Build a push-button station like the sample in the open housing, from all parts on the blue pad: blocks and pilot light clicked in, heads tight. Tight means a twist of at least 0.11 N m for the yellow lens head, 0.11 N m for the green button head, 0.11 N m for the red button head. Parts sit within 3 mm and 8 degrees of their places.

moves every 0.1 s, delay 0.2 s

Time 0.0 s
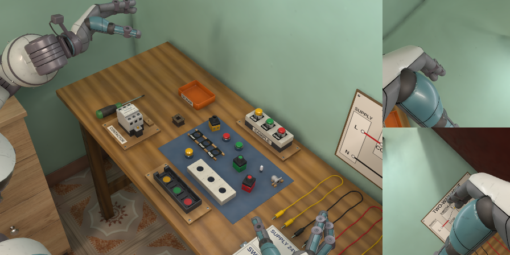C545 R553713387510503599597476491119t521486652i530630654m506630655e472810286 L460667515598507518518500402119t521513652i530370654m506370654e346735538

hold
Li499500500m500502500
Li497500500m500524498
Li494500500m500554482
Li493500499m502565454
Lm503545450
Lm502518466
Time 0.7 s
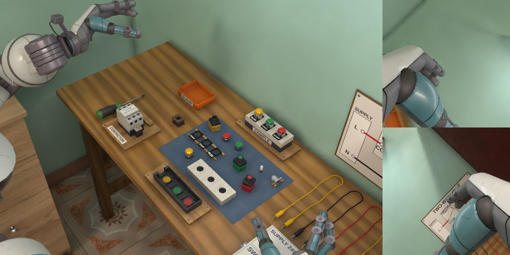C545 R553713387510503599597476491119t521486652i530630654m506630655e472810286 L460667515598507518518500402108t521514652i526370653m505400650e346735538

hold
Lm500502492
Li500501500m500501494
L501501500t500497501i500504501m500500496
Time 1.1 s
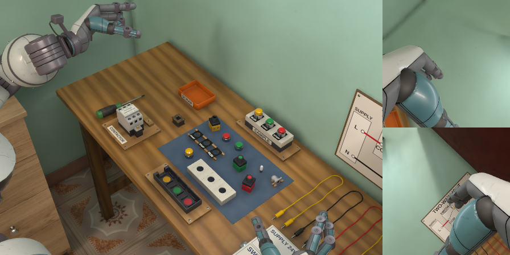C545 R553713387510503599597476491119t521486652i530630654m506630655e472810286 L460667515598507518518500402084t521514652i522374654m508445599e346735538

L502502499t500493501i500506500
Lt500490501i499506499
Lt500490501i500507499
Lt500490500i500508499
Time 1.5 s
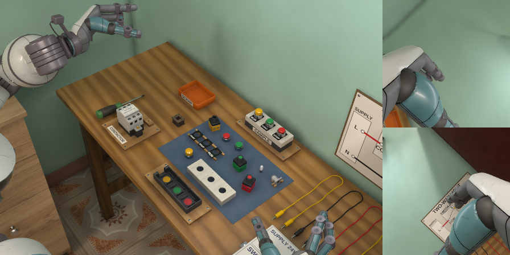C545 R553713387510503599597476491119t521486652i530630654m506630655e472810286 L460667515598507518518500402076t522510653i522381656m508446593e347735538

Lt500490500i500509500
Lt500490500i500510500
Lt500490500i500510500
L503501499501501501500t500490500i500510500
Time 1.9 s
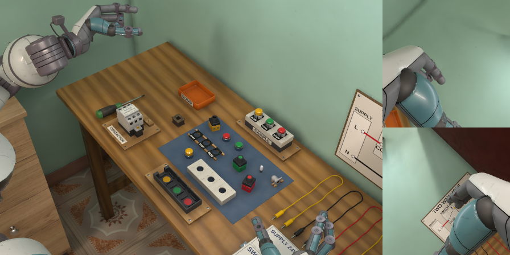C545 R553713387510503599597476491119t521486652i530630654m506630655e472810286 L461667514598507518518500402057t522496654i522392655m508446593e347735538

L506503498501502503500t500490500i500510500
L510506497502503505500t500490500i501511500
L514508496503503508500t500491500i501511500
L518510494505505510500t500490500i500505500
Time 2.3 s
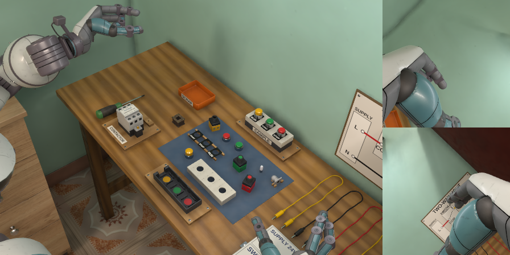C545 R553713387510503599597476491119t521486652i530630654m506630655e472810286 L462668514598509517517501401038t522484654i522405655m508446593e347735537

L521512492506506511500t500490500i500504500
L524515491506508513500t500495499i501508499m500500499
L526517489507509515500t501482495i503523494m500500496
L528520487509510516500t500499500i500499500m501500500
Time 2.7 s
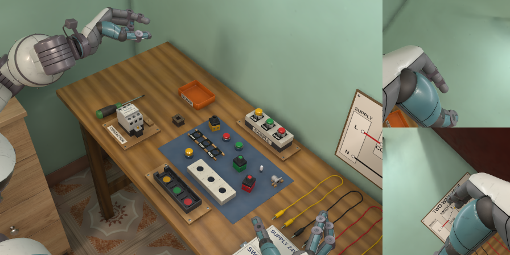C545 R553713387510503599597476491119t521486652i530630654m506630655e472810286 L469672511597521512510509401022t521472654i523414655m508446593e350734537

L530522485510512517500t500495500i500501500m500500501
L532525484511513518500t499506502i498488503m500500502
L532526483512515519500
L533528480513516519500
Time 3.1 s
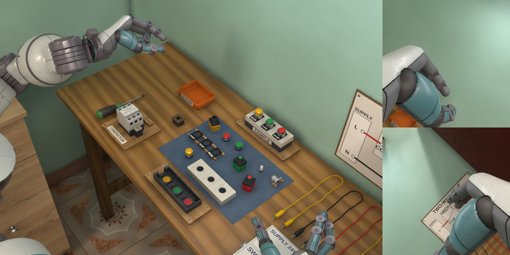C545 R553713387510503599597476491119t521486652i530630654m506630655e472810286 L480681506591541503493522403010t522464652i524423654m509446592e355732537

L532529479513517519500
L531532478514519519500
L530532478514520519500e517489496
L529533478515521518500e516487496
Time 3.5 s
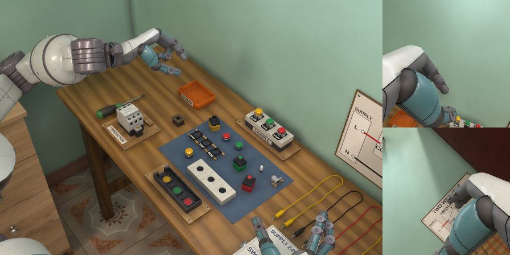C545 R553713387510503599597476491119t521486652i530630654m506630655e472810286 L494695497574567493462533414016t521467653i523416655m509446593e363729535

L528532477516522517500e518488495
L527532478516523516500e518490495
L525532479515524515500e519490494
L524532480515524514500e518489494
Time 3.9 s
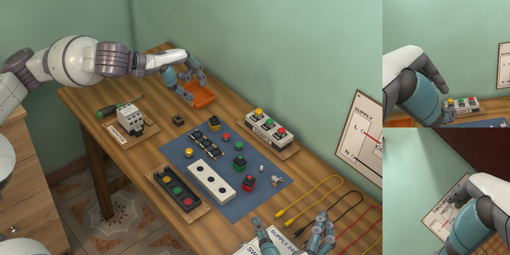C545 R553713387510503599597476491119t521486652i530630654m506630655e472810286 L503708489554583491434536434016t521467653i523416655m509446593e369725534

L523530481515525512500e518488493
L522528482515525511500e517486493
L521527484514524509500e519489492
L521527486514524507500e518489492
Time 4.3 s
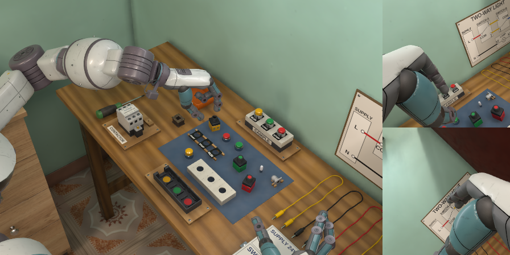C545 R553713387510503599597476491119t521486652i530630654m506630655e472810286 L512721481534594496410531468016t521467653i523416655m509446593e377720531

L521525488513524506500e516487492
L520522490513523505500e517487491
L519520492512521503500e516487491
L519519494512520502500e516490491
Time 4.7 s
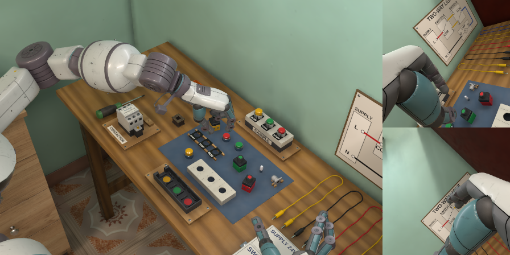C545 R553713387510503599597476491119t521486652i530630654m506630655e472810286 L521733475522597507403521511016t521467653i523416655m509446593e386713527

L519516496511519501500e514487491
L519516497511518500500e514489491
L518513499511517499500e513488491
L517512500510516498500e512492492
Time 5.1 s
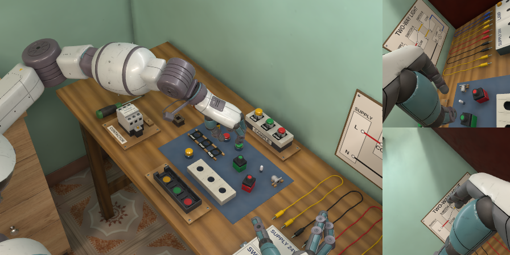C545 R553713387510503599597476491119t521486652i530630654m506630655e472810286 L529741473522596518410514540016t521467653i523416655m509446593e392708523

L517510501509515498500e511491492
L517508503509513498500e510490492
L516506503508512497500e510489492
L514507503508510497500e509492493
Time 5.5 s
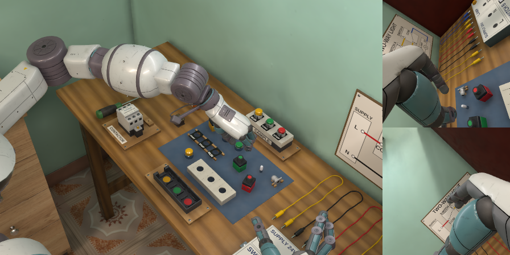C545 R553713387510503599597476491119t521486652i530630654m506630655e472810286 L536745473528593525420509559016t521467653i523416655m509446593e396705520

L514503504507509497500e507492494
L511504503506508497500e507495494
L511503504506507497500e505495495
L509502504505505498500e506495495
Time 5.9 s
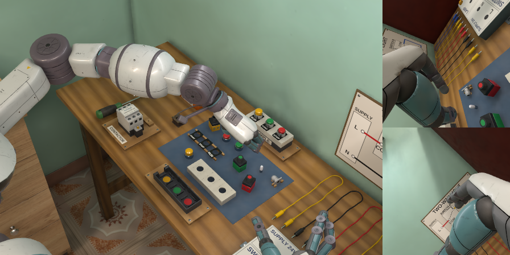C545 R553713387510503599597476491119t521486652i530630654m506630655e472810286 L542747475536589530430504571016t521467653i523416655m509446593e400702517

L507502503504504498500e505496496
L506500502503503498500e503496497
L503501502502503499500e502497498
L502500501
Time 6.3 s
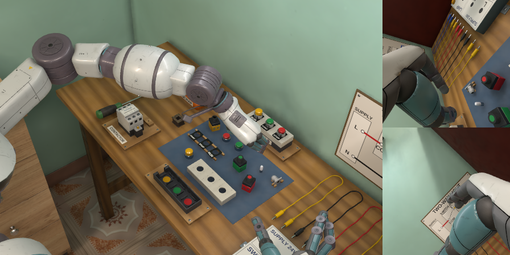C545 R553713387510503599597476491119t521486652i530630654m506630655e472811286 L547748477541585533436501577016t521467653i523416655m509446593e402699515

hold
hold
hold
L501500500
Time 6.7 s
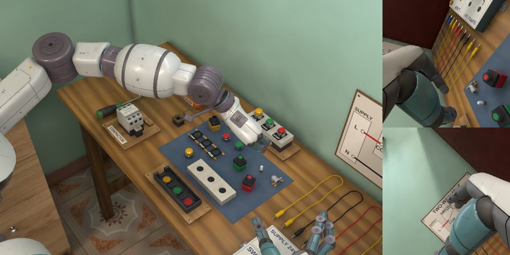C545 R553713387510503599597476491119t521486652i530630654m506630655e472810286 L547748477543584533438500579016t521467653i523416655m509446593e402699515

L504503500498500502500
L508508499495500504500
L513513498492501507500
L516516497489501509500
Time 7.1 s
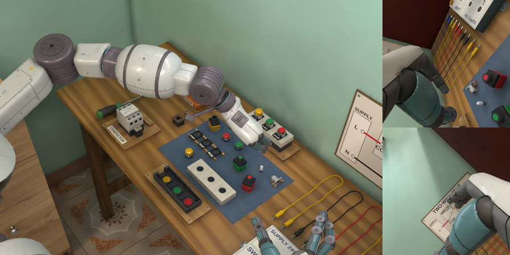C545 R553713387510503599597476491119t521486652i530630654m506630655e472810286 L549750477540586531438501578016t521467653i523416655m509446593e405701514

L519519496487501511500
L520521496487501512500
L520521496487501512500
L520522496487500511500
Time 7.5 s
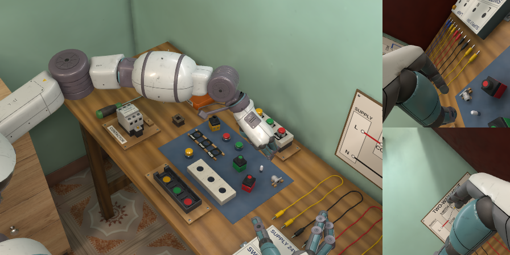C545 R553713387510503599597476491119t521486652i530630654m506630655e472810286 L554756475529594517439505579016t521467653i523416655m509446593e413709509

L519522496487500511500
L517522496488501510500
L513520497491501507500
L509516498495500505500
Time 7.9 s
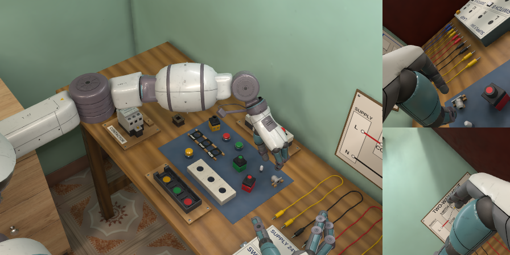C545 R553713387510503599597476491119t521486652i530630654m506630655e472810286 L562765472514599498439510578016t521467653i523416655m509446593e428720495

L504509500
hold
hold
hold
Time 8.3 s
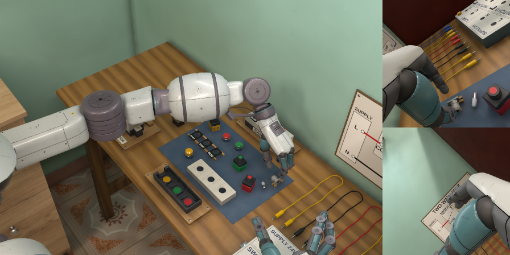C545 R553713387510503599597476491119t521486652i530630654m506630655e472810286 L565770471508599491438512578016t521467653i523416655m509446593e438725482

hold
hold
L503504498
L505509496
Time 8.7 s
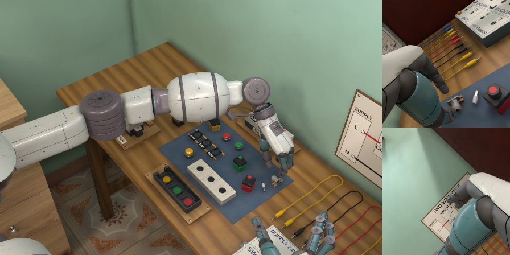C545 R553713387510503599597476491119t521486652i530630654m506630655e472810286 L564770471508599491438512578016t521467653i523416655m509446593e437724482

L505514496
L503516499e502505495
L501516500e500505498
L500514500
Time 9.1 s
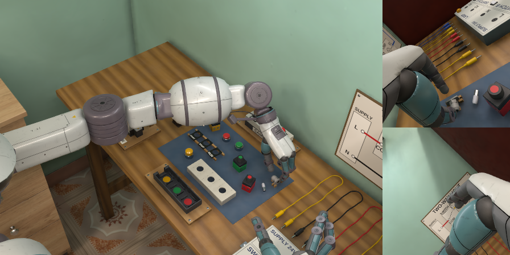C545 R553713387510503599597476491119t521486652i530630654m506630655e472810286 L566774470508599491438512578016t521467653i523416655m509446593e439726479

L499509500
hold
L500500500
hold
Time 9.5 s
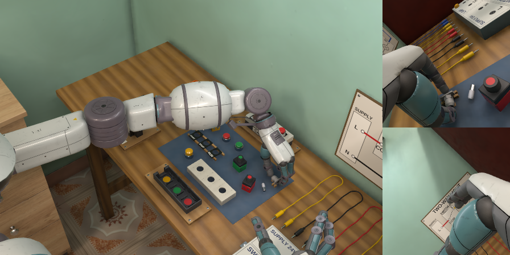C545 R553713387510503599597476491119t521486652i530630654m506630655e472810286 L566778470508599491438512578016t521467653i523416655m509446593e439728479

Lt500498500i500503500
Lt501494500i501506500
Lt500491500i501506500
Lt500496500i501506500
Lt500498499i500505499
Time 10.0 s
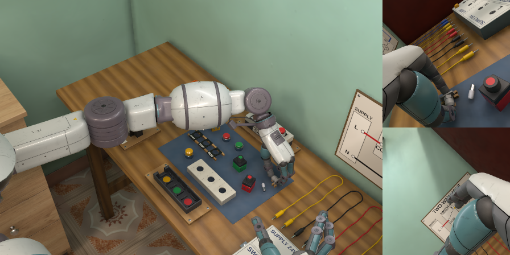C545 R553713387510503599597476491119t521486652i530630654m506630655e472810286 L566778470508599491438512578009t522463653i523421655m509446593e439728479

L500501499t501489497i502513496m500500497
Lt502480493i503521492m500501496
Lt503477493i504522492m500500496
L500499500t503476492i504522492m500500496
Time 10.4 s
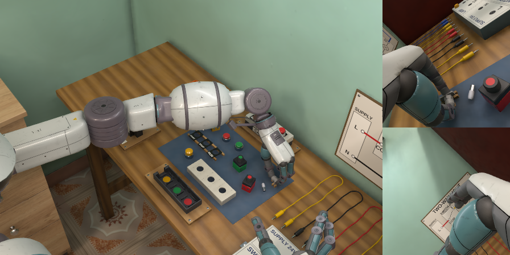C545 R553713387510503599597476491119t521486652i530630654m506630655e472810286 L566778470508599491438512578008t521463653i524424655m509446591e439728479

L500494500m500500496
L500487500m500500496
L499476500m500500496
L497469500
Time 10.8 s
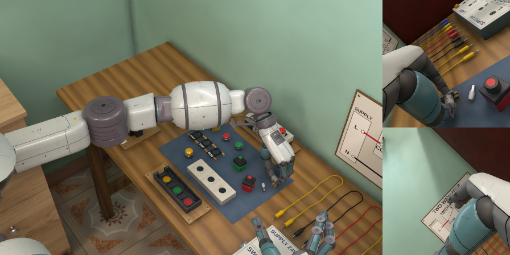C545 R553713387510503599597476491119t521486652i530630654m506630655e472810286 L566777470508599491438512578007t522462653i524424655m509446586e439728479

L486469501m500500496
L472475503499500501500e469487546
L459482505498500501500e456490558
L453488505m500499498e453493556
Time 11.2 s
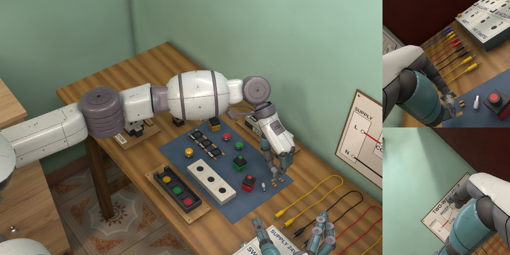C545 R553713386510503599597476491119t521486652i530630654m506630655e472810286 L563766470508599492438511578007t521462653i524424655m509446581e437723483

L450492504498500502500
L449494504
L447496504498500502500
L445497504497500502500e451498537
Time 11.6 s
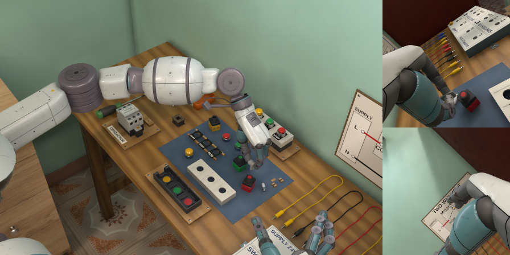C545 R553713387510503599597476491119t521486652i530630654m506630655e472810286 L544761472506599491438511577007t521462653i524424655m509445579e418719506

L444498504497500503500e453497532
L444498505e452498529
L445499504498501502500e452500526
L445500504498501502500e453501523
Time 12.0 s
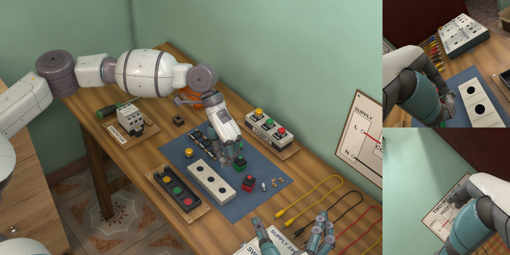C545 R553713387510503599597476491119t521486652i530630654m506630655e472810286 L522760473504599489437511577007t521462653i524424655m509445579e398718521

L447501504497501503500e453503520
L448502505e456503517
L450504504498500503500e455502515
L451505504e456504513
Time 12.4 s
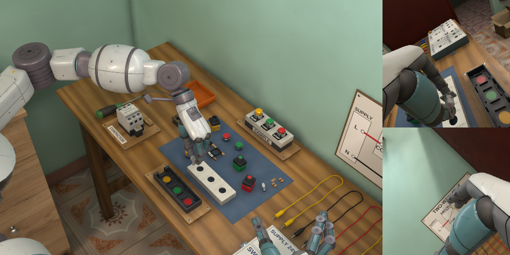C545 R553713387510503599597476491119t521486652i530630654m506630655e472810286 L500760474502599486437512577007t521462653i524424655m509445579e379718530

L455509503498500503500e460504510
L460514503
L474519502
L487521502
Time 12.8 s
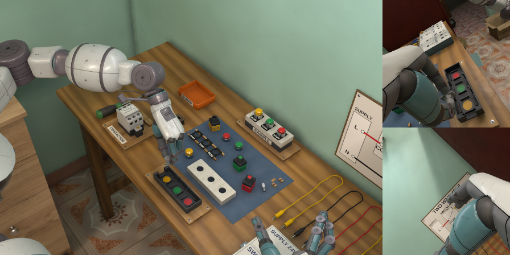C545 R553713387510503599597476491119t521486652i530630654m506630655e472810286 L481762476500599485437512577007t521462653i524424655m509445579e361719536

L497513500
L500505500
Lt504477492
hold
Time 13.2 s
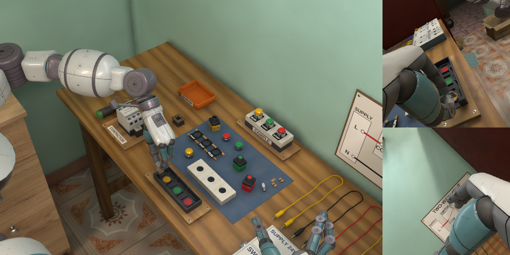C545 R553713387510503599597476491119t521486652i530630654m506630655e472810286 L476769476499599484437512577007t521462653i524424655m509445579e354723537

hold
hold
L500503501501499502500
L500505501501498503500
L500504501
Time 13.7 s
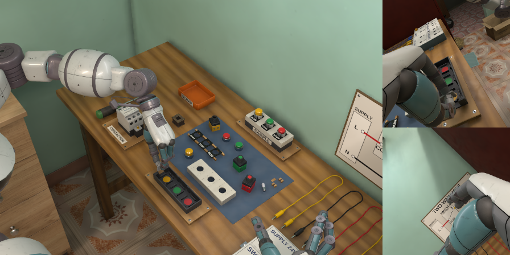C545 R553713387510503599597476491119t521486652i530630654m506630655e472810287 L476769476499599484437512577007t522462653i524424655m509445579e354723537

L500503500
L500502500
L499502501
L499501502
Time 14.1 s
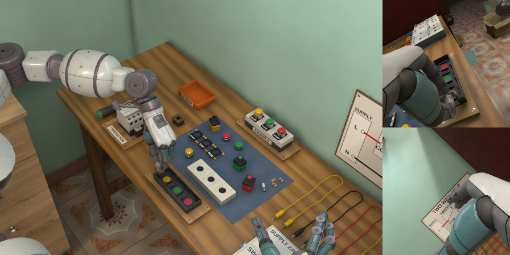C545 R553713387510503599597476491119t521486652i530630654m506630655e472810286 L476770477497599485435509576007t522462653i524424655m509445579e355723537

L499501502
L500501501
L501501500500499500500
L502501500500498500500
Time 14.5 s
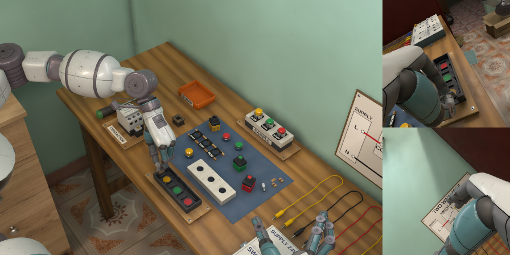C545 R553713387510503599597476491119t521486652i530630654m506630655e472810286 L475771477497599485435510576007t522462653i524424655m509445579e354723537

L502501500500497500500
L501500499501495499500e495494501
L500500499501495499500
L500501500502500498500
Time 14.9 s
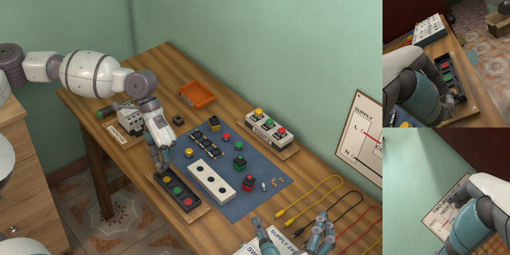C545 R553713387510503599597476491119t521486652i530630654m506630655e472810287 L476771477497599485433509574007t522462653i524424655m509445579e353722537

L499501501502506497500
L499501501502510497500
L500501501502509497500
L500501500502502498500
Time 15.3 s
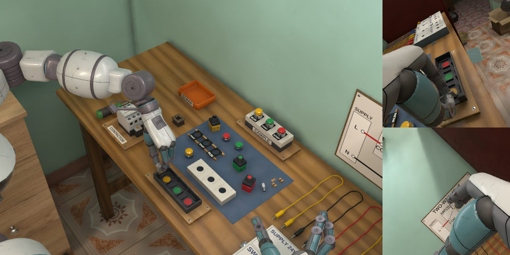C545 R553713387510503599597476491119t521486652i530630654m506630655e472810286 L476771477500599487434510574007t522462653i524424655m509445579e353722537

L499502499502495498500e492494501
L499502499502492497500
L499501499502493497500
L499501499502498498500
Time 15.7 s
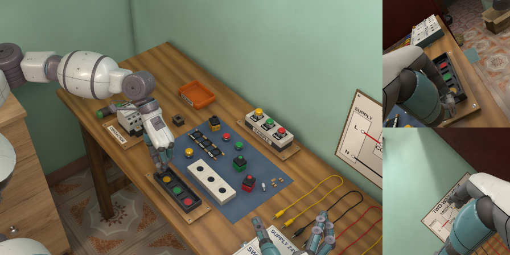C545 R553713387510503599597476491119t521486652i530630654m506630655e472810286 L475772477503599490436510576007t523462653i524424655m509445579e351722537

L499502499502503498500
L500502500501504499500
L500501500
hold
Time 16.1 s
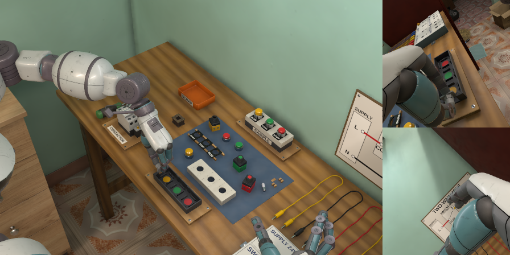C545 R553713387510503599597476491119t521486652i530630654m506630655e472810286 L475772477506600493435510575007t522462653i524424655m509445579e350722538

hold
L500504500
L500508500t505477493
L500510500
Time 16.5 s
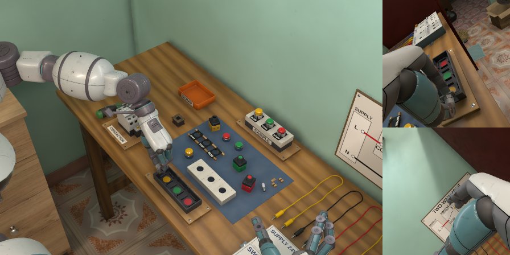C545 R553713387510503599597476491119t521486652i530630654m506630655e472810286 L475773477506600493436510576007t522462653i524424655m509445579e350722538

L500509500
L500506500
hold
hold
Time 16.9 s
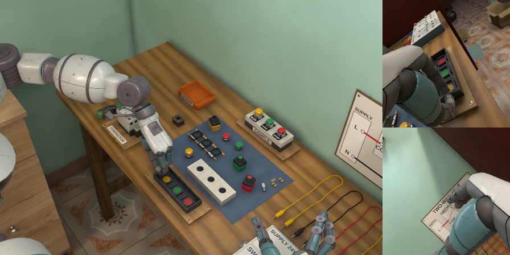C545 R553713387510503599597476491119t521486652i530630654m506630655e472810286 L475776477506600492436510576007t523462653i524424655m509445579e350724538

hold
Lt502488497i501511497
Lt499500500i500501500
L500502500t500501500i500499500
hold
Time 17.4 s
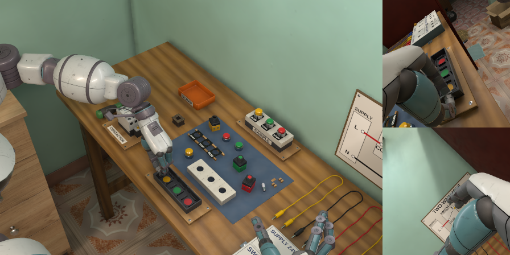C545 R553713387510503599597476491119t521486652i530630654m506630655e472810286 L475776477507599492436510576008t523463653i524424655m509445579e350724538

Lt501500500i500499500
Lt501500500i500498500
Lt500504500i499494500m500500501
L500501500t500509500i498489500m500501507
L500495500t499511500i497484500e500494500
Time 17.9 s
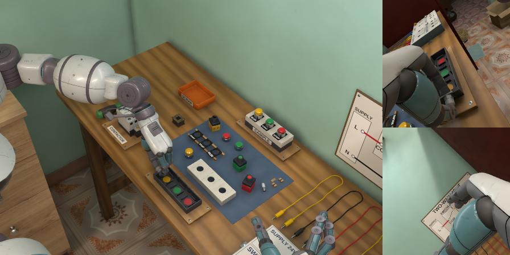C545 R553713387510503599597476491119t521486652i530630654m506630655e472810286 L475776477507600492436510576011t523465653i524422655m509445579e350724538

L501488500i498489500m500500507e500491500
L504480499499497500500i499496500m500500507e500490500
L509479498497493500500i500501500m500500506e503488499
L516482498495487500500m500500504e504489499
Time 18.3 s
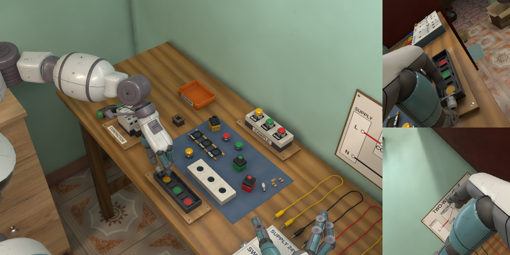C545 R553713387510503599597476491119t521486652i530630654m506630655e472810286 L475773477506600493436510576030t522476653i521406655m509446587e350722538

L521488497494484501500e506491499
L524493497493482501500m500500501e507493499
L525494497493481500500e508489498
L524495497493481500500e507488498
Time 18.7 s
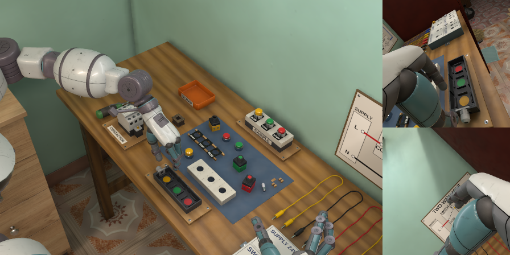C545 R553713387510503599597476491119t521486652i530630654m506630655e472810286 L484766475507599486421514559030t522477653i522407655m509446592e353717537

L523495496493481500500e509485497
L523496496493481499500
L523496496493481499500
L523496495493481500500
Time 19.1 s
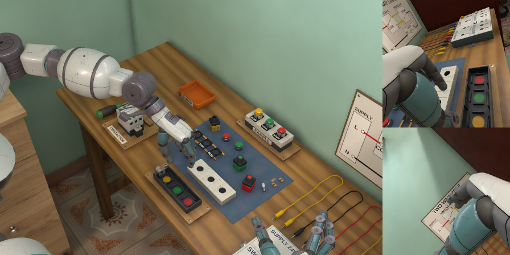C545 R553713387510503599597476491119t521486652i530630654m506630655e472810287 L494764474511597479408518534030t522477653i522407655m509446592e357712536

L524496495494481500500
L524496496494481500500
L523497496493482500500e518486493
L523497496493481500500
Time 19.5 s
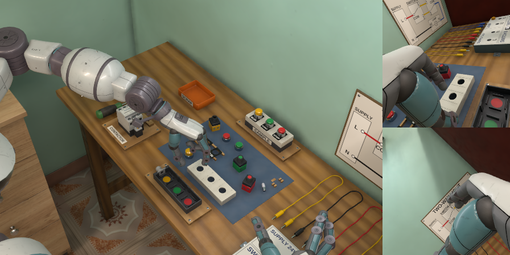C545 R553713387510503599597476491119t521486652i530630654m506630655e472810287 L502763472516595474403520510030t522477653i522407655m509446592e361707534

L523498496494481500500
L524497496494481500500
L524498496494481500500
L523498496493481500500
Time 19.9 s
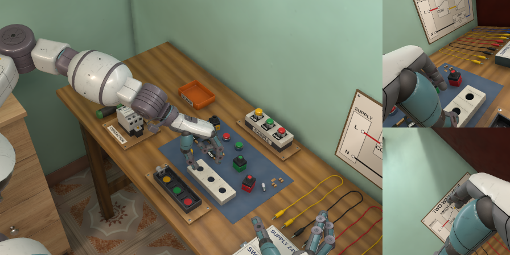C545 R553713387510503599597476491119t521486652i530630654m506630655e472810287 L512762470523593470403518483030t522477653i522407655m509446592e369703532

L523499495493481500500e523508493
L523499495494481500500e525505491
L524499495494481500500e528505489
L524500495494481500500
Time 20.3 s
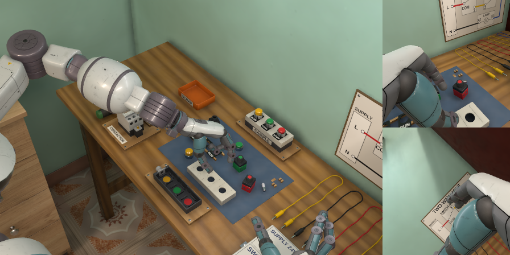C545 R553713387510503599597476491119t521486652i530630654m506630655e472810286 L522760468531589468411515457030t522477653i522407655m509446592e378706530

L523502495494481501500
L524501495494481501500
L523502495493481501500e530503484
L523505495494481500500
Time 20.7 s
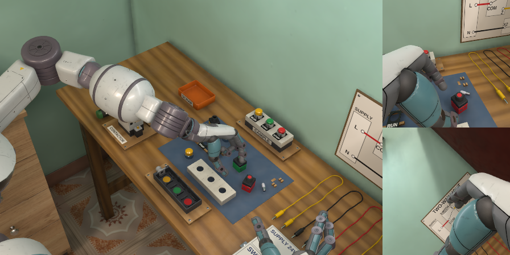C545 R553713387510503599597476491119t521486652i530630654m506630655e472810287 L533760466539587469428508431030t522477653i522407655m509446592e392710524

L521508495495483500500
L516512496496487500500
L510513498497492500500
L504509500499496500500
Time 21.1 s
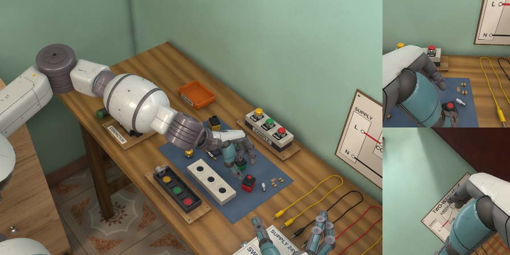C545 R553713387510503599597476491119t521486652i530630654m506630655e472810286 L541762465546584472444502417030t522477653i522407655m509446592e401711519

L501504500
hold
hold
hold
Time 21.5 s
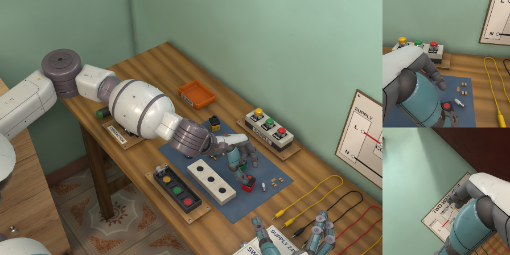C545 R553713387510503599597476491119t521486652i530630654m506630655e472810286 L543765465547584473449501414030t522477653i522407655m509446592e404714516

hold
L499506500e500500500
L499512500e499503501
L499516501
L500516501
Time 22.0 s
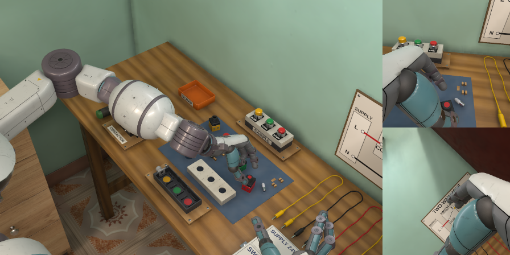C545 R553713387510503599597476491119t521486652i530630654m506630655e472810286 L543767464547584473449501414030t522477653i522407655m509446592e404714516

L500514501
L500513500
hold
L500503500
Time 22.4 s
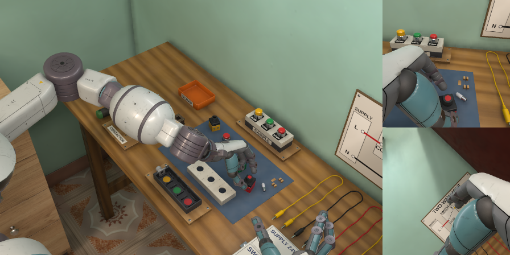C545 R553713387510503599597476491119t521486652i530630654m506630655e472810286 L543773465547584473449501414030t522477653i522407655m509446592e404718517

hold
hold
Lt500496500i501504500
Lt500493500i501507500
Lt500490500i501510500
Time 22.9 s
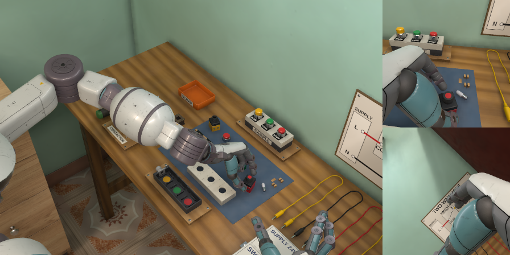C545 R553713387510503599597476491119t521486652i530630654m506630655e472810286 L543774465547584473449501414029t522477653i522408655m509446592e404719517

Lt500489500i501510500
Lt500489500i501511500
Lt500499499i500503499
L500500500t501492497i502510497m500500497
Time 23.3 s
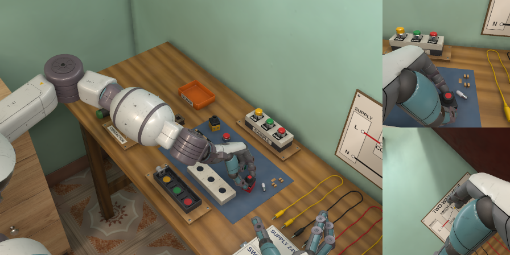C545 R553713387510503599597476491119t521486652i530630654m506630655e472810286 L543774465547584473449501414016t522467654i523417655m509446592e404719517

Lt502484495i503516495m500501496
L500495500t502482495i503517495m500500496
L500487500t501481495i502518495m500500496e499490500
L493480498500501500500m500500496e494485503
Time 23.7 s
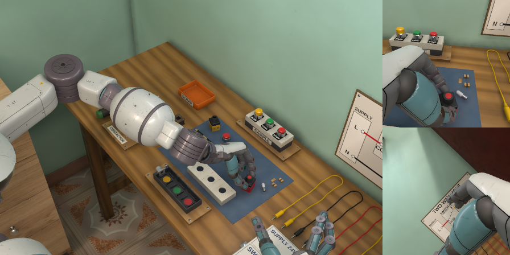C545 R553713387510503599597476491119t521486652i530630654m506630655e472810286 L543774465547584473449501414014t522467653i524418655m509446589e404719517

L481477493500504500500t502481495m500500496e486484508
L468480490500507500500m500500496e475487515
L460483487500509500500e469489518
L455488486500510500500m500500496e467492518
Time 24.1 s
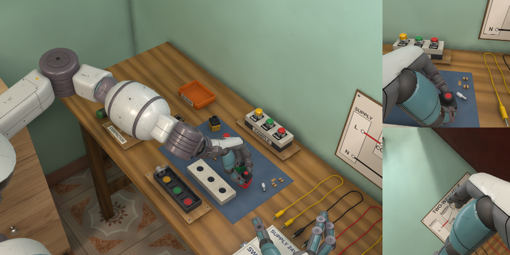C545 R553713387510503599597476491119t521486652i530630654m506630655e472810286 L538767463546584471446501416014t521467653i523418655m509446584e402715518

L452490484500511500500e463494519
L451492484499512501500e462495518
L452494484499512501500m500498499e463494516
L454498484500511501500e466497514
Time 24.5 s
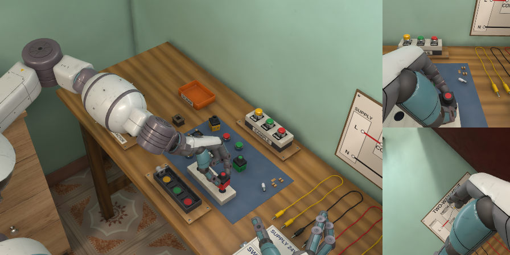C545 R553713387510503599597476491119t521486652i530630654m506630655e472810287 L519762457542584466435502424014t521467653i523418655m509446580e389711525

L456503484500510500500e469503512
L465508488500509500500e473504510
L477514493499506501500
L489512496499503501500
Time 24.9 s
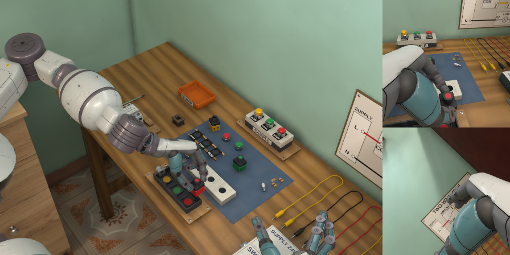C545 R553713387510503599597476491119t521486652i530630654m506630655e472810286 L501761450537584460425502434015t521467653i523418655m509444579e375710531

hold
hold
hold
L500500500
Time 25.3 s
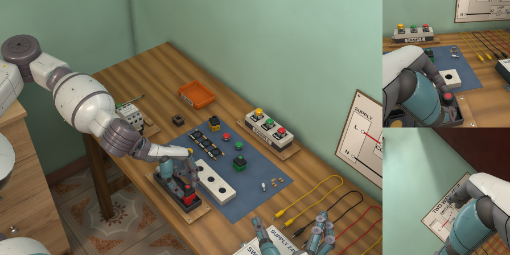C545 R553713387510503599597476491119t521486652i530630654m506630655e471810287 L496765449535584458422501437015t521467653i523418655m509444579e370713533

hold
hold
L499501501500498500500
L499503501500497500500
L499508501500497500500
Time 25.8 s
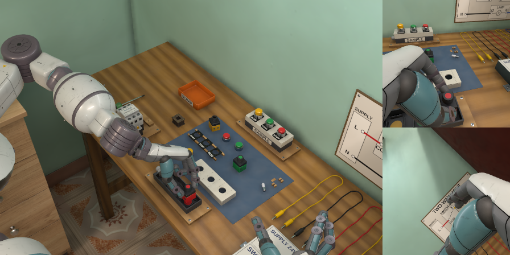C545 R553713387510503599597476491119t521486652i530630654m506630655e471810287 L496765449535584458422501437015t521467653i523418655m509444579e370713533

L499512501
L500514500t504481496
L500512500
L500508500
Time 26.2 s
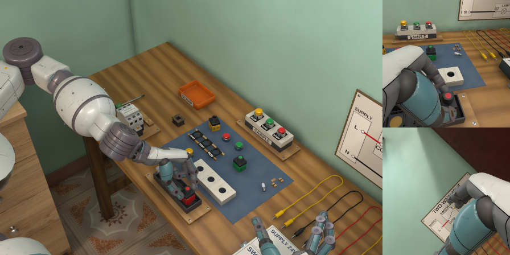C545 R553713387510503599597476491119t521486652i530630654m506630655e471810287 L496769449536584459424501435015t521467653i523418655m509444579e371715533

hold
hold
hold
L501507500t502477493i504523493e502502500
L501512500t503464486i506535486e501505501
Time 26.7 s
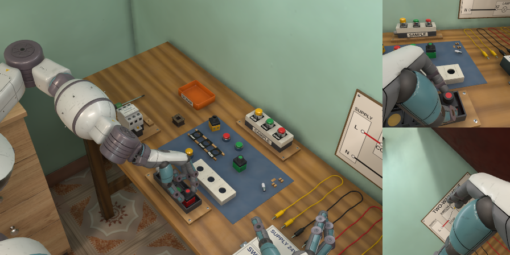C545 R553713387510503599597476491119t521486652i530630654m506630655e471810287 L496771449536584459424501435015t523466653i523418655m509444579e371718533

L500517500t504458483i508541482e502508500
L501519500t502459483i504542481e502510500
L503518499
L502518500
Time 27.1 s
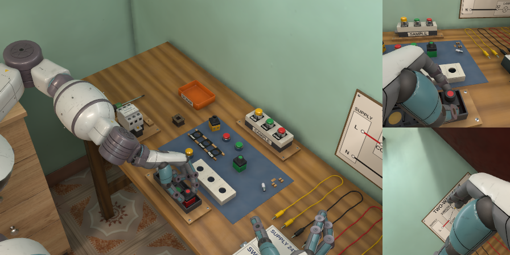C545 R552712387510503599596475491119t521486652i530630654m506630655e472810287 L496772449538583459424502435013t525465653i525418655m509444579e371718533

L501513501
L501507500
L502501500
L501497500
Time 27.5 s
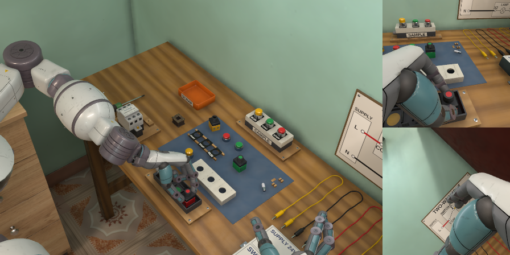C545 R553713386510503599597476491119t521486652i530630654m506630655e472810286 L496772449537583459424502435014t523465653i524418655m509444579e370718533

L500497501e500494500
L500497501
hold
hold
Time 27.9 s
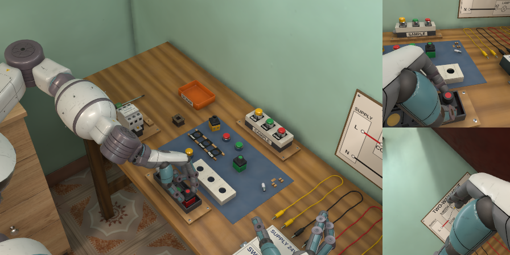C545 R553713387510503599597476491119t521486652i530630654m506630655e472810286 L496771449536584459424501435014t522465653i523419655m509444579e371717533

hold
L500499501t503478493i504522493
Lt500499500i500501500
L500500501t500501500i500499500
L500499501
L500494500t500499500i500500499
L500487501t500500499i500499500
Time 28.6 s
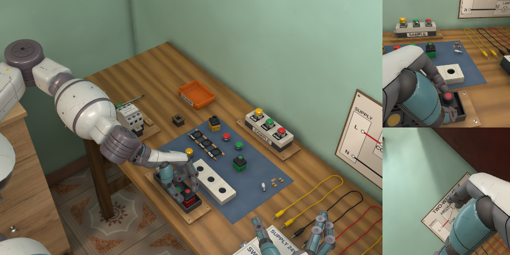C545 R553713387510503599597476491119t521486652i530630654m506630655e472810287 L496771449536584459424501435018t521468653i523417655m509444579e371717533

L502479502500498499500t500503499i499495500m500500501e501486498
L505476504500494499500t500508500i499492500m500501506e503483498
L510480507500488499500t500508501i499493500m500502509
L515487511499483499500m500502509
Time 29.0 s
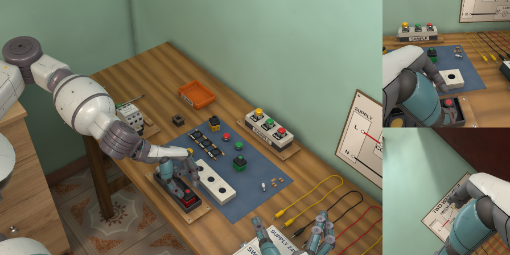C545 R553713387510503599597476491119t521486652i530630654m506630655e472810287 L497765450538583460426502433021t521470652i522413655m509444580e371714533

L518494513499481499500t500502500m500500507
L519496514500480498500e526498490
L518498514500480498500m500499503e527494488
L518498513500479498500
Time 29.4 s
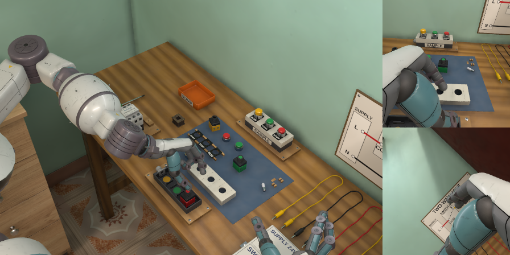C545 R553713387510503599597476491119t521486652i530630654m506630655e472810287 L503760455547582469443502418029t521477653i522408655m509446591e377711530

L518499514500479498500
L518501513500480499500
L519500513501480499500e532500483
L519500513501479498500e532499482
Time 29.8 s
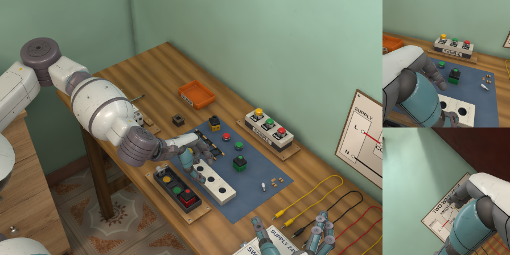C545 R553713387510503599597476491119t521486652i530630654m506630655e472810287 L512759462557581485472502404030t521477653i522408655m509445593e391711524

L519501513500479498500e531500481
L519500513500480498500e530501480
L519501513500480499500e530501479
L519502513500480499500
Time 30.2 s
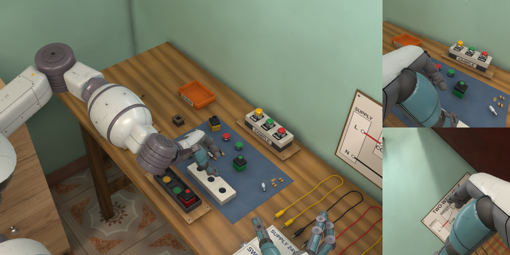C545 R553713387510503599597476491119t521486652i530630654m506630655e472810286 L519758469561579502500503400030t521477653i522408655m509445593e403711517

L520503514500480498500
L520504514501479498500
L520504514501479498500e529507475
L520505513500480498500e527506475
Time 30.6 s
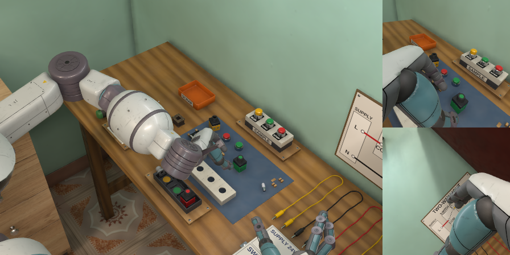C545 R553713387510503599597476491119t521486652i530630654m506630655e472810287 L526759474561578517524502403030t521477653i522408655m509445593e411713511

L519507513500481498500
L518511512500482499500
L513515509500486499500
L508516506501491499500
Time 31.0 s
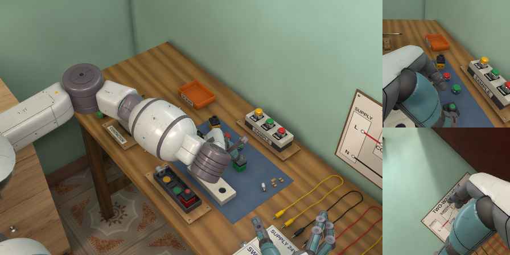C545 R553713387510503599597476491119t521486652i530630654m506630655e472810287 L534761480556576533550501413030t521477653i522408655m509445593e422716501

L503510503
hold
hold
hold
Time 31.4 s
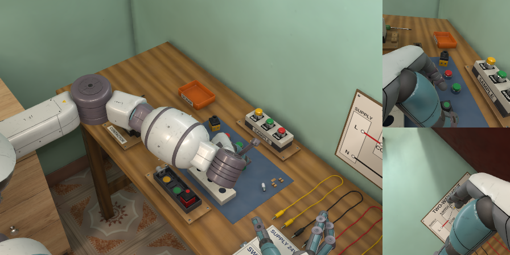C545 R553713387510503599597476491119t521486652i530630654m506630655e472810287 L537766483552576539559501420030t521477653i522408655m509445593e428721495

hold
L501506500
L501512500e501503499
L501516500
L501514500
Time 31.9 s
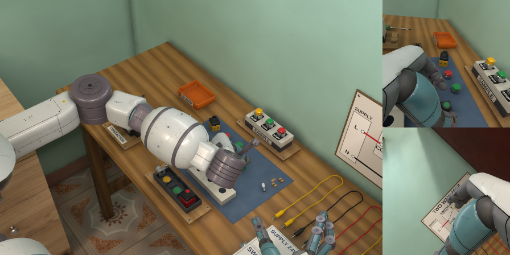C545 R553713387510503599597476491119t521486652i530630654m506630655e472810286 L537767483552576539559501419030t521477653i522408655m509445593e428722495

L500513500
L500511500
L500507500
L500503500
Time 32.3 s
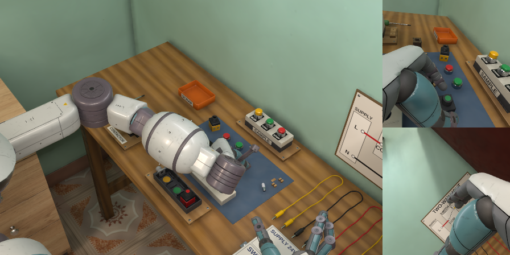C545 R553713387510503599597476491119t521486652i530630654m506630655e472810286 L537772483553575539559501419030t521477653i522408655m509445593e428724495

hold
hold
Lt500497500i500503500
L499500500t500493500i501507500
Lt500490500i501510500
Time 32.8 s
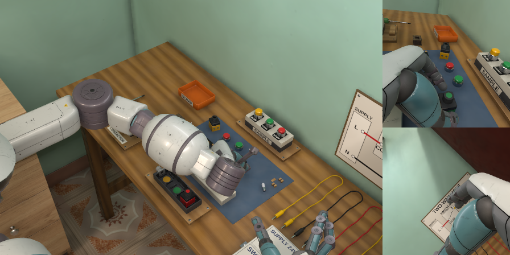C545 R553713387510503599597476491119t521486652i530630654m506630655e472810286 L537774483553575539559501419029t521476653i522408655m509445593e428725495

Lt500489500i501511500
Lt500490500i501511500
Lt500499499i500503499
Lt501493498i502510497m500500497
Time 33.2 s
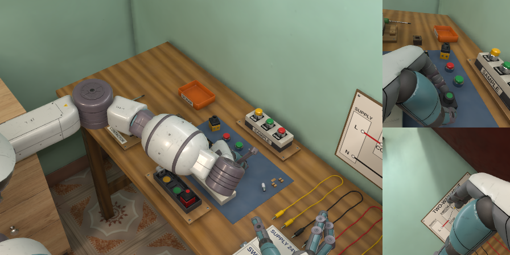C545 R553713387510503599597476491119t521486652i530630654m506630655e472810286 L537774483553575539559501419016t521468653i523417655m509445593e428725495

Lt502485496i503516495m500501496
L500495499t502482495i503516495m500501496
L500486499t502480495i502518495m500500496
L496480498500503500500i502518495m500500496e495486506
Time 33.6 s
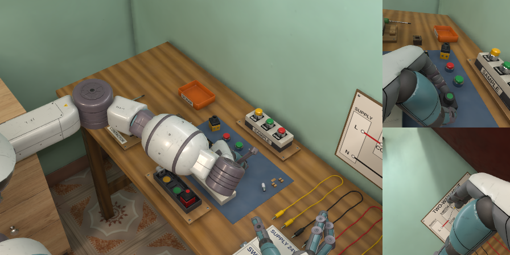C545 R553713387510503599597476491119t521486652i530630654m506630655e472810286 L537774483553575539559501419015t521468653i524419655m509446590e428725495

L489480496499509500500m500500496e485483517
L482483494500515500500m500500496e475484527
L478487494500518500500e468487532
L477492493500520500500m500500496e466490532
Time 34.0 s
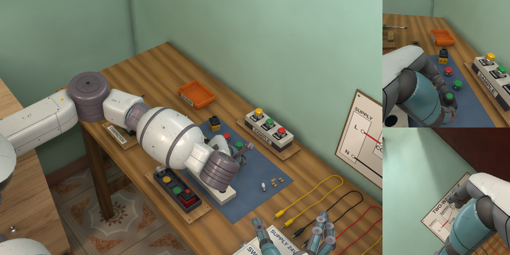C545 R553713387510503599597476491119t521486652i530630654m506630655e472810286 L535767481555576535553500415015t521467653i523419655m509446585e426721498

L477493492500520500500e466491530
L477495491500520500500e466492528
L477495492499519500500m500499498e465494527
L478495493499519500500e463493526
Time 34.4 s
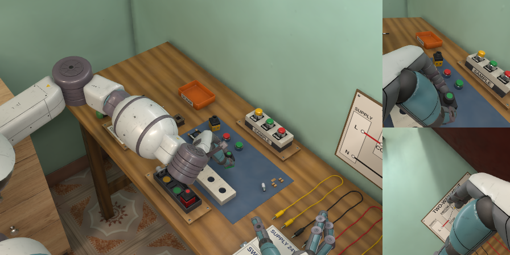C545 R553713387510503599597476491119t521486652i530630654m506630655e472810286 L525763477563575519527501404015t521467653i523419655m509446580e413716510

L478495493500520500500
L478495492500520500500
L477497492500520500500
L478497492500520500500e461498520
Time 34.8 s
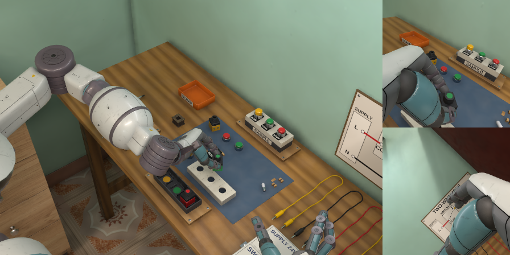C545 R553713387510503599597476491119t521486652i530630654m506630655e472810286 L517762473565576501500501400015t521467653i523419655m509445579e399713520

L478497493499520500500e460496518
L479497493499520500500e459497517
L479497493500520500500
L479499492500520500500
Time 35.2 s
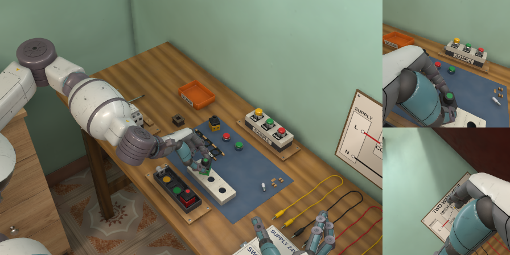C545 R553713387510503599597476491119t521486652i530630654m506630655e472810286 L506760469562576481470501405015t521467653i523419655m509445579e379712530

L479499492499520500500
L479500493499520500500e462502510
L479501493500520500500e464499508
L480503492500519500500e465499508
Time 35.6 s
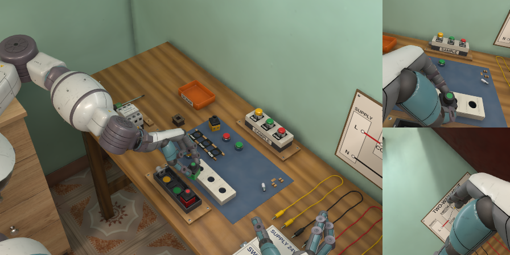C545 R553713387510503599597476491119t521486652i530630654m506630655e472810286 L497760464555576465445501417015t521467653i523419655m509445579e364713535

L482505492499519500500e470499505
L485509494499516500500
L490513497499511500500
L494513499499506500500
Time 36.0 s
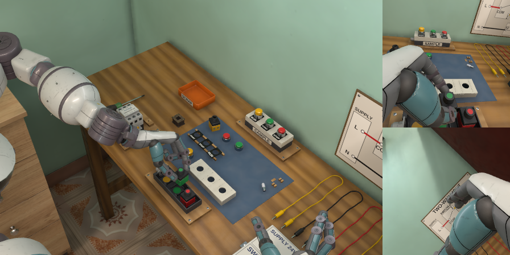C545 R553713387510503599597476491119t521486652i530630654m506630655e472810286 L490762461545576453427501432015t521467653i523419655m509445579e354713537

hold
hold
hold
L501501500500499501500
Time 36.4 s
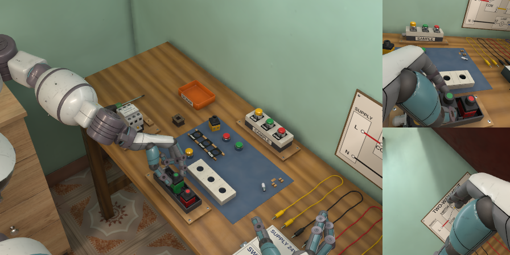C545 R553713387510503599597476491119t521486652i530630654m506630655e472810286 L487765460541576449422501438015t521467653i523419655m509445579e349715537

L501504500499499502500
L501508500
L500511500
L500513501
L500513501
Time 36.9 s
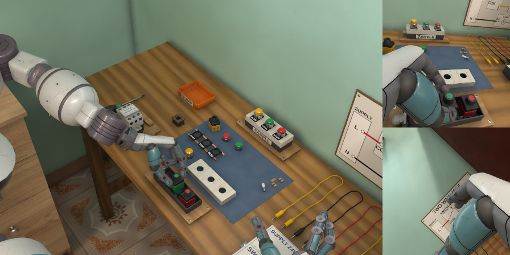C545 R553713387510503599597476491119t521486652i530630654m506630655e472810286 L488768460540576449422499437015t521467653i523419655m509445579e350717537

L500508500e501503500
hold
hold
L500507500t503477494i503523493
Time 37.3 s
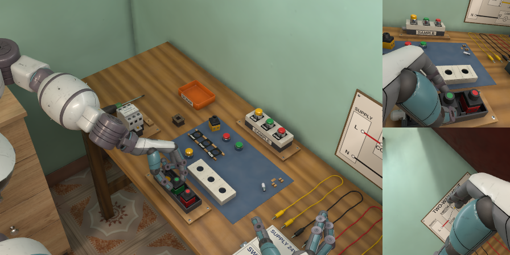C545 R553713387510503599597476491119t521486652i530630654m506630655e472810287 L488771460541576449422499437015t522467653i523419655m509445579e350718537

L500512500t505464487i507535486m500500501
L500516500t505458483i508540482
L501519500500499501500t503458483i508541481
L501519500m500500499
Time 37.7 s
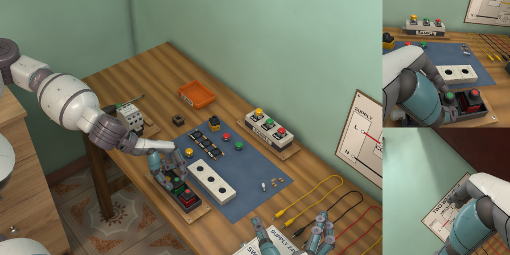C545 R553713387510503599597476491119t521486652i530630654m506630655e472810287 L488772460541576449422500437014t523467653i523419655m509445579e350719538

L501517500
L501511499
L502505499e505495499
L502499499
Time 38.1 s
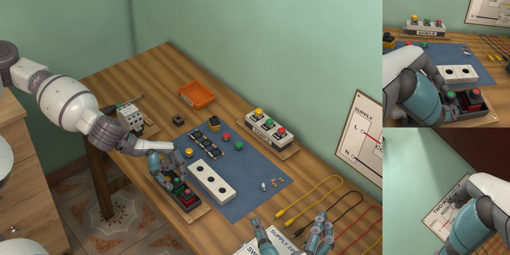C545 R553713386510503599597476491119t521486652i530630654m506630655e472810286 L487772460542575449423501437014t526466653i524419654m509445579e350721538

L501495499
L501495499
hold
L500496500
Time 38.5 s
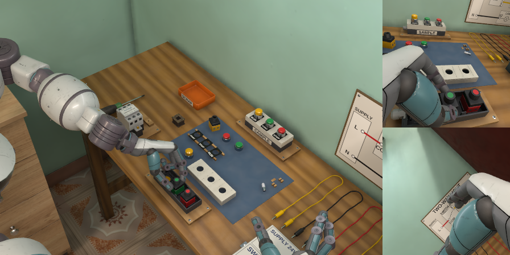C545 R553713387510503599597476491119t521486652i530630654m506630655e472810287 L488772460541576449423499436014t523466653i523419654m509445578e350719537

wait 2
L500497500t502478493i503522493
L500498500t501500500i500501500
L500499500t500501500i500499500
L500498500
L500494500t500499500i500500499
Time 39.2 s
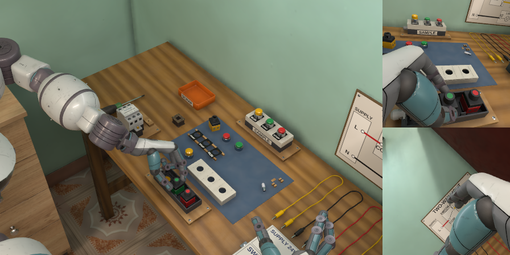C545 R553713387510503599597476491119t521486652i530630654m506630655e472810287 L488771460541576450423499436017t522469653i523418655m509445578e351719537

L500487501t501500500i500500499
L502479505500498500500t501504500i500496500m500500501e499484499
L504475511500494500500t500507500i499491501m500501507e499482499
L509479522500488500500t499507500i499491501e503487498
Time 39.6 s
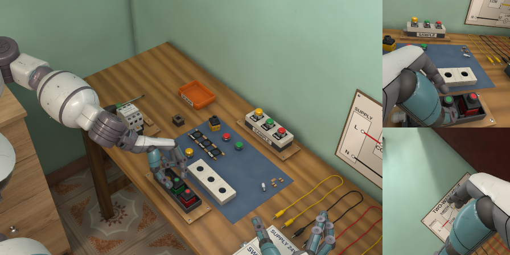C545 R553713387510503599597476491119t521486652i530630654m506630655e472810286 L488768460541576450423499436018t522469653i523417654m509445578e350717537

L513486532500483500500t499504500i499495500m499500507e506493498
L516493537500480500500m499500507
L517496538501480500500m500500507
L517498538501479500500m500500504e517499497
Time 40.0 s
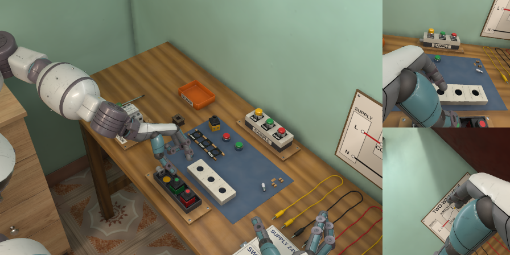C545 R553713387510503599597476491119t521486652i530630654m506630655e472810286 L492760471550576458436499423029t522476653i522408655m509446587e351712537

L517498537501479500500m500500502e518498497
L517498537501479500500e520497496
L517499538501479500500t500499500e521500496
L517500538501479500500e523499495
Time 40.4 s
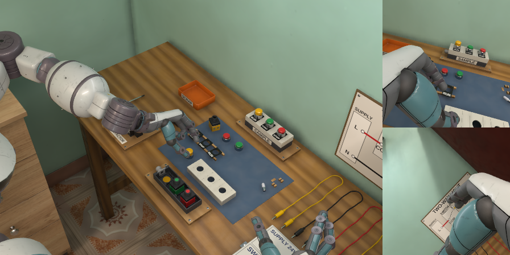C545 R553713387510503599597476491119t521486652i530630654m506630655e472810287 L499759487560576474460499408030t522477653i522408654m509446592e357712536

L517502537500479501500e525499494
L518500537501479500500e528497492
L518502537501479500500e530500491
L518504538501479500500e529502491
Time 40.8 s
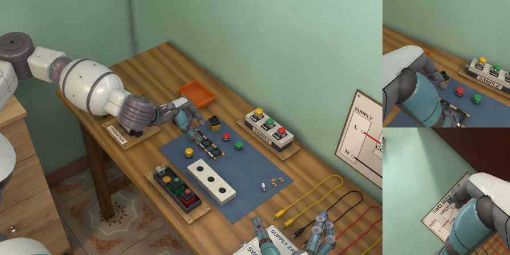C545 R553713387510503599597476491119t521486652i530630654m506630655e472810287 L507758503564576491487499401029t522476653i522408654m509446592e365711534

L518506538501479500500e530503490
L518509536501480500500e533504488
L517512533501481501500e531506488
L513514525501486501500
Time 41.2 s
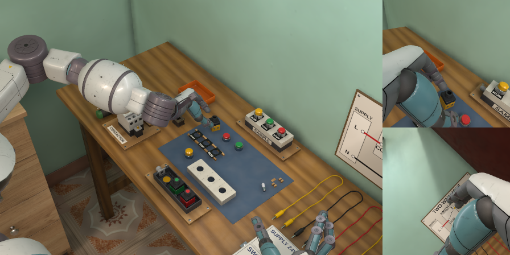C545 R553713387510503599597476491119t521486652i530630654m506630655e472810287 L514759519564576510516500401029t522476653i522408654m509446592e376712531

L507516516501491500500
L503513508
L501505503500498500500
L500500500
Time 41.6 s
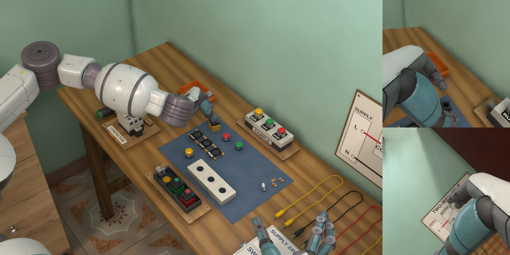C545 R553713387510503599597476491119t521486652i530630654m506630655e472810286 L518765529561576522533500406029t522476653i522408654m509446592e386716527

hold
hold
L500500500
L500501500
L500506500
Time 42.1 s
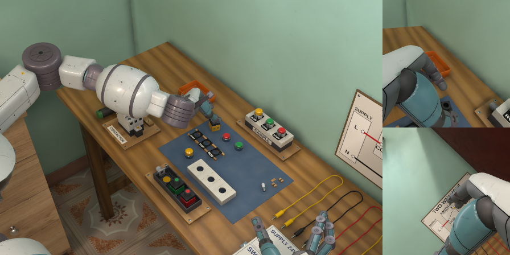C545 R553713387510503599597476491119t521486652i530630654m506630655e472810286 L518765529561576522534500406029t522476653i522408654m509446592e387716527

L500512500
L500516501e501506500
L500516501e501506500
L500514500e501506500
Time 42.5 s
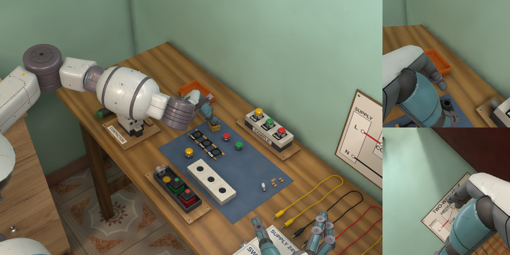C545 R553713387510503599597476491119t521486652i530630654m506630655e472810286 L518769529561576522533500406029t522476653i522408654m509446592e387718527

L500513499e501507500
Le500503500
L500503500
hold
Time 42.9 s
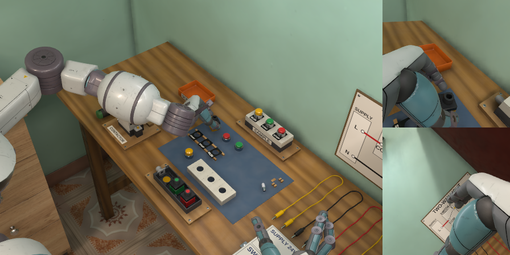C545 R553713387510503599597476491119t521486652i530630654m506630655e472810286 L518774529561576522533500406029t522476653i522408654m509446592e387720527

L500501500500501500500
L500500500
hold
Lt500498500i500501500
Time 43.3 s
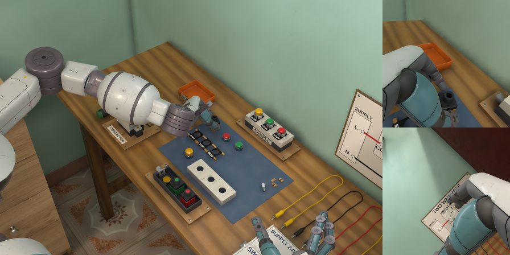C545 R553713387510503599597476491119t521486652i530630654m506630655e472810286 L518774529561576522533500405029t522476653i522408654m509446592e387720527

Lt500495500i501505500
L500499500t500491500i501508500
Lt500490500i501510500
Lt500489500i501510500
Lt499497500i500505500
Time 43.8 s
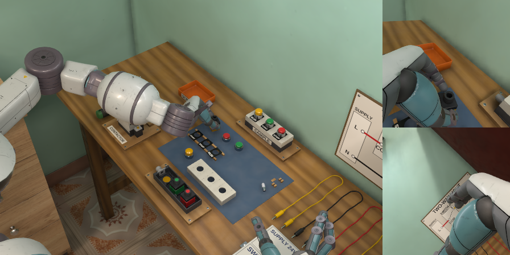C545 R553713387510503599597476491119t521486652i530630654m506630655e472810286 L518774529561576521533500405022t522471653i523412655m509446592e387720527

Lt500495498i501506498m500500499
Lt501488496i502512496m500500496
L500499500t502482495i503517495
L500492500t502482495m500500496
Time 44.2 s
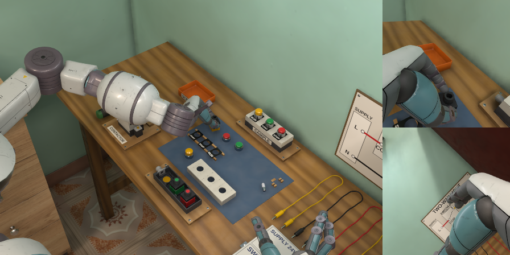C545 R553713387510503599597476491119t521486652i530630654m506630655e472810287 L518774529561576522533500405016t521467654i523417655m509446592e387720527

L499483498t502481495i502517495m500500496
L493478490500506500500m500500496e487486505
L486479481500512500500t502482495m500500496e475485510
L480484476500517500500e467490513
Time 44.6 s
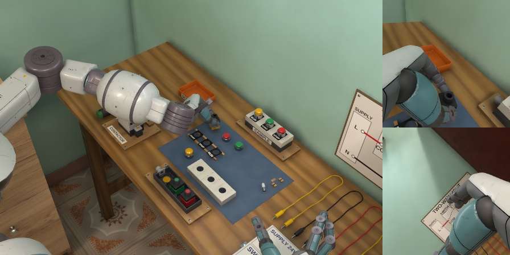C545 R553713387510503599597476491119t521486652i530630654m506630655e472810287 L518771529561576522533500405014t522466653i523417654m509446587e386719527

L479489472500519500500m500500496e464492513
L479492471500520499500e463493512
L479493470500520499500
L478495470500520500500m500499498
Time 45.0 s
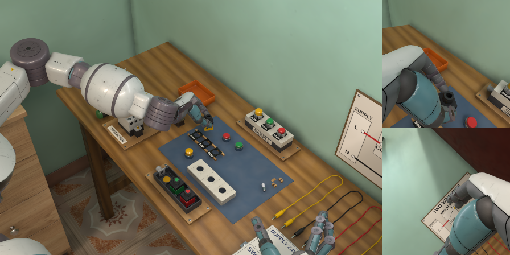C545 R553713387510503599597476491119t521486652i530630654m506630655e472810286 L511765519564576509513501401014t522466653i523417654m509446582e375714531

L478494470500520500500e466498508
L479495470499520500500e467498507
L479495470499520500500e467497506
L479496471500520500500e468498505
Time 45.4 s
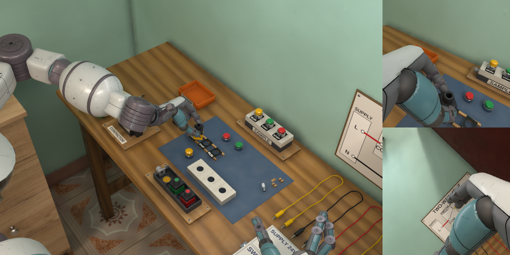C545 R553713387510503599597476491119t521486652i530630654m506630655e472810287 L502762504564576490482502402014t522466653i523417654m509445579e358712536

L479495471500520500500e469497504
L479498470499520500500e472500503
L480499470499520500500e475501502
L480500470500520500500e475499502
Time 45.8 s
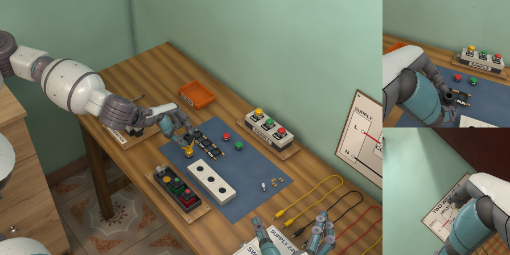C545 R553713387510503599597476491119t521486652i530630654m506630655e471810287 L494760493560576475459502409014t522466653i523417654m509445579e349712537

L480500470500521500500e479498500
L481503471499520500500e481497500
L482509473499518500500
L487512481499513500500
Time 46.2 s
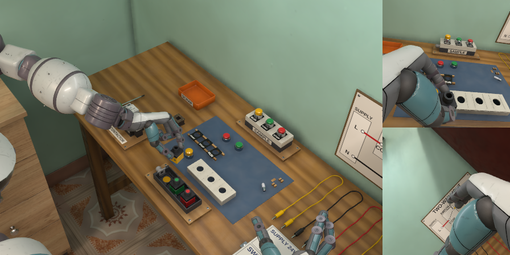C545 R553713387510503599597476491119t521486652i530630654m506630655e472810287 L486760480550576460436502423014t522466653i523417654m509445579e340711538

L492516488499508501500
L497511495499504500500
L499504498500502500500
L500500500
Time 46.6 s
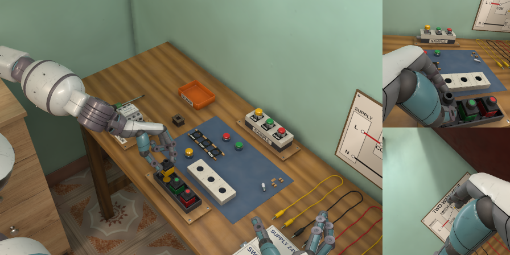C545 R553713387510503599597476491119t521486652i530630654m506630655e471810287 L479764471542576450423501437014t522466653i523417654m509445579e335713538

hold
hold
hold
L500501500499499501500
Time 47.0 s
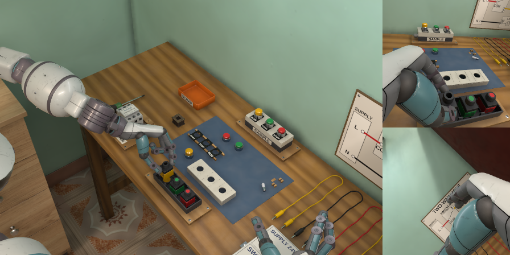C545 R553713387510503599597476491119t521486652i530630654m506630655e471810287 L479765471541576450421501438014t522466653i523417654m509445579e335713538

L500503499
L500507499499499501500
L500511499
L500513500
L500512500e503505500
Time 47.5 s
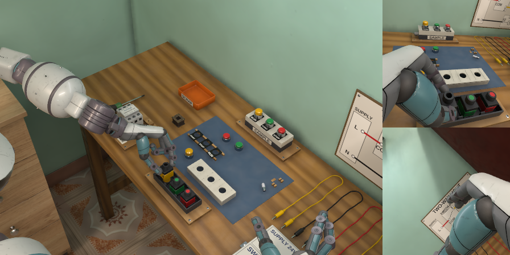C545 R553713387510503599597476491119t521486652i530630654m506630655e471810287 L479767470540576449422500437014t522466653i523417654m509445579e336714538

L500508500
hold
hold
hold
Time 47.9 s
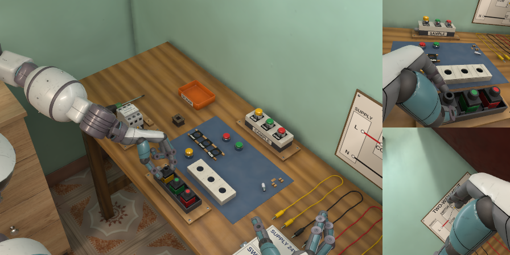C545 R553713387510503599597476491119t521486652i530630654m506630655e472811286 L479771470541576449422499437014t522466653i523417654m509445579e336716538

L500507500t502478494i503522494
L500512500t504465487i506534487m500500501
L500516500t504459483i507540483
L500519500t503459483m500499500
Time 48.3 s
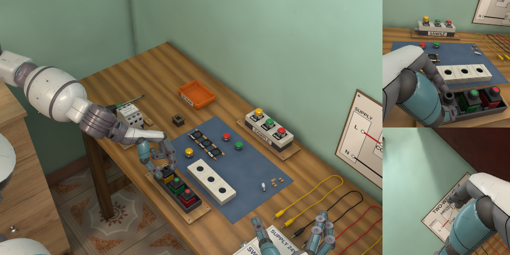C545 R553713387510503599597476491119t521486652i530630654m506630655e472810286 L479771470541576449422500437014t523466653i523418654m509445579e336717538

L501519500i507540483
L502517499
L502511499
L502506499
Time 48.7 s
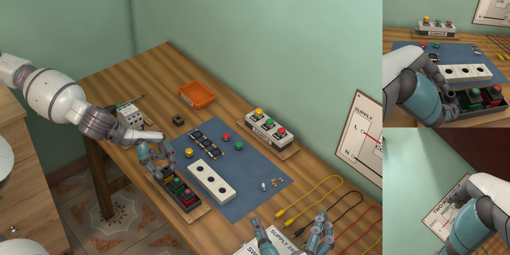C545 R552712386510503599597475491119t521486652i530630654m506630655e472811287 L479772471542575449422501437013t526464653i525417654m509444579e335719538

L502500500e505493499
L501496500e503491499
L501496500
hold
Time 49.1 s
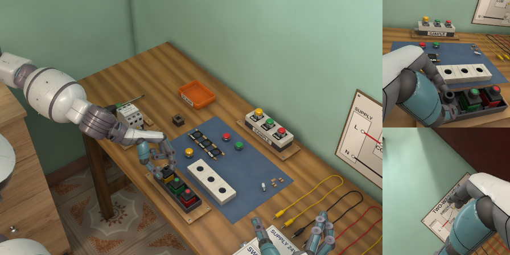C545 R553713387510503599597476491119t521486652i530630654m506630655e472810287 L479771470541576449422500437014t523465653i523418654m509444579e336717538

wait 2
L500498500t503468489i505531489
L500499500t501489497i502511497
Lt500501500i501500500
Li500499500
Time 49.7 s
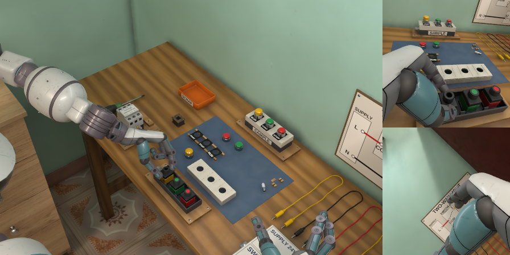C545 R553713387510503599597476491119t521486652i530630654m506630655e472810287 L479771470540576449422499437014t522465653i523417654m509444579e336716538

L500494500
L500487500t500500499i499500500
L501476500t500502500i499498500
Re500501500 L505471499501500501500t500508500i499493500m500501504e504477498
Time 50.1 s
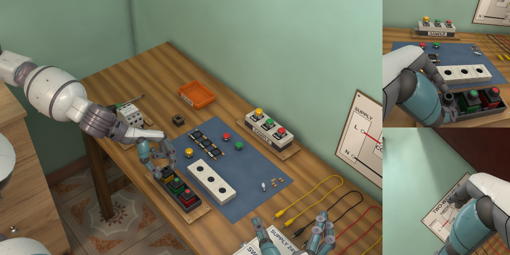C545 R553713387510503599597476491119t521486652i530630654m506630655e472810287 L479769470540576449422499437017t522467653i523416654m509444579e336715538

L520475498504500503500t500510500i499490500m500500507e526472496
L537484497508501506500t499511500i499488500m500500507e547471493
L551495496510501508500t500511500i500488500m500500507e563472489
L555502496511500508500t500509500i500491500m500501506e567475485
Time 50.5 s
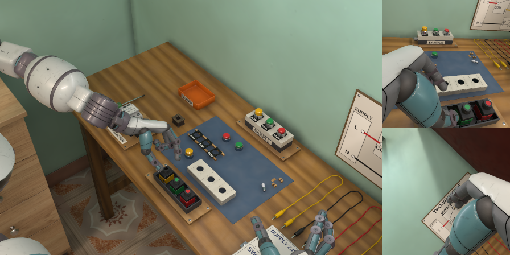C545 R553713387510503599597476491119t521486652i530630654m506630655e472810287 L484760470539579452422500437029t522476653i522407655m509444584e339708537

L554507496511500507500i500496500m500501505e567481481
L549510497510500507500e562486479
L538519498508500505500i500501500e548495483
L526526499506500503500
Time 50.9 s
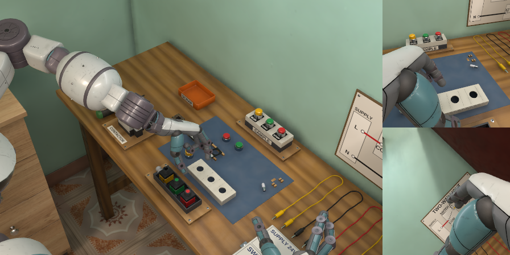C545 R553713387510503599597476491119t521486652i530630654m506630655e472810287 L505761469528589464421500438044t522485653i521397655m509446592e366698532

L513528500
L504525501501499500500
L499515501
L499505500
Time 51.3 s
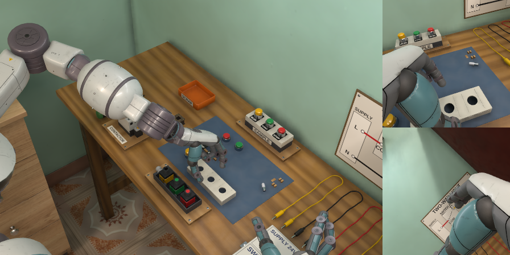C545 R553713387510503599597476491119t521486652i530630654m506630655e472810287 L514771469524592470421500438044t522486653i522398655m509446592e381699527

hold
hold
hold
hold
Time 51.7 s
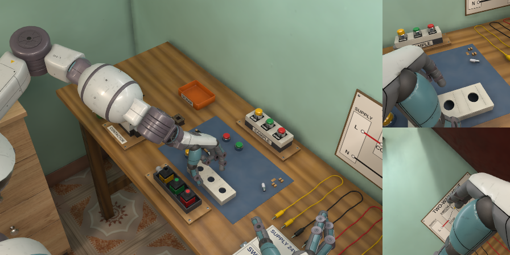C545 R553713387510503599597476491119t521486652i530630654m506630655e472810287 L514773469525592470422501438044t522486653i522398655m509446592e381702527

L500507500
L499514500e502504500
L499517501e502505500
L500513501e502505500
L500508500e502505500
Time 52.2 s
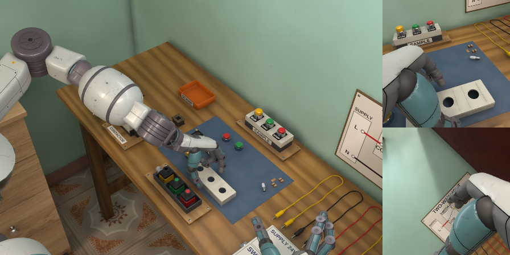C545 R553713387510503599597476491119t521486652i530630654m506630655e472810287 L514777469525592470422501438044t522486653i522398655m509446592e382703527

Le501503500
hold
L500500500
Lt500497500i500502500
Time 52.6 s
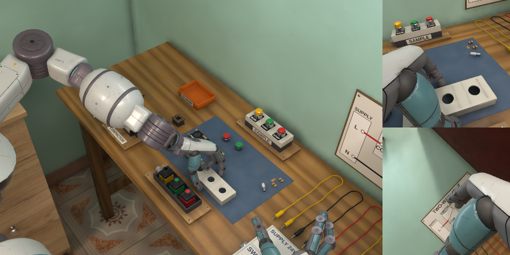C545 R553713387510503599597476491119t521486652i530630654m506630655e472811287 L514780469525592470422501438044t522486653i522398655m509446592e382705527

Lt500494500i500505500
Lt500491500i500508500
Lt499490500i500510500
L500499500t500490500i501511500
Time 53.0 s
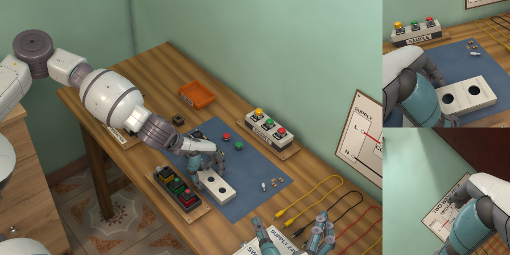C545 R553713387510503599597476491119t521486652i530630654m506630655e472810287 L514780469525592470422501438038t522482653i522401655m509446592e382705527

Lt500493499i501509499m500500499
Lt502482497i503519496m500500496
Lt503472494i504528493
L500499500i504527494m500500496
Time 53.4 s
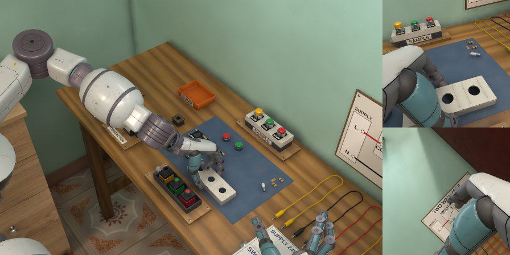C545 R553713387510503599597476491119t521486652i530630654m506630655e472810287 L514780469525592470422501438033t521479653i522406655m509446592e382705527

L500492499t502469493i504529493m500500496
L500484499m500500496
L497474499m500500496
L492468498e491479499
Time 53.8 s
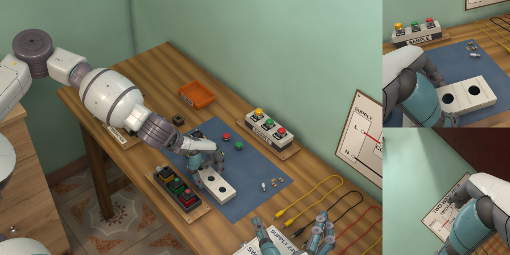C545 R553713387510503599597476491119t521486652i530630654m506630655e472810287 L514778469525592470422501438032t522478653i522407654m509445586e382704527

L482467494m500500496e486477500
L471470489e478478503
L462474486e473483505
L459477486m500499498e472486505
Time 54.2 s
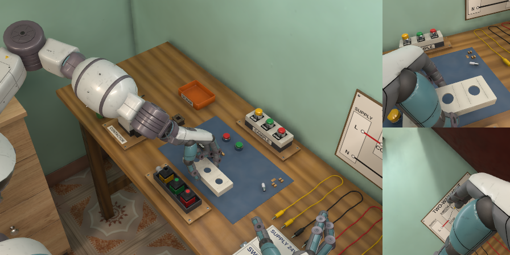C545 R553713387510503599597476491119t521486652i530630654m506630655e472810287 L509766467525592470422501438032t522478653i522407654m509445581e378697527

L459482486500500500500e472488505
L462488486e475490504
L474507490e487503504
L488524495e498512504
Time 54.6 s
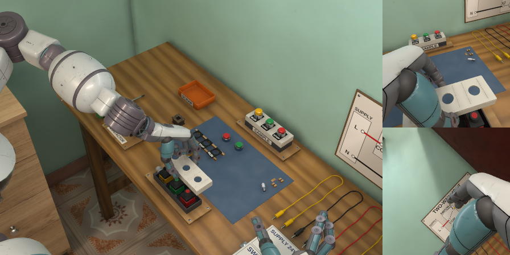C545 R553713387510503599597476491119t521486652i530630654m506630655e472810287 L491757461526592471422502437032t521478653i522407654m509444579e364690530

L498530500e503516504
L501523501e503513503
L500513500e503507501
Le502503500
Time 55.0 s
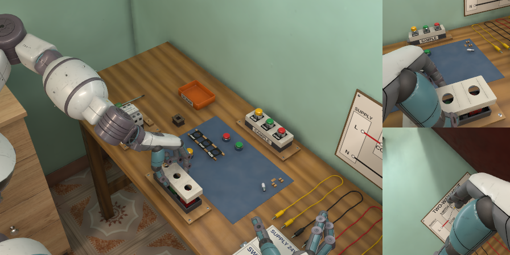C545 R553713387510503599597476491119t521486652i530630654m506630655e472811287 L488766460525592470422501438032t521478653i522407654m509444579e364695531

hold
hold
hold
hold
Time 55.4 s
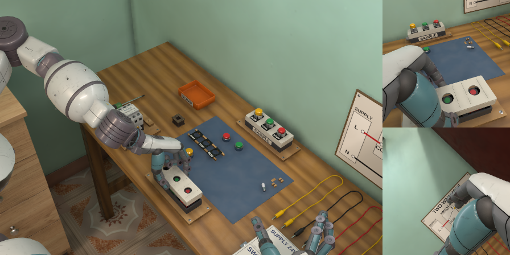C545 R553713387510503599597476491119t521486652i530630654m506630655e472810287 L488767460525592470422501438032t521478653i522407654m509444579e365696531

L499501501499500501500
L499503502498499502500
L499506502
L500509500
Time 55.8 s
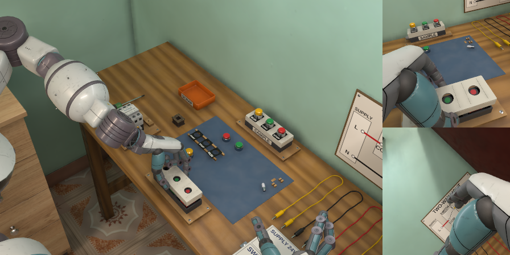C545 R553713387510503599597476491119t521486652i530630654m506630655e472810287 L488767460524592469422500437032t521478653i522407654m509444579e365696532

L500511500
L500510500
L500506500
Le500498500
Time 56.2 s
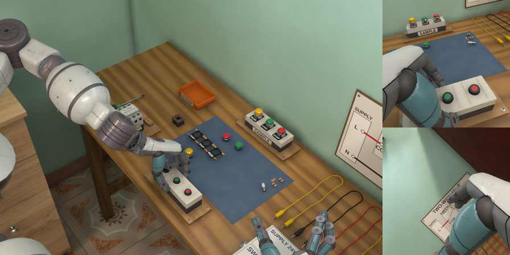C545 R553713387510503599597476491119t521486652i530630654m506630655e472810287 L488771460524592469422499437032t521478653i522407654m509444579e365699532

hold
hold
L500502500t502477496i503522496
L500501500t501492499i501507499
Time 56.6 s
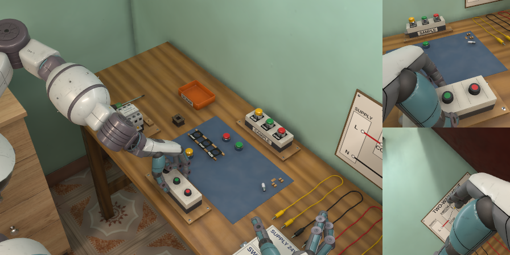C545 R553713387510503599597476491119t521486652i530630654m506630655e472810287 L488771460524592469422499437033t522479653i522406654m509444579e365699532

Lt500501500i500499500
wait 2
Lt500501500i500499500
Lt500503500i500498500
Lt500505500i500495500m500501504
L500496500t500504500m500500507
L500491500t500502500i500498500m500500507
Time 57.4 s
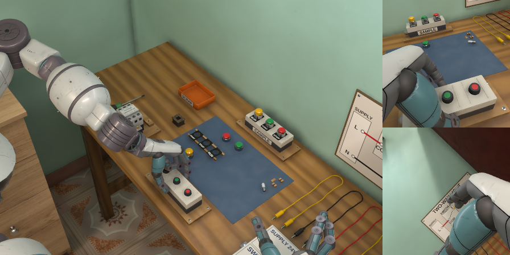C545 R553713387510503599597476491119t521486652i530630654m506630655e472810287 L488772460524592469422499437038t521482653i521403654m509444579e365699532

L500484500m500500507
L500481500t500499500m500501506
L500481500m500501505e496487498
L500485500m500500503e497489498
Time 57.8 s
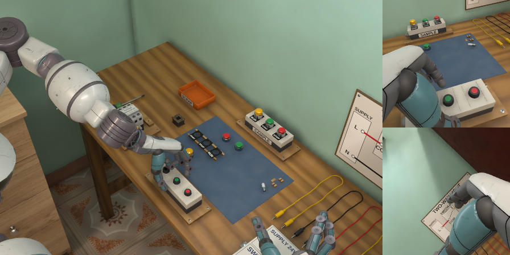C545 R553713387510503599597476491119t521486652i530630654m506630655e472810287 L488766460524592469422499437042t521485653i521400654m509445590e364696532

L500491500e498494499
L500497500e499499500
Le500500500
hold
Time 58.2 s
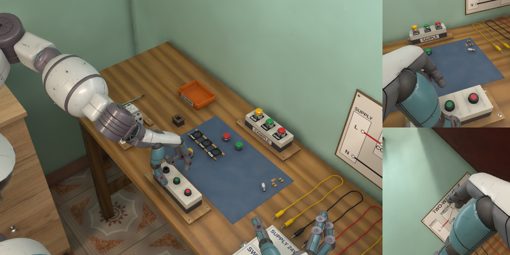C545 R553713387510503599597476491119t521486652i530630654m506630655e472810287 L488762460524592469422499437041t522484653i521400654m509446592e363693531

hold
Lt500503501i500496501
Lt500512501i500486501
Lt500522500i500478500
Lt500524498i500478498
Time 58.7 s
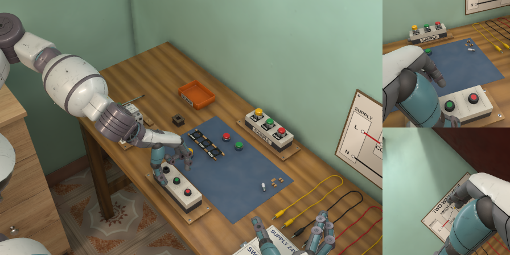C545 R553713387510503599597476491119t521486652i530630654m506630655e472810287 L488762460524592469422499437045t521487654i521397655m509446592e363693531

Lt500517497i500486497
hold
hold
Lt500501500
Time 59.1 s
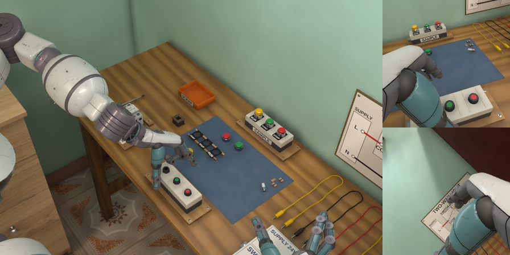C545 R553713387510503599597476491119t521486652i530630654m506630655e472810287 L488762460524592469422499437083t521512652i521372653m509446592e363693531

hold
hold
L503495500500499500500t500493502i500502501
L507490500500498499500t500489502i500505502
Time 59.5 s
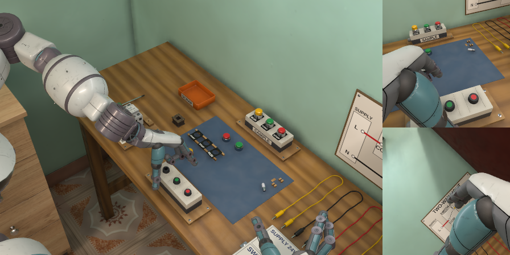C545 R553713387510503599597476491119t521486652i530630654m506630655e472810287 L488762460524592469422499437086t521514652i521370653m509446592e363693531

L515490500500494499500t500490501i500508502e514492494
L523494501499491499500t500491500i500510501e523493491
L530499501499488499500t500491500i500509500
L534502501500486499500t500490500i500507499
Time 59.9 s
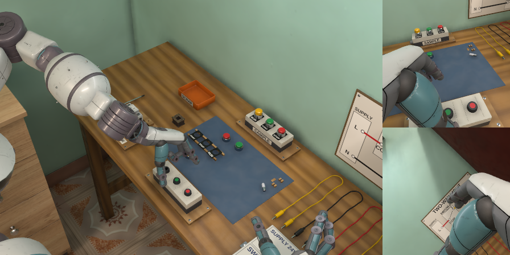C545 R553713387510503599597476491119t521486652i530630654m506630655e472810287 L492759460526592470426499433070t521503654i521380656m509446592e366692530

L535505501500486499500t500490499i500507499
L535506501500486499500t500491497i500508500e541501482
L535508501500486498500t501491491i500510495e539502482
L535508500501485498500t502490485i501510490e539503481
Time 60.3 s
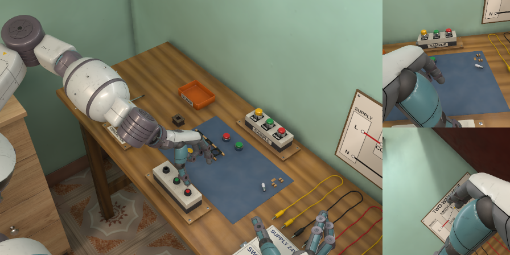C545 R553713387510503599597476491119t521486652i530630654m506630655e472810287 L506760461533591474440499420052t522490653i521390655m509446592e380691525

L535510501501485498500t502491483i502509485e540506479
L535510501500486499500t501495490i503508486e538505478
L535510501500486499500t500495495i501503492
L535510500500486498500i501504496
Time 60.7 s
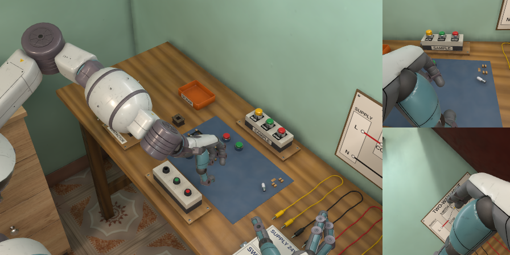C545 R553713387510503599597476491119t521486652i530630654m506630655e472810287 L520763462539590482457500410032t524477636i523405641m509446592e396693518

L535511500500485498500t500499500i500501501
L535512501500486498500t501495499i501506500m500500498e536512473
L534513501501486499500t500501500i500502500m500500501e535511471
L533513501501487499500t500497499i500502498m500500501e534512471
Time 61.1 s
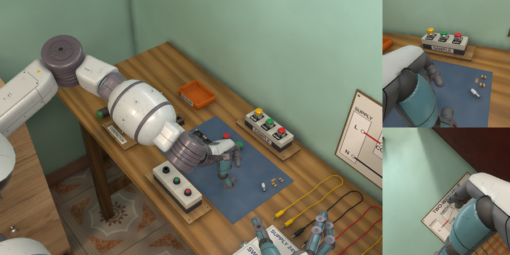C545 R553713387510503599597476491119t521486652i530630654m506630655e472810287 L537768463544589490478500402025t524473633i525410636m509445592e414698506

L532514500500487498500t500501500i500499499e531515471
L530515501500488498500e529525474
L526517501501489499500e525535478
L521520501501491499500e519538483
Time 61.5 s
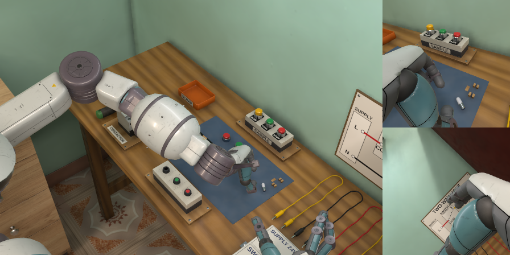C545 R553713387510503599597476491119t521486652i530630654m506630655e472810287 L549773463546589497494500400023t524472633i525411635m509446593e424702497

L514517501501494499500e511529489
L507513501500497499500e507522494
L502508501e502513499
hold
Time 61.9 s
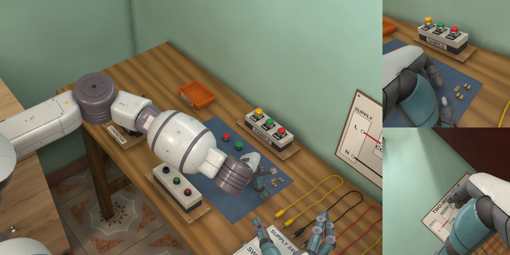C545 R553713387510503599597476491119t521486652i530630654m506630655e472810287 L556779464546589503505501400024t524473633i525411635m509445593e432715489

L500500499
hold
hold
hold
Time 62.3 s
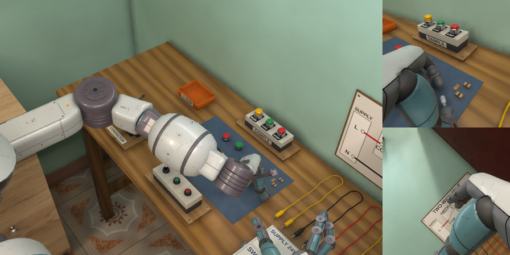C545 R553713387510503599597476491119t521486652i530630654m506630655e472810287 L557781464547588503505500400024t524473633i525411635m509445593e433718489

L499505500e501507500
L499509499e500514501
L499511499e499518502
L500509500e500516501
L500506500
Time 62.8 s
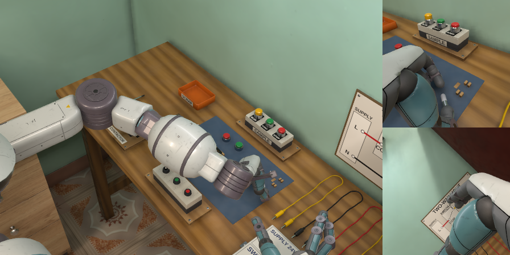C545 R553713387510503599597476491119t521486652i530630654m506630655e472810287 L556783463547588503505500400024t524473633i525411635m509445593e432723489

hold
hold
hold
Lt500499500i500501500
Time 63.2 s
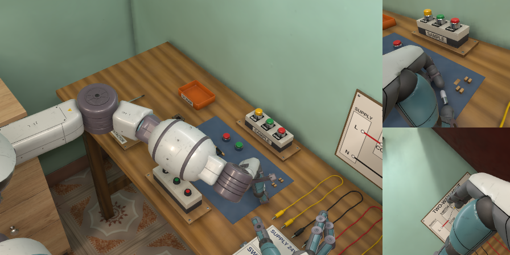C545 R553713387510503599597476491119t521486652i530630654m506630655e472810287 L556785463547588503505500400024t524473633i525411635m509445593e432725490

Lt500495500i500505500e500505500
L499501500t500492500i501508500
Lt500490500i501510500e499508501
L500501501t500492500
Lt500502500i500499500
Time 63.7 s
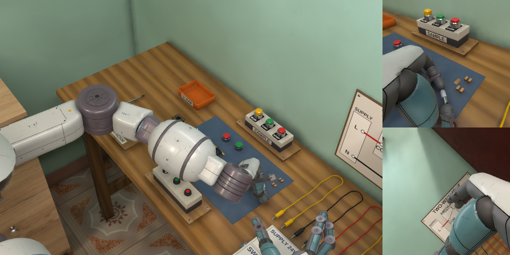C545 R553713387510503599597476491119t521486652i530630654m506630655e472810287 L556785463547588503505500400015t525467633i526418635m509445593e432727490

Lt500504499i500501499m500500498
Lt500503499i501502499m500501496
L500501500t500499499i501504499
L497499499m500500496
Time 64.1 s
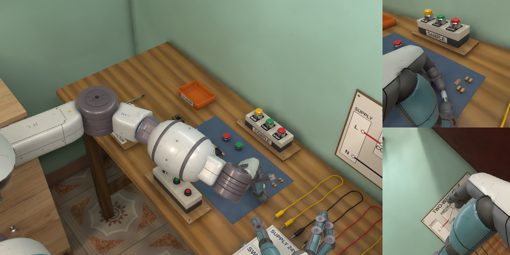C545 R553713387510503599597476491119t521486652i530630654m506630655e472810287 L556785463547588503505500400014t525467633i526419635m509445592e432728490

L493498499t500498500i500503499m500500496e496507505
L489498500t500498500m500500496e494512508
L486500501i500504499m500500496e492513510
L486500500m500500496
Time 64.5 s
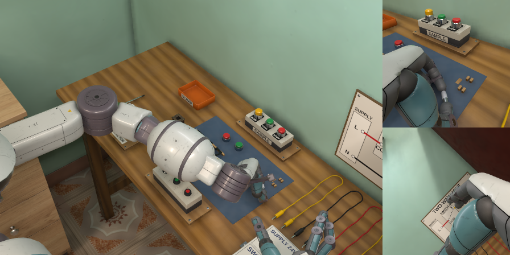C545 R553713387510503599597476491119t521486652i530630654m506630655e472810287 L554785463547588503505500400012t525466633i526421635m509446586e430730492

L487500499i500503500m500499498
L489501499t499499499m500499501
L491502499
L494502500m500500502
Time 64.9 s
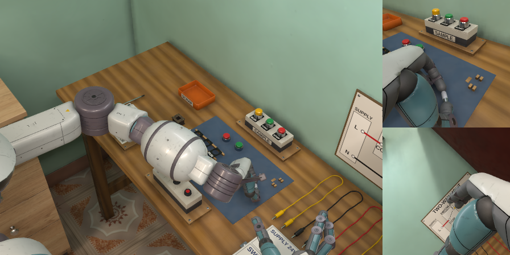C545 R553713387510503599597476491119t521486652i530630654m506630655e472810287 L549785463547588503505500400012t525466633i526421636m509445582e427732496

hold
hold
hold
Li500501500
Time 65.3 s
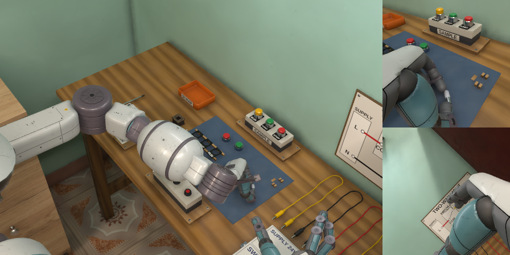C545 R553713387510503599597476491119t521486652i530630654m506630655e472810287 L546785463547588503505500400012t524466633i526422635m509445584e427733497

Li500501500
Lt500501500i500499500
hold
Lt500502500i500498500
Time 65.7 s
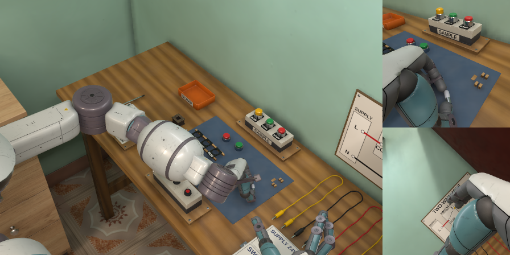C545 R553713387510503599597476491119t521486652i530630654m506630655e472810287 L546785463547588503505500400012t524466633i526422636m509445585e427732496

Lt500502500
Lt500506501i499494500
Lt500507501i499491500m500500504
Lt500506501i499491500m500500506
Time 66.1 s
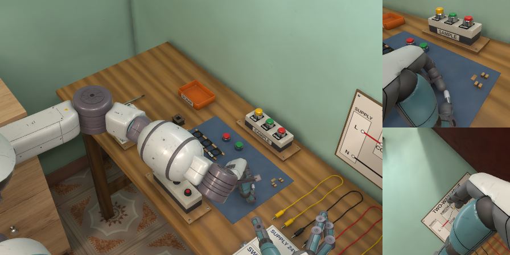C545 R553713387510503599597476491119t521486652i530630654m506630655e472810287 L547785463547588503505500400015t524468632i526420635m509445585e427733496

Li499494500m500500506
Lt499500500i500498500m500500505
Lt500499500i500501500
L500500500t500495499i501505499m500500498
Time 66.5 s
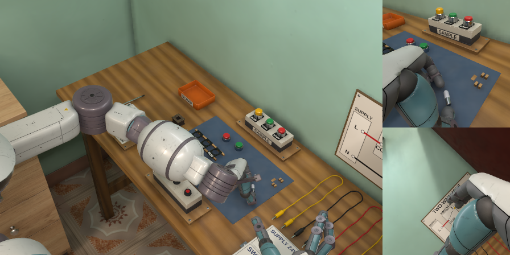C545 R553713387510503599597476491119t521486652i530630654m506630655e472810287 L546785463547588503505500400026t524474633i525411635m509446592e427732496

L500498500t500492498i501508498m500501496
L500496501500502500500t500492498i501508498
L500494501501505500500t500494499i500506499m500500496
L500495501501510500500t500504502i499495502m500499504
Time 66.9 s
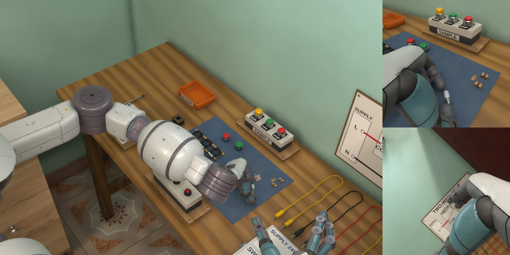C545 R553713387510503599597476491119t521486652i530630654m506630655e472810287 L546785463547588503505500400016t524468632i526417633m509446590e427732496

L501496501500515500500e486494516
L501498502499519500500e480495521
L500499503499520499500
L500499503500520499500
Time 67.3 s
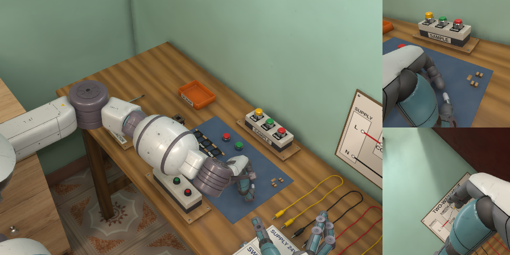C545 R553713387510503599597476491119t521486652i530630654m506630655e472810287 L547783463546589494485501401020t524470633i525414635m509445593e421730502

L501500502500519500500e482499517
L501499502500519500500
L501499502499520499500
L501499502499520499500e482500515
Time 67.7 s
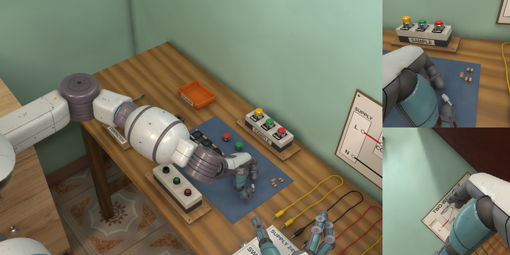C545 R553713387510503599597476491119t521486652i530630654m506630655e472810287 L547783463543589484463501407021t524470633i525414635m509445593e416730508

L501500503499520500500
L501500503500519500500
L501500502500519500500
L501500502499520500500e490498508
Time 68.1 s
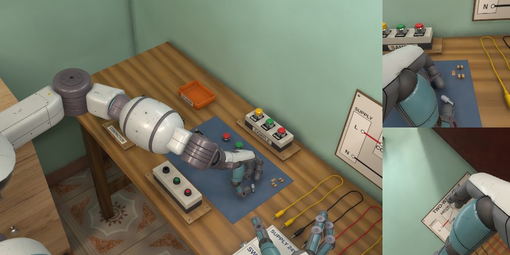C545 R553713387510503599597476491119t521486652i530630654m506630655e472810287 L547783464537589472439501421021t524471633i525414635m509445593e409730513

L502500502499520500500
L502500503499519499500
L502499502499519499500
L501499503500519500500e497500502
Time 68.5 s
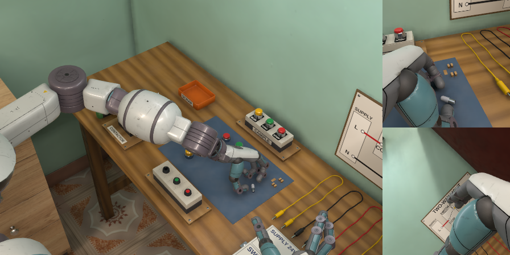C545 R553713387510503599597476491119t521486652i530630654m506630655e472811287 L547783463527589463419500441021t524471633i525414635m509445593e405729516

L502499502500519500500
L502500502500519500500
L502501502499519500500
L502501502499520500500e507513494
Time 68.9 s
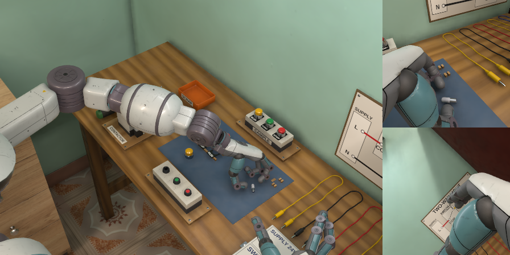C545 R553713387510503599597476491119t521486652i530630654m506630655e472810287 L547782464517589457407500464021t524471633i525414635m509445593e404730517

L502501502500520500500
L502500501500517500500
L501501500500513500500
L500500500500509500500
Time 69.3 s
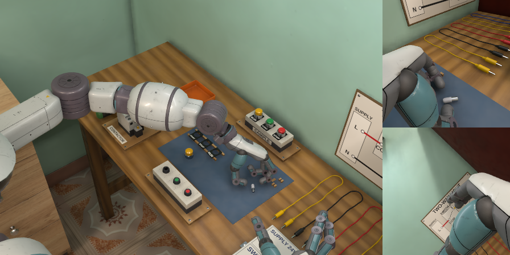C545 R553713387510503599597476491119t521486652i530630654m506630655e472810287 L548783465503589454400500494021t524471633i525414635m509445593e408736514

hold
hold
hold
L500503499t500498500i500502500
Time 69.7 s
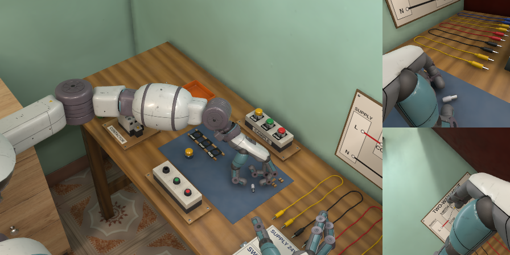C545 R553713387510503599597476491119t521486652i530630654m506630655e472810287 L548783465499589454400500502021t524471633i525414635m509445593e409739512

L500506498t500495500i501505500
L500508498
L500506499i501504500
L500504500t500498500
hold
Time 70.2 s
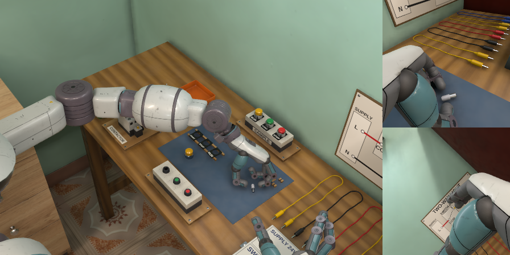C545 R553713387510503599597476491119t521486652i530630654m506630655e472810287 L548785464499589454400500502014t525466633i526418635m509445593e409740512

Li499500500
Lt499500499i500502499m500500499
Lt499499499i500503499m500501496
Lt499498499i500504499
Li500503500m500500496
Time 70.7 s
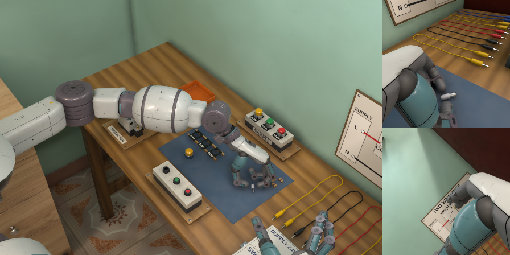C545 R553713387510503599597476491119t521486652i530630654m506630655e472810287 L548785464499589454400500502011t525465632i526421634m509446592e409740512

Lt499498500i500502500m500500496
Lt500498500i500502500m500500496
Lt500498500i500502500m500500496
Lt500498500i500502500m500500496
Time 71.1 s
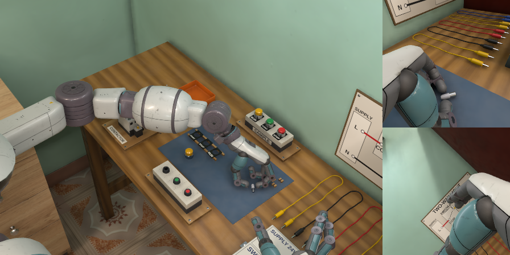C545 R553713387510503599597476491119t521486652i530630654m506630655e472810287 L548785464499589454400500502007t525463632i527424634m509446587e409740512

Lt499498500i500502500m500500497
Lt499497500i500502500m500499497
hold
Lt500498500i500502500
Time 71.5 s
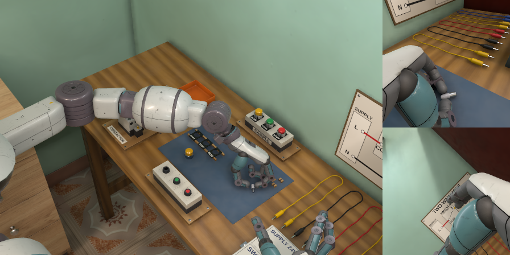C545 R553713387510503599597476491119t521486652i530630654m506630655e472810287 L548785464499589454400500502004t525460632i527427634m509445582e409740512

Lt500498500
Lt500498500i500502500
Lt500498500
Lt500498501i500502500
hold
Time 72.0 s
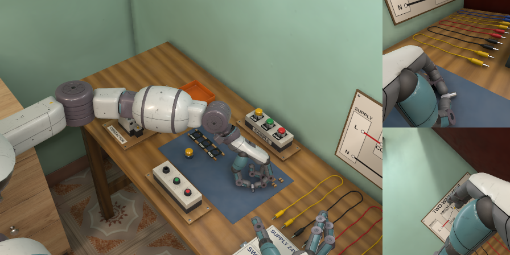C545 R553713387510503599597476491119t521486652i530630654m506630655e472810287 L548785464499589454400500502000t525458632i527429634m509445581e409740512

Lt499498500i500502500
Lt499498500
Li500502500
Lt500497500i500502499
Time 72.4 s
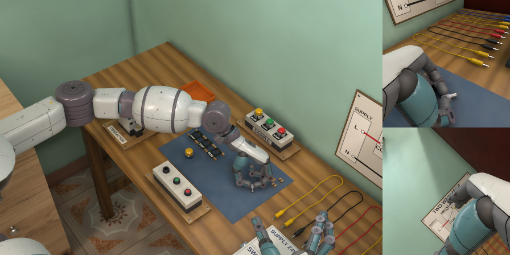C545 R553713387510503599597476491119t521486652i530630654m506630655e472810287 L548785464499589454400500502000t525456632i527431635m509445581e409740512

hold
L500499500i500503499
L500497499
L500494499
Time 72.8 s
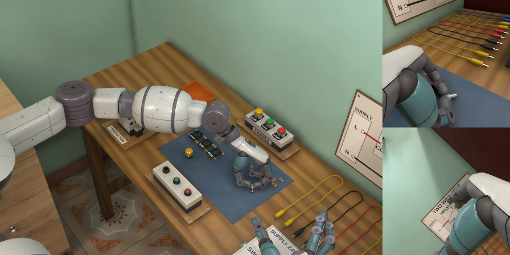C545 R553713387510503599597476491119t521486652i530630654m506630655e472810287 L547785464499589454400500502000t525455632i527431635m509445581e409740512

L500492500t500498499i500501499m500500502e500493501
Lm500500503
L500497500
Li500502500m500501502
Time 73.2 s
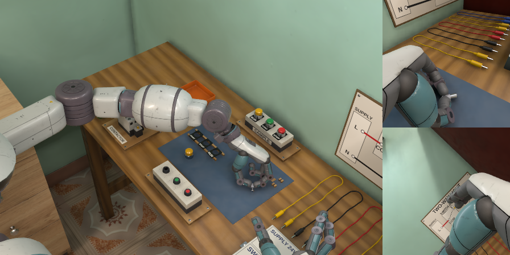C545 R553713387510503599597476491119t521486652i530630654m506630655e472810287 L547783464499589454400500502000t524455633i527432635m509445581e409739512

hold
L500498500
L498490500501501498500
L494482500503503497500
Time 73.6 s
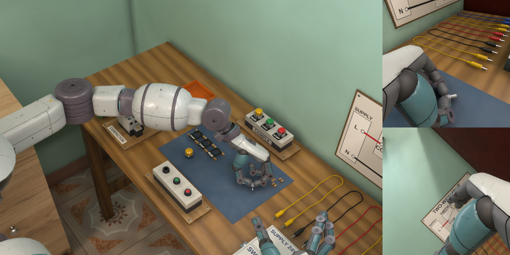C545 R553713387510503599597476491119t521486652i530630654m506630655e472810287 L547783464499589454400500502000t524455633i527431636m509446584e409738512

L487478500507506494500
L480479500510508492500
L476482500513510490500e476485518
L475484500513511489500e477486517
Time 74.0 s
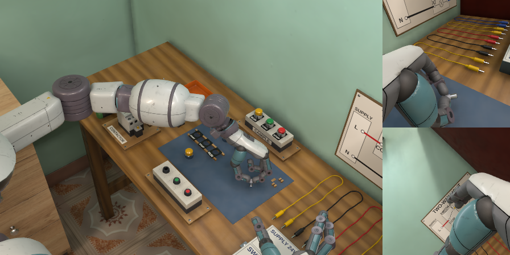C545 R553713387510503599597476491119t521486652i530630654m506630655e472810287 L544776464502592460400506507000t524455633i527431636m509446584e404734517

L475487499513511490500
L475489500513511490500i501503499m500500501
L475490500513511490500
L475491500512511490500
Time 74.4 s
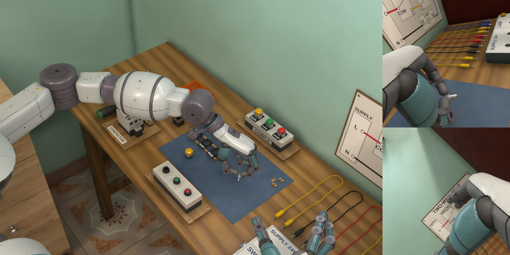C545 R553713387510503599597476491119t521486652i530630654m506630655e472810287 L536771465511596475404516522000t524455633i527431636m509446584e397730522

L475491500512511490500
L475492500513512490500e475494512
L475492500513512490500
L475493500513511490500
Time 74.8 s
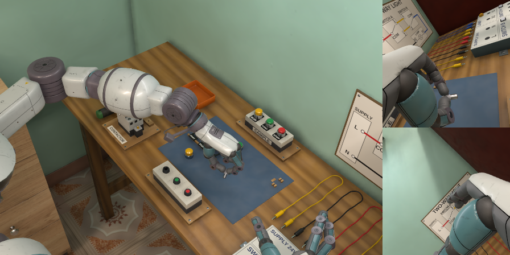C545 R553713387510503599597476491119t521486652i530630654m506630655e472810287 L526767465522597490412525540000t524455633i528432636m509446585e386729527

L474493500513511490500
L474493501513511490500
L475494501513511490500e472497509
L475495501512511490500e472497508
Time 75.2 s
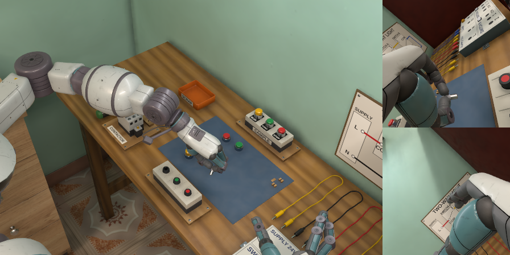C545 R553713387510503599597476491119t521486652i530630654m506630655e472811287 L515763466538592505425528560000t524455633i528432636m509446585e373727533

L475495501513511490500e471497508
L474496501513511490500e472499507
L475496501513511490500e470499507
L475496501513511490500e470499506
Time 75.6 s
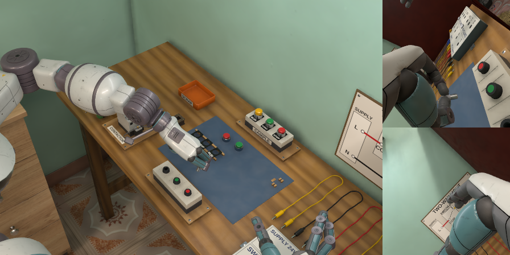C545 R553713387510503599597476491119t521486652i530630654m506630655e472810287 L505761467553584514440525576000t524455633i528432636m509446585e361726536

L475496501513511490500e471499505
L474498502513511490500e470500504
L475499502513511490500e468500504
L475500502512511489500e469499502
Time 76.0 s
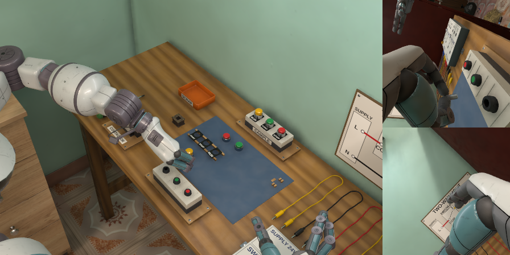C545 R553713387510503599597476491119t521486652i530630654m506630655e472810287 L496759467566573519454519587000t524455633i528432636m509446585e352726537

L476503502512510490500
L478506502512509491500
L483510502509507493500
L489512501505505496500
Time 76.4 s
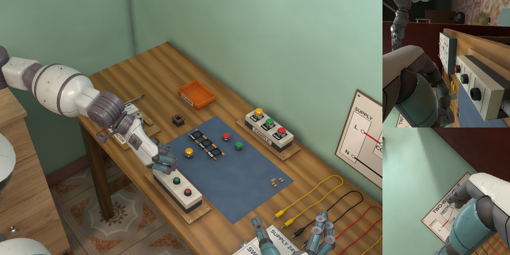C545 R553713387510503599597476491119t521486652i530630654m506630655e472811287 L487758468579558520470508595000t524455633i528432636m509446585e339726539

L496509501
L500504500501501500500
hold
L500500500
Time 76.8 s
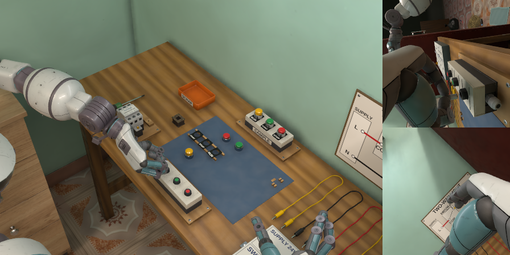C545 R553713387510503599597476491119t521486652i530630654m506630655e472810287 L482762469584551519478501597000t524455633i528432636m509446585e333728538

hold
hold
L499500500497500499500
L499501501495500497500
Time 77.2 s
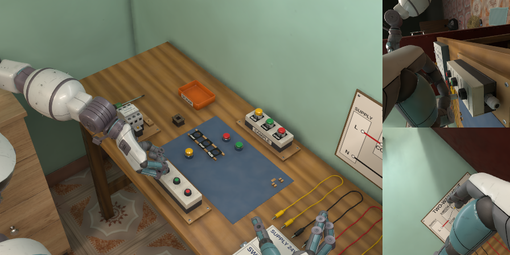C545 R553713387510503599597476491119t521486652i530630654m506630655e472810287 L482762469584551519478501598000t524455633i528432636m509446585e333728538

L498501501493500497500
L498501501494500497500
L499501501
L500502501499500499500
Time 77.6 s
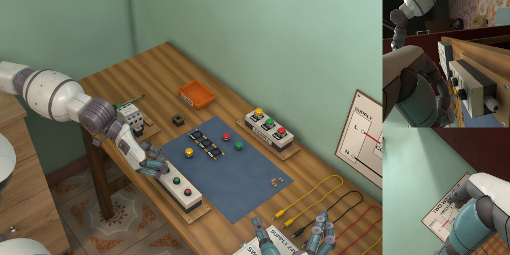C545 R553713387510503599597476491119t521486652i530630654m506630655e472810287 L481762469586549515478509597000t524455633i528432636m509446585e330730538

hold
hold
L500501500
hold
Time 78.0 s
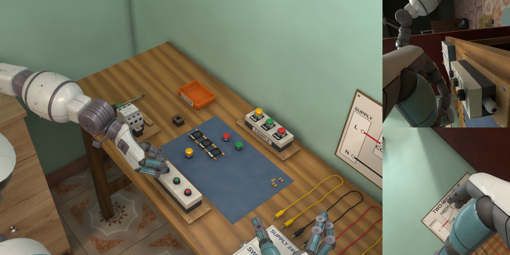C545 R553713387510503599597476491119t521486652i530630654m506630655e472810287 L481762469586548514478511597000t524455633i528432636m509446585e329731538

hold
hold
L500500499
L501500498
hold
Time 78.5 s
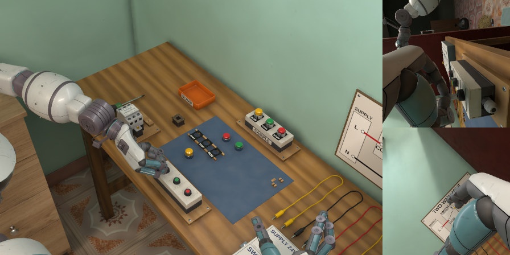C545 R553713387510503599597476491119t521486652i530630654m506630655e472810287 L481763469586548514478511597000t524455633i528432636m509446585e329731538

L500502499
L500504500
L500506500
L500507501
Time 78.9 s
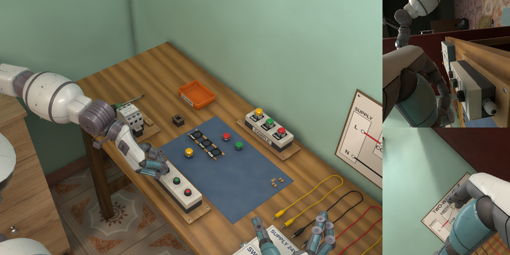C545 R553713387510503599597476491119t521486652i530630654m506630655e472810287 L482763468586548514478511597000t524455633i528432636m509446585e330732538

L500507500
L500504500
hold
hold
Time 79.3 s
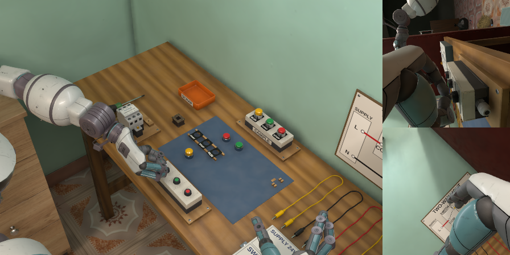C545 R553713387510503599597476491119t521486652i530630654m506630655e472810287 L482766468586548514478511597000t524456633i528432636m509446585e330733538

Lt501498500i500502499
Lt500499500i500501500
Lt500501500i500499500
hold
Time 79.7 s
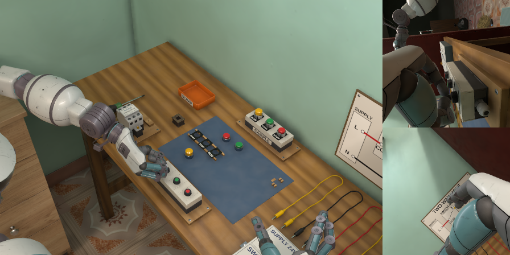C545 R553713387510503599597476491119t521486652i530630654m506630655e472810287 L482766468586548514478511597000t524456633i528432636m509446585e330733538

Lt500501500i500498500
Lt500503500i499495500m500500502
Lt500506500i499492500m500500505
Lt500508500i499491499m500500506
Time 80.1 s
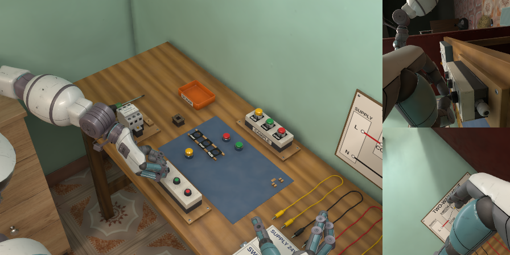C545 R553713387510503599597476491119t521486652i530630654m506630655e472810287 L482766468586548514478511597000t524457633i528429636m509446586e330733538

Lt500505500
Lt500502500i499497500m500500503
hold
Lt500499500
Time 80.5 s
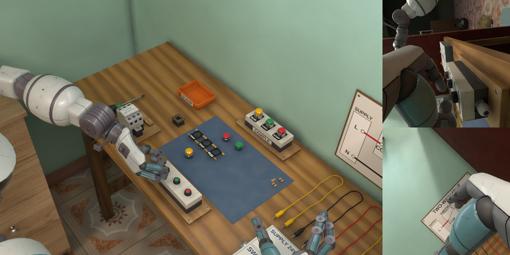C545 R553713387510503599597476491119t521486652i530630654m506630655e472810287 L482766468586548514478511597010t524464633i526420635m509446592e330733538

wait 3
L500495500
L500489500
L500484500e501490500
L500484500e499488501
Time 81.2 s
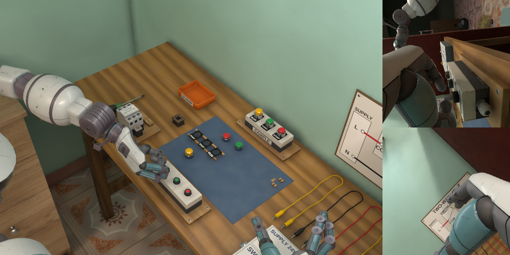C545 R553713387510503599597476491119t521486652i530630654m506630655e472811287 L482764468586548514478511597009t524463633i526420636m509446593e330733538

L500489500
hold
hold
hold
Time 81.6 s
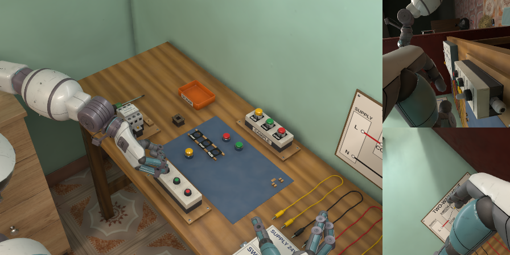C545 R553713387510503599597476491119t521486652i530630654m506630655e472810287 L482759468586549514478510597009t524463633i526420636m509446593e330729538

Lt500501501i499498502
Lt501509511i498489512
Lt501523519i496470518
Lt499539517i497460513
Lt500537508i499467504
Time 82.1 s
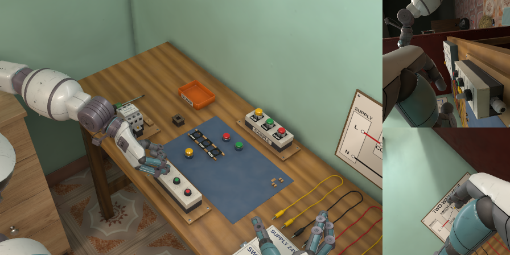C545 R553713387510503599597476491119t521486652i530630654m506630655e472810287 L482759468586548514478510597020t525469641i524411645m509446593e330729538

Lt497526500i500484499
Li500494499
hold
hold
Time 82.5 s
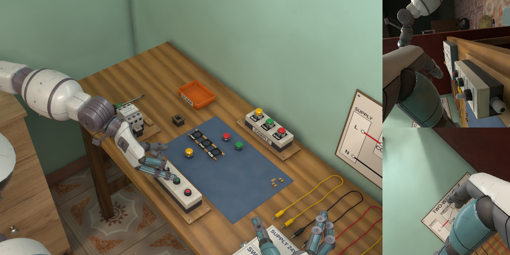C545 R553713387510503599597476491119t521486652i530630654m506630655e472810287 L482759468586548514478511597082t523511653i522372653m509446593e330729538

hold
L500499500497498501500t500491501i500503501
L500499500494496503500t500487501i500507501
L500498500491493505500t500486501i500509501
L500498500489490506500t500489500i500509500
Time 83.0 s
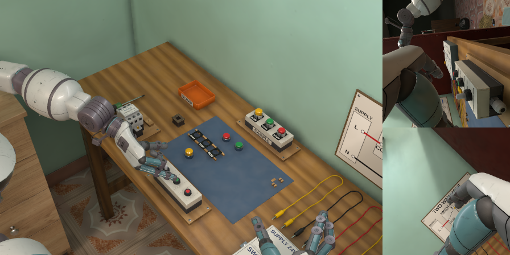C545 R553713387510503599597476491119t521486652i530630654m506630655e472810287 L482759468586549514477512597081t522511652i522373654m509446593e330729538

L500498500488489507500t499490500i499505498
L500498500487488507500t500489500i500504498
L501497500486488507500t500489500i500505499
L501497500486488507500t500489500i500507500
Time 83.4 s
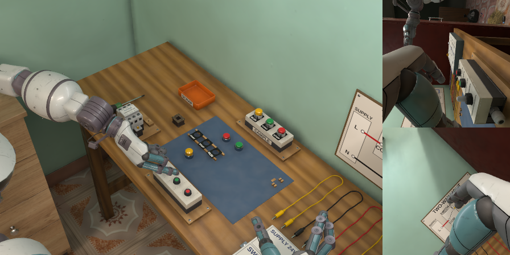C545 R553713387510503599597476491119t521486652i530630654m506630655e472810287 L481759469579558517464523590057t522494653i522387656m509446593e330733538

L501497501486488507500t500489500i500509500
L500498501487488507500t500491500i500510500
L500498501487488507500t500492500i500511500
L500498501487488507500t500492500i500511500
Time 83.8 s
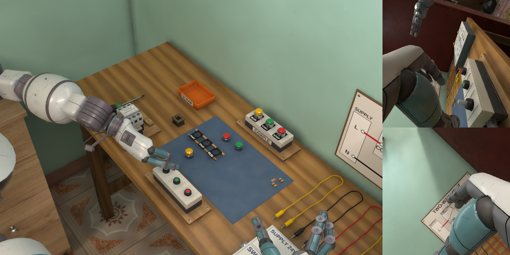C545 R553713387510503599597476491119t521486652i530630654m506630655e472810287 L481758469570570517447535577040t521481653i521395655m509446593e333740538

L501498501486488507500t500492500i501510500
L501498500486489507500t500492500i501510500e507505499
L501498501487489507500t500493500i501511500
L500500501500500500500t500498500i500505500
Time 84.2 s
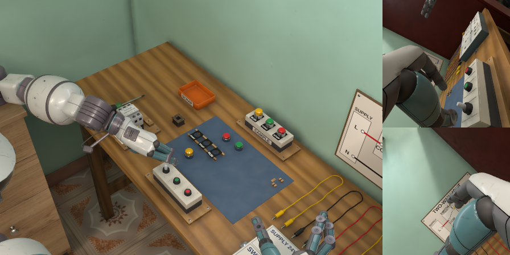C545 R553713387510503599597476491119t521486652i530630654m506630655e472810287 L481757469559580513429542557021t521469653i522410655m509446593e335744537

Lt500498500i501505500
Lm500500499
Lt500498499i500503499m500500497
Lt500497499i500503499m500500496
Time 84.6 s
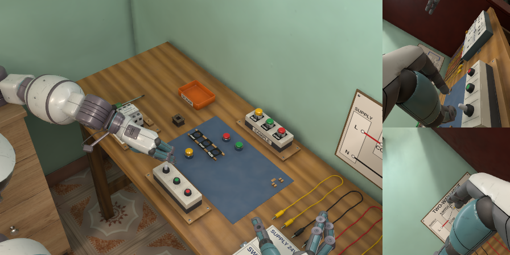C545 R553713387510503599597476491119t521486652i530630654m506630655e472810287 L481757469559580513430542557012t521465653i523419655m509446593e335744537

Lm500500496
L500500501m500500497e499492501
Lm500500497e499487502
Le498486502
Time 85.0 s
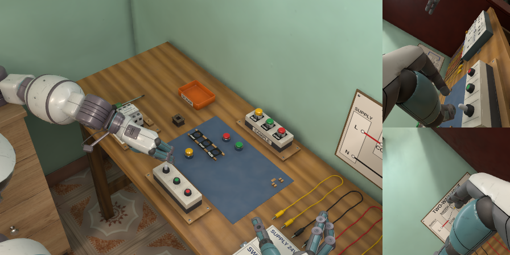C545 R553713387510503599597476491119t521486652i530630654m506630655e472810287 L481757469559580513430542557008t522462652i524422654m509446588e335744537

hold
hold
R500500500
hold
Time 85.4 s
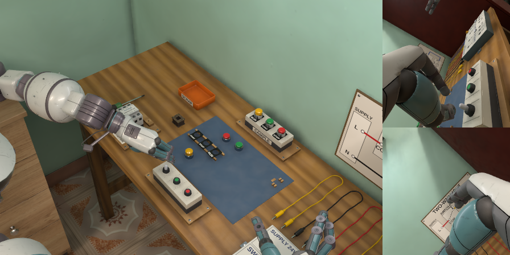C545 R553713387510503599597476491119t521486652i530630654m506630655e472810287 L481757469559580513430542557007t522462652i524422654m509446586e335740538

L500500500t500497500i500503500
Lt500502501i500498501m500500507e499488501
Lt500498500i500501500m500500506e499478502
Lt500503501i500497501m499499505e499473502
Le498474502
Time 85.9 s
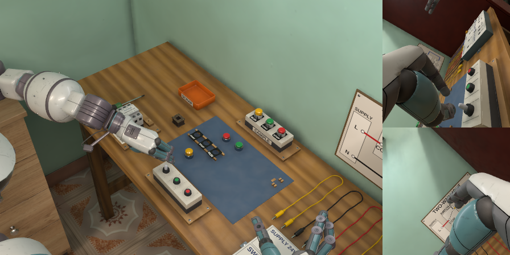C545 R553713387510503599597476491119t521486652i530630654m506630655e472810287 L481757469559580514430542557007t522462653i524422654m509446590e335738538

L500499500m500500501e498473501
Le500474500
Le499475500
L500500499e500477500
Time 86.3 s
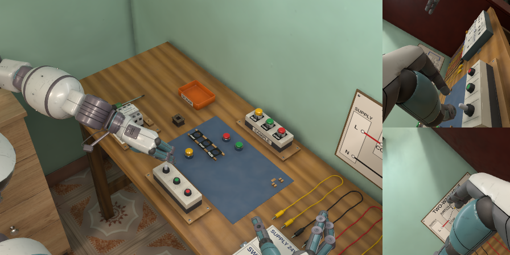C545 R553713387510503599597476491119t521486652i530630654m506630655e472810287 L481757469559580513430542557010t522463653i524420655m508446593e334728538

Le501480499
hold
hold
hold
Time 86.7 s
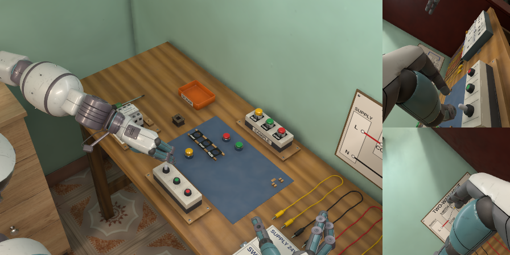C545 R553713387510503599597476491119t521486652i530630654m506630655e472810287 L481757469559580514430542557010t522464653i524420655m509446593e334719538

hold
L500499501498498501500
L500499501495495503500
L501499501492492505500
L501499500490490506500
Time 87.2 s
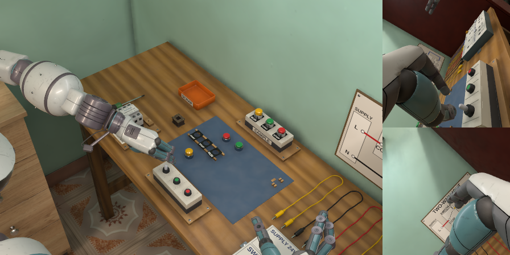C545 R553713387510503599597476491119t521486652i530630654m506630655e472810287 L481757469558580513429542556010t522464653i524420655m509446593e334718538

L501499501488489506500
L500499501488489507500
L501498501487488507500
L501498501487488507500e507499500
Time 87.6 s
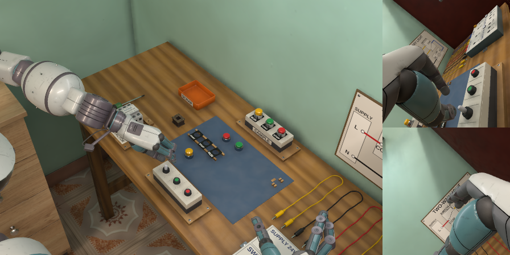C545 R553713387510503599597476491119t521486652i530630654m506630655e472810287 L481757470549587508418543538010t522464653i524420655m509446593e336721538

L501499501487487508500
L500499502488487508500
L500499501488488508500
L500500502487488507500
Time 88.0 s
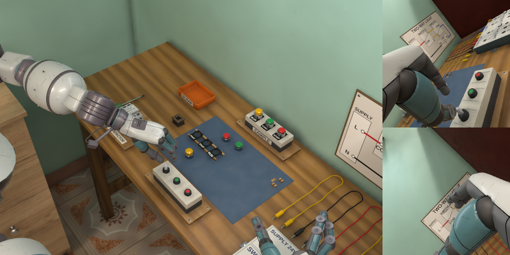C545 R553713387510503599597476491119t521486652i530630654m506630655e472810287 L481756470538592499409538515010t522464653i524420655m509446593e340720538

L501499502487488507500
L501500502487487508500
L501500502488488508500e508495499
L500500502488488508500
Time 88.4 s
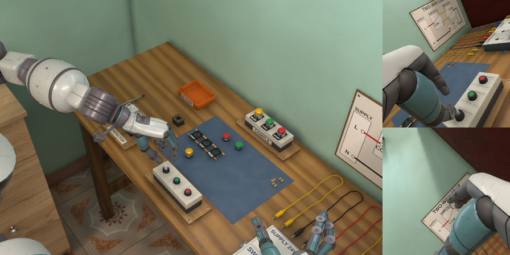C545 R553713387510503599597476491119t521486652i530630654m506630655e472810287 L480756470531595489405530495010t522464653i524420655m509446593e341721538

L500500502488488507500
L500501502487487507500
L500502502488488507500
L500502502489489507500
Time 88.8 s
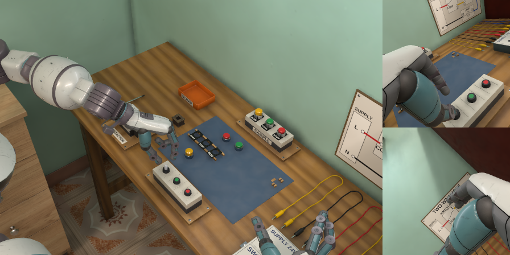C545 R553713387510503599597476491119t521486652i530630654m506630655e472810287 L480756470523595477405517474010t522464653i524420655m509446593e344720538

L500503501491492506500
L500504501494494504500e502499500
L500504501e500497500
Le500498500
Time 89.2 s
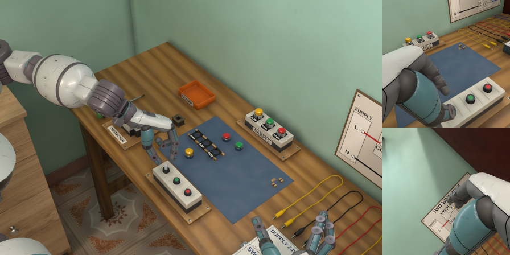C545 R553713387510503599597476491119t521486652i530630654m506630655e472810287 L480757470519592465409503458010t522464653i524420655m509446593e346721538

L500500500500500500500
hold
hold
hold
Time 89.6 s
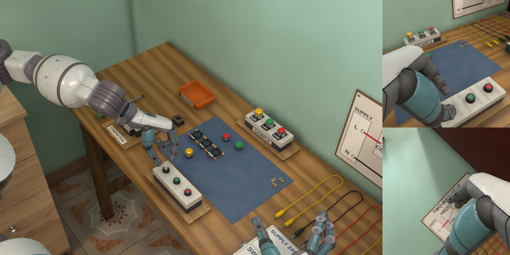C545 R553713387510503599597476491119t521486652i530630654m506630655e472810287 L480758470518591464410500456010t522464653i524420655m509446593e346720538

L499507499
L499513499
L499516499
L500513500
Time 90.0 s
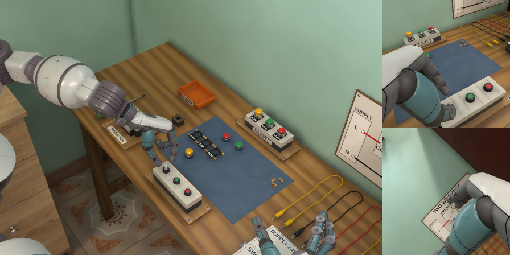C545 R553713387510503599597476491119t521486652i530630654m506630655e472810287 L480760470518591464410500456010t522464653i524420655m509446593e346722538

L500508500
L500503500
hold
hold
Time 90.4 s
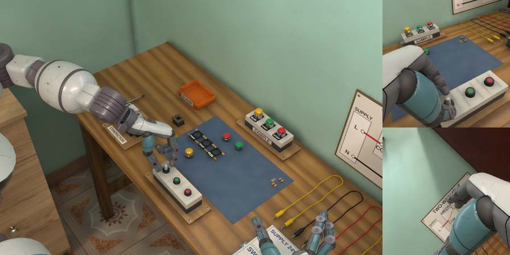C545 R553713387510503599597476491119t521486652i530630654m506630655e472810287 L480764470518591464410500456010t522464653i524420655m509446593e346724538

Lt500495500i500505500
Lt500494500i500506500
Lt500494500i501506500
Lt500495500i501506500
Lt500495500i501506500
Lt500495500i501507500
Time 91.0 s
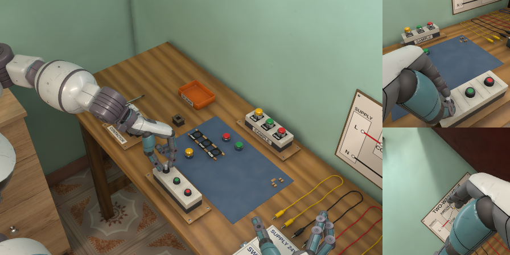C545 R553713387510503599597476491119t521486652i530630654m506630655e472810287 L480764470518591464410500456001t522457654i524427655m509446593e346724538

Lt500497499i500504499
Lt500493497i501508496m500500497
Lt501489496i502511495m500501496
Lm500500496
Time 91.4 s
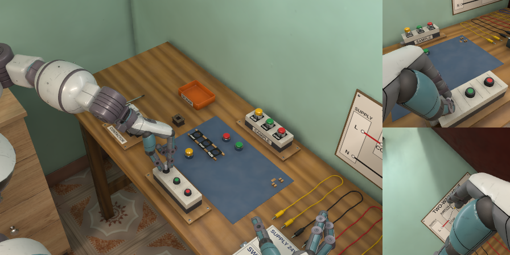C545 R553713387510503599597476491119t521486652i530630654m506630655e472810287 L480764470518591464410500456000t522456654i524431656m509446593e346724538

Lt501488496i502512496m500500496
Lt501488497m500500496
Lm500500496
hold
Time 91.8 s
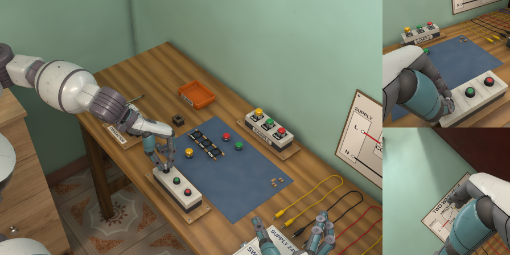C545 R553713387510503599597476491119t521486652i530630654m506630655e472810287 L480764470518591464410500456000t522455653i525430655m509446588e346724538

Lm500500496
L500502500t502481494i503520493
L500506500t503472489i505530487m500499497
L500509500t504470487i506532485
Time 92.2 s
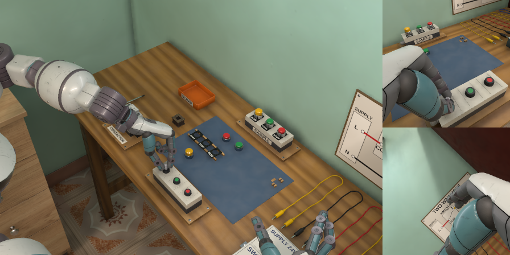C545 R553713387510503599597476491119t521486652i530630654m506630655e472810287 L480764470518591464410500456000t521454653i525430656m509446582e346724538

L500511500m500499498
L500512500
hold
L500509500
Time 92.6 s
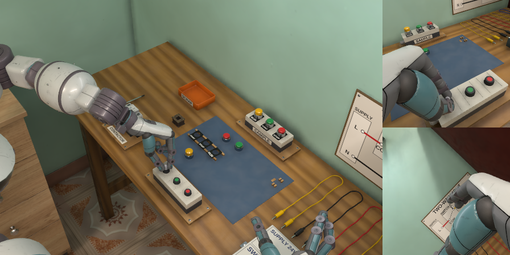C545 R553713386510503599597476491119t521486652i530630654m506630655e472810287 L480765470519591464410501456000t522453653i525431655m509445580e346725538

L500505500e500497500
L500501500
L500497500
L500496500
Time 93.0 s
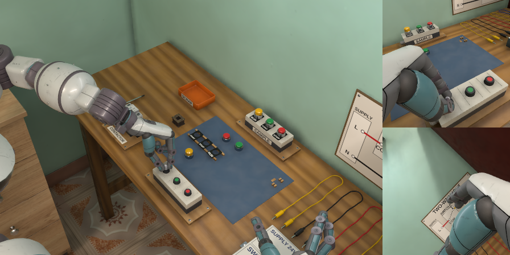C545 R553713386510503599597476491119t521486652i530630654m506630655e472810287 L480765470519591463410501456000t522453653i525431655m509445579e345725538

hold
hold
hold
Lt502481493i503519493
Lt502490498i501506498m500500502
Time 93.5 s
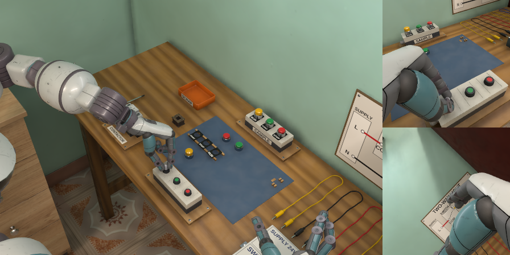C545 R553713387510503599597476491119t521486652i530630654m506630655e472810287 L480764470518591464410500456000t521454653i524431655m509445579e346724538

Lt500521504i498478503m500499504
Lt497548501i496448499m500503507
Lt501548500i497447497m500501506
Lt502538496i500467495m500500508
Lt502520496i501487497m500499507
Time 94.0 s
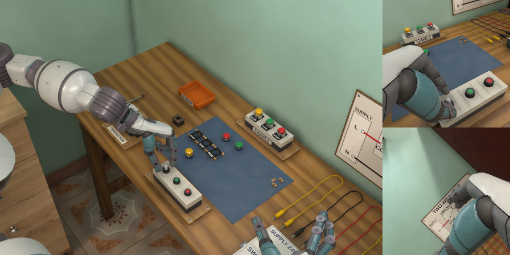C545 R553713387510503599597476491119t521486652i530630654m506630655e472810287 L480763470518591464410500456029t520475657i522405658m509445584e346723538

hold
hold
hold
L501495502t500497501i500503501
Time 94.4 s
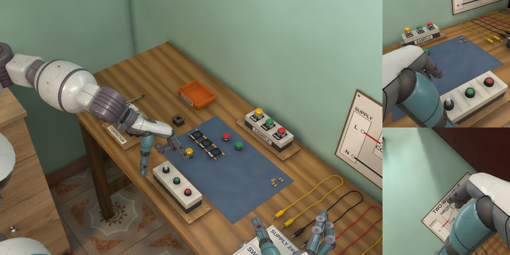C545 R553713387510503599597476491119t521486652i530630654m506630655e472810287 L480764470518591464410500456084t521513652i522372653m509446592e346723538

L502491504501499500500t500493501i500507501
L505489511502498501500t500491501i500509501
L509492517504498503500t500490501i500510500
L512496523505497504500t500490500i500509500
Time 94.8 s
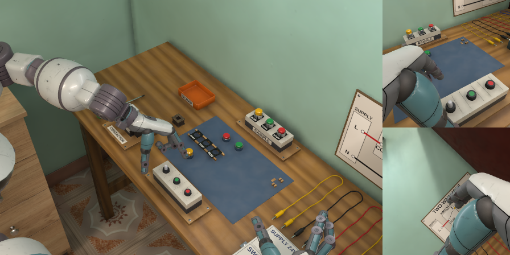C545 R553713387510503599597476491119t521486652i530630654m506630655e472810287 L480761472518592465411500455073t522507653i522381655m509446593e346722538

L514501526506497504500t500489500i500510500e512488498
L514505528506496504500t500490500i500510498
L515506529507496504500t500491499i500510492
L515507529507496504500t500491494i501510487
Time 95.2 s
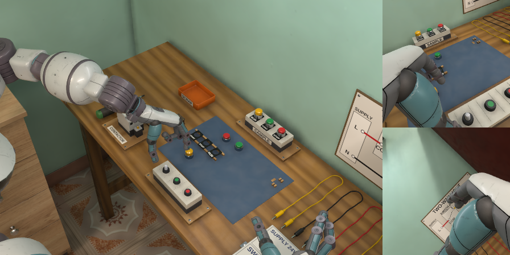C545 R553713387510503599597476491119t521486652i530630654m506630655e472810287 L485760481515595471412499452056t522495653i522392655m509446593e349719538

L515509529507496504500t501489487i502509484
L515510530507496503500t502490484i501503492e512497498
L515510529507496503500t501495489i501503494e514494497
L515511529507497504500t501497493i500500499
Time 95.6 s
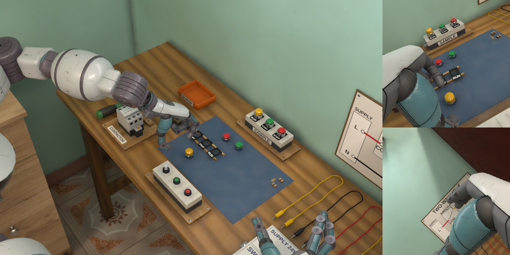C545 R553713387510503599597476491119t521486652i530630654m506630655e472810287 L492764495510598482416499446033t523479641i524407638m509446593e356717537

L515511527506497504500t500496499i500504499m500500499
L514513526506496504500t500500499i500501499m499500500
L513513526506496503500t500500501i500501499
L512514524506497503500t501493497i501507497m500500498e513500497
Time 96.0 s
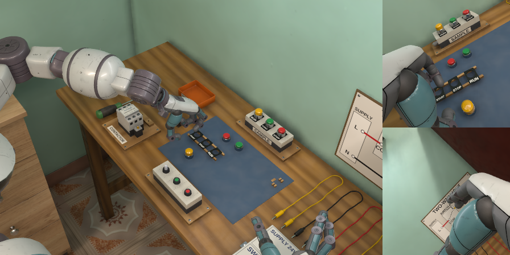C545 R553713387510503599597476491119t521486652i530630654m506630655e472810287 L497768506506599489418498443028t524475635i524409636m509445592e361716536

L511515522506497502500t501499498i500499500m501500500e512501497
L510517518505498502500e511501497
L508517514504498502500
L504516508i500499500
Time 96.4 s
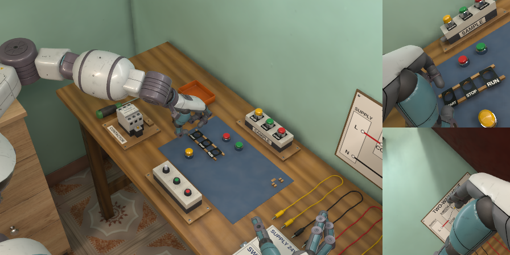C545 R553713387510503599597476491119t521486652i530630654m506630655e472810287 L501774516502600497421500439024t524473633i525411635m509446592e366717534

L502512503
L501506501
hold
hold
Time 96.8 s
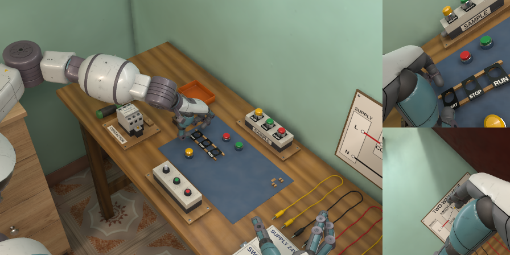C545 R553713387510503599597476491119t521486652i530630654m506630655e472810287 L503780519500600500421500438027t525475633i525409635m509446592e369719534

hold
L500506500
L500511500
L499511500
hold
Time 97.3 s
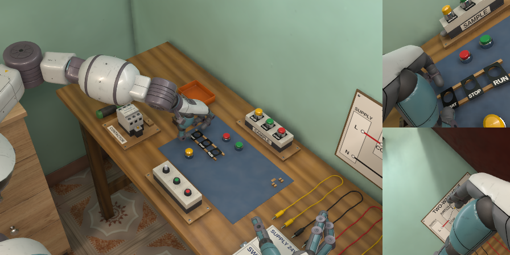C545 R553713387510503599597476491119t521486652i530630654m506630655e472810287 L503781519500600500421500438027t525475633i525409635m509446592e369719534

hold
hold
Lt499496500i500503500
Lt500493500i501507500
Lt500490500i501510500
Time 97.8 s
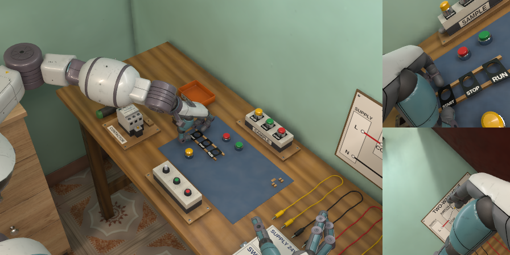C545 R553713387510503599597476491119t521486652i530630654m506630655e472810287 L503783519500600500421500438027t525475633i525409635m509446592e369721534

Lt500495500i500503500
Lt500499498i500503498m500500499
Lt500496497i501506496m500501496
Lt501494497i502508496
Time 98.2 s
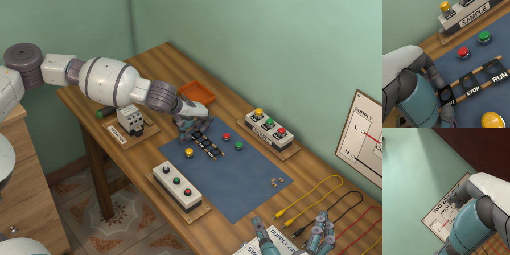C545 R553713387510503599597476491119t521486652i530630654m506630655e472810287 L503783519500600500421500438021t524470634i525412636m509446592e369721534

Lm500500496
L500497500t501491498i501509498m500500496
L500491500m500500496
L500484497m500500496
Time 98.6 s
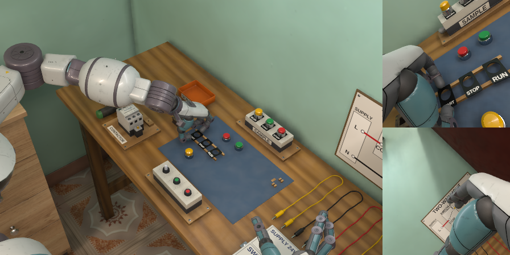C545 R553713387510503599597476491119t521486652i530630654m506630655e472810287 L503783519500600500421500438021t524471633i526413635m509446587e369721534

L498477491e501486499
L495474480m500500496e500483499
L492476468e500485499
L490481460e503487498
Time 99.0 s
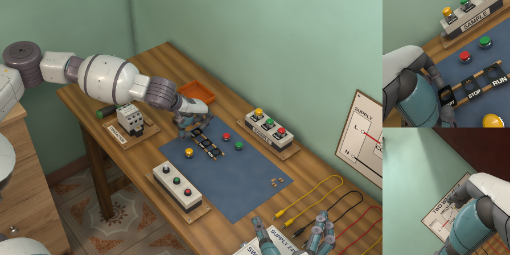C545 R553713387510503599597476491119t521486652i530630654m506630655e472810287 L503778517500600500422500438021t525471634i525413636m509446583e369718534

L488484455t500491497m500499498
L488484452
L487485450e509489496
L487485450e511487495
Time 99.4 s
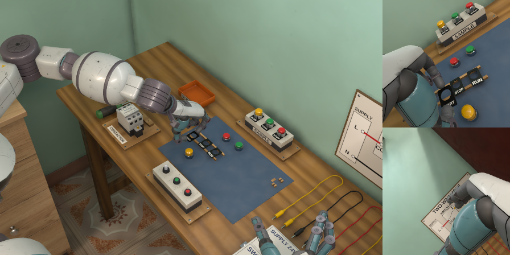C545 R553713387510503599597476491119t521486652i530630654m506630655e472810287 L499769503501600500422501438021t524471634i525413636m509446580e370712533

L487487450e513486494
L488489450499500500500e517489492
L488490452e517490492
L488496454e518493492
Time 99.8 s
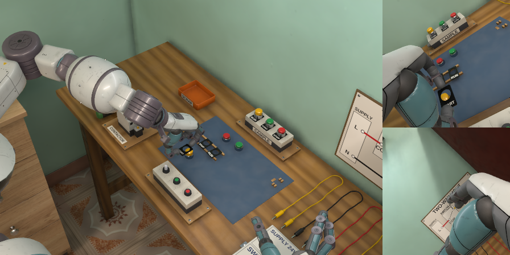C545 R553713387510503599597476491119t521486652i530630654m506630655e472810287 L493763480501600500422501438022t524471634i525413636m509445579e376706530

L489502457e520495491
L492510467
L495516482
L498516494
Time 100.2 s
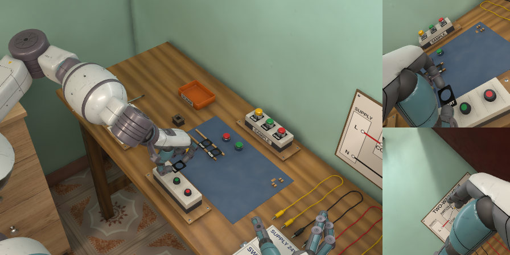C545 R553713387510503599597476491119t521486652i530630654m506630655e471810287 L488761463502600500422501438022t524471634i525413636m509445579e382704527

hold
hold
hold
hold
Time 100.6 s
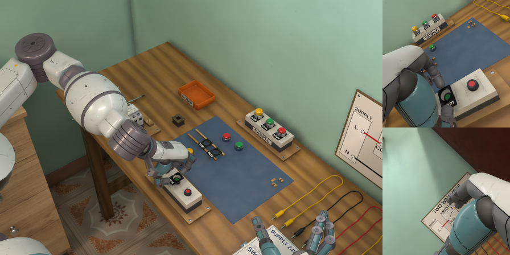C545 R553713387510503599597476491119t521486652i530630654m506630655e471810287 L487767459501600500422501438022t524471634i525413636m509445579e385707527

hold
hold
L500502501501500499500
L499503501501501498500
L499505501
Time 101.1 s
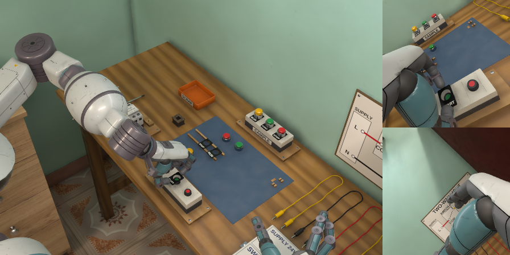C545 R553713387510503599597476491119t521486652i530630654m506630655e471810287 L487767459501600500422501438022t524471634i525413636m509445579e385707527

L500506501
L501508500
L500508499
L500508499
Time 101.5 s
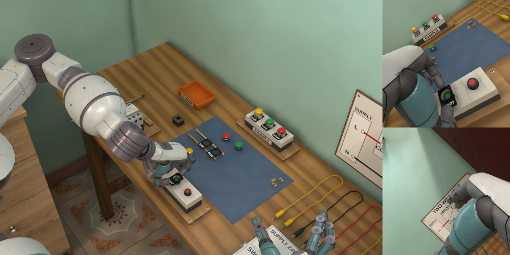C545 R553713387510503599597476491119t521486652i530630654m506630655e471810287 L487768459503600501421503439022t524471634i525413636m509445579e384708527

L500507500
L500505501
hold
L500501500t500495498i501506498m500499501
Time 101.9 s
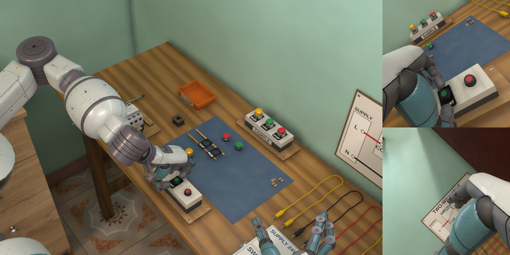C545 R553713387510503599597476491119t521486652i530630654m506630655e471810287 L487771459503600500421502439020t524470634i525414636m509445579e384711527

Lt500497499i501504499m500500503
Li501503499
Lt500499500i500501500m500501500
Lt500501500i500499500m500500498
hold
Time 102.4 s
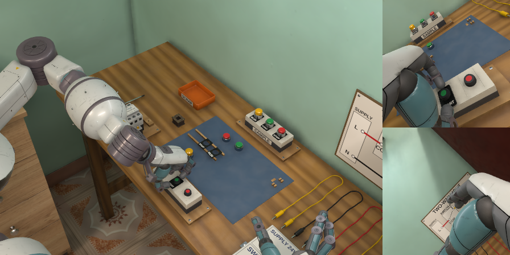C545 R553713387510503599597476491119t521486652i530630654m506630655e471810287 L487772459503600501421503439021t524470633i526414635m509445581e384711527

Lt500501500i500498500
Lt500502500m500500499
Lt500504500i499496500
Lt500505500i499494500
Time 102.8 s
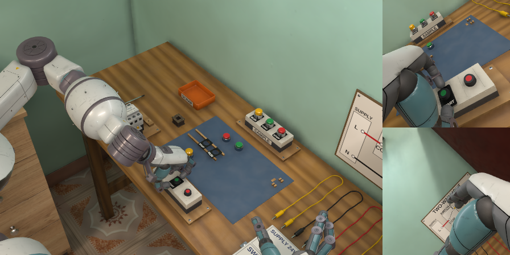C545 R553713387510503599597476491119t521486652i530630654m506630655e471810287 L487772459503600500421503439022t524471633i525413635m509445579e384711527

Lt500505500
Lt500501500i499496500
Lt500499500i499497501
L500495500i499498501e499493500
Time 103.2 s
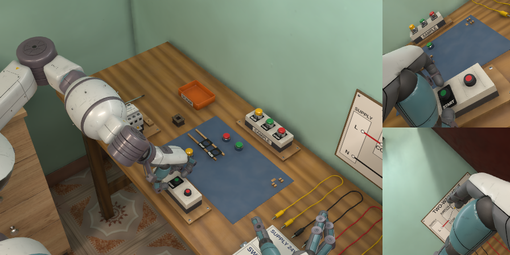C545 R553713387510503599597476491119t521486652i530630654m506630655e471810287 L487772459503600500421503439030t524477633i525408635m509445579e384711527

L501489501i499499501
L503480504i500501500m500500503
L506477509i500502499m500500507
L515483520500501501500i500502499m500500507e495491501
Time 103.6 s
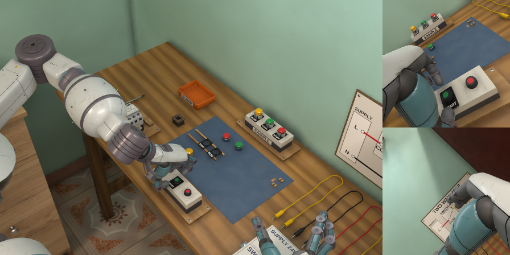C545 R553713387510503599597476491119t521486652i530630654m506630655e472810287 L487769459503600500421503439030t524476633i524406636m509445579e384709527

L524496530500502501500m499500508e497499501
L530505538500502501500i500501500m499500507e498508502
L531509540500502500500m500500505e499511502
L531511541500502500500m500500503e499510502
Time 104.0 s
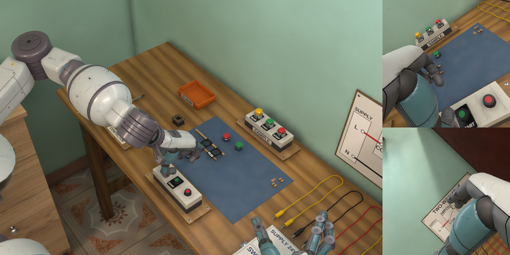C545 R553713387510503599597476491119t521486652i530630654m506630655e472810287 L496764470501600500420501440029t524476633i524408635m508445590e383707528

L531513540500503500500e501510501
L531514539e504513500
L529517537500502499500e506514499
L526520534500502499500e506515499
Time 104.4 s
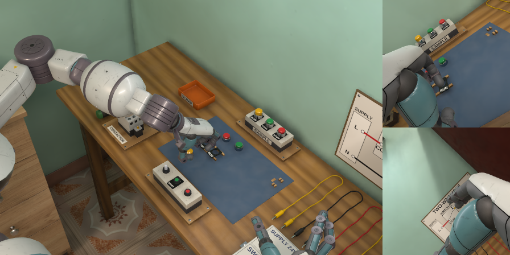C545 R553713387510503599597476491119t521486652i530630654m506630655e472810287 L507768485500600500418500443028t524476633i525408635m508446593e383710528

L523520529501502499500e507513498
L515523519e507514498
L509520510e504511499
L503512504
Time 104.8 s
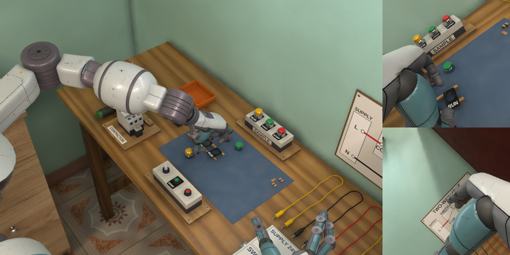C545 R553713387510503599597476491119t521486652i530630654m506630655e472810287 L517777498500600500416500445028t524476633i525408635m508445593e387716527

L501505501
L500500500500500500500
L500500499
hold
hold
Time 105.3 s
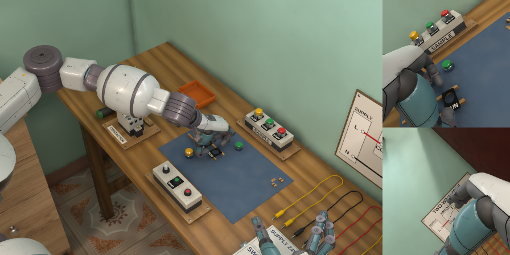C545 R553713387510503599597476491119t521486652i530630654m506630655e472810287 L518780499500600500417500445028t524476633i525408635m508445593e387718527

L500504500
L500507499
L500509499
L500508500
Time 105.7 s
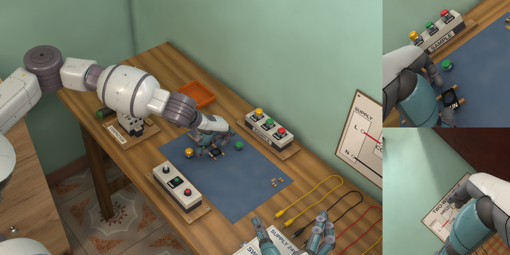C545 R553713387510503599597476491119t521486652i530630654m506630655e472810287 L518781499500600500417500445028t524476633i525408635m508445593e387719527

hold
hold
L500500500
hold
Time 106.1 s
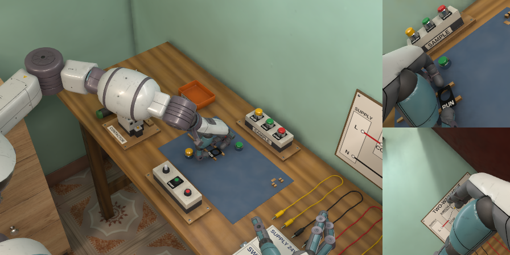C545 R553713387510503599597476491119t521486652i530630654m506630655e472810287 L518783499500600500417500445028t524476633i525408635m508445593e387720527

Lt500498500i500502500
Lt500495500i501505500
Lt500491500i501508500
Lt500490500i501510500
Lt500502500i500501500
Lt500499498i500503498m500500498
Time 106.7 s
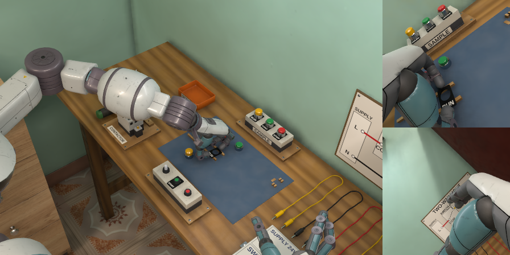C545 R553713387510503599597476491119t521486652i530630654m506630655e472810287 L518783499500600500417500445022t524471633i525412635m508445593e387720527

Lt500496497i501506496m500501496
Lt501494498i502508497
Lt501492498i502509497m500500496
L499495500m500500496
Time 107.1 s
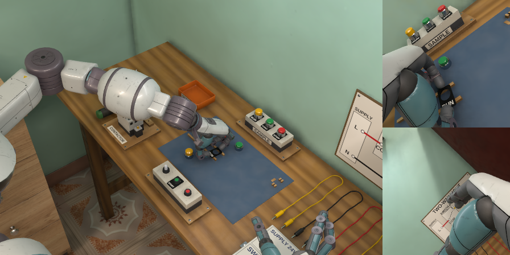C545 R553713387510503599597476491119t521486652i530630654m506630655e472810287 L518783499500600500417500445021t524471633i525413635m508446591e387720527

L499488499m500500496
L495478495m500500496
L489473491e493483502
L479472484500499500500m501500496e488481504
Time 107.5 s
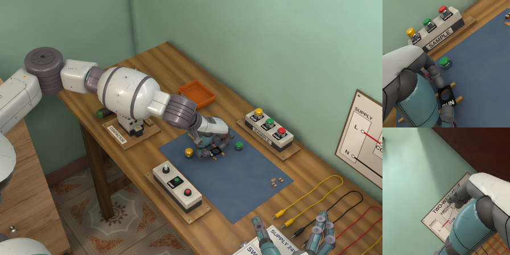C545 R553713387510503599597476491119t521486652i530630654m506630655e472810287 L518781499500600500417500445021t524471633i526413635m508446585e387719527

L470476478500498500500e485483505
L464478474500497500500m500499497e482485506
L462479471e483485505
L460480470500497501500e483485505
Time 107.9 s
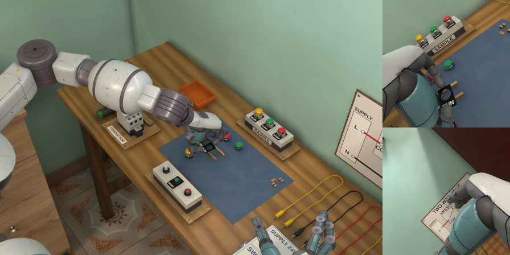C545 R553713387510503599597476491119t521486652i530630654m506630655e472810287 L510771493501600500417501444021t524471633i526413635m509446581e382713528

L460482469500497501500e485486504
L461483470499497501500e486486503
L462487471499498501500e488487502
L465498474500498501500
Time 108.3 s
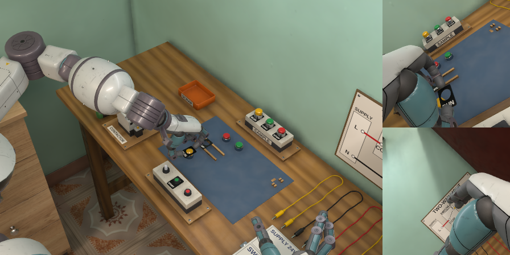C545 R553713387510503599597476491119t521486652i530630654m506630655e472810287 L495763481501600501420502440022t524471633i526413635m509445579e375707530

L471509478500498501500
L483517487
L494519495
L499514500
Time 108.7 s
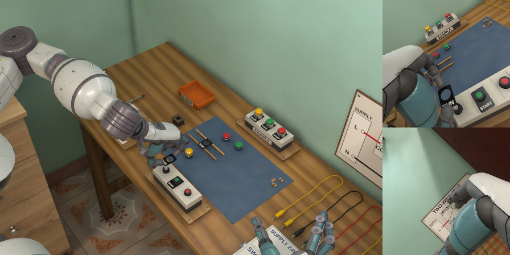C545 R553713387510503599597476491119t521486652i530630654m506630655e472810287 L479762470502600501422502438022t524471633i526413635m509445579e371706532

hold
hold
hold
L500501500501499500500
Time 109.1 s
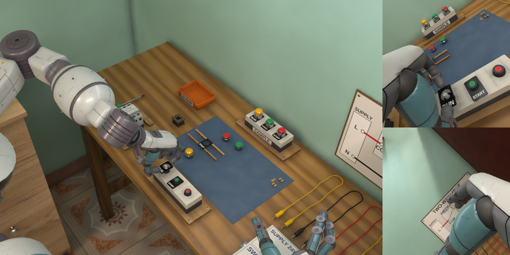C545 R553713387510503599597476491119t521486652i530630654m506630655e472810287 L479767469501600501422501438022t524471633i526413635m509445579e371708532

L499503500501498500500
L499505499
L499507499e501501500
L500507500e500499500
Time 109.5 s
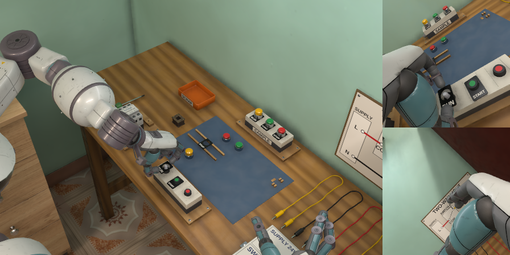C545 R553713387510503599597476491119t521486652i530630654m506630655e472810287 L479767470501600501423502437022t524471633i526413635m509445579e372708532

L500507500e502502499
L500507500e502503499
L500509500
hold
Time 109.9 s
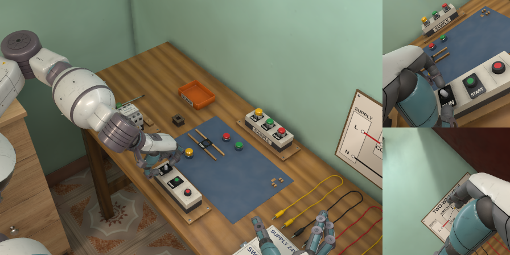C545 R553713387510503599597476491119t521486652i530630654m506630655e472810287 L478769469501600501423502436022t524471633i526413635m509445579e372708532

hold
hold
hold
Lt500496499i500504499
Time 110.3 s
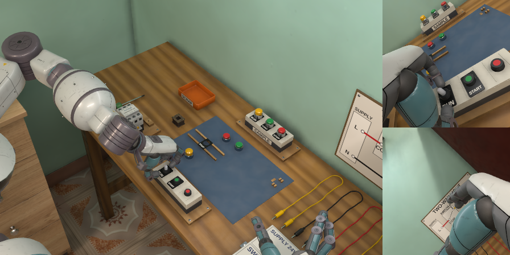C545 R553713387510503599597476491119t521486652i530630654m506630655e472810287 L478772469501600501423502436022t524471634i526413635m509445579e373709532

Lt500499500i500501500
Lt500501500i500499500
hold
Lt500502500i500498500
Lt500502500i500497500
Lt500504500i499495500
Lt500503500
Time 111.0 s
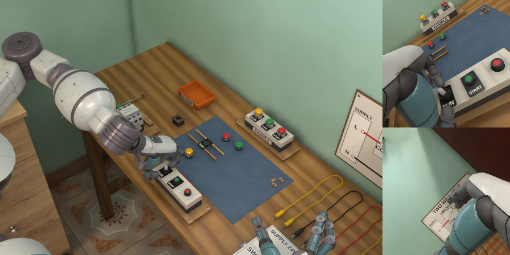C545 R553713387510503599597476491119t521486652i530630654m506630655e472810287 L478772469501600501423502436024t524473633i526412635m509445579e373710532

Li499496500
Li500498501
L500498500
L500494500
L500489500m500500502
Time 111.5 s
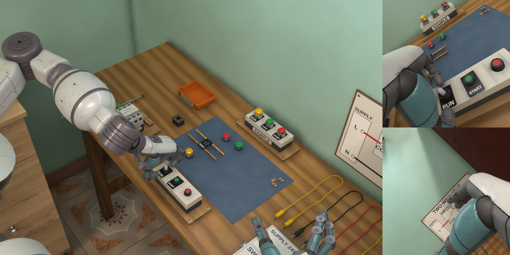C545 R553713387510503599597476491119t521486652i530630654m506630655e472810287 L478772469501600501423502436029t524476633i525407635m509445579e373710532

L500483500i500501500m500501507
L500481500i500502500m500502509
L500482500t500499500m500501509
L500488500i499501500m500499506
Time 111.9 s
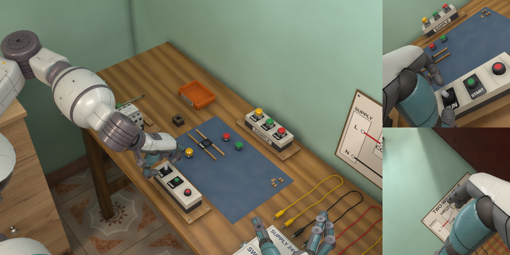C545 R553713387510503599597476491119t521486652i530630654m506630655e472810287 L478768469501600501423502436029t524476633i525407636m509445582e372708532

L500494500m500499504
hold
hold
hold
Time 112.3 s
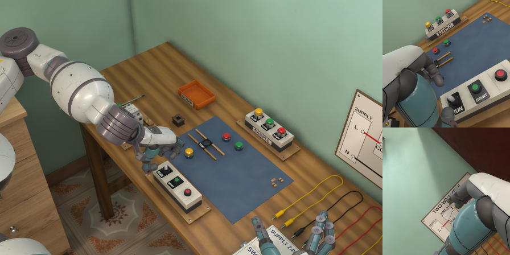C545 R553713387510503599597476491119t521486652i530630654m506630655e472810287 L478762469501600501423502436027t524475633i524409635m509446592e372705531

Lt500501501i500499502m500500501
Lt500506509i500491511m499499514
Lt501520518i502477518m498482542
Lt499531517i506469514m499455555
Lt499530508i506474505m501430542
Lt497517500i507488500m502451519
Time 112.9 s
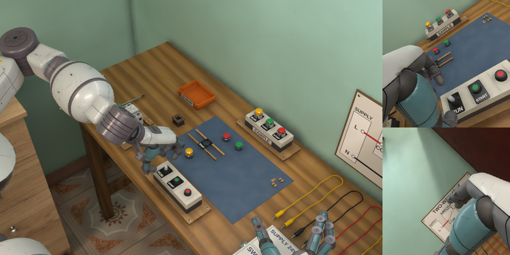C545 R553713387510503599597476491119t521486652i530630654m506630655e472810287 L478762469501600501423502436056t525489649i525389652m507437626e372705531

Lt498507498m502469501
Li503500500m501488498
Li501500500
Lm500498500
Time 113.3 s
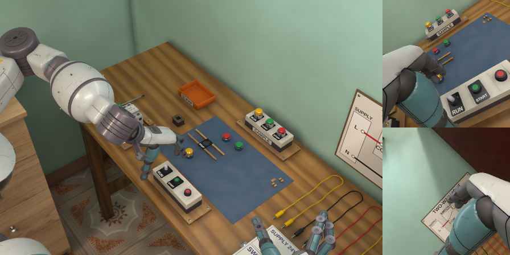C545 R553713387510503599597476491119t521486652i530630654m506630655e472810287 L478762469501600501423502436119t522512652i533370654m509377656e372705531

hold
hold
L500494500t500492502i500505501m500503500e499492500
L501487501t500489502i500508501m500506500
L506481504500501500500t500487501i500510500m500509500
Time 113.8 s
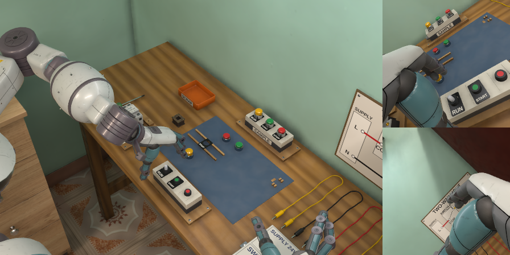C545 R553713387510503599597476491119t521486652i530630654m506630655e472810287 L478762469501600501423501436119t522513652i534371654m509370654e372705531

L513482507500503500500t500488500i500509500m500510500
L522487513500504500500t499490500i500509500m500510500
L528494517500506500500t499490500i500510500m500510500
L531500519500506500500t500490500i500510500m500511500e506504499
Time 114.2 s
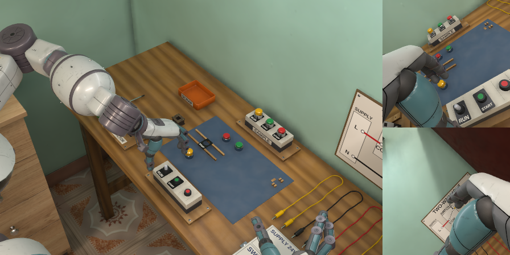C545 R553713387510503599597476491119t521486652i530630654m506630655e472810287 L483755472501600502421502439091t522495653i534385655m509383654e372702530

L532502519500507499500t500489500i500510500m500511500e508504498
L533504520500507499500t500490500i500510500m500511500e509507498
L534507521500507500500t500491500i500511500m500510500e511511498
L535508521500507500500t500492500i500511500m500510500e513511497
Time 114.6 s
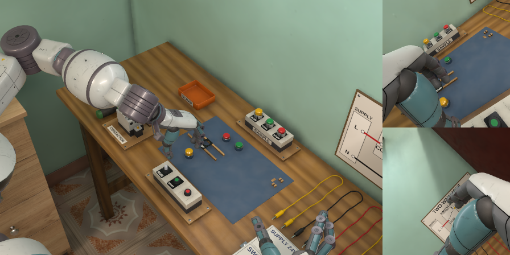C545 R553713387510503599597476491119t521486652i530630654m506630655e472810287 L495755479500600501416501446068t521484653i534397655m509395654e375703530

L536508521500507499500t500494500i500505500m500510500e514509496
L535510521500507499500t500498500i500505500m500505500e514511496
L535510521500507499500t500502500i500501500m501500500e516512495
L534510520500507499500t500497500i500503500m500501500e517511494
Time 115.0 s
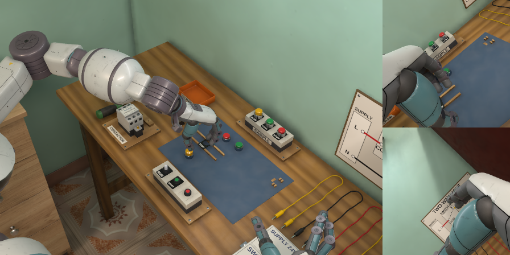C545 R553713387510503599597476491119t521486652i530630654m506630655e472810287 L509758487500600501411500455046t521475653i534408655m509408654e380706528

L533511520500507499500t500499500i500501500e516512494
L532511520500507499500t500497500i500502500e517511493
L531512519500507499500t500499500i500501500m500501500e518510492
L530513518500506499500i500499500m500501500
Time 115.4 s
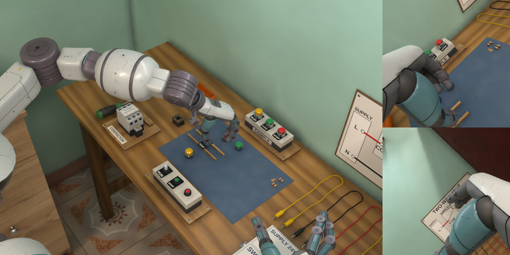C545 R553713387510503599597476491119t521486652i530630654m506630655e472810287 L523761495500600500407500464043t521474654i534411655m509409654e388711526

L529515516500506499500i500499500
L526517515500505499500
L521519513500504499500
L513517508500503499500
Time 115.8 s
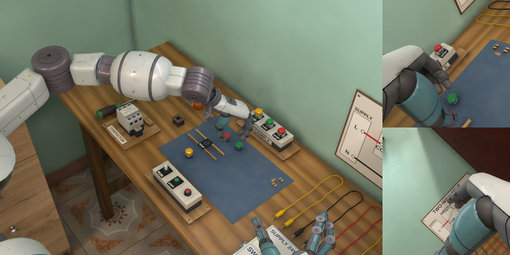C545 R553713387510503599597476491119t521486652i530630654m506630655e472810287 L535766502500600500404500473042t521473654i534410655m509410654e395715522

L507513504
L502508501
hold
hold
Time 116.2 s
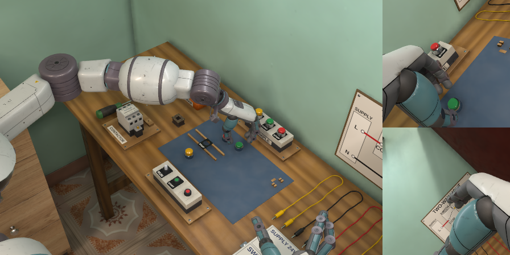C545 R553713387510503599597476491119t521486652i530630654m506630655e472810287 L540773505500600499403500476042t521473654i534410655m509411654e400721520

hold
L501506500
L501513500e500503500
L501517499
L500514499
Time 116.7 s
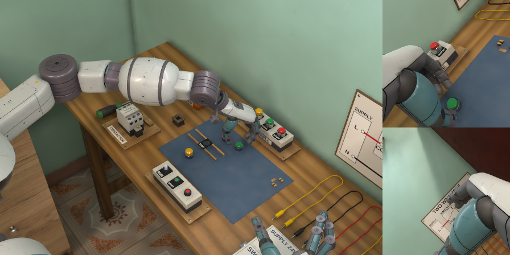C545 R553713387510503599597476491119t521486652i530630654m506630655e472810287 L540774505501600500403501476042t521473654i534410655m509411654e400722520

L500508499
hold
L500500500
hold
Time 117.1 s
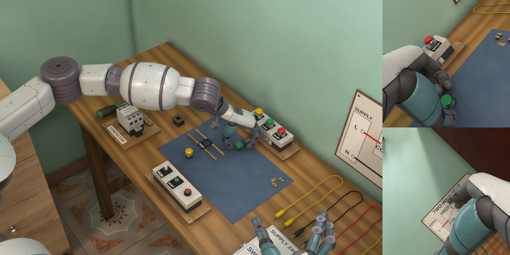C545 R553713387510503599597476491119t521486652i530630654m506630655e472810287 L540779505501600500403501476042t521473654i534410655m509411654e400724520

Lt500498500i500502500m500501500
Lt500494500i500506500m500505500
L500501501t500491500i500509500m500508500
Lt500489500i500510500m500510500
Lt500495500i500506500m500510500
Lt500495500i500506500m500505500
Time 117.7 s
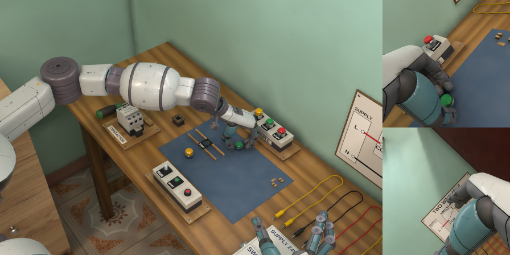C545 R553713387510503599597476491119t521486652i530630654m506630655e472810287 L540779505501600500403501476031t521468654i534416655m509415654e400724520

L500500500t500496498i500503499m500500499
Lt501488496i499505498m500502498
Lt502482494i499507497m500506497
Lt502482495i498509497m500508497
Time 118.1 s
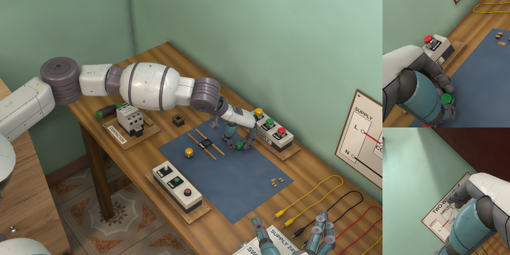C545 R553713387510503599597476491119t521486652i530630654m506630655e472810287 L540779505501600500403501476022t521463653i534422655m509421654e400724520

L500498500
L500491500m499508497
L498483498
L490477491500496500500
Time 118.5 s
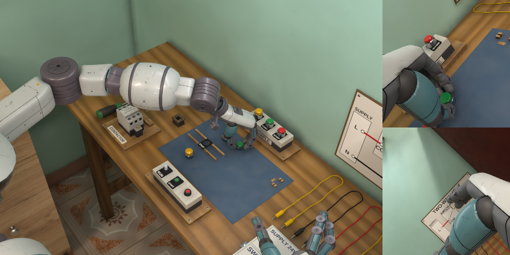C545 R553713387510503599597476491119t521486652i530630654m506630655e472810287 L540779505501600500403501476019t521461653i534421655m509421654e400724520

L481476483500491500500e489479506
L473478475500487500500e486476507
L468482470500485500500
L465485467500484501500
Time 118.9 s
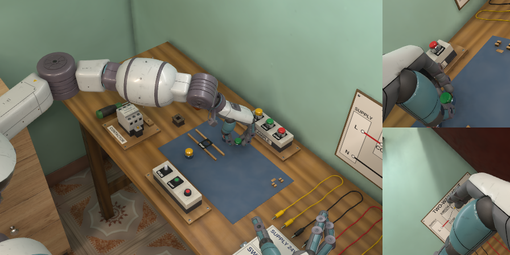C545 R553713387510503599597476491119t521486652i530630654m506630655e472810287 L536772502501600500405501470019t521461653i533421655m509422654e397719521

L464486467500483501500e489483504
L463487465500483501500e494482501
L461488464499482501500e497482499
L461488464499482501500e500482497
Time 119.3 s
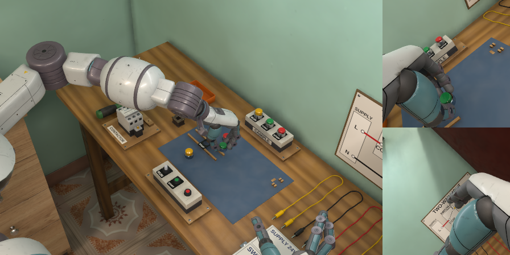C545 R553713387510503599597476491119t521486652i530630654m506630655e472810287 L521764488502600500415502447019t521461653i533421655m509422654e391709524

L461489464500482501500e504484495
L463490465500482501500e508486493
L464494466500483502500e510489493
L466497468499484502500e512491491
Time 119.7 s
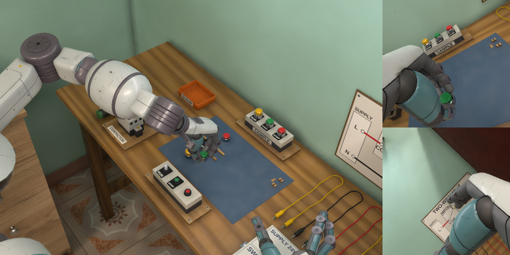C545 R553713387510503599597476491119t521486652i530630654m506630655e472810287 L507760475503600500429502430019t521461653i533421655m509422654e390704523

L468502470500485502500e513493491
L477509477500489502500e512498493
L487514486500493502500
L495511494
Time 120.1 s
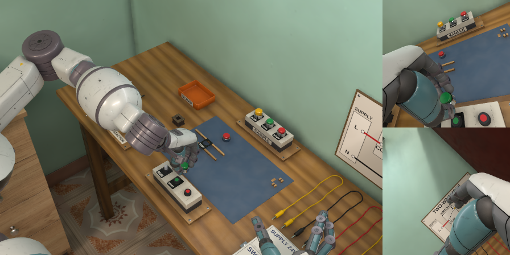C545 R553713387510503599597476491119t521486652i530630654m506630655e472810287 L491759461503600501449502414019t521461653i533421655m508422654e395701520

hold
hold
hold
hold
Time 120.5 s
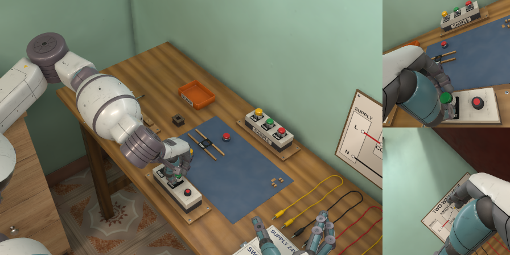C545 R553713387510503599597476491119t521486652i530630654m506630655e472810287 L489762459502600501452501412019t521461653i533421655m509422654e397702519

hold
L499501500499500499500
L497503499498500498500
L497506499
L499508499499501500500
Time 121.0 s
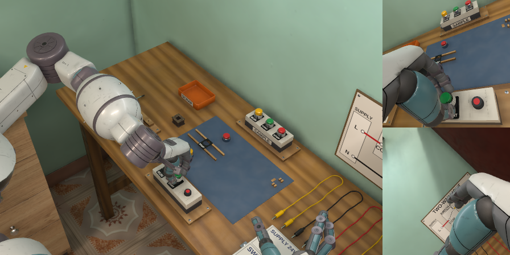C545 R553713387510503599597476491119t521486652i530630654m506630655e472810287 L489762459502600500452501412019t521461653i533421655m509422654e396702520

L500506500500506500500
L500503500500511500500
L499501501500514500500
L500501501500515500500
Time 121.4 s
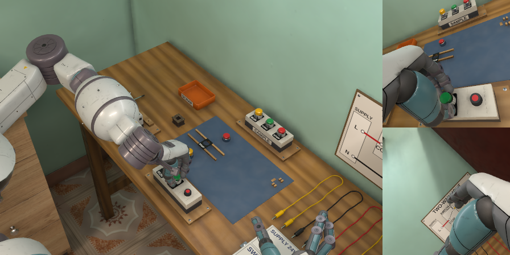C545 R553713387510503599597476491119t521486652i530630654m506630655e472810287 L488765458503600499450500414019t521461653i533422654m508422654e395704521

L500501500500515500500e485500508
L500501501499514500500
L500501501499514500500
L500501501500515500500
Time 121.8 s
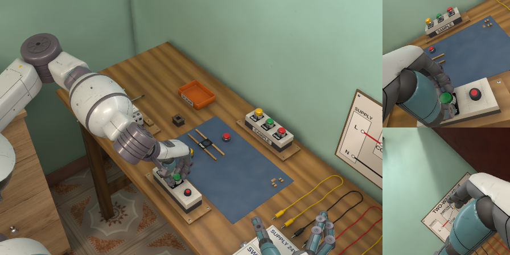C545 R553713387510503599597476491119t521486652i530630654m506630655e472810287 L488765458502600499433501426019t521461653i533422654m508422654e390705524

L500501501500515500500
L500501501500514500500
L500501501499514500500e485503507
L500501501499514500500
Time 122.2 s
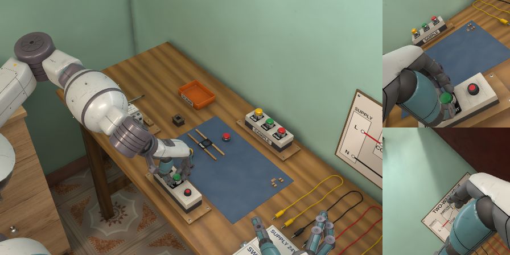C545 R553713387510503599597476491119t521486652i530630654m506630655e472810287 L488765458502600498420500441019t521462653i533422654m508422654e384707527

hold
L500501501500503499500
hold
L500501500500500500500
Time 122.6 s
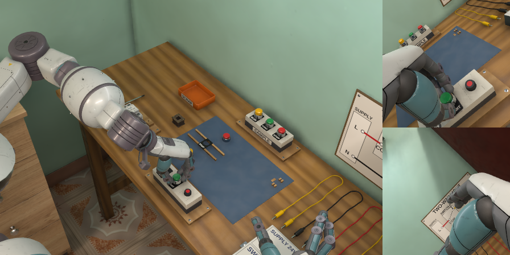C545 R553713387510503599597476491119t521486652i530630654m506630655e472810287 L488765459501600497411500455019t522462653i533422654m508422654e379708529

Lt501488497i499507498m500505498
L500500500t500496499i500503499m500502499
L500499500t500501500i500499500m500499500
hold
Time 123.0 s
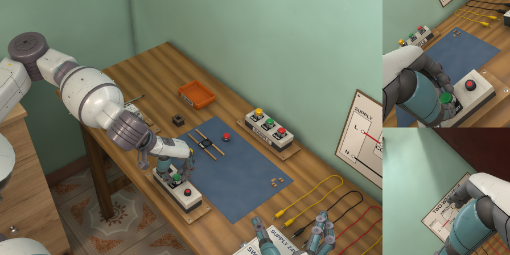C545 R553713387510503599597476491119t521486652i530630654m506630655e472810287 L488765459502600498410500456020t522462653i534422654m508422654e379708529

L501499500i500499500m500499500
L503498501501500501500t500501500m500499500
L506498502503500501500t500503500i500497500m500497500
L511499504t500507500i500494500m500493500
L513500506t500510499i500491500m500490500
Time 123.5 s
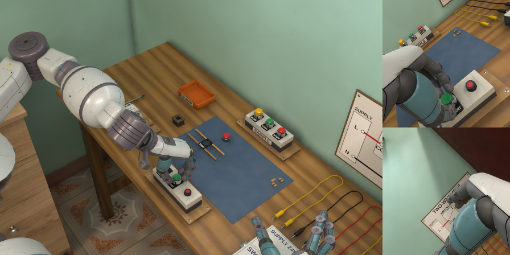C545 R553713387510503599597476491119t521486652i530630654m506630655e472810287 L489764459501600499410500456027t522467654i534419655m508420654e380707529

L509500509t500507499
L503500511m501496501
L501500512500500500500t500496499
L503500512t500493499e493498503
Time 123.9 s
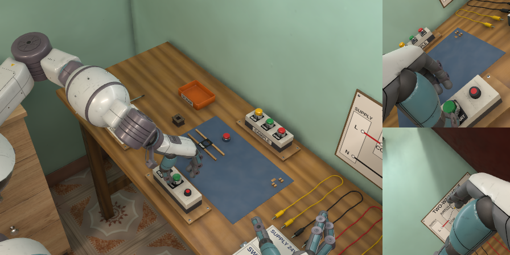C545 R553713387510503599597476491119t521486652i530630654m506630655e472810287 L492764461500600500410500456051t522482653i534411655m509410654e382707528

L506500511t500491500
L509499509t500489500
L511501505t502488500
L512501503t504488499
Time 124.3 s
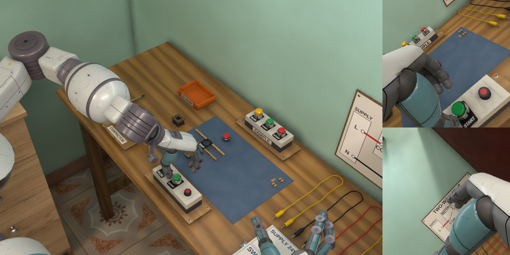C545 R553713387510503599597476491119t521486652i530630654m506630655e472810287 L493764466500600500410500456051t518481653i534410655m509410655e380707529

L512501499t506490499
L511500496t507493500
L510500493t505498501
L508500491t506501501
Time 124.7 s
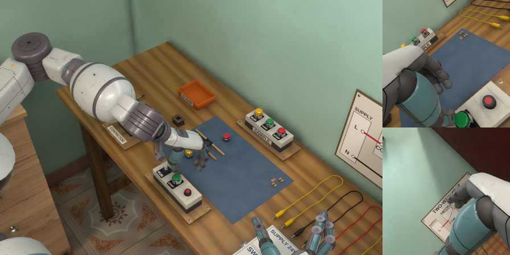C545 R553713387510503599597476491119t521486652i530630654m506630655e472810287 L498764466500600500410500456039t519469652i534410655m509410655e383708528

L505500490t504504501
L502501490t502505501
L500501489t501506501
L497501489t500507501e505497497
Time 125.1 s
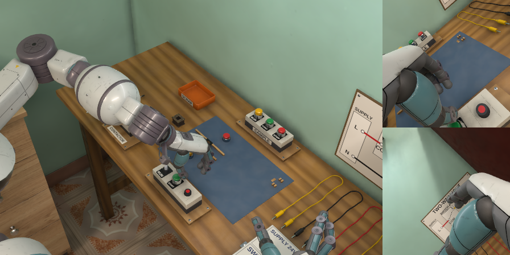C545 R553713387510503599597476491119t521486652i530630654m506630655e472810287 L500764463500600500410500456037t524468653i534410655m509410655e386708526

L494500490t499509501e501496499
L492500492t498510501e499496500
L490500495t496510500
L488501498t495509500
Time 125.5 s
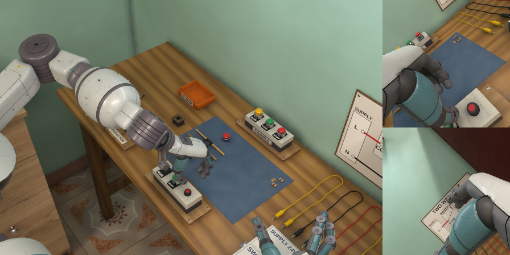C545 R553713387510503599597476491119t521486652i530630654m506630655e472810287 L500764459500600500410500456040t526470653i534410655m509410655e388707525

L488501502t495507500
L488501504t494505500
L490501507t493502500
L492500509t494499500
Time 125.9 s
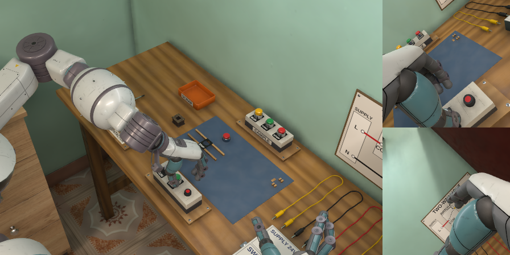C545 R553713386510503599597476491119t521486652i530630654m506630655e472810287 L495764458501600500410501455049t525479653i534410655m509410655e386707526

L495500511t495496500
L497500512t496494499
L500500512t498493499
L503500512t499491499
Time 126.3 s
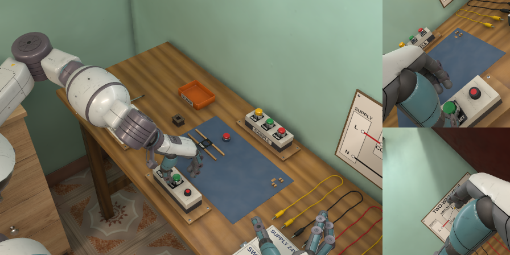C545 R553713387510503599597476491119t521486652i530630654m506630655e472810287 L492764461500600500410500456052t520482654i534410655m509410655e382707528

L506500511t501491499
L508500509t502490499e499497500
L510500506t504490499
L512499503t505491500
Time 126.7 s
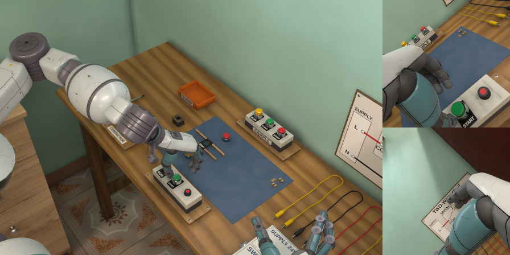C545 R553713387510503599597476491119t521486652i530630654m506630655e472810287 L493765465500600500410500456048t516478653i534410655m509410655e380708529

L512501499t506494500
L511500497t507497500
L510501494t507500500
L508500491t506502501
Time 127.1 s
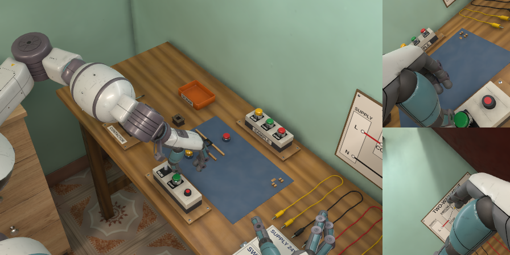C545 R553713387510503599597476491119t521486652i530630654m506630655e472810287 L498764467500600500410500456038t518469652i534410655m509410655e382707528

L505500489t505504501
L502500490t503506501
L499501490t501507501
L498501490t499507501
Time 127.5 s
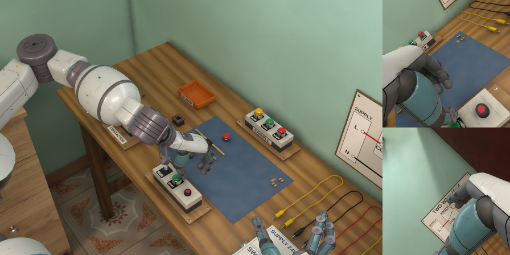C545 R553713387510503599597476491119t521486652i530630654m506630655e472810287 L501764463500600500410500456038t524468652i534410655m509410655e386708526

Lt498508501
L498500497t497509501
Lt497509501
Lt496509501
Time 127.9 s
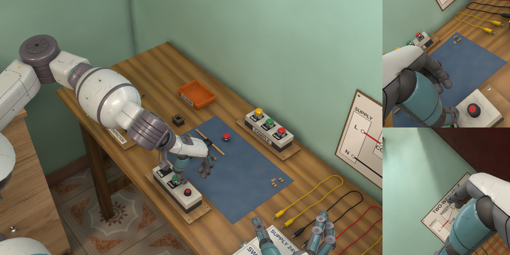C545 R553713387510503599597476491119t521486652i530630654m506630655e472810287 L500765460500600500410500456040t525470653i534410655m509410655e388708525

Lt494509501
hold
L497500500t493508500
L494500498t492508500
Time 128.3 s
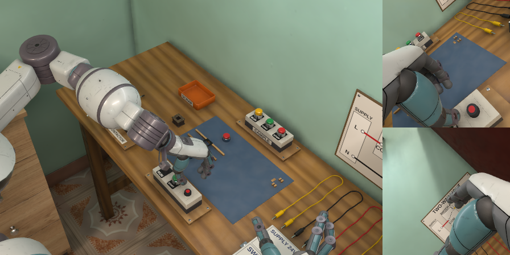C545 R553713387510503599597476491119t521486652i530630654m506630655e472810287 L501764460500600500411501455043t525474654i534410655m509410655e388708525

L491500496t491508500
L488500497t491508500e493496503
L488500499t491508500
L488500503t491506499
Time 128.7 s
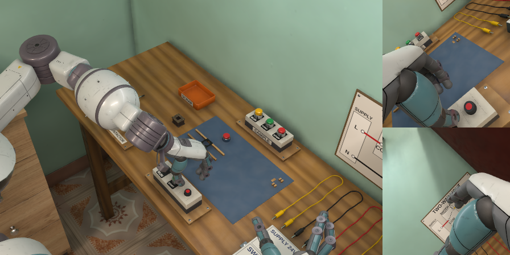C545 R553713387510503599597476491119t521486652i530630654m506630655e471810287 L498765458501600500411501455045t524476654i534410655m509410655e388707525

L488501506t491502499
L490500508t493498499
L492500509t496495499
L495500511t499493499
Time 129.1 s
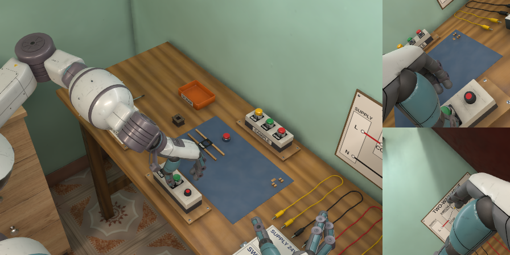C545 R553713387510503599597476491119t521486652i530630654m506630655e471810287 L494765459501600500411501455053t517483653i534410655m509410655e384707527

L498500512t501492500
L501501511t502492500
L503501511t503492500
L506501510t504491500
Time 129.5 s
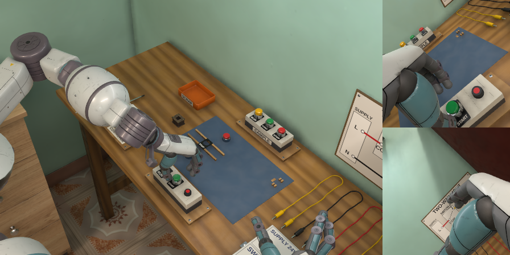C545 R553713387510503599597476491119t521486652i530630654m506630655e471810287 L492764463500600500410500456050t516480653i534410655m509410655e381708528

L508500508t505491500
L511500505t506492499e503498499
L512500502t507493499
L512500498
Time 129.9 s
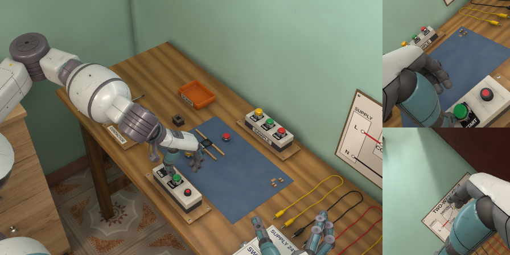C545 R553713387510503599597476491119t521486652i530630654m506630655e471810287 L495765467500600500410500456044t517474653i534410655m509410655e380708529

L511500496t506498500
L509500493t506500501
L507500491t506502501
L505500489t504505501
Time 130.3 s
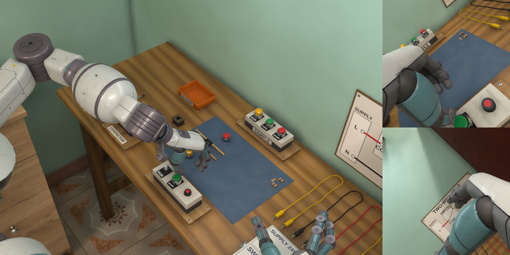C545 R553713387510503599597476491119t521486652i530630654m506630655e472810287 L499765466500600500410500456038t521468652i534410655m509410655e383708528

L503501489t503506501
L500501489t501507501
L497500489t499508501
L494500491t498508501e501496499
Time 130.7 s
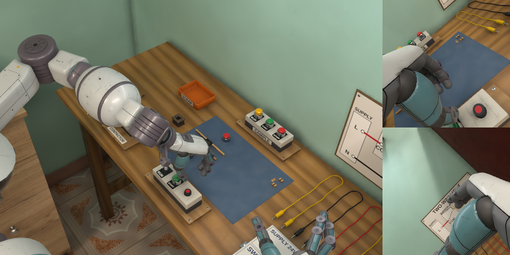C545 R553713387510503599597476491119t521486652i530630654m506630655e472810287 L501765462500600500410500456038t525469653i534410655m509410655e387708526

L491500492t497509501e499497500
L489500495t496509501e495496502
L488501498t495509501e493498503
L488500502t494507500
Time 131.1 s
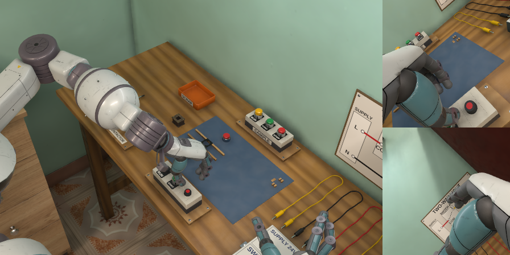C545 R553713386510503599597476491119t521486652i530630654m506630655e472810286 L498765458500600500410500456043t526474653i534410655m509410655e387707525

L489501504t493505500
L490501507t493501499
L492501509t494498499
L495501511t495496499
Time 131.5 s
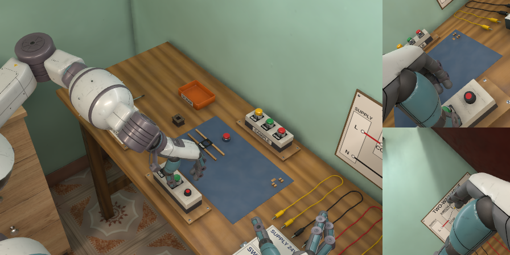C545 R553713387510503599597476491119t521486652i530630654m506630655e471810287 L494765459501600500410501455051t522481654i534410655m509410655e384707527

L498500512t496494500
L501500512t498493500
L503500512t500491500
L506501510t501490499
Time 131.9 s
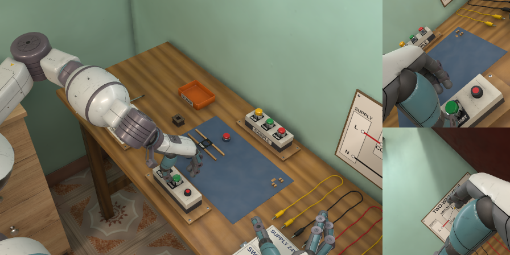C545 R553713387510503599597476491119t521486652i530630654m506630655e471810287 L492765462500600500410500456051t518481654i534410655m509410655e381707528

L508500508t503490499
L510500505t504491499
L512500503t506492499
L512501499t506493499
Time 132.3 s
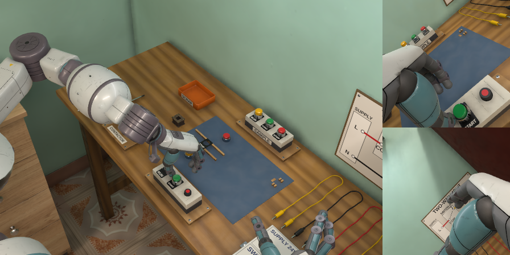C545 R553713387510503599597476491119t521486652i530630654m506630655e471810287 L494765466500600500410500456045t516476653i534410655m509410655e380708529

L511501496t507495500e509497496
L510500493t507499501
L508500491t506502501
L505500490t505505501
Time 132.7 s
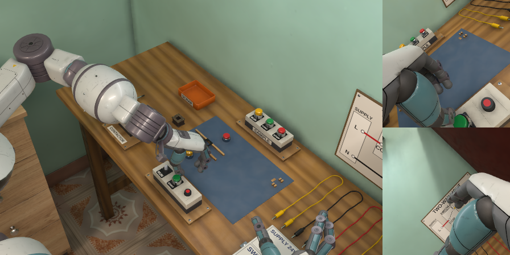C545 R553713387510503599597476491119t521486652i530630654m506630655e471810287 L499765466500600500410500456037t520467652i534410655m509410655e383708528

L502500490t502506501
L499500490t500507501
L498500490t499507501
Lt498508501
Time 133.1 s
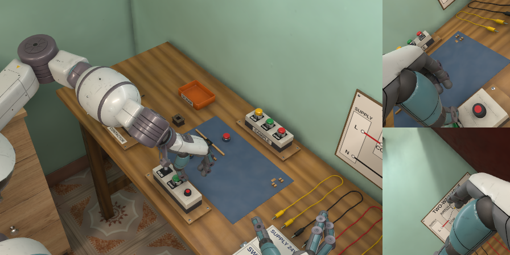C545 R553713387510503599597476491119t521486652i530630654m506630655e472810287 L501765462500600500410500456038t525469653i534410655m509410655e387708526

L498500497t497510501
Lt497511501
Lt497512501
L496500498t497506501i500502500m500503500
L489500492t498502501i500501500m500502500
L481500489t498496499i499504499m499504498e494495502
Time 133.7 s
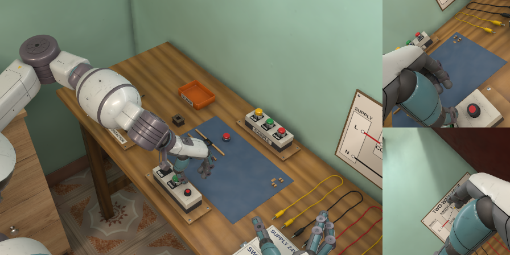C545 R553713387510503599597476491119t521486652i530630654m506630655e472810287 L501765460500600500410501456038t524469653i534410655m509410655e388708525

L475500496t497506501i500502500m500501500
L474500506t496510501
L481501509500497501500t494513502
L491502508500493501500t490512501
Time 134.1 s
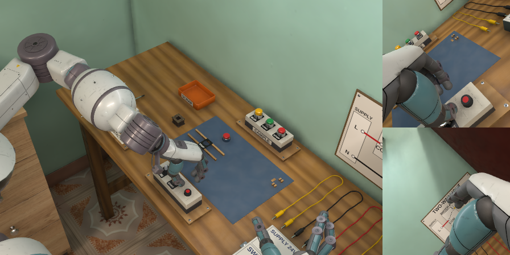C545 R553713386510503599597476491119t521486652i530630654m506630655e471810286 L494765457501600500410501456029t528462652i534413654m509413654e384707527

L498501502500488500500t493506500
L500501499500485500500t499499500
L499500497500483501500t502496500e517493491
L498500499500481501500t503495500
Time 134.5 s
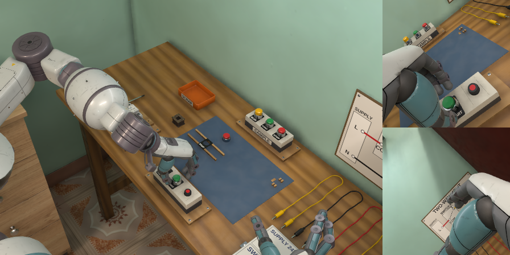C545 R553713387510503599597476491119t521486652i530630654m506630655e471810287 L490765460501600500415501447043t519476653i534413655m509413655e383707527

L498500499500481500500
L499500500500482500500
L499500499500483501500e518496489
L499500499501484501500
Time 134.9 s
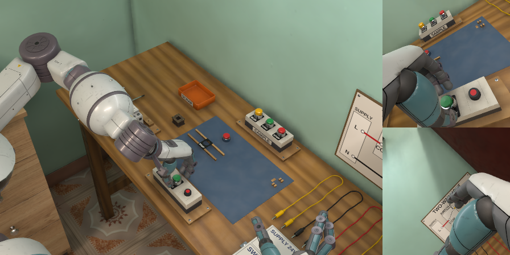C545 R553713387510503599597476491119t521486652i530630654m506630655e472810287 L489765459501600500431500427039t521472653i534413655m509413655e390705524

L499500499501487501500
L499501499500491500500
L500500500500496500500
hold
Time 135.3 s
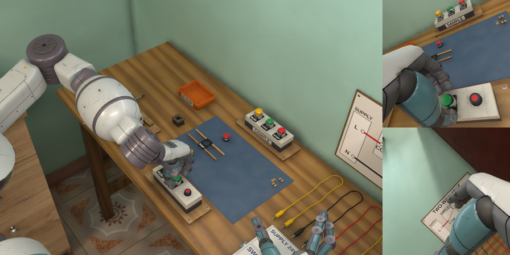C545 R553713387510503599597476491119t521486652i530630654m506630655e472810287 L489765459500600500450500413038t521471653i534413655m509413655e397704520

L500500500
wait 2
Lm500501500
Lt500496500i500504500m500504500
Lt500493500i500507500m500508500
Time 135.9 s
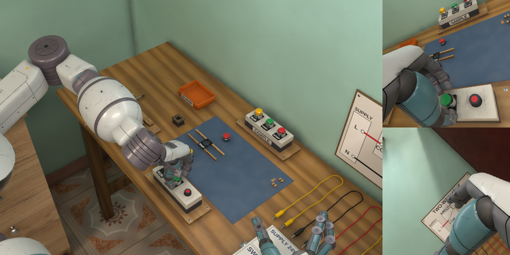C545 R553713387510503599597476491119t521486652i530630654m506630655e472810287 L489765459500600500452500412038t521471653i534413655m509413655e397704520

Lt500490500i500510500m500510500
Lt500489500i500510500m500510500
Lt500501500i500505500m500502500
Lt500497499i500501500m499503499
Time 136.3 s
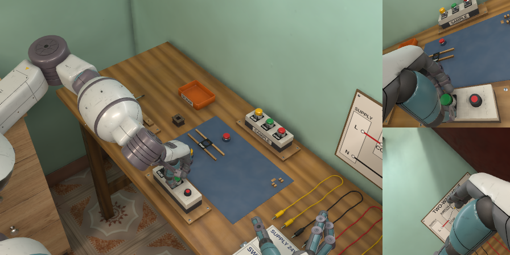C545 R553713387510503599597476491119t521486652i530630654m506630655e472810287 L489765459500600500452500412022t521465654i534423655m510421656e397704520

Lt502483495i499506498m499509496
Lt503470490i498512495m499514493
Lt504463486i497516494m499518492
hold
L500500501500507500500
L500500501500518500500e482497510
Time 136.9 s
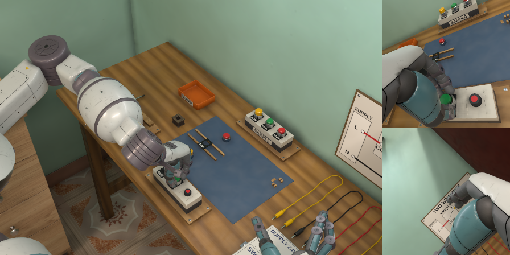C545 R553713387510503599597476491119t521486652i530630654m506630655e472810287 L489765459500600500452500412019t522463653i534425654m509423655e397705520

L500499501500527500500
L500499501500530499500
L501500500500530499500
L501500500500530499500t498465486i497516494m499514493e471507515
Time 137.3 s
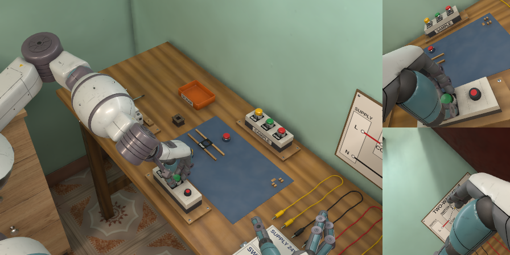C545 R553713387510503599597476491119t521486652i530630654m506630655e471810287 L489765459500600501431500428018t525463653i534424655m509424654e392704523

L501500500500530499500
L501499500500530500500
L501499501499524500500
L501499500499513499500t493466487i498519493m500512494
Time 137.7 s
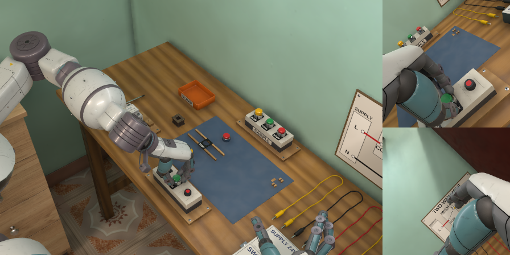C545 R553713387510503599597476491119t521486652i530630654m506630655e472810287 L489765459500600501408500462017t527462653i533423655m508426654e381707528

hold
Lt489467487
hold
L502499499500507500500t488467486
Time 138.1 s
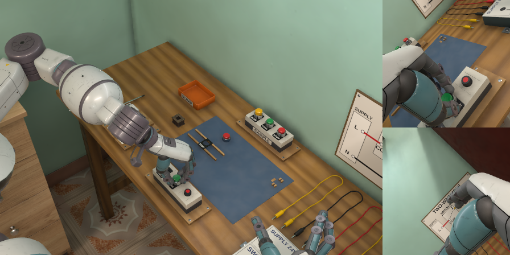C545 R553713387510503599597476491119t521486652i530630654m506630655e472810287 L488765459500600500403500476016t530461653i534423655m507427654e376710531

L502499499500516500500e492503503
L502499500500517500500t486467487
hold
L502499499499504499500t484468486
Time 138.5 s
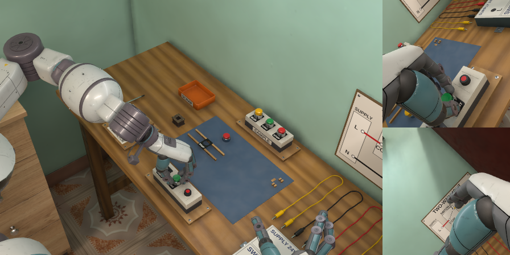C545 R553713387510503599597476491119t521486652i530630654m506630655e472810287 L488766459500600501401500488015t531461653i534423655m507427653e374710531

Lt482468486m502510495
Lt485469487i497517494
Lt493486496i499509498m501505498
L502498498t499500500i500501500m499500500
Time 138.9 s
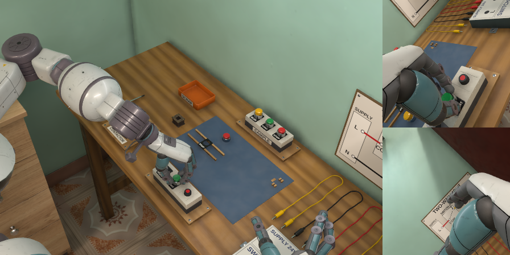C545 R553713387510503599597476491119t521486652i530630654m506630655e472810287 L488766459501600500400501492015t532461653i534423655m507428654e373711532

Lt499500500i499500500m499499500
Lt499500500i499499500
Lt499499500m500499500
L500499499500501501500t499500499i500498499m500498499
L500496500t498503499i500495499m500494499
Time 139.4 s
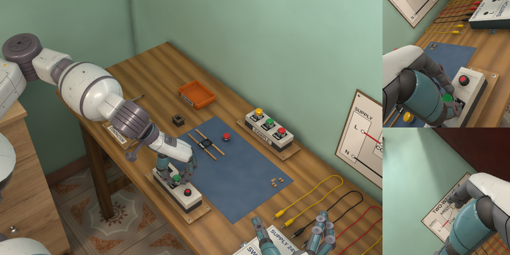C545 R553713387510503599597476491119t521486652i530630654m506630655e472810287 L489765459501600500400501493019t533464654i534422655m506426654e373711532

L500490500t493508499i500492500m501488500
L500482500t491511500i500491500m502486501e497488500
L500473501t493506500m502491501e497483499
L503475512500501500500e494488500
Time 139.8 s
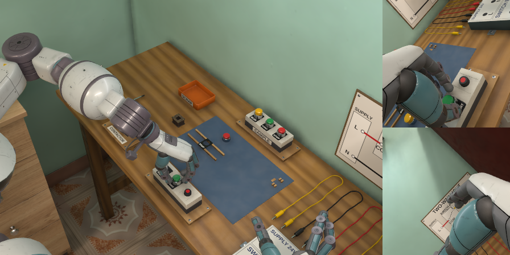C545 R553713387510503599597476491119t521486652i530630654m506630655e472810287 L489763459500600500400500494033t528469653i534416654m507416654e373709532

L507486528500503500500t498500500m501500500e487498504
L510501542500504500500e484507506
L511512549500504500500e484515507
L512517549500504500500e487518506
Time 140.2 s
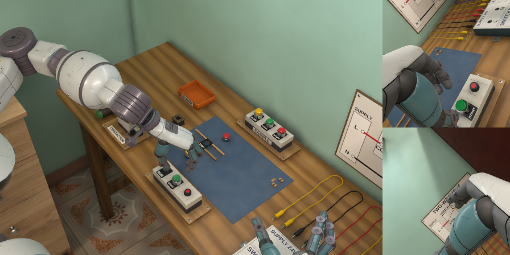C545 R553713386510503599597476491119t521486652i530630654m506630655e472810287 L490754463500600500400500496042t523474653i534411654m508411654e370705532

L512519548500505499500e489519505
L511520545500504499500e491517504
L509524541500504500500e494517503
L507523531e496514502
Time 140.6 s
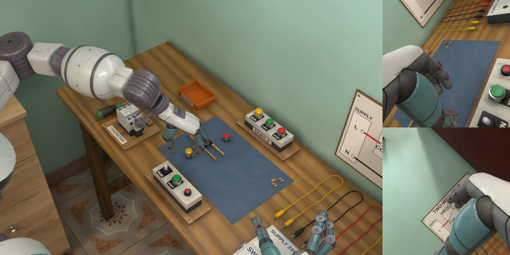C545 R553713387510503599597476491119t521486652i530630654m506630655e472810287 L496761485500600500400500504042t522474653i534411654m509411654e364714535

L504521519
L502515508501501499500
hold
hold
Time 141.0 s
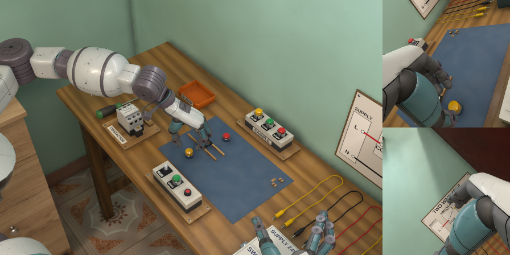C545 R553713387510503599597476491119t521486652i530630654m506630655e472810287 L498770496500600499400500507042t522474653i534411654m509411654e363719535

hold
hold
L500506500
L500513499
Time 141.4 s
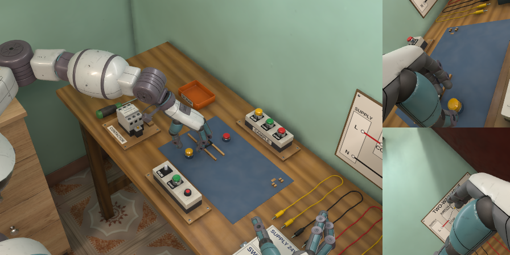C545 R553713387510503599597476491119t521486652i530630654m506630655e472810287 L498771497500600500400500507042t522474653i534411654m509411654e363719535

L500517499
L500516499
L500514500
L500512500
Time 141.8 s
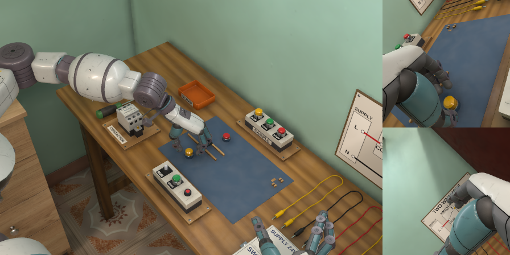C545 R553713387510503599597476491119t521486652i530630654m506630655e472810287 L498777496500600500400500507042t522474653i534411654m509411654e363722535

L500507500
hold
hold
Lt499499500m500501500
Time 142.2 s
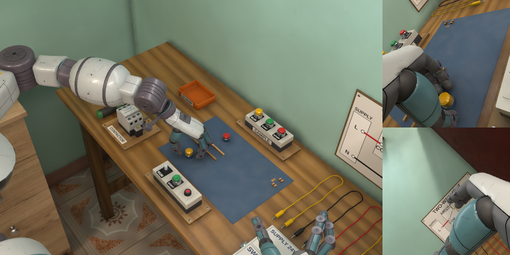C545 R553713387510503599597476491119t521486652i530630654m506630655e472810287 L498780496500600500400500507042t522473653i534411654m509411654e363724535

Lt499495500i500504500m500504500
L500500501t500492500i500508500m500508500
Lt500490500i500510500m500510500
Lt500490500i500510500m500511500
Lt500492500i500504500m500504500
Lt500500499i499500500m500500499
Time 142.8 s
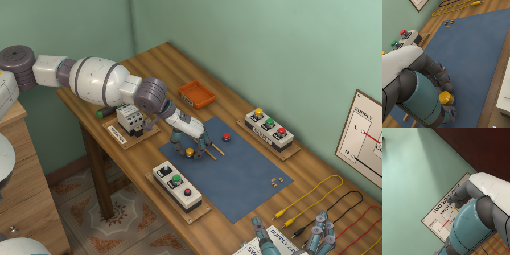C545 R553713387510503599597476491119t521486652i530630654m506630655e472810287 L498780497501600500400500507023t521464653i534421655m509421655e363724535

Lt501493498i499503499m500503498
Lt501487496i499507498m500507497
Lt501485495i499508497
L500498500t501484495i499509497m499508497e500495500
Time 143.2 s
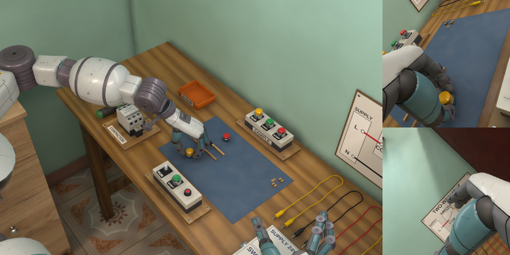C545 R553713387510503599597476491119t521486652i530630654m506630655e472810287 L498780497500600500400500507021t522463653i534422655m509422654e363724535

L500490500
L499481499500498500500t501485496
L496476493500492500500
L492475488500486500500
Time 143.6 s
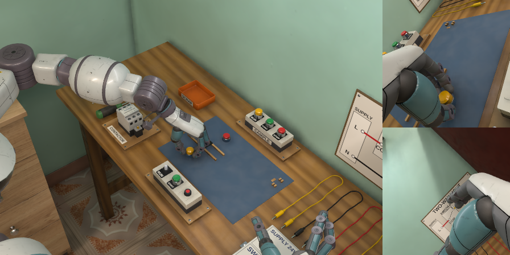C545 R553713387510503599597476491119t521486652i530630654m506630655e472810287 L498777497500600500400500507020t522462652i534422654m508422654e363722535

L490478483500482500500e500481499
L489481483500480500500e502479498
L489484482500480500500
L489484483500480500500
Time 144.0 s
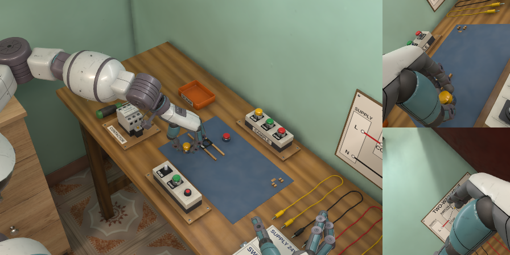C545 R553713387510503599597476491119t521486652i530630654m506630655e472810287 L495768492501600500401501487020t522462652i534422654m508423654e362717535

L489486483500480501500
L490485483500479501500
L490486482500479501500e515482494
L489486482500480500500e517482492
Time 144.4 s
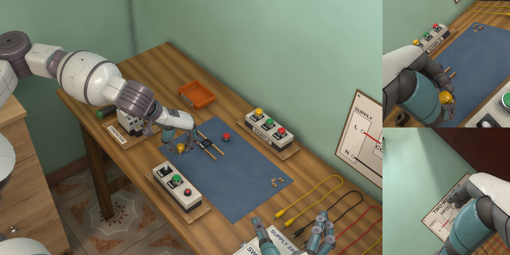C545 R553713387510503599597476491119t521486652i530630654m506630655e472810287 L490761484501600500410501455020t522462652i534422654m508423654e366709534

L489487482500480501500e518481491
L489488482500480501500
L490489482500479501500
L490491483500480501500
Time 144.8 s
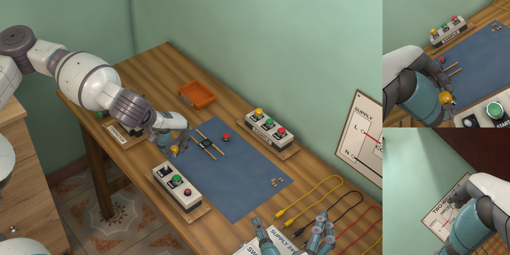C545 R553713387510503599597476491119t521486652i530630654m506630655e472810287 L486756478501600500424501434020t522462652i534422654m508423654e371704531

L490495483500480501500
L490501485500482501500e522492489
L494511489500489501500e516499493
L497518496e508504497
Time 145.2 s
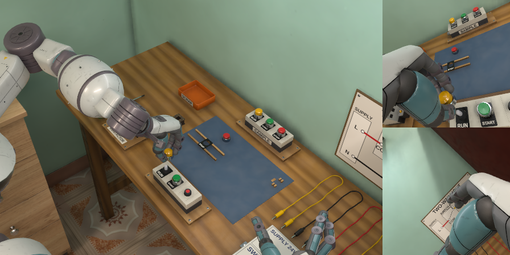C545 R553713387510503599597476491119t521486652i530630654m506630655e472810287 L482753471502600500446501416020t522462652i534422654m508423654e379699527

L499516500500499501500
hold
L500500500500500501500
hold
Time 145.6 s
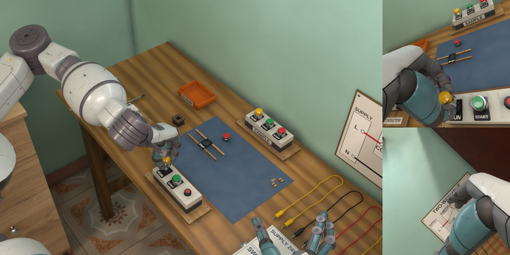C545 R553713387510503599597476491119t521486652i530630654m506630655e472810287 L480759469501600501452501412020t522462652i534422654m508423654e383700526

hold
hold
L499502500501500500500
L498504499502500500500
L499508499
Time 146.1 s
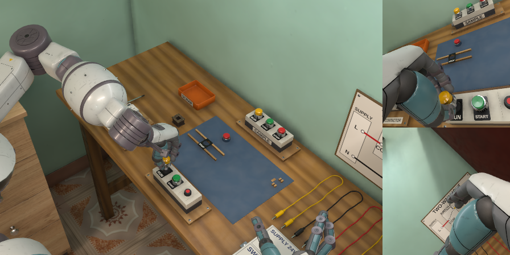C545 R553713387510503599597476491119t521486652i530630654m506630655e472810287 L480758469500600501452501412020t522462652i534422654m508423654e384699526

L500512499
L500514500
L500513500
L500508500500505499500
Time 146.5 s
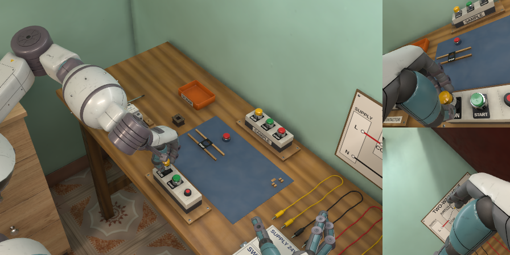C545 R553713387510503599597476491119t521486652i530630654m506630655e472810287 L480761469500600503452502412020t522462652i534422654m508423654e385701526

L500504500500511499500
L500502501500514500500e485499507
L500502501500515500500
L500502500500515500500
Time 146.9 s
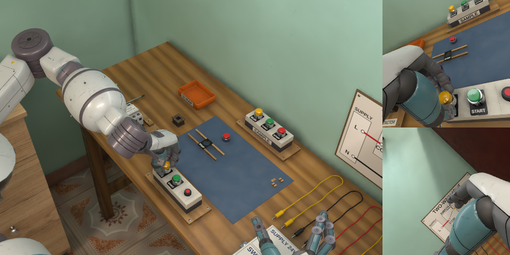C545 R553713387510503599597476491119t521486652i530630654m506630655e472810287 L480765469501600503446503416019t522462652i534422654m508423653e383703527

L500502501500515500500
L500502501500515500500
L500502501500515500500t500485496i498509498m501506498
L500502501500514500500
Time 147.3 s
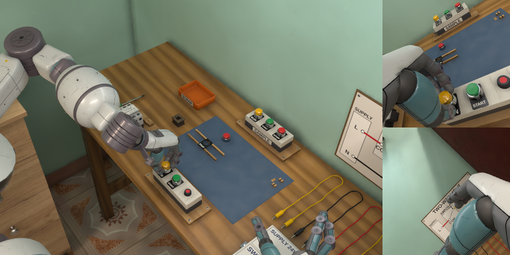C545 R553713387510503599597476491119t521486652i530630654m506630655e472810287 L480765469501600503430503429019t522462652i534422654m508423653e377704529

L500502501500514500500e484503506
L500502501499515499500
L500502501499514499500
L500502501500509500500
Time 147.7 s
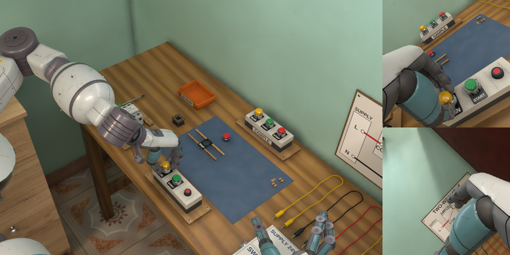C545 R553713387510503599597476491119t521486652i530630654m506630655e472810287 L480765469501600503417503444020t522463652i534422654m509423654e371705532

hold
L500502500500501500500
hold
L500502501t500488497i499507498m500505499
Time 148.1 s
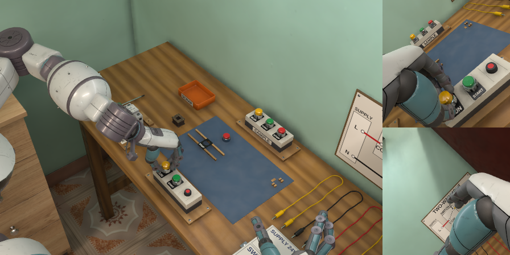C545 R553713387510503599597476491119t521486652i530630654m506630655e472810287 L480765469502600502411503455020t521463652i534422655m509423654e367706533

L500501501t500496499i500502499m500502499
L500500501t500501500i500499500m500500499
Lm500499500
L501500500t500501500m500499500
L503499500499500501500i500499500m500499500
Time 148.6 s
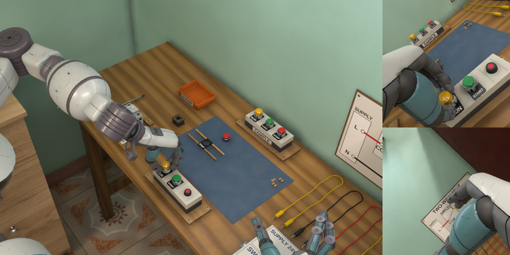C545 R553713387510503599597476491119t521486652i530630654m506630655e472810287 L480765469502600502410503456022t522464653i534421655m509422654e366707533

L506498501498500502500t500502500i500497500m500497500
L510498504t500507500i500492500m500492500e505496498
L512499507t500510500i500490500m500489501
L509500508t501507500
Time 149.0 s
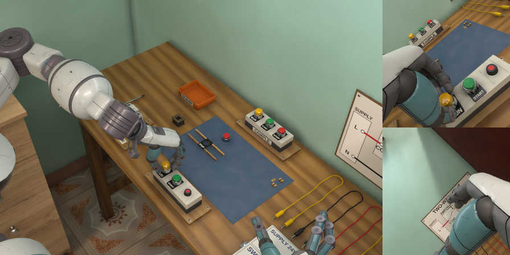C545 R553713387510503599597476491119t521486652i530630654m506630655e472810287 L481764470500600500410501455029t521469653i534419655m509420654e367707533

L504500510
L501500511
L502500512t499495499
L506500510t499492499
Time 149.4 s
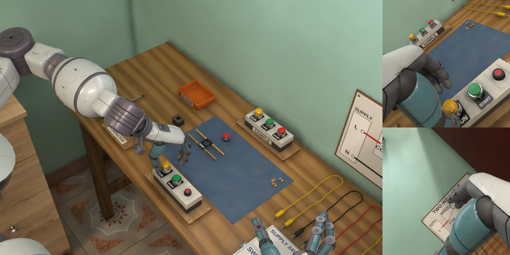C545 R553713386510503599597476491119t521486652i530630654m506630655e472810287 L484764473500600500410500455053t523483654i534410655m509410655e368706533

L509500509t499491499
L511500506t501489499
L512500503t503488500
L512500499t505489500
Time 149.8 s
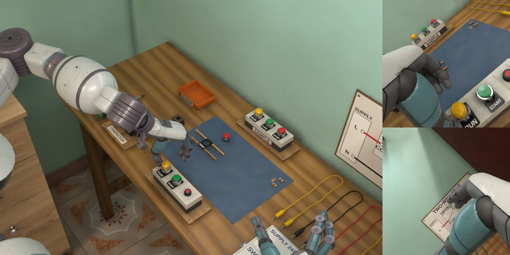C545 R553713387510503599597476491119t521486652i530630654m506630655e472810287 L486764477500600500410500456051t518482653i534410655m509410655e367707533

L511501496t506492500e511497496
L510501492t507496500
L508500490t507500500
L505501488t507503501
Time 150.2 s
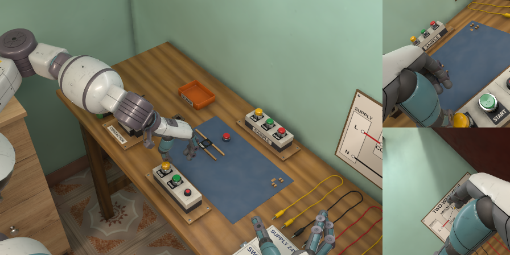C545 R553713387510503599597476491119t521486652i530630654m506630655e472810287 L490764477500600500410500456039t518469652i534410655m509410655e369707532

L503501487t506507502
L499502487t505510502
L496502488t503511502
L493502490t500512501
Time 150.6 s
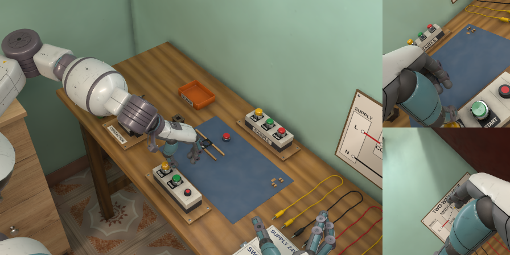C545 R553713387510503599597476491119t521486652i530630654m506630655e471810287 L493764473500600500410500456036t524467652i534410655m509410655e374706531

L491501492500500500500t497511501
L490501494t495510500
L489501497t494508500e493496502
L489501500t493506500e491498503
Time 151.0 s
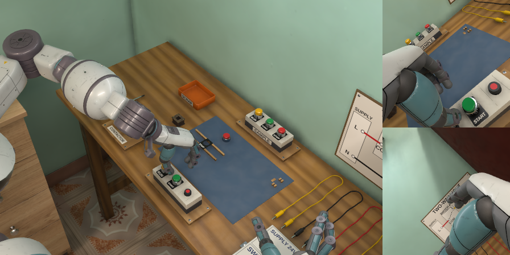C545 R553713387510503599597476491119t521486652i530630654m506630655e471810287 L490764469500600500410500455046t527476654i534410655m509410655e374707531

L489500503t493503500e490499503
L490500506t493500500
L492500509t495497499
L494500510t497495499
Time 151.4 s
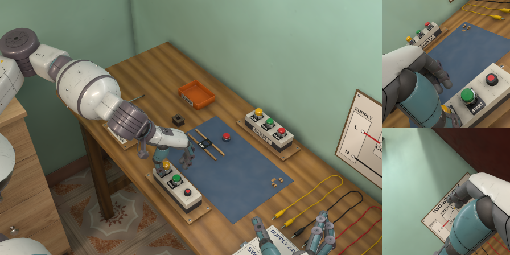C545 R553713387510503599597476491119t521486652i530630654m506630655e472810287 L485764470500600500411500455053t521483654i534410655m509410655e371706532

L497500511t497494499
L500500511t498493500
L503500511t499492500
L506500509t501492500
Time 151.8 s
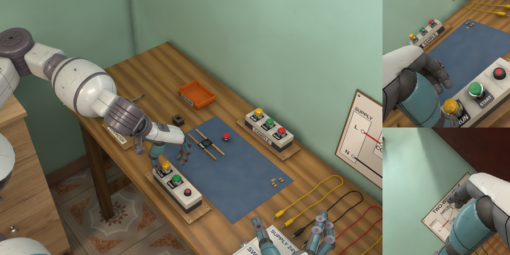C545 R553713387510503599597476491119t521486652i530630654m506630655e472810287 L484764474500600500410500456051t518481653i534410655m509410655e367707533

L509500508t502492499
L510500505t504492499
L511500502t505492499e508497497
L512500499t506493500
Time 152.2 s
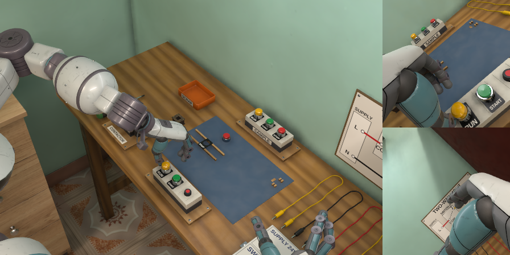C545 R553713387510503599597476491119t521486652i530630654m506630655e472810287 L486764477500600500410500456047t516477653i534410655m509410655e367707533

L512500496t506497500
L510500492
L508501490t507501501
L505501488t508504501
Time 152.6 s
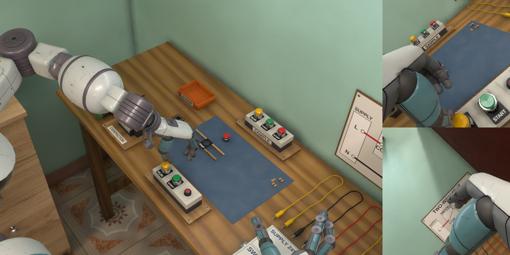C545 R553713387510503599597476491119t521486652i530630654m506630655e472810287 L491764477500600500410500456038t518468652i534410655m509410655e371707532

L503501487t507507502
L499502486t506510502
L497502488t503512502
L496502492t500512501
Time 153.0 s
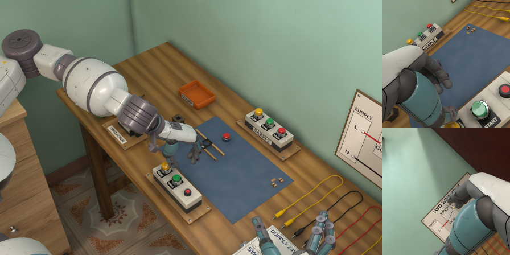C545 R553713387510503599597476491119t521486652i530630654m506630655e472810287 L493764473500600500410500456037t525467652i534410655m509410655e374707531

Lt497511501
Lt496509500
Lt494508500
Lt493507500
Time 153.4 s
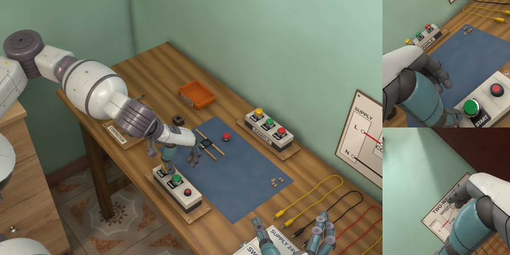C545 R553713387510503599597476491119t521486652i530630654m506630655e472810287 L492764470500600500411500455045t528476654i534410655m509410655e375707530

Lt491505500
Lt490505500
L495501498t489504500
L492501496t489504500e496496501
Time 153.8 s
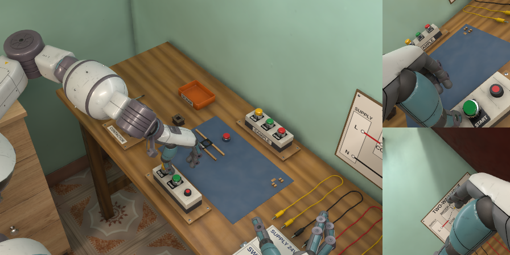C545 R553713386510503599597476491119t521486652i530630654m506630655e472810287 L492765470500600500411500455047t527477654i534410655m509410655e375707530

L489501497t488504499
L488500499
L488500502t489502499
L488500505
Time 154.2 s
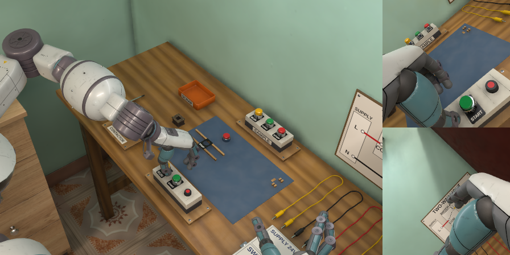C545 R553713386510503599597476491119t521486652i530630654m506630655e472810287 L489765468500600500411500455048t524478654i534410655m509410655e375706530

L490500508t492496499
L492500509t494494499
L495500510t497493499
L498500511t500492500
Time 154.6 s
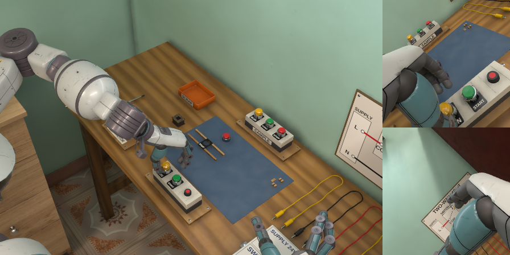C545 R553713387510503599597476491119t521486652i530630654m506630655e472810287 L485765470500600500411500455052t515482653i534410655m509410655e371706532

L501501511t503493500
L503501510t505494500
L505501509t506494500
L508500508t506493500
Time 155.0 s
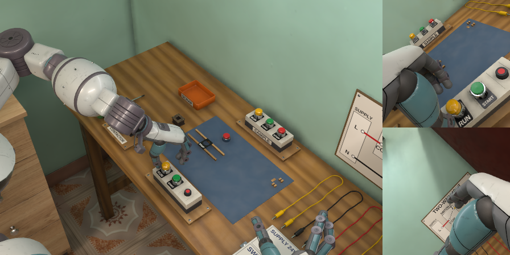C545 R553713387510503599597476491119t521486652i530630654m506630655e472810287 L484765474500600500410500456048t514478653i534410655m509410655e367707533

L510500506t506493500e505498498
L511500502t507493500e508497497
L512500499t507495500e511498496
L511501496t508497500e512500496
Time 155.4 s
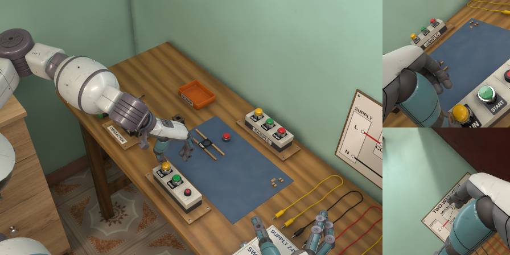C545 R553713387510503599597476491119t521486652i530630654m506630655e472810287 L487765478500600500410500456043t517474653i534410655m509410655e368707533

L510500492t508500500
L508501490t507502500
L505501488t507505501
L502501487t505508501
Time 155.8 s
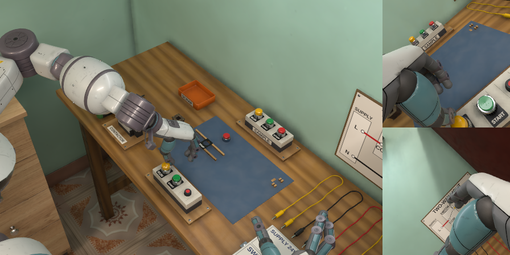C545 R553713387510503599597476491119t521486652i530630654m506630655e472810287 L491765476500600500410500456037t522467652i534410655m509410655e372707532

L499501487t503510501
L496502488t501511501
L493502490t498511501
L491502492t496511501
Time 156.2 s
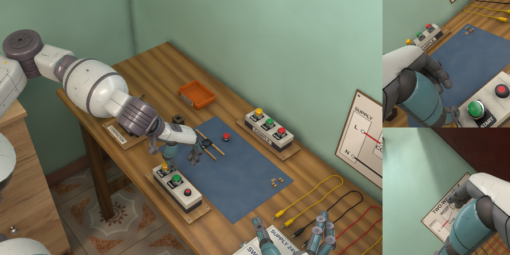C545 R553713386510503599597476491119t521486652i530630654m506630655e472810287 L492765471500600500410500456040t528471652i534410655m509410655e375707531

L490501494t494509501
L489501497t493507501e493497502
L489500500t493505500
L489500503t493502500
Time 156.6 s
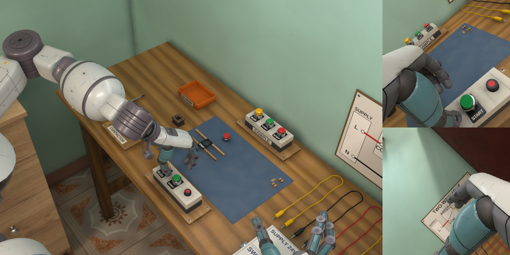C545 R553713387510503599597476491119t521486652i530630654m506630655e472810287 L489765469500600500410500455048t526479654i534410655m509410655e374707531

L490501506t494499499
L492501509t495496499
L495500510t497495499
L497500511t497493500
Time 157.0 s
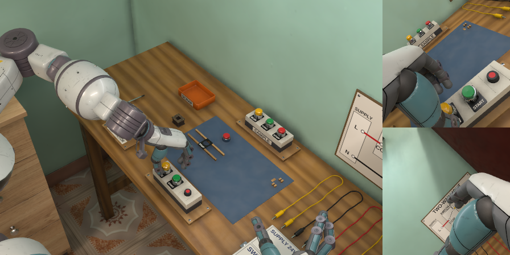C545 R553713387510503599597476491119t521486652i530630654m506630655e472810287 L485765470500600500410500455053t521483653i534410655m509410655e370707532

L500500511t499493500
L503500511t499491500
L506500509t501492499
L508500508t502491499
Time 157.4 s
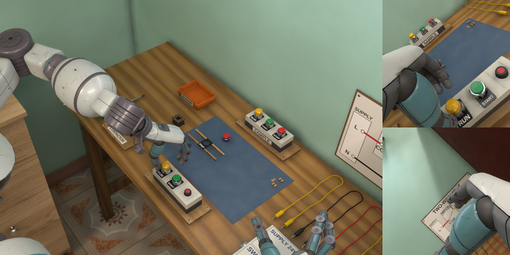C545 R553713387510503599597476491119t521486652i530630654m506630655e472810287 L484765475500600500410500456050t518480654i534410655m509410655e366708533

L510500506t504491499e505497498
L512500503t505492500
L512499499t506494500
L511499495t507497500
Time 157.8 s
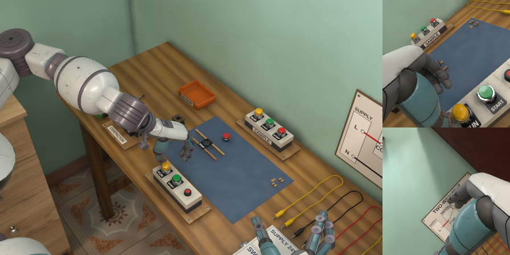C545 R553713387510503599597476491119t521486652i530630654m506630655e472810287 L487765477500600500410500456044t517474653i534410655m509410655e367708533

L510500492t507499500
L509501491t508501500
L505501492t509504501
Lt509507502
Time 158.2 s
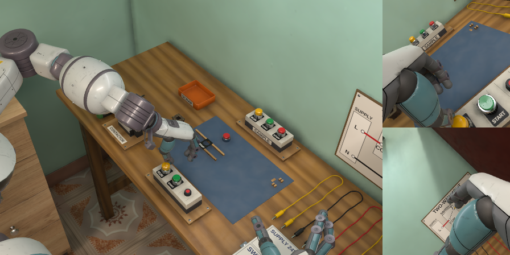C545 R553713387510503599597476491119t521486652i530630654m506630655e472810287 L491765476500600500410500456037t518467652i534410655m509410655e372707532

L499501496t507509502
Lt506511502
L499502494t502506501i500502500m500502500
L501502486t500502501i500501500
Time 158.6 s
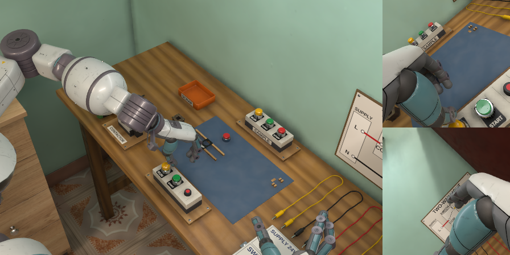C545 R553713387510503599597476491119t521486652i530630654m506630655e472810287 L492765476500600500410500456037t523467652i534410655m509410655e372707531

L500502477t500498500i499503500m500503499
L492502475t501507501i500502500m500501500e507495497
L481501482t500509501m500501500
L474499497t499508501
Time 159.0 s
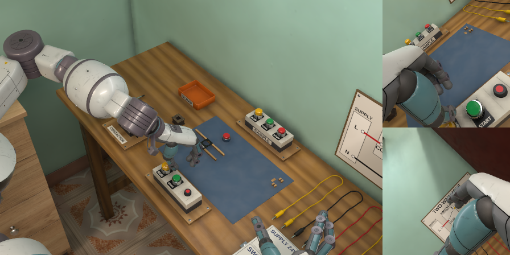C545 R553713386510503599597476491119t521486652i530630654m506630655e472810287 L491765469500600500410500456033t522466652i533413655m509412654e376707530

L473501508500499500500t498506501
L483500510500496500500t497503501
L493501505500493500500
L499501499500489501500t499498500e509495497
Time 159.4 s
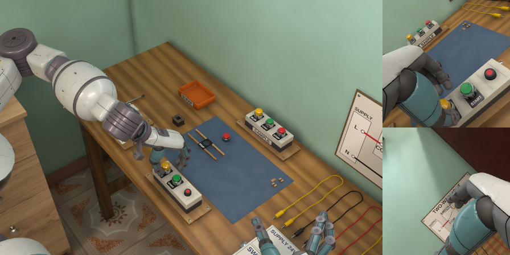C545 R553713387510503599597476491119t521486652i530630654m506630655e471810287 L482765469501600501411501455041t523474654i534413655m509413654e370706532

L500500498500486501500t500497499
L499499499500483501500
L498499500500482500500e517494493
L498500499500481500500
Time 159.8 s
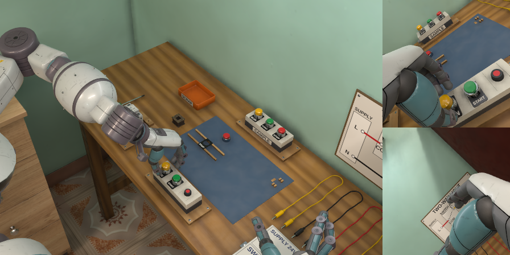C545 R553713387510503599597476491119t521486652i530630654m506630655e472810287 L482765470500600500420500441039t521472653i534413655m509413654e371706531

L499500499500481500500
L499501498500482501500e519494492
L499501499500484501500
L500500499500488501500
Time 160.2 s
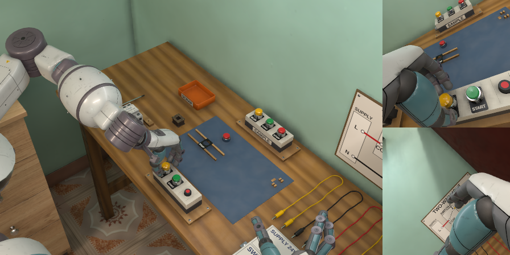C545 R553713387510503599597476491119t521486652i530630654m506630655e472810287 L481765470501600500438500421038t521472653i534413655m509413654e378704529

L499501500501492501500
L500500500501495500500
hold
L500500500500500500500
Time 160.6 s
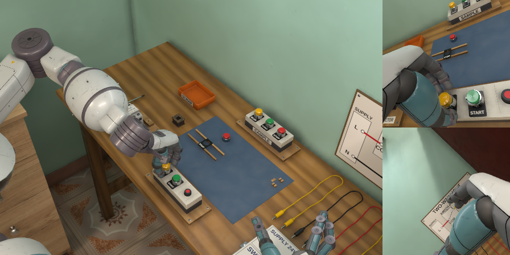C545 R553713387510503599597476491119t521486652i530630654m506630655e472810287 L480765469500600500451500413038t521472653i534413655m509413654e384703526

hold
Lt500499500i500502500m500502500
Lt500495500i500505500m500505500
Lt500492500i500508500m500508500
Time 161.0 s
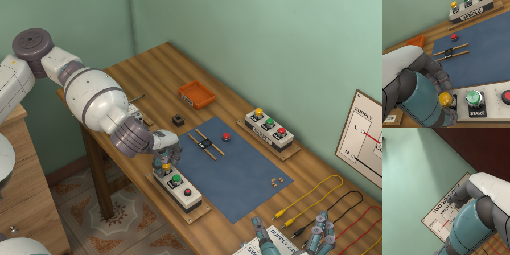C545 R553713387510503599597476491119t521486652i530630654m506630655e472810287 L480765469500600500452500412038t521472653i534413655m509413654e384703526

Lt500490500i500510500m500510500
Lt500489500i500505500m500507500
Lt500502500i500505500m500500499
Lt501494498i499504499m500504498
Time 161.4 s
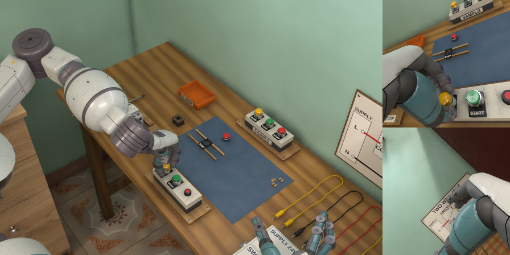C545 R553713387510503599597476491119t521486652i530630654m506630655e472810287 L480765469500600500452500412023t521465654i534422655m509421655e384703526

Lt502480494i498510497m499511496
Lt503469489i497514495m499515494
Lt502475492i498511496m499512495
L500500500500502500500t502475492i498511496m499512495
L500500500500512500500
L500500500500522500500
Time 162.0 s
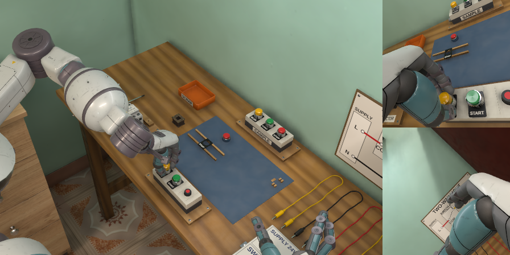C545 R553713387510503599597476491119t521486652i530630654m506630655e472810287 L480765469500600500452501412019t522463653i533425655m509423654e384703526

L500500501500528500500t502473491i498512496m500513495e472504512
L500500501500530500500t501470489i498514495m500514494
L500500500500530499500t500467488i498516495m499515494e468506512
L500500500499530499500t499465487i498517494
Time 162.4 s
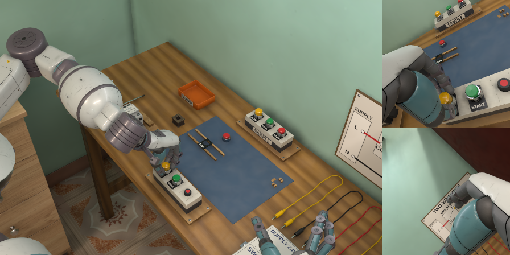C545 R553713387510503599597476491119t521486652i530630654m506630655e472811287 L480765469499600501428500431019t524464653i533424654m509424654e375704530

L501499500499530499500
L501500501499528499500t498466487
L501500501500519499500e483504505
Lt495466487
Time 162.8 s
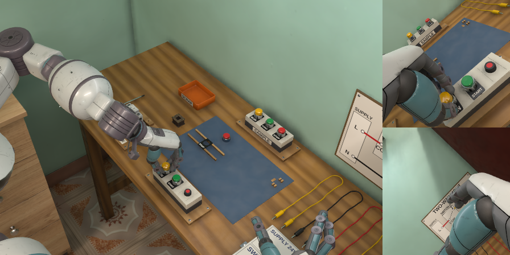C545 R553713387510503599597476491119t521486652i530630654m506630655e471810287 L480765469500600501408500461017t526462653i534424655m507425654e366707533

hold
hold
L501500500499510500500t493467486m501512494
L501500500500518500500
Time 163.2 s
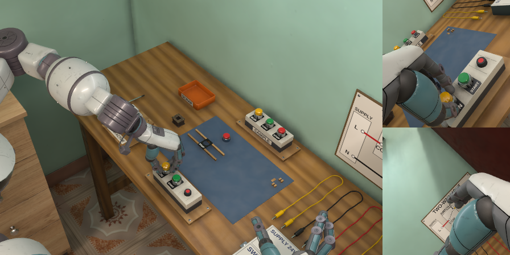C545 R553713387510503599597476491119t521486652i530630654m506630655e472810287 L480765469500600501403501477016t528462653i535425655m507426654e362708534

L501500500500515500500t491467486
hold
L502499499499502500500t488468487i496518493
hold
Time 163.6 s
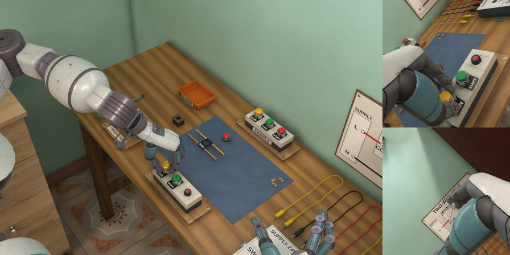C545 R553713387510503599597476491119t521486652i530630654m506630655e472810287 L480765470500600501400500493015t530461653i535424655m507427654e359710535

Lt495477492i497514495m500509496
Lt496492498i499505499m500503499
Lt499500500i501500500m500499500
L501498499t499500500i500499500
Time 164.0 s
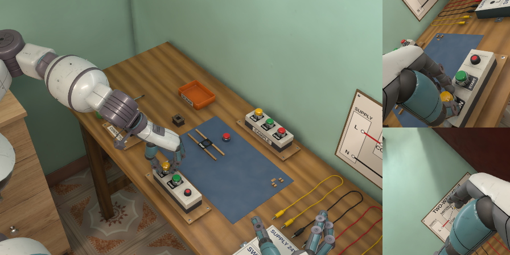C545 R553713387510503599597476491119t521486652i530630654m506630655e472810287 L480765469501600500400501493016t530461653i535424655m507427654e359710535

Lt499500500i500499500m500498500
Li500498500
Lt499501499i500497500m500497500
L500496500t497505499i500493500m501491500
L500491500t493510499i499491500m502486500
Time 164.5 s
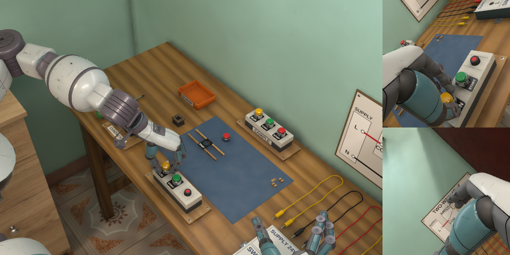C545 R553713387510503599597476491119t521486652i530630654m506630655e472810287 L481765469500600500400500494021t530465654i535422655m507424654e359710535

L500485500t493509500i499492500
L500481500t495504501m501495501
L500481500e500487498
L500485500t499499500
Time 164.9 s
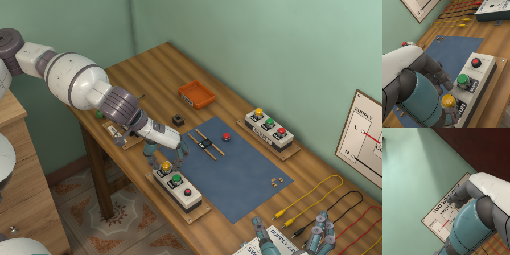C545 R553713387510503599597476491119t521486652i530630654m506630655e472810287 L480762469500600500400500494041t524473653i534413655m509411654e359708535

L500491500
hold
hold
hold
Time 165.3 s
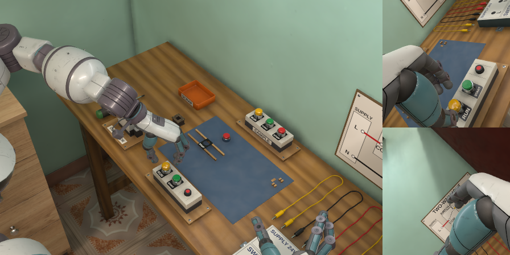C545 R553713387510503599597476491119t521486652i530630654m506630655e472810287 L480755469500600500400500494042t522473653i534411655m509411655e358704535

Lt499501500i499498500m500501499
Lt499510502i497488502m499511493
Lt499524502i495473502m498530472
Lt500533500i491468499m499530455
Lt501529497i491474496m501517456
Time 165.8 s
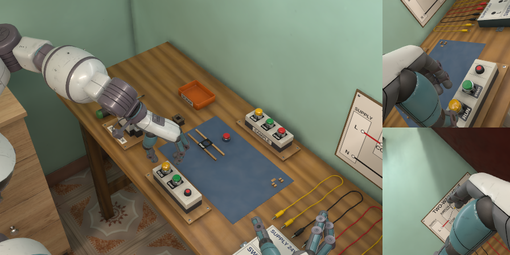C545 R553713387510503599597476491119t521486652i530630654m506630655e472810287 L480755469500600500400500494045t521476654i533407656m509414652e358704535

Li493487496m501506473
Lt500507498
Lm500501493
Lm500500495
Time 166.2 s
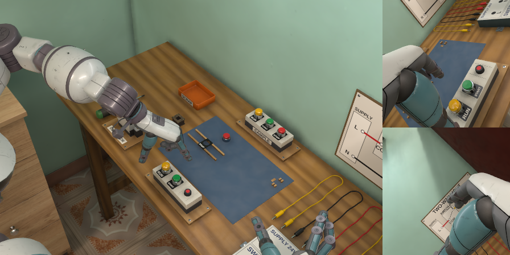C545 R553713387510503599597476491119t521486652i530630654m506630655e472810287 L480755469500600500400500494083t522512653i523372654m508445601e358704535

L501501502t500493501i500504501
L504502505500498500500t500489502i500507502
L507504509500496500500t500487501i500509501
L511505514500494500500t500489500i500510500
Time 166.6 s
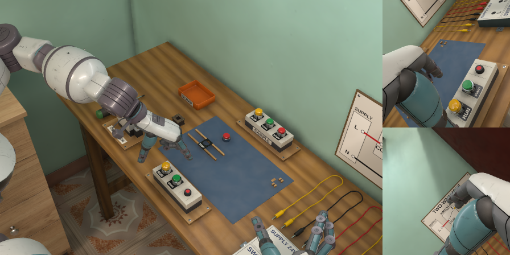C545 R553713387510503599597476491119t521486652i530630654m506630655e472810287 L481756469500600500400500494082t521512652i521372653m508446594e358704535

L513507517500492500500t500490500i500510500
L515508520500491500500t500491500i500509500e508500498
L516508521500491500500t500491498i500510500
L517508522500490500500t500490493i500510495
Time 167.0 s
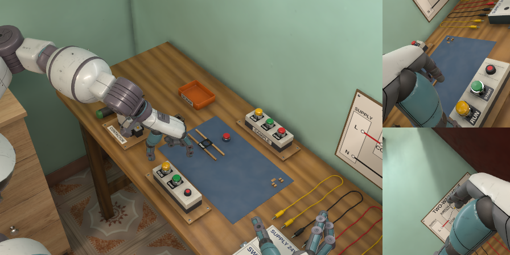C545 R553713387510503599597476491119t521486652i530630654m506630655e472810287 L485758476500600500401500484058t522495653i522387655m508446593e361706534

L517510522501490500500t501490486i501510489
L518510523501490500500t502490482i502509485
L517509522501490500500t502496490i502505490e510502498
L517510521500490499500t501497494i502504492e511501497
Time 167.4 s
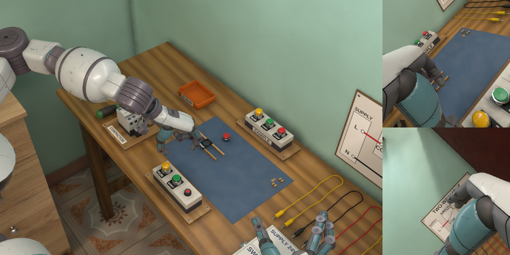C545 R553713387510503599597476491119t521486652i530630654m506630655e472810287 L491761483500600500404500473039t522482646i522400649m508446593e364707534

L516509521500491499500t501496497i500500501m500500499
L516510522500491500500t500492497i500504502m500500497
L515511521501491500500t499500500i500500499m501500500
L516511520501491500500t500498502i501506496m500500499
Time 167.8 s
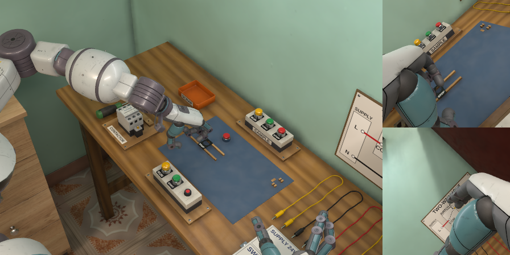C545 R553713387510503599597476491119t521486652i530630654m506630655e472810287 L499765494500600499409500458028t525474633i524406639m508446593e370709533

L515511519501491499500t500503500i500498498m500500501
L514511518500492499500t500501499i499498500e513504496
L513513518500492500500t500503499i500498499m500500501e512502496
L513513517501493500500
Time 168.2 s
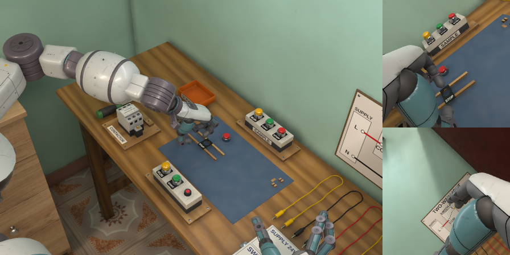C545 R553713387510503599597476491119t521486652i530630654m506630655e472810287 L505769501500600500414500448024t524473634i525410636m508446592e374711532

L511515514501494500500
L508516510501495499500
L504514506
L501512502500499500500
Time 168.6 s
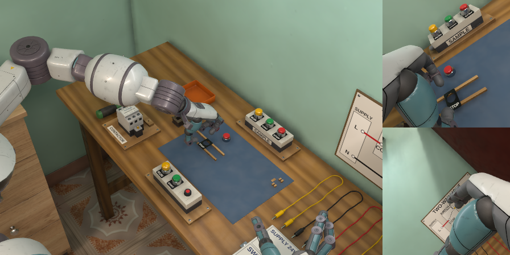C545 R553713387510503599597476491119t521486652i530630654m506630655e472810287 L510775507500600500420500440028t524475633i525408635m508446593e378713530

L500507500
hold
L500501500
hold
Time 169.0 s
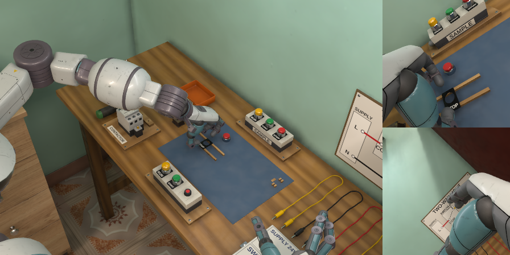C545 R553713387510503599597476491119t521486652i530630654m506630655e472810287 L511780509500600500422500438028t524475633i525408635m508446593e379716530

hold
L500504500
L500507500
L500509500
L500508500
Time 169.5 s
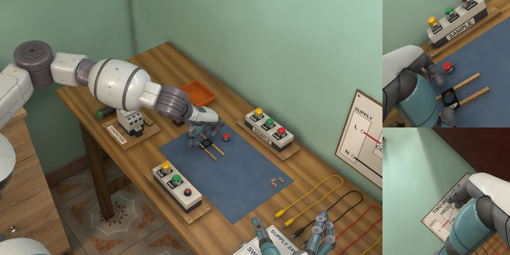C545 R553713387510503599597476491119t521486652i530630654m506630655e472810287 L511781509500600500422500438028t524475633i525408635m508446593e379717530

hold
L500502500
hold
hold
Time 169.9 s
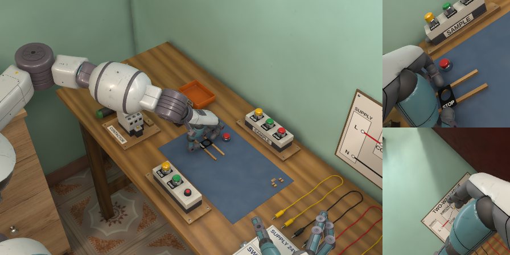C545 R553713387510503599597476491119t521486652i530630654m506630655e472810287 L511783509500600500421500438028t524475633i525408635m508446593e379718530

Lt500497500i500504500
Lt500493500i501507500
Lt500490500i501510500
Lt500490500i501505500
L500500500t500501499i500502498
Lt501498498i501505497m500500497
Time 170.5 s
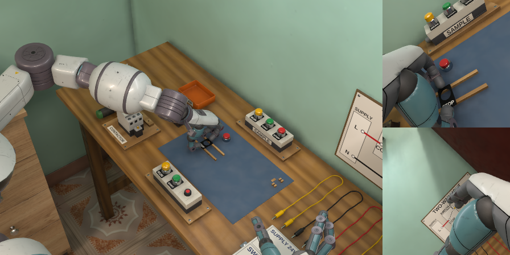C545 R553713387510503599597476491119t521486652i530630654m506630655e472810287 L511783509500600500421500438021t524471634i525413636m508446593e379718530

Lt501495497i501509496m500501496
Lt501493498m500500496
L500497499t501492498i501509498m500500496
L500492500t501492497m500500496e501492499
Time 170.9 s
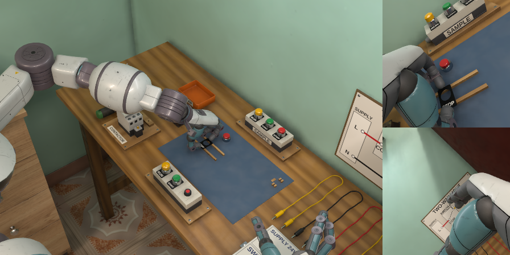C545 R553713387510503599597476491119t521486652i530630654m506630655e472810287 L511783509500600500422500438021t524472633i525414635m508446590e379718530

L500484497m500500496
L498476491t501494498i501506498m500500496
L495475479t500497499i500503499
L492477468e501485498
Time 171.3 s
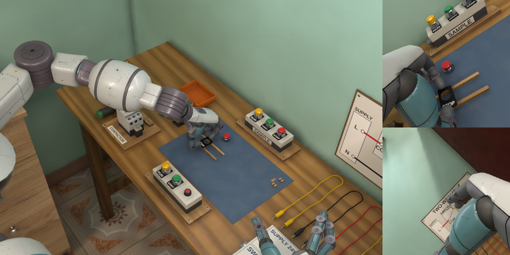C545 R553713387510503599597476491119t521486652i530630654m506630655e472810287 L511780509500600500422500438020t524471633i525415636m508446585e379716530

L490481459m500500502e506486496
L489483454e508486495
L488485451e510487494
L488485450e513486492
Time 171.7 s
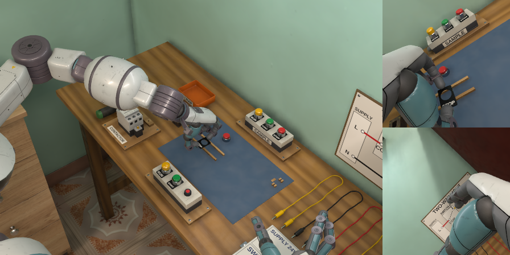C545 R553713387510503599597476491119t521486652i530630654m506630655e472810287 L508771497501600500422501438020t524471634i525414636m508446583e380710529

L487485449e515487491
L487487449m500500501e515487491
L488489450e518488490
L489490451e519488488
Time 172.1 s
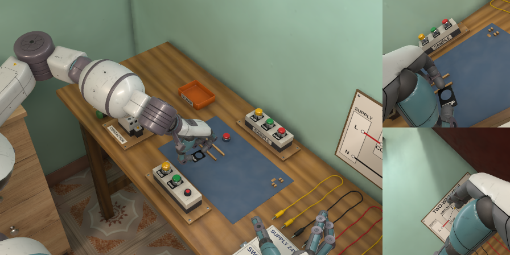C545 R553713387510503599597476491119t521486652i530630654m506630655e472810287 L502764475501600501422501438020t524471634i525414636m508446585e386704525

L489496454e520493488
L489501456e521495487
L492509466e518501490
L496516481e511507495
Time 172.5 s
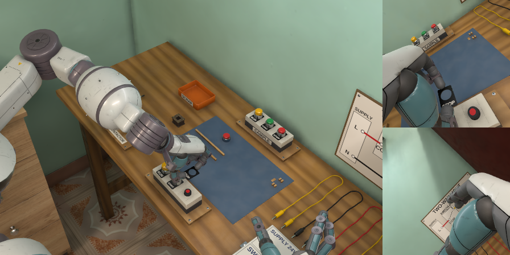C545 R553713387510503599597476491119t521486652i530630654m506630655e472810287 L498761457501600501422501438020t524471634i525414636m508446585e392701522

L499516494e504508500
L499509500
hold
hold
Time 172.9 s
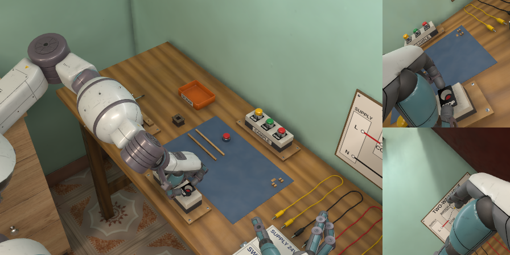C545 R553713387510503599597476491119t521486652i530630654m506630655e472810287 L496766448500600501422500438020t524471634i525414636m508446585e398702519

hold
hold
hold
L500501501499500497500
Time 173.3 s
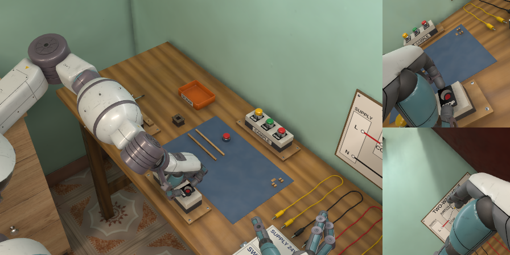C545 R553713387510503599597476491119t521486652i530630654m506630655e472810287 L495767448500600500422500438020t524471634i525414636m508446585e398703519

L499502501498500494500
L498502501498500492500
L498501501498500493500
L498504501499500496500
L500507501
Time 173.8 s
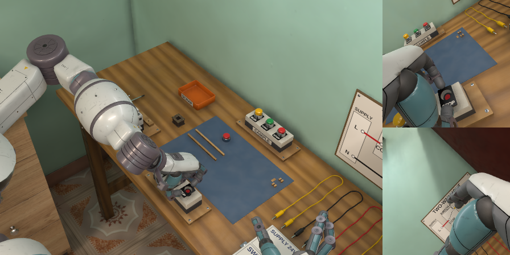C545 R553713387510503599597476491119t521486652i530630654m506630655e472810287 L495767448507600498422504438020t524471634i525414636m508446585e395705521

L500508500
L500507499
L500507500e501500499
L500506500
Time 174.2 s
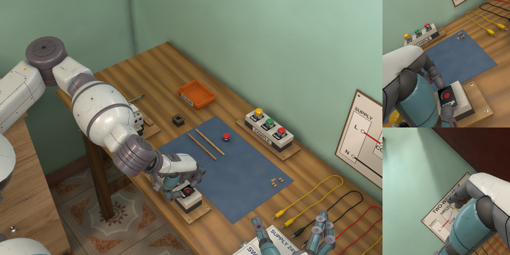C545 R553713387510503599597476491119t521486652i530630654m506630655e472810287 L495770448510599498422506438020t524471634i525414636m508446585e394708522

L500504500
L500503500
hold
hold
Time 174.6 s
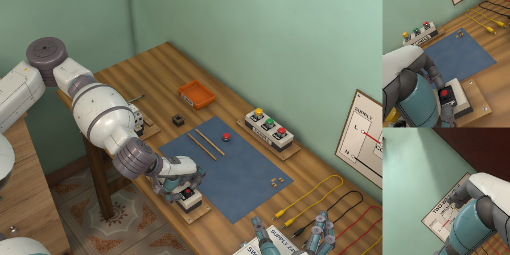C545 R553713387510503599597476491119t521486652i530630654m506630655e471810287 L495771448510599498422507438020t524470633i525414636m508446585e394708522

L500498500
L500495500
L500495500
hold
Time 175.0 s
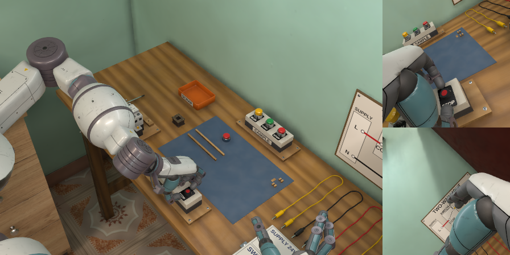C545 R553713387510503599597476491119t521486652i530630654m506630655e471810287 L495771448510599497422506438020t524470633i525414636m508446585e394708522

hold
hold
L500500501498499498500
L499501501497499496500
L499502501496499495500
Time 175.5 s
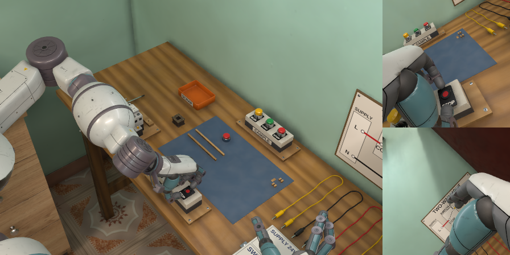C545 R553713387510503599597476491119t521486652i530630654m506630655e471810287 L495770448510599497422507438020t524470633i525414636m508446585e394707522

L499503500496500495500
L500503500
L500504500
hold
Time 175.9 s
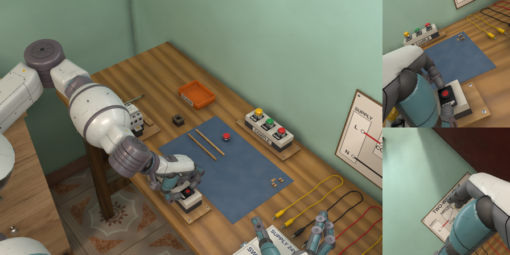C545 R553713387510503599597476491119t521486652i530630654m506630655e471810287 L495771448517598492423508437020t524470633i525414636m508446585e391711524

L500502500
L500502500
hold
Lt500499500
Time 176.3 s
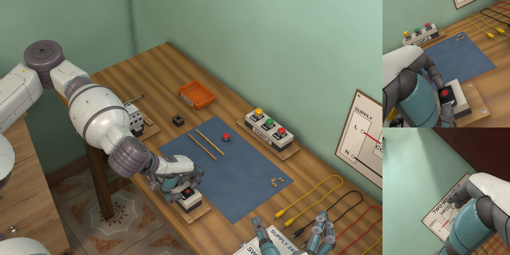C545 R553713387510503599597476491119t521486652i530630654m506630655e471810287 L495771448517598492423508437020t524470633i525414636m508446585e390712525

Li500501500
Lt500501500i500499500
hold
Lt500502500i500499500
Li500498500
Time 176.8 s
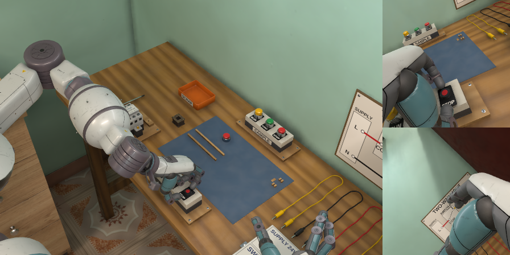C545 R553713387510503599597476491119t521486652i530630654m506630655e471810287 L495771448517598492423508437020t524470633i525414636m508446585e390712525

Lt500505501i499496500
Lt500507501i499495500
Lt500507501
hold
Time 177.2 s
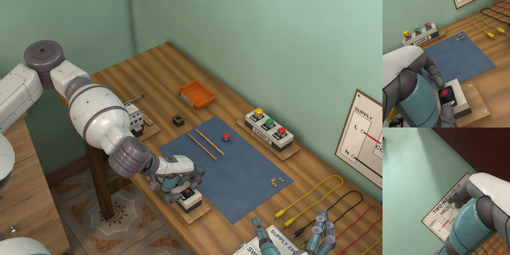C545 R553713387510503599597476491119t521486652i530630654m506630655e471810287 L495772448517598492423508437026t524474632i525409636m508446585e390712525

L500499500t500499500i500500499m500500504
L500495500m500500505
L500491500t500498500m500500505
L500485500m500500503e499488499
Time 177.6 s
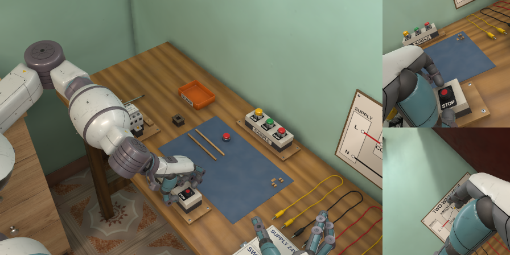C545 R553713387510503599597476491119t521486652i530630654m506630655e471810287 L495772448517598492423508437030t524477633i524408635m508446588e390712525

L500482500m500500502e498487500
L500481500e498486499
L500484500m500500501
L500489500
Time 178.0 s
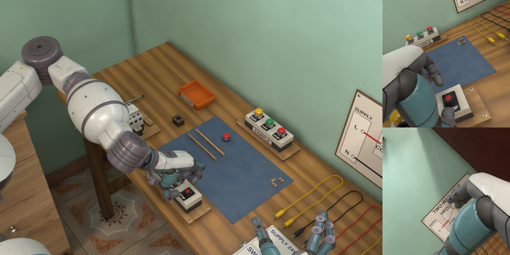C545 R553713387510503599597476491119t521486652i530630654m506630655e472811287 L495765448517598492423508437028t524476633i524408635m508446592e389708524

hold
hold
hold
hold
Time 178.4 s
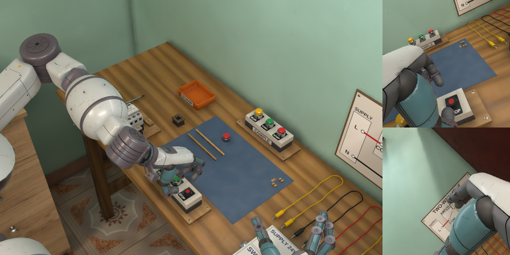C545 R553713387510503599597476491119t521486652i530630654m506630655e472810287 L495762448517598492423508437028t524476633i524408635m508446593e389706524

hold
Lt500502504i500496506m500500505
Lt500512515i502484517m499493527
Lt500526519i504472518m498465552
Lt500532513i505473510m499438551
Lt498524503i507482501m500436529
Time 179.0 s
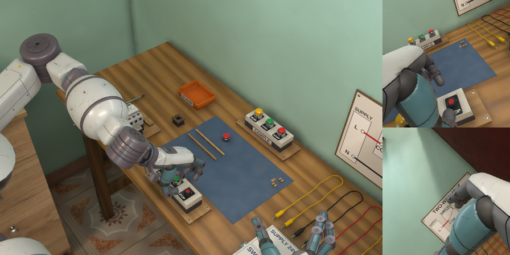C545 R553713387510503599597476491119t521486652i530630654m506630655e472810287 L495762448517598492423508437044t524484645i525395649m508443613e389706524

Lt497512499i506492499m503462507
Lm502482500
hold
L500499500t500499500i500501500m501503500
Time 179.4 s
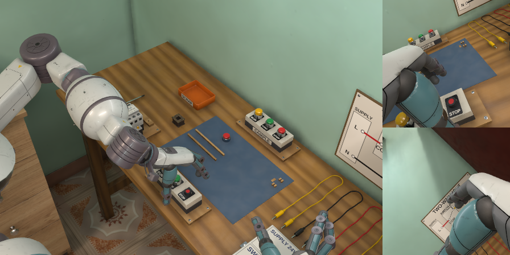C545 R553713387510503599597476491119t521486652i530630654m506630655e472810287 L495762448517598492423508437119t522513652i533370654m508375654e389706524

L500493500t500496501i500504500m500510500
L501487501t500492501i500506500m500512500
L503482506500501500500t500490501i500506499m500511500
L506482513500502501500t500490500i500506498m500510500
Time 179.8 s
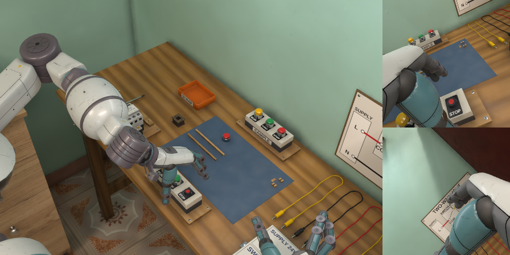C545 R553713387510503599597476491119t521486652i530630654m506630655e472810287 L495762448517598492423508437115t522512652i533376656m509376654e389706524

L511486521501503501500t499490500i500507499m500510500e491493503
L514493527501503502500t499490500i500508500m500511500e491495504
L517499531502504502500t500489500i500510500m500511500e490500505
L517502533502505502500t500489500i500510500m500511500e491504505
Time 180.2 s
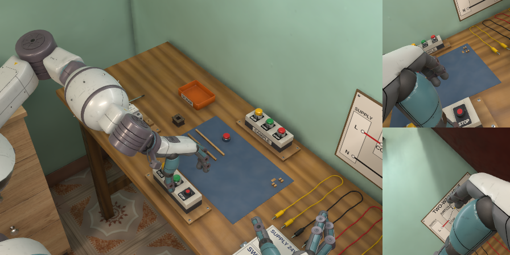C545 R553713387510503599597476491119t521486652i530630654m506630655e472810287 L498755454516599493421508439087t521497653i533386654m509392654e386702525

L517504534502505502500t500489500i500510500m500511500e492507505
L517504534501504501500t500490500i500510500m500505500e493505504
L518505534501504501500t500491500i500511500m500505500
L518506535502505502500t500502500i500501500m500501500
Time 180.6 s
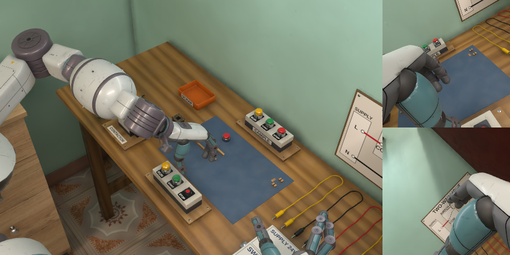C545 R553713387510503599597476491119t521486652i530630654m506630655e472810287 L504755466512599494417506444063t521485653i533398654m509405654e383704527

L519507535502505502500t500498500i500501500m500504500
L518508535502505502500t501500500i500501500m500501500e500506501
L518509534502505501500t500495500i500505500m500501500e502505500
L518507534502505501500t500495500i500505500e502506500
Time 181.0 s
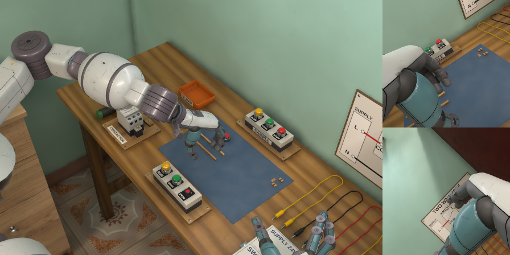C545 R553713387510503599597476491119t521486652i530630654m506630655e472810287 L511757480508600495414505450053t521480653i533404655m509409654e382706528

L517509533502504502500t500498500i501500500m500501500e505508499
L517508533502504502500t500494499i500502500m500504499e506505498
L516512531502504502500t500499500i500501500m501500500e506506498
L516511531502504501500t500498500m500501500
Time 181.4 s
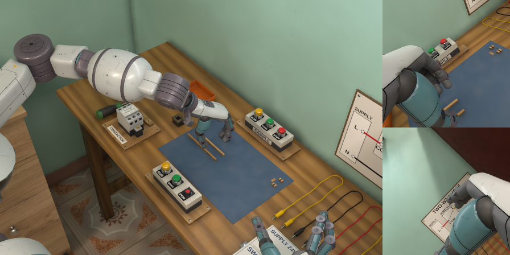C545 R553713387510503599597476491119t521486652i530630654m506630655e472810287 L519760494505600497410503456045t521475653i533409655m509410654e383709527

L515512529501504501500t500501500i500501500m500498500
L514513528501504501500m500499500
L513515524501503501500
L511516521502503501500e507509497
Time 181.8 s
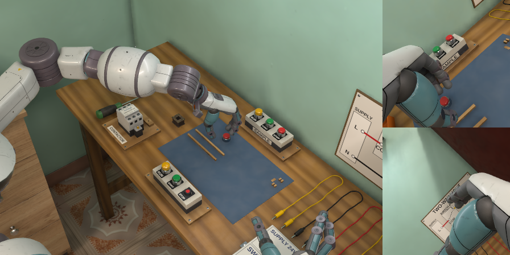C545 R553713387510503599597476491119t521486652i530630654m506630655e472810287 L525765507502600499408501462042t522473653i533410655m509412654e387712526

L507515514e505505498
L503512507
L501508501
hold
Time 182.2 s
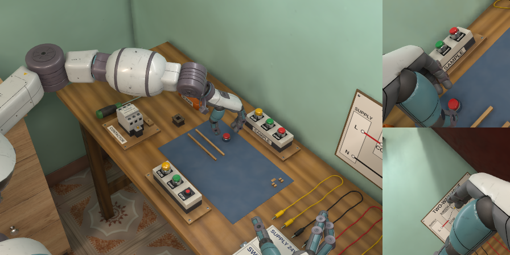C545 R553713387510503599597476491119t521486652i530630654m506630655e472810287 L529771515500600500406500466042t521474653i533411654m509411654e390716525

L500500500
hold
hold
hold
L501507500
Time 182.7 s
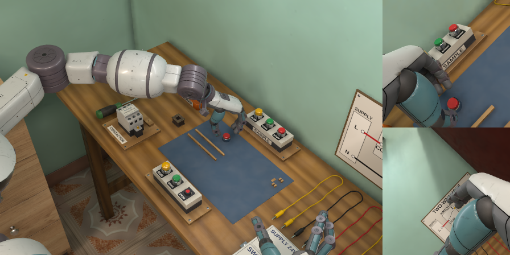C545 R553713387510503599597476491119t521486652i530630654m506630655e472810287 L530773516500600500406500466042t521474653i533411654m509411654e390717525

L501514499
L501517499
L501514500
L500508500
hold
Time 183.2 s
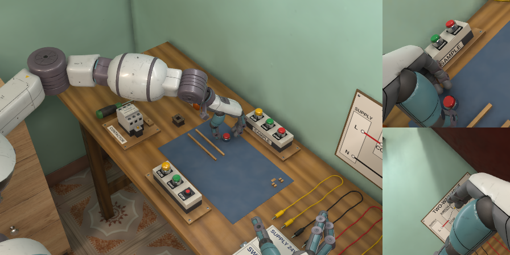C545 R553713387510503599597476491119t521486652i530630654m506630655e472810287 L530777515500600500406500466042t521474653i533411654m509411654e390719525

hold
hold
Lt500499500i500501500m500501500
L500500501t500495500i500505500m500504500
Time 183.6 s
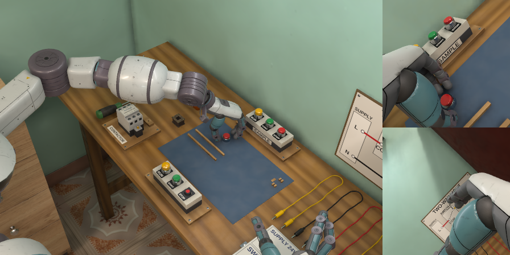C545 R553713387510503599597476491119t521486652i530630654m506630655e472810287 L530779515500600500406500466042t521474653i533411654m509411654e390720525

Lt500492500i500508500m500508500
Lt500490500i500510500m500510500
Lt500490500i500510500m500511500
Lt500495500i500505500m500504500
Lt500499499i500501499m500500499
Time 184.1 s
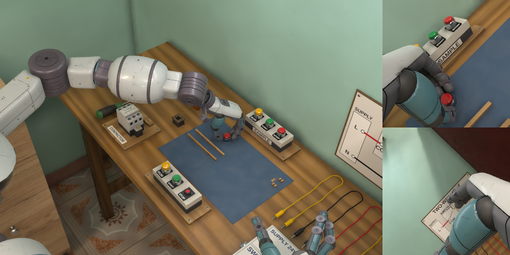C545 R553713387510503599597476491119t521486652i530630654m506630655e472810287 L530779516500600500406500466024t521465653i534420655m509420654e390720525

Lt501492497i499504498m500502498
Lt502485496i499507498m499506498
Lt502484496i499508498m499507498
L500498500t502484496i499509498m499508498
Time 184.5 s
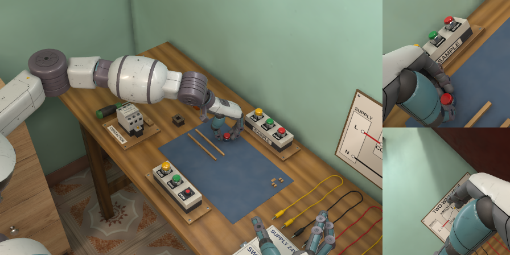C545 R553713387510503599597476491119t521486652i530630654m506630655e472810287 L530779516500600500406500466021t521464653i534422654m509422654e390720525

L500491500i498510497m500508497
L499482498e498488500
L493476486500496500500e498481500
L487475473500492500500e494479501
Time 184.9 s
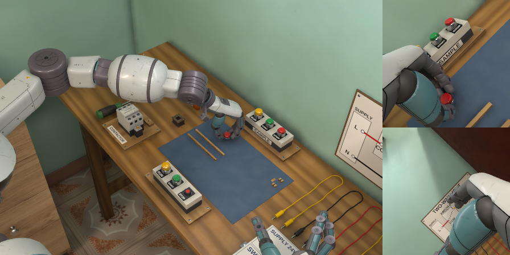C545 R553713387510503599597476491119t521486652i530630654m506630655e472810287 L530776515500600500406500466020t521463653i534422655m509423654e390719525

L482479461500489500500e497482500
L480483457500487500500e498482499
L478485454500486500500e501481497
L477486452500485501500e504481495
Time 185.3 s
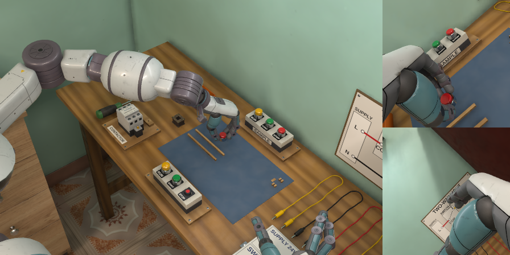C545 R553713387510503599597476491119t521486652i530630654m506630655e472810287 L524768504501600500411501455020t521463653i534422655m509423654e389712526

L476487449499485501500e510483492
L476487448499484501500e513482490
L476488448500484501500e517483487
L477489449500485501500e520484485
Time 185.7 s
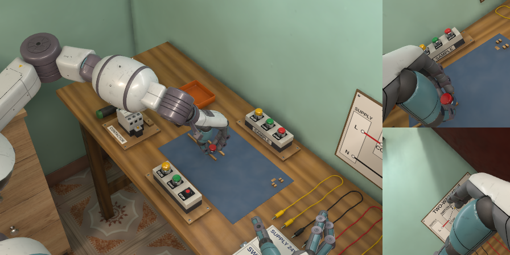C545 R553713387510503599597476491119t521486652i530630654m506630655e472810287 L515763485502600500422501437020t521463653i534422655m509423654e390705524

L477491450500486501500e521485484
L477493452500486501500e523486482
L478497453500486502500e526489480
L480502456499487502500e527494479
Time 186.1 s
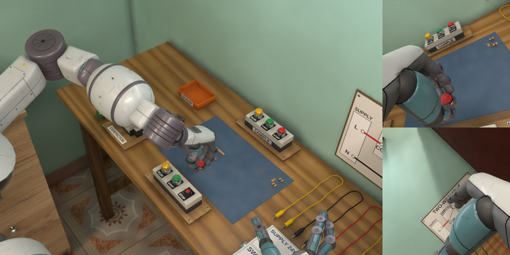C545 R553713387510503599597476491119t521486652i530630654m506630655e472810287 L505759465502600501437502422020t521463653i534422655m509423654e396699519

L486509468499490501500
L491513480500494501500
L496509492500497501500
L498504497
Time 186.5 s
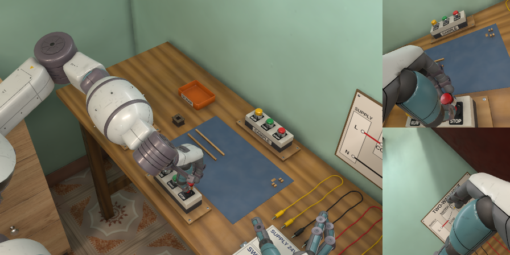C545 R553713386510503599597476491119t521486652i530630654m506630655e472811287 L498761450502600501451501413020t521463653i534422655m509423654e405697512

hold
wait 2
L500502499501500501500
L499503498503500501500
L499506498
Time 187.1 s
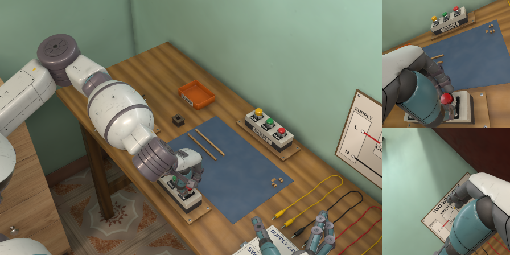C545 R553713387510503599597476491119t521486652i530630654m506630655e472810287 L497762448501600501452501412020t521463653i534422655m509423654e408698511

L500507499501501500500
L500505501500506500500
L499502501500511500500
L499501500500514500500
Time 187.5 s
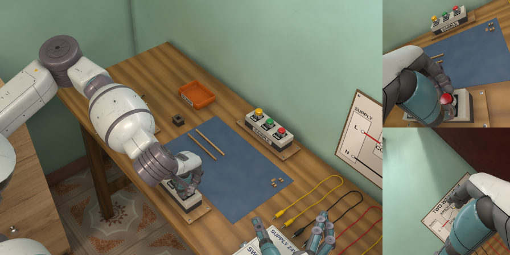C545 R553713387510503599597476491119t521486652i530630654m506630655e472810287 L497764448500600503452503412020t521463653i533423654m509423654e409698510

L500501500500514500500e487500510
L500501500500515500500
L500501500500515500500
L500501500499515500500
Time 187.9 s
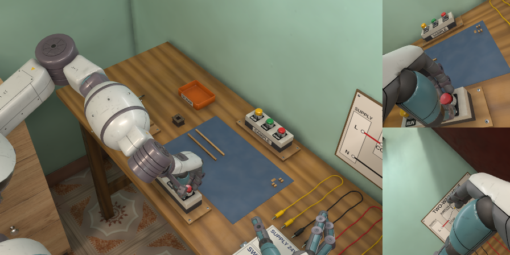C545 R553713387510503599597476491119t521486652i530630654m506630655e472810287 L497764448501600503436503423020t521463653i533423654m509423654e403698514

L500501500499514499500e485503511
L500501500500514499500
L500501501500514500500
L500501501500515500500
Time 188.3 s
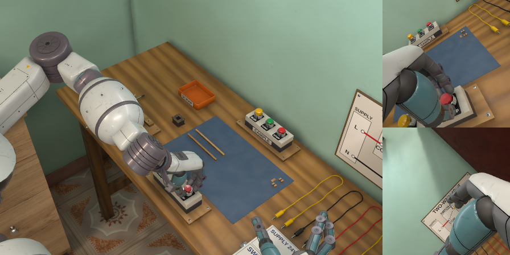C545 R553713387510503599597476491119t521486652i530630654m506630655e472810287 L497764448501600503423503436020t521463653i533423654m509423654e399699517

L500501501500514500500
L500501500500509499500
hold
L500501500499500500500
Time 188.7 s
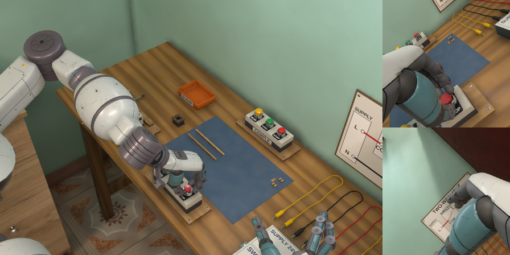C545 R553713387510503599597476491119t521486652i530630654m506630655e472810287 L497764448502600503412503453020t521463653i533423654m509423654e394701521

hold
hold
L500500500t502488497i499507498m500506498e499497500
L500499500t500496499i500502499m500502499e500496499
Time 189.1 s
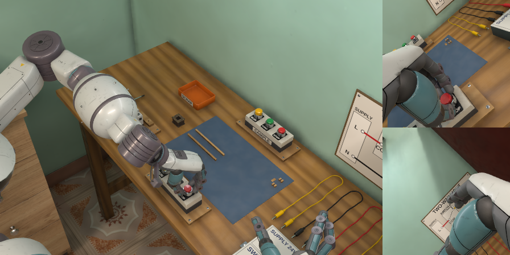C545 R553713387510503599597476491119t521486652i530630654m506630655e472810287 L497765448502600502411503455020t521463653i533423654m509423654e393702521

Lt500501500i500499500m500499500
L501499500
L503499501499500501500t500501500i500499500m500499500
L506499503498500502500
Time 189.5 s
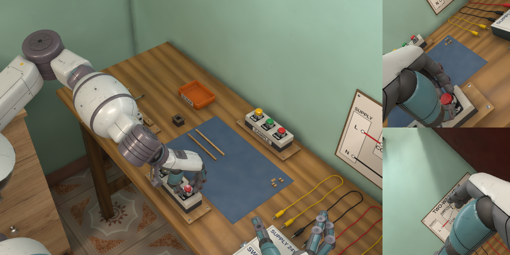C545 R553713387510503599597476491119t521486652i530630654m506630655e472810287 L497764448502600502411503455022t521464653i534422654m509422654e393701521

L510500505t500502500i500497500m500497500
L512500507t501505500i500493500m500493500
L509500509t501506499i500490500m500490500
L504501511m500492500
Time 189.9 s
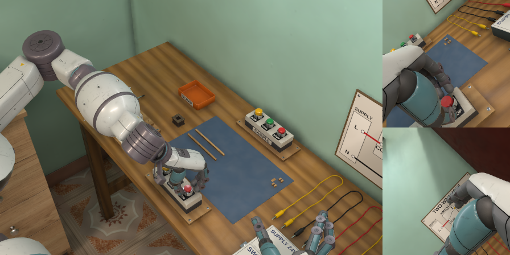C545 R553713387510503599597476491119t521486652i530630654m506630655e472810287 L498764449500600500410500455030t521471654i534420654m509420654e394701521

L502501513
L503501513t499494499
L506500511t499492499e496498503
L509500508t500489499
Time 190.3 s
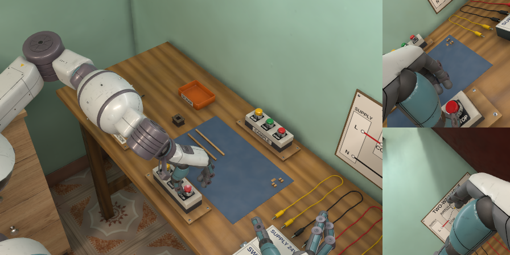C545 R553713387510503599597476491119t521486652i530630654m506630655e472810287 L500764452500600500410500455052t522483653i534410654m509410654e393702522

L511500505t502489499
L512501503t504488500
L512501499t506489500
L512501496t507493500
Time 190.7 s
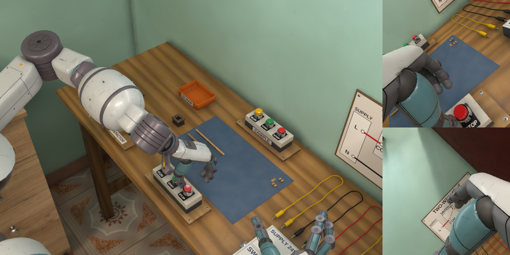C545 R553713387510503599597476491119t521486652i530630654m506630655e472810287 L503764456500600500410500456049t517479652i534410654m509410654e392702522

L510500493t506497500
L508500491t506501501
L505500489t505503501
L503501490t503505501
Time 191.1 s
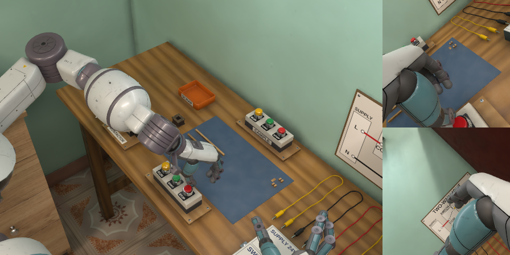C545 R553713387510503599597476491119t521486652i530630654m506630655e472810287 L508764455500600500410500456037t522467652i534410654m509410654e397703520

L499501490t501507501
L497500490t499507501e504495497
L494500490t498508501
L492500492t497510501
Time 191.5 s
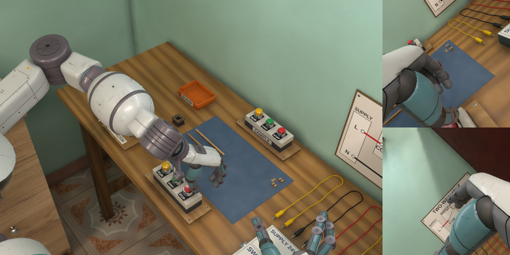C545 R553713387510503599597476491119t521486652i530630654m506630655e472810287 L509764451500600501411500455038t525469653i534410654m509410654e399703518

L489500494t496510501
L488500498t495510500
L488500501t494508500
L489501504t493505500
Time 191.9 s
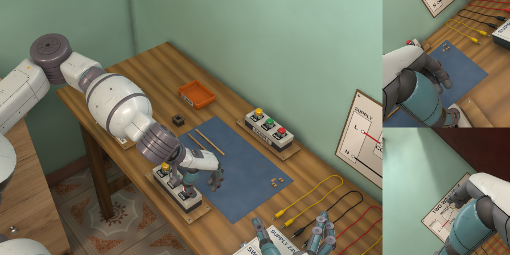C545 R553713386510503599597476491119t521486652i530630654m506630655e472810287 L506764448500600501411500455043t526473653i534410654m509410654e399702518

L490501507
L492501509t494499500
L494500511t495496499
L497500511t496494499
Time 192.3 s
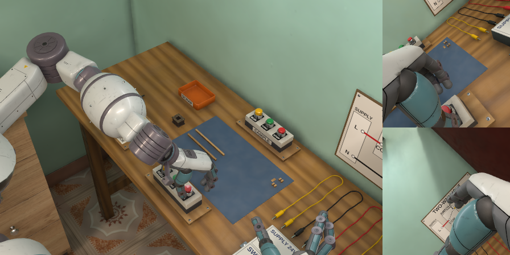C545 R553713387510503599597476491119t521486652i530630654m506630655e472810287 L502764449500600501411500455052t522482654i534410654m509410654e395702520

L500500512t498493499e492498504
L503501512t500493500
L506500510t502492500
L508501508t503492500
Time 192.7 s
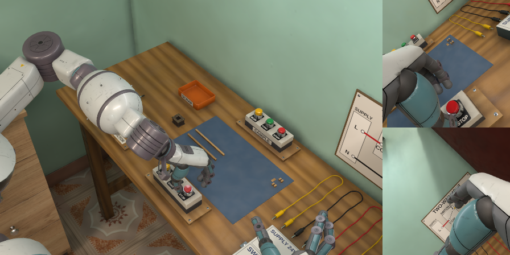C545 R553713387510503599597476491119t521486652i530630654m506630655e472810287 L501764453500600501411500455050t517481653i534410654m509410654e392702522

L510500505t504492500
L512500503t505492499
L512500499t506493499
L511500496t507495500
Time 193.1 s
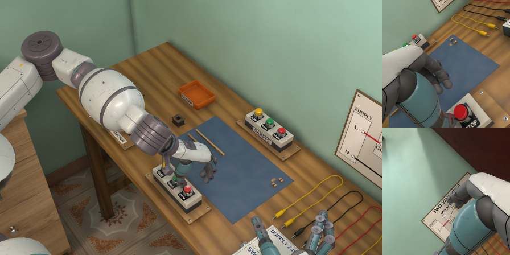C545 R553713387510503599597476491119t521486652i530630654m506630655e472810287 L503765456500600500410500455046t516477653i534410654m509410654e392703522

L510500494t507499500
L508500491t507501501
L506500489t507504501e509497494
L503500488t504506501e507496495
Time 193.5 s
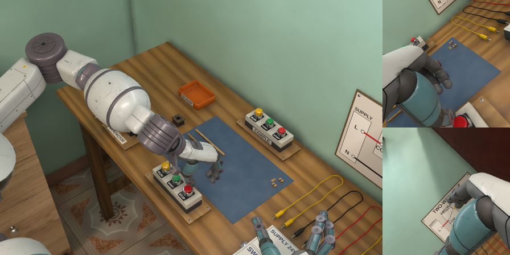C545 R553713387510503599597476491119t521486652i530630654m506630655e472810287 L508765455500600501410500456038t521468652i534410654m509410654e397703520

L499500489t503507501
L497501490t500507501
L497501493t499509501
Lt497510501
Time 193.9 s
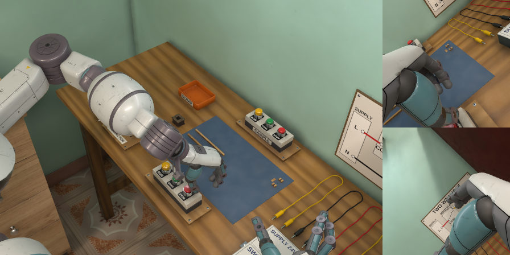C545 R553713387510503599597476491119t521486652i530630654m506630655e472810287 L509764451500600501410500455039t525469653i534410654m509410654e399702518

Lt496509501
Lt495508501
Lt494507500
Lt493507500
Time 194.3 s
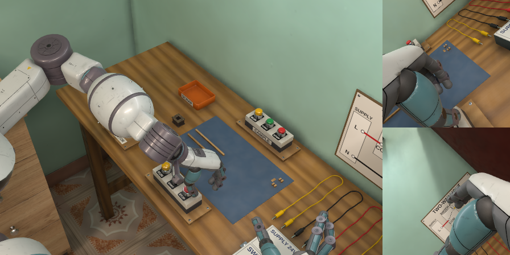C545 R553713387510503599597476491119t521486652i530630654m506630655e471810287 L509764449500600501411500455043t526474653i534410654m509410654e400702517

Lt492507500
L495500499t491507500
L492500497500501500500t491507500
L489500497t490507500
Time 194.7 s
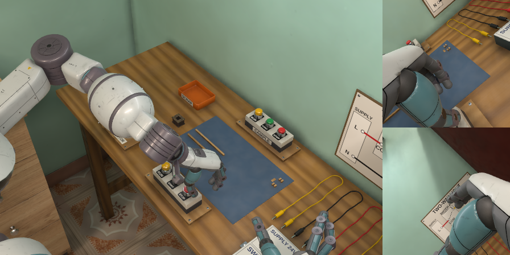C545 R553713387510503599597476491119t521486652i530630654m506630655e471810287 L509765449500600500411500455044t526475653i534410654m509410654e400702517

L487500499
L487500502t490506500
L488500505t490502499
L491500508t492499499e490497507
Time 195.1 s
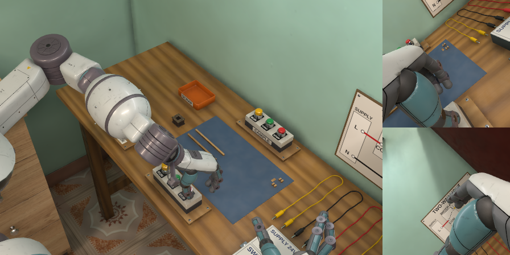C545 R553713386510503599597476491119t521486652i530630654m506630655e471810287 L505765447500600500411500455048t523479654i534410654m509410654e399702518

L493500510t495496499e489497506
L495500511t498494499
L497500511t501493500
L500501511t503493500
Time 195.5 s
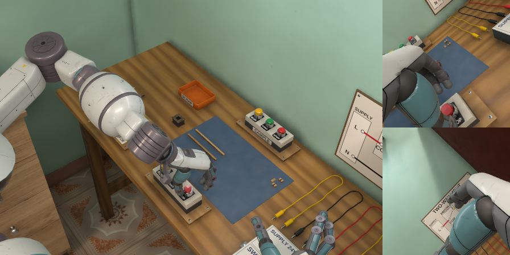C545 R553713387510503599597476491119t521486652i530630654m506630655e472810287 L501765449500600500411500455052t515483653i534410654m509410654e395702520

L503501511t504493500
L506500510t504493500
L508500508t505492500
L510500505t505492500
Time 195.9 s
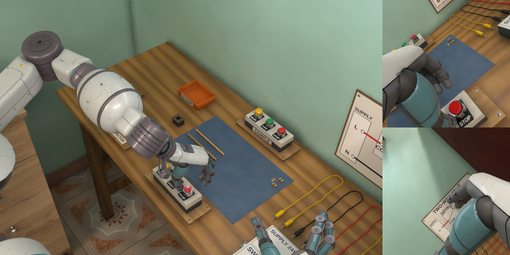C545 R553713387510503599597476491119t521486652i530630654m506630655e472810287 L501765454500600500410500456049t516479653i534410654m509410654e392702522

L511501502t506492499
L512500499t507494499
L511500496t507497500e510499494
L510500493t507500500e509496494
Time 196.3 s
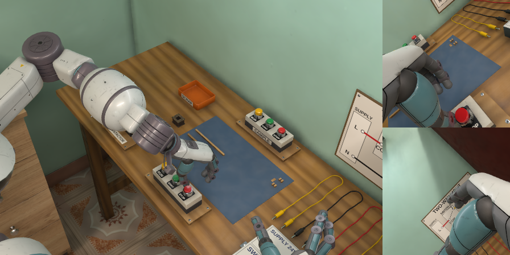C545 R553713387510503599597476491119t521486652i530630654m506630655e472810287 L505765456500600500410500456041t518472653i534410654m509410654e394703522

L508501490t506502501
L505499489t505505501
L502501488t503506501
L500500489t501508501
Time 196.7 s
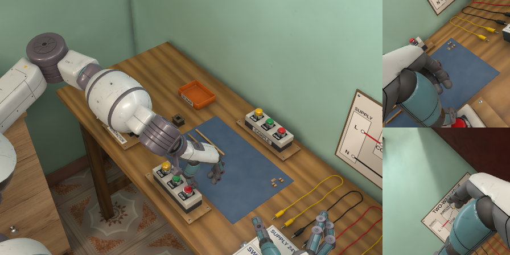C545 R553713387510503599597476491119t521486652i530630654m506630655e472810287 L508765455500600500410500456038t523468652i534410654m509410654e396702520

L497501489t500509501
L494501490t499510501
L491501491t497511501
L489500494t495510501
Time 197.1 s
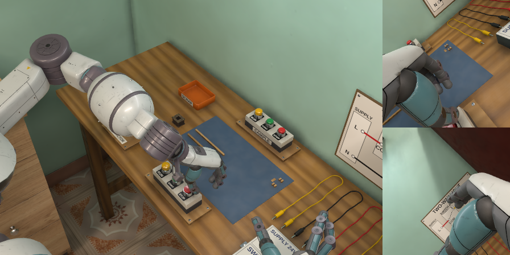C545 R553713387510503599597476491119t521486652i530630654m506630655e472810287 L509765450500600500410500456039t526470652i534410654m509410654e399702518

L489500497t494509501
L489500501t493506501
L489501503t493504500
L490501506t493501500e490497506
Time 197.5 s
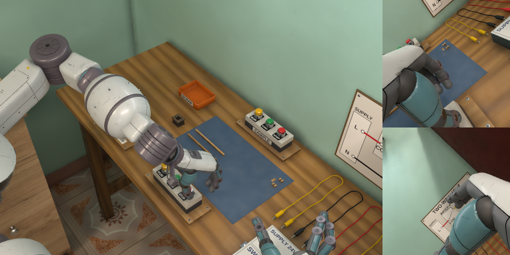C545 R553713386510503599597476491119t521486652i530630654m506630655e472810287 L505765448500600500410500455047t526478654i534410654m509410654e399702518

L492501509t494498499
L494500511t495496499
L497501511t496494499
L500500511t498493499
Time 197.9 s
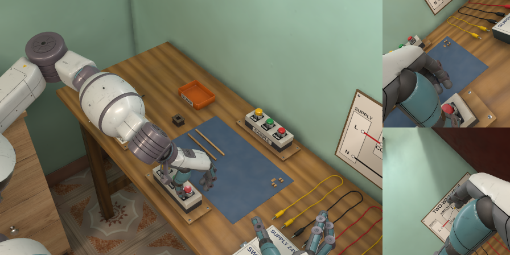C545 R553713387510503599597476491119t521486652i530630654m506630655e472810287 L501765449500600500410500455052t521483654i534410654m509410654e395702520

L503500511t499492499
L506500510t501491499
L508500508t502491500
L510500505t504491500
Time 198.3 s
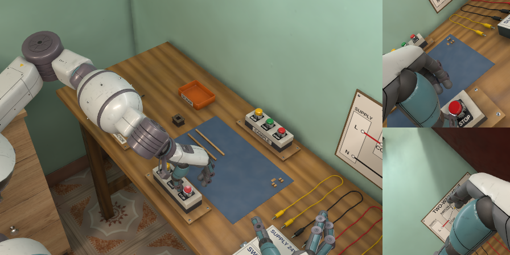C545 R553713387510503599597476491119t521486652i530630654m506630655e472810287 L501765454500600500410500456050t517480653i534410654m509410654e392703522

L512500503t505492500
L512501499t506494500e508498495
L511501496t507497500
L509500493t507499500
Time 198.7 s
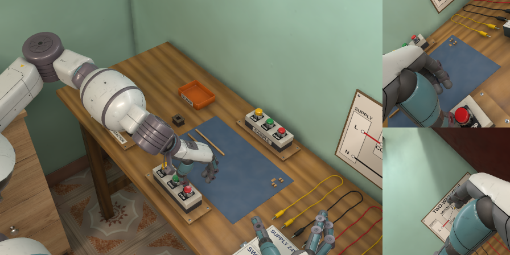C545 R553713387510503599597476491119t521486652i530630654m506630655e472810287 L505765456500600500410500456041t517472653i534410654m509410654e394703521

L507500491t506502500
L505500489t505505501
L503500488t504507501
L500500488t503508501
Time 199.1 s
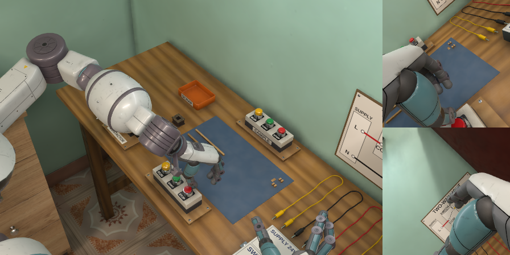C545 R553713387510503599597476491119t521486652i530630654m506630655e472810287 L508765455500600500410500456037t522468652i534410654m509410654e396703520

L498500489t501509501
L497501493t499510501
Lt498511501
Lt498513501
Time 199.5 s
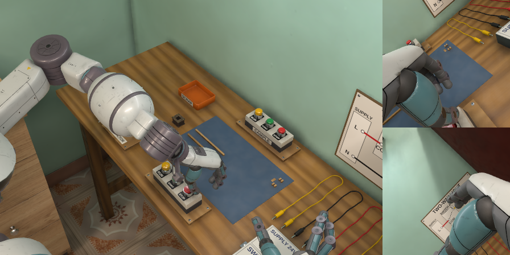C545 R553713387510503599597476491119t521486652i530630654m506630655e472810287 L509765450500600500410500456038t525469652i534410654m509410654e399703518

Lt497514502
L496500497t497507502i500501500m500501500
L490500492t497504501
L482501487t498497499i499504499m500504499e497495501
L475500493t498508501i500502500m500502500e489495506
L473499504500499500500t496512502e481496511
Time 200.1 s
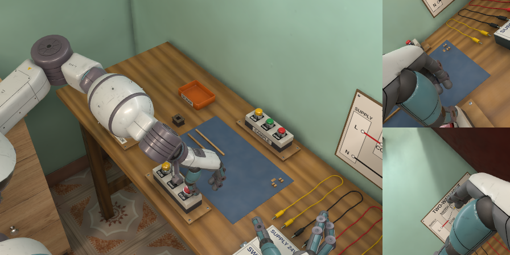C545 R553713387510503599597476491119t521486652i530630654m506630655e472810287 L508765449500600500410500456033t524464652i534411654m509411654e399703518

L480500509500497500500t494513503
L490502507500493501500t491511501
L498502502500489501500t494505500
L501501498500485501500t500498499
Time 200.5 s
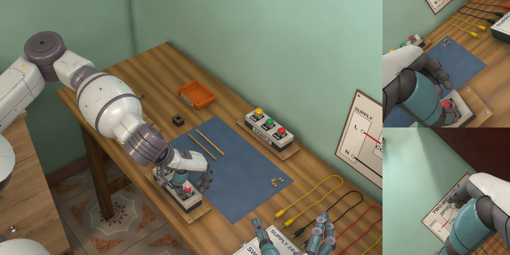C545 R553713386510503599597476491119t521486652i530630654m506630655e472810286 L499765448501600500411501454040t523473654i534413654m509413654e394701521

L500499497500483500500t502495499
L498499499500482500500e515492488
L497500500500481500500t501498500
L498500499500481501500
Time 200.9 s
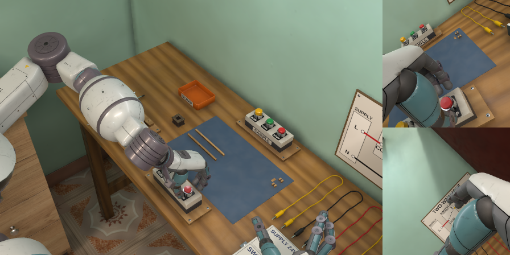C545 R553713387510503599597476491119t521486652i530630654m506630655e472810287 L498765448500600500422500438041t520474653i534413654m509413654e399701518

L500499498501483501500
L499500499501484501500
L499501499501487500500
L499501500500491500500
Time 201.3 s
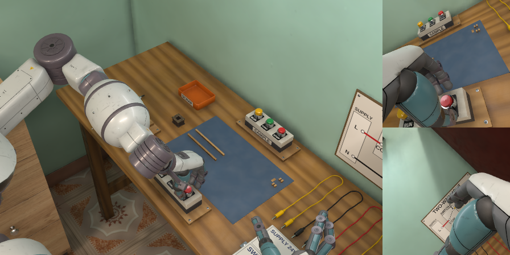C545 R553713387510503599597476491119t521486652i530630654m506630655e473811287 L498765448500600500440500420039t521472653i534413654m509413654e405699513

hold
hold
hold
Lt501497500i500503500m500503500
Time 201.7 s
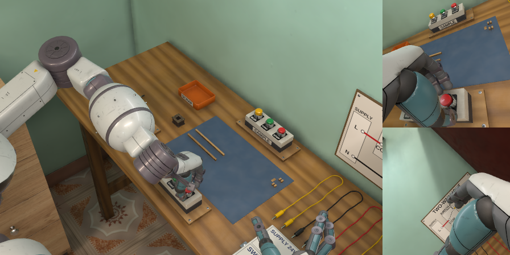C545 R553713387510503599597476491119t521486652i530630654m506630655e472811287 L497765448500600500452500412039t521472653i534413654m509413654e408700511

Lt501494500i500507500m500507500
Lt500491500i500509500m500509500
Lt500489500i500510500m500510500
Lt500497500i500505500m500505500
Lt500503500i500505500m500499500
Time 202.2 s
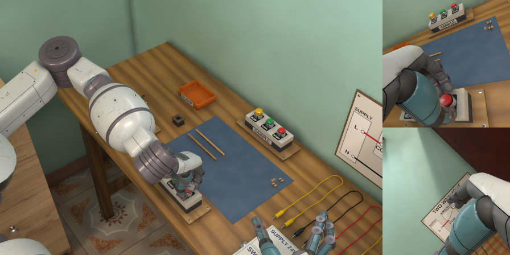C545 R553713387510503599597476491119t521486652i530630654m506630655e472811287 L497765448500600500452500413027t522466653i534419655m509419654e408699511

Lt501487496i499505498m500506497
L500500500t503473492i498511496m499512495
Lt503471491i498511496m499513495
L500499500500499500500t503475492i498510496m499512495
L500500500500506500500t503472491i498512496m499513495
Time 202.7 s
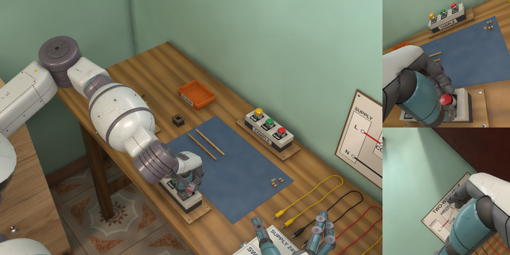C545 R553713387510503599597476491119t521486652i530630654m506630655e472811287 L497765448500600500451500413019t521463653i534425654m509423654e408699511

L500500500500517500500t504469489i497514495m499515494e487498509
L500499501500526500500t504466487i497515495m499516493
L500499501500529499500i497516494
L501499501500530499500e473507520
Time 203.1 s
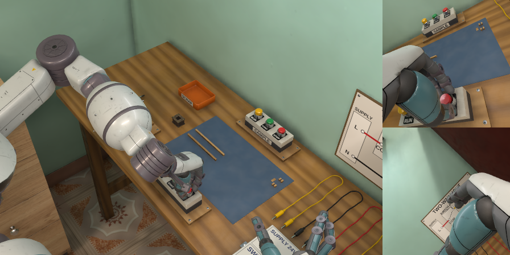C545 R553713387510503599597476491119t521486652i530630654m506630655e472811287 L497765448500600501439500421018t523463653i533424654m508424654e406699513

L501499501500530499500t499467487
L501499500499530500500e474506517
L501500500499530500500
L501499500499524499500
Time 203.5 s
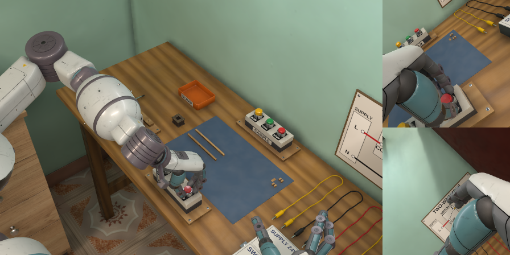C545 R553713387510503599597476491119t521486652i530630654m506630655e472810287 L497765448500600501412500452017t526462653i533424655m508426654e396701520

L501499500499513499500t494467487m501511494
Lt491468487i498518493m501510495
hold
Lt489468487
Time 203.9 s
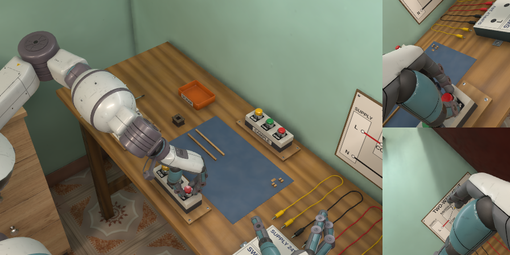C545 R553713387510503599597476491119t521486652i530630654m506630655e472810287 L497766449500600500403500476016t530461653i534423655m507427653e388704524

L502499499500507500500
L502499499500516500500t487468487i496517494
L502499499499518499500e489505506
L502499499499511499500
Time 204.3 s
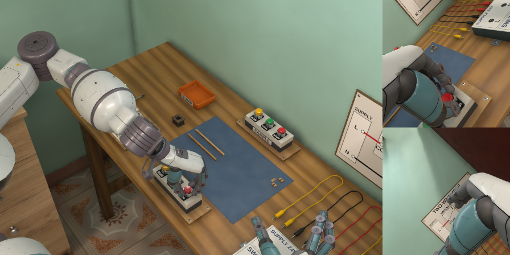C545 R553713387510503599597476491119t521486652i530630654m506630655e472810287 L497766449500600501401500484015t531461653i534424654m507428653e387705525

Lt483468487
L502499498
L502499498499502500500t480469487
Lt493485495i499510497m501504498
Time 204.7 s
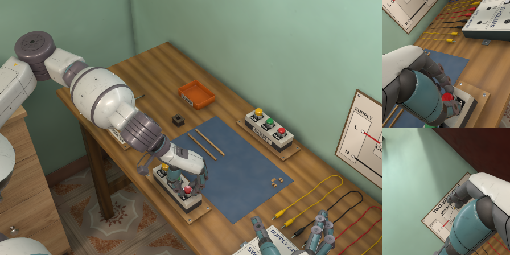C545 R553713387510503599597476491119t521486652i530630654m506630655e472810287 L497766449500600501400500492015t533461653i534423655m507429653e385705526

L502498498t501500500i500501500m500501500
Lt500501500i500499500m500499500
hold
Lt498500500i500499500m500498500
Li500498500m500499500
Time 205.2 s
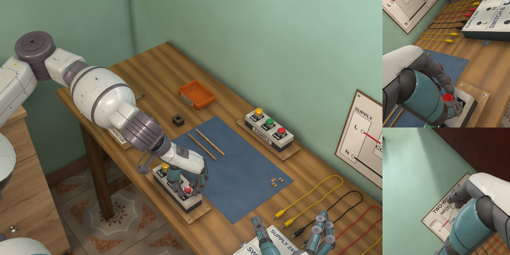C545 R553713387510503599597476491119t521486652i530630654m506630655e472810287 L497765449500600501400500493019t534464653i534422655m507428653e385705526

L500496499t498503500i500495500m500495500
L500491500t493508500i500492500m501487500
L499483500t490511500i500491500m502484500
L498474501499500500500t492506500m502490501
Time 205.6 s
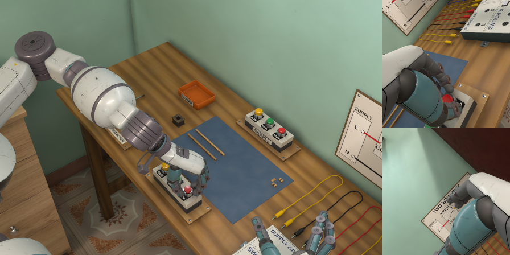C545 R553713387510503599597476491119t521486652i530630654m506630655e472810287 L497765448500600500400500494022t533465653i534420655m507425654e385705526

L492469505496497499500m501497501e485487504
L481469513492493498500t498500500e470493511
L471473519488490498500e456500517
L466477522486489497500e450506518
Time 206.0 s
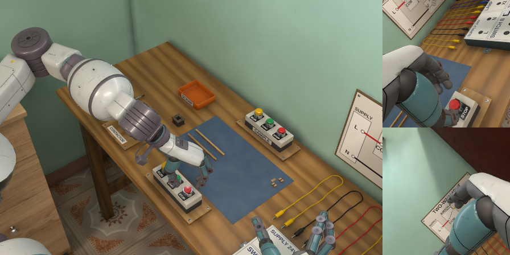C545 R553713387510503599597476491119t521486652i530630654m506630655e472810287 L496755449501600498400501493043t523474653i534411655m509410654e383701526

L466480522486489497500e447508517
L467481522486489497500t499499500e445509515
L467486521486489498500e447511512
L469486520486489497500e450511509
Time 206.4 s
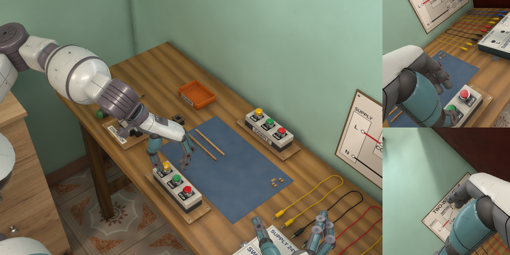C545 R553712387510503599597476491119t521486652i530630654m506630655e471810287 L484745456507598481403503478043t522474653i534411655m509411655e363702533

L474488516489491498500e458509506
L480492512492493499500e469506503
L489495506495496500500
L496497503
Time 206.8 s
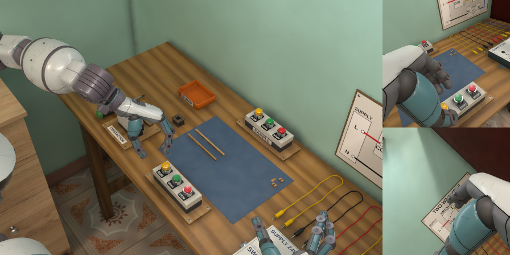C545 R553713387510503599597476491119t521486652i530630654m506630655e472810287 L472739463515592465407502463042t521473653i534411655m509411655e343707537

L500500501499500500500
hold
hold
hold
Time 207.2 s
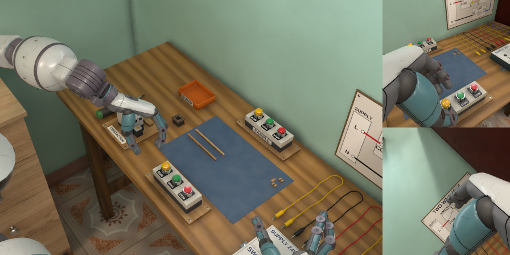C545 R553713387510503599597476491119t521486652i530630654m506630655e472810287 L469738465517591461408500460042t521473653i534411655m509411655e338708537

hold
hold
hold
hold
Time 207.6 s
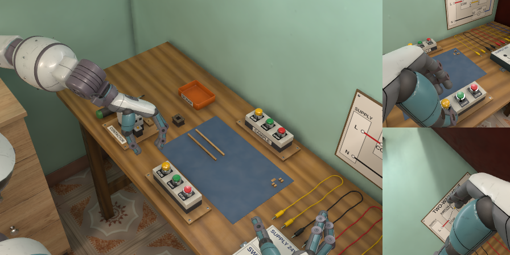C545 R553713387510503599597476491119t521486652i530630654m506630655e472810287 L469738465517591461408500460042t521473653i534411655m509411655e338708537

hold
hold
hold
hold
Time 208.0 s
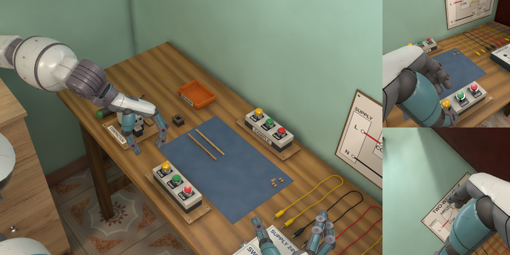C545 R553713387510503599597476491119t521486652i530630654m506630655e472810287 L469738465517591461408500460042t521473653i534411655m509411655e338708537

done
